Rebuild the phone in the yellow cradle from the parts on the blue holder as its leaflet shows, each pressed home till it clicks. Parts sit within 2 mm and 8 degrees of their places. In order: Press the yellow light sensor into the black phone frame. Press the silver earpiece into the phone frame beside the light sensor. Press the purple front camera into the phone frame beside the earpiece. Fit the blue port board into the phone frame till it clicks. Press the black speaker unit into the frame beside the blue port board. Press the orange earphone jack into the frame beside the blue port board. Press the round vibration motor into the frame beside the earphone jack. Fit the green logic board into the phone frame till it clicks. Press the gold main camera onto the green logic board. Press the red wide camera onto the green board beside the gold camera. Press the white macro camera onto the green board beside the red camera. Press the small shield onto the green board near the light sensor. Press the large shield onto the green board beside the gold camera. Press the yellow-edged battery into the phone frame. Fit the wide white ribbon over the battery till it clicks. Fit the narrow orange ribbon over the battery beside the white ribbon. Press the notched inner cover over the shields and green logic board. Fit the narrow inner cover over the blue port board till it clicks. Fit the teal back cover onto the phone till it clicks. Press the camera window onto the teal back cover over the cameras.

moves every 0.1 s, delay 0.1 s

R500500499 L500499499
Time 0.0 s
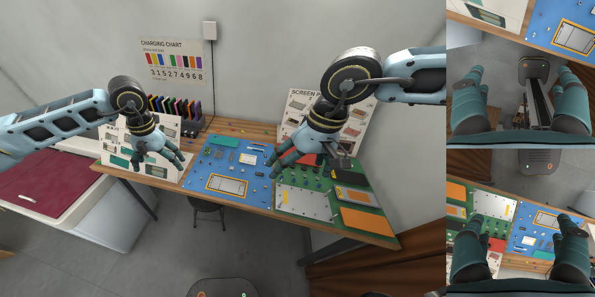C545 R544577307500600500400500497112t519434631i519566631m481566631r481434631e602510258 L447592323500600500600500503112t519566631i519434631m481434631r481566631e387548277

hold
hold
L500500499
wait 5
L500499498
R500499499500498500500 L497497496
R500499499500495500500 L493494493
R500499498500491500500 L487490487
R500499498500487500500 L482485481
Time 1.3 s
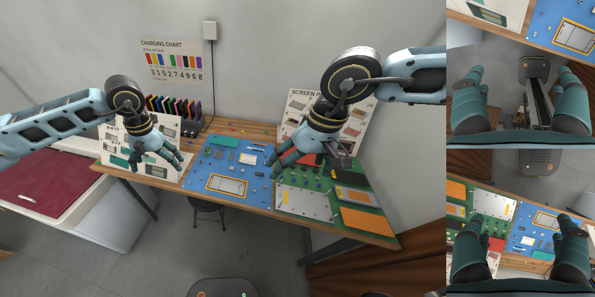C545 R544577307500600500400500492112t519434631i519566631m481566631r481434631e602510258 L445591321500600500600500503112t519566631i519434631m481434631r481566631e385548275

R500500498500483500500 L476481476
R500500499500480500500 L471478472
R500500499500478500500 L468476470
R500499499501477500500 L466475468
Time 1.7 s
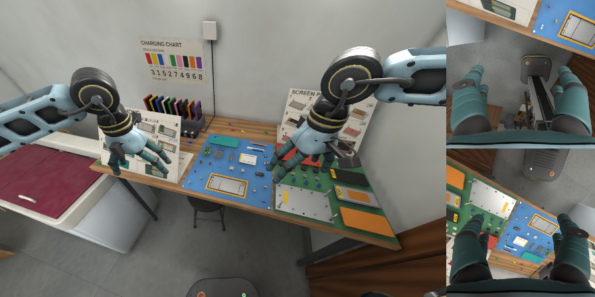C545 R544577307500600499404500471112t519434631i519566631m481566631r481434631e603511259 L436584313500600501600500503112t519566631i519434631m481434631r481566631e379547265

R500499499501477500500 L466474467
R500500499500477500500 L468475468
R500500499500479500500e503507505 L471477471
R501500499500482500500 L474481475
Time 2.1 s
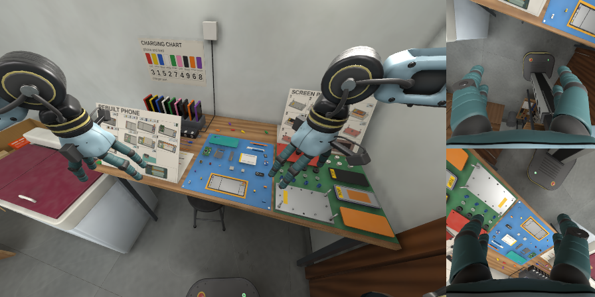C545 R544577307500600500416500446112t519434631i519566631m481566631r481434631e604513260 L426576303500600501600500503112t519566631i519434631m481434631r481566631e373547253

R501500499500487500500 L480485481
R501500499500491500500 L486489486
R500499499500495500500 L493493492
hold
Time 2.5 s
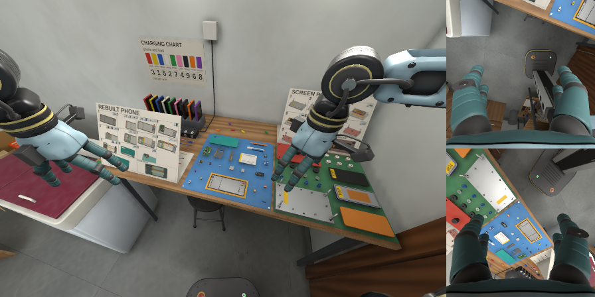C545 R544576307500600500423500436112t519434631i519566631m481566631r481434631e604514261 L420572298500600500600500503112t519566631i519434631m481434631r481566631e372548247

hold
hold
hold
hold
R501500498
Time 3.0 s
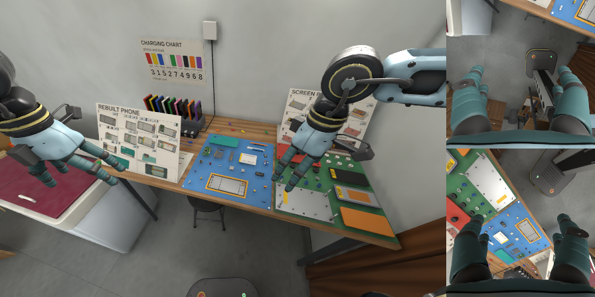C545 R544576307500600499424500435112t519434631i519566631m481566631r481434631e604514261 L420571298500600500600500503112t519566631i519434631m481434631r481566631e372548247

R501500497 L501499498
hold
hold
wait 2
B505504497
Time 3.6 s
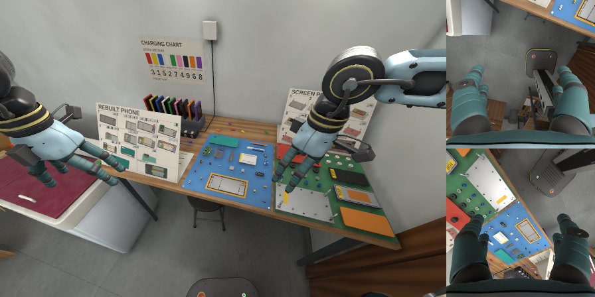C545 R544576307500600499424500435112t519434631i519566631m481566631r481434631e605514260 L420571297500600500600500503112t519566631i519434631m481434631r481566631e372548247

B512511491
B522519483
B530526477
B538533472
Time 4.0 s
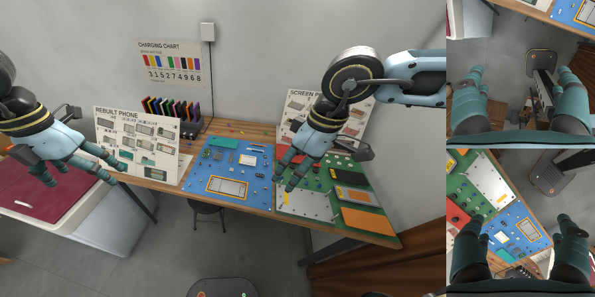C545 R544576307499600500424500435112t519434631i519566631m481566631r481434631e602514263 L420571298500600500600500503112t519566631i519434631m481434631r481566631e369548252

B544538468
B549541465
B551543463
B552544462
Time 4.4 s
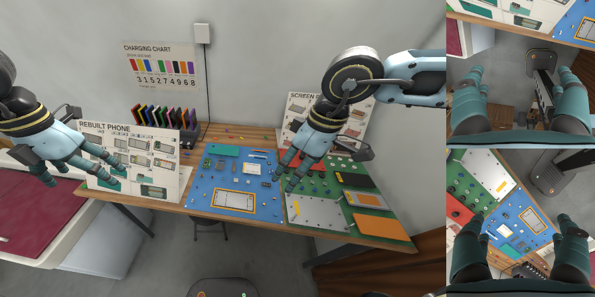C545 R544576307500600500424500435112t519434631i519566631m481566631r481434631e603514262 L420571298500600500600500503112t519566631i519434631m481434631r481566631e370548252

B551543463
B548541465
B543537468
B537532472
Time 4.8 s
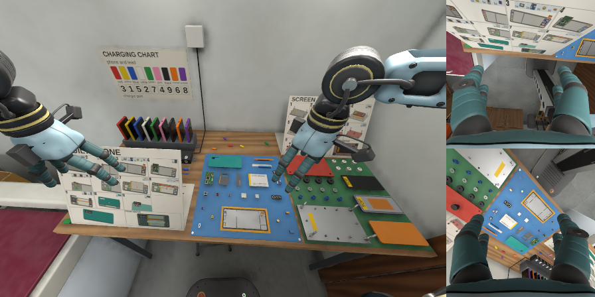C545 R544576306500600499424500435112t519434631i519566631m481566631r481434631e606514260 L420572297500600500600500503112t519566631i519434631m481434631r481566631e372548246

R503499497 B530526478
B521518485
B512510491
hold
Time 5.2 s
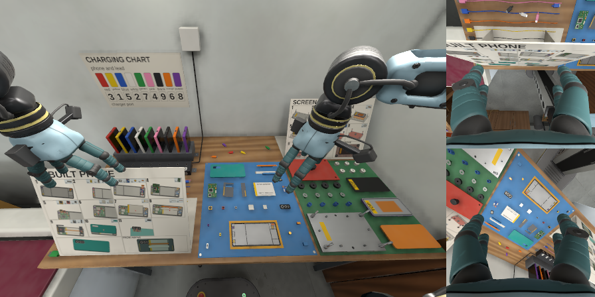C545 R544576306500600499424500435112t519434631i519566631m481566631r481434631e606514259 L420571297500600500600500503112t519566631i519434631m481434631r481566631e373548247

hold
hold
hold
hold
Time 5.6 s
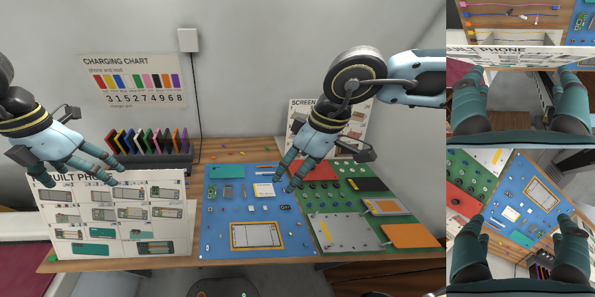C545 R544576307500600500424500435112t519434631i519566631m481566631r481434631e604514261 L420571297500600500600500503112t519566631i519434631m481434631r481566631e371548248

hold
hold
L501499497
hold
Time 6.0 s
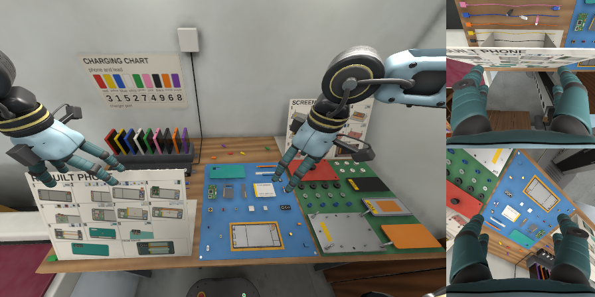C545 R544576306500600499424500435112t519434631i519566631m481566631r481434631e605514260 L420571297500600500600500503112t519566631i519434631m481434631r481566631e372548247

hold
hold
hold
Re495492496
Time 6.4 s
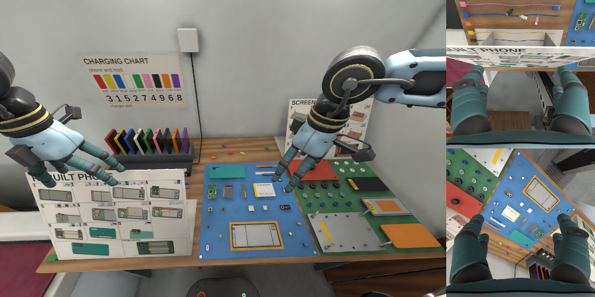C545 R544576307500600499424500435112t519434631i519566631m481566631r481434631e605514260 L420571297500600500600500503112t519566631i519434631m481434631r481566631e372548247

Re489482490
Re483475486
R503499499t500509500i500491500m500491500r500509500e485479486
R510500500500499500500t500512500i500488500m500488500r500512500e497493490
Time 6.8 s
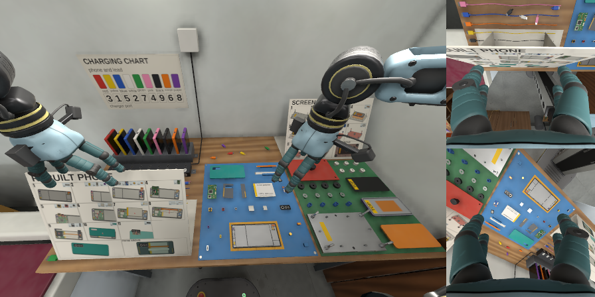C545 R544576307500600499424499435111t519437631i519564631m481564631r481436631e601508257 L420571297500600500600500503112t519566631i519434631m481434631r481566631e372548247

R520501501501497500500t500511500i500489500m500489500r500511500
R532504501501496500500t500511499i500490499m500490499r500510499
R543506500501494501500t500511499i500489500m500489500r500511500
R551510498501493501500t500511492i500489495m500489495r500511495
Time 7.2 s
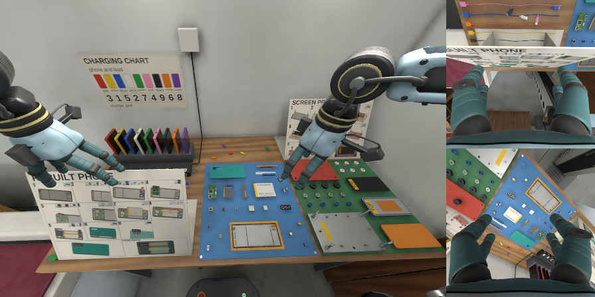C545 R551577307499600500426499433084t519451631i519551631m481551631r481449631e606512252 L420571297500600500600500503112t519566631i519434631m481434631r481566631e372548247

R555515495501491500500t500514486i500488489m500488489r500512489
R555522492501491500500t500515483i500483482m500483482r500517482e538556476
R550526489501491500500t500512487i500486485m500486485r500514485
R538529488501491500500t500509491i500489488m500489488r500511488
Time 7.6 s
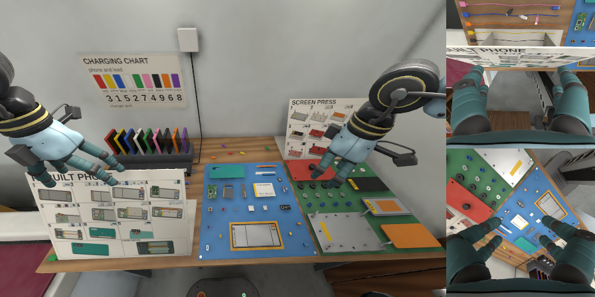C545 R569582306497600501433499426048t519469615i519533619m481533619r481467619e619530244 L420571297500600500600500503112t519566631i519434631m481434631r481566631e372548247

R527529488501491499500t500509496i500492493m500492493r500508493e516551485
R519530489500491498500t500510498i500492496m500492496r500508496
R513536487501491499500t500512499i500491498m500491498r500509498
R506545484501489500500t500505500i500489499m500489499r500511499
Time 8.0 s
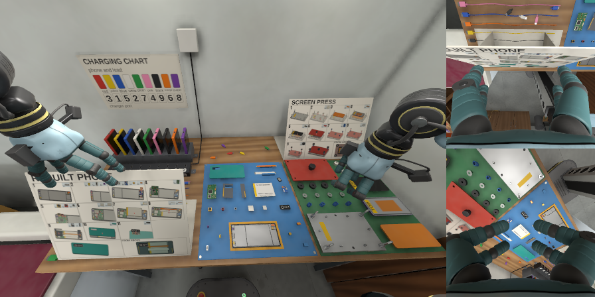C545 R578592303496600502441499419025t519481609i519523610m481523610r481477610e622540237 L420571297500600500600500503112t519566631i519434631m481434631r481566631e371548247

R493550484501488501500t500505500i500494499m500494499r500506499
R481550486501488501500i500495500m500495500r500505500
R468545490501489501500t500502499i500498499m500498499r500502499
R458540492501489502500t500505496i500492495m500492495r500508495
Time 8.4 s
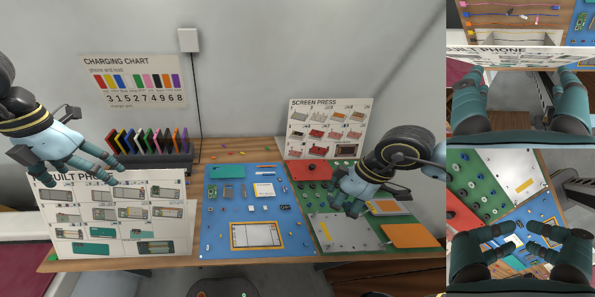C545 R576609299495600502452499412011t519488609i519514609m481514609r481486609e623542238 L420571297500600500600500503112t519566631i519434631m481434631r481566631e372548248

R451533494501490502500t500502499i500497499m500497499r500503499
R447528494501490502500t500504498i500494497m500494497r500506497
R444522495502491501500t500497503i500502503m500502503r500498503e481591535
R443519495502492501500t500497502e471581536
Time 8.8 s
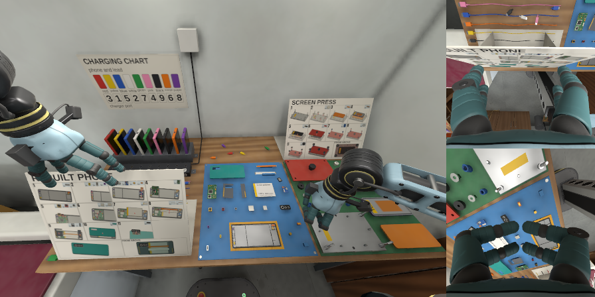C545 R559621296493600501463499407002t519491607i519509606m481509606r481491606e622569248 L420571297500600500600500503112t519566631i519434631m481434631r481566631e371548247

R441515495502492501500
R440513494501492501500
R440510493501492501500i500501500m500501500e457545538
R440509492500492502500e458531539
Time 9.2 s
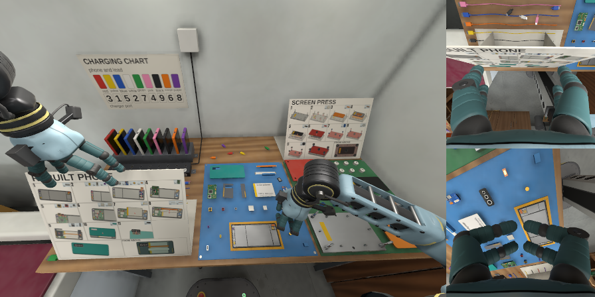C545 R537627295492600502473500404008t519488609i519512609m481512609r481488609e609591261 L420571297500600500600500503112t519566631i519434631m481434631r481566631e372548247

R441508491501491502500e459518540
R441508490501491502500e459510541
R442508489501491502500e458506538
R442510488500491502500e455508532
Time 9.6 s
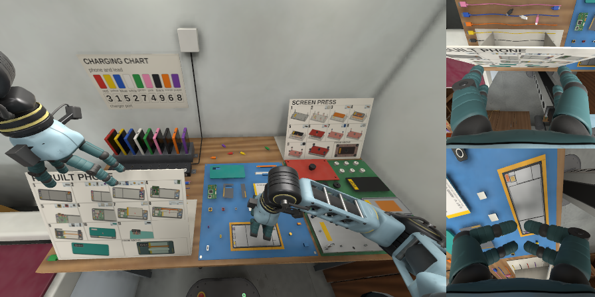C545 R520629292490600502482500402008t519488609i519512609m481512609r481488609e594596275 L420571297500600500600500503112t519566631i519434631m481434631r481566631e372548247

R444514487500490503500
R445517486500490503500
R452521487500490503500
R459523489500491503500
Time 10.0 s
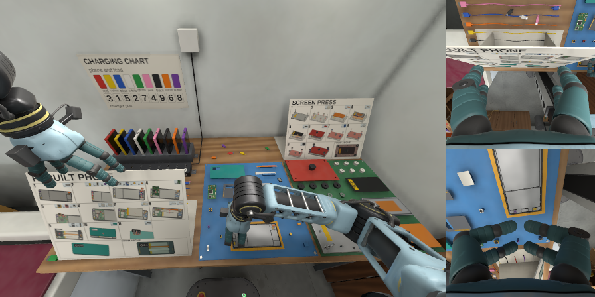C545 R501634288489599501493500400008t519488609i519512609m481512609r481488609e579600282 L420572297500600500600500503112t519566631i519434631m481434631r481566631e372548247

R470523492500492502500
R480519495500494502500
R490513497
hold
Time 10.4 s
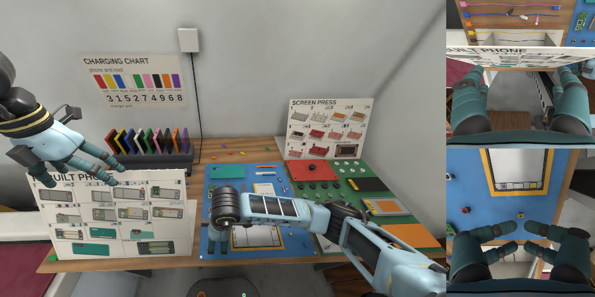C545 R490642286487599500502500400008t519488609i519512609m481512609r481488609e572603282 L420572297500600500600500503112t519566631i519434631m481434631r481566631e372548247

R500502499
hold
hold
hold
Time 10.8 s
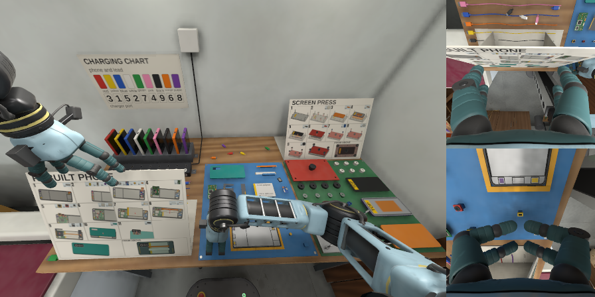C545 R490643286486599499503500400008t519488609i519512609m481512609r481488609e572603282 L420572297500600500600500503112t519566631i519434631m481434631r481566631e372548247

hold
hold
R502500500
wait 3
R501503498
R501507498
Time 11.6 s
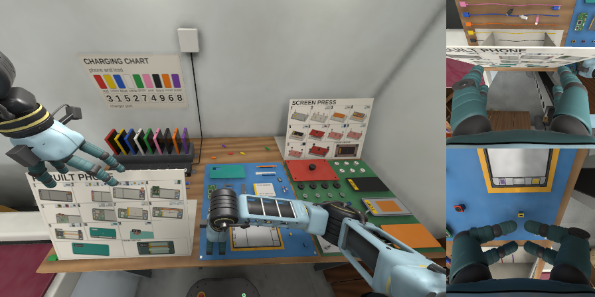C545 R490643286486599499503500400008t519488609i519512609m481512609r481488609e572603282 L420572297500600500600500503112t519566631i519434631m481434631r481566631e372548247

R502510498500499500500
R502510498
R501508499
R501507499
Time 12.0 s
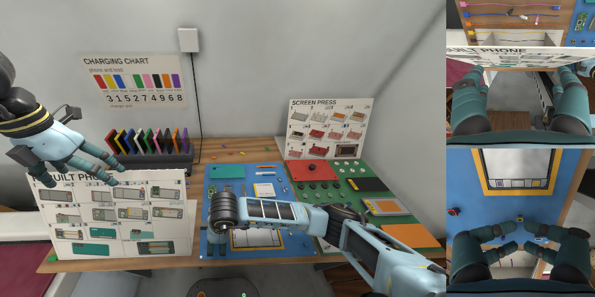C545 R490646286486599499503500400008t519488609i519512609m481512609r481488609e573603281 L420572297500600500600500503112t519566631i519434631m481434631r481566631e372548247

hold
R501503499
hold
hold
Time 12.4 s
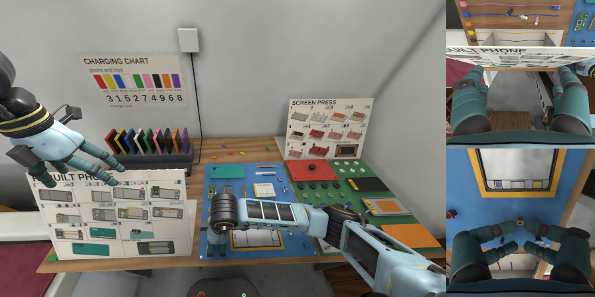C545 R490648286486599499504500400008t519488609i519512609m481512609r481488609e573604280 L420572297500600500600500503112t519566631i519434631m481434631r481566631e372548247

hold
Rt500505500i500495500m500495500r500505500
hold
Rt500505500i500495500m500495500r500505500
Rm500495500r500505500
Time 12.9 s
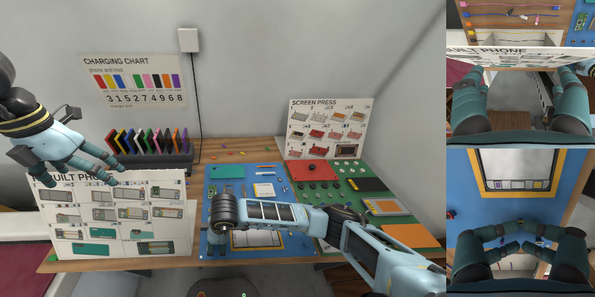C545 R490648286486599499503500400000t519492609i519508609m481508609r481492609e573604280 L420572297500600500600500503112t519566631i519434631m481434631r481566631e372548247

Rt500501499i500498498m500498498r500502498
Rt500503498i500495497m500497497r500504497
Rr500504496
Ri500495497m500496498
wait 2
R501496499
R502492498
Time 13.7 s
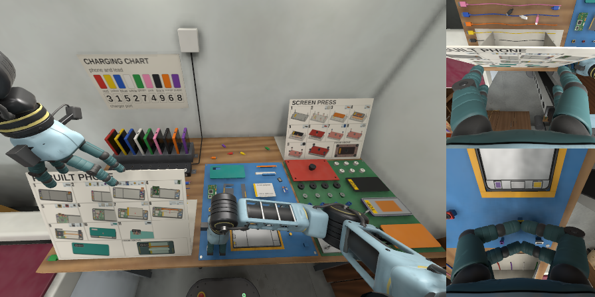C545 R490647286487599499504500400000t519492609i519508609m481506609r481494608e573604281 L420572297500600500600500503112t519566631i519434631m481434631r481566631e372548247

R509488496
R518487492
R527493489
R532500487
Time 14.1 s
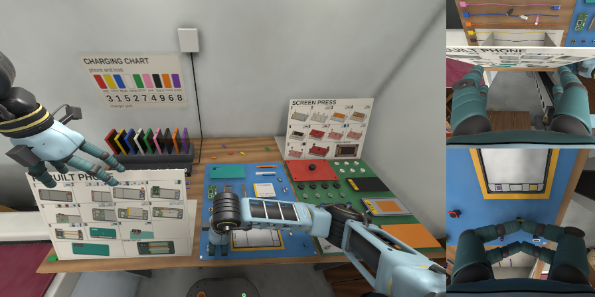C545 R494644284486599499504500400000t519493609i519508609m481506609r481494608e578603280 L420572297500600500600500503112t519566631i519434631m481434631r481566631e372548247

R527508489
R518511492
R509509496
hold
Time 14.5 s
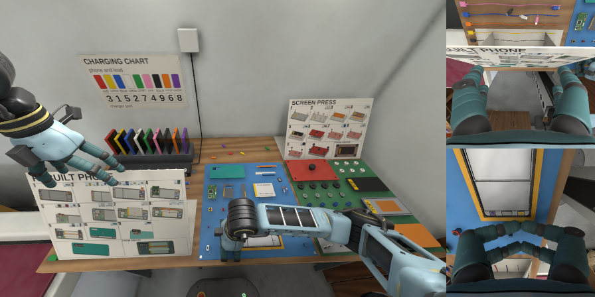C545 R501646281486599499503500400000t519493609i519508609m481506609r481494608e584602276 L420571297500600500600500503112t519566631i519434631m481434631r481566631e372548247

hold
hold
hold
R501502499
R501504499
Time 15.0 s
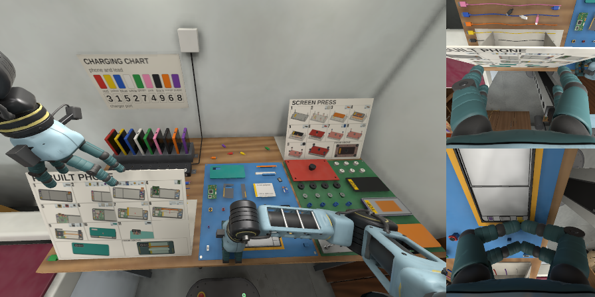C545 R502647281486599499504500400000t519493609i519508609m481506609r481494608e585602276 L420572297500600500600500503112t519566631i519434631m481434631r481566631e372548247

R501505499
R501505499
R501505499
R501505499
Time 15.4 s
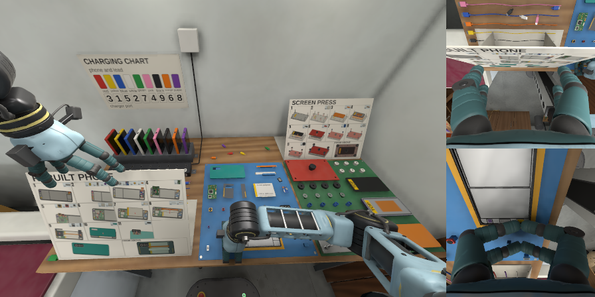C545 R502649281486599499504500400000t519492609i519508609m481506609r481494608e585602276 L420572297500600500600500503112t519566631i519434631m481434631r481566631e372548247

R501506499
R501507499
R501508499
R501508499
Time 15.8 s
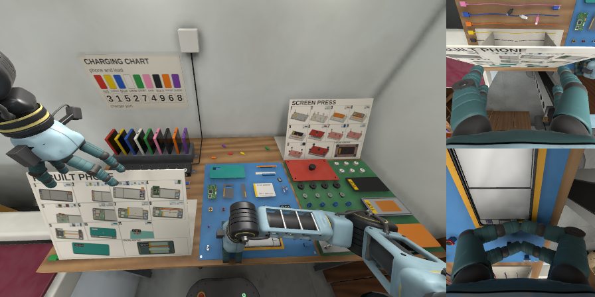C545 R502650281487599500504500400000t519492608i519508608m481506609r481494608e585603276 L420572297500600500600500503112t519566631i519434631m481434631r481566631e372548247

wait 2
R501504498
R501501498
R501499498
R501498498t500503499i500496498m500498498r500503498
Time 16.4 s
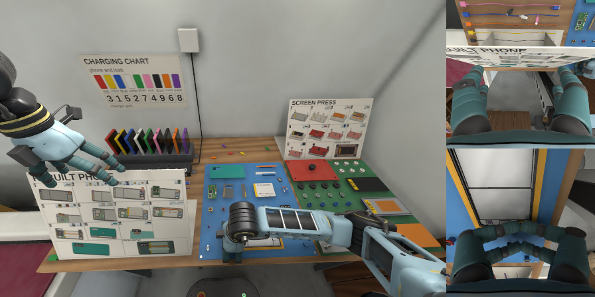C545 R502649281487599499504500400000t519492608i519508608m481506609r481494608e585603276 L420572297500600500600500503112t519566631i519434631m481434631r481566631e372548247

Rt500501499i500499499m500499499r500501499
Rt500499499i500501499m500501500r500499500
Rt500497499i500503499m500503500r500497500
hold
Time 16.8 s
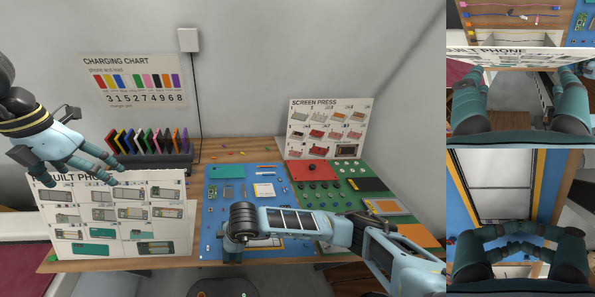C545 R502649281487599499504500400001t519491608i519508608m481507609r481493609e585602275 L420571297500600500600500503112t519566631i519434631m481434631r481566631e372548247

Ri500501500m500503500r500496500
R501499500t500499501i500501501
R501496500m500502500
R500492500
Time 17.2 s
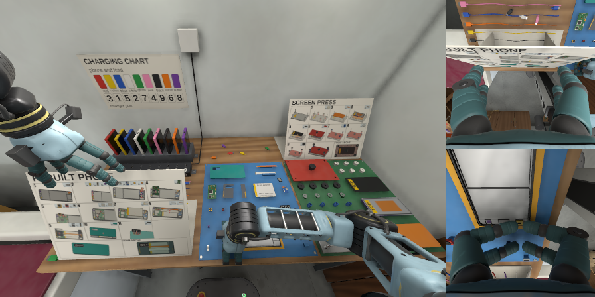C545 R502649281486599499504500400005t519489608i519511608m481510609r481489609e585602276 L420571297500600500600500503112t519566631i519434631m481434631r481566631e372548247

R494487498
R486484497t500497500i500503500m500503500r500497500
R472484494
R459487492
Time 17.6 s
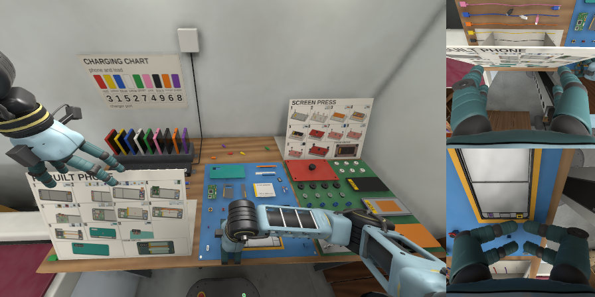C545 R499645281486599499504500400009t519487609i519512609m481512609r481487609e580603278 L420571297500600500600500503112t519566631i519434631m481434631r481566631e372548247

R453492491
R456496491
R466500492
R477502494
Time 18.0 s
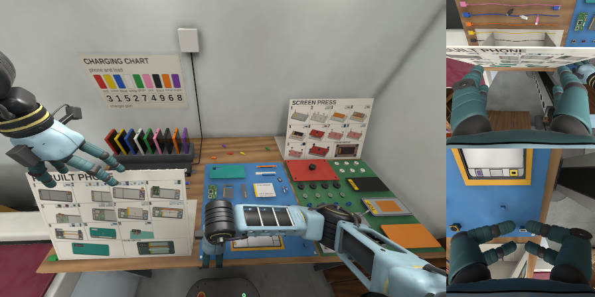C545 R483642278487599499504499400012t519486609i519514608m481514609r481486609e565605281 L420572297500600500600500503112t519566631i519434631m481434631r481566631e372548247

R488502496
R495501498
hold
hold
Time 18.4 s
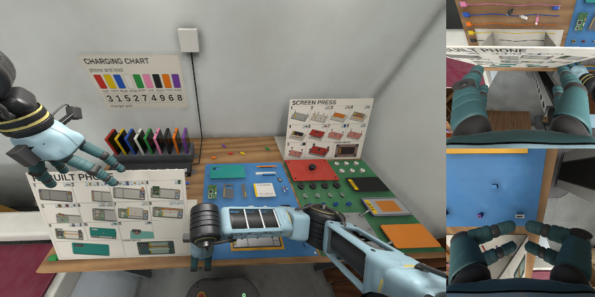C545 R480643277487599499504500400012t519486609i519514608m481514609r481486609e561606281 L420571297500600500600500503112t519566631i519434631m481434631r481566631e372548247

R501500499
hold
R501502499
R501505499
R501508499500501500500
R501510499
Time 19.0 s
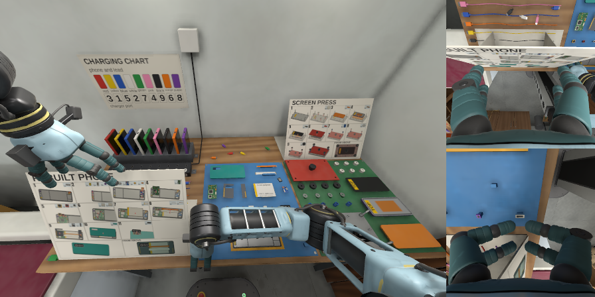C545 R480644277486599499504500400012t519486609i519514608m481514609r481486609e562606281 L420572297500600500600500503112t519566631i519434631m481434631r481566631e372548247

R501509499
R501508499
R501505499
R501503500
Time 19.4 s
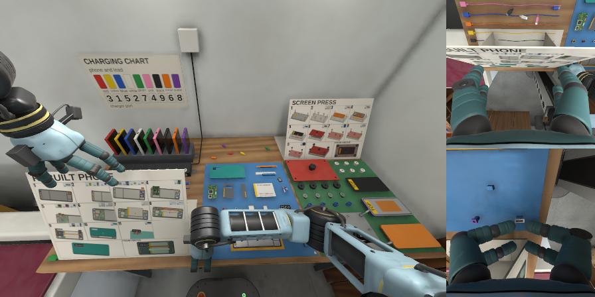C545 R480647277487599499503500400012t519486609i519514608m481514609r481486609e562607280 L420572297500600500600500503112t519566631i519434631m481434631r481566631e372548247

hold
R501501499
R501500499
Rt500505500i500496500m500495500r500505500
hold
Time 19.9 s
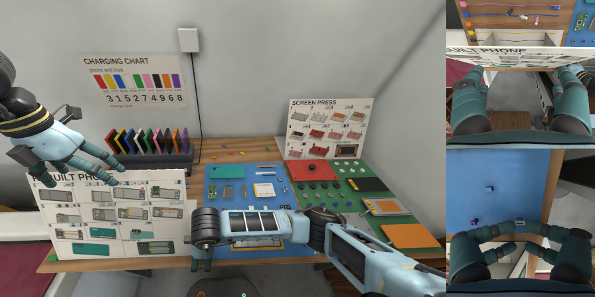C545 R480648277487599499503500400012t519486609i519514608m481514609r481486609e562607280 L420572297500600500600500503112t519566631i519434631m481434631r481566631e372548247

Rt500505500i500496500m500495500r500505500
Rt500499500i500500501m500495500r500505500
Rt500499500m500495500r500505500
Rt500501500i500499500m500500499r500500499
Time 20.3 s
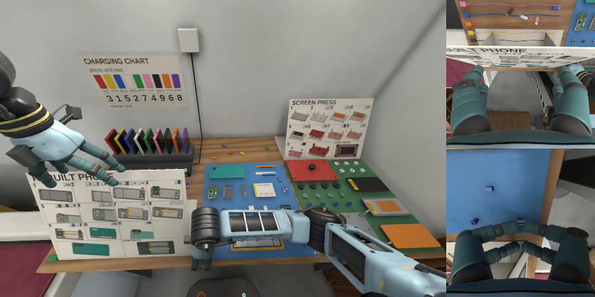C545 R480648277487599499503500400005t519489609i519511609m481507609r481493609e562607280 L420572297500600500600500503112t519566631i519434631m481434631r481566631e372548247

Rt500503499i500497498m500499498r500502498
Rt500504498i500496497m500498497r500503497
Ri500495497
Rm500497498
hold
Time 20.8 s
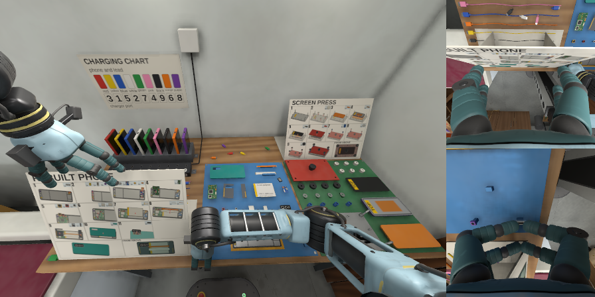C545 R480648277487599499503500400004t519490609i519511609m481506607r481494608e562607280 L420572297500600500600500503112t519566631i519434631m481434631r481566631e372548247

hold
R501496499
R503492500
R510487503
R521486507
R534489513
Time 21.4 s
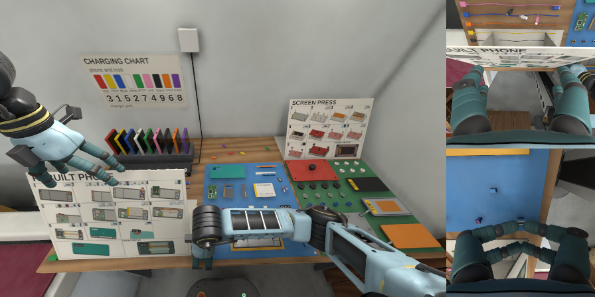C545 R482644278486599499503500400004t519491609i519511609m481506607r481494608e565606281 L420572297500600500600500503112t519566631i519434631m481434631r481566631e372548247

R545494518
R547501519
R543507517500499500500
R532511512
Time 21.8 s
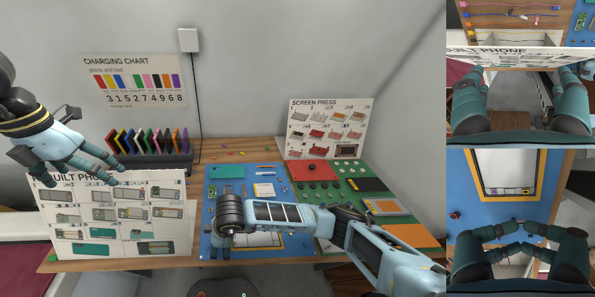C545 R498644285486599499503500400004t519491609i519511609m481506607r481494608e579602279 L420571297500600500600500503112t519566631i519434631m481434631r481566631e372548247

R521513507
R510509503
hold
hold
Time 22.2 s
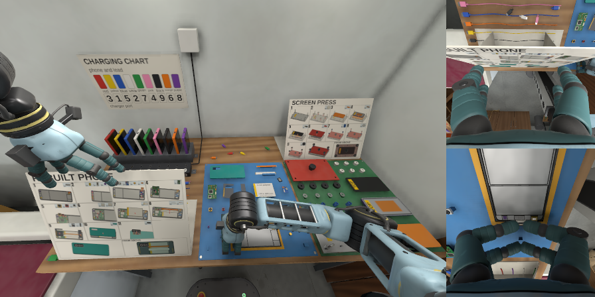C545 R502647286486599499504500400004t519491609i519511609m481506607r481494608e585601277 L420571297500600500600500503112t519566631i519434631m481434631r481566631e372548247

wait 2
R501502500
R501503500
R501505500
R501505499
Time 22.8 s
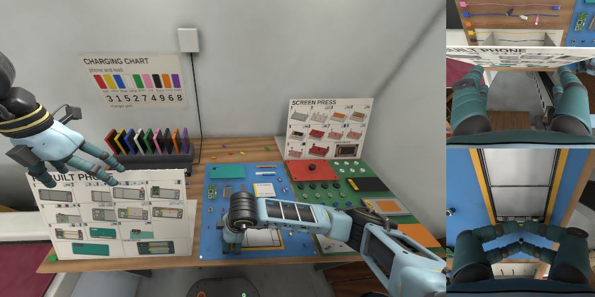C545 R502648287486599499503500400004t519491609i519511609m481506607r481494608e585601277 L420572297500600500600500503112t519566631i519434631m481434631r481566631e372548247

R501505499
R501505499
R501506499
R501507499
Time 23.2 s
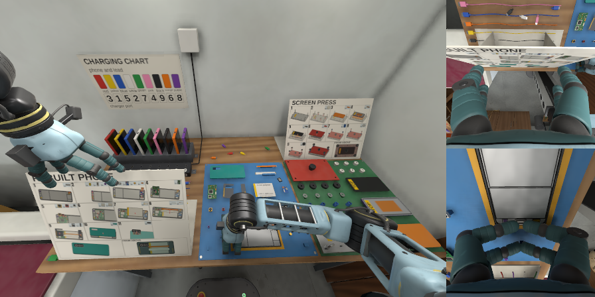C545 R502649287486599499503500400004t519490608i519511608m481506607r481494608e585602277 L420572297500600500600500503112t519566631i519434631m481434631r481566631e372548247

R501508499
R501508499
hold
hold
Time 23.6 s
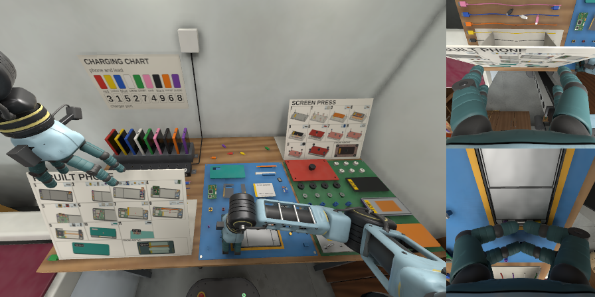C545 R502650287487599500504500400005t519490607i519511607m481506607r481494608e584602277 L420572297500600500600500503112t519566631i519434631m481434631r481566631e372548248

R501504499
R501501499
R501499499
R501498498t500502500i500496499m500498499
Rt500501499i500499499m500499499r500501499
Rt500499499i500501499m500501500r500499500
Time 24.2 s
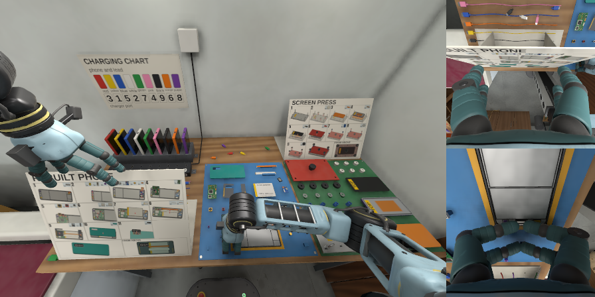C545 R502649287487599499503500400004t519490608i519511608m481507607r481494608e585602277 L420571297500600500600500503112t519566631i519434631m481434631r481566631e372548247

Rt500497499i500504499m500503500r500497500
R501499499i500503499m500503500r500497500
Rt500498500i500501500m500505500r500495500
R501499500t500499501i500500501m500505501r500495501
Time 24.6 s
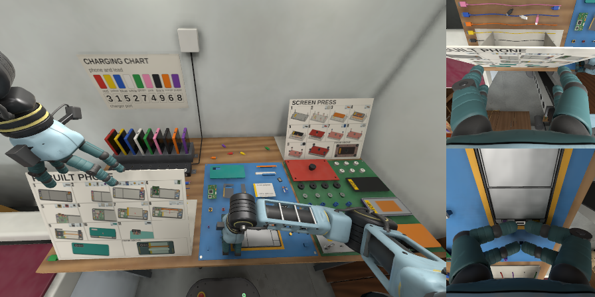C545 R502649287486599499503500400010t519488607i519514607m481509608r481491608e585601277 L420571297500600500600500503112t519566631i519434631m481434631r481566631e372548247

R501496499t500499501
R500492499t500499501
R494486501i500500501
R485483504
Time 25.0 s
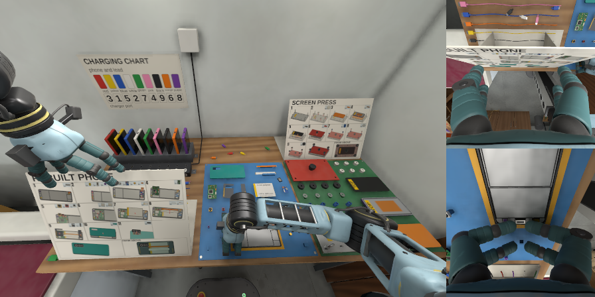C545 R502647287486599499503500400011t519487608i519513608m481513608r481487609e584601278 L420571297500600500600500503112t519566631i519434631m481434631r481566631e372548247

R471484508t500501499i500498499m500497499r500503498
R459487512t500500501i500500501m500500501r500500501
R453492513t500501500i500498499m500498499r500502499
R455496512t500503499i500496498m500497498r500504498
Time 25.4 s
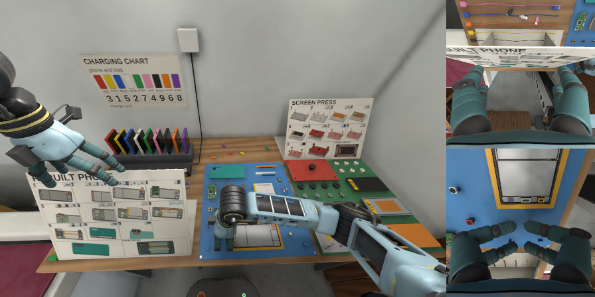C545 R491643290486599499503499400010t519487609i519513609m481512608r481488609e571602283 L420571297500600500600500503112t519566631i519434631m481434631r481566631e372548247

R465500509t500501500i500499500m500499500r500501500
R476503506m500501501r500499501
hold
Ri500501501m500501501
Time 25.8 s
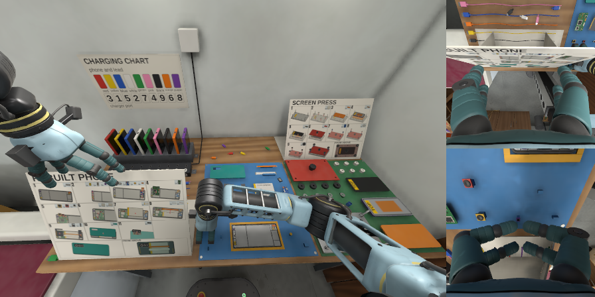C545 R480643293487599499504499400007t519488609i519511608m481512608r481489608e562601285 L420572297500600500600500503112t519566631i519434631m481434631r481566631e372548247

hold
R500500499
hold
hold
R501503499
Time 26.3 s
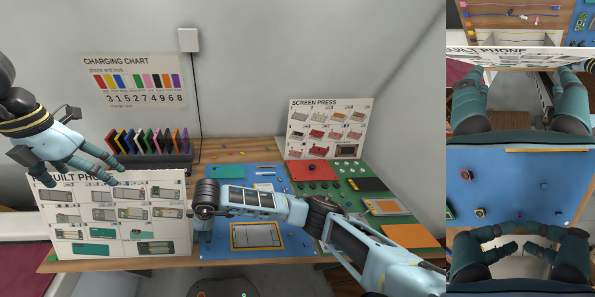C545 R479643293486599499503500400008t519488609i519512609m481512609r481488609e562601285 L420572297500600500600500503112t519566631i519434631m481434631r481566631e372548247

R501507499
R501509499
R501510499
R501508499
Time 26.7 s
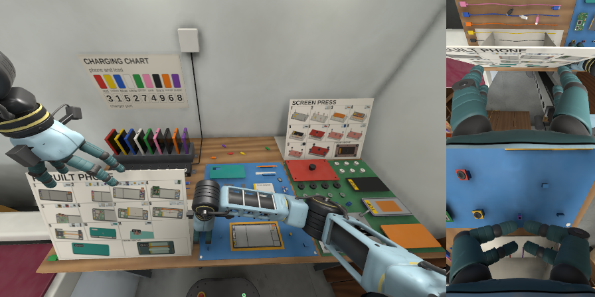C545 R479645293486599499504500400008t519488609i519512609m481512609r481488609e562602285 L420571297500600500600500503112t519566631i519434631m481434631r481566631e372548247

R501507499
hold
R501503499
hold
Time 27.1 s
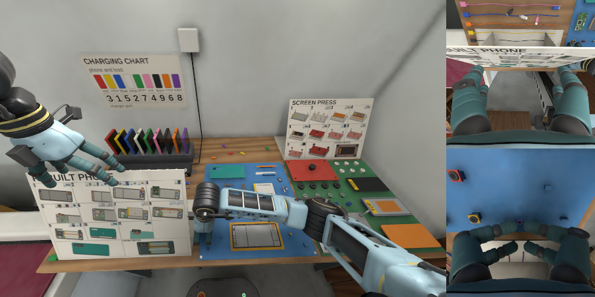C545 R479648293486599499503500400008t519488609i519512609m481512609r481488609e562603284 L420572297500600500600500503112t519566631i519434631m481434631r481566631e372548247

hold
hold
Rt500505500i500495500m500495500r500505500
hold
Rt500505500i500495500m500495500r500505500
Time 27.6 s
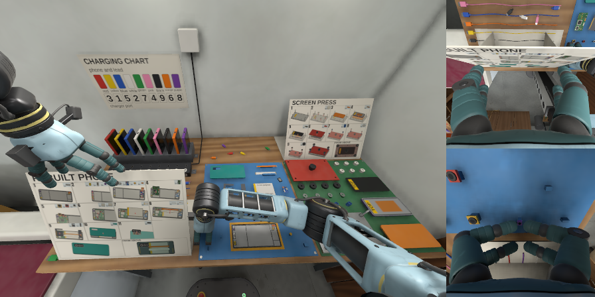C545 R479648293486599499503500400001t519492609i519509609m481509609r481491609e562603284 L420572297500600500600500503112t519566631i519434631m481434631r481566631e372548247

Rt500504500i500495500m500495500r500505500
Rt500501499i500497498m500498498r500502498
Rt500501498i500497497m500498497r500502497
Rt500504497i500495496m500495496r500505496
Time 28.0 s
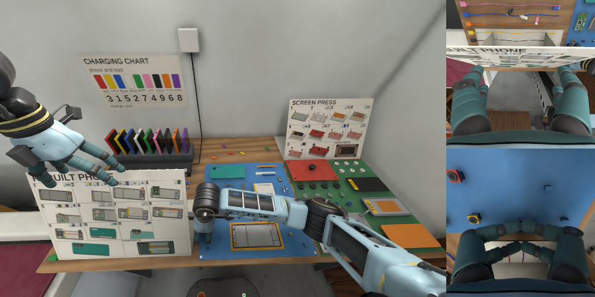C545 R479648293486599499503500400000t519493609i519507609m481507609r481494609e562603284 L420572297500600500600500503112t519566631i519434631m481434631r481566631e372548247

Ri500494497
Ri500494496m500494497r500506497
Rt500505497i500493495
R501499500i500492495m500493496r500506496
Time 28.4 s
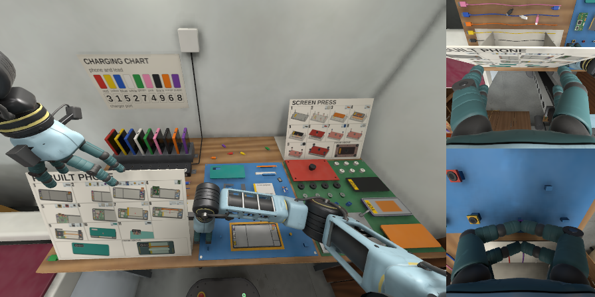C545 R479648293486599499503500400000t519493609i519507609m481506608r481494608e562603284 L420572297500600500600500503112t519566631i519434631m481434631r481566631e372548247

R501496499t500506496i500492494m500493495r500507495
R503492499
R510488498i500490493m500492494r500508494
R520486498
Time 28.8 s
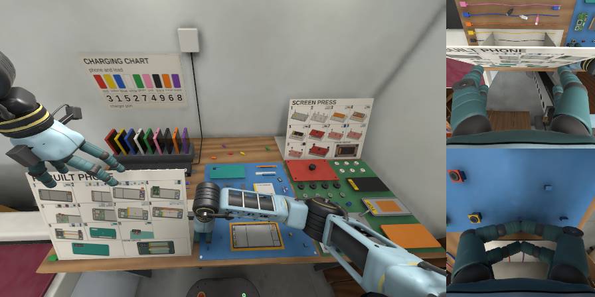C545 R479646293486599499503500400000t519494609i519507609m481506608r481495608e563602285 L420572297500600500600500503112t519566631i519434631m481434631r481566631e372548247

R535489497t500507495i500489491m500491493r500509493
R546494497
R549501497
R545506497
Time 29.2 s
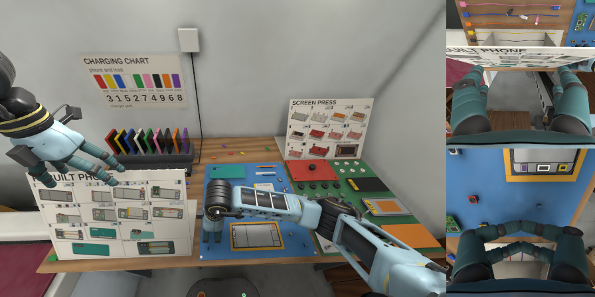C545 R491643293486599500503500400000t519494609i519507609m481505608r481495608e576601283 L420572297500600500600500503112t519566631i519434631m481434631r481566631e372548247

R533511497
R521512498
R510509498
hold
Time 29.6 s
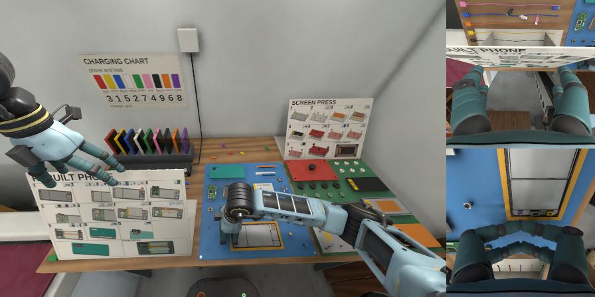C545 R501646292486599499503500400000t519494609i519507609m481505608r481495608e584600279 L420571297500600500600500503112t519566631i519434631m481434631r481566631e372548247

hold
hold
R501502499
R500504499
R500505499
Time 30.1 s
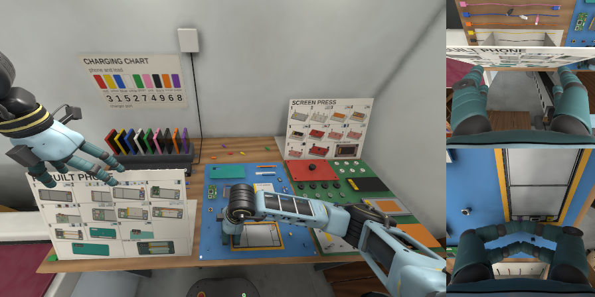C545 R501647292486599499503500400000t519494609i519507609m481505608r481495608e584600279 L420572297500600500600500503112t519566631i519434631m481434631r481566631e372548247

R500505500
R501505500
R501505499
R501506499
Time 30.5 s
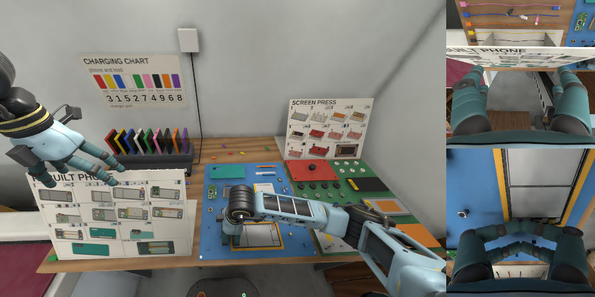C545 R501649292486599499503500400000t519494609i519507609m481505608r481495608e584601279 L420572297500600500600500503112t519566631i519434631m481434631r481566631e372548247

R501507499
R501508499
R501508499
R501508499
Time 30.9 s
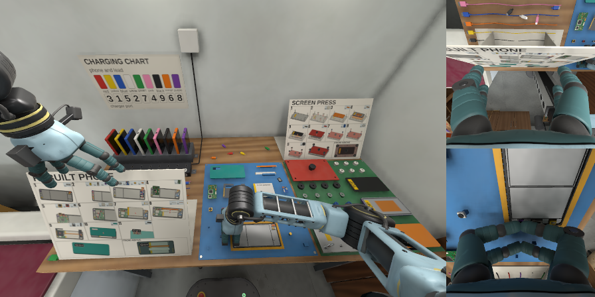C545 R501650293487599500504500400000t519494607i519507607m481505608r481495608e584601279 L420572297500600500600500503112t519566631i519434631m481434631r481566631e372548248

Ri500489494
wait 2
R501504499
R501501499
R501500499
R501499499t500505497i500492495m500493495r500507495
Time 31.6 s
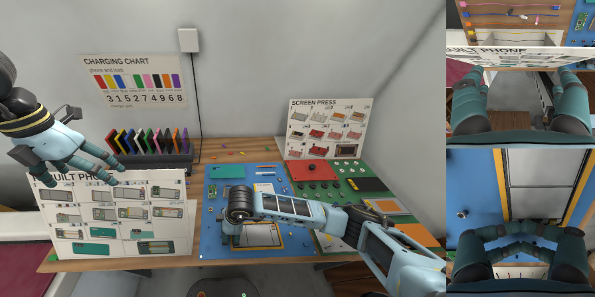C545 R501649292487599499504500400000t519494608i519507608m481505608r481495608e583601279 L420572297500600500600500503112t519566631i519434631m481434631r481566631e372548247

R501499499t500502498i500497498m500498498r500502498
Rt500499499i500501499m500501500r500499500
Rt500496499i500504499m500503500r500497500
Rt500496500i500503500m500504500r500495500
Rt500497501i500503501m500504500
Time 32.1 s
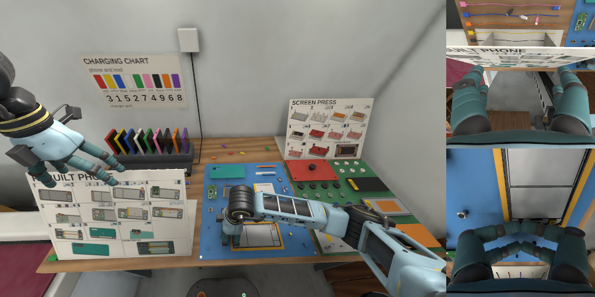C545 R501649292486599499503500400002t519491607i519509608m481508609r481492609e584601278 L420571297500600500600500503112t519566631i519434631m481434631r481566631e372548247

R501499499
R501495499t500499501
R502491499
R507486503
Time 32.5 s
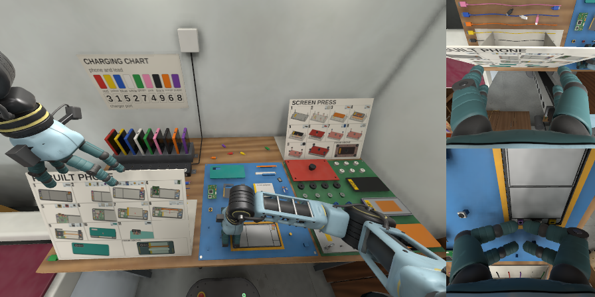C545 R501648292486599499504500400006t519489609i519511608m481511609r481489609e584600279 L420571297500600500600500503112t519566631i519434631m481434631r481566631e372548247

R516483509t500494500i500506500m500506500r500494500
R529482519500500499500t500488500i500512500m500512500r500488500
R541484527
R550488532500499499500i500507500
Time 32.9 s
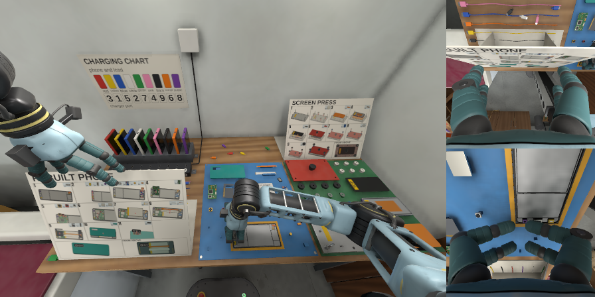C545 R507643296486599499503500400022t519481609i519518609m481519609r481482609e590596279 L420572297500600500600500503112t519566631i519434631m481434631r481566631e372548247

R554491534500499498500r500497500
R555493535
R555496535500500498500
R555498536500499498500
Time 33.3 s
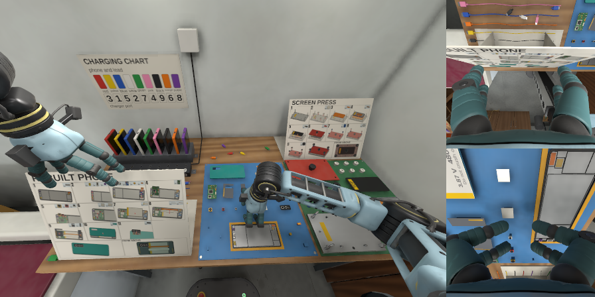C545 R527640309488599499504499400030t519477609i519523609m481523609r481477609e601588274 L420571297500600500600500503112t519566631i519434631m481434631r481566631e372548247

R556499536
R556501536501499498500
R555503535501500498500
R550505532501500498500
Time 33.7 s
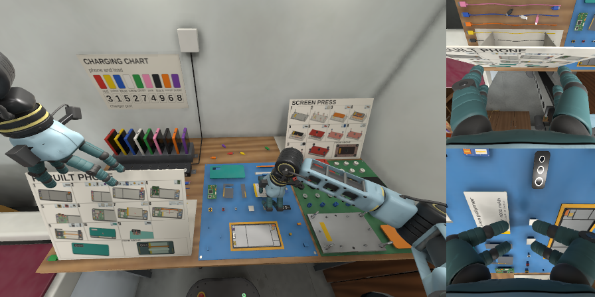C545 R543640320489599499506499400030t519477609i519523609m481523609r481477609e608583271 L420571297500600500600500503112t519566631i519434631m481434631r481566631e372548247

R544507528500500498500
R533508520
R522508514
R512506507501500499500
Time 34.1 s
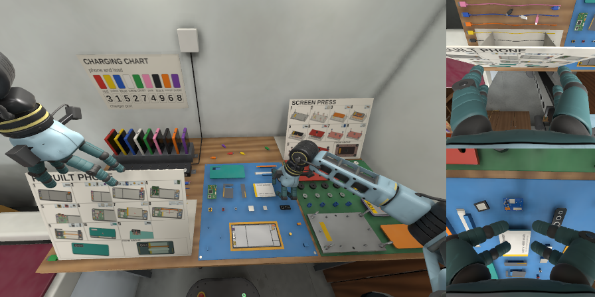C545 R557642329491600498506499400030t519477609i519523609m481523609r481477609e609581270 L420571297500600500600500503112t519566631i519434631m481434631r481566631e371548247

hold
hold
hold
hold
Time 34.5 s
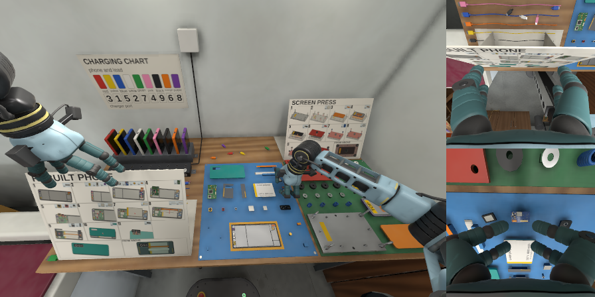C545 R559644331491600499506500400030t519477609i519523609m481523609r481477609e609581270 L420571297500600500600500503112t519566631i519434631m481434631r481566631e371548247

hold
hold
R499500499
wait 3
R499502499500501500500
R499506499500502500500
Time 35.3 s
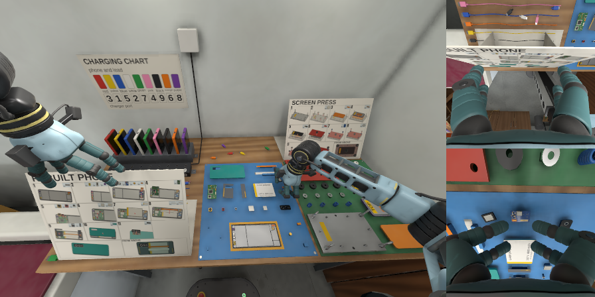C545 R559644331491600499506500400030t519477609i519523609m481523609r481477609e609581270 L420571297500600500600500503112t519566631i519434631m481434631r481566631e372548247

R499509499
R500510499500502500500
R500508499
R500506498
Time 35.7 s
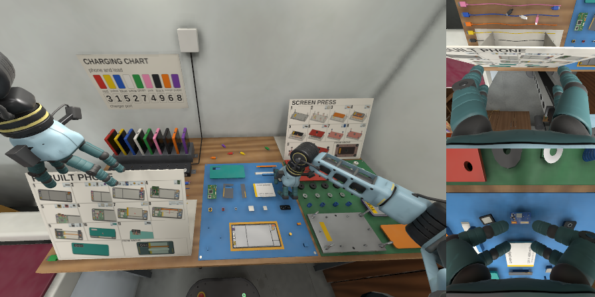C545 R559647331491600499503499400030t519477609i519523609m481523609r481477609e608583270 L420571297500600500600500503112t519566631i519434631m481434631r481566631e372548247

R500504499
hold
hold
R500500499
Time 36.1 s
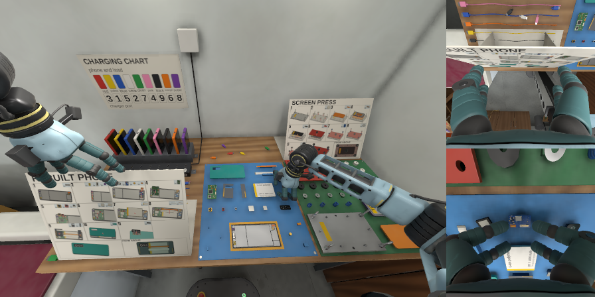C545 R559648331491600499503499400030t519477609i519523609m481523609r481477609e608583270 L420571297500600500600500503112t519566631i519434631m481434631r481566631e372548247

Rt500505500i500495500m500495500r500505500
hold
Rt500505500m500495500
Rt500505500i500495500m500495500r500505500
Rt500505500i500495500m500495500r500505500
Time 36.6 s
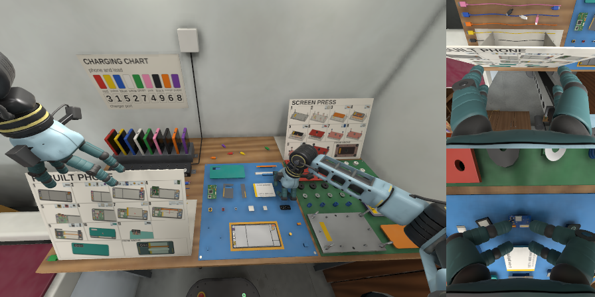C545 R559648331491600499503499400020t519482609i519518609m481518609r481482609e608583270 L420571297500600500600500503112t519566631i519434631m481434631r481566631e372548247

Rt500499500i500500501m500495500
Rt500499499i500500499m500495500r500505500
Ri500500499m500495500r500505500
Rm500495500
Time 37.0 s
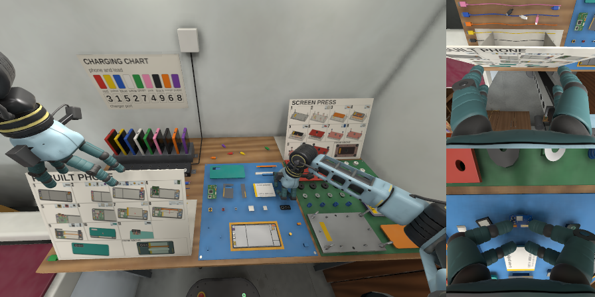C545 R559648331491600499503499400020t519482609i519518609m481512609r481488609e608583270 L420571297500600500600500503112t519566631i519434631m481434631r481566631e372548247

Rm500495500r500505500
Rm500495500r500505500
Rm500495500
Ri500499500m500499500r500500499
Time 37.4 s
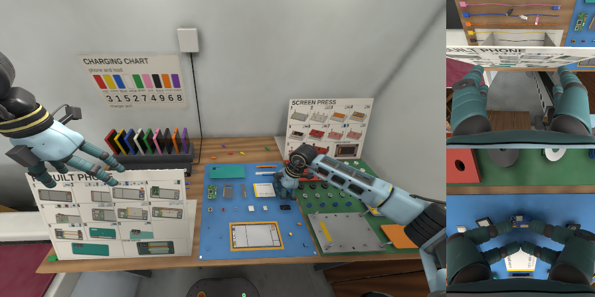C545 R559648331491600499503499400020t519482609i519518609m481507609r481493609e608583270 L420571297500600500600500503112t519566631i519434631m481434631r481566631e372548247

Rt500503499i500496498m500498498r500502498
Rt500505500i500495500m500498499r500503500
Rt500501500i500499500r500501500
Rt500502498i500496497m500496497r500503498
Ri500494496r500504497
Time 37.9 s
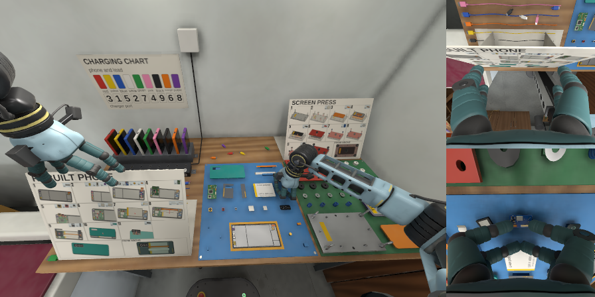C545 R559648331491600499503499400019t519482609i519517609m481505609r481493609e608583270 L420571297500600500600500503112t519566631i519434631m481434631r481566631e372548247

Rt500503498m500495497
Rm500495497
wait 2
R501495499
R500491497
R495486489
R489484478
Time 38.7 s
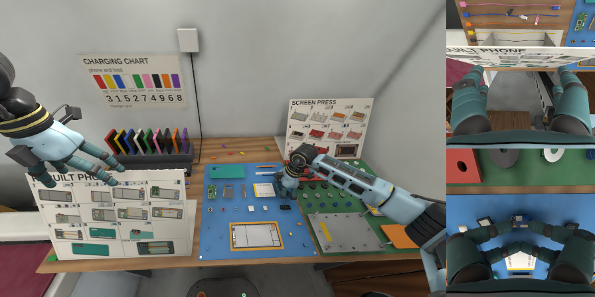C545 R559647331491600499503500400019t519482609i519517609m481505609r481493609e609582269 L420571297500600500600500503112t519566631i519434631m481434631r481566631e371548247

R482485463
R477488452
R473492444
R472497440
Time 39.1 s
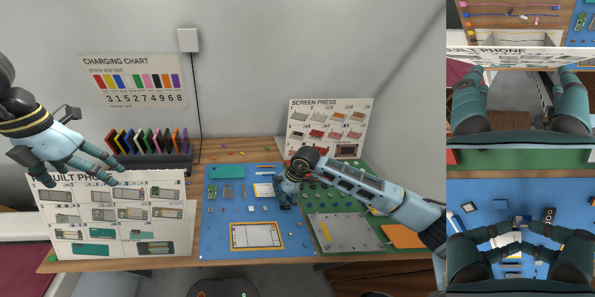C545 R553642319492600500503500400019t519482609i519517609m481505609r481493609e612580265 L420571297500600500600500503112t519566631i519434631m481434631r481566631e372548247

R471501439
R471504440
R473508445
R477512452
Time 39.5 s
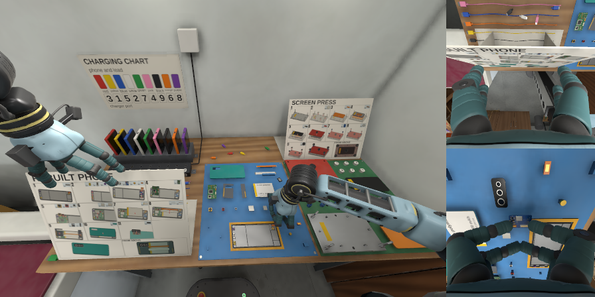C545 R543642299492600500503500400019t519482609i519517609m481505609r481493609e614582261 L420571297500600500600500503112t519566631i519434631m481434631r481566631e372548247

R484514465
R490514478
R495510488
hold
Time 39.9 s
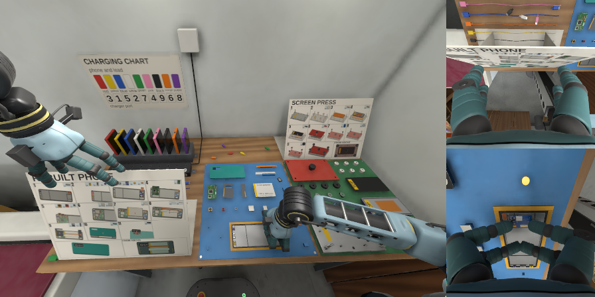C545 R537647288492600499503500400019t519482609i519517609m481505609r481493609e613585260 L420571297500600500600500503112t519566631i519434631m481434631r481566631e372548247

hold
R500500499
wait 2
R500502500
R500504500500501500500
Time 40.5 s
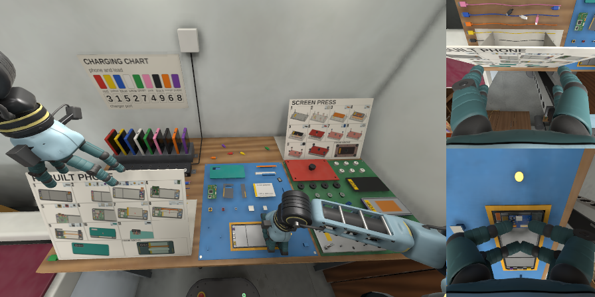C545 R537648287492600499503499400019t519482609i519517609m481505609r481493609e613585260 L420571297500600500600500503112t519566631i519434631m481434631r481566631e372548247

R500504500
R500503499
R500502499500501500500
R500502499t500503499i500496498m500497498r500503498
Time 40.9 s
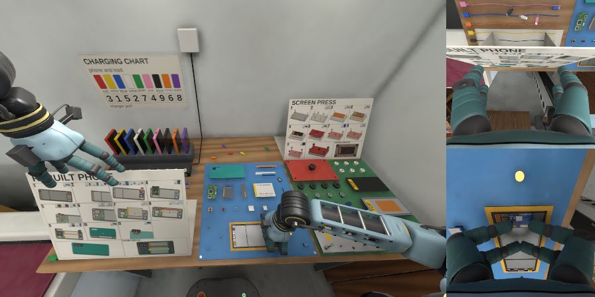C545 R537649288492600499502499400019t519482609i519517609m481505609r481493609e612586260 L420571297500600500600500503112t519566631i519434631m481434631r481566631e372548247

Rt500501499i500499499m500499499r500501499
Rt500499500i500501500m500501500r500499500
Rt500496500i500503500m500503500r500497500
Rt500494500i500506500m500505500r500495500
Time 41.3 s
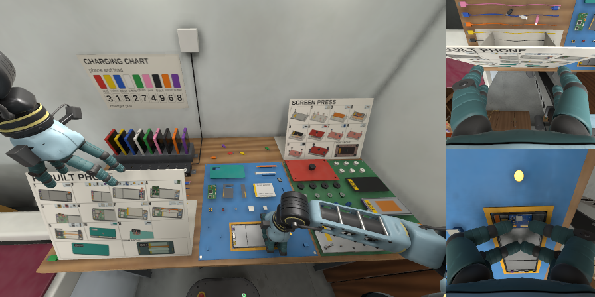C545 R537649288492600499502499400021t519482609i519518609m481507609r481492609e612586260 L420571297500600500600500503112t519566631i519434631m481434631r481566631e372548247

Rt500492501i500508501m500515500r500487500
Rt500496500i500503500r500488500
Rt500501500i500499500
Ri500498500
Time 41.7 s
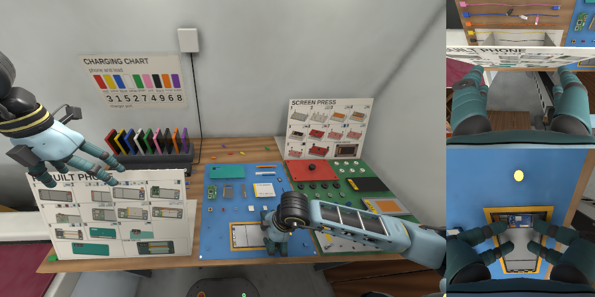C545 R537649288492600499502499400032t519476609i519523609m481520609r481480609e612586260 L420571297500600500600500503112t519566631i519434631m481434631r481566631e372548247

R500499499r500498500
R500498499
R500496499
R501495499
hold
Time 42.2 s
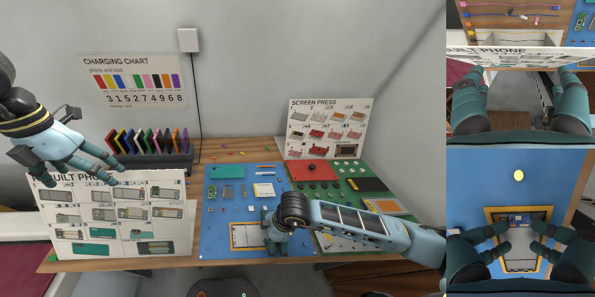C545 R537649288492600499501499400028t519478609i519522609m481522609r481478609e612586260 L420571297500600500600500503112t519566631i519434631m481434631r481566631e372548247

hold
R500499500
hold
hold
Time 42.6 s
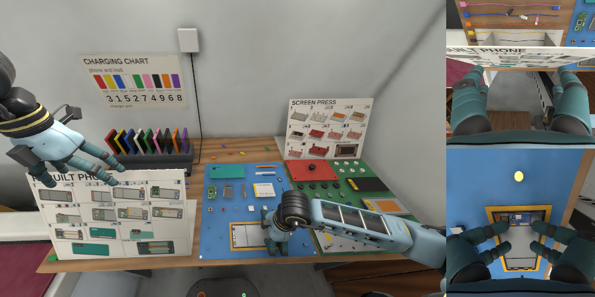C545 R537648288492600499502499400028t519478609i519522609m481522609r481478609e612586260 L420571297500600500600500503112t519566631i519434631m481434631r481566631e372548247

hold
Rt500510500i500495500m500495500r500505500
R500499498501500501500
R500499498501499502500t500505500i500495500m500495500r500505500
R500500498500499503500t500503500i500495500m500495500r500505500
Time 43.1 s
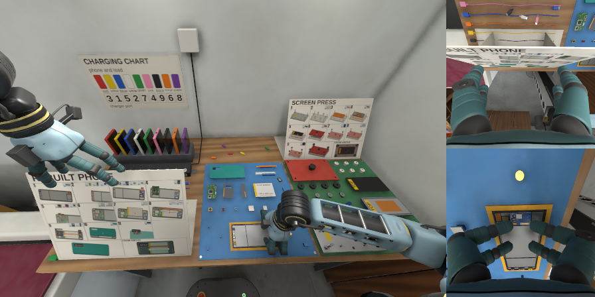C545 R537648288491600499502500400016t519486609i519518609m481518609r481482609e613585260 L420571297500600500600500503112t519566631i519434631m481434631r481566631e372548247

R500500499500499503500t500501500i500495500m500495500r500505500
R499500499500499503500t500502499i500498499m500498499r500502499
R499500499500499503500t500501500i500498500m500498500r500502500
hold
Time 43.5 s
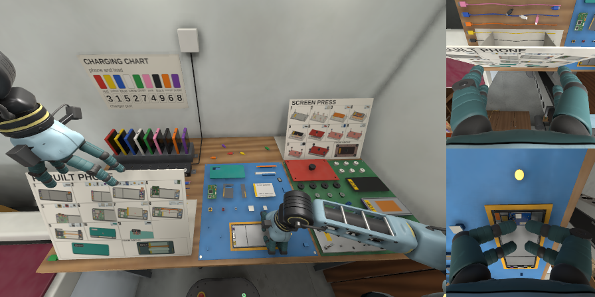C545 R536648287487599499503500400010t519488609i519514609m481513609r481486609e613584259 L420571297500600500600500503112t519566631i519434631m481434631r481566631e372548247

R500501499
R500503499
R500504499t500499500
R500505499
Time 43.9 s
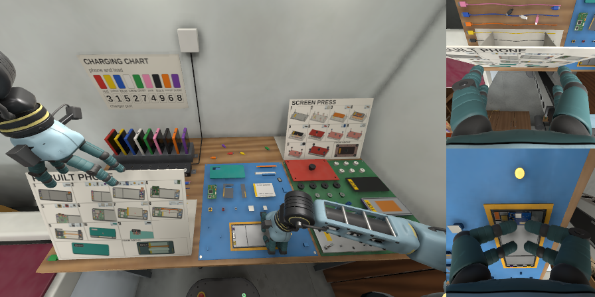C545 R536649287487599499503500400009t519488609i519513609m481513609r481487609e614584258 L420571297500600500600500503112t519566631i519434631m481434631r481566631e372548247

R501505499
R501506499
R501507499
R501507499t500500502
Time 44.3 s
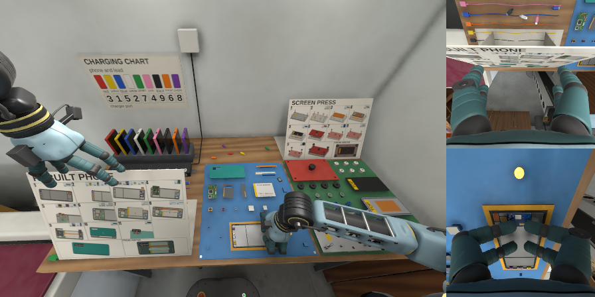C545 R537649288487599499503500400009t519488608i519512608m481512609r481487609e614585259 L420572297500600500600500503112t519566631i519434631m481434631r481566631e372548248

hold
R500506499t500499503i500501503
hold
Ri500501504
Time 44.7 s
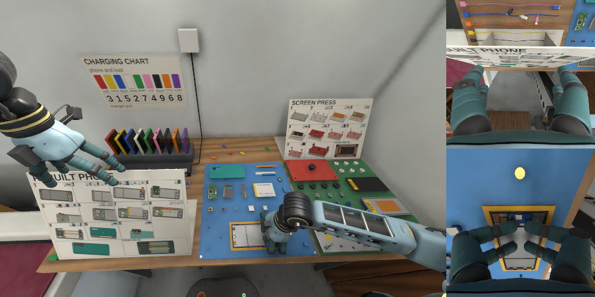C545 R536650288487599500503500400008t519488608i519512607m481512609r481487609e613585259 L420572298500600500600500503112t519566631i519434631m481434631r481566631e372548248

Rt500498504
hold
R500505499t500498504i500502504
R500502499t500498504i500502505
R500500499t500497504
R500498499
R500496499t499497504
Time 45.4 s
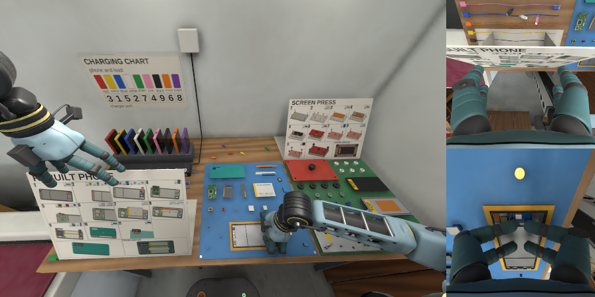C545 R536649288487599499503500400007t519488609i519512609m481512609r481487609e613585259 L420572297500600500600500503112t519566631i519434631m481434631r481566631e372548248

R500492499t499497503
R502488504500499501500
R505484513500498501500t500500499i500500498
R511483527500496500500t500497497i500504497m500505500r500496500
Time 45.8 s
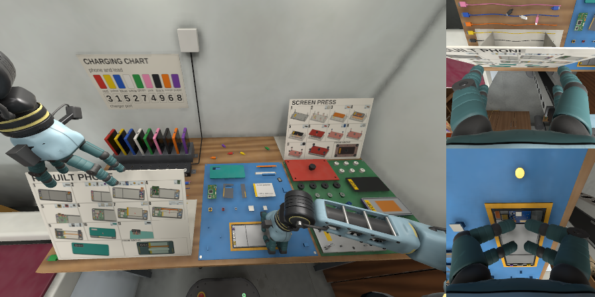C545 R537646288487599499504500400012t519485612i519514612m481512609r481487609e614583259 L420571297500600500600500503112t519566631i519434631m481434631r481566631e372548247

R516484541500494500500
R520487552500492500500
R522491558500491500500i500501499
R523494560501490500500
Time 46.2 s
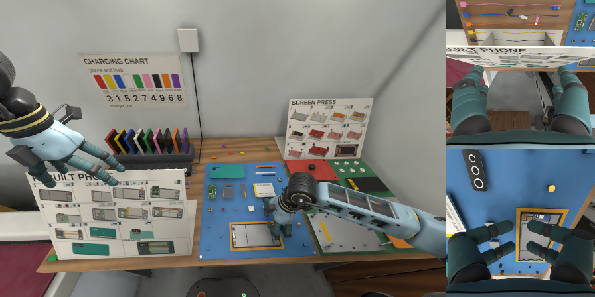C545 R543641305486599497512499401018t519483609i519517609m481517609r481483609e613581263 L420571297500600500600500503112t519566631i519434631m481434631r481566631e372548247

R523497560501490500500
R523499561501490500500
R523502561501490500500
R522504557501491500500
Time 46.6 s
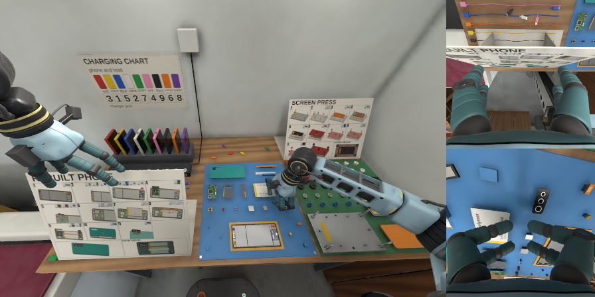C545 R549640323486599496523499403018t519483609i519517609m481517609r481483609e608582270 L420571297500600500600500503112t519566631i519434631m481434631r481566631e372548247

R521507552501492500500
R517510541502494499500
R512512529502496499500
R507510516
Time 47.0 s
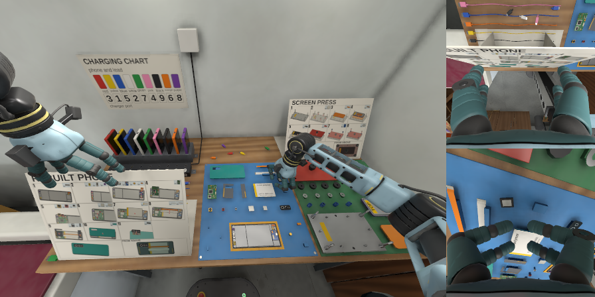C545 R556643340486599494531499405018t519483609i519517609m481517609r481483609e602583277 L420571297500600500600500503112t519566631i519434631m481434631r481566631e372548247

R503506507
hold
hold
hold
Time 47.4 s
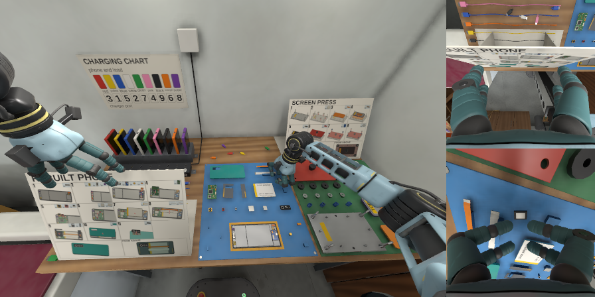C545 R557645343487599495532500405018t519483609i519517609m481517609r481483609e601584278 L420571297500600500600500503112t519566631i519434631m481434631r481566631e372548247

hold
R501503499
R501507499
R501509498
R500509498
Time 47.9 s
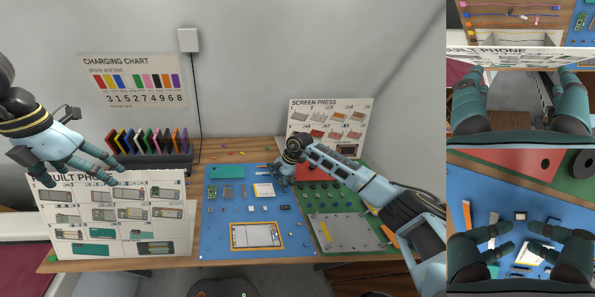C545 R557646343487599495532500405018t519483609i519517609m481517609r481483609e601584278 L420571297500600500600500503112t519566631i519434631m481434631r481566631e372548247

R500508498
R500507499
hold
R500503499
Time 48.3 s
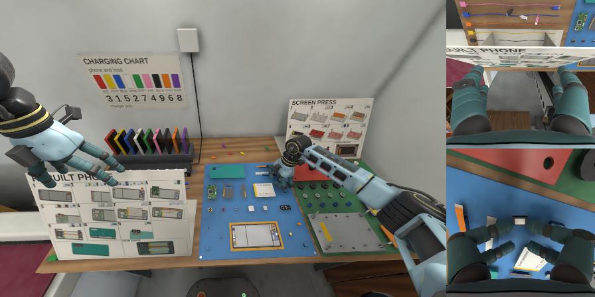C545 R557649343487599495532500405018t519483609i519517609m481517609r481483609e600585278 L420571297500600500600500503112t519566631i519434631m481434631r481566631e372548247

hold
hold
hold
Rt500505500i500495500m500495500r500505500
hold
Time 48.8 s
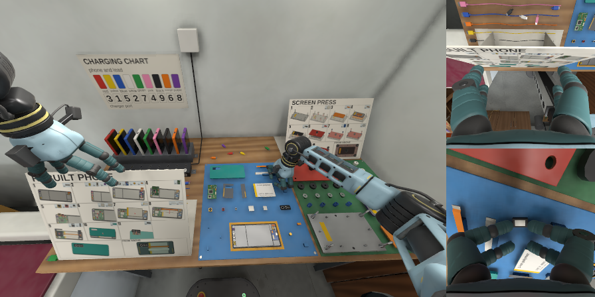C545 R557650343487599495532500405016t519484609i519516609m481517609r481484609e600585278 L420571297500600500600500503112t519566631i519434631m481434631r481566631e372548247

Rt500505500i500495500m500495500r500505500
Rt500499500i500501500m500495500r500505500
Rm500495500r500505500
Rm500495500r500505500
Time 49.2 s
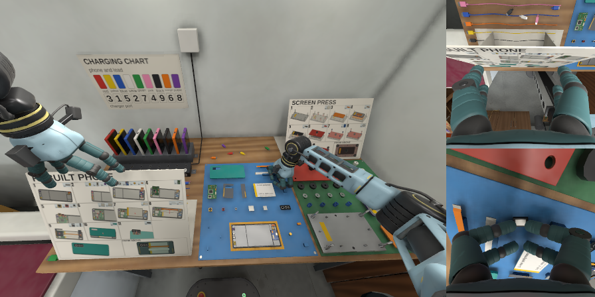C545 R557650343487599496532500405012t519486609i519514609m481510609r481491609e600585278 L420571297500600500600500503112t519566631i519434631m481434631r481566631e372548247

Rm500495500r500505500
Rt500501499i500499499m500499499r500500499
Rt500503498i500496498m500498497r500502497
Rr500501498
Rt500501500i500498500m500499499
Rt500501500
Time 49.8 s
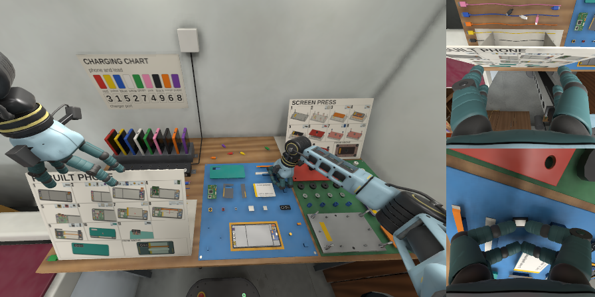C545 R557650343487599495532500405011t519487608i519513608m481507608r481493608e600585278 L420571297500600500600500503112t519566631i519434631m481434631r481566631e372548247

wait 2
R500496499t500502499i500497499m500498499r500502499
R500492499
R499487496i500496498
R498484492500498500500r500502499
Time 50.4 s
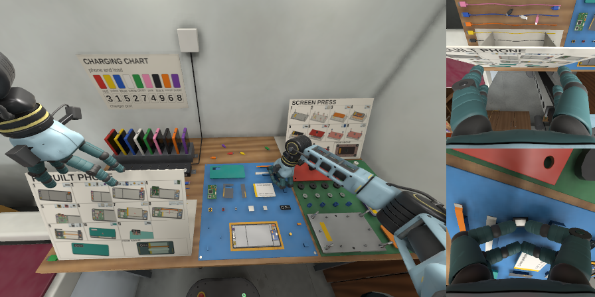C545 R557648342487599495532500405010t519487608i519513609m481507608r481494608e601585278 L420571297500600500600500503112t519566631i519434631m481434631r481566631e371548247

R496483482500493500500i500497498
R494484472500487500500t500501500i500498499r500501500
R490487459500480500500
R488489448499473500500i500498498
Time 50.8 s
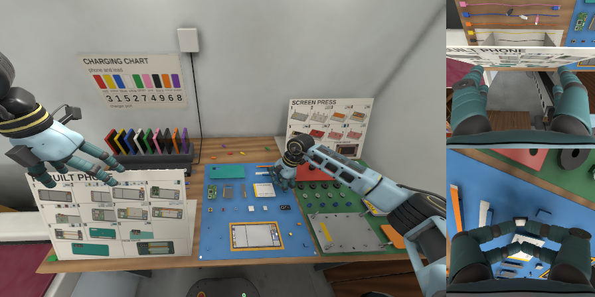C545 R554642332488599494547501412010t519487609i519513609m481507608r481493608e605583274 L420571297500600500600500503112t519566631i519434631m481434631r481566631e372548247

R487492441499468500500t500502499i500497498r500502499
R487494438499465500500m500498499
R487497437498464500500t500503498i500496498m500497498r500503498
R487498436498463501500
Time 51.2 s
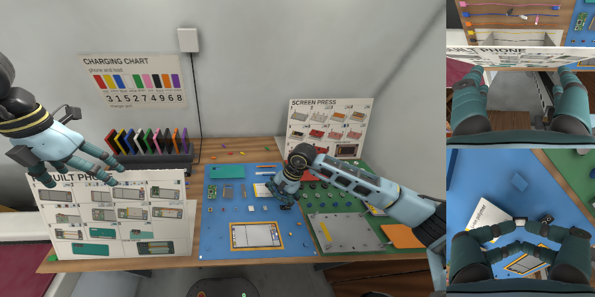C545 R550640312492599490577500437010t519487609i519513609m481507608r481494608e611580268 L420571297500600500600500503112t519566631i519434631m481434631r481566631e372548247

R487500436498462501500r500503498
R487502436499462500500i500495497m500497498
R487505437499463500500
R488508440499465500500e504500493
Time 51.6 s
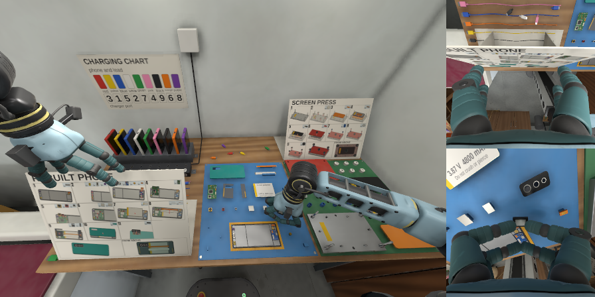C545 R546641291497599488597500475010t519487609i519513609m481506608r481494608e614579263 L420571297500600500600500503112t519566631i519434631m481434631r481566631e372548247

R489510447498470500500
R491512457499476500500
R494513470499484500500
R496513480t500502499i500497498m500498499r500502499
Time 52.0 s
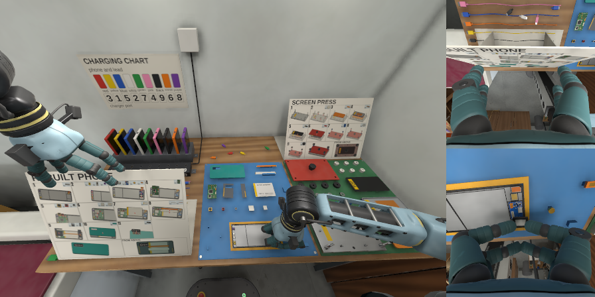C545 R543645278501599487600499502010t519487609i519513609m481506608r481494608e615580261 L420571297500600500600500503112t519566631i519434631m481434631r481566631e372548247

R498509489m500499499r500501499
R499504495499499501500
R500501498
hold
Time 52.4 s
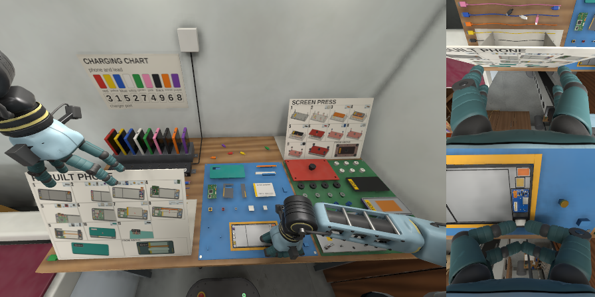C545 R543647276501599486600500503010t519487609i519513609m481507608r481494608e614581261 L420571297500600500600500503112t519566631i519434631m481434631r481566631e372548247

hold
R500502500
R500504500
R500505500
R500505499
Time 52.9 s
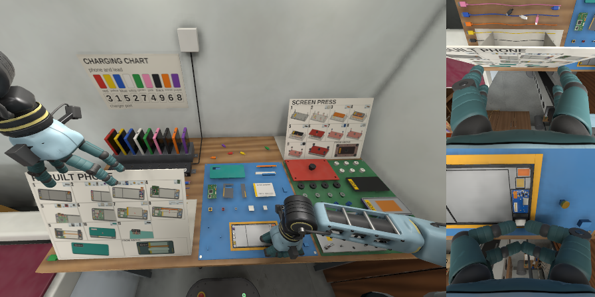C545 R543647276500599486600500503010t519487609i519513609m481507608r481494608e614581261 L420571297500600500600500503112t519566631i519434631m481434631r481566631e372548247

R500505499
R501505499
R501506499
R501507499
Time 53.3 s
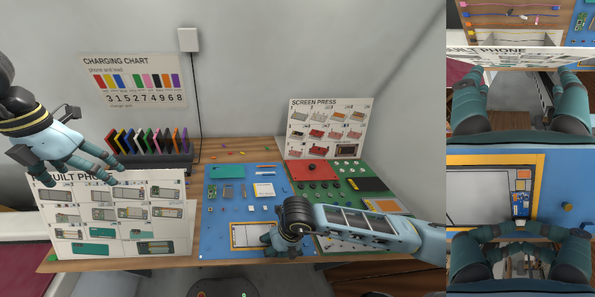C545 R543649277500599486600500503010t519487608i519513608m481507608r481494608e614582261 L420571297500600500600500503112t519566631i519434631m481434631r481566631e372548247

R501508499m500498499r500502499
R501508499i500496499
Rm500497498r500503498
Rt500503500i500495500
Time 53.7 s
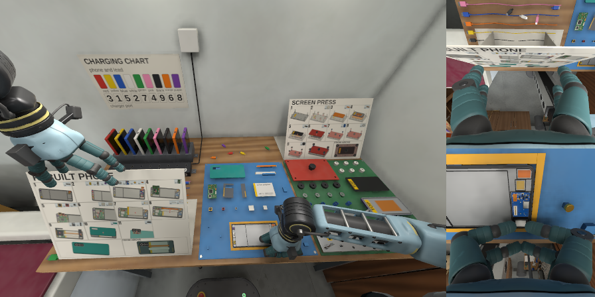C545 R543649277500599487600500503011t519487607i519513606m481507608r481494608e614582261 L420571298500600500600500503112t519566631i519434631m481434631r481566631e372548248

hold
Rm500497498
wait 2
R501504499
R501501499
R501499499
R501498499t500502500i500496500r500502499
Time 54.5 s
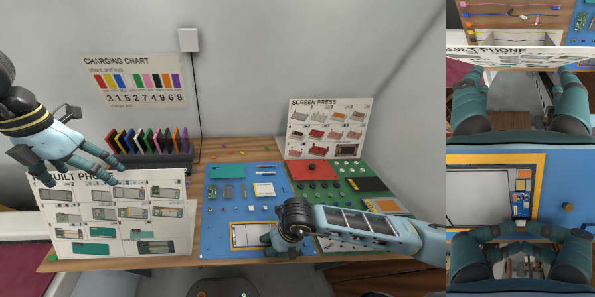C545 R543649277500599487600500503010t519487608i519513608m481506608r481494608e614582261 L420571297500600500600500503112t519566631i519434631m481434631r481566631e372548248

Rt500501499i500499499m500499499r500501499
Rt500499499i500502499m500501500r500499500
Rt500497499i500504499m500503500r500497500
Rt500496499i500504499m500504500r500496500
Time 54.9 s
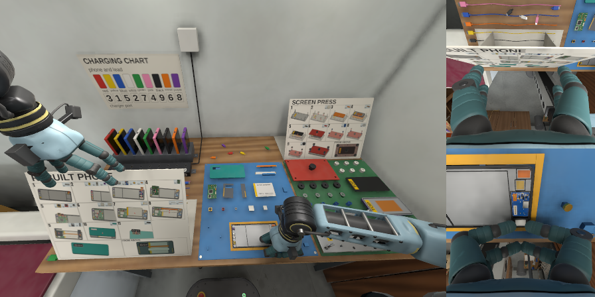C545 R543649276500599486600500503013t519486608i519515607m481508608r481493608e614582260 L420571297500600500600500503112t519566631i519434631m481434631r481566631e372548247

Rt500498500i500501500m500509500r500491500
Rt500499501i500500502r500492501
Ri500500502m500506501
R500499499
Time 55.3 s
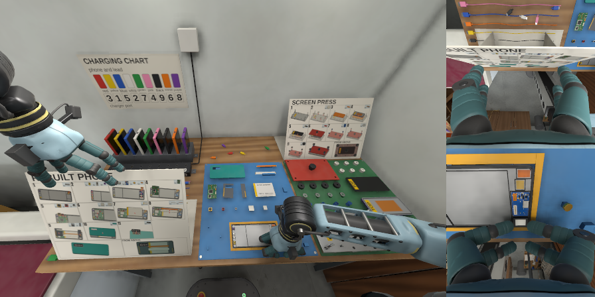C545 R543649276500599486600500503017t519483609i519516609m481516609r481484609e614582260 L420571297500600500600500503112t519566631i519434631m481434631r481566631e372548247

R500496499
R500492499500501500500r500499500
R502489501500503500500
R504488502500506500500t500505500i500496500m500495500r500504500
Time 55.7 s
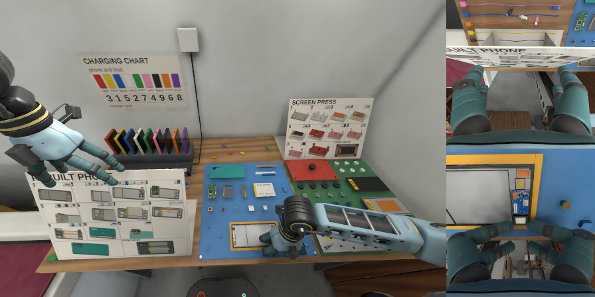C545 R543647276500599486600500502017t519483609i519517609m481517609r481483609e614581260 L420571297500600500600500503112t519566631i519434631m481434631r481566631e372548247

R507489505501512500500t500501500i500498499m500497499r500503499
R509491507501519500500t500504500i500496500m500496500r500504500
R511493510501528500500t500501499i500498499m500498499r500502499
R513494512500534499500t500502500i500498500m500498500r500502500
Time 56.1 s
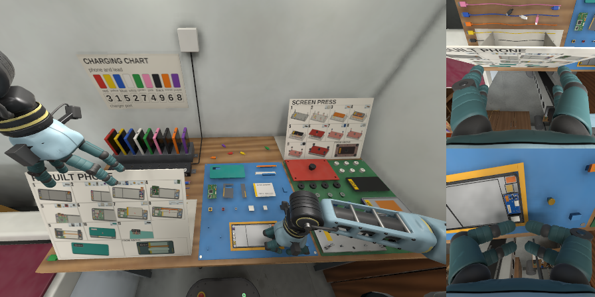C545 R545643279497599487599500483010t519487609i519513608m481513609r481487609e617577258 L420571297500600500600500503112t519566631i519434631m481434631r481566631e372548247

R514495513501538499500t500501500i500498499m500498499r500502499
R514496514501540499500t500499501i500501501m500500501r500500501
R514497515501541500500t500500501i500500501r500500501
R515497516501541500500
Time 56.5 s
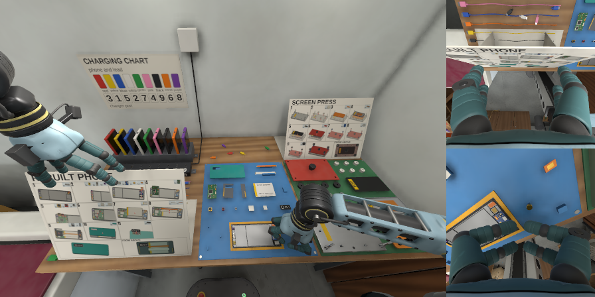C545 R550642284493599490581500441010t519487609i519513609m481512609r481488609e620572254 L420571297500600500600500503112t519566631i519434631m481434631r481566631e372548247

R516498517501541499500t500501500
R517499517501541499500
R517500517501540499500
R517501517501539499500
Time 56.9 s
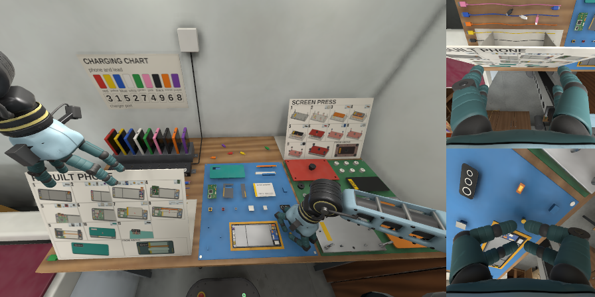C545 R556641291490599495539500408008t519488609i519512609m481512609r481488609e622568251 L420571297500600500600500503112t519566631i519434631m481434631r481566631e372548247

R516502516500535499500
R514502513500529499500
R512503510500521499500
R509503507501513500500
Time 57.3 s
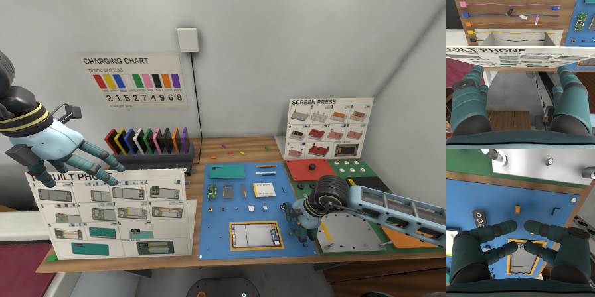C545 R560642295489599498509499400008t519488609i519512609m481512609r481488609e622566249 L420571297500600500600500503112t519566631i519434631m481434631r481566631e371548247

R506502503501507500500
R502501501
hold
hold
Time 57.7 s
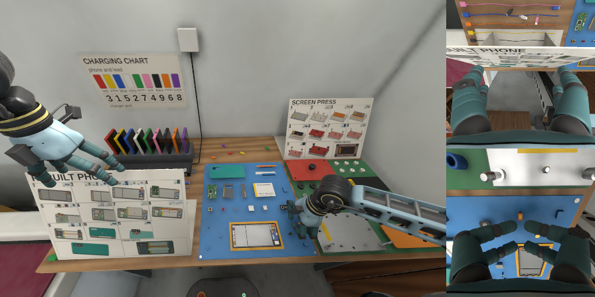C545 R561643296489599500503500400008t519488609i519512609m481512609r481488609e622566249 L420571297500600500600500503112t519566631i519434631m481434631r481566631e372548247

hold
R500503499
R500506498
R500509498
R500510499
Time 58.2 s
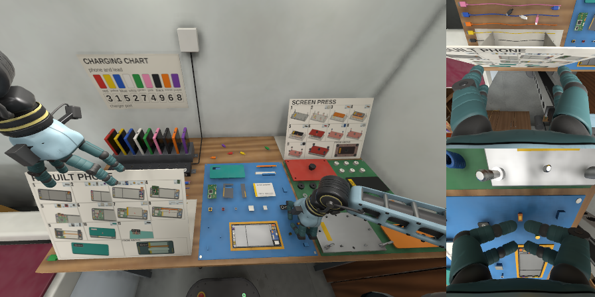C545 R561645296489599500503500400008t519488609i519512609m481512609r481488609e622566249 L420571297500600500600500503112t519566631i519434631m481434631r481566631e372548247

R500508499
R500507499
R500504499
R500503499
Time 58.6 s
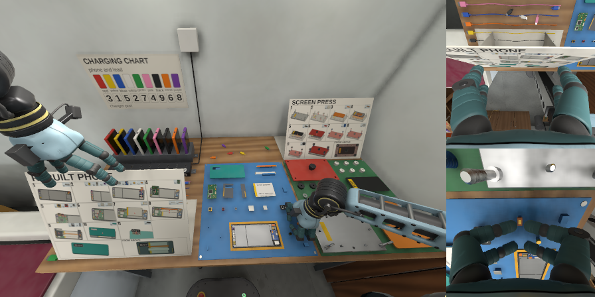C545 R561647296489599500503500400008t519488609i519512609m481512609r481488609e622568249 L420571297500600500600500503112t519566631i519434631m481434631r481566631e372548247

hold
hold
hold
Rt500505500i500495500m500495500r500505500
hold
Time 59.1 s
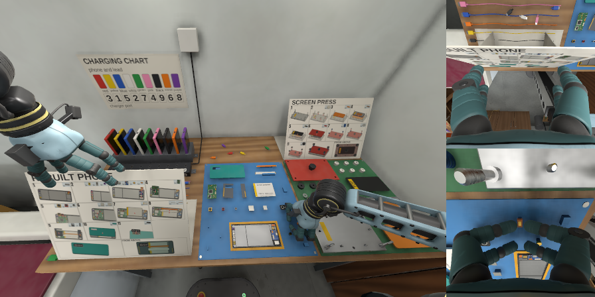C545 R561648296489599500503500400004t519490609i519510609m481510610r481490609e622568249 L420571297500600500600500503112t519566631i519434631m481434631r481566631e372548247

Rt500505500i500495500m500495500r500505500
Rt500504500i500495500m500495500r500505500
Rt500501498i500498498m500498498r500502498
Rt500502498i500496497m500497497r500502497
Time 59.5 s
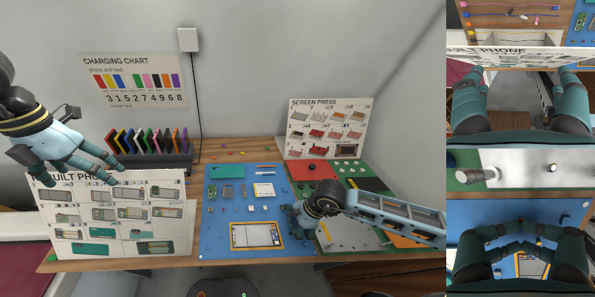C545 R561647296490599500503500400000t519493609i519507609m481507609r481494609e622568249 L420571297500600500600500503112t519566631i519434631m481434631r481566631e372548247

Rt500501498i500497497r500502497
Rt500504498i500495497m500495497r500505497
Rm500495497r500505497
Ri500494497r500505497
Ri500494496
R500496499
R498492499
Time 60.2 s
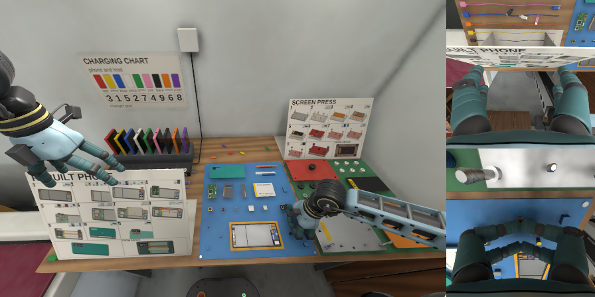C545 R561647296490599500503500400000t519493609i519507609m481506608r481494608e622568249 L420571297500600500600500503112t519566631i519434631m481434631r481566631e372548247

R490488499
R480486499
R465489499
R454493499e483529529
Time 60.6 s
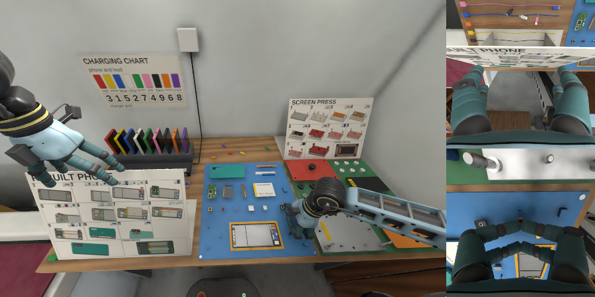C545 R557644296489599500503500400000t519493609i519507609m481506608r481494608e621570252 L420571297500600500600500503112t519566631i519434631m481434631r481566631e371548247

R451501498
R455506498
R467511498
R479511498
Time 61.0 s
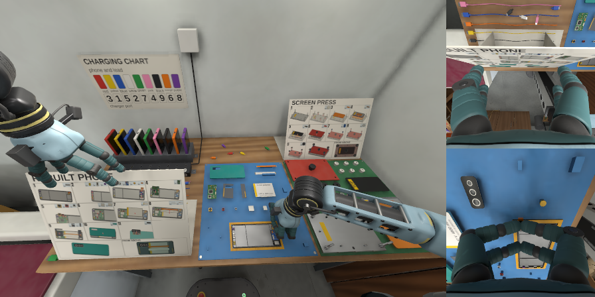C545 R542645296490599500503500400000t519493609i519507609m481506608r481494608e614581261 L420572297500600500600500503112t519566631i519434631m481434631r481566631e372548247

R490508498
hold
hold
hold
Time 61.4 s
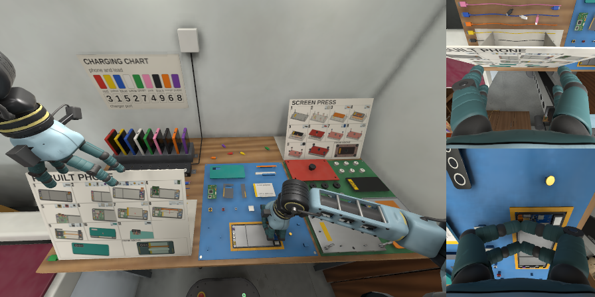C545 R538647295490599500503500400000t519494609i519507609m481506608r481494608e612584263 L420571297500600500600500503112t519566631i519434631m481434631r481566631e372548247

hold
R501502499
R501504500
R501505500
R500505500
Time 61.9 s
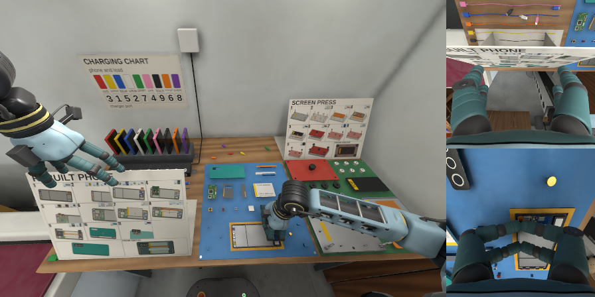C545 R538649296490599500503500400000t519494609i519507609m481506608r481494608e612584262 L420571297500600500600500503112t519566631i519434631m481434631r481566631e372548247

R500505499
R500505499
R500506499
R500508499
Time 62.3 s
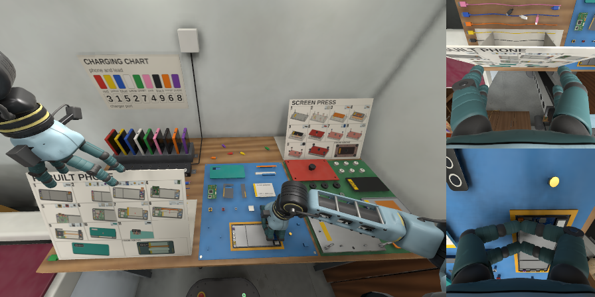C545 R538649296490599500503500400000t519493608i519507608m481506608r481494608e612585263 L420572297500600500600500503112t519566631i519434631m481434631r481566631e372548247

R500508499
R500508499
R500508499
hold
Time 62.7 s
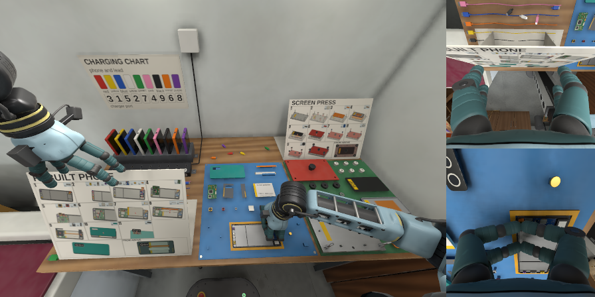C545 R538650296491600500503500400000t519494607i519508607m481506608r481494608e611585263 L420572298500600500600500503112t519566631i519434631m481434631r481566631e372548248

hold
R501504498
R501501498
R500499498
R500499499i500495498r500504498
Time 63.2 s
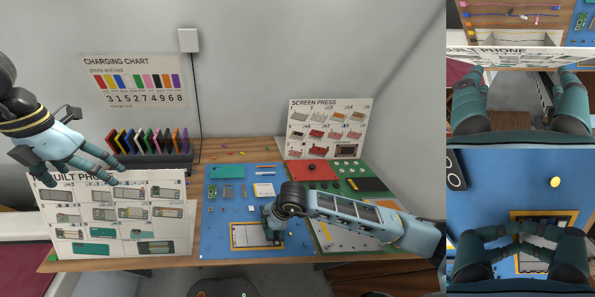C545 R538649296490600500503500400000t519494608i519508608m481506608r481494608e612585263 L420572297500600500600500503112t519566631i519434631m481434631r481566631e372548247

R500499499t500501499i500498499m500499499r500501499
Rt500499499i500501499m500501500r500499500
Rt500497499i500504499m500503500r500497500
Ri500503500m500504500r500496500
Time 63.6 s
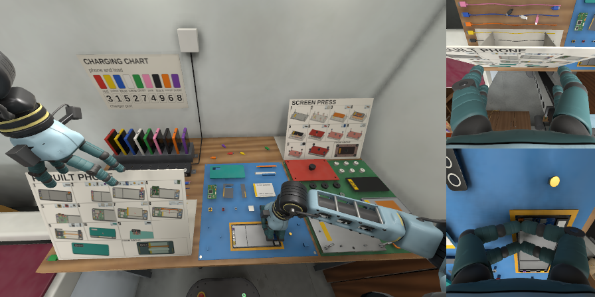C545 R538649296490599500503500400000t519493607i519509608m481508609r481493609e612585262 L420571297500600500600500503112t519566631i519434631m481434631r481566631e372548247

Rt500497501
R501499499m500503500r500497500
R501496499t500498502i500501501
R501492499500499500500
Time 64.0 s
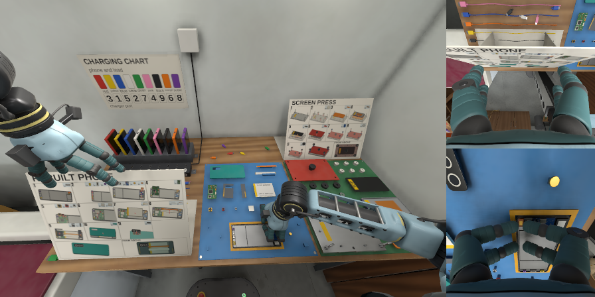C545 R538649296490599500503500400005t519490608i519511608m481511609r481489609e612584262 L420571297500600500600500503112t519566631i519434631m481434631r481566631e372548247

R501489498500497500500
R502489496500494500500t500499500i500501500
R505490494500488500500i500501500
R507492492500481500500
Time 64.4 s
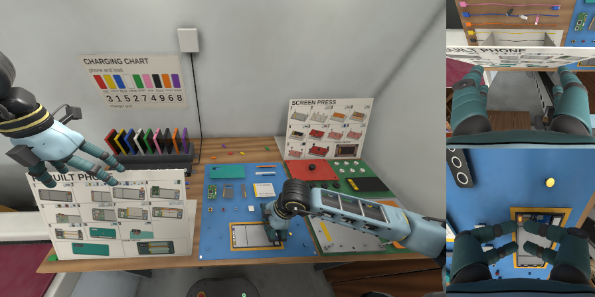C545 R539645294490599499512500401008t519488609i519512609m481512609r481489609e613583262 L420571297500600500600500503112t519566631i519434631m481434631r481566631e372548247

R510493490500472501500
R512495488500466501500
R513495487499462501500
R514496487499460500500
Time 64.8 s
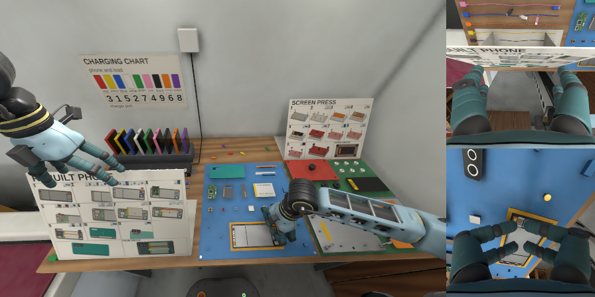C545 R542643291490599495544500410008t519488609i519512609m481512609r481489609e616579260 L420571297500600500600500503112t519566631i519434631m481434631r481566631e372548247

R515497488499460500500
R515498488499460500500
R516498489499460501500
R516498489499459501500
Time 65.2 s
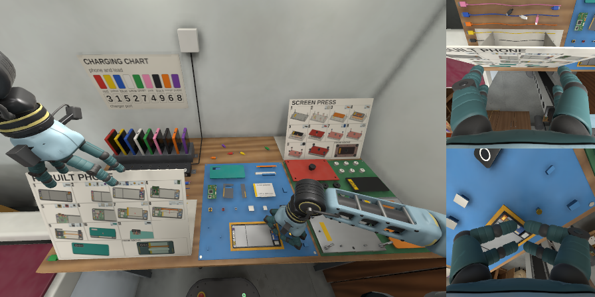C545 R547643287493599490580500440008t519488609i519512609m481512609r481489609e618575258 L420571297500600500600500503112t519566631i519434631m481434631r481566631e372548247

R517499490499459501500
R517500490499461500500
R515500491499465500500
R513501493499470500500
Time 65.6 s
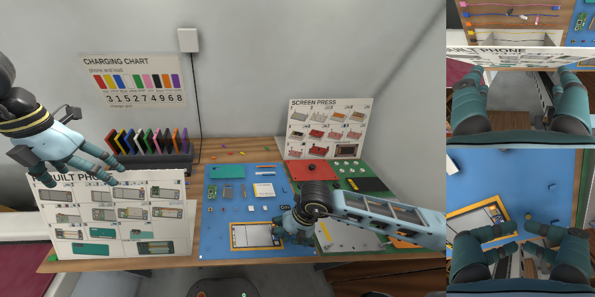C545 R553642284497599487598500481008t519488609i519512609m481512609r481489609e619572255 L420571297500600500600500503112t519566631i519434631m481434631r481566631e372548247

R510501495499478500500
R508502496500485500500
hold
hold
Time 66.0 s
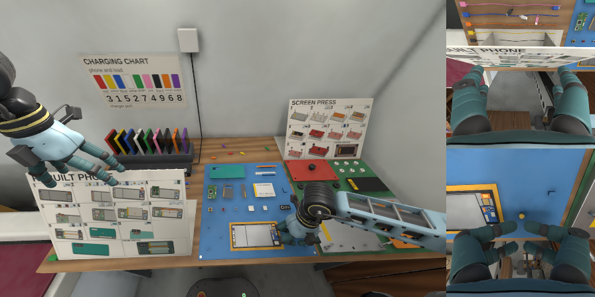C545 R556643283500599486600500503008t519488609i519512609m481512609r481489609e620571254 L420571297500600500600500503112t519566631i519434631m481434631r481566631e372548247

hold
hold
R501503499
R501507499
R501509499
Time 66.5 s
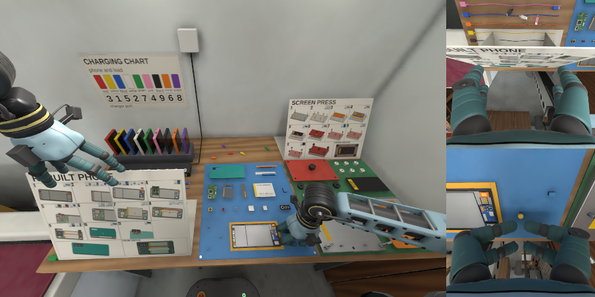C545 R556644283500599486600500503008t519488609i519512609m481512609r481489609e620571254 L420571297500600500600500503112t519566631i519434631m481434631r481566631e372548247

R500510499
R500508499500500500500
R500506499
R500504499
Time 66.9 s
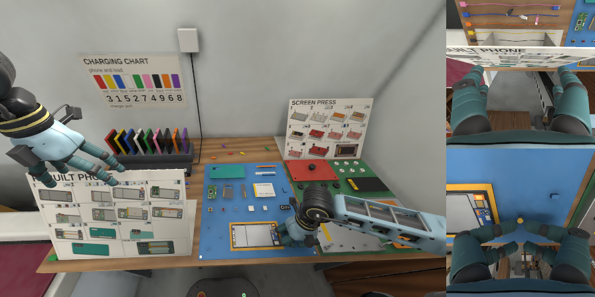C545 R556647283500599486600500503008t519488609i519512609m481512609r481489609e620572254 L420571297500600500600500503112t519566631i519434631m481434631r481566631e372548247

hold
R500501499
hold
Rt500505500i500495500m500495500r500504500
hold
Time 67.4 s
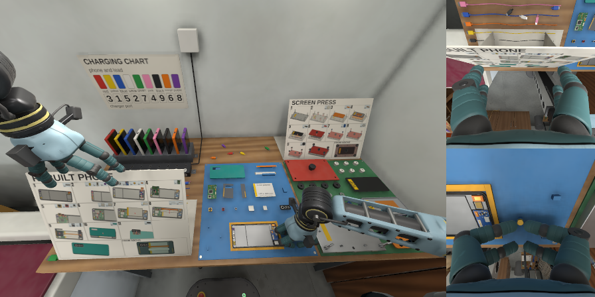C545 R556648283500599486600500503006t519489609i519511609m481511609r481489609e620573254 L420571297500600500600500503112t519566631i519434631m481434631r481566631e372548247

Rt500505500i500495500m500495500r500504500
Rt500504500m500496500r500504500
Rt500501499i500499499m500499499r500501499
Rt500502498i500496497m500497498r500503498
Rt500502497i500495496m500497497r500503497
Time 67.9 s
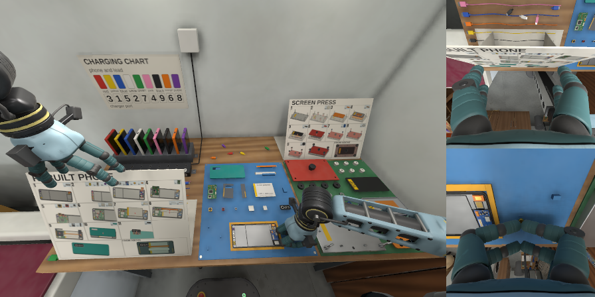C545 R556648283500599486600500503000t519493609i519508609m481506609r481493608e620572254 L420572297500600500600500503112t519566631i519434631m481434631r481566631e372548247

Rt500503498r500504498
Ri500495497m500497498r500503498
Rt500502499i500496498m500498499r500502499
Ri500497498m500499499r500501499
R500496499
R498492500
R490488503
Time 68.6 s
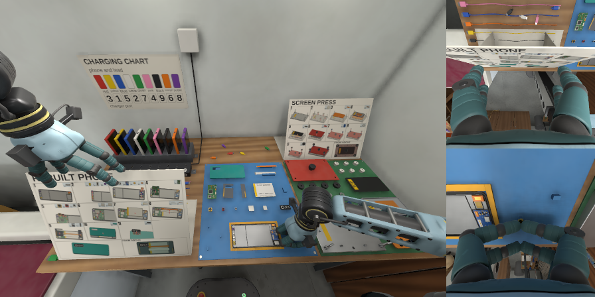C545 R556647283500599486600500503000t519493609i519508609m481506608r481493608e620572254 L420571297500600500600500503112t519566631i519434631m481434631r481566631e372548247

R480487507
R470493511e483519529
R465500512
R470508510
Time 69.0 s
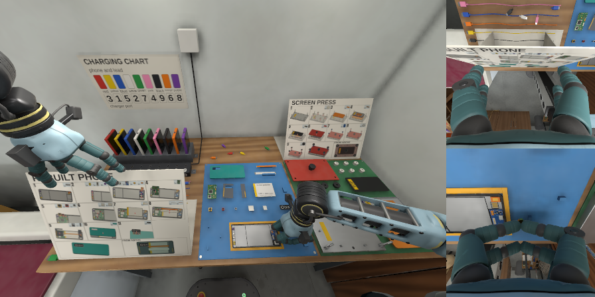C545 R549644286500599486600500503000t519493609i519508609m481506608r481493608e615577262 L420571297500600500600500503112t519566631i519434631m481434631r481566631e372548247

R480511506
R491509502
R497505500
hold
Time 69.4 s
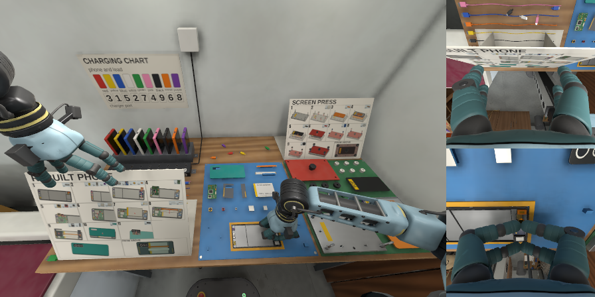C545 R543647288501599486600500503000t519493609i519508609m481506608r481493608e612581265 L420571297500600500600500503112t519566631i519434631m481434631r481566631e372548247

hold
hold
R500501499
R500503499
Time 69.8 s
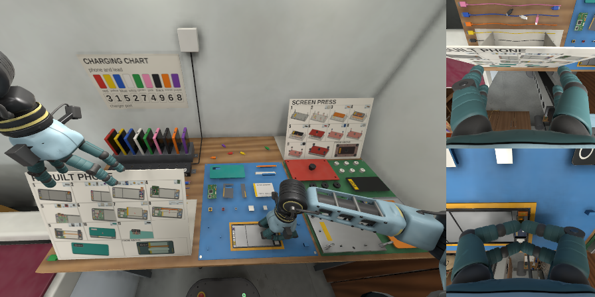C545 R542647288500599486600500503000t519493609i519508609m481506608r481493608e612581266 L420571297500600500600500503112t519566631i519434631m481434631r481566631e372548247

R500505499
R500505499
R500505499
R500505499
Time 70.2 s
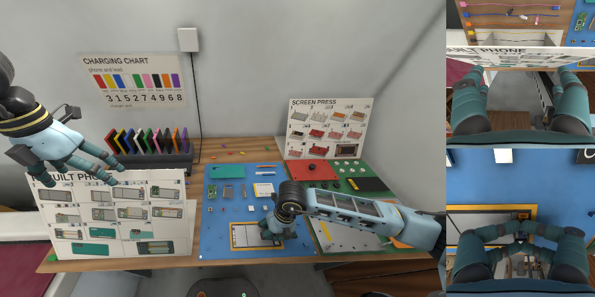C545 R542648288500599486600500503000t519493609i519508609m481506608r481493608e611582266 L420571297500600500600500503112t519566631i519434631m481434631r481566631e372548247

R500506499
R500507499
R501508499i500496499m500498499r500502499
R501508500m500497498
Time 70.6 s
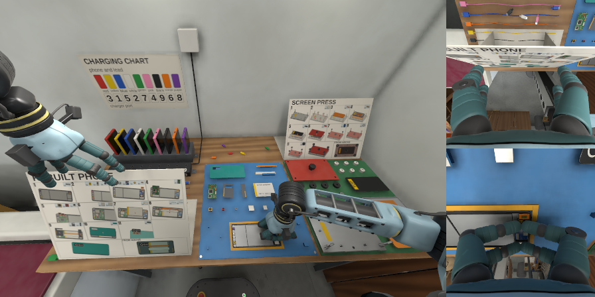C545 R542649288500599487600500503000t519493608i519509608m481506608r481493608e611582266 L420571297500600500600500503112t519566631i519434631m481434631r481566631e372548248

Rt500502500i500495499r500503498
Rt500503500i500494499
Rm500497498
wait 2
R501504499
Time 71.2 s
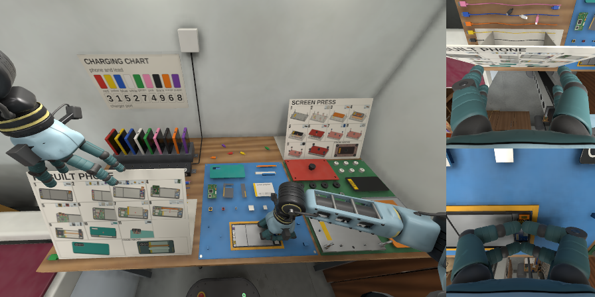C545 R542649289500599488600500503000t519493607i519509607m481506608r481493608e611582266 L420571298500600500600500503112t519566631i519434631m481434631r481566631e372548248

R501501499
R501499499
R501498499t500502500i500496499r500502499
Rt500501499i500499499m500499500r500501500
Rt500499499i500502499m500501500r500499500
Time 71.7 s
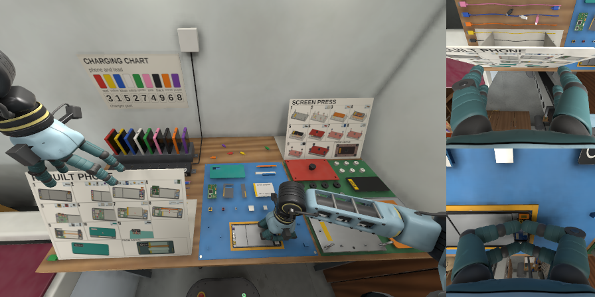C545 R542649288500599487600500503000t519493609i519508609m481506608r481493608e611582266 L420571297500600500600500503112t519566631i519434631m481434631r481566631e372548247

Rt500497499i500504499m500503500r500497500
Ri500503499
Rt500497500i500501500m500504500r500497500
R500499500t500498501i500500501
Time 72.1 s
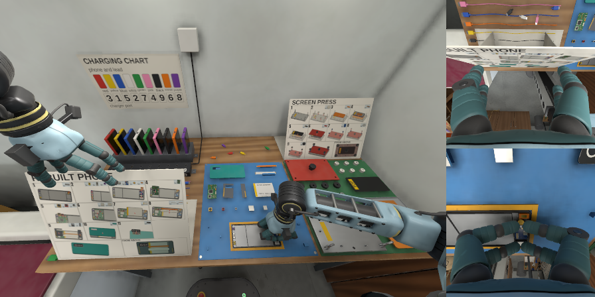C545 R542649288500599486600500503005t519490608i519511608m481509608r481491608e611582266 L420571297500600500600500503112t519566631i519434631m481434631r481566631e372548247

R500496500
R499492500
R495487502
R487483506t500494500i500506500m500506500r500493500
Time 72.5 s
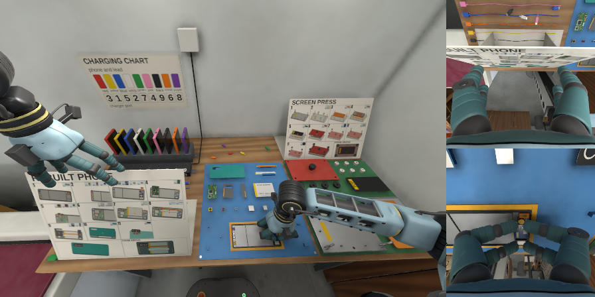C545 R542647288500599486600500503006t519489609i519511609m481511609r481489609e611582266 L420571297500600500600500503112t519566631i519434631m481434631r481566631e372548247

R474483514t500485502i500515502m500515502r500485502
R462484522501500500500
R453488527t500492501i500509501m500509501r500491501
R448490529502500500500t500497500
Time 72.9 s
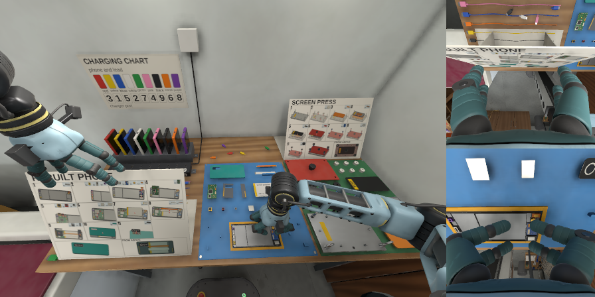C545 R533642293500599486600500503032t519476611i519524610m481524610r481477610e602586276 L420571297500600500600500503112t519566631i519434631m481434631r481566631e372548247

R446493530502500500500
R445495530503500500500
R446498530
R446499530503500501500
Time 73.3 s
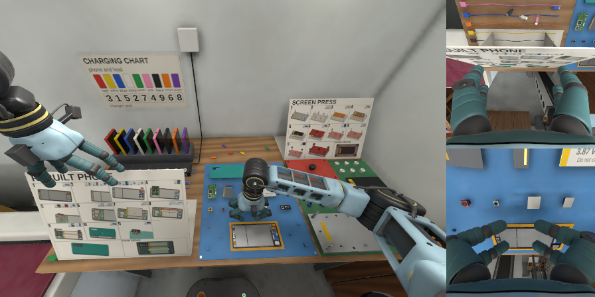C545 R515639304501599487600499503036t519474610i519526610m481526610r481474610e584589287 L420571297500600500600500503112t519566631i519434631m481434631r481566631e372548247

R446501530
R447503530503500501500
R452505528
R458507524503500501500
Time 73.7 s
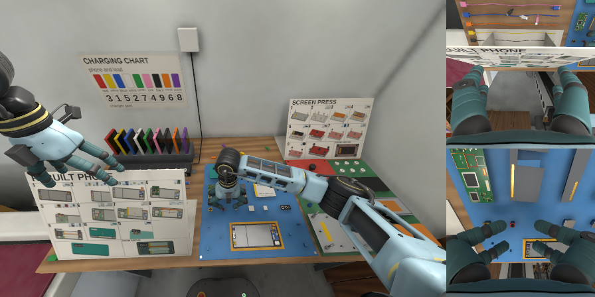C545 R495640315501599489600499503036t519474610i519526610m481526610r481474610e566589294 L420571297500600500600500503112t519566631i519434631m481434631r481566631e372548247

R469508517
R480508511
R491506506
hold
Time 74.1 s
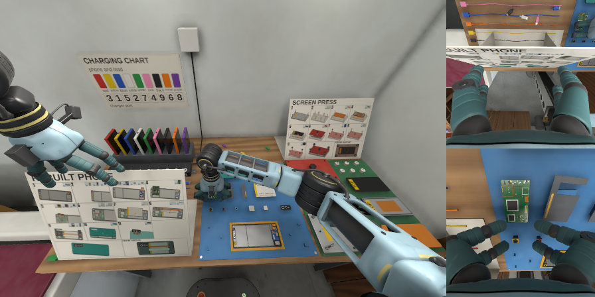C545 R486643320501600490600499503036t519474610i519526610m481526610r481474610e556588295 L420571297500600500600500503112t519566631i519434631m481434631r481566631e372548247

hold
hold
hold
hold
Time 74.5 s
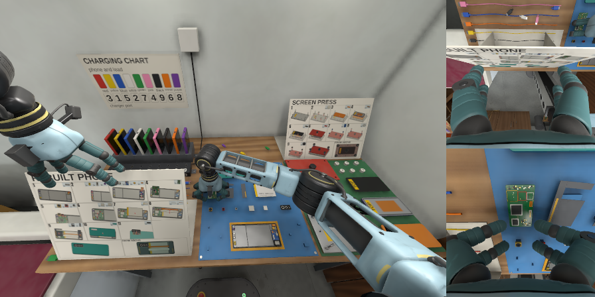C545 R486643320500600491600500503036t519474610i519526610m481526610r481474610e556588295 L420571297500600500600500503112t519566631i519434631m481434631r481566631e372548247

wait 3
R502503499
R502507499
R501509498
R501510499
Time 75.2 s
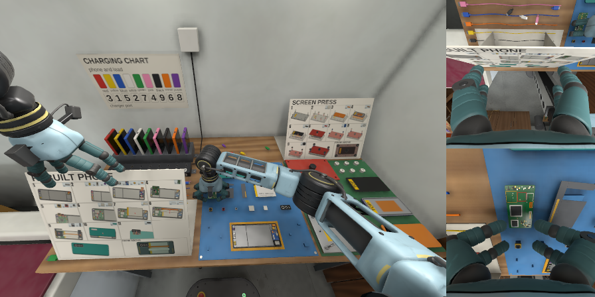C545 R486645320500600491600500503036t519474610i519526610m481526610r481474610e556588295 L420571297500600500600500503112t519566631i519434631m481434631r481566631e372548247

R501508499
R501506499
R501504499
hold
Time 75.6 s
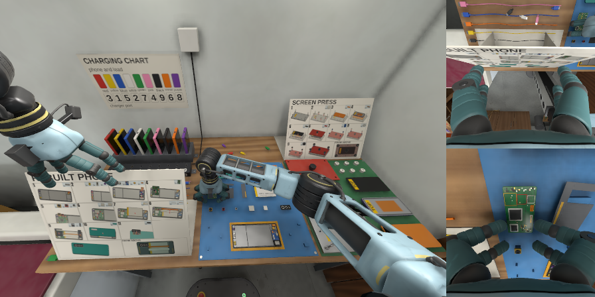C545 R486648320500600491600500503036t519474610i519526610m481526610r481474610e556589294 L420571297500600500600500503112t519566631i519434631m481434631r481566631e372548247

R501501499
hold
Rt500509499i500491499m500491499r500509499
Rt500502499i500497499m500497499r500503499
Rt500501499
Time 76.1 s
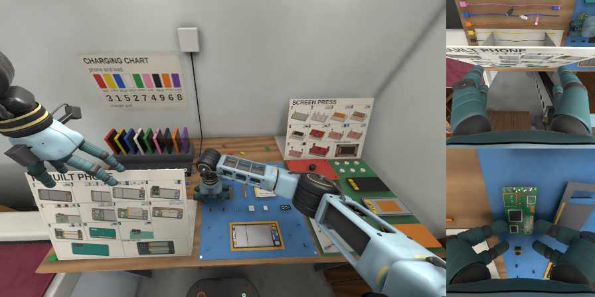C545 R486648320500600491600500503029t519478610i519523610m481522610r481478610e556589294 L420571297500600500600500503112t519566631i519434631m481434631r481566631e372548247

Rt500502499i500498499m500498499r500502499
Rt500505498i500495498m500495498r500505498
Rt500505498i500494497m500493497r500506497
hold
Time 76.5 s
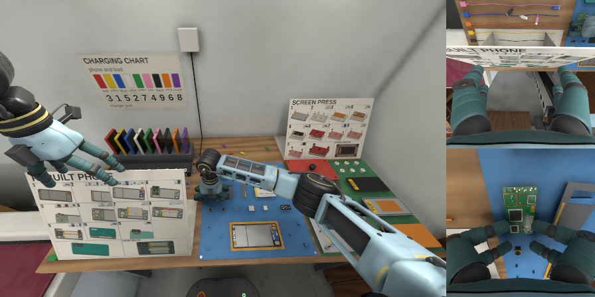C545 R486648320500600491600500503026t519479609i519521609m481519609r481481608e556589294 L420571297500600500600500503112t519566631i519434631m481434631r481566631e372548247

Rt500504498i500494497
hold
hold
R501496498
R502491497
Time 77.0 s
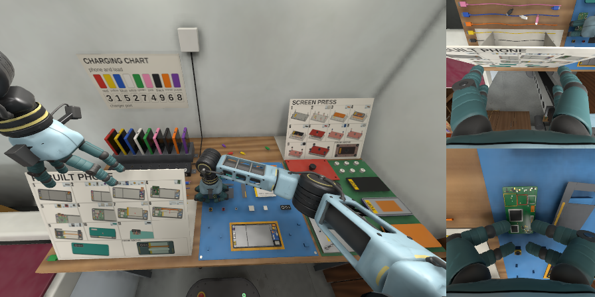C545 R486648320500600491600500503026t519479609i519521609m481515607r481484607e556589294 L420571297500600500600500503112t519566631i519434631m481434631r481566631e372548247

R508485489
R515483479
R524485465
R531488454
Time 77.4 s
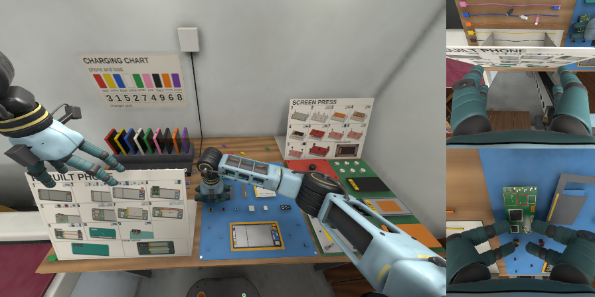C545 R490643315500600492600500503026t519479609i519521609m481515607r481484606e562589294 L420571297500600500600500503112t519566631i519434631m481434631r481566631e372548247

R536493447e541511485
R537496444
R538501443
R537504443
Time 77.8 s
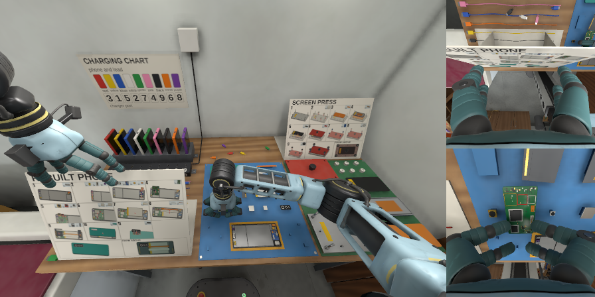C545 R500641299500600492600501503026t519479609i519521609m481515607r481484606e577593289 L420571297500600500600500503112t519566631i519434631m481434631r481566631e372548247

R535509447
R530512454
R522514467
R514515478
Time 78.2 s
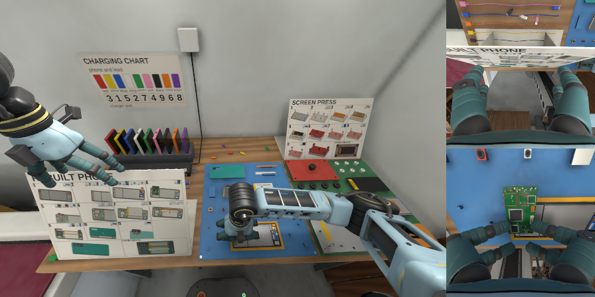C545 R511645282500600492600500503026t519479609i519521609m481515607r481484606e587594282 L420571297500600500600500503112t519566631i519434631m481434631r481566631e372548247

R507511488
hold
hold
hold
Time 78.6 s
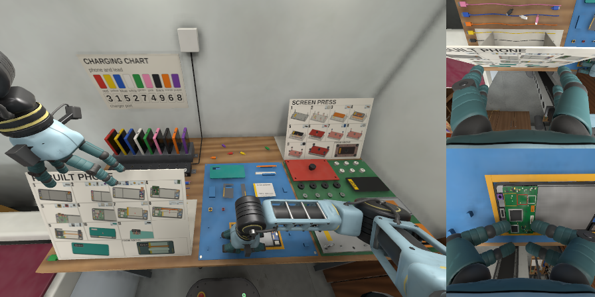C545 R513648279500600491600500503026t519479609i519521609m481515607r481484606e589595280 L420571297500600500600500503112t519566631i519434631m481434631r481566631e372548247

hold
R501502499
R501504499
R501505499
R501504499
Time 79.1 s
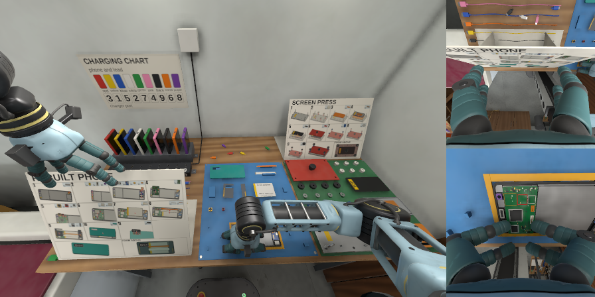C545 R513649279500600491600500503026t519479609i519521609m481515607r481484606e589595280 L420571297500600500600500503112t519566631i519434631m481434631r481566631e372548247

hold
R501502499t500503499i500496498
Rt500501499i500498499
Rt500499500i500501500m500501500r500499500
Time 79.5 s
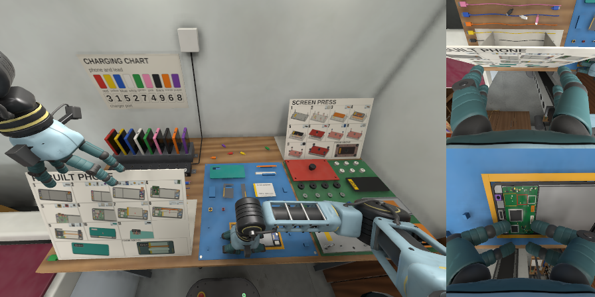C545 R513649279500600491600500503026t519479609i519521609m481515607r481484606e589596280 L420571297500600500600500503112t519566631i519434631m481434631r481566631e372548247

Rt500496500i500503500m500503500r500497500
Rt500495501i500505501m500506500r500494500
Rt500494502i500506502m500508502r500493502
R500500499i500503501m500507502r500494502
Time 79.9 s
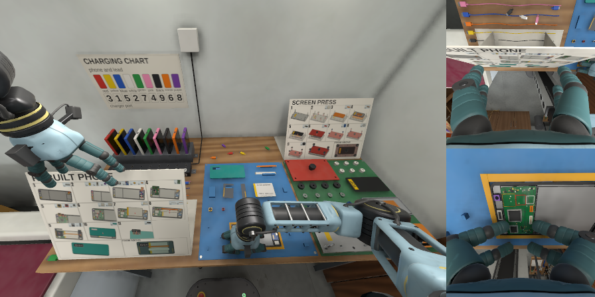C545 R513649279500600491600500503032t519477608i519525609m481521608r481478607e589596280 L420571297500600500600500503112t519566631i519434631m481434631r481566631e372548247

Rt500494503m500505502r500496502
hold
Rt500494503
Rt500494504m500501501r500499501
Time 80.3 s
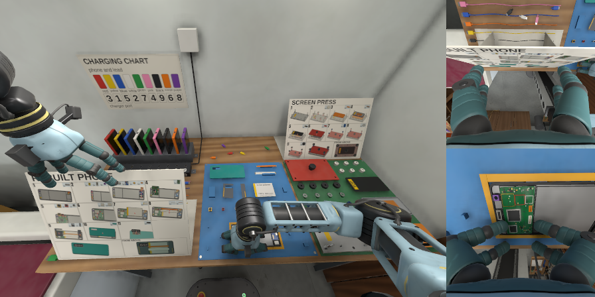C545 R513649279500600491600500503033t519476609i519525610m481525609r481476609e589595280 L420571297500600500600500503112t519566631i519434631m481434631r481566631e371548247

R499500499t500493504
R499499499
R498497499
R498496499t500493503
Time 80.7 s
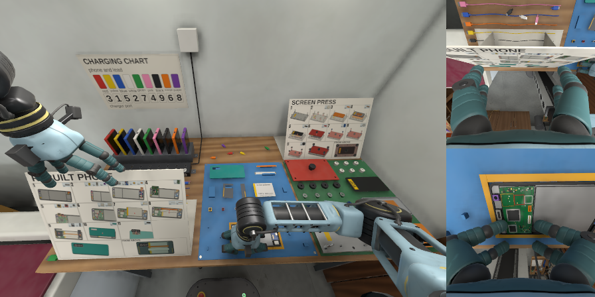C545 R513649279500600491600500503035t519475610i519525610m481525610r481475610e589595280 L420571297500600500600500503112t519566631i519434631m481434631r481566631e371548247

hold
hold
hold
R501500499t500497500
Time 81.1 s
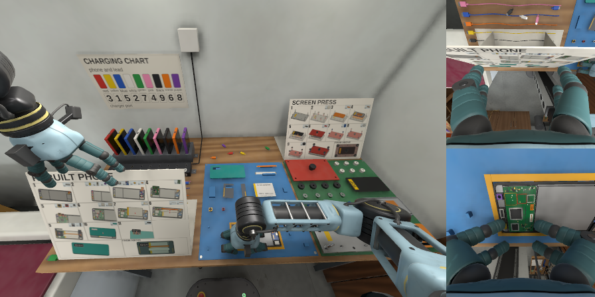C545 R513648279500600491600500503038t519472613i519525610m481525610r481475610e589595280 L420571297500600500600500503112t519566631i519434631m481434631r481566631e372548247

Rt500499499
Rt500499498
R501499499t500500498
R501498500t500500498
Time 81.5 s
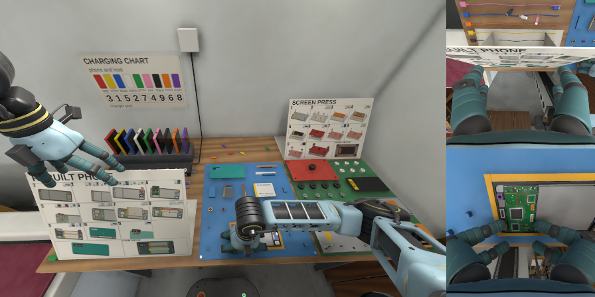C545 R513648279500600491600500503036t519473611i519525610m481525610r481475610e589595280 L420571297500600500600500503112t519566631i519434631m481434631r481566631e372548247

R501496501t500501499
R501496501
R501496501
hold
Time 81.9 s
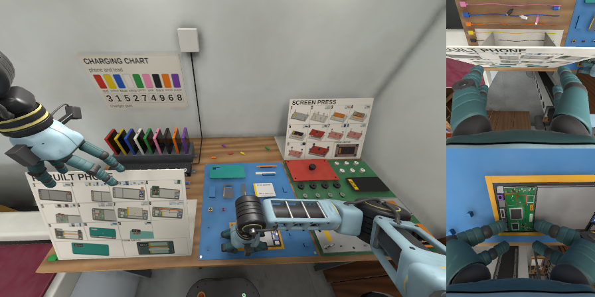C545 R513647279500600491600500503035t519474610i519525610m481525610r481475610e589595280 L420571297500600500600500503112t519566631i519434631m481434631r481566631e372548247

hold
hold
Rt500505499i500495499m500495499r500505499
R501500500t500511499i500489499m500489499r500512499
R500501501499500500500t500511499i500489499m500489499
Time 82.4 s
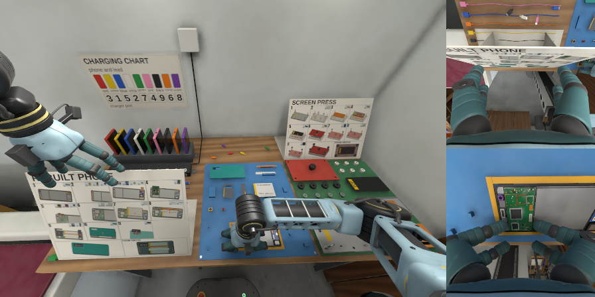C545 R513647280500600491600500503026t519479609i519521609m481521609r481479609e589595280 L420571297500600500600500503112t519566631i519434631m481434631r481566631e372548247

R500501501498500500500t500501499i500498499m500498499r500502499
R500501502498500500500t500502499i500496498m500496498r500504498
R501501502497500500500t500501500i500499500m500499500r500501500
R501502501t500504499i500496499m500496499r500504499
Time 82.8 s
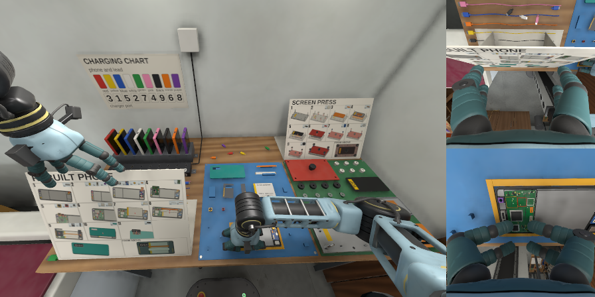C545 R513647280501599489600500503015t519484608i519515608m481515608r481485608e589595281 L420571297500600500600500503112t519566631i519434631m481434631r481566631e372548247

R501502501498500500500t500503499i500496499m500496499r500504499
R501502501498500500500t500502501i500498501m500498501r500501501
Rt500501500i500499500m500499500r500501500
R501502500t500499501i500501501m500501501r500499501
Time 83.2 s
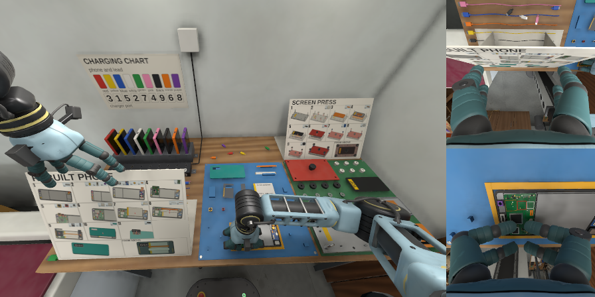C545 R513648281501599486600500503009t519487608i519513608m481512608r481488608e589595281 L420571297500600500600500503112t519566631i519434631m481434631r481566631e372548247

R501503499t500500501i500500501m500500501r500500501
R501504499
hold
R500502499500502500500
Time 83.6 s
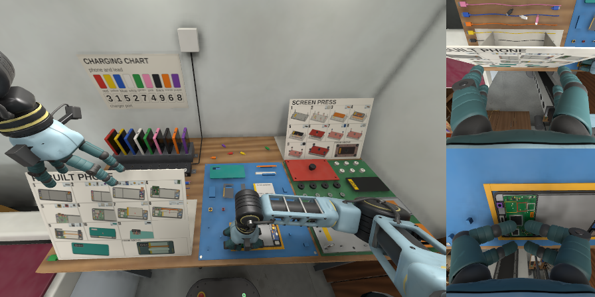C545 R513648281501599486600500503009t519487609i519513609m481513609r481488609e589595281 L420571297500600500600500503112t519566631i519434631m481434631r481566631e372548247

R499502500500503500500
R500503500500503500500
hold
R501505499
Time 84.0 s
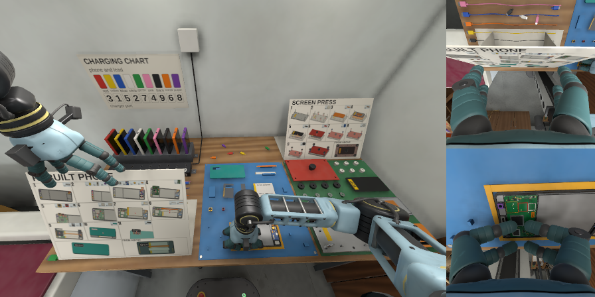C545 R513649281500599486600500501008t519488608i519513609m481512609r481488609e588595281 L420571297500600500600500503112t519566631i519434631m481434631r481566631e372548247

R501506499
R501507499
R501507500t500498502
Rt500498503
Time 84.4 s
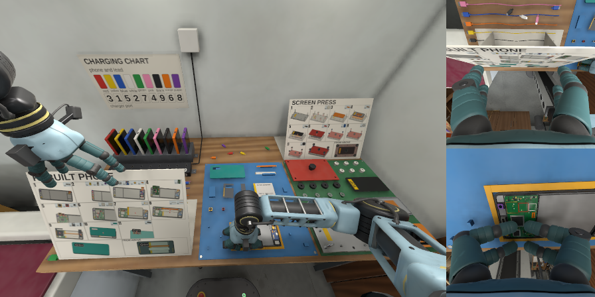C545 R512649282500599487600500501008t519489607i519512607m481512609r481488609e588595281 L420571297500600500600500503112t519566631i519434631m481434631r481566631e372548248

Ri500501502
Rt500497504i500501503
hold
Rt500496505
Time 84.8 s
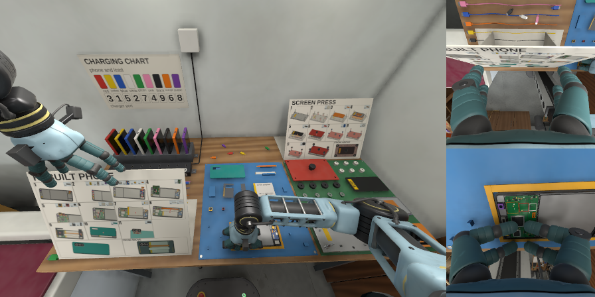C545 R512649282500599487600500501007t518489608i519512608m481512609r481488609e588595281 L420571298500600500600500503112t519566631i519434631m481434631r481566631e372548248

Ri500501503
R502504500t500496505
R502502500t500496505
R502500500t501496505i500502503
R502498499i500502503
R501495500t502495505
R500492500
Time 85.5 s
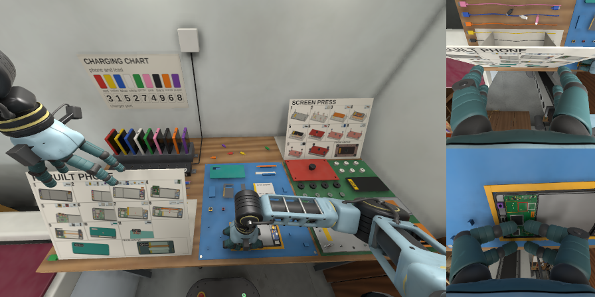C545 R513648281500599487600500500009t518487610i519513611m481512609r481488609e589595281 L420571297500600500600500503112t519566631i519434631m481434631r481566631e372548248

R497489501499503500500i500500499
R493487504500507500500t500501498i500499498
R487487508500515500500t500502496i500500498m500501500r500499500
R481489513500523500500t500502496
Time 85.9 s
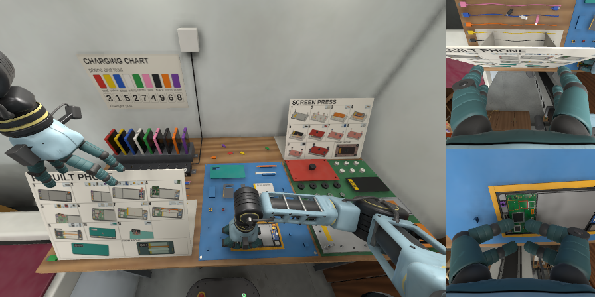C545 R511645282499599486600500496012t519485612i519513610m481512609r481488609e587595282 L420571297500600500600500503112t519566631i519434631m481434631r481566631e372548247

R476491517500531500500t500501498
R472493520500538500500
R469495522500542500500
R469496524501544500500
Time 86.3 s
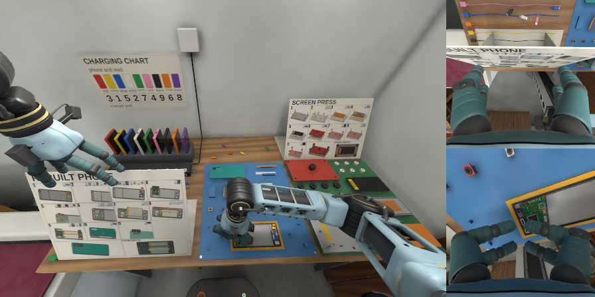C545 R503642288495599487592499460011t519486609i519513609m481513609r481487609e579597284 L420571297500600500600500503112t519566631i519434631m481434631r481566631e372548247

R469497524501544501500
R470498525501545501500
R471499526501545501500e472510499
R472500527501544500500
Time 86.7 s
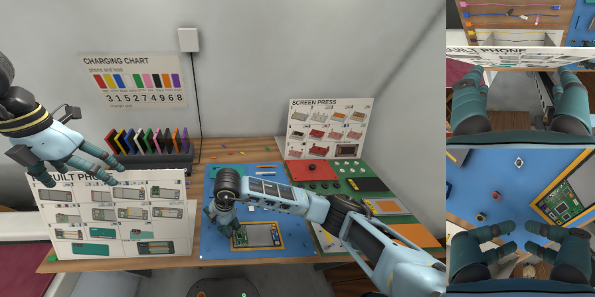C545 R492641297489599491560499420011t519486609i519513609m481513609r481487609e570600285 L420571297500600500600500503112t519566631i519434631m481434631r481566631e372548247

R474501526501541500500
R477502523501536500500
R481503518501529501500
R486505513501520501500
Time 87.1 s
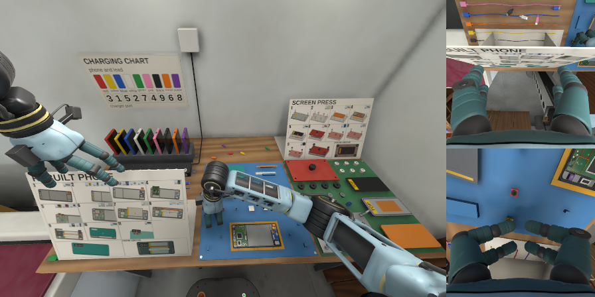C545 R482642306487599497514498401011t519486609i519513609m481513609r481487609e561602285 L420571297500600500600500503112t519566631i519434631m481434631r481566631e372548247

R492504508501511501500
R497503504
hold
R501500499501501500500
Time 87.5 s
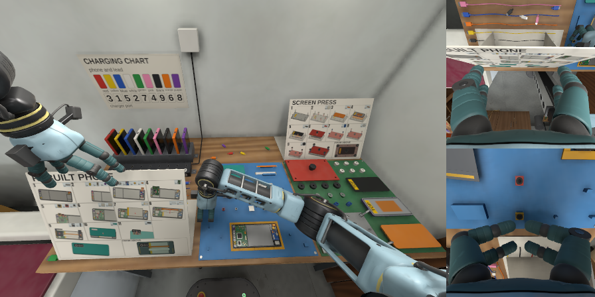C545 R480643309486599498504499400011t519486609i519513609m481513609r481487609e559602285 L420571297500600500600500503112t519566631i519434631m481434631r481566631e372548247

hold
hold
hold
R500503499
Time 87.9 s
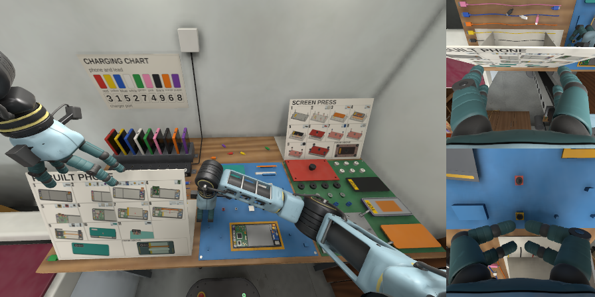C545 R480643309486599499503500400011t519486609i519513609m481513609r481487609e559602285 L420571297500600500600500503112t519566631i519434631m481434631r481566631e372548247

R500506499
R500509499
R501509500
R501509499
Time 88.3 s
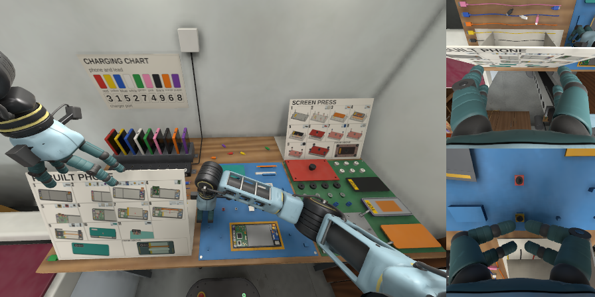C545 R480646309486599499503500400011t519486609i519513609m481513609r481487609e559603284 L420571297500600500600500503112t519566631i519434631m481434631r481566631e372548247

R501507499
R501504499
R501502499
R501501499
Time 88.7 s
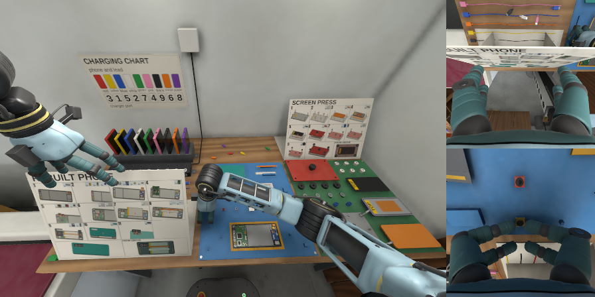C545 R480648309486599499503500400011t519486609i519513609m481513609r481487609e559603284 L420571297500600500600500503112t519566631i519434631m481434631r481566631e372548247

Rt500505500i500495500m500495500r500505500
hold
Rt500505500i500495500m500495500r500505500
Rt500500499i500500499m500495500r500505500
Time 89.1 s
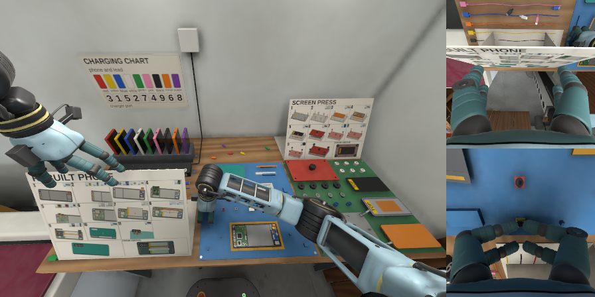C545 R480648309486599499503500400004t519490610i519510610m481509609r481491609e559603284 L420571297500600500600500503112t519566631i519434631m481434631r481566631e372548247

Rm500495500r500505500
Rt500502499i500497498m500499499r500501499
Rt500504498i500495497m500498497r500502497
hold
Ri500495497m500497497
Rr500502498
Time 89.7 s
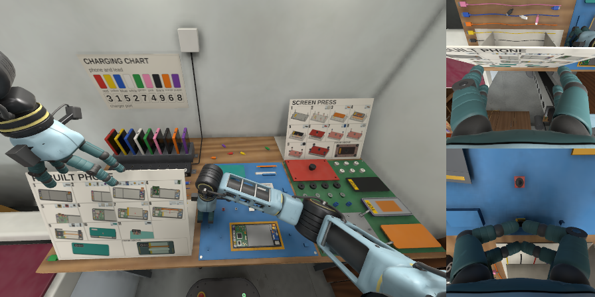C545 R480648309486599499503500400003t519490609i519510609m481506608r481494608e559603284 L420571297500600500600500503112t519566631i519434631m481434631r481566631e372548247

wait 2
R501496499
R502492498
R508488495
R515486489
R527487481
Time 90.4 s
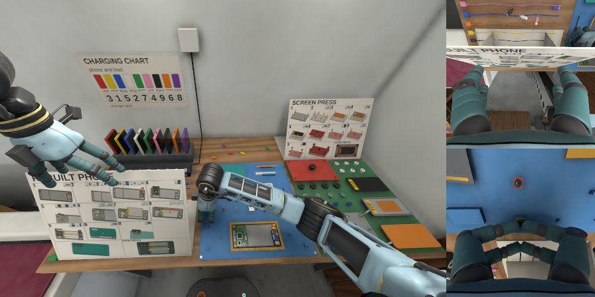C545 R482645307486599499503500400003t519490609i519510609m481506608r481494608e561603284 L420571297500600500600500503112t519566631i519434631m481434631r481566631e372548247

R536490475
R544495470
R546500468
R542505470
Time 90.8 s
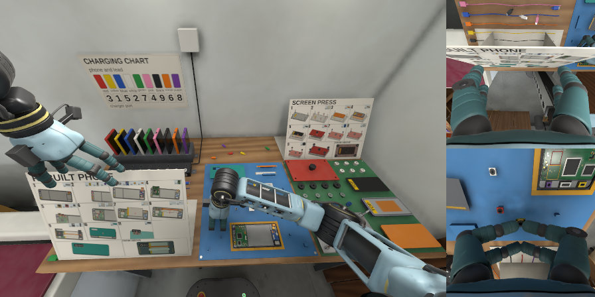C545 R496642297486599500503500400003t519490609i519510609m481506608r481494608e574604279 L420571297500600500600500503112t519566631i519434631m481434631r481566631e372548247

R536509474
R526512482
R516512489
R509509494
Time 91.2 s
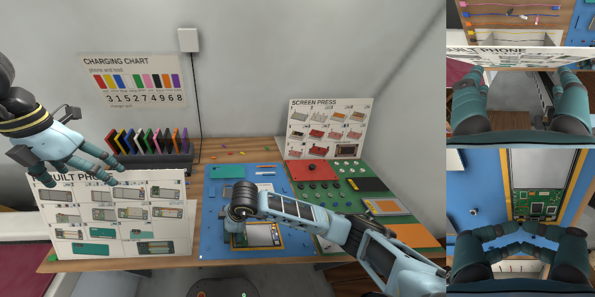C545 R504646292486599500503500400003t519490609i519510609m481506608r481494608e585605273 L420571297500600500600500503112t519566631i519434631m481434631r481566631e372548247

hold
hold
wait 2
R500501500
R500503500
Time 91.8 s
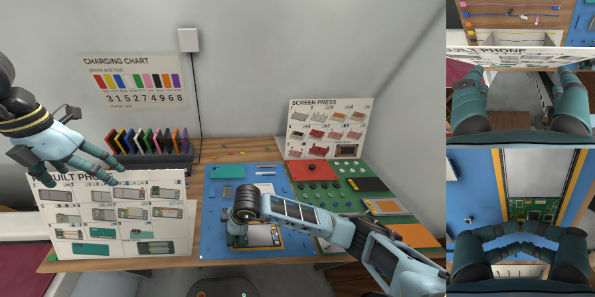C545 R505647292486599499503500400003t519490609i519510609m481506608r481494608e585605273 L420571297500600500600500503112t519566631i519434631m481434631r481566631e372548247

R501505500
R501505499
R501505499
R501505499
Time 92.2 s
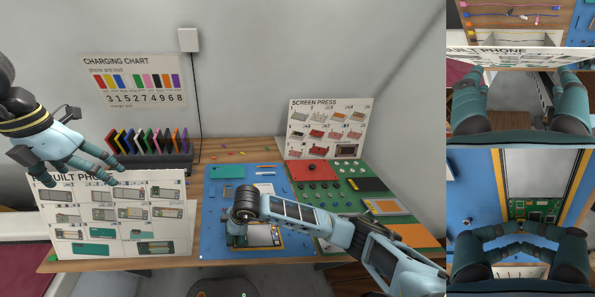C545 R505648292486599499503500400003t519490609i519510609m481506608r481494608e585605272 L420571297500600500600500503112t519566631i519434631m481434631r481566631e372548247

R501506499
R501507499
R501508499
R501508499
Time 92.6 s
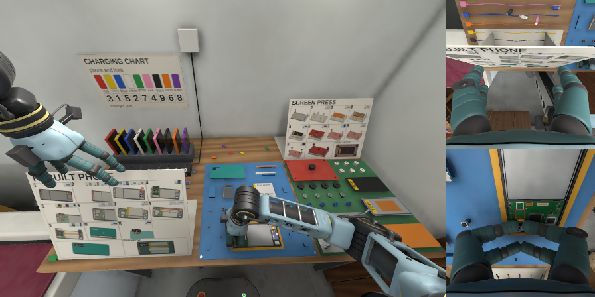C545 R505649292487599500503500400004t519490608i519510607m481506608r481494608e585605273 L420572297500600500600500503112t519566631i519434631m481434631r481566631e372548247

hold
R501507499
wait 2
R501504499
R501500499
R501498499
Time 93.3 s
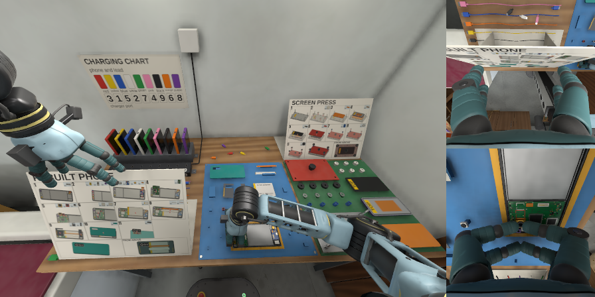C545 R505649292488599500503500400004t518490607i519510607m481506608r481494608e585605273 L420572298500600500600500503112t519566631i519434631m481434631r481566631e372548248

R501497499t500503500i500496499m500498499
Rt500501499i500499499m500499500r500501500
Rt500499499i500501499m500501500r500499500
Rt500497499i500503499m500503500r500497500
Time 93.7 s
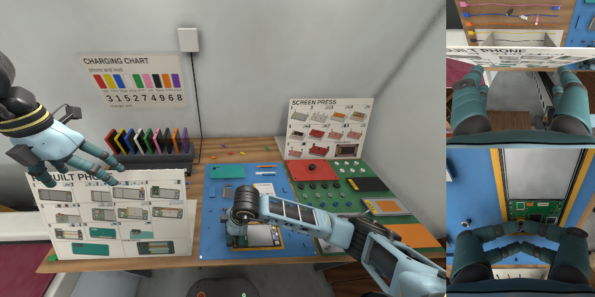C545 R505649292487599499503500400004t519491608i519510608m481507608r481493608e585605272 L420571297500600500600500503112t519566631i519434631m481434631r481566631e372548247

Ri500503499
Ri500501500m500505500r500495500
R501499499t500499501i500501501r500496501
R501496499t500499501m500504501r500496501
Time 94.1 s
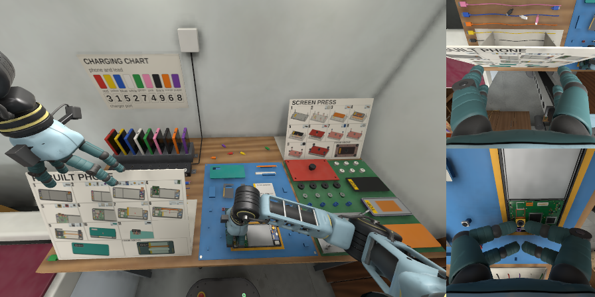C545 R505649292486599499503500400009t519488608i519513607m481511608r481489608e585605272 L420571297500600500600500503112t519566631i519434631m481434631r481566631e372548247

R500492500t500499501i500501501
R497487505e493501504
R492484511m500499500r500500501
R484485522t500501499i500498499m500497498r500503498
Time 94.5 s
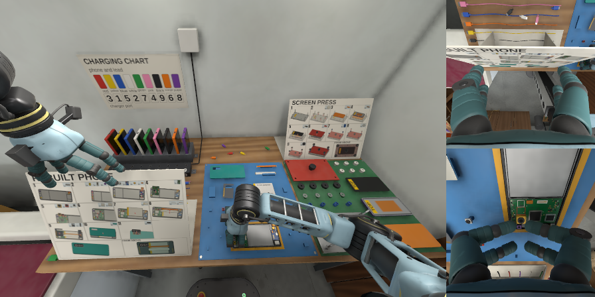C545 R504646293486599499503500400010t519487609i519513608m481513609r481487609e584605274 L420571297500600500600500503112t519566631i519434631m481434631r481566631e372548247

R477488532t500500501i500500501m500500501r500500501
R474493536t500501500i500498499m500498499r500502499
R475496534t500503499i500496498m500496498r500504498
R481500526501499500500t500501500i500500501m500500501r500500501
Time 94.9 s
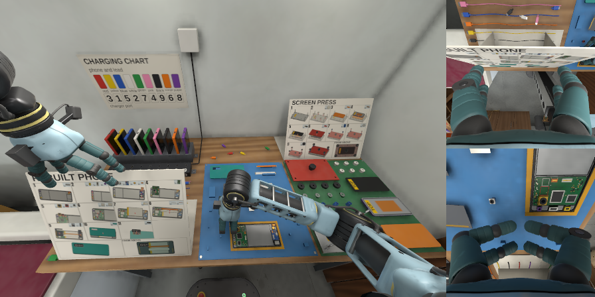C545 R497642303487599499503499400009t519488609i519512608m481511608r481488608e574604280 L420571297500600500600500503112t519566631i519434631m481434631r481566631e372548247

R488502518r500499501
R494503509t500499501
hold
R500500501m500501500
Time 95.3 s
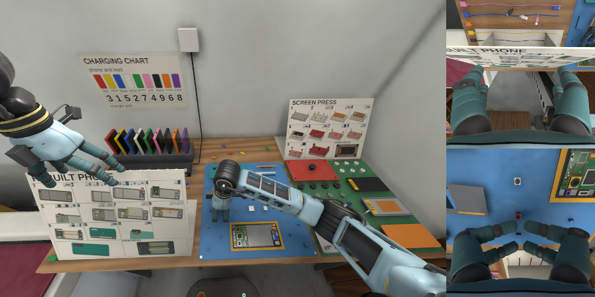C545 R492643309487599499504499400008t519488609i519512609m481511609r481488609e570603282 L420571297500600500600500503112t519566631i519434631m481434631r481566631e372548247

hold
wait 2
R501503499500501500500
R501507499
R501510499
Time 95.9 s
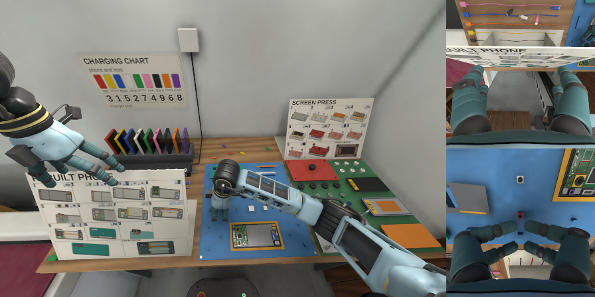C545 R492644309487599499504500400008t519488609i519512609m481512609r481488609e570603282 L420571297500600500600500503112t519566631i519434631m481434631r481566631e372548247

R501510499500501501500
R501508499
R501506499
R501504499
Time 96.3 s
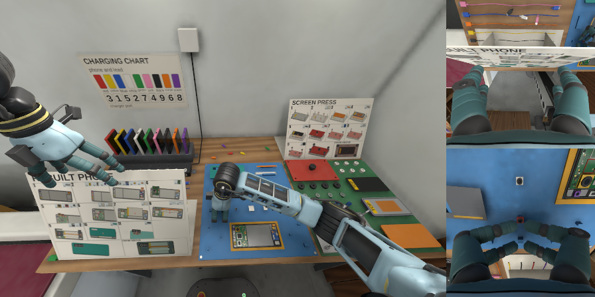C545 R492647309486599499503500400008t519488609i519512609m481512609r481488609e570604281 L420571297500600500600500503112t519566631i519434631m481434631r481566631e372548247

R501503499
hold
hold
hold
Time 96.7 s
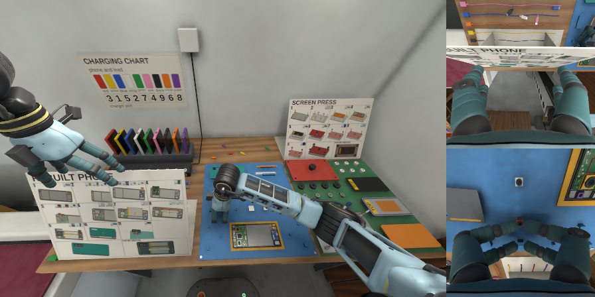C545 R492648309486599499503500400008t519488609i519512609m481512609r481488609e570604281 L420571297500600500600500503112t519566631i519434631m481434631r481566631e372548247

Rt500505500i500495500m500495500r500505500
hold
Rt500505500i500495500m500495500r500505500
Rt500499500i500500499m500495500r500505500
Rt500501498i500497497m500498498r500501498
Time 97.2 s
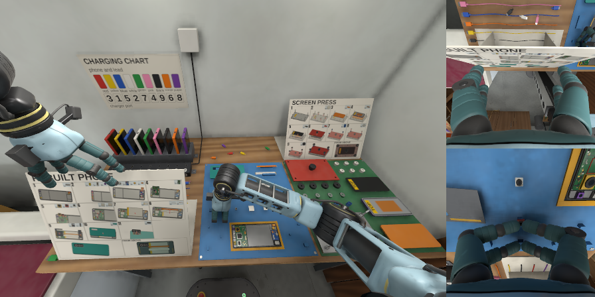C545 R492648309486599499503500400001t519492610i519509610m481507610r481493609e570604281 L420571297500600500600500503112t519566631i519434631m481434631r481566631e372548247

Rt500503497i500496496m500497496r500502497
Rt500503498i500496498m500498497
Rt500503499i500496498m500497498r500503498
hold
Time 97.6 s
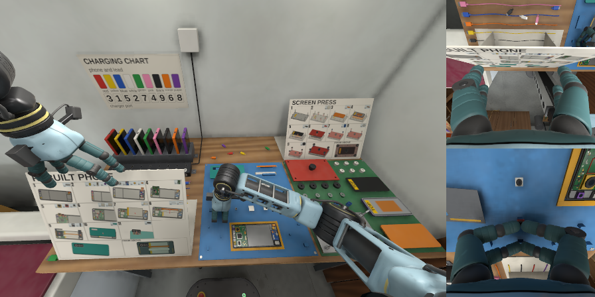C545 R492648309486599499503500400000t519492609i519509609m481506608r481494608e570604281 L420571297500600500600500503112t519566631i519434631m481434631r481566631e372548247

hold
R501496499t500503498
R502492498
R508487492
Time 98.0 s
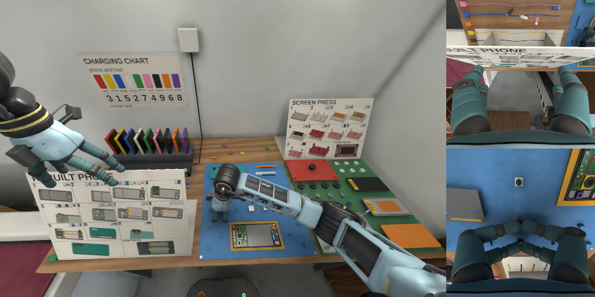C545 R492646309486599499503500400000t519492609i519509609m481506608r481494608e570604281 L420571297500600500600500503112t519566631i519434631m481434631r481566631e372548247

R515485484
R525488472
R532493464
R534500461
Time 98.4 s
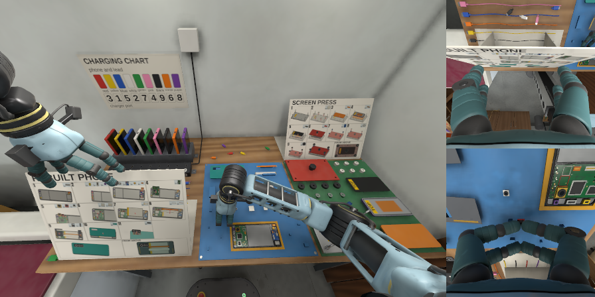C545 R499643302486599500503500400000t519492609i519509609m481506608r481494608e578604278 L420571297500600500600500503112t519566631i519434631m481434631r481566631e372548247

R532506465
R523511473499499499500
R515512483
R507509491
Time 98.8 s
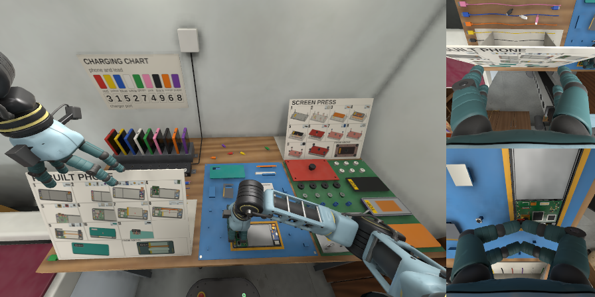C545 R507645292486599500503500400000t519492609i519509609m481506608r481494608e587604272 L420571297500600500600500503112t519566631i519434631m481434631r481566631e372548247

R504505496
hold
hold
hold
R501502499
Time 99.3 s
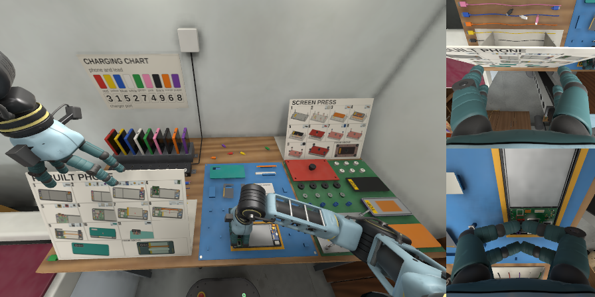C545 R508647292486599499503500400000t519492609i519509609m481506608r481494608e588604271 L420571297500600500600500503112t519566631i519434631m481434631r481566631e372548247

R500504500
R500505500
R500505499
R501505499
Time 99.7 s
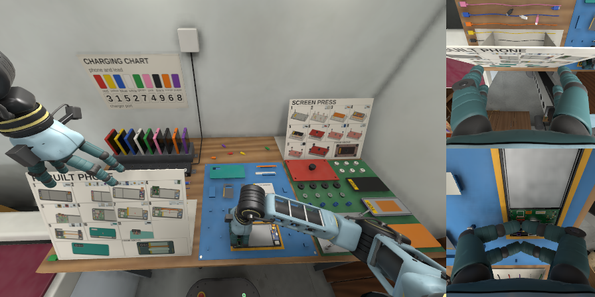C545 R508648292487599499503499400000t519492609i519509609m481506608r481494608e588604271 L420571297500600500600500503112t519566631i519434631m481434631r481566631e372548247

R501505499
R501507499
R501508499
R501509499
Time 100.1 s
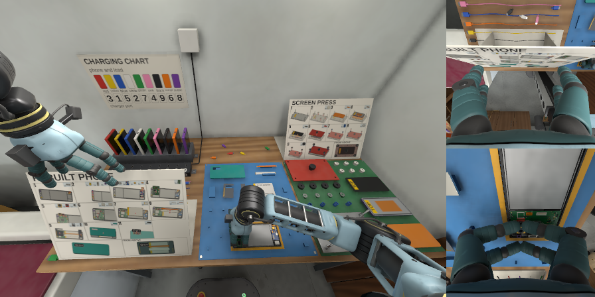C545 R508649292487599499503500400001t519492608i519509608m481506608r481494608e588605271 L420571297500600500600500503112t519566631i519434631m481434631r481566631e372548247

R501509499
hold
hold
hold
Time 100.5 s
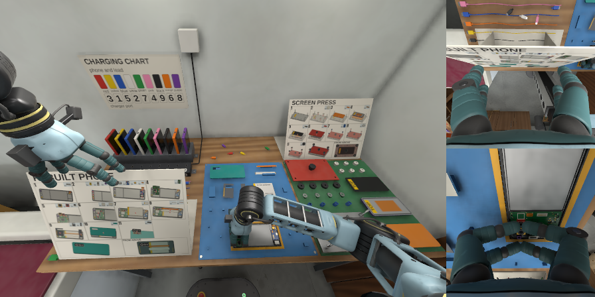C545 R508650292488599499504500400001t518492607i519509607m481506608r481494608e588605271 L420572298500600500600500503112t519566631i519434631m481434631r481566631e372548248

R501504498
R501501498
R501499498
R501497499t500502500m500498499r500502499
Rt500501499i500499499m500499499r500501499
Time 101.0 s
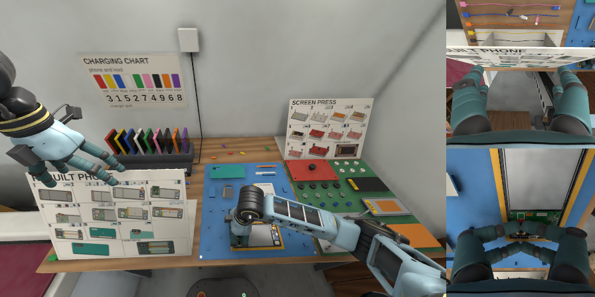C545 R508649292487599499503499400001t519492608i519509608m481506608r481494608e588604271 L420571297500600500600500503112t519566631i519434631m481434631r481566631e372548247

Rt500499499i500502499m500501500r500499500
Rt500497499i500503499m500503500r500497500
hold
Ri500501500m500504500r500496500
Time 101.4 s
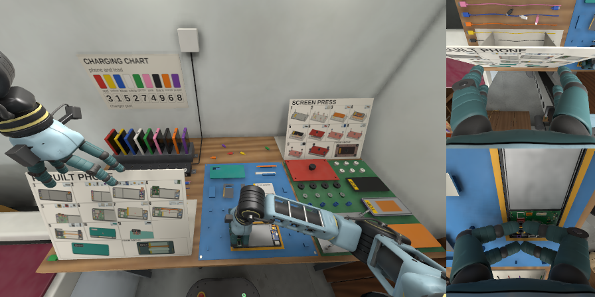C545 R508649292487599499503499400005t519490607i519511607m481509608r481491608e588604271 L420571297500600500600500503112t519566631i519434631m481434631r481566631e372548247

Rt500499501i500500501r500497501
R501496499
R500493500t500499501i500501501
R500488504t500499501
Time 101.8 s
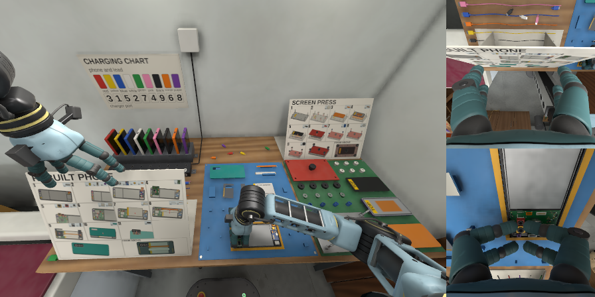C545 R508648292486599499503500400007t519489608i519511608m481511609r481489609e588604271 L420571297500600500600500503112t519566631i519434631m481434631r481566631e372548247

R498485510
R496485521500501500500r500499500
R494488532
R494492537
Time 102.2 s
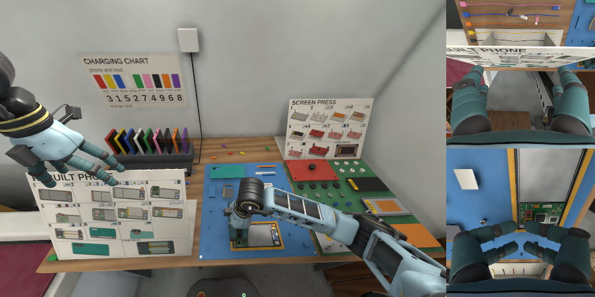C545 R506643300487599499503499400008t519488609i519512608m481512609r481488609e586603275 L420571297500600500600500503112t519566631i519434631m481434631r481566631e372548247

R494496536
R495499529
R497502519
R499502510
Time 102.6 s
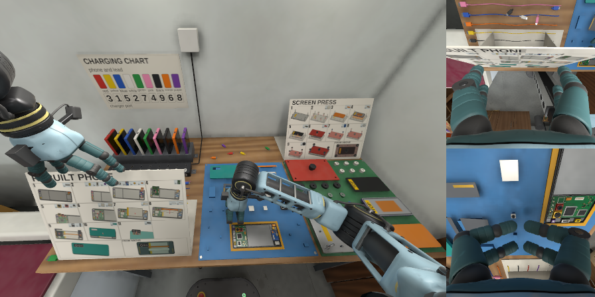C545 R505643309487599498503499400008t519488609i519512608m481512609r481488609e581601279 L420571297500600500600500503112t519566631i519434631m481434631r481566631e372548247

hold
hold
hold
hold
R501504499
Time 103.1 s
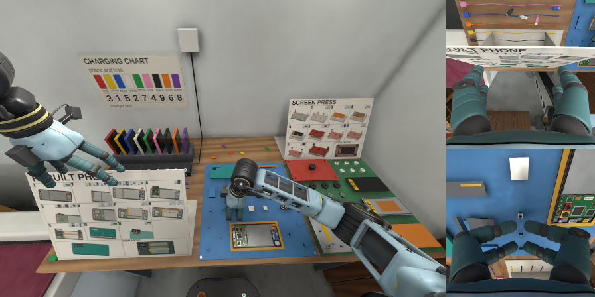C545 R505643310486599499503499400008t519488609i519512608m481512609r481488609e581601279 L420571297500600500600500503112t519566631i519434631m481434631r481566631e372548247

R501507499
R501510499
R501509499500499500500
R501508499
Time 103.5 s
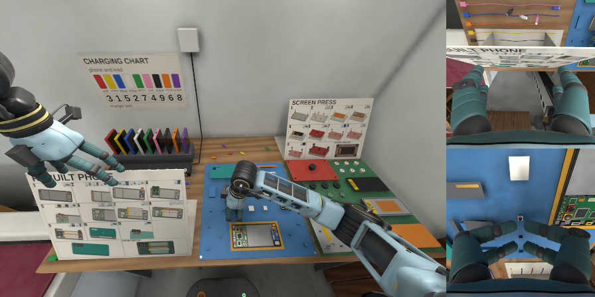C545 R505646310487599499503499400008t519488609i519512608m481512609r481488609e581602279 L420571297500600500600500503112t519566631i519434631m481434631r481566631e372548247

R501506499
R501504499
R501503499
hold
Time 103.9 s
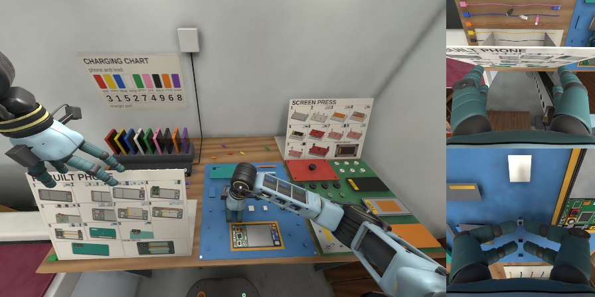C545 R505648310486599499503499400008t519488609i519512608m481512609r481488609e581602278 L420571297500600500600500503112t519566631i519434631m481434631r481566631e372548247

hold
hold
Rt500505500i500496500m500495500r500505500
hold
Rt500505500i500496500r500505500
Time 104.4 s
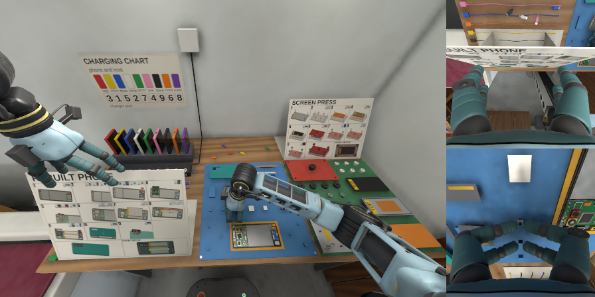C545 R505648310486599499503499400002t519491609i519510609m481508609r481491609e581602278 L420571297500600500600500503112t519566631i519434631m481434631r481566631e372548247

Rt500504500i500496500m500496500r500505500
Rt500500499i500499499m500499499r500501499
Rt500501498i500497497m500497497r500502497
Rr500502497
Rt500502499m500497498r500503498
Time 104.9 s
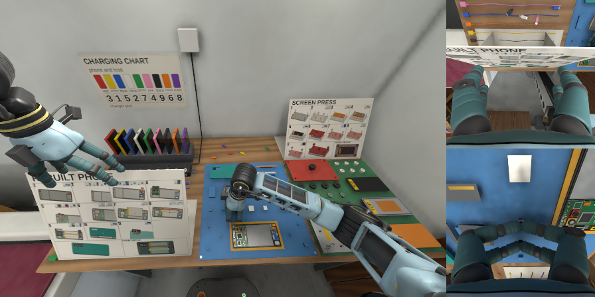C545 R505648310487599499503499400000t519493608i519508608m481506608r481493608e581602278 L420571297500600500600500503112t519566631i519434631m481434631r481566631e372548247

Ri500497498m500497498r500504498
Rt500503499i500496498m500496498
R501499499t500503498r500504497
R501496499i500495497m500495497r500504497
R501493498
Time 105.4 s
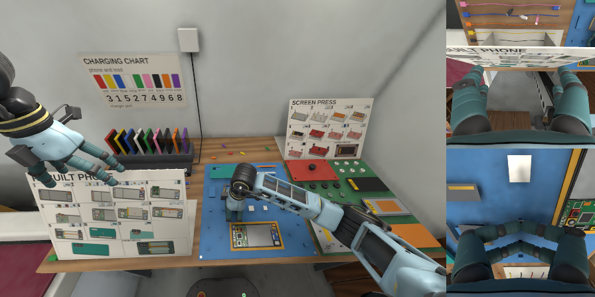C545 R505648310487599499503499400000t519493608i519508608m481506608r481494608e581602278 L420571297500600500600500503112t519566631i519434631m481434631r481566631e372548247

R503489492
R505487484
R509488472
R513493463
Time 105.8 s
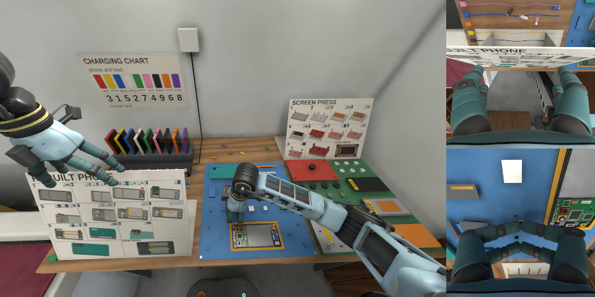C545 R506644305486599499503500400000t519493608i519508608m481506608r481494608e584602277 L420571297500600500600500503112t519566631i519434631m481434631r481566631e372548247

R514500460
R513506463
R510510473
R506511483
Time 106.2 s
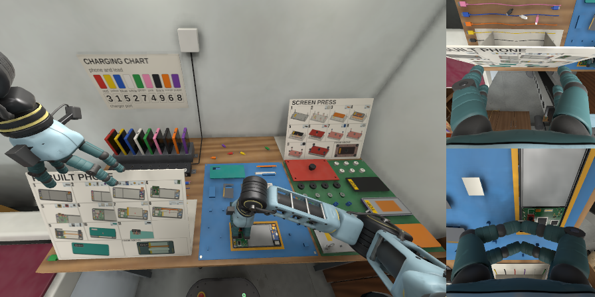C545 R510645293486599500503500400000t519493608i519508608m481506608r481494608e590603272 L420571297500600500600500503112t519566631i519434631m481434631r481566631e372548247

R503508491
hold
hold
R501500499
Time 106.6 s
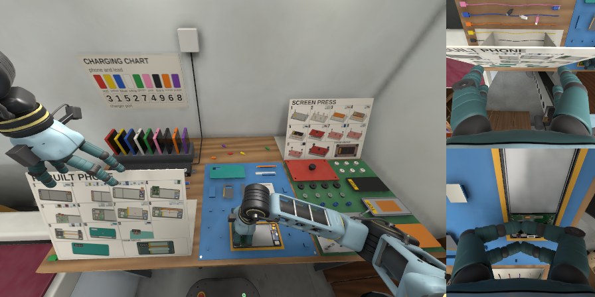C545 R511647292487599499503499400000t519493608i519508608m481506608r481494608e591603270 L420571297500600500600500503112t519566631i519434631m481434631r481566631e372548247

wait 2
R501502500
R501504500
R501505500
R501505499
R501505499
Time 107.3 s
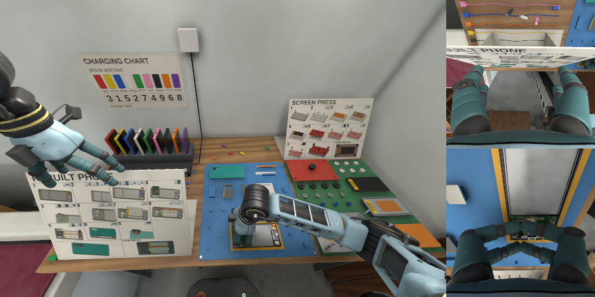C545 R511648292487599499503499400000t519493608i519508608m481506608r481494608e591603270 L420571297500600500600500503112t519566631i519434631m481434631r481566631e372548247

R501506499
R501507499
R501508499
R501509499
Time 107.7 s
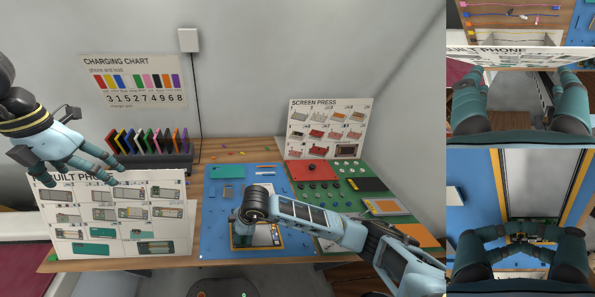C545 R511649292487599499503500400000t519493607i519508607m481506608r481494608e591603270 L420571297500600500600500503112t519566631i519434631m481434631r481566631e372548247

R501508499
R501508499
hold
hold
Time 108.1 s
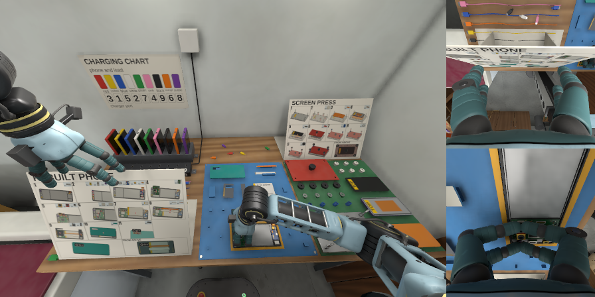C545 R511650292488599499504500400000t518493606i519508606m481506608r481494608e590603270 L420572298500600500600500503112t519566631i519434631m481434631r481566631e372548248

R501504499
R502500499
R501498499
R501497499i500496499m500497498r500504498
Rt500501499i500499499m500499499r500501499
Rt500499499i500501499m500501500r500499500
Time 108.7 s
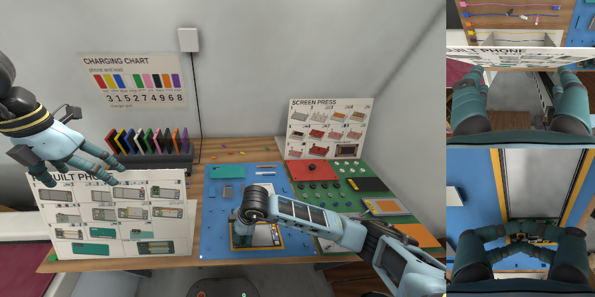C545 R511649292487599499503499400000t519493608i519508608m481506608r481494608e591603270 L420571297500600500600500503112t519566631i519434631m481434631r481566631e372548247

Rt500497499i500503499m500502500r500497500
Ri500502500m500504500r500496500
Rt500497501i500501501
R501499499i500501502m500503501
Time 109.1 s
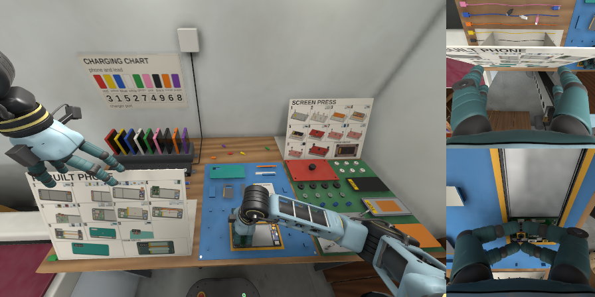C545 R511649292487599499503499400003t519491607i519510607m481509608r481490608e591603270 L420571297500600500600500503112t519566631i519434631m481434631r481566631e372548247

R501495499t500498502m500502501
R503490500
R509485506r500499501
R519483514500500499500t500496500i500504500m500504500r500496500
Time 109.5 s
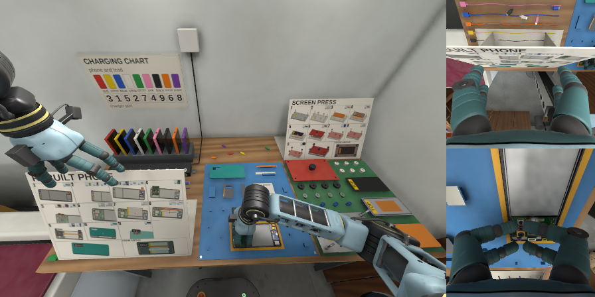C545 R511647292487599499503499400006t519489609i519511609m481511609r481489609e591602270 L420571297500600500600500503112t519566631i519434631m481434631r481566631e372548247

R532485526
R542488534500500498500t500497500r500497500
R546494537500500498500
R543498535
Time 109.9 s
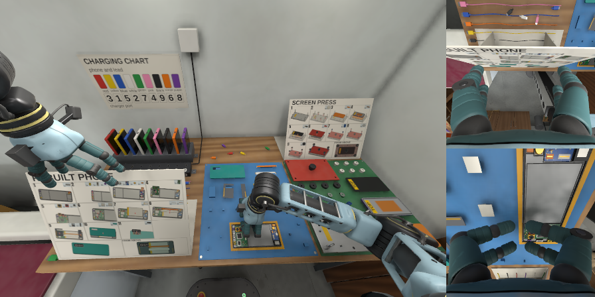C545 R522642301488599499503499400014t519485609i519515609m481514609r481486609e599596270 L420571297500600500600500503112t519566631i519434631m481434631r481566631e372548247

R534503527501500498500
R524504519
R513504510
R506502504
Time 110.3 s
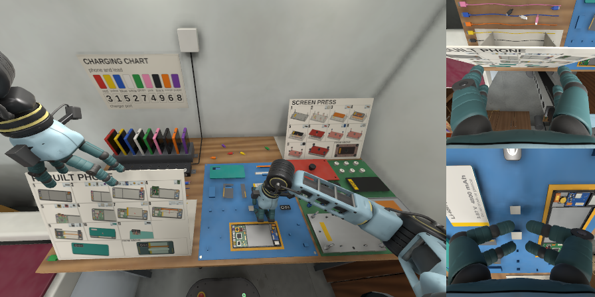C545 R532643310489599499504499400014t519485609i519515609m481515609r481485609e603593269 L420571297500600500600500503112t519566631i519434631m481434631r481566631e372548247

hold
hold
hold
R501503499
R501507499
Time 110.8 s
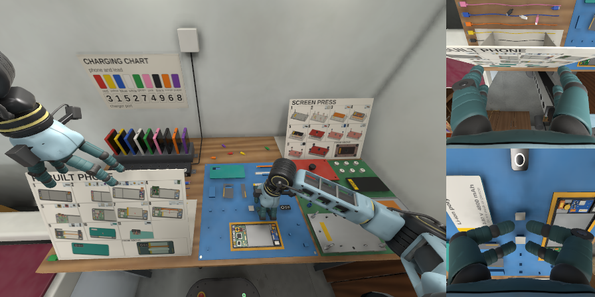C545 R533644311490599500503500400014t519485609i519515609m481515609r481485609e603593269 L420571297500600500600500503112t519566631i519434631m481434631r481566631e372548247

R501509499
R500510499
R500508499
R500507499
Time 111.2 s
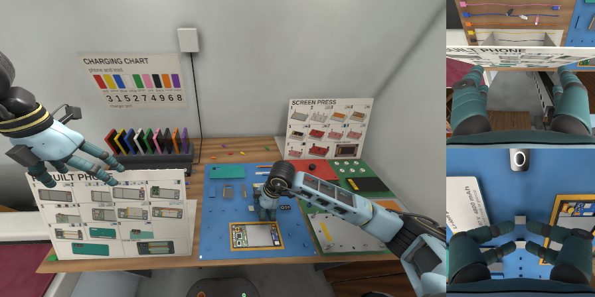C545 R533647311490599499503500400014t519485609i519515609m481515609r481485609e602593268 L420571297500600500600500503112t519566631i519434631m481434631r481566631e372548247

hold
R500502499
R500501499
Rt500505500i500495500m500495500r500505500
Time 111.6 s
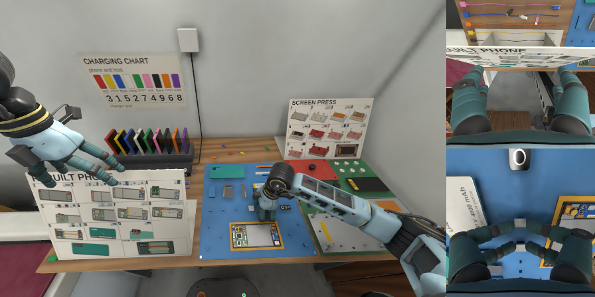C545 R533648311490599500503500400014t519485609i519515609m481515609r481485609e602594268 L420571297500600500600500503112t519566631i519434631m481434631r481566631e372548247

hold
Rt500505500m500495500r500505500
Rt500499500i500501500m500495500r500505500
Rt500499500m500495500r500505500
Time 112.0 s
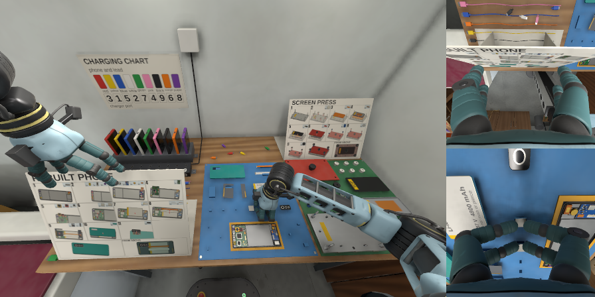C545 R533648311490599500503500400006t519489609i519512609m481509609r481491609e602594268 L420571297500600500600500503112t519566631i519434631m481434631r481566631e372548247

Ri500501500m500495500r500505500
Rt500502499i500498499m500500499r500500499
Rt500503498i500495498m500498497r500502497
hold
Rt500503499i500495498m500497498r500503498
hold
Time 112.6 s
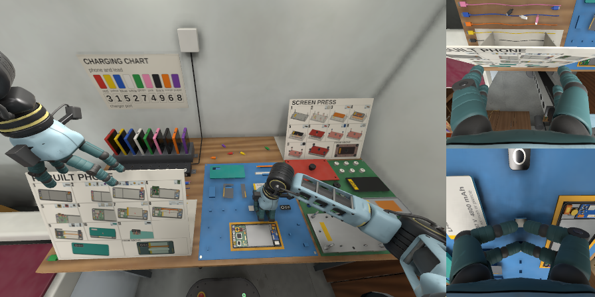C545 R533648311490599500503500400006t519489608i519511609m481507608r481494608e602594268 L420571297500600500600500503112t519566631i519434631m481434631r481566631e372548247

hold
R500496499t500503498
R499491497
R492485489
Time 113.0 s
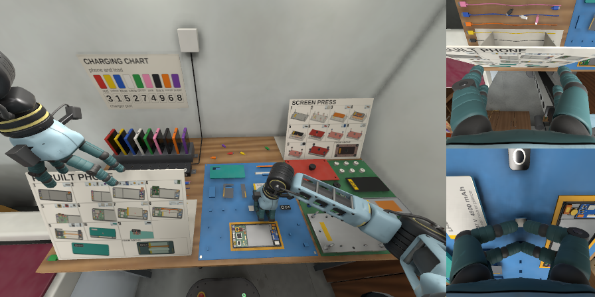C545 R533647311490599500503500400006t519489609i519511609m481506608r481494608e602594268 L420571297500600500600500503112t519566631i519434631m481434631r481566631e372548247

R482483479
R470486467
R461490458
R456496452
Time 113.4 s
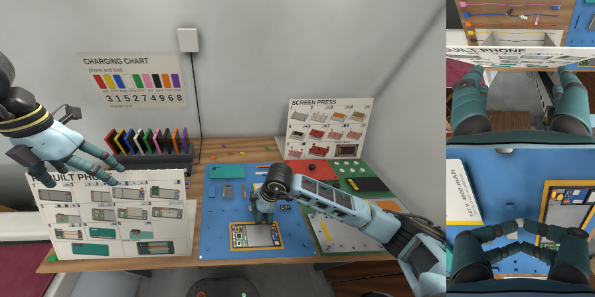C545 R527643303490599500503500400006t519489609i519511609m481506608r481494608e599596270 L420571297500600500600500503112t519566631i519434631m481434631r481566631e372548247

R455500450
R457505453
R462509459
R473513469
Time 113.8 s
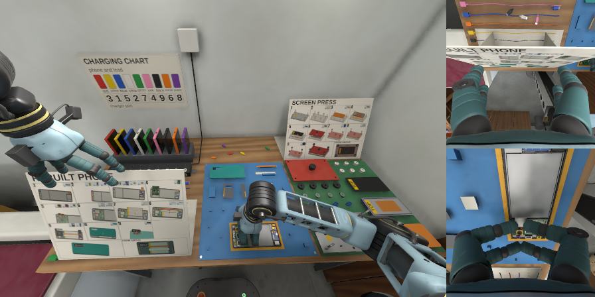C545 R510643286490600500503500400006t519489609i519511609m481506608r481494608e589604271 L420571297500600500600500503112t519566631i519434631m481434631r481566631e372548247

R483513480
R492510489
hold
hold
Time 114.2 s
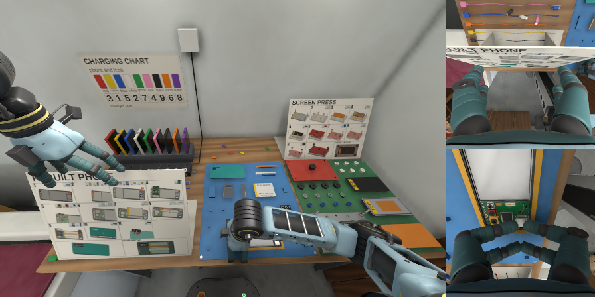C545 R506647281490600500503500400006t519489609i519511609m481506608r481494608e585607270 L420571297500600500600500503112t519566631i519434631m481434631r481566631e372548247

hold
hold
R501502500
R501504500
R501505500500501500500t500503499i500494496
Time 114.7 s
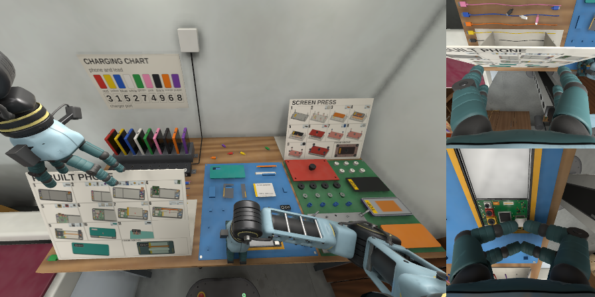C545 R506648281490599500503500400006t519489609i519511609m481506608r481494608e585607270 L420571297500600500600500503112t519566631i519434631m481434631r481566631e372548247

R501505499
R501505499
R501505499
R501506499
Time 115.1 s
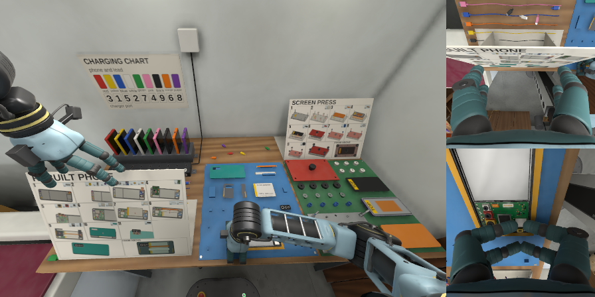C545 R506649281490600500503500400006t519489609i519511609m481506608r481494608e585607270 L420571297500600500600500503112t519566631i519434631m481434631r481566631e372548247

R501508499
R501509499
hold
R501508499i500495499
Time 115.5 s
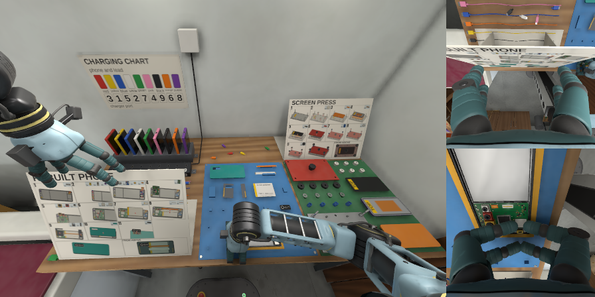C545 R506650282491600500503500400006t519489608i519511607m481506608r481494608e585607270 L420572297500600500600500503112t519566631i519434631m481434631r481566631e372548248

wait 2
R501504499
R501501499
R501500499
R501499499i500496499m500498499r500502499
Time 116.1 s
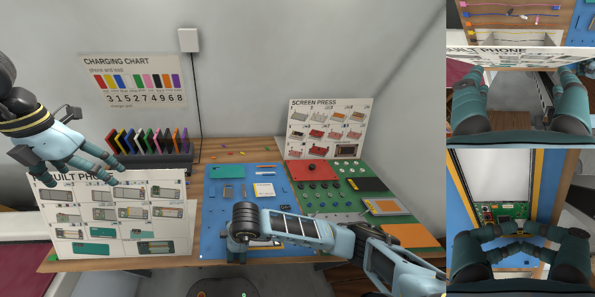C545 R506649281491600500503500400006t519489608i519511608m481506608r481494608e585607270 L420572297500600500600500503112t519566631i519434631m481434631r481566631e372548247

R500499499t500501499i500499499m500499500r500501500
Rt500499499i500501499m500501500r500499500
Rt500496499i500503499m500503500r500497500
Ri500504499m500504499r500496499
Ri500502500m500507500r500493500
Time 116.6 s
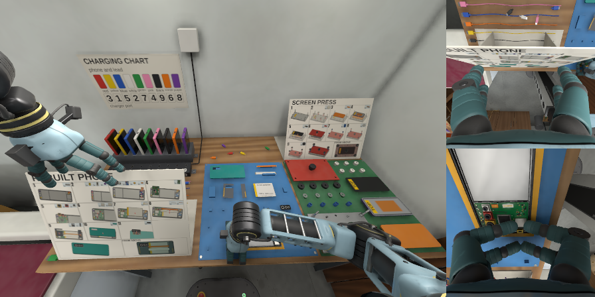C545 R505649281490600500503500400010t519487608i519513608m481508608r481492608e585607270 L420571297500600500600500503112t519566631i519434631m481434631r481566631e372548247

Rt500499501i500501501
Rm500504501r500496501
R501499499
R501496499
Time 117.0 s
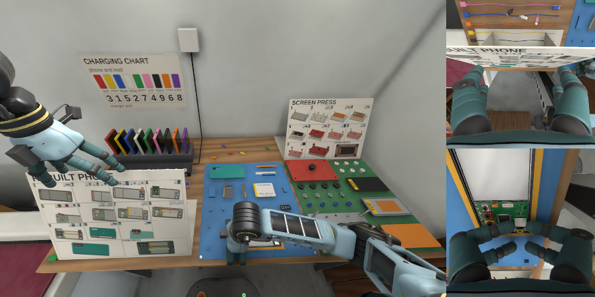C545 R505649281490600500503500400013t519485609i519514608m481514609r481486609e585607270 L420571297500600500600500503112t519566631i519434631m481434631r481566631e372548247

R501492499500499500500i500501501
R503489501500497500500
R504488504500494500500t500498500i500502500m500503500r500497500
R506489508500488500500i500502500
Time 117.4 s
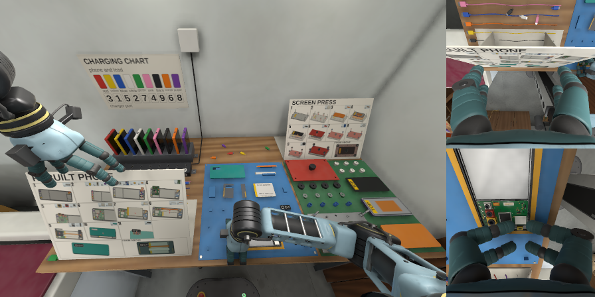C545 R506646282490600499505500400015t519485609i519515609m481515609r481485609e586606271 L420571297500600500600500503112t519566631i519434631m481434631r481566631e372548247

R508490510500481500500m500502500r500498500
R511491514500472500500
R513493516500465500500e509485511
R515494517500461500500
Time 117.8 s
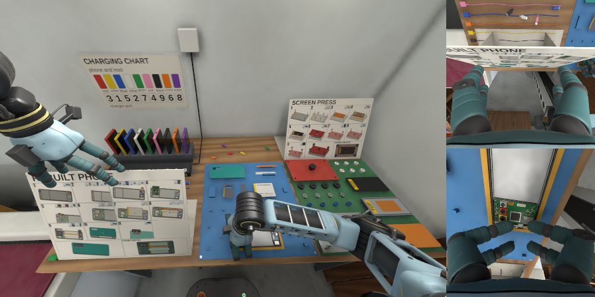C545 R508643285491600497528500404018t519483609i519517609m481517609r481483609e588602274 L420571297500600500600500503112t519566631i519434631m481434631r481566631e372548247

R516496517500460500500
R517497518501459499500
R517498519501459500500
R518498520501458500500
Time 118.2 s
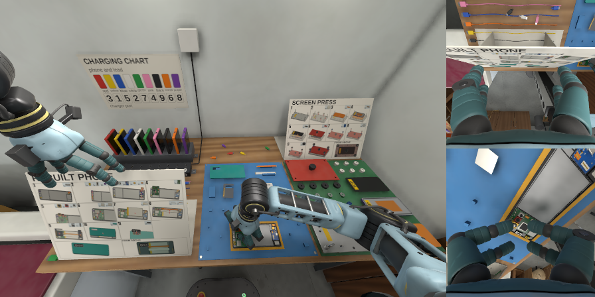C545 R514642292494600493573500432018t519483609i519517609m481517609r481483609e591596278 L420571297500600500600500503112t519566631i519434631m481434631r481566631e372548247

R519499520500459500500
R519500521500459500500
R519501520500461500500
R517502519501465500500
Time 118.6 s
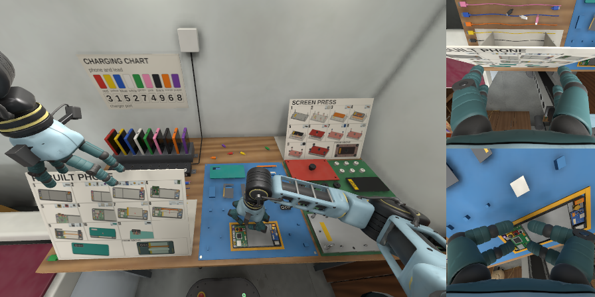C545 R519642298497600491595500467018t519483609i519517609m481517609r481483609e594590280 L420571297500600500600500503112t519566631i519434631m481434631r481566631e372548247

R515502517501471500500
R511503513501479500500
R508504509501486500500
R505503506
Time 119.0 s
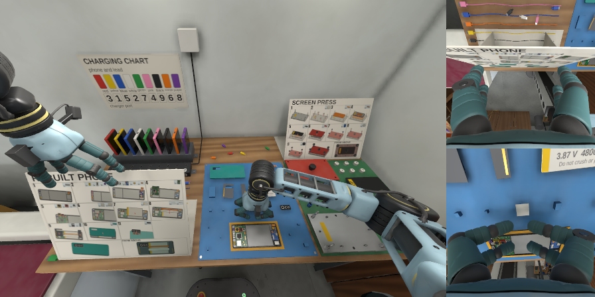C545 R524643304500600491600500499018t519483609i519517609m481517609r481483609e595588281 L420571297500600500600500503112t519566631i519434631m481434631r481566631e372548247

hold
R501500500
R501500499500500500500
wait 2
R500503499
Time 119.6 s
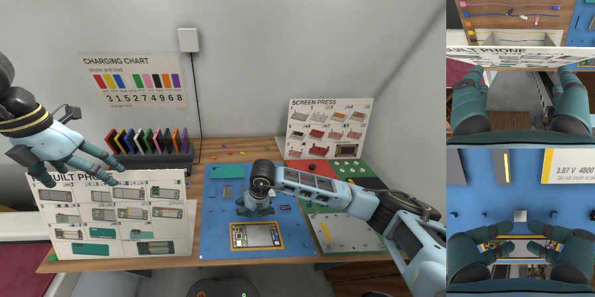C545 R525643305500600491600500503018t519483609i519517609m481517609r481483609e595588281 L420571297500600500600500503112t519566631i519434631m481434631r481566631e372548247

R500506499
R500509499
R501510499
R501508499
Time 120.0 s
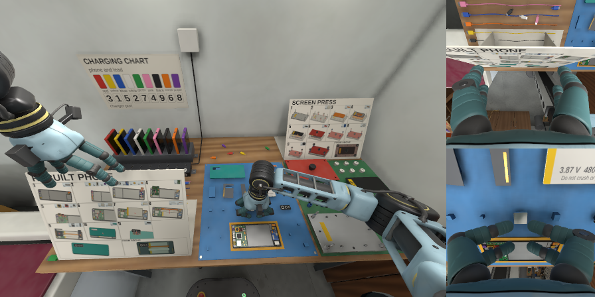C545 R525646305500600491600500503018t519483609i519517609m481517609r481483609e595589280 L420571297500600500600500503112t519566631i519434631m481434631r481566631e372548247

R501506499
R500504499
R500503499
hold
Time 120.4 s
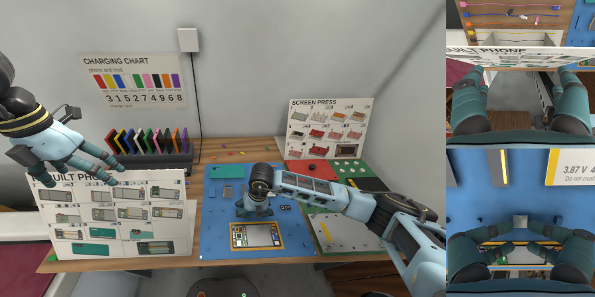C545 R525648305500600491600500503018t519483609i519517609m481517609r481483609e595589280 L420571297500600500600500503112t519566631i519434631m481434631r481566631e372548247

hold
hold
Rt500505500i500495500m500495500r500505500
hold
Rt500505500i500495500m500495500r500505500
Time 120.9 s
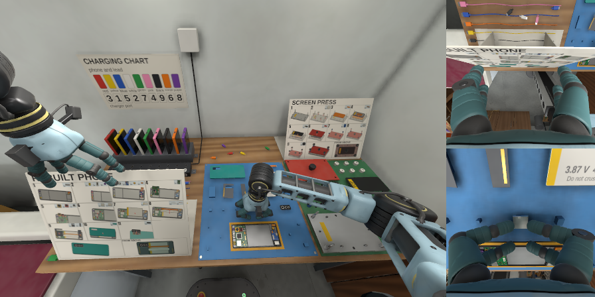C545 R525648305500600491600500503011t519487609i519514609m481514609r481486609e595589280 L420571297500600500600500503112t519566631i519434631m481434631r481566631e372548247

Rt500499500i500501500m500495500r500505500
Rt500499500i500501500m500495500r500505500
Rm500495500r500505500
Rm500495500r500505500
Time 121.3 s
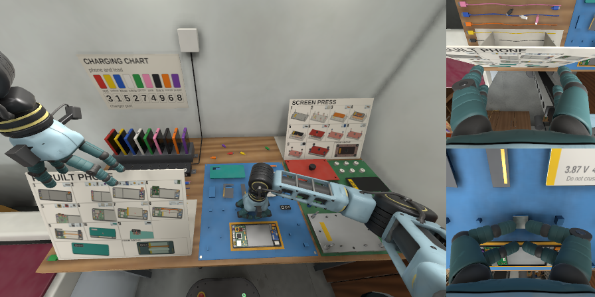C545 R525648305500600491600500503011t519487609i519514609m481508609r481492609e595589280 L420571297500600500600500503112t519566631i519434631m481434631r481566631e372548247

Rt500501500i500499500m500499500r500501500
Rt500503499i500496498m500498498r500502498
R501500499t500504498i500494497m500497496r500503496
Rm500496497r500504497
Rm500497498r500503498
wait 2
R501496499
R500491497
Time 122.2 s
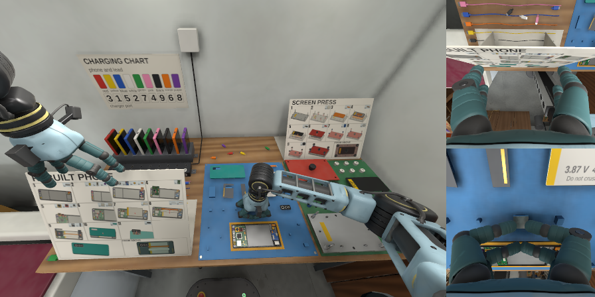C545 R525648305500600491600500503010t519488609i519513609m481506608r481494608e595589280 L420571297500600500600500503112t519566631i519434631m481434631r481566631e372548247

R494486488
R488485478
R480488463
R474493453
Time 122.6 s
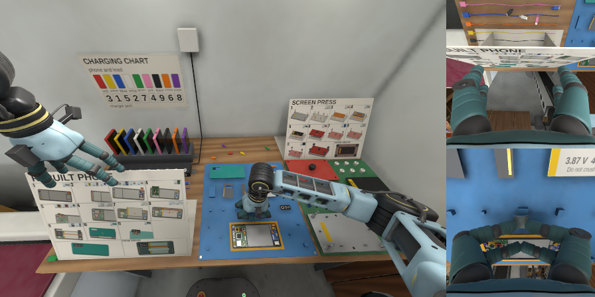C545 R522644301500600491600500503010t519488609i519513609m481506608r481494608e594589281 L420571297500600500600500503112t519566631i519434631m481434631r481566631e372548247

R472500450
R475506454
R482511466
R489513478
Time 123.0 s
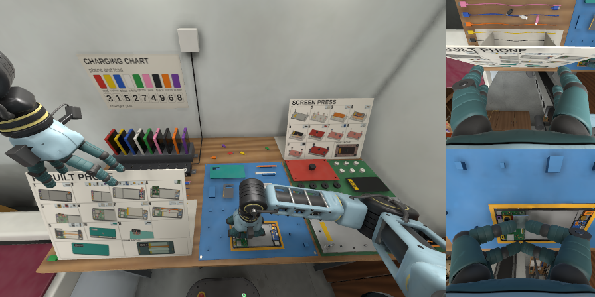C545 R514644286501600492600500503010t519488609i519513609m481506608r481494608e589594281 L420571297500600500600500503112t519566631i519434631m481434631r481566631e372548247

R495510489
hold
hold
hold
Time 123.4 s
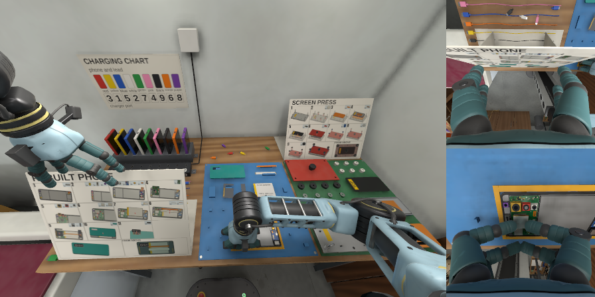C545 R511647282500600491600500503010t519488609i519513609m481506608r481494608e587596280 L420571297500600500600500503112t519566631i519434631m481434631r481566631e372548247

hold
R500501499
R500503499
R500505499
R500505499
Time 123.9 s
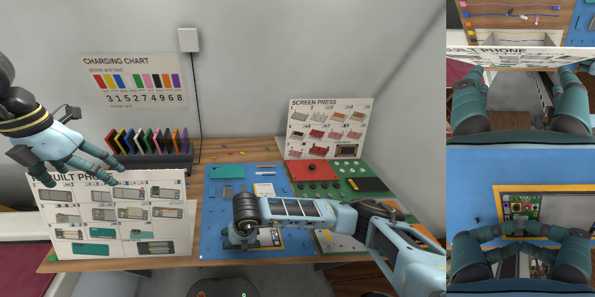C545 R511648282500600491600500503010t519488609i519513609m481506608r481494608e587596280 L420571297500600500600500503112t519566631i519434631m481434631r481566631e372548247

R501505499
R501505499
R501506499
R501508499
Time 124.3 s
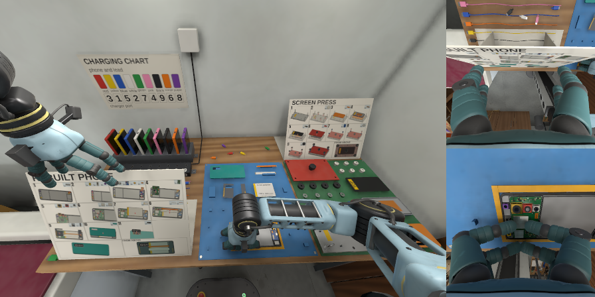C545 R511649282500600492600500503010t519488608i519513608m481506608r481494608e587597280 L420571297500600500600500503112t519566631i519434631m481434631r481566631e372548247

R501509499
R501509499
hold
hold
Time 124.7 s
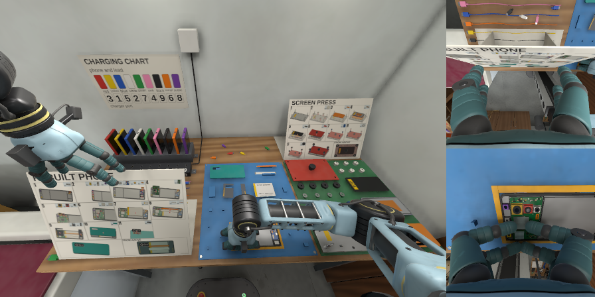C545 R511650282500600493600500503010t519488607i519514607m481506608r481494608e587597281 L420572298500600500600500503112t519566631i519434631m481434631r481566631e372548248

R502504499
R502501499
R502499499
R501498499t500502500i500496499m500498499r500502499
R501498499t500501499i500499499m500499499r500501499
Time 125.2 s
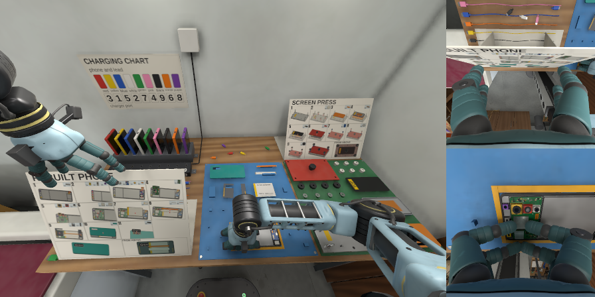C545 R511649282500600492600500503010t519488608i519513608m481506608r481494608e587597280 L420571297500600500600500503112t519566631i519434631m481434631r481566631e372548247

Rt500499499i500502499m500501500r500499500
Rt500497499i500504499m500503500r500497500
Rt500496500i500505500m500504500r500496500
Ri500501501m500509501r500491501
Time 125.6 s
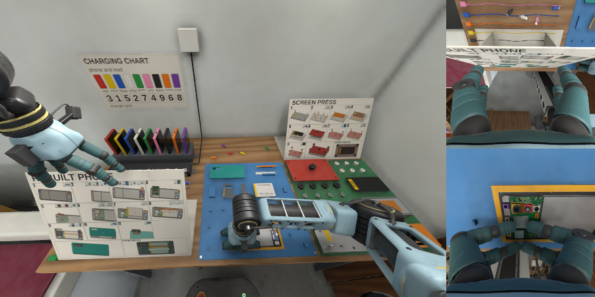C545 R511649282500600491600500503016t519485607i519517608m481509608r481491608e587597280 L420571297500600500600500503112t519566631i519434631m481434631r481566631e372548247

Rt500499501i500500501
Rt500499501
hold
R501496499t500499501
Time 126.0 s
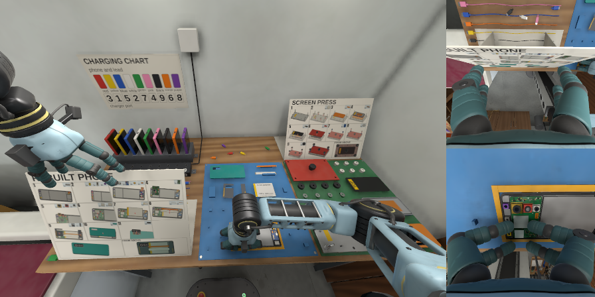C545 R511649282500600491600500503017t519484608i519517608m481516609r481484609e587597280 L420571297500600500600500503112t519566631i519434631m481434631r481566631e372548247

R501492500500501500500
R503487503500503500500
R506486508500506500500t500494501i500506501m500506500r500494500
R511486515501512500500t500484507i500516508m500517507r500483507
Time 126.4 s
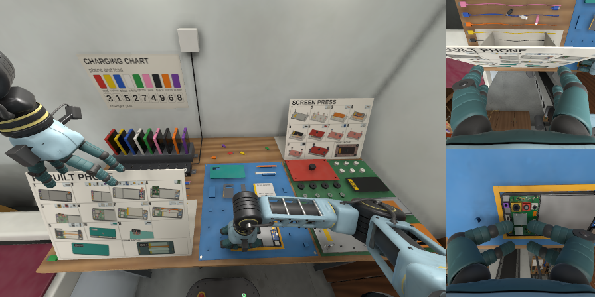C545 R512645283500600491600500501020t519482609i519518609m481518609r481482609e588595281 L420571297500600500600500503112t519566631i519434631m481434631r481566631e372548247

R515487521501519500500t500483508i500518509m500517508r500482508
R519488528502528500500t500488506i500513507m500513507r500487507
R522490534502535499500
R524492538502539499500
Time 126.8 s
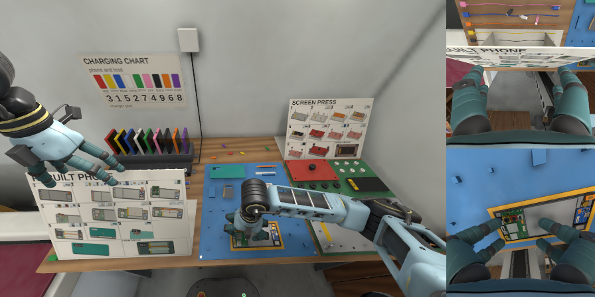C545 R518641293498600493594500467053t519465617i519534618m481535618r481465618e593593279 L420571297500600500600500503112t519566631i519434631m481434631r481566631e372548247

R525494540502541498500
R525496540502542498500
R525497541502542498500
R526498542502542498500
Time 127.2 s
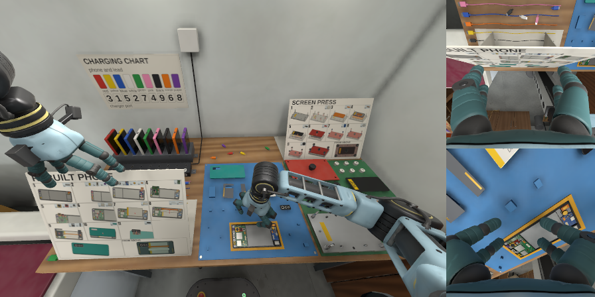C545 R525640305497600496572499431054t519465617i519535618m481535618r481465618e597590277 L420571297500600500600500503112t519566631i519434631m481434631r481566631e372548247

R527499543503542498500
R527500543502541498500
R527501541502539497500
R525502537501534498500
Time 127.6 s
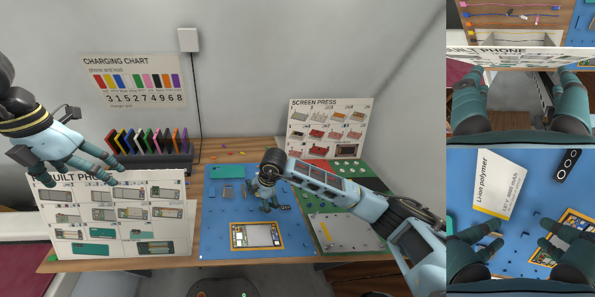C545 R535640322499600498526499404054t519465617i519535618m481535618r481465618e598589277 L420571297500600500600500503112t519566631i519434631m481434631r481566631e372548247

R522503531501528498500
R517505523501519498500
R512506515501512499500
R507505508
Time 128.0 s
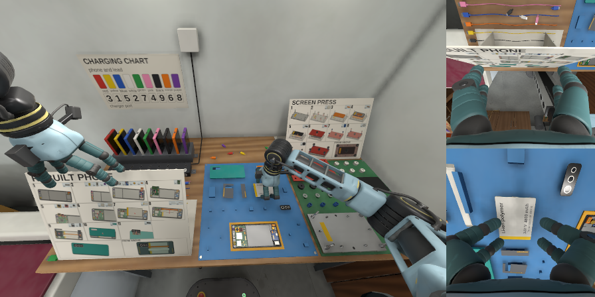C545 R540641329500600499505499400054t519465617i519535618m481535618r481465618e597589278 L420571297500600500600500503112t519566631i519434631m481434631r481566631e372548247

hold
hold
hold
R500503499
R499506499
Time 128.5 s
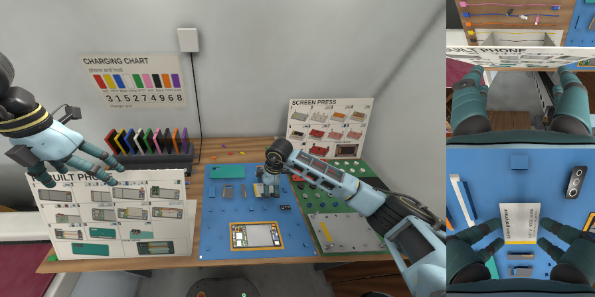C545 R541642330500600499503499400054t519465617i519535618m481535618r481465618e597589278 L420571297500600500600500503112t519566631i519434631m481434631r481566631e372548247

R499509499
R500510499
R500509499
R501506499
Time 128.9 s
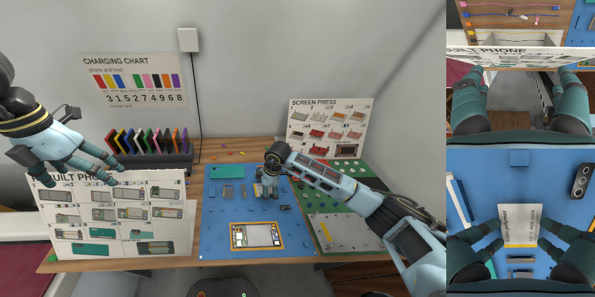C545 R541646330500600499503499400054t519465617i519535618m481535618r481465618e596590278 L420571297500600500600500503112t519566631i519434631m481434631r481566631e372548247

R500504499
hold
hold
hold
Rt500507495r500507495
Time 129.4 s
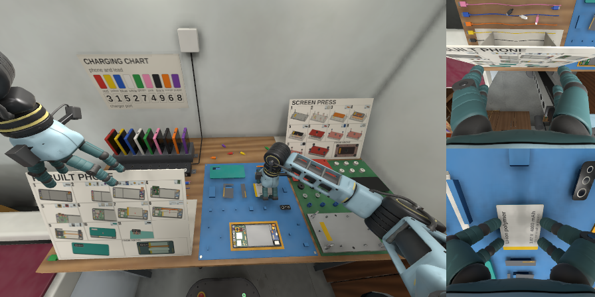C545 R541646331500600500503500400054t519465617i519535618m481535618r481465618e596591278 L420571297500600500600500503112t519566631i519434631m481434631r481566631e372548247

hold
Rt500506495r500506495
Rt500501500i500499500m500499500r500501500
R501502498t500506498i500487496m500487496r500509497
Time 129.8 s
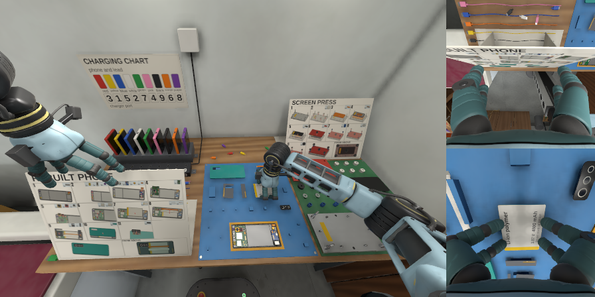C545 R541646331500600499503499400050t519470614i519536618m481536618r481470614e596590278 L420571297500600500600500503112t519566631i519434631m481434631r481566631e372548247

Rt500512496i500476491m500476491r500518493
Rt500517492i500471487m500471487r500525487
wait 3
R501498498
R500494497
R498490489
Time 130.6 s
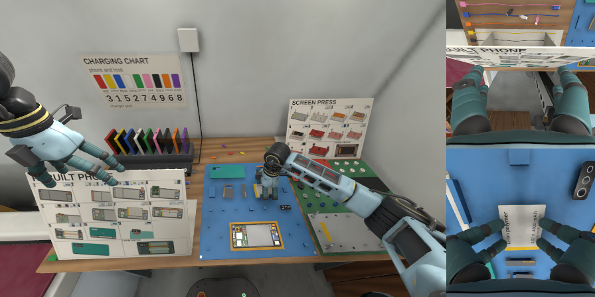C545 R541646330500600499503499400047t519470614i519533617m481533617r481470614e597590278 L420571297500600500600500503112t519566631i519434631m481434631r481566631e372548247

R495487479
R491489464
R487491453
R485495445e508507484
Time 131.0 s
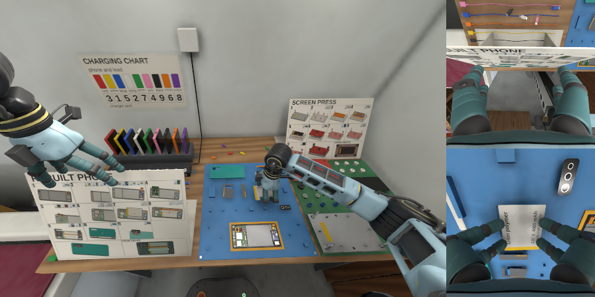C545 R539642323500600500503500400047t519470614i519533617m481533617r481470614e600590275 L420571297500600500600500503112t519566631i519434631m481434631r481566631e372548247

R484497442
R483500440
R484502441
R485505446
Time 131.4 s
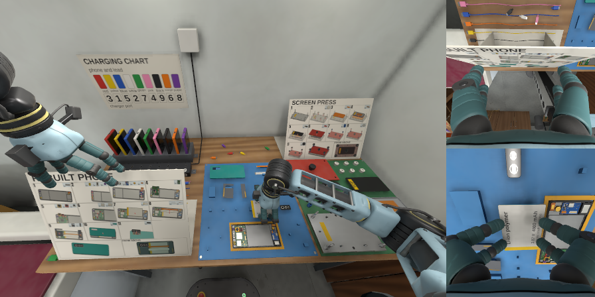C545 R533642304500600500503500400047t519470614i519533617m481533617r481470614e602593269 L420571297500600500600500503112t519566631i519434631m481434631r481566631e372548247

R487508453
R490509465
R494510477
R497507488
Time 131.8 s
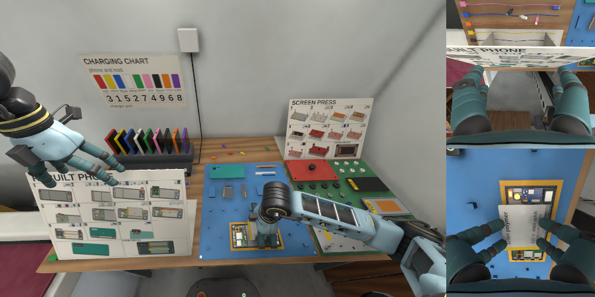C545 R529644289500600500503500400047t519470614i519533617m481533617r481470614e602596266 L420571297500600500600500503112t519566631i519434631m481434631r481566631e372548247

hold
hold
hold
R501502498
R501504498
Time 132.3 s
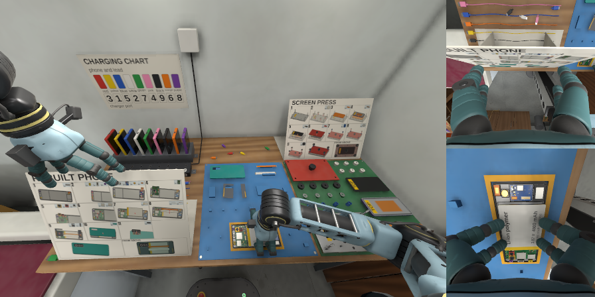C545 R528646287500600499503499400047t519470614i519533617m481533617r481470614e601596266 L420571297500600500600500503112t519566631i519434631m481434631r481566631e372548247

R501505498
R501505499
R501505499
R501506499
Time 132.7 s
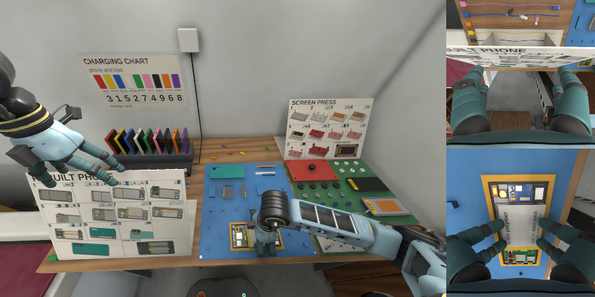C545 R529647287500600499503499400047t519470614i519533617m481533617r481470614e602597265 L420571297500600500600500503112t519566631i519434631m481434631r481566631e372548247

R501508499
R501509500
R501510500
R501511500
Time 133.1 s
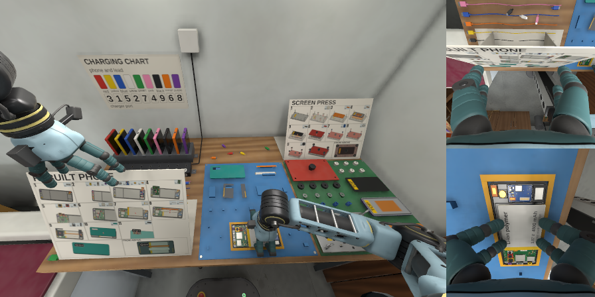C545 R529647288500600498503498400047t519470614i519533617m481533617r481470614e602597266 L420572297500600500600500503112t519566631i519434631m481434631r481566631e372548248

hold
hold
R501507500
R501504500
R502503500
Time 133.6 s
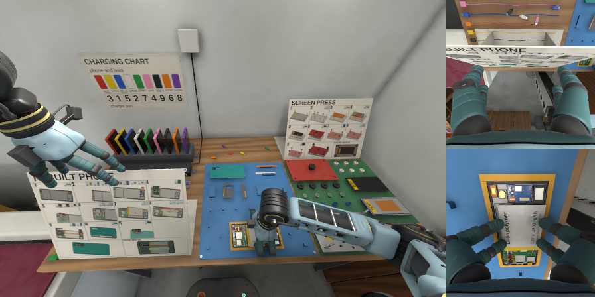C545 R529647288500600497503497400047t519470614i519533616m481533616r481470614e601597266 L420572298500600500600500503112t519566631i519434631m481434631r481566631e372548248

R503502500
R503503500
R503505500
R502507500
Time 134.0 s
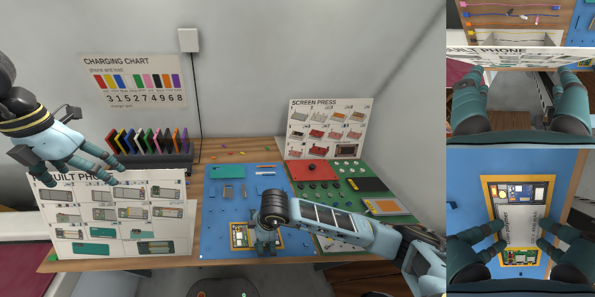C545 R529647287500600498503498400047t519470614i519533616m481533617r481470614e602597266 L420571297500600500600500503112t519566631i519434631m481434631r481566631e372548248

R502508500
R502510500
R502511500
hold
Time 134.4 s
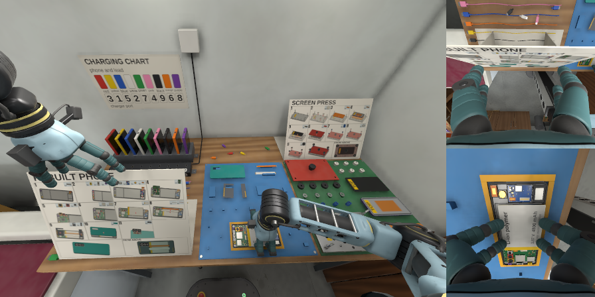C545 R529648288500600497503497400047t519470614i519533616m481533616r481470614e602597266 L420572298500600500600500503112t519566631i519434631m481434631r481566631e372548248

hold
R503507501
R503504501
R502503500503499500500
R502502500503498500500
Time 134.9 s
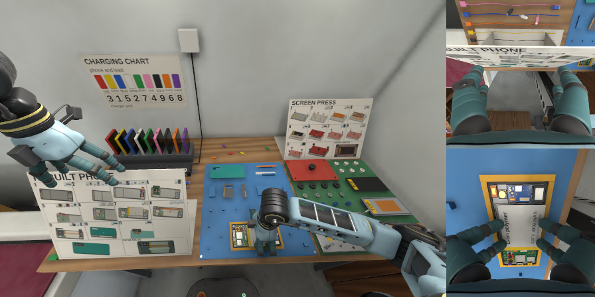C545 R529647288500600497503497400047t519470614i519533616m481533616r481470614e602597266 L420572298500600500600500503112t519566631i519434631m481434631r481566631e372548248

R502503500
R502505500
R502506500
R502508500
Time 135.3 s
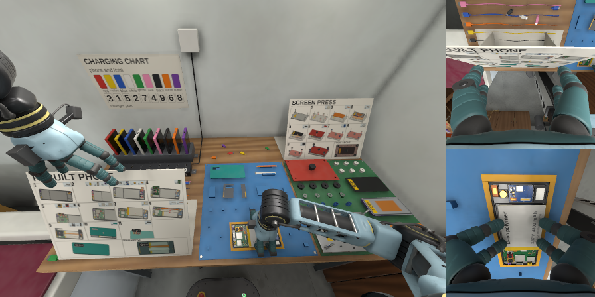C545 R529647288500600498505498400047t519470614i519533616m481533616r481470614e602597266 L420571297500600500600500503112t519566631i519434631m481434631r481566631e372548248

R502509500
R502511500502499500500
hold
hold
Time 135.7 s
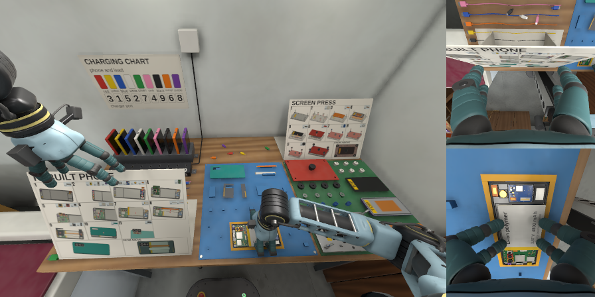C545 R529648288500600497505497400047t519470614i519533616m481533616r481470615e602597266 L420572298500600500600500503112t519566631i519434631m481434631r481566631e372548248

hold
R502508500503500500500
R502505500503501500500
R501502499
R501499500
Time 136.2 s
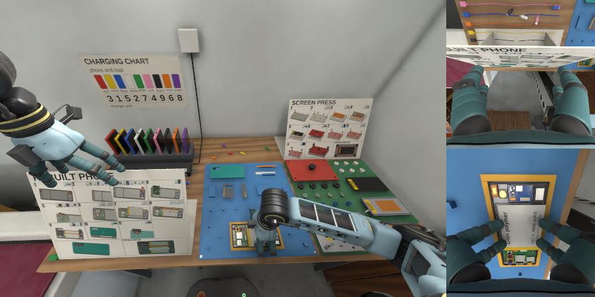C545 R529647288500600497504497400047t519470614i519533616m481533616r481470614e602597266 L420571298500600500600500503112t519566631i519434631m481434631r481566631e372548248

R501498500
R501498501
R500498501
R500499501
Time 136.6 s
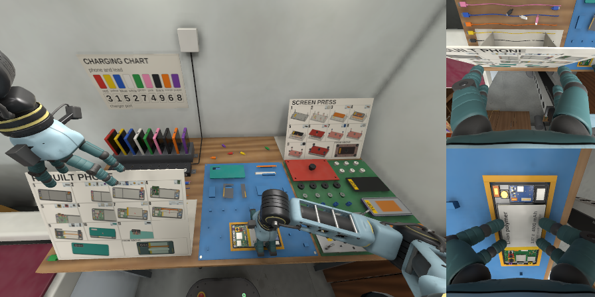C545 R529647288500600499504499400047t519470614i519533617m481533617r481470614e602596265 L420571297500600500600500503112t519566631i519434631m481434631r481566631e372548247

hold
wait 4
R500502499
R500503500
R500505500
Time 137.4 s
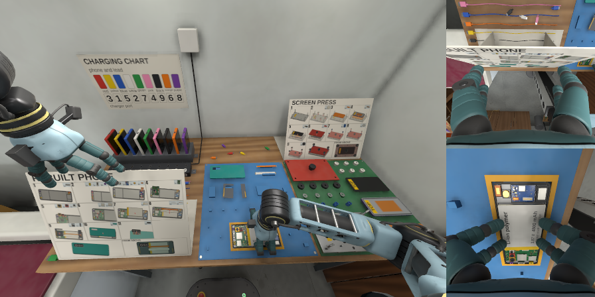C545 R529647288500600500504500400047t519470614i519533617m481533617r481470614e601597266 L420571297500600500600500503112t519566631i519434631m481434631r481566631e372548247

R501505499
R501506499
R501507499
R501508499
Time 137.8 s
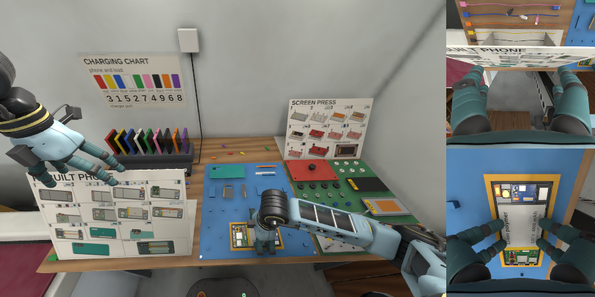C545 R529648288500600499504499400047t519470614i519533617m481533617r481470614e602597266 L420572297500600500600500503112t519566631i519434631m481434631r481566631e372548247

R501509499
hold
hold
R501505500
R501503499
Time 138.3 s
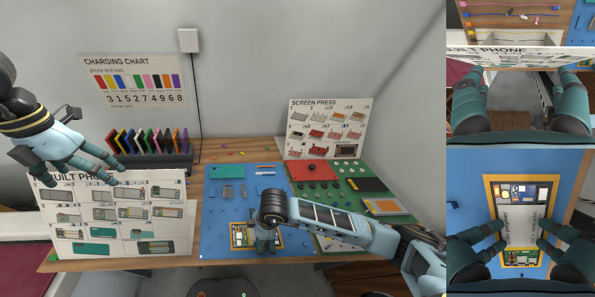C545 R529648288500600498504498400047t519470614i519533617m481533617r481470615e601597266 L420572298500600500600500503112t519566631i519434631m481434631r481566631e372548248

R501501499
R501500499t500513494i500479492m500479492r500520491
Rt500505498i500492498m500493498r500507497
R501500499t500498501i500502501m500502501r500498501
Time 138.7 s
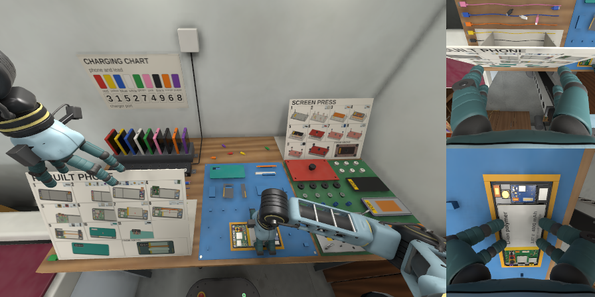C545 R529648288500600499504499400047t519470614i519533617m481533617r481470615e601597266 L420571297500600500600500503112t519566631i519434631m481434631r481566631e372548247

Rt500496503i500503503m500503503r500496503
hold
Ri500503502m500503502
R501501499
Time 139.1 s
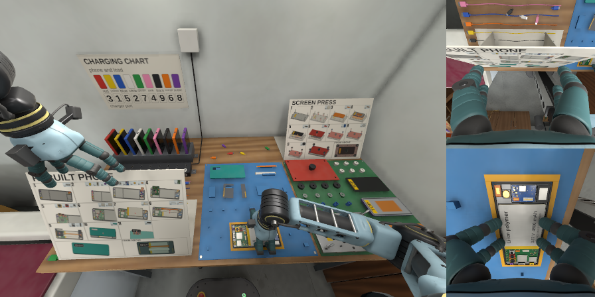C545 R529647288500600499504499400052t519466617i519534618m481534618r481466617e602597266 L420571297500600500600500503112t519566631i519434631m481434631r481566631e372548247

R501498499i500504501m500504501
R501494501i500504502m500504502
R501489508i500504502m500504502
R501485519t500507494i500493493m500493493r500507494
R502486534500501501500t500511492i500488490m500488490r500511492
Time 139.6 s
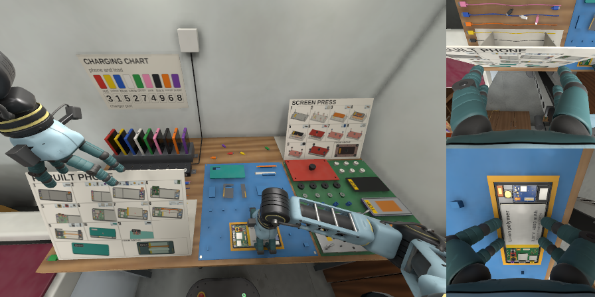C545 R529645290500600499504499400055t519466617i519537620m481537620r481466617e601596267 L420571297500600500600500503112t519566631i519434631m481434631r481566631e372548247

R503488546t500510494i500489491r500510493
R504491555t500509497i500491494m500491494r500508496
R504493559501500501500t500509499i500491497m500491497r500509498
R504495560501500502500t500506500i500490499m500490499r500506500
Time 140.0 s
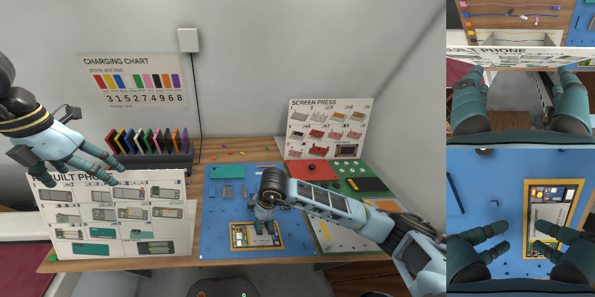C545 R530641305499600499503499400028t519480609i519524610m481524610r481478610e598594273 L420571297500600500600500503112t519566631i519434631m481434631r481566631e372548247

R504497561t500505500i500495500m500495500r500505500
R503498561501500502500i500495500m500495500r500505500
R503500561t500502499i500498499m500498499r500503499
R504502560t500505496i500492495m500492495r500508495
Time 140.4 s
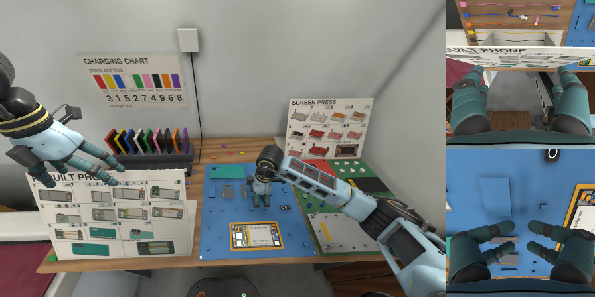C545 R530640326497600498503498400015t519486609i519516609m481516609r481485609e591592281 L420571297500600500600500503112t519566631i519434631m481434631r481566631e372548247

R504505559502500501500t500502499i500497498m500497498r500503498
R504507554t500504498i500494497m500494497r500506497
R503509546502500501500t500498502i500502502m500502502r500498502
R503510533i500502503
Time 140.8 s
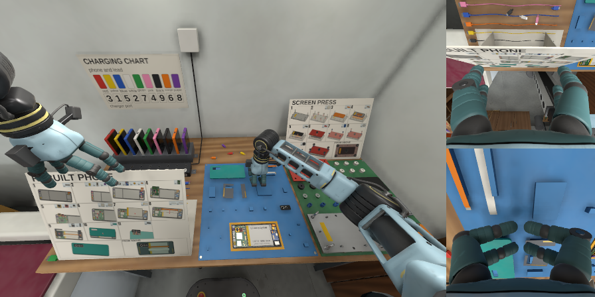C545 R531642345496600498503498400005t519490607i519511606m481511606r481490606e582589288 L420571297500600500600500503112t519566631i519434631m481434631r481566631e372548247

R502511521m500503503
R502508510
Rr500499501
hold
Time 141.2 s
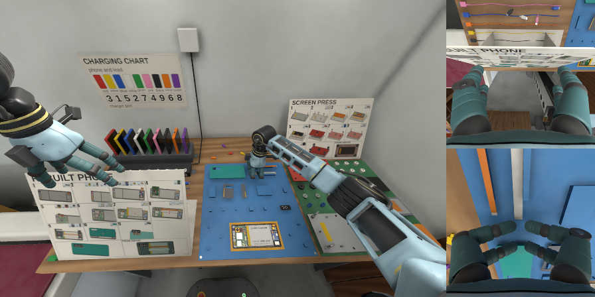C545 R532645353495600499504499400010t519487609i519513609m481514609r481487609e578589290 L420571297500600500600500503112t519566631i519434631m481434631r481566631e372548247

hold
hold
R500503500
R500507499
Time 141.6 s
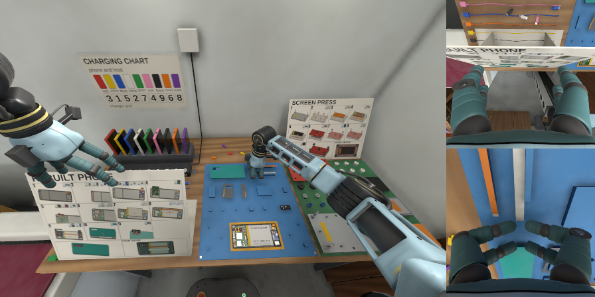C545 R532646353495600499503500400011t519487609i519513609m481514609r481487609e578589290 L420571297500600500600500503112t519566631i519434631m481434631r481566631e372548247

R500509499
R501510499
R501508499
R501506499
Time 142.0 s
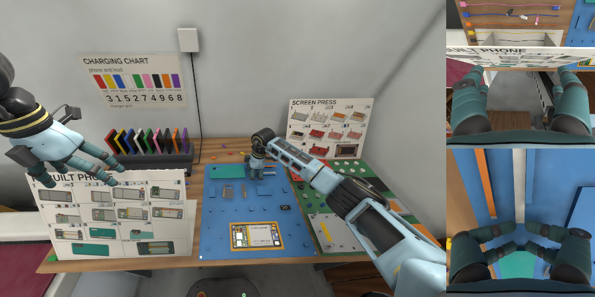C545 R532649353495600499503500400011t519487609i519513609m481514609r481487609e578590290 L420571297500600500600500503112t519566631i519434631m481434631r481566631e372548247

R500504499
hold
hold
hold
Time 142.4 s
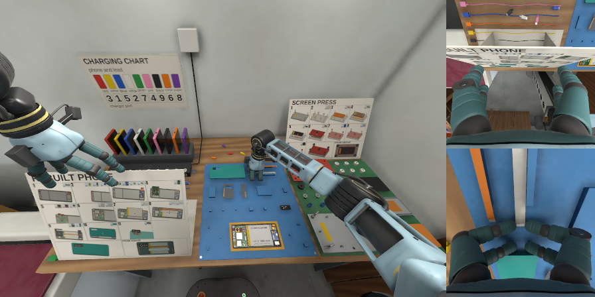C545 R532650353495600500503500400011t519487609i519513609m481514609r481487609e577590290 L420571297500600500600500503112t519566631i519434631m481434631r481566631e372548247

Rt500505500i500495500m500495500r500505500
hold
Rt500505500i500495500m500495500r500505500
Ri500495500m500495500r500505500
Rt500500499i500499500m500495500r500505500
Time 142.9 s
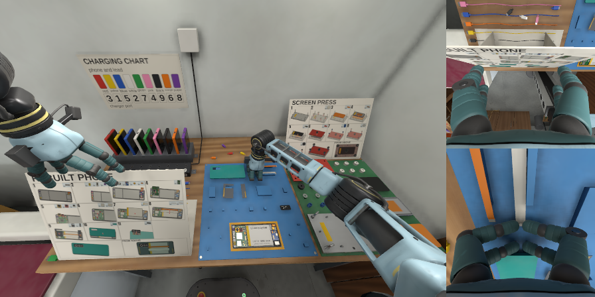C545 R532650353495600500503500400003t519491610i519510610m481509609r481492609e577590290 L420571297500600500600500503112t519566631i519434631m481434631r481566631e372548247

Rt500502498i500497497m500499498r500501498
R501501499t500504497i500495496m500497497r500502497
Rm500497496
Rr500503498
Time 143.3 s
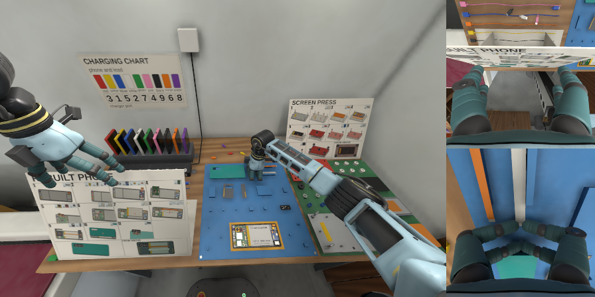C545 R532650353495600500503500400003t519490609i519510609m481506608r481494608e577590290 L420571297500600500600500503112t519566631i519434631m481434631r481566631e372548247

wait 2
R501496499
R501492499
R501487499
R500485497
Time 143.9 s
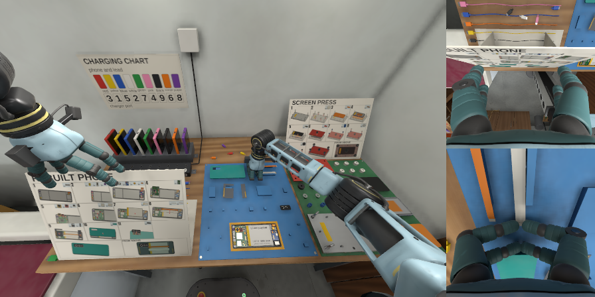C545 R532649353495600499503500400003t519491609i519510610m481506608r481494608e578589290 L420571297500600500600500503112t519566631i519434631m481434631r481566631e372548247

R497481488
R494479477t500503498m500498499r500502499
R490480461
R487484448t500504498i500494496r500502498
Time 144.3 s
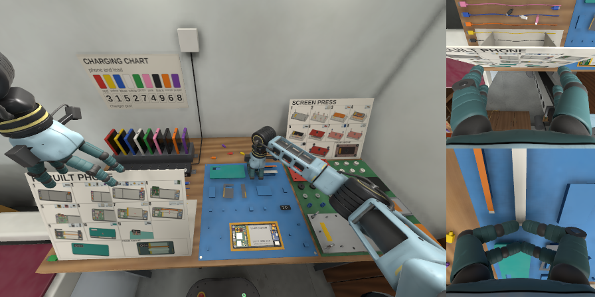C545 R530643349495600500503500400003t519491609i519510610m481507608r481494608e582589288 L420571297500600500600500503112t519566631i519434631m481434631r481566631e372548247

R484489439499500501500
R483492435
R483495434
R483498434
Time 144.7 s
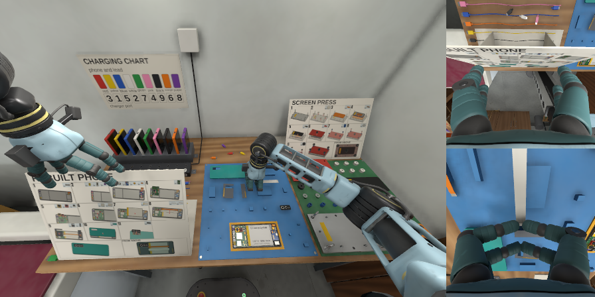C545 R525639329495600501503501400003t519491609i519510610m481507608r481494608e589592282 L420571297500600500600500503112t519566631i519434631m481434631r481566631e372548247

R483501435
R482503435e502516484
R482505435
R483507436
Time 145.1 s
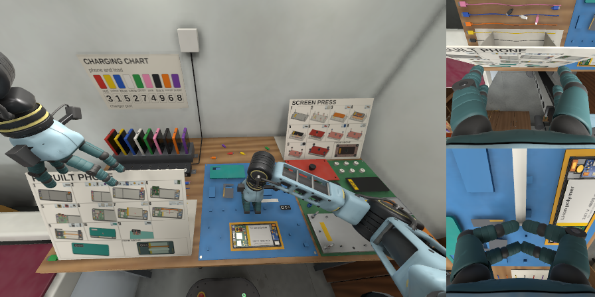C545 R519639308495600501503501400003t519491610i519510610m481507608r481494608e591597277 L420571297500600500600500503112t519566631i519434631m481434631r481566631e372548247

R484510441
R487513448
R490515462
R494515476
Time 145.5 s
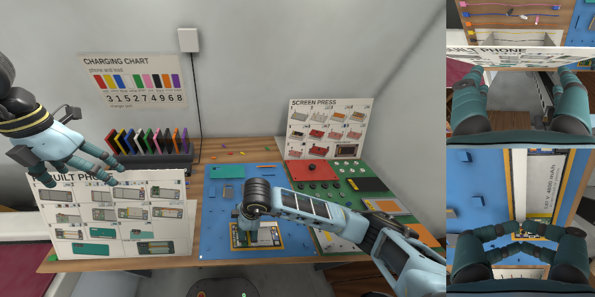C545 R514643289495600500503500400003t519491610i519510610m481507608r481494608e590602272 L420571297500600500600500503112t519566631i519434631m481434631r481566631e372548247

R497511488
hold
hold
hold
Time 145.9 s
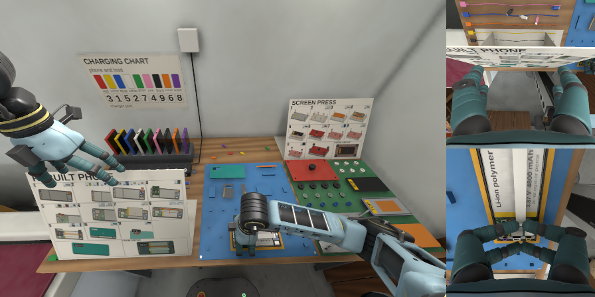C545 R513646285495600500503500400003t519491610i519510610m481507608r481494608e590603271 L420572297500600500600500503112t519566631i519434631m481434631r481566631e372548247

hold
R501503499
R501506500500501500500
R501507500
R501505500
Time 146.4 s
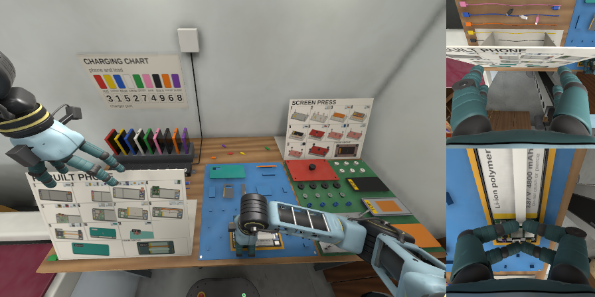C545 R513648285495600499503499400003t519491610i519510610m481507608r481494608e590603271 L420571297500600500600500503112t519566631i519434631m481434631r481566631e372548247

R501503499
R501502499t500502499i500495497r500502499
Rt500501500i500498499m500499500r500501500
Rt500499500i500501500m500501500r500499500
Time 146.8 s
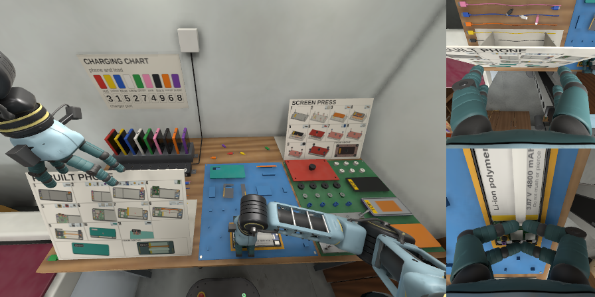C545 R513649285495600499503499400003t519491610i519510610m481507608r481494608e590603270 L420571297500600500600500503112t519566631i519434631m481434631r481566631e372548247

Rt500497500i500504500m500503500r500497500
Rt500494500i500506500m500505500r500495500
Rt500493499i500507499m500508500r500492500
Ri500504499r500493500
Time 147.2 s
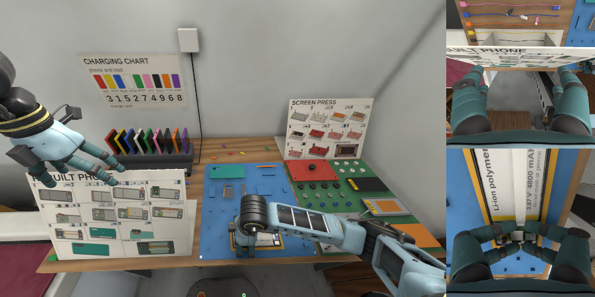C545 R513649285495600499503499400014t519485610i519515610m481512608r481489608e590603270 L420571297500600500600500503112t519566631i519434631m481434631r481566631e372548247

Rm500505501r500495501
Rr500497501
R501499499
R501497499m500501500
R500496499
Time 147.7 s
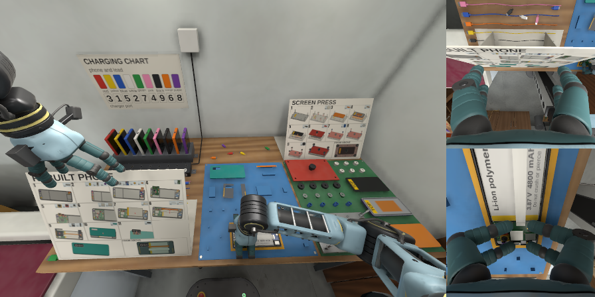C545 R513649285495600499503499400018t519483609i519517609m481516609r481484609e590603270 L420571297500600500600500503112t519566631i519434631m481434631r481566631e372548247

R500495499
R500496499
hold
hold
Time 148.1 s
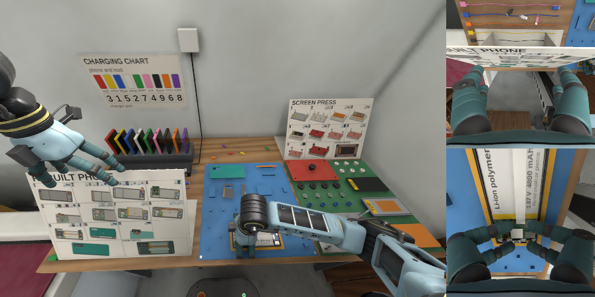C545 R513647285495600499503500400018t519483609i519517609m481517609r481484609e590603271 L420571297500600500600500503112t519566631i519434631m481434631r481566631e372548247

hold
R504500500t500505500i500495500m500495500r500505500
R508500500500500501500
R513500499t500505500i500495500m500495500r500505500
R518500499500500502500t500505500i500495500m500495500r500505500
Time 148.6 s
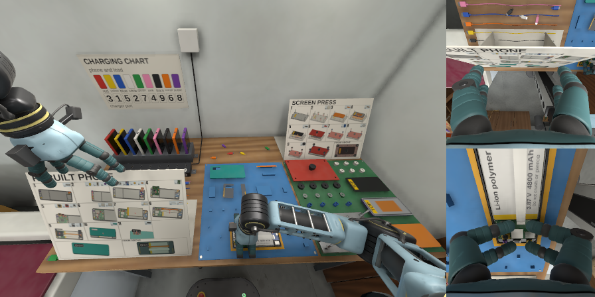C545 R514647285494600499503500400010t519487609i519513609m481513609r481487609e592602270 L420572297500600500600500503112t519566631i519434631m481434631r481566631e372548247

R520500499t500505500i500495500m500495500r500505500
R521500499500499502500t500505500i500495500m500495500r500505500
R518500499500499502500t500505500i500495500m500495500r500505500
R514501499t500501499i500498499m500498499r500502499
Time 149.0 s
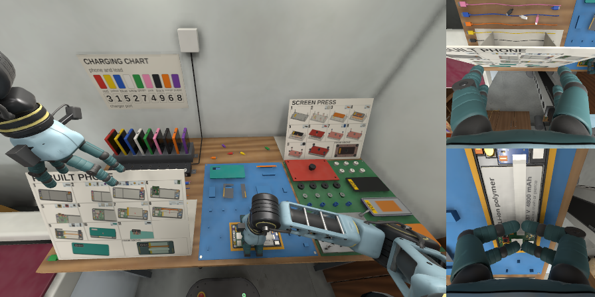C545 R520647285492600499503500400000t519493609i519508609m481508609r481493609e599599266 L420571297500600500600500503112t519566631i519434631m481434631r481566631e372548247

R508502499t500503498i500495497m500496497r500504497
R504503500t500502499i500497498m500497498r500503498
R501504500
R501506499
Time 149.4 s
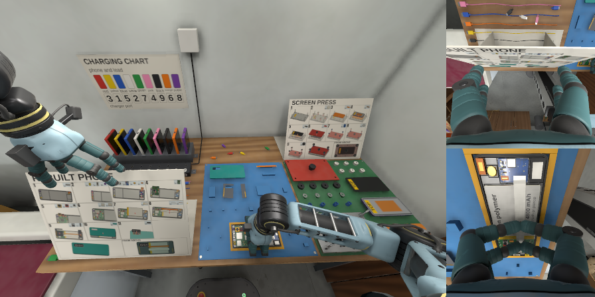C545 R523648285491600499503500400000t519494609i519506609m481506609r481494609e601598265 L420571297500600500600500503112t519566631i519434631m481434631r481566631e372548247

R500506499
R501507499t500503498i500495497m500495497r500505497
R501507499
R501508499
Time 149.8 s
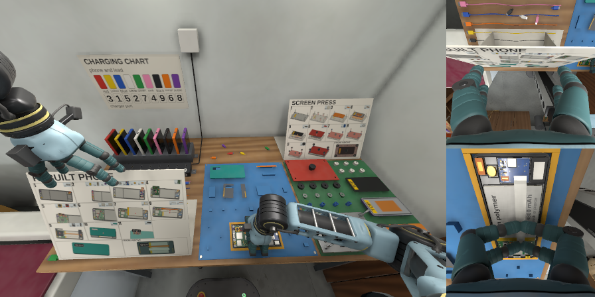C545 R523649286492600500503500400000t519495607i519506607m481506609r481494609e601598265 L420572297500600500600500503112t519566631i519434631m481434631r481566631e372548247

hold
Ri500496499
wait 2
R501502499
R501500498
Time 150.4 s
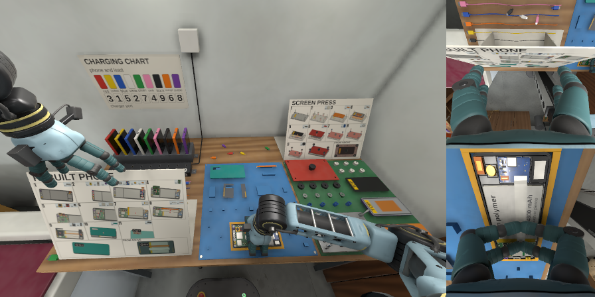C545 R523649286493600500503500400000t519495607i519506607m481506609r481494609e601598265 L420572298500600500600500503112t519566631i519434631m481434631r481566631e372548248

R501497498
R501495499
R501492499
R501489501
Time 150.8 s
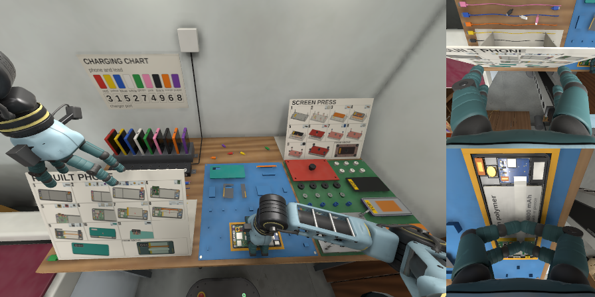C545 R523648285492600499503500400000t519494608i519506609m481506609r481494609e601598265 L420571297500600500600500503112t519566631i519434631m481434631r481566631e372548247

R502485509
R503484520m500496497r500504497
R506484534t500500499i500498498m500498498r500502498
R507486546t500496500i500502499m500503499r500497499
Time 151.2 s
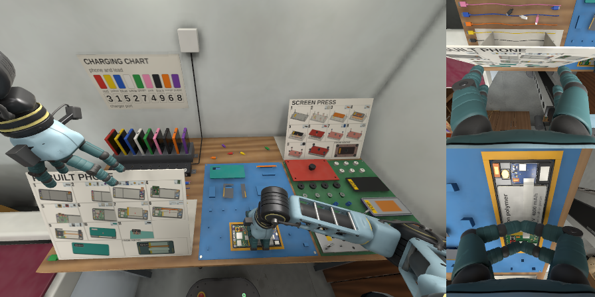C545 R524642293492600499503499400000t519494608i519506609m481506609r481494609e601596268 L420571297500600500600500503112t519566631i519434631m481434631r481566631e372548247

R509489555500500499500t500494500i500505500m500506500r500494500
R509491559t500495501i500505501
R510493561501500499500i500504501
R510495561501500499500
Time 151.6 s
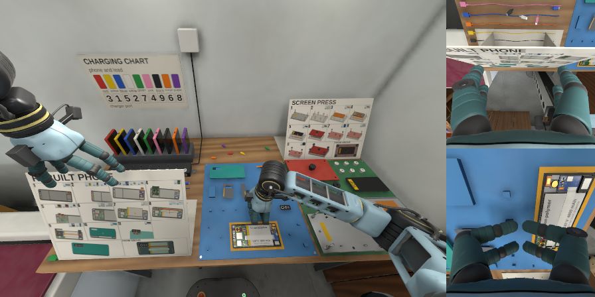C545 R527640310492600498504499400007t519488609i519511609m481512609r481489609e597593274 L420571297500600500600500503112t519566631i519434631m481434631r481566631e372548247

R510497562
R510498562
R510500562502500499500
R511501562
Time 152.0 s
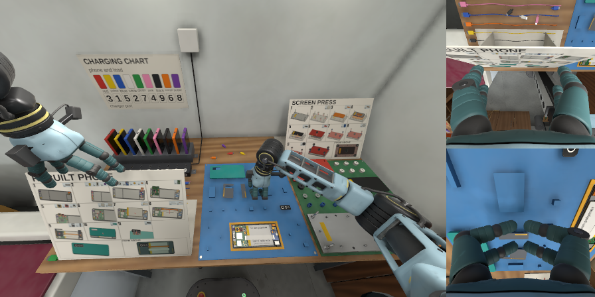C545 R530639331493600498504498400008t519488609i519512609m481512609r481488609e591591282 L420571297500600500600500503112t519566631i519434631m481434631r481566631e372548247

R511502561
R510504560502500499500
R509506555
R508507547502500498500
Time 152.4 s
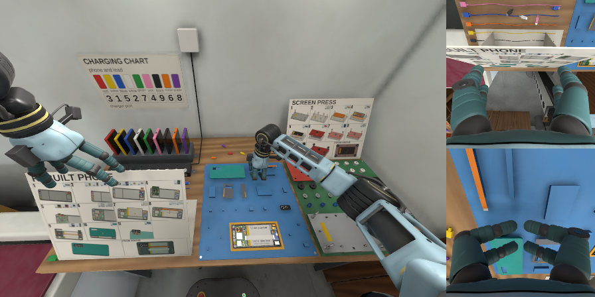C545 R533640352494600498504498400008t519488609i519512609m481512609r481488609e581587290 L420571297500600500600500503112t519566631i519434631m481434631r481566631e372548247

R507509535
R505509523
R503507512
hold
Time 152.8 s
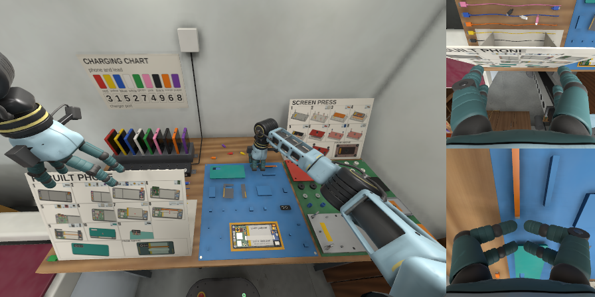C545 R535643362495600499504499400008t519488609i519512609m481512609r481488609e573584294 L420571297500600500600500503112t519566631i519434631m481434631r481566631e372548246

hold
hold
hold
R501503498
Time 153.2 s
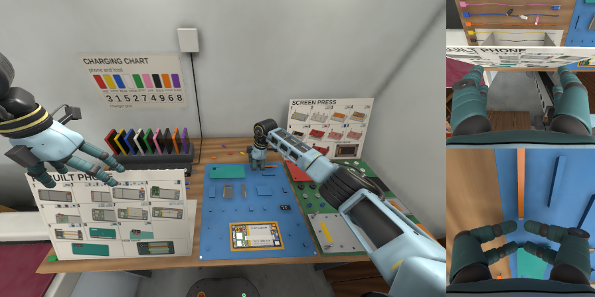C545 R534644362495600500504500400008t519488609i519512609m481512609r481488609e573584294 L420571297500600500600500503112t519566631i519434631m481434631r481566631e372548247

R501507498
R501509498
R501509498
R501508498
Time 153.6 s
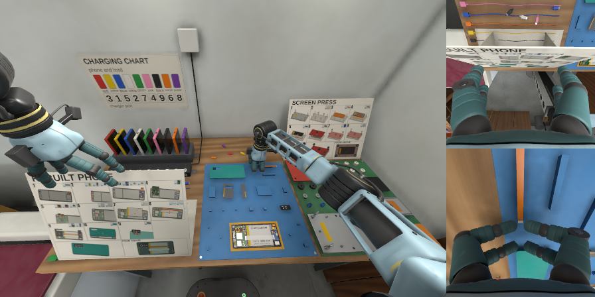C545 R535646362495600500504500400008t519488609i519512609m481512609r481488609e573585294 L420571297500600500600500503112t519566631i519434631m481434631r481566631e372548247

R500506499
R500504499
R501503499
hold
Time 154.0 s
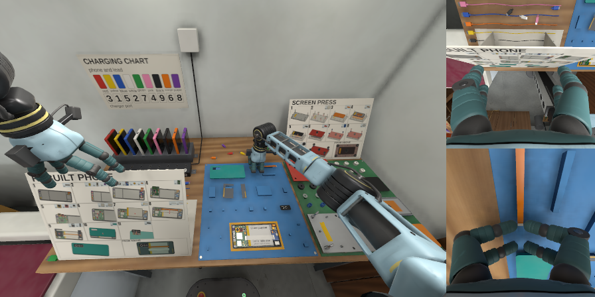C545 R534648362495600500504500400008t519488609i519512609m481512609r481488609e572586294 L420571297500600500600500503112t519566631i519434631m481434631r481566631e372548247

hold
hold
Rt500505500i500495500m500495500r500505500
hold
Rt500505500i500495500m500495500r500505500
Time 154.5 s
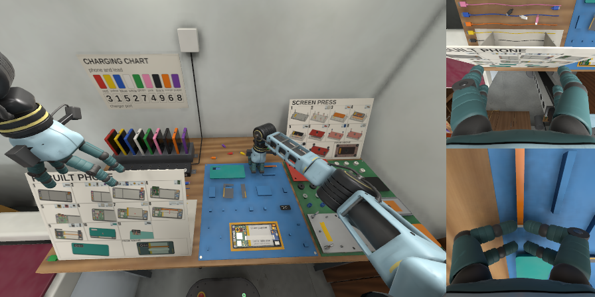C545 R535648362495600500504500400003t519491609i519510609m481510609r481490609e572586294 L420571297500600500600500503112t519566631i519434631m481434631r481566631e372548247

Rt500504500i500495500m500495500r500505500
Rt500502498i500497498m500498498r500502498
Rt500503497i500495496m500496497r500504497
Rt500504496i500493494m500495495r500505495
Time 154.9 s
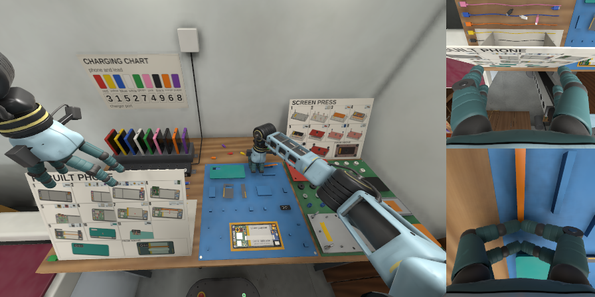C545 R535648362495600500504500400000t519493610i519508610m481507609r481494609e572586294 L420571297500600500600500503112t519566631i519434631m481434631r481566631e372548247

R500499499m500495496r500505496
hold
hold
hold
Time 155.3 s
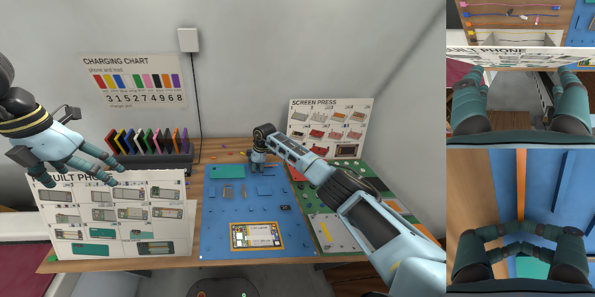C545 R534648362495600500504500400000t519493609i519507610m481506608r481494608e572586294 L420571297500600500600500503112t519566631i519434631m481434631r481566631e372548247

R501496498
R501491498
R500486494
R497482488
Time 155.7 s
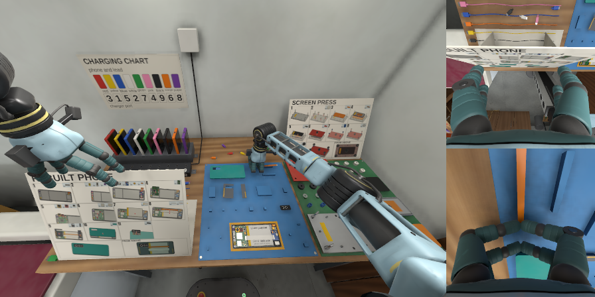C545 R535647362495600500504500400000t519493609i519507610m481506608r481494608e573585294 L420571297500600500600500503112t519566631i519434631m481434631r481566631e372548247

R493481473
R489482458
R485486446
R483489440
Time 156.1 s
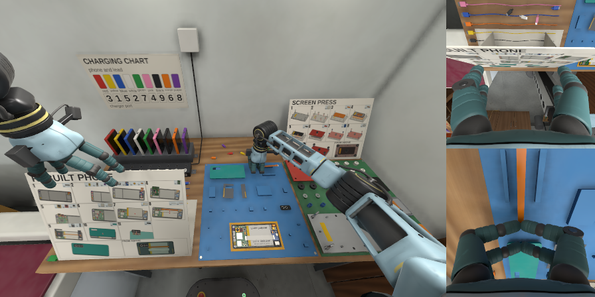C545 R532641353495600501504501400000t519493609i519507610m481506608r481494608e582587290 L420571297500600500600500503112t519566631i519434631m481434631r481566631e372548246

R482492437
R482495436e516514481
R482498436498500501500
R482500436
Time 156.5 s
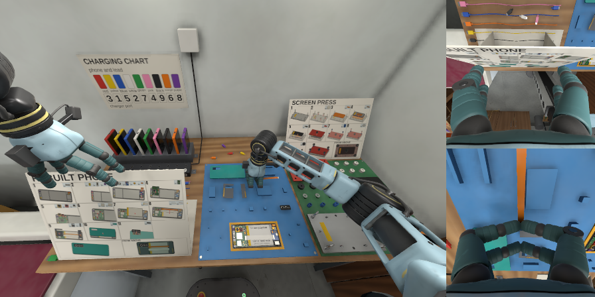C545 R526638332495600501504502400000t519493609i519507610m481506608r481494608e588591283 L420571297500600500600500503112t519566631i519434631m481434631r481566631e372548247

R481501436
R481503435
R481506436
R482508437
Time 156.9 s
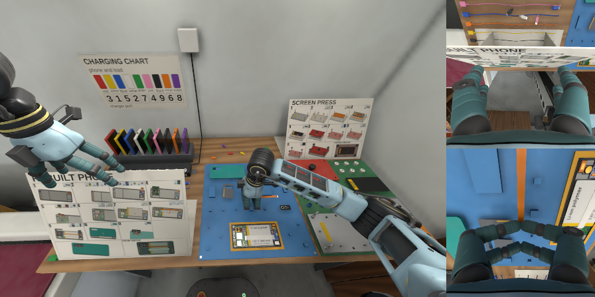C545 R519639309495600501503501400000t519493609i519507610m481506608r481494608e591596278 L420572297500600500600500503112t519566631i519434631m481434631r481566631e372548247

R484511442
R486513450
R490515464
R494515477
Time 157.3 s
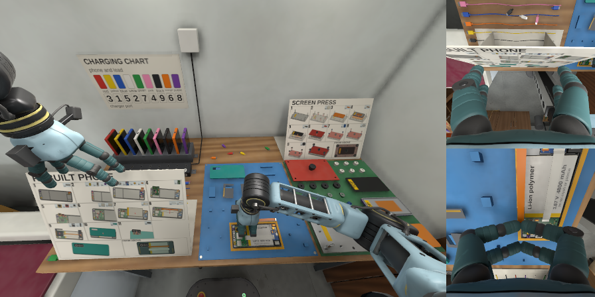C545 R514643293495600500503501400000t519493609i519507610m481506608r481494608e590600274 L420572297500600500600500503112t519566631i519434631m481434631r481566631e372548247

R497511488
Rt500504498i500492493
hold
hold
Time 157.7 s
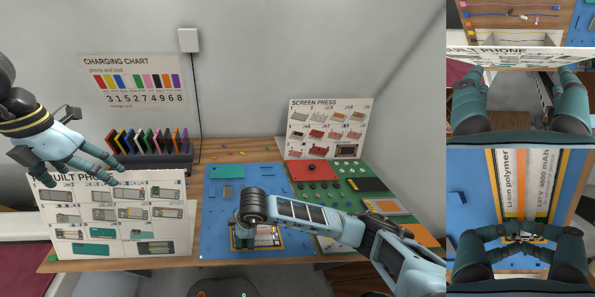C545 R513646289495600500504500400000t519493610i519507610m481506608r481494608e590602273 L420572297500600500600500503112t519566631i519434631m481434631r481566631e372548247

hold
R501504500500501500500
R501508500i500494495
R501508500
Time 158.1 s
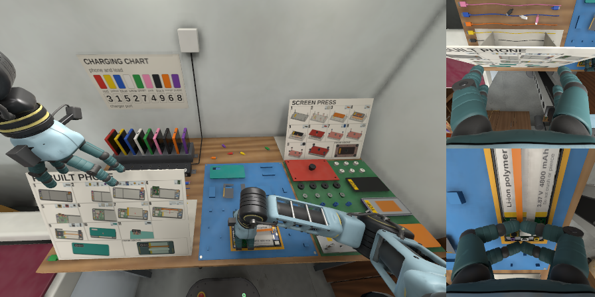C545 R513647289495600500503500400000t519492610i519507608m481506608r481494608e590602273 L420572297500600500600500503112t519566631i519434631m481434631r481566631e372548247

R501506499
R501503499
R501502499t500504497i500496498m500496498r500504498
Rt500501499i500498499m500499499r500501499
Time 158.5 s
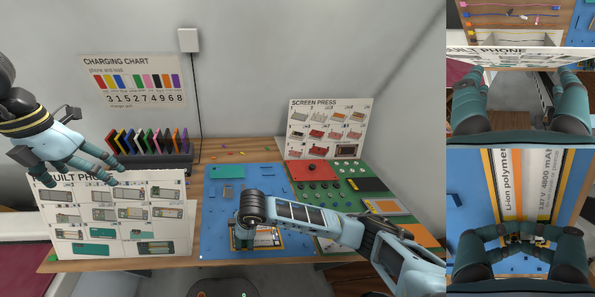C545 R513649289495600500503500400000t519493610i519507608m481506608r481494608e590602272 L420572297500600500600500503112t519566631i519434631m481434631r481566631e372548247

Rt500499500i500501500m500501500r500499500
Rt500496501i500503500m500503500r500497500
Rt500494501i500505500m500505500r500495500
Rt500491500i500506500m500506500r500494500
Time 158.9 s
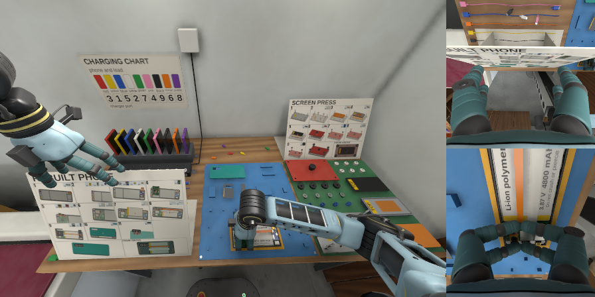C545 R513649289495600500503500400003t519491609i519510609m481509608r481491608e590602272 L420572297500600500600500503112t519566631i519434631m481434631r481566631e372548247

Rt500492500r500495500
Rt500493501
Rr500498501
R501500500m500501501
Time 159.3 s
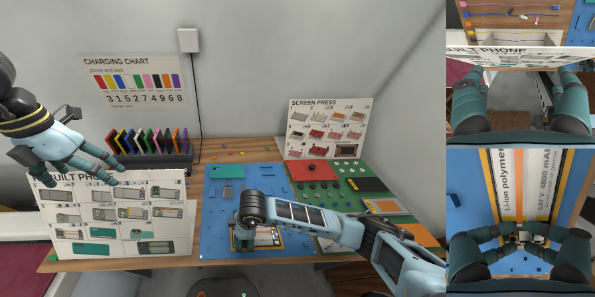C545 R513649289495600500503500400013t519485608i519513608m481513608r481487608e590602273 L420572297500600500600500503112t519566631i519434631m481434631r481566631e372548247

R501499500
R501497500t500498502
R501496500
R500496499t500501501
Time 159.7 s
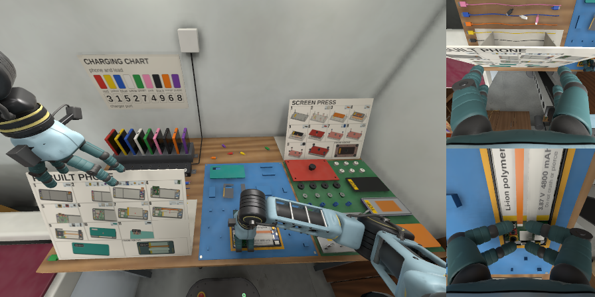C545 R513648289495600500503500400016t519482610i519514609m481514609r481486609e590602272 L420572297500600500600500503112t519566631i519434631m481434631r481566631e372548247

Rt500503500
Rt500503499
R501499499
hold
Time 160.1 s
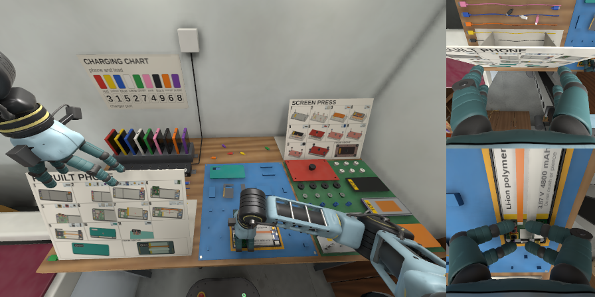C545 R513648289495600500503500400013t519485609i519514609m481514609r481486609e590602273 L420572297500600500600500503112t519566631i519434631m481434631r481566631e372548247

hold
R503500498500495500500t500505500i500496501m500495500r500505500
R505500497500489501500
R510500495500479501500t500505500i500495500m500495500r500505500
R514499494500471501500t500505500i500495500m500495500r500505500
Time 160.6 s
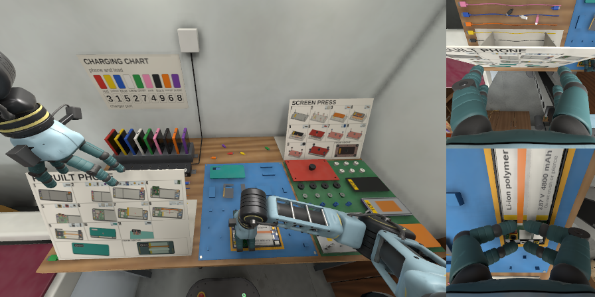C545 R514648289494600499510500401005t519490609i519511609m481510609r481490609e591601273 L420572297500600500600500503112t519566631i519434631m481434631r481566631e372548247

R519499493500463501500t500505500i500495500m500495500r500505500
R521499492499459502500t500501500i500499500m500499500r500501500
R522500492499459502500t500502499i500497498m500496498r500503498
R520500493499462501500i500497498r500503498
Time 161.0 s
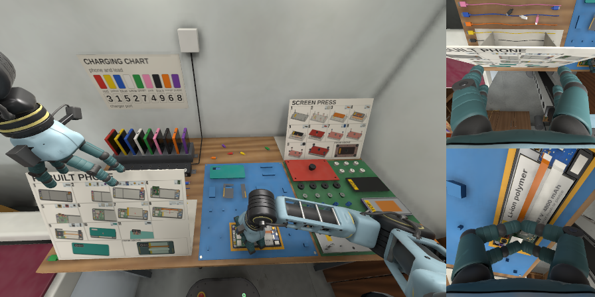C545 R519647287494600496550500413000t519493609i519507610m481507610r481493610e598595272 L420572297500600500600500503112t519566631i519434631m481434631r481566631e372548247

R516500495499469501500t500504497i500495496m500494496r500506496
R512500497499477500500t500502499i500497498m500497498r500503498
R508501498499487500500
R504503498t500501499i500498499m500498498
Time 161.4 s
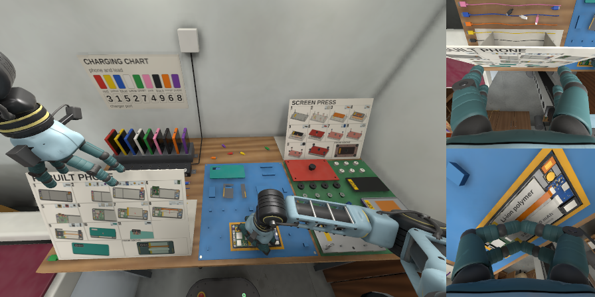C545 R525648285494600493577500436000t519494609i519506609m481506609r481494609e602591271 L420572297500600500600500503112t519566631i519434631m481434631r481566631e372548247

R502504499500498500500t500501499r500502498
R501505499m500498498
R501505499t500501499
R501506499t500502499i500496498m500496497r500504497
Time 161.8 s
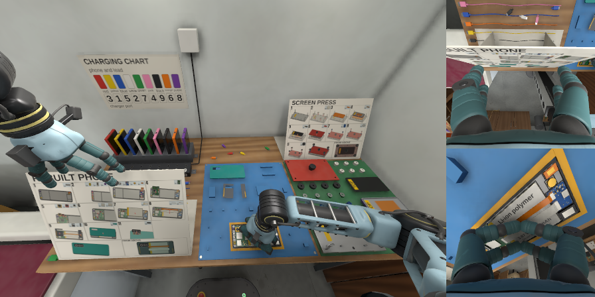C545 R525649285495600493579500439000t519494608i519506608m481506609r481494609e602591271 L420572297500600500600500503112t519566631i519434631m481434631r481566631e372548247

R500506499t500503498i500495497m500494496r500506496
R501507499i500495497
R501506499t500503499i500495498m500494496r500506496
hold
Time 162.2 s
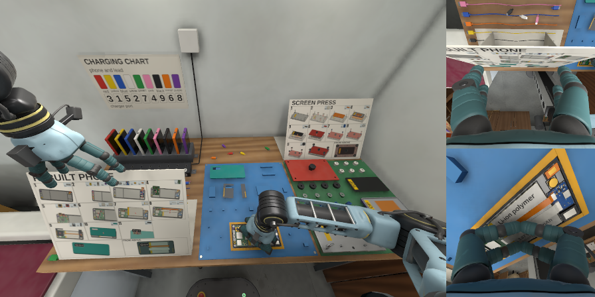C545 R525649285495600494579500439000t519495607i519506607m481506609r481494609e602592271 L420572297500600500600500503112t519566631i519434631m481434631r481566631e372548247

hold
R501502499
R501500499
R501497499
R501495499
R501492499
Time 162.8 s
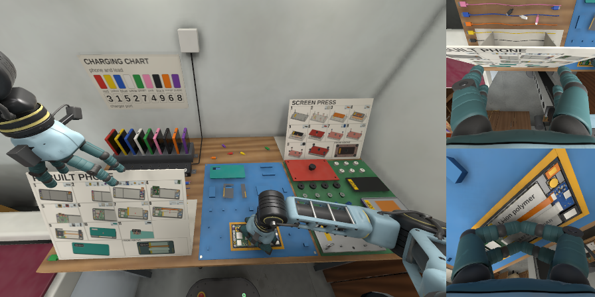C545 R525649285495600493579500439000t519494608i519506608m481506609r481494609e602591271 L420572297500600500600500503112t519566631i519434631m481434631r481566631e372548247

R500489500
R497487505500503500500
R493487511500506500500
R488488522501513499500t500496503i500502502m500502502r500498502
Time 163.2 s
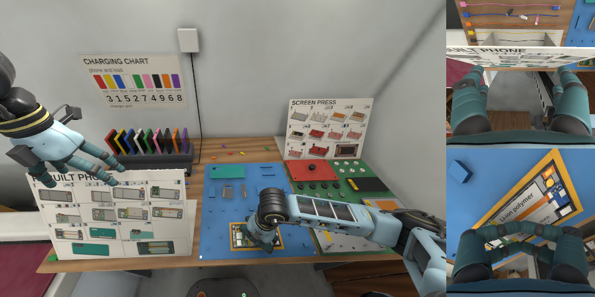C545 R525645286495600493578500437000t519494608i519506608m481506609r481494609e601591272 L420571297500600500600500503112t519566631i519434631m481434631r481566631e372548247

R483489531501519499500t500482508i500517508m500518508r500483508
R478490541502526498500t500474510i500529510m500529510r500471510
R475492547502531498500t500475506i500527507m500527507r500474507
R473494550502535497500t500485503i500517503m500517503r500483503
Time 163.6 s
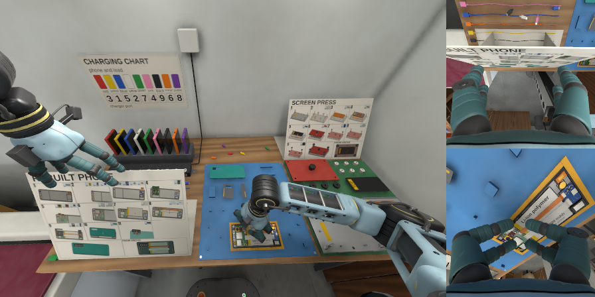C545 R518642299495600496558499418043t519470618i519529618m481529618r481471618e593593279 L420572297500600500600500503112t519566631i519434631m481434631r481566631e372548247

R473496553502536497500
R473498553502536497500t500498500
R475499552503535497500
R478501546503530497500
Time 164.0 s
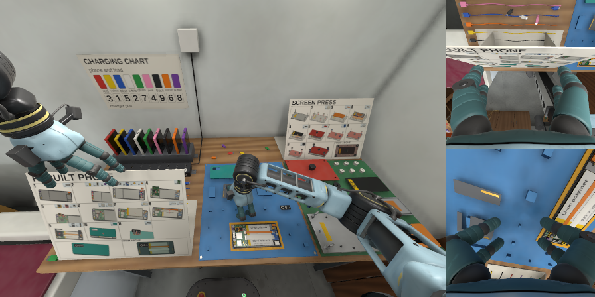C545 R510641315498600497525498403056t519464619i519536618m481536619r481464619e579594287 L420572297500600500600500503112t519566631i519434631m481434631r481566631e372548247

R482503538502525498500
R487505528502517499500
R492505519502511500500
R496504510
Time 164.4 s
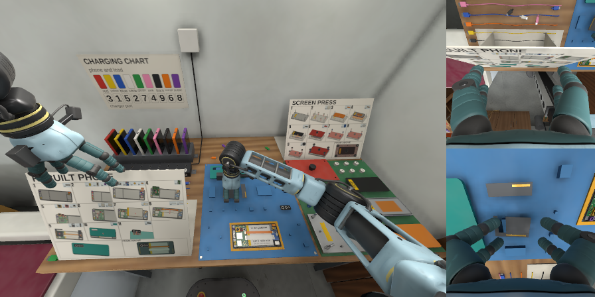C545 R503642327500600499497499400056t519464618i519536618m481536619r481464619e569593290 L420572297500600500600500503112t519566631i519434631m481434631r481566631e372548247

R499502504
hold
hold
R501500499500500500500
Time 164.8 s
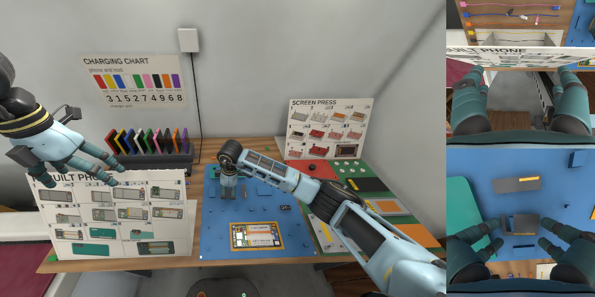C545 R503643329500600500494500400056t519464618i519536618m481536619r481464619e568593290 L420572297500600500600500503112t519566631i519434631m481434631r481566631e372548247

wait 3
R501503499
R501506499
R501509499
R501509499
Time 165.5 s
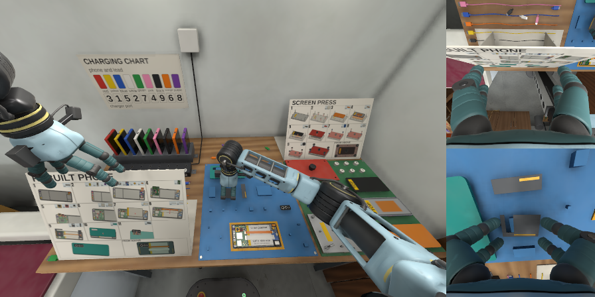C545 R503644330500600500494500400056t519464618i519536618m481536619r481464619e568594290 L420572297500600500600500503112t519566631i519434631m481434631r481566631e372548247

R501508499
R501507499
hold
R501503499
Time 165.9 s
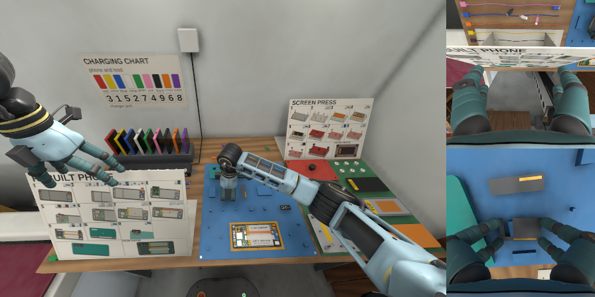C545 R503647330500600500494500400056t519464618i519536618m481536619r481464619e568595290 L420572297500600500600500503112t519566631i519434631m481434631r481566631e372548247

hold
Rt500508494i500492494m500492494r500508494
hold
hold
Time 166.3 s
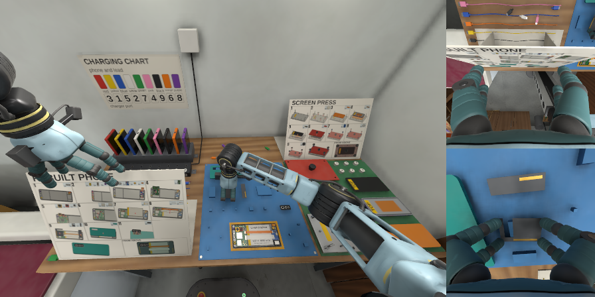C545 R503647330500600500494500400049t519468615i519533616m481533616r481468616e568595290 L420572297500600500600500503112t519566631i519434631m481434631r481566631e372548247

Rt500501500i500498500m500498500r500502500
Rt500504499i500494499m500494499r500505499
Rt500505499i500493498m500493498r500507498
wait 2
R501497499
R502493497
R503489489
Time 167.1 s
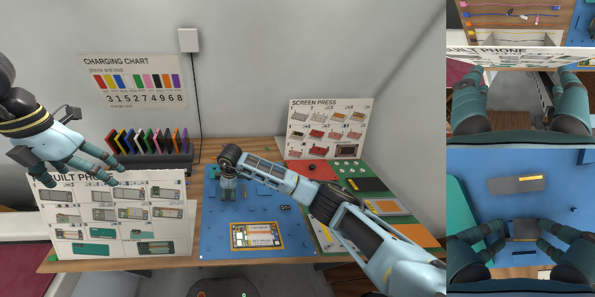C545 R503647329500600500494500400049t519468616i519533616m481532616r481468616e568594290 L420572297500600500600500503112t519566631i519434631m481434631r481566631e372548247

R505487479500499500500
R508488465500498500500
R510490454500497500500
R512493446500497500500
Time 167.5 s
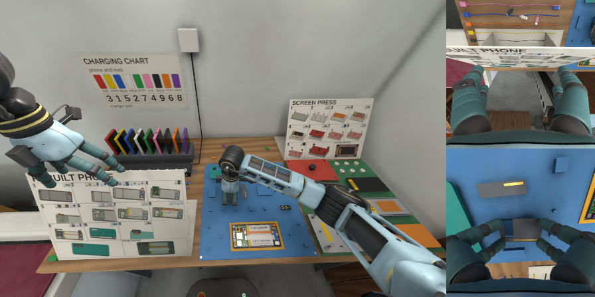C545 R505643320500600501496501400049t519468616i519533616m481532616r481468616e574595288 L420572297500600500600500503112t519566631i519434631m481434631r481566631e372548247

R513496441499496500500
R513500440499496500500
R512502441499496500500
R511505446499496500500e519501489
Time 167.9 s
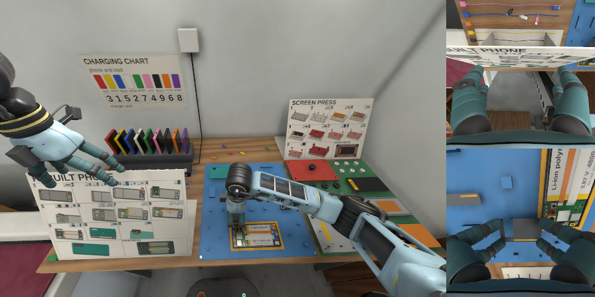C545 R508642301500600501500501400049t519468616i519533616m481532616r481468616e582598282 L420572297500600500600500503112t519566631i519434631m481434631r481566631e372548247

R510507453e516500491
R508509466e511500494
R506509477498499500500
R503507487
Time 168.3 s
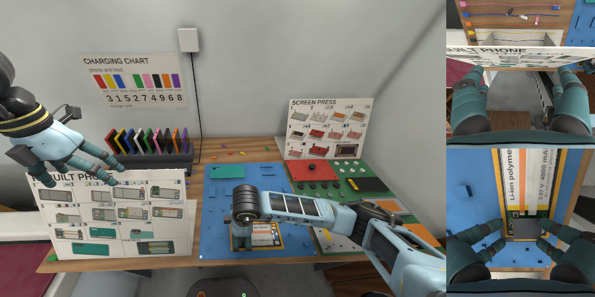C545 R511644288500600501503501400049t519468616i519533616m481532616r481468616e586598279 L420571297500600500600500503112t519566631i519434631m481434631r481566631e372548247

hold
hold
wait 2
R501501500
R501503500
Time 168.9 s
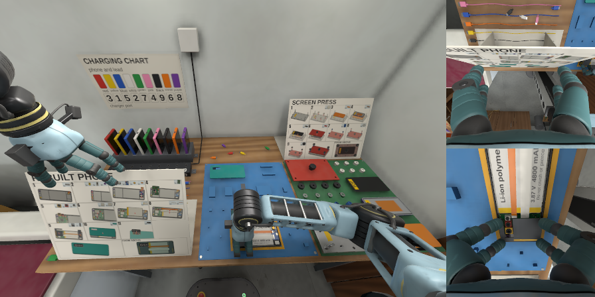C545 R511645287500600499503499400049t519468616i519533616m481532616r481468616e587599278 L420571297500600500600500503112t519566631i519434631m481434631r481566631e372548247

R501505500
R501505500
R501505499
R501505499
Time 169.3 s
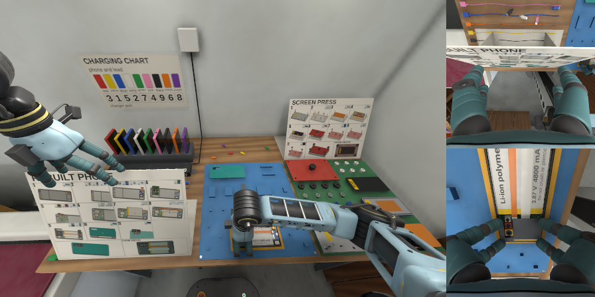C545 R511647287500600499503499400049t519468616i519533616m481532616r481468616e587599278 L420571297500600500600500503112t519566631i519434631m481434631r481566631e372548247

R501506499
R501508499
R501509499
R501509499
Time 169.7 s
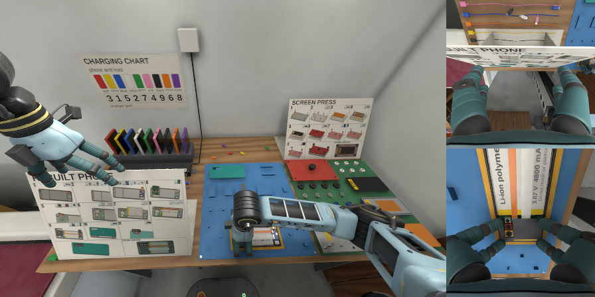C545 R511647288500600500503500400049t519468616i519532616m481532616r481468616e587599278 L420571297500600500600500503112t519566631i519434631m481434631r481566631e372548248

R501509499
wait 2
R501506499
R501502499
R501500499
R501499499t500504499i500495499m500495499r500505499
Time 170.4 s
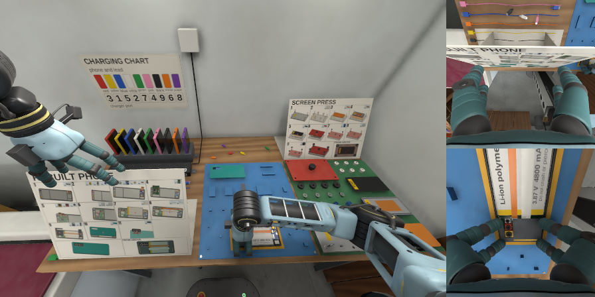C545 R511647288500600499503499400049t519468616i519533616m481532616r481468616e587599278 L420571297500600500600500503112t519566631i519434631m481434631r481566631e372548248

Rt500501500i500498500m500498500r500502500
R501499499t500498501i500502501m500502501r500498501
Rt500496503i500504503m500504503r500496503
hold
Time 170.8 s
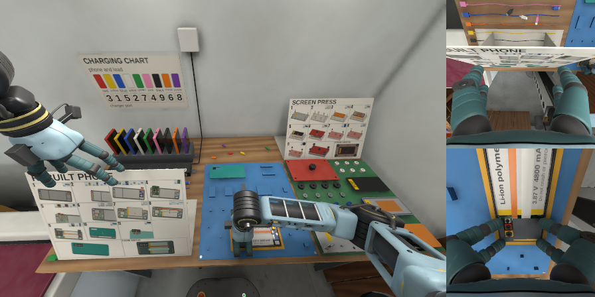C545 R511647287500600499503499400050t519467617i519533617m481533617r481467617e587599278 L420571297500600500600500503112t519566631i519434631m481434631r481566631e372548247

hold
R501500500
R501497501t500497501r500498501
R501493502500499500500r500497501
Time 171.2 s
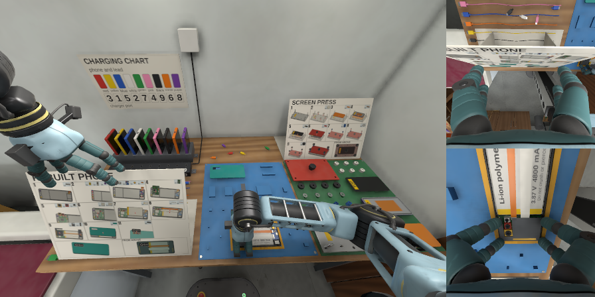C545 R511647287500600500503500400056t519464618i519537619m481537619r481465618e587599278 L420571297500600500600500503112t519566631i519434631m481434631r481566631e372548247

R501491504500496500500
R501490508500492501500t500508494i500491494m500492494r500508494
R502491513500485501500t500512491i500488491m500488491r500512491
R503492518500478501500t500511491i500489491m500489491r500511491
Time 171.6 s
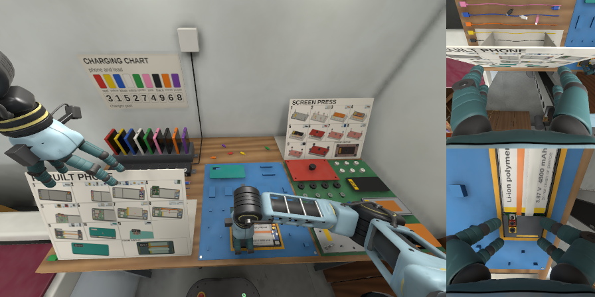C545 R512644290499600499511500401043t519471614i519530614m481530614r481470614e587597280 L420571297500600500600500503112t519566631i519434631m481434631r481566631e372548247

R504493523500470502500t500509496i500491495m500491495r500509495
R505494526499464502500t500510499i500491498m500491498r500509498
R507495528499461502500t500501499i500499499m500499499r500501499
R507496529499460502500t500504498i500495497m500495497r500505497
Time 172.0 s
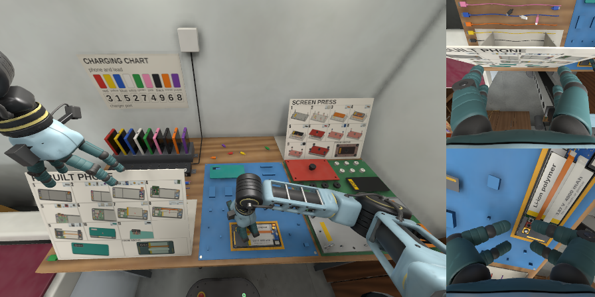C545 R513641299498600497553499415025t519480609i519521609m481521609r481479609e588592283 L420571297500600500600500503112t519566631i519434631m481434631r481566631e372548247

R508497529499460502500t500501499i500498499m500498499r500502499
R508498530499459502500t500504499i500495498m500495498r500505498
R509499531499459502500t500503499i500496498m500496498r500504498
R509500531499460502500t500501501i500498501m500498501r500502501
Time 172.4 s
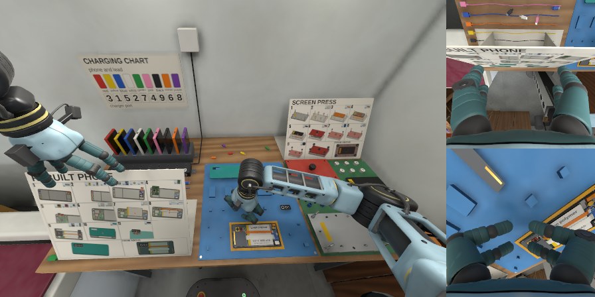C545 R515641308498600494583499444017t519484608i519517607m481517607r481483607e589587286 L420571297500600500600500503112t519566631i519434631m481434631r481566631e372548247

R509501531499460501500t500500501i500499501m500499501r500501501
R509502531499462501500t500499501i500502502m500502502r500498502
R508503528499467501500t500500501i500500501m500500501r500500501
R507504524499473501500
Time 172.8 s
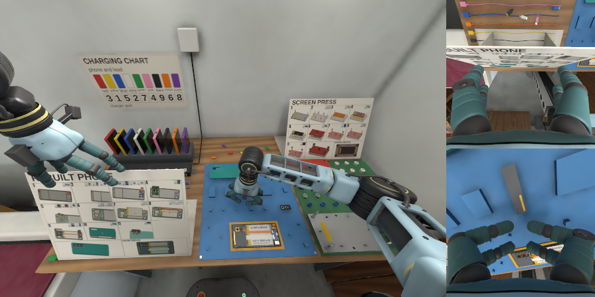C545 R518642319499600491599499485017t519483609i519517609m481517609r481483609e587583289 L420571297500600500600500503112t519566631i519434631m481434631r481566631e372548247

R505504518500481500500
R504505513500488500500
R503504507501494500500
hold
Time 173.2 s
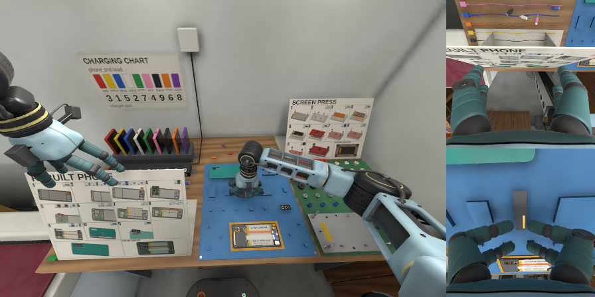C545 R519643324501600491600500503017t519484609i519516609m481516609r481484609e585583291 L420571297500600500600500503112t519566631i519434631m481434631r481566631e372548247

hold
hold
R501503499
R500506499
R500509499
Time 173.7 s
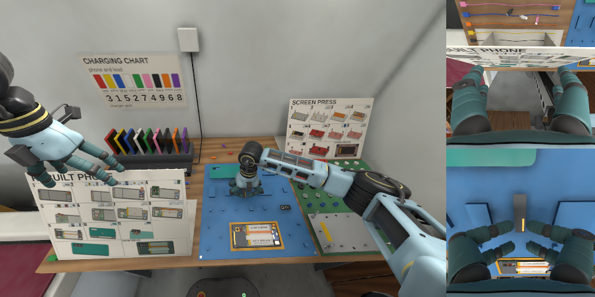C545 R519644325501600491600500503017t519484609i519516609m481516609r481484609e585583291 L420571297500600500600500503112t519566631i519434631m481434631r481566631e372548247

R501509499
R501508499
R501507499
hold
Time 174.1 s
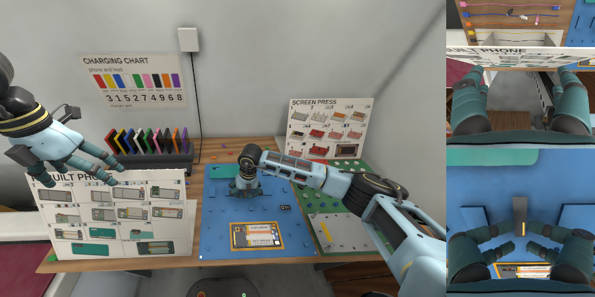C545 R519647325501600491600500503017t519484609i519516609m481516609r481484609e584584290 L420571297500600500600500503112t519566631i519434631m481434631r481566631e372548247

R501503499
hold
hold
hold
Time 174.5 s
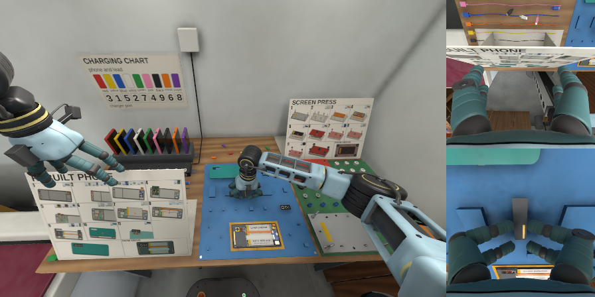C545 R519648325501600491600500503017t519484609i519516609m481516609r481484609e584584290 L420571297500600500600500503112t519566631i519434631m481434631r481566631e372548247

Rt500505499i500495500m500495500r500505500
hold
Rt500505500i500495500m500495500r500505500
Rt500500501i500501500m500495500r500505500
Rt500499500i500501500m500495500r500505500
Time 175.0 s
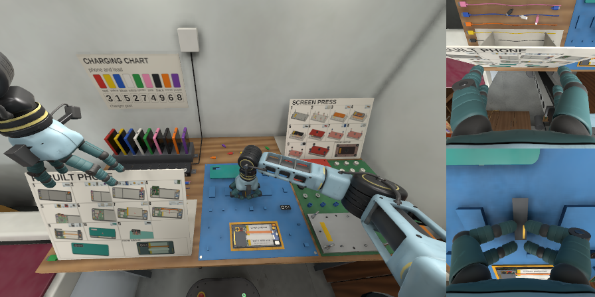C545 R519648325500600491600500503008t519488609i519512609m481511609r481489609e584584290 L420571297500600500600500503112t519566631i519434631m481434631r481566631e372548247

Rm500495500r500505500
Rm500495500r500505500
Rt500502500i500497499m500499499r500501499
Rt500504498i500495497m500497497r500503497
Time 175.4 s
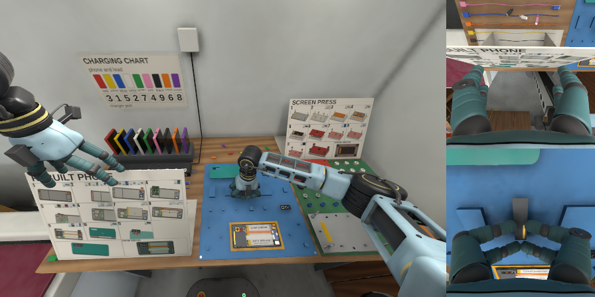C545 R519648325501600491600500503008t519488609i519512609m481506608r481494608e584584290 L420571297500600500600500503112t519566631i519434631m481434631r481566631e372548247

Ri500495497
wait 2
R501495499
R502491497
R506486489
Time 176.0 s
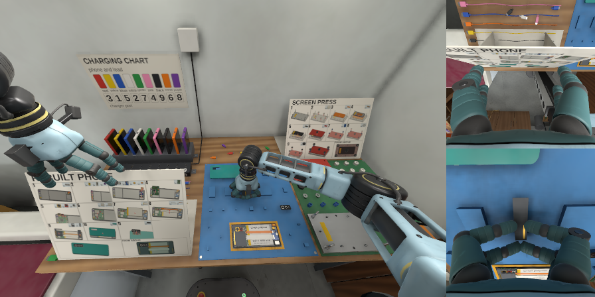C545 R520647324501600491600500503008t519488609i519512609m481506608r481494608e585584290 L420571297500600500600500503112t519566631i519434631m481434631r481566631e372548247

R512484479
R520484465
R526487454
R530492446
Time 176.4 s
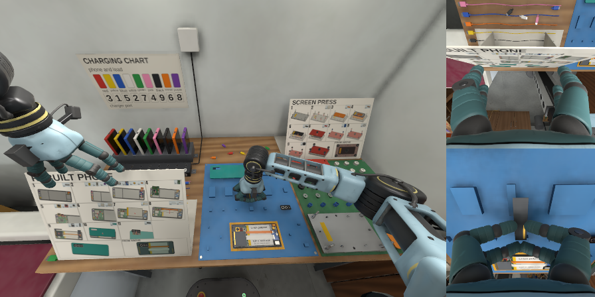C545 R525642315500600492600500503008t519488609i519512609m481506608r481494608e593582286 L420571297500600500600500503112t519566631i519434631m481434631r481566631e372548247

R532496443
R533500442
R533503443
R530507447498500500500
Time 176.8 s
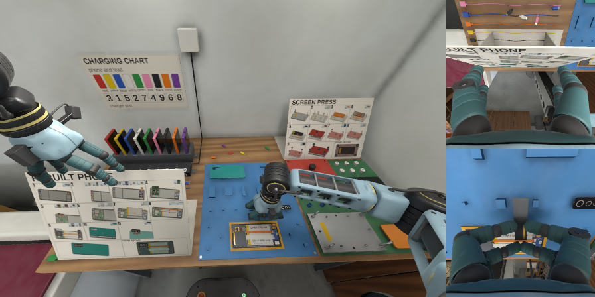C545 R535641297500600493600500503008t519488609i519512609m481506608r481494608e607579274 L420571297500600500600500503112t519566631i519434631m481434631r481566631e372548247

R526510454
R519513466
R512513478
R506510488
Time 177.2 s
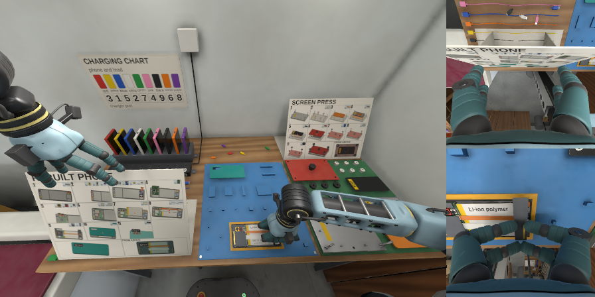C545 R542645284500600491600500503008t519488609i519512609m481506608r481494608e614577265 L420571297500600500600500503112t519566631i519434631m481434631r481566631e371548247

hold
hold
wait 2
R500502499
R500504499
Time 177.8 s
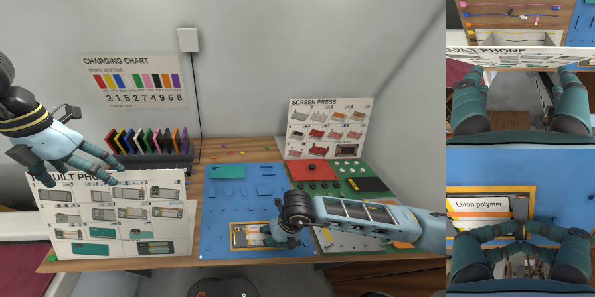C545 R543647283500600491600500503008t519488609i519512609m481506608r481494608e614577264 L420571297500600500600500503112t519566631i519434631m481434631r481566631e372548247

R500504499
R500504499
hold
R500502499t500503499i500496498
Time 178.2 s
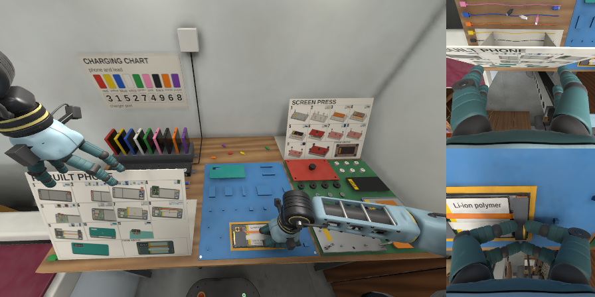C545 R543648283500600491600500503008t519488609i519512609m481506608r481494608e614578264 L420571297500600500600500503112t519566631i519434631m481434631r481566631e372548247

Rt500501499i500499499m500499499r500501499
Rt500499500i500501500m500501500r500499500
Rt500496500i500503500m500503500r500497500
Rt500494500i500505500m500505500r500495500
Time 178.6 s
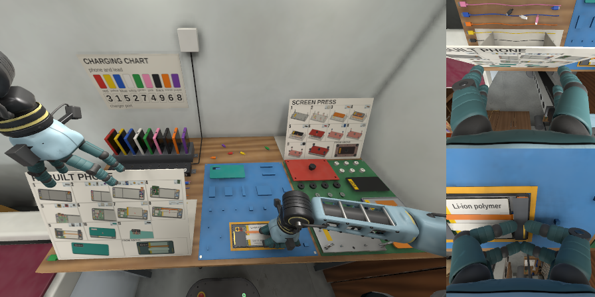C545 R543648283500600491600500503010t519487609i519513609m481508608r481492608e614578264 L420571297500600500600500503112t519566631i519434631m481434631r481566631e372548247

Rt500496500i500505500
Rt500498500i500501500
Rt500499501
hold
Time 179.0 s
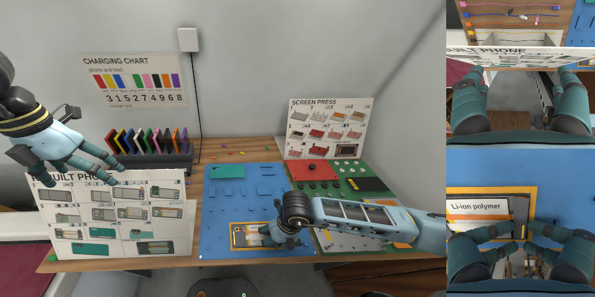C545 R543648283500600491600500503016t519484608i519516609m481512608r481488608e614578264 L420571297500600500600500503112t519566631i519434631m481434631r481566631e372548247

R500499499
R500498499
R500496499
R500495500m500501500r500499500
Rt500501500m500504500r500496500
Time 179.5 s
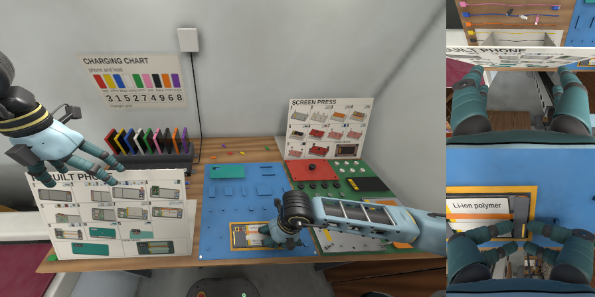C545 R543647283500600491600500503017t519483609i519516609m481512608r481488608e614578264 L420571297500600500600500503112t519566631i519434631m481434631r481566631e372548247

hold
R501499499
hold
hold
hold
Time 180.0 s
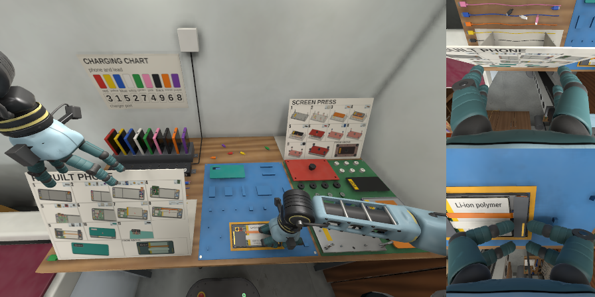C545 R543647283500600491600500503016t519484609i519516609m481516609r481484609e614577264 L420571297500600500600500503112t519566631i519434631m481434631r481566631e372548247

R500500499t500505500i500495500m500496500r500504500
hold
R500500498t500505500i500495500m500496500r500504500
Rt500505500i500495500m500496500r500504500
Rt500505500i500495500m500496500r500504500
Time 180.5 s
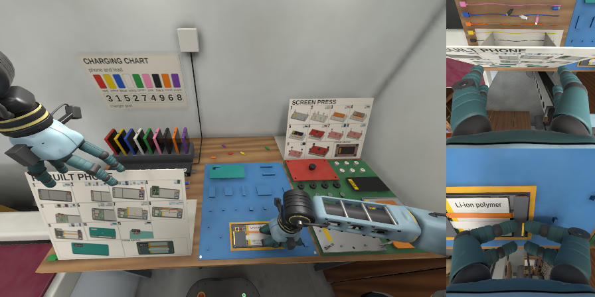C545 R543647283500600491600500503005t519490609i519511609m481512608r481488608e614577264 L420571297500600500600500503112t519566631i519434631m481434631r481566631e372548247

Rt500505500i500495500m500496500r500504500
Rt500504500i500495500m500496500r500504500
Rm500496501r500504501
Rt500502499i500498499m500499500r500501500
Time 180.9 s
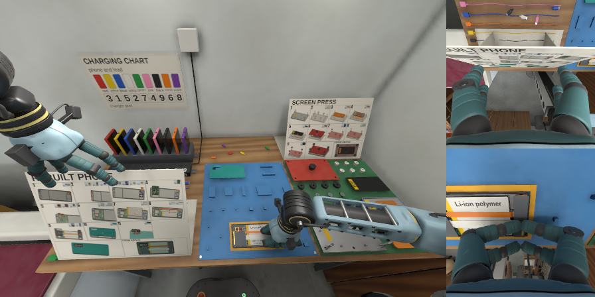C545 R543647283500600491600500503000t519494610i519507610m481507609r481493609e614577264 L420571297500600500600500503112t519566631i519434631m481434631r481566631e372548247

R501500498t500503498i500496498m500498499r500502499
Ri500496497m500498498r500502498
R501500497
hold
R500502498t500502498i500497498
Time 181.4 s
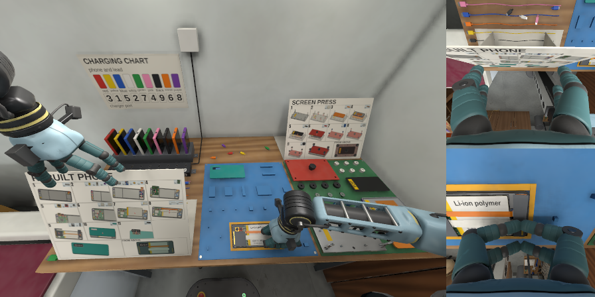C545 R543647282500600491600500503000t519495610i519507610m481506609r481493609e614577264 L420571297500600500600500503112t519566631i519434631m481434631r481566631e372548247

R500503499
R500504499
R501503499500498500500i500498498
R502502499500495500500i500497497m500497498r500503498
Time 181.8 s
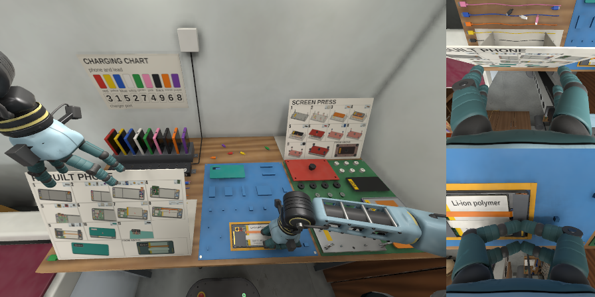C545 R543648282500600491600500503000t519495609i519507609m481506609r481493609e614578264 L420571297500600500600500503112t519566631i519434631m481434631r481566631e372548247

R502502500500494500500t500503498i500495497m500496497r500504497
R502502500
R502504500t500503498
R501505499
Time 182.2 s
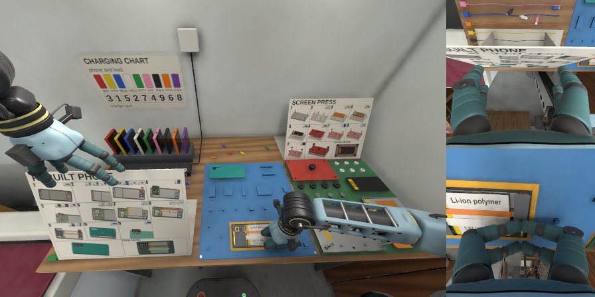C545 R543648283501600492600500509000t519495608i519506608m481506608r481494608e614578264 L420571297500600500600500503112t519566631i519434631m481434631r481566631e372548247

R501506499t500504499
R501506499i500495498
R501506499
Rt500503499
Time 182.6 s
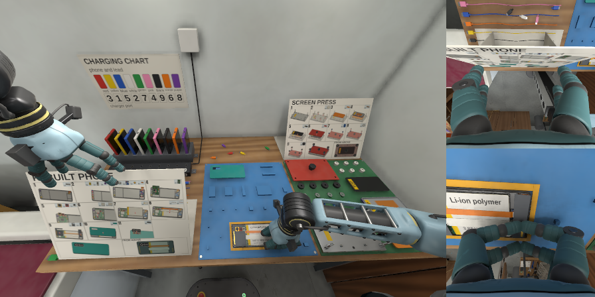C545 R544649283501600492600500509000t519496608i519507608m481506608r481494608e614578264 L420571297500600500600500503112t519566631i519434631m481434631r481566631e372548248

hold
hold
R501503500
R501500500
R501498499
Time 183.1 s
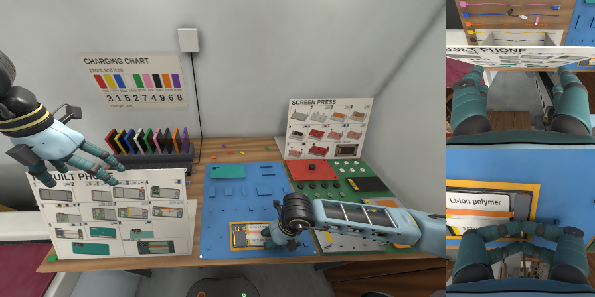C545 R543649283501600492600500509000t519496608i519507608m481506608r481494608e614578264 L420571298500600500600500503112t519566631i519434631m481434631r481566631e372548248

R501496499
R501494499
R501492500
R499490501
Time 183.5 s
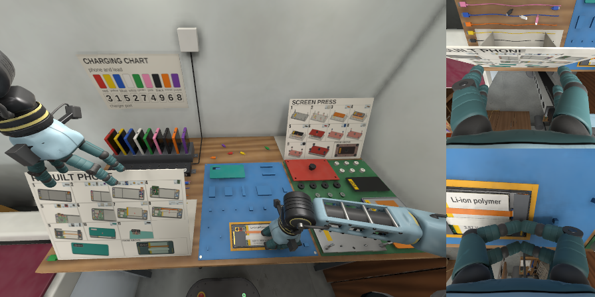C545 R544647282501600491600500509000t519495609i519507609m481506608r481494608e614577264 L420571297500600500600500503112t519566631i519434631m481434631r481566631e372548247

R497488504500501500500t500503498i500495497m500497498r500503498
R494488509500504500500t500493509i500504508m500506509r500494509
R491489514500507500500t500469521i500529521m500530522r500470522
R488489519501512500500t500454520i500544520m500545521r500456521
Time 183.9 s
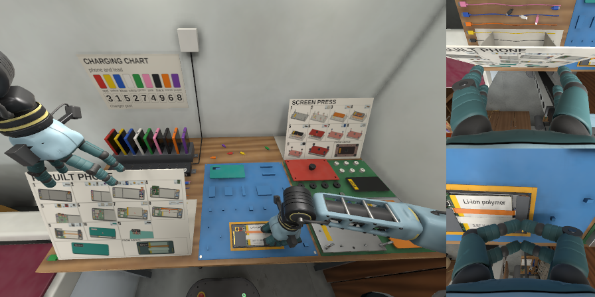C545 R542643285500600491600500505012t519485621i519513619m481514618r481486618e613577266 L420571297500600500600500503112t519566631i519434631m481434631r481566631e372548247

R485490524501516500500t500458511i500544513m500544513r500456513
R481490529501520500500t500475502i500529503m500529503r500471503
R478491533502524500500
R476492536502526500500
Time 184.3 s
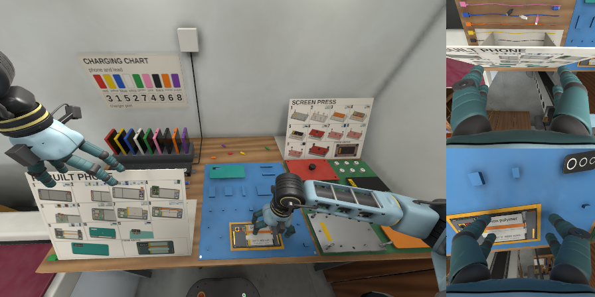C545 R536640294499600492599500484096t519443632i519556631m481556631r481444631e608580273 L420571297500600500600500503112t519566631i519434631m481434631r481566631e372548247

R476493537502527500500
R476494538502527499500
R476494538502528499500i500501500
R477495538502528499500
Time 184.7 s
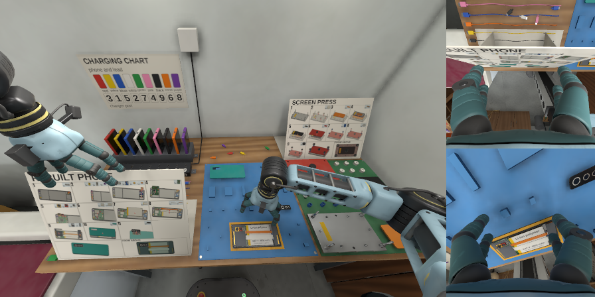C545 R528638307498600494589499454099t519442632i519557631m481558631r481442631e599583281 L420571297500600500600500503112t519566631i519434631m481434631r481566631e372548247

R477496538502528500500
R477497538503527500500
R477497538503527499500
R478498539502527499500
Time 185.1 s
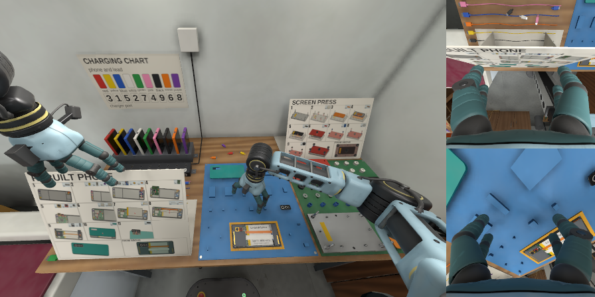C545 R519637322498600496566499425100t519442632i519558631m481558631r481442631e589584287 L420571297500600500600500503112t519566631i519434631m481434631r481566631e372548247

R478498540502528499500
R479499540502527499500
R479499539502527499500
R480500539502527499500
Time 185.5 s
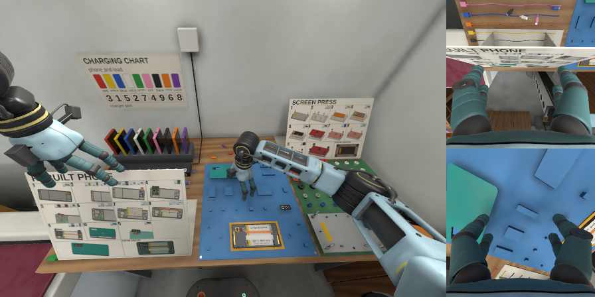C545 R512636334498600497543498410100t519442632i519558631m481558631r481442631e577584293 L420571297500600500600500503112t519566631i519434631m481434631r481566631e372548247

R480501539502526499500
R482502537502524499500
R484502534502521499500
R487503528502516499500
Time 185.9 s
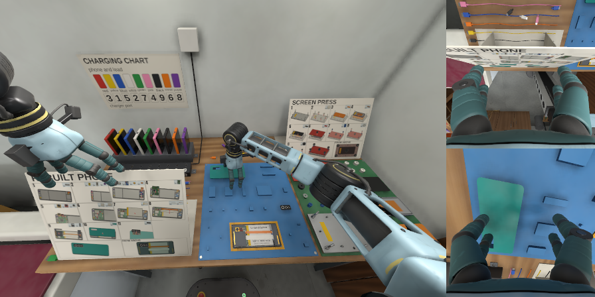C545 R505637347499600498515498401100t519442632i519558631m481558631r481442631e564582297 L420571297500600500600500503112t519566631i519434631m481434631r481566631e372548247

R490504522502512499500
R493505515502508499500
R497505510
R499504505
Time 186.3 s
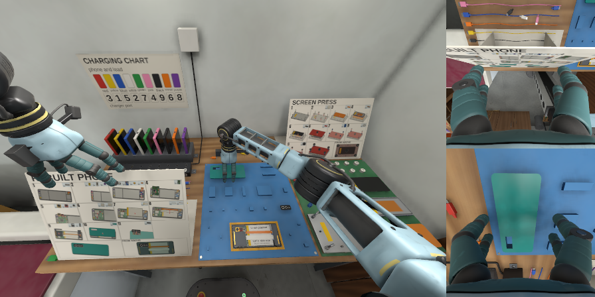C545 R502639353500600499504499400100t519442632i519558631m481558631r481442631e556580298 L420571297500600500600500503112t519566631i519434631m481434631r481566631e372548247

hold
hold
hold
hold
Rt500498500i500501500m500501500r500499500
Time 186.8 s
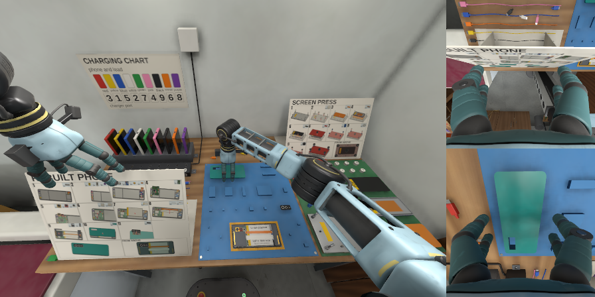C545 R502639354500600500503500400101t519442631i519558631m481558631r481442631e555580298 L420571297500600500600500503112t519566631i519434631m481434631r481566631e372548247

Rt500496500i500504500m500504500r500496500
Rt500494500i500506500m500506500r500494500
Rt500494500i500506500m500507500r500493500
Ri500504500
hold
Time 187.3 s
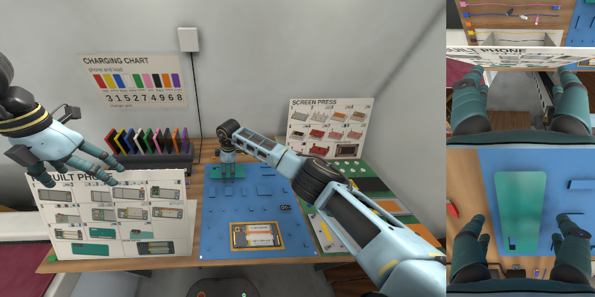C545 R502639354500600500503500400112t519434631i519566631m481566631r481434631e555580298 L420571297500600500600500503112t519566631i519434631m481434631r481566631e372548247

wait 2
R501503499t500506500i500493500m500494500r500507500
R501506499t500512500i500487500m500488500r500512500
R501509498i500488500m500488500r500512500
R501509498t500510500i500490500m500489500r500511500
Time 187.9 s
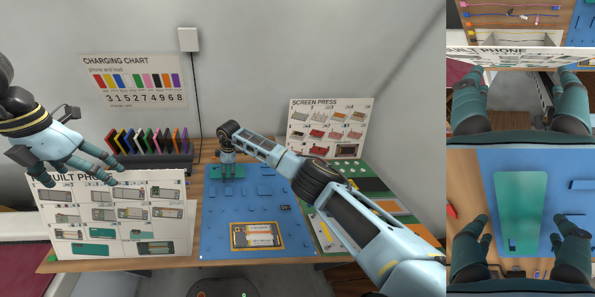C545 R502641354500600500503500400095t519445632i519555631m481556631r481444631e554581298 L420571297500600500600500503112t519566631i519434631m481434631r481566631e372548247

R501508499t500501500i500496501m500496501r500504501
R501506499t500504500i500493501m500493501r500507501
R501504499t500499500i500499500m500499500r500501500
Rt500503500i500495500m500495500r500506500
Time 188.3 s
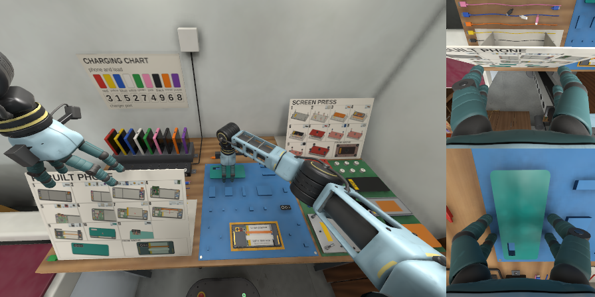C545 R502644354500600500503500400084t519449632i519549632m481550632r481451632e554582298 L420571297500600500600500503112t519566631i519434631m481434631r481566631e372548247

R501501499t500502499i500500499m500500499r500500499
Rt500502500i500497500m500498500r500502500
Rt500503499i500497499m500498499r500503499
Rt500505500i500496500m500497500
Ri500496500m500496500r500504500
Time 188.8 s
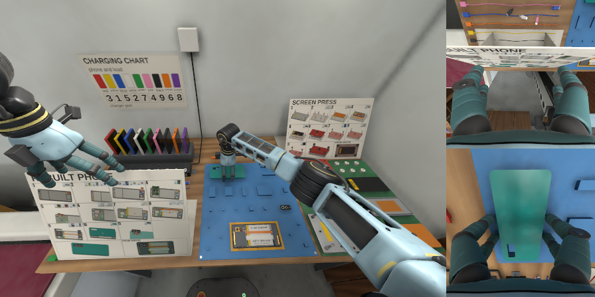C545 R502644354500600500503500400075t519454631i519545631m481546631r481455631e554582298 L420571297500600500600500503112t519566631i519434631m481434631r481566631e372548247

Rt500505500i500496500m500496500r500504500
Rt500504500m500496500
Rt500501500i500498500m500499500r500502500
Rt500504500i500493500m500494500r500508500
hold
Rr500507500
Ri500493500m500494500
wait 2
R501495498
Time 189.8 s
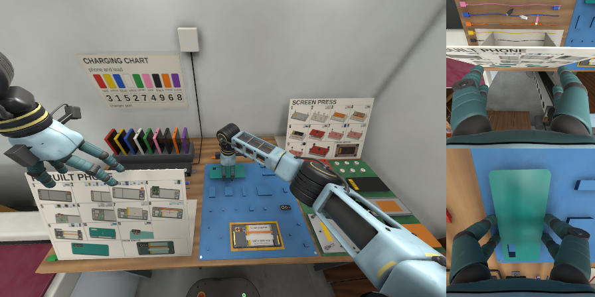C545 R502644354500600500503500400071t519457631i519543631m481544631r481457631e554582298 L420571297500600500600500503112t519566631i519434631m481434631r481566631e372548247

R502491495
R505488486
R509488475
R515490461
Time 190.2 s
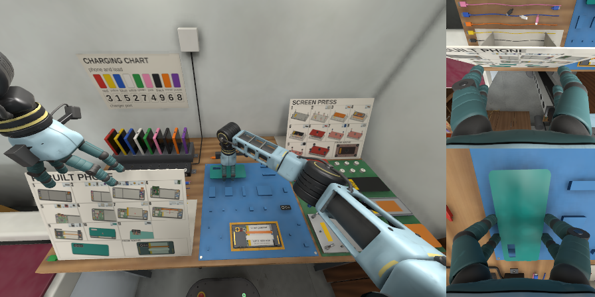C545 R503641351500600500503500400071t519457631i519543631m481544631r481457631e559582297 L420571297500600500600500503112t519566631i519434631m481434631r481566631e372548247

R519492450
R522495442
R522497438
R523498437
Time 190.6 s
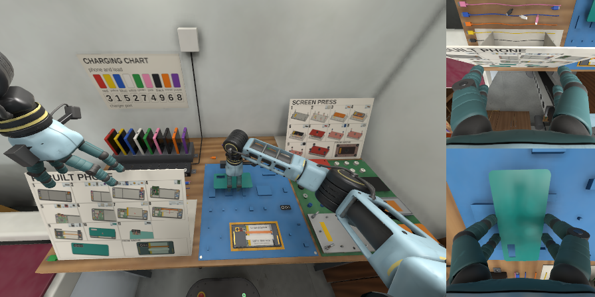C545 R509639333500600501503501400071t519457631i519543631m481544631r481457631e575586293 L420571297500600500600500503112t519566631i519434631m481434631r481566631e372548247

R522499437
R523501437
R523502437498500500500
R523504437
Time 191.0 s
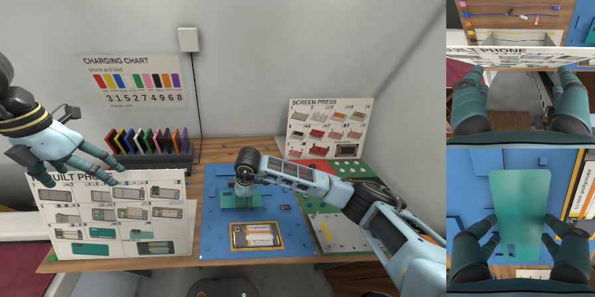C545 R517639310500600501503501400071t519457631i519543631m481544631r481457631e588589285 L420571297500600500600500503112t519566631i519434631m481434631r481566631e372548247

R522505438
R520506443
R518507450
R513509462
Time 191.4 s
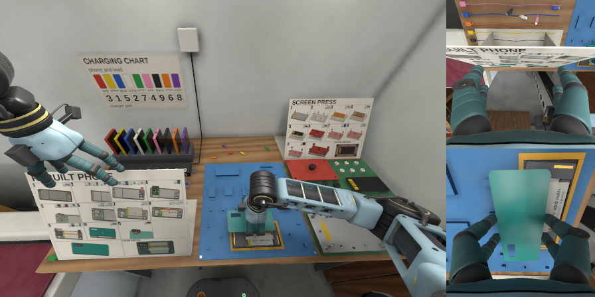C545 R523641294500600501503501400071t519457631i519543631m481544631r481457631e598590277 L420571297500600500600500503112t519566631i519434631m481434631r481566631e372548247

R509509474
R505507486
hold
hold
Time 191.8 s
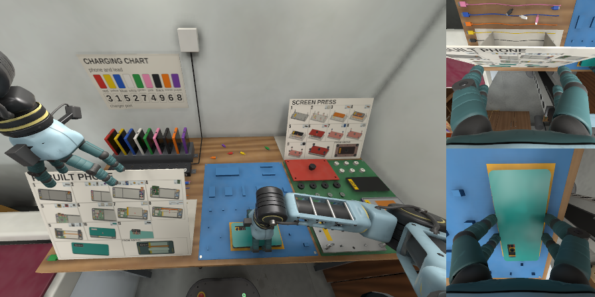C545 R525643288500600500503500400071t519457631i519543631m481544631r481457631e600591274 L420571297500600500600500503112t519566631i519434631m481434631r481566631e372548247

hold
R501502499500501500500
R501504499
R501505500
R501504500
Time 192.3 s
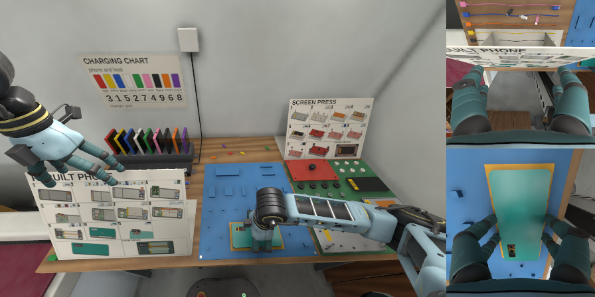C545 R525644287500600500503500400071t519457631i519543631m481544631r481457631e600591273 L420571297500600500600500503112t519566631i519434631m481434631r481566631e372548247

hold
R501502499t500503500i500495500m500496500r500505500
Rt500501500i500498500m500499500r500502500
Rt500499500i500501500m500501500r500499500
Rt500497500i500503500m500503500r500497500
Rt500495500i500505500m500505500r500495500
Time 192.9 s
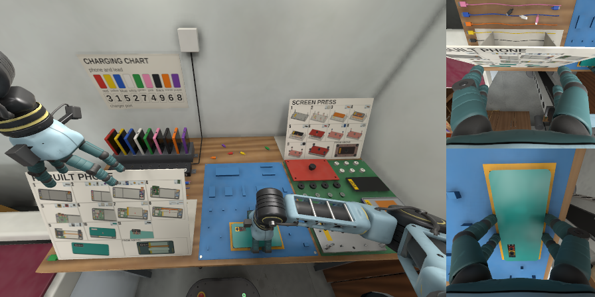C545 R526645288500600500503500400073t519456631i519544631m481545631r481456631e601591273 L420571297500600500600500503112t519566631i519434631m481434631r481566631e372548247

hold
Rt500496500i500504500m500504500r500495500
Ri500503500
Ri500501500r500496500
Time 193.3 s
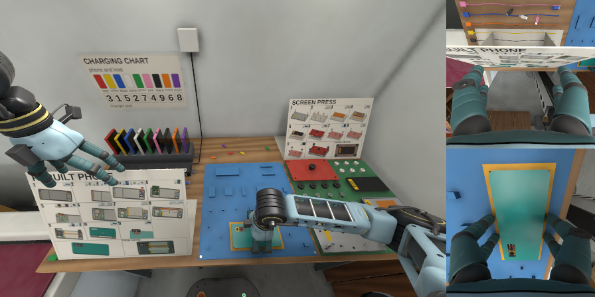C545 R526645288500600500503500400082t519451631i519549631m481549631r481452631e601591273 L420571297500600500600500503112t519566631i519434631m481434631r481566631e372548247

R500498499
R500495499
R500492499t500501500r500501500
R501492499t500506500i500494500m500494500r500506500
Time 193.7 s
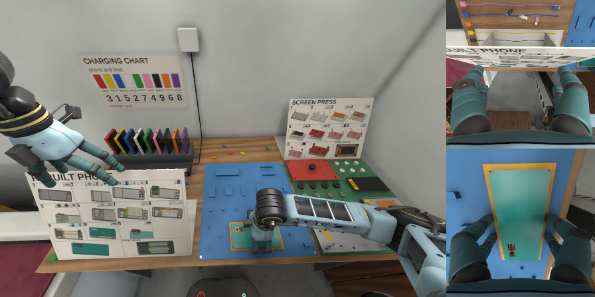C545 R525644287500600500503500400083t519450631i519550631m481550631r481450631e600591273 L420571297500600500600500503112t519566631i519434631m481434631r481566631e372548247

R501493499t500512500i500488500m500488500r500512500
R501494499t500512500i500488500m500488500r500512500
Rt500512500i500488500m500489500r500512500
Rt500505500i500495500m500495500r500505500
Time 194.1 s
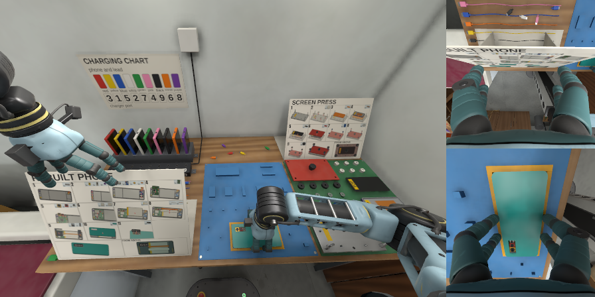C545 R526642287500600500503500400060t519462631i519539631m481539631r481461631e601590274 L420571297500600500600500503112t519566631i519434631m481434631r481566631e372548247

Rt500505500i500495500m500495500r500505500
Ri500496500m500495500r500505500
Rt500503499i500495499m500495499
Rt500501500i500498500m500497500
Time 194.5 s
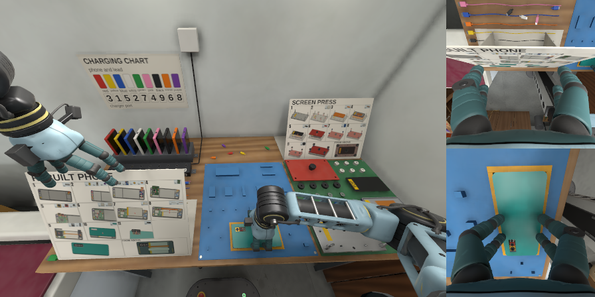C545 R526642287500600500503500400048t519469631i519533631m481533631r481467631e601590274 L420571297500600500600500503112t519566631i519434631m481434631r481566631e372548247

Ri500499500r500501500
R500499499
R500500499500499500500
R500502499
R500503499
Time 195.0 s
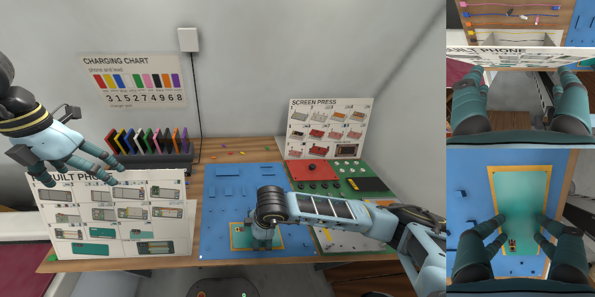C545 R525642287500600500503500400046t519469631i519531631m481531631r481469631e600590274 L420571297500600500600500503112t519566631i519434631m481434631r481566631e372548247

R500503499
R500502499
R500502499500501500500
R501502500
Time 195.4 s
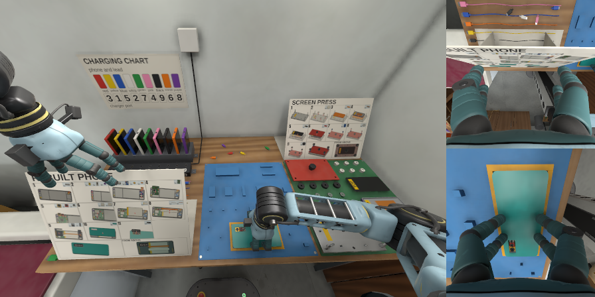C545 R525642288500600500503500400046t519469631i519531631m481531631r481469631e600591274 L420571297500600500600500503112t519566631i519434631m481434631r481566631e372548247

R501504500500501500500
R501505500
R501507499
R501509499
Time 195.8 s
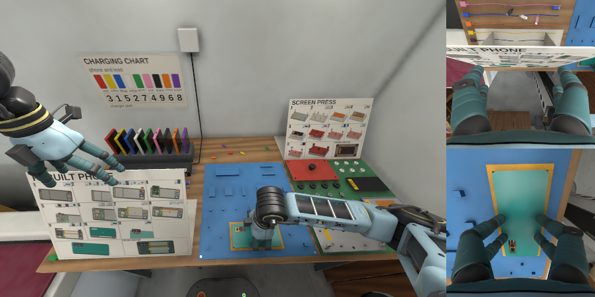C545 R525643288500600500503500400046t519469631i519531631m481531631r481469631e600591274 L420571297500600500600500503112t519566631i519434631m481434631r481566631e372548248

R501510499
R501511499
Rt500499501
hold
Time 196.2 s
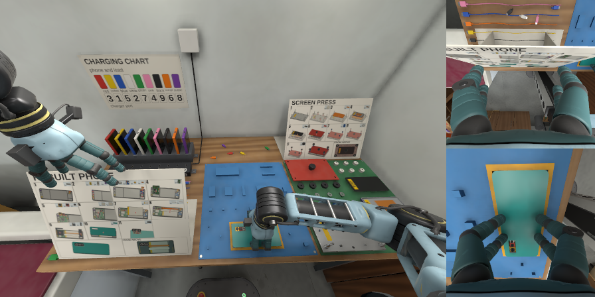C545 R525643288500600501503501400046t519469631i519531631m481531631r481469631e601591274 L420571298500600500600500503112t519566631i519434631m481434631r481566631e372548248

hold
R501505500
R501502500
R501500500i500501501
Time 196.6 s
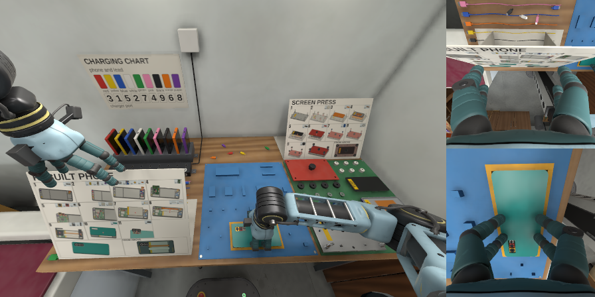C545 R525643288500600500503500400046t519469631i519531631m481531631r481469631e600591274 L420571298500600500600500503112t519566631i519434631m481434631r481566631e372548248

R501500501
R501501500
R501502500
R501504499
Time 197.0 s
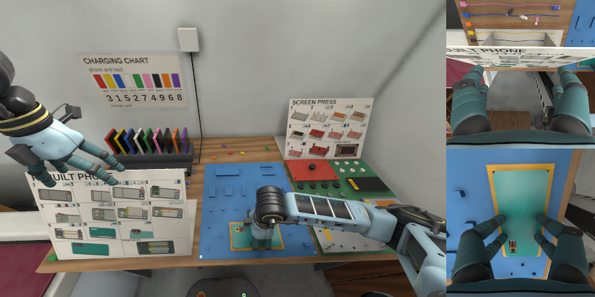C545 R525643288500600500502500400046t519469631i519532631m481532631r481469631e600591274 L420571297500600500600500503112t519566631i519434631m481434631r481566631e372548247

R501507499
R501508499
R501509500m500499500
R501510500
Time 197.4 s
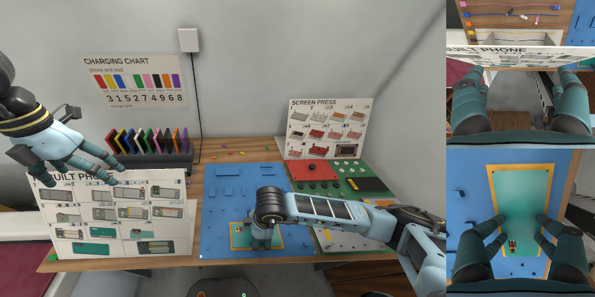C545 R525643288500600500502500400046t519469631i519531631m481531631r481468631e600591274 L420571297500600500600500503112t519566631i519434631m481434631r481566631e372548248

Rt500499500
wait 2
R502506500m500499501r500501500
R502502500
R501499500500501500500
R501497500
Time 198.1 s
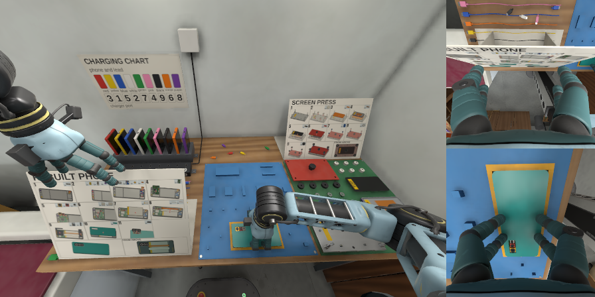C545 R526643288500600500502500400046t519469631i519531631m481531631r481469631e601591274 L420571298500600500600500503112t519566631i519434631m481434631r481566631e372548248

R501493499
R501490498m500499500
R501489498t500501500
R501489499
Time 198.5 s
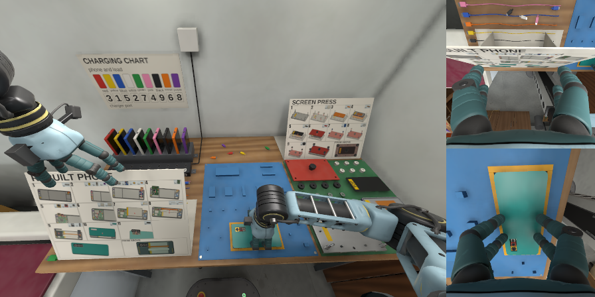C545 R525640288500600500502500400047t519468631i519532631m481531632r481469631e600590274 L420571297500600500600500503112t519566631i519434631m481434631r481566631e372548247

hold
hold
hold
hold
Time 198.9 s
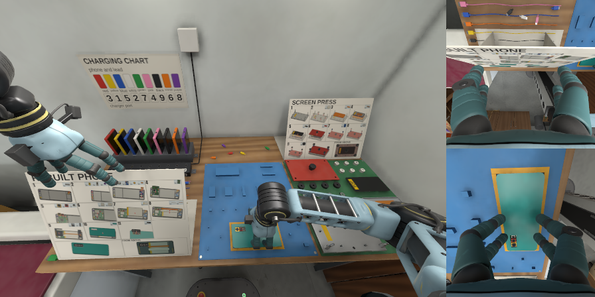C545 R526638288500600500502500400047t519469631i519532631m481531632r481469631e600590275 L420571297500600500600500503112t519566631i519434631m481434631r481566631e372548247

Rt500498500i500501500m500502500r500498501
Rt500491502i500510502m500511502r500491502
Rt500481502i500522502m500519502r500477502
Rt500474501i500526501m500529500r500474501
Rt500475498i500525498m500526498r500475498
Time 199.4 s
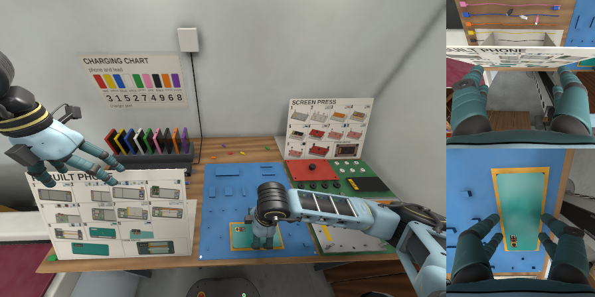C545 R526638288500600500502500400084t519450634i519550634m481548634r481451634e600590275 L420571297500600500600500503112t519566631i519434631m481434631r481566631e372548247

hold
Rr500491498
hold
Ri500502499
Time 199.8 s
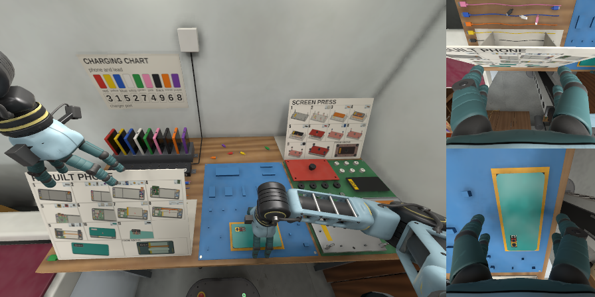C545 R526638288500600500502500400112t519434631i519565632m481565632r481435631e600590275 L420571297500600500600500503112t519566631i519434631m481434631r481566631e372548247

R501499499t500511500i500489500m500489500r500512500
R501498500i500489500r500512500
R503497501t500510499i500489499m500490499r500511499
R505497503t500510499i500490499m500491499r500510499
R507498505500500501500t500511498i500490499m500490499r500511497
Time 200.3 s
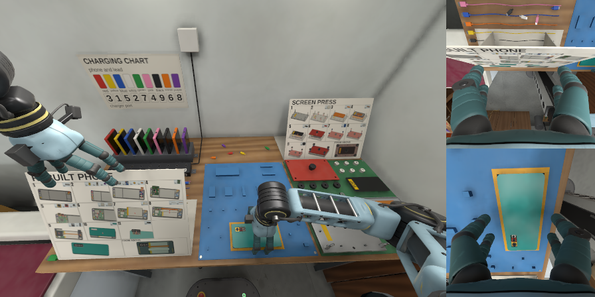C545 R526638288500600500502500400091t519447631i519553631m481554632r481447631e601589274 L420571297500600500600500503112t519566631i519434631m481434631r481566631e372548247

R509499506t500512491i500488493m500489495r500512491
R511499508t500516484i500487487m500488488r500516485
R514500510500500501500t500515484i500483483m500483483r500516484
R515500511t500512488i500487486m500486485r500512487
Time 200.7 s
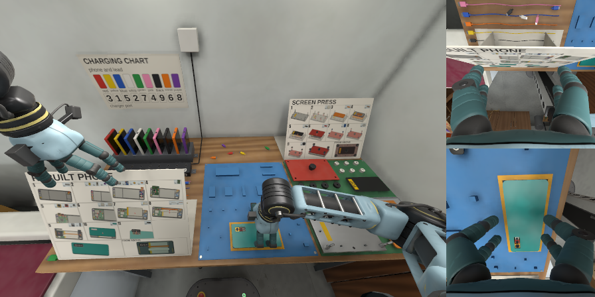C545 R529637291499600500502500400056t519466619i519538623m481539624r481464621e604587273 L420571297500600500600500503112t519566631i519434631m481434631r481566631e372548247

R517501512500499502500t500509493i500490490m500489489r500509491
R518502514t500508497i500492494m500492493r500508495
R520502516500500502500t500509498i500492496m500492496r500509497
R521503516500500502500t500506499i500491498m500491498r500508499
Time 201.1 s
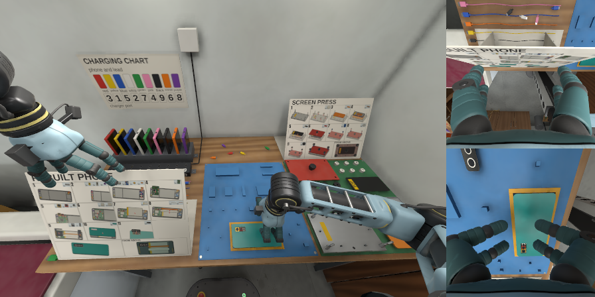C545 R534638295497600499502500400030t519478610i519525611m481525611r481476610e608583270 L420571297500600500600500503112t519566631i519434631m481434631r481566631e372548247

R522503516t500503499i500499499m500499499r500504499
R521503516501500502500t500504499i500499498m500498498r500505498
R521504516501500502500t500501499i500498499m500498499r500501499
R521504516t500502499i500495498m500495498r500503498
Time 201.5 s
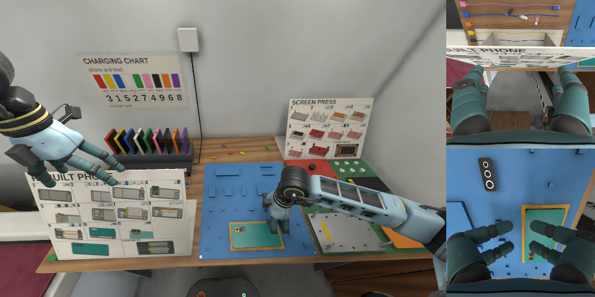C545 R542639302495600499502500400019t519484608i519520608m481520609r481483608e612580266 L420571297500600500600500503112t519566631i519434631m481434631r481566631e372548247

R520504515500499502500t500499501i500497501m500497501r500500501
R518504514t500501500i500499500m500499500r500501500
R517505513500500502500t500499501i500500501m500499501r500499501
R515505511
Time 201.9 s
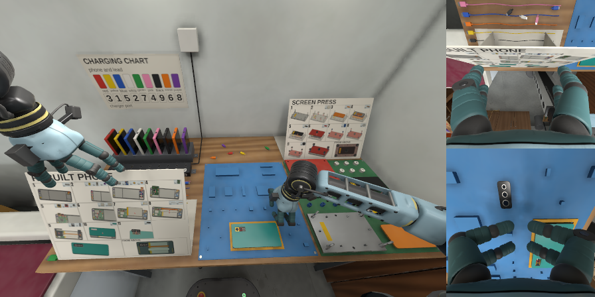C545 R548640307493600499503499400017t519484609i519517608m481517609r481484608e614578263 L420571297500600500600500503112t519566631i519434631m481434631r481566631e372548247

R513504509
R511504508
R508504506
R506504505
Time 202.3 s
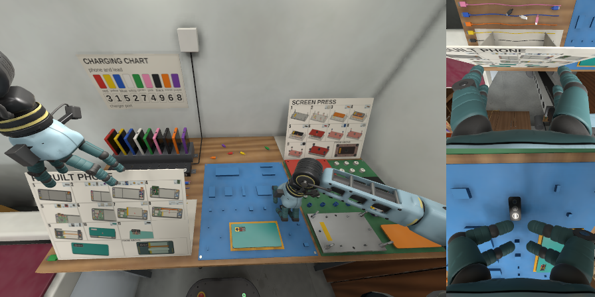C545 R552642310492600499503499400018t519484609i519517609m481516609r481483609e615577262 L420571297500600500600500503112t519566631i519434631m481434631r481566631e372548247

R504503502
R503502501
hold
hold
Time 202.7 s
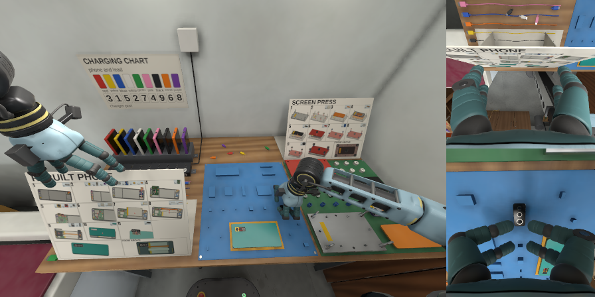C545 R553643311492600499503500400018t519484609i519517609m481516609r481483609e615577262 L420571297500600500600500503112t519566631i519434631m481434631r481566631e372548247

hold
R500503499500499501500
R500507499
R500510499
R500510499
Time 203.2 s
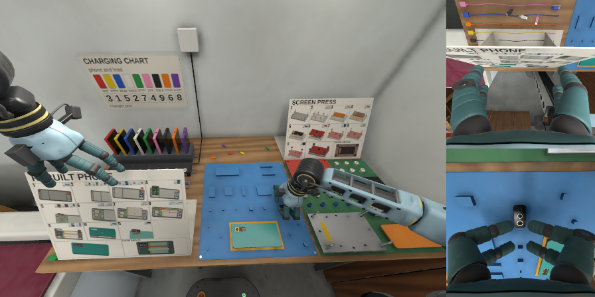C545 R553645311491600499504499400018t519484609i519517609m481516609r481483609e615577262 L420571297500600500600500503112t519566631i519434631m481434631r481566631e372548247

R500508499
R500506499
R500504499
R500503499
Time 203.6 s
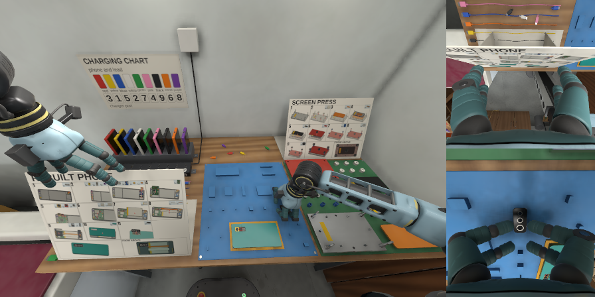C545 R553647311491600499504499400018t519484609i519517609m481516609r481483609e615578262 L420571297500600500600500503112t519566631i519434631m481434631r481566631e372548247

hold
hold
hold
Rt500505500i500495500m500495500r500504500
hold
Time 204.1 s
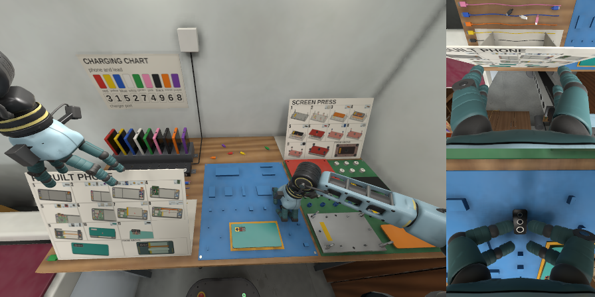C545 R553648311491600499504499400017t519484609i519517609m481516609r481483609e615578262 L420571297500600500600500503112t519566631i519434631m481434631r481566631e372548247

Rt500505500i500495500m500495500r500504500
Rt500500499i500501500m500495500r500504501
Rt500499500m500495500r500504501
Rm500495500r500505500
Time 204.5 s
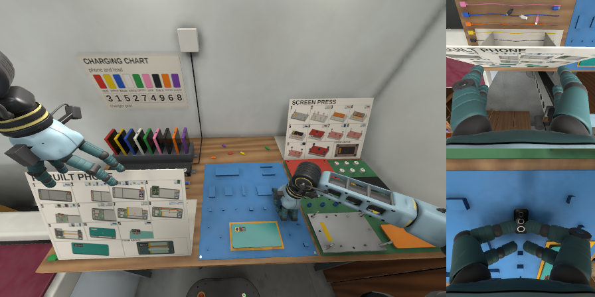C545 R553648311491600499504500400010t519488609i519514609m481510609r481488609e615578262 L420571297500600500600500503112t519566631i519434631m481434631r481566631e372548247

Rm500495500r500505500
Rr500505500
Rt500501499i500498499m500499499r500501499
Rt500503499i500495498m500497497r500503497
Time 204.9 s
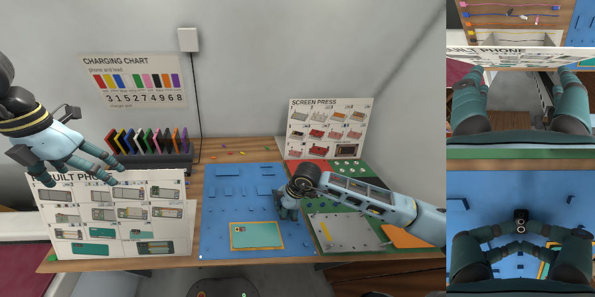C545 R553648311491600499504500400009t519488608i519513608m481506609r481493609e615578262 L420571297500600500600500503112t519566631i519434631m481434631r481566631e372548247

hold
Rt500503499i500496498m500496497r500504497
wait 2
R500496499
R498491498
R489486495
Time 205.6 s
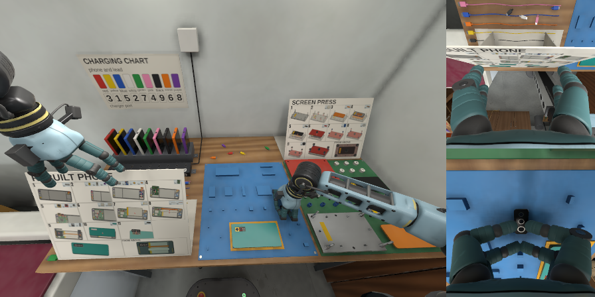C545 R553647311491600499504500400009t519489609i519513609m481505608r481493609e615578262 L420571297500600500600500503112t519566631i519434631m481434631r481566631e372548247

R478484490
R462485483e489507516
R451488478
R443492475
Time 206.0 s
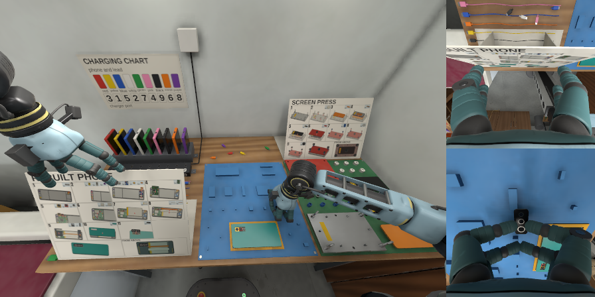C545 R542642307491600499504500400009t519489609i519513609m481505608r481493609e612580266 L420571297500600500600500503112t519566631i519434631m481434631r481566631e371548247

R440495473
R439498473
R440502472
R445505475
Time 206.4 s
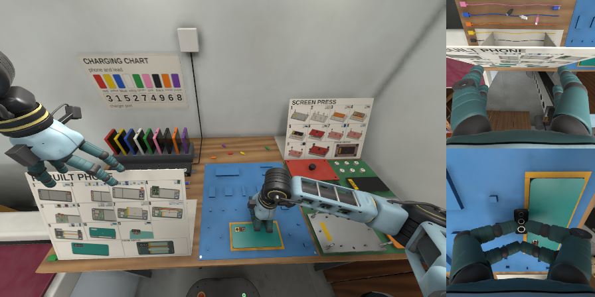C545 R520642297492600499504499400009t519489609i519513609m481505608r481493609e600589275 L420571297500600500600500503112t519566631i519434631m481434631r481566631e372548247

R452508478
R465511483
R477511489
R489508494
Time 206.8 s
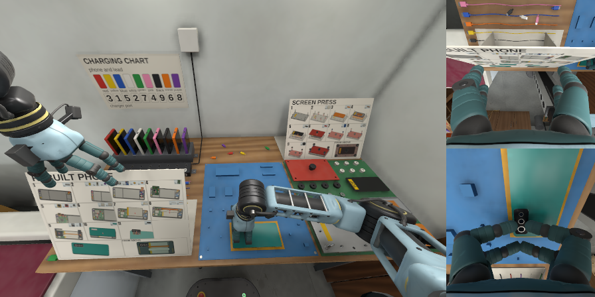C545 R508645292492600499504499400009t519489609i519513609m481505608r481493609e589596280 L420571297500600500600500503112t519566631i519434631m481434631r481566631e372548247

R496504497
hold
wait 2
R501502500
R501503500500501500500
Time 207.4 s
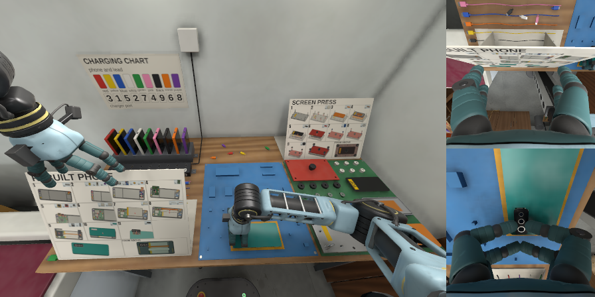C545 R507646292491600499504499400009t519489609i519513609m481505608r481493609e588597280 L420571297500600500600500503112t519566631i519434631m481434631r481566631e372548247

R501504500
R501504500
R501505500
R501506499
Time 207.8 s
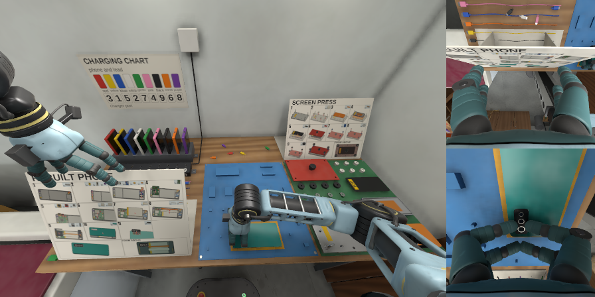C545 R508648292491600499503499400009t519489609i519513609m481505608r481493609e588597279 L420571297500600500600500503112t519566631i519434631m481434631r481566631e372548247

R501506499
R501507499
R501508499
R501508499
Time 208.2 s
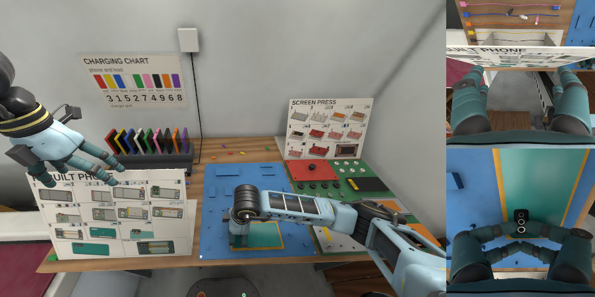C545 R508648292492600499503500400009t519489608i519514607m481505608r481493609e587597280 L420571297500600500600500503112t519566631i519434631m481434631r481566631e372548247

hold
R501507499
hold
hold
R501504499
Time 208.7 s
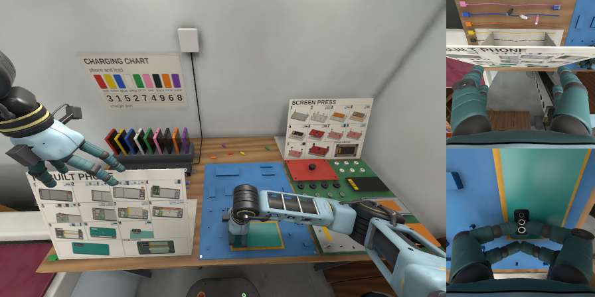C545 R508649292493600499503500400009t519489607i519514607m481505608r481493609e587597280 L420571297500600500600500503112t519566631i519434631m481434631r481566631e372548248

R501501499
R501499499
R501498499t500502500i500496499m500497498r500503498
R501498499t500501499i500499499m500499499r500501499
Rt500499499i500501499m500501500r500499500
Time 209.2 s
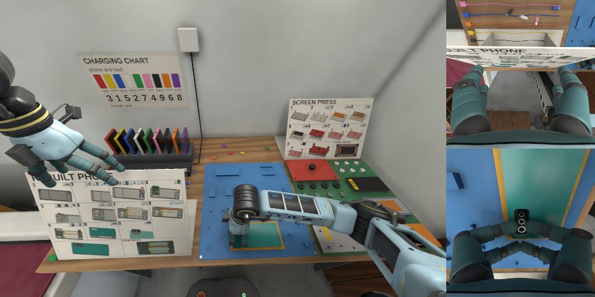C545 R508648292492600499503499400009t519489608i519514608m481505609r481493609e587597280 L420571297500600500600500503112t519566631i519434631m481434631r481566631e372548247

Rt500496499i500504499m500503500r500497500
Rt500495500i500505500m500504500r500496500
Rt500497501i500502501m500509500r500492500
Ri500499501m500508500
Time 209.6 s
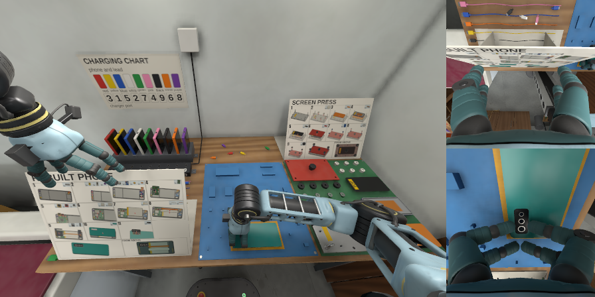C545 R508648292491600499503499400017t519485608i519518608m481510609r481488609e587597279 L420571297500600500600500503112t519566631i519434631m481434631r481566631e372548247

Rt500499501m500506500
R501499499t500499501i500499501m500503500
R501495499
R502490499t500494500i500506500m500507500r500494500
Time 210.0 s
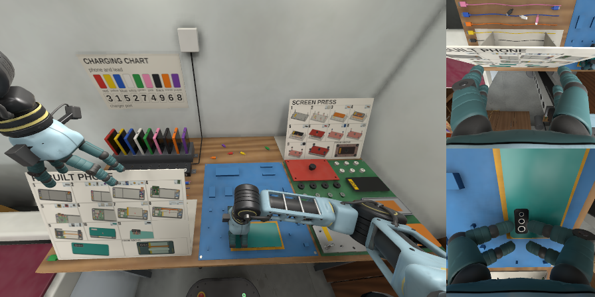C545 R508647292491600499503499400017t519484609i519516609m481516609r481484609e588597279 L420571297500600500600500503112t519566631i519434631m481434631r481566631e372548247

R505481500t500484507i500516507m500516507r500484507
R510472502t500476517i500527521m500527521r500473521
R517461505t500467520i500534520m500534520r500466520
R523452507t500468514i500533514m500533514r500467514
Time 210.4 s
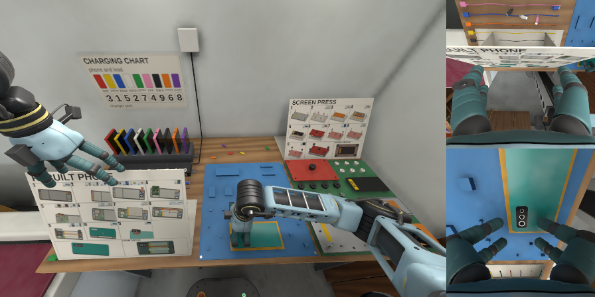C545 R510639293491600499503500400068t519457626i519542627m481542627r481458627e590594281 L420571297500600500600500503112t519566631i519434631m481434631r481566631e372548247

R528446508r500478505
R530444508t500489501i500514501m500514501r500486501
R528448508r500494499e520470503
R525454507m500503499e518465504
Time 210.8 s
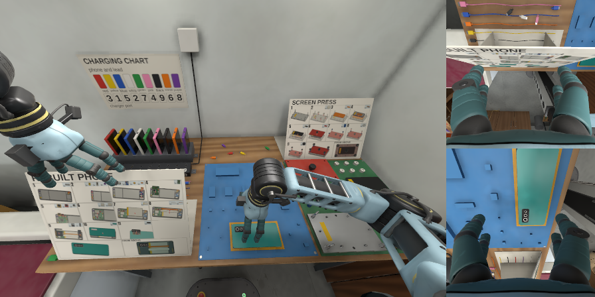C545 R519621296491600500503500400112t519435631i519565631m481565632r481435632e597585281 L420571297500600500600500503112t519566631i519434631m481434631r481566631e372548247

R519464505e515470503
R514473504
R508485502
hold
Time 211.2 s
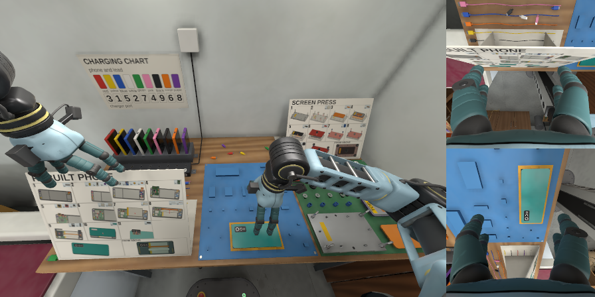C545 R524611298491600499503500400112t519434631i519567631m481566631r481434631e601577282 L420571297500600500600500503112t519566631i519434631m481434631r481566631e372548247

hold
R501499499
hold
hold
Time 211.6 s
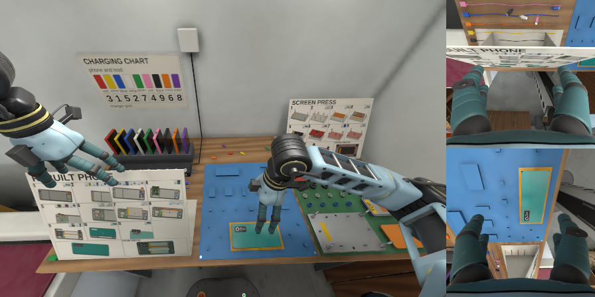C545 R525611298491600499503499400112t519434631i519567631m481566631r481434631e601577282 L420571297500600500600500503112t519566631i519434631m481434631r481566631e372548247

hold
hold
hold
hold
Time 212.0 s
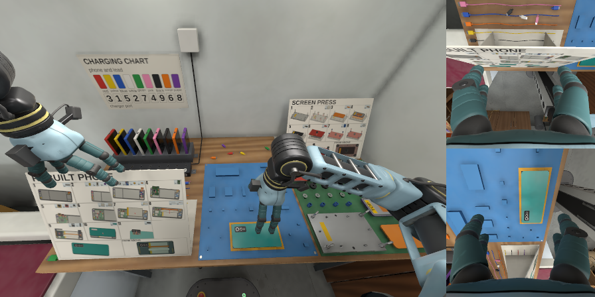C545 R525611298491600499503499400112t519434631i519567631m481566631r481434631e601577282 L420571297500600500600500503112t519566631i519434631m481434631r481566631e372548247

hold
hold
hold
hold
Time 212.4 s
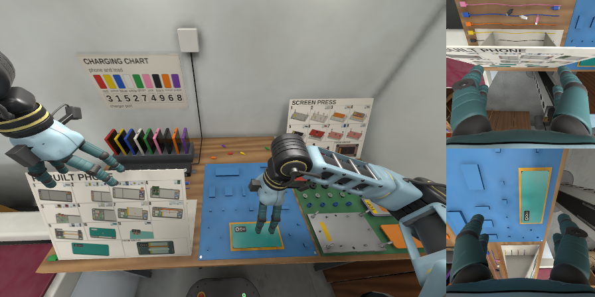C545 R525611298491600499503499400112t519434631i519567631m481566631r481434631e601577282 L420571297500600500600500503112t519566631i519434631m481434631r481566631e372548247

done
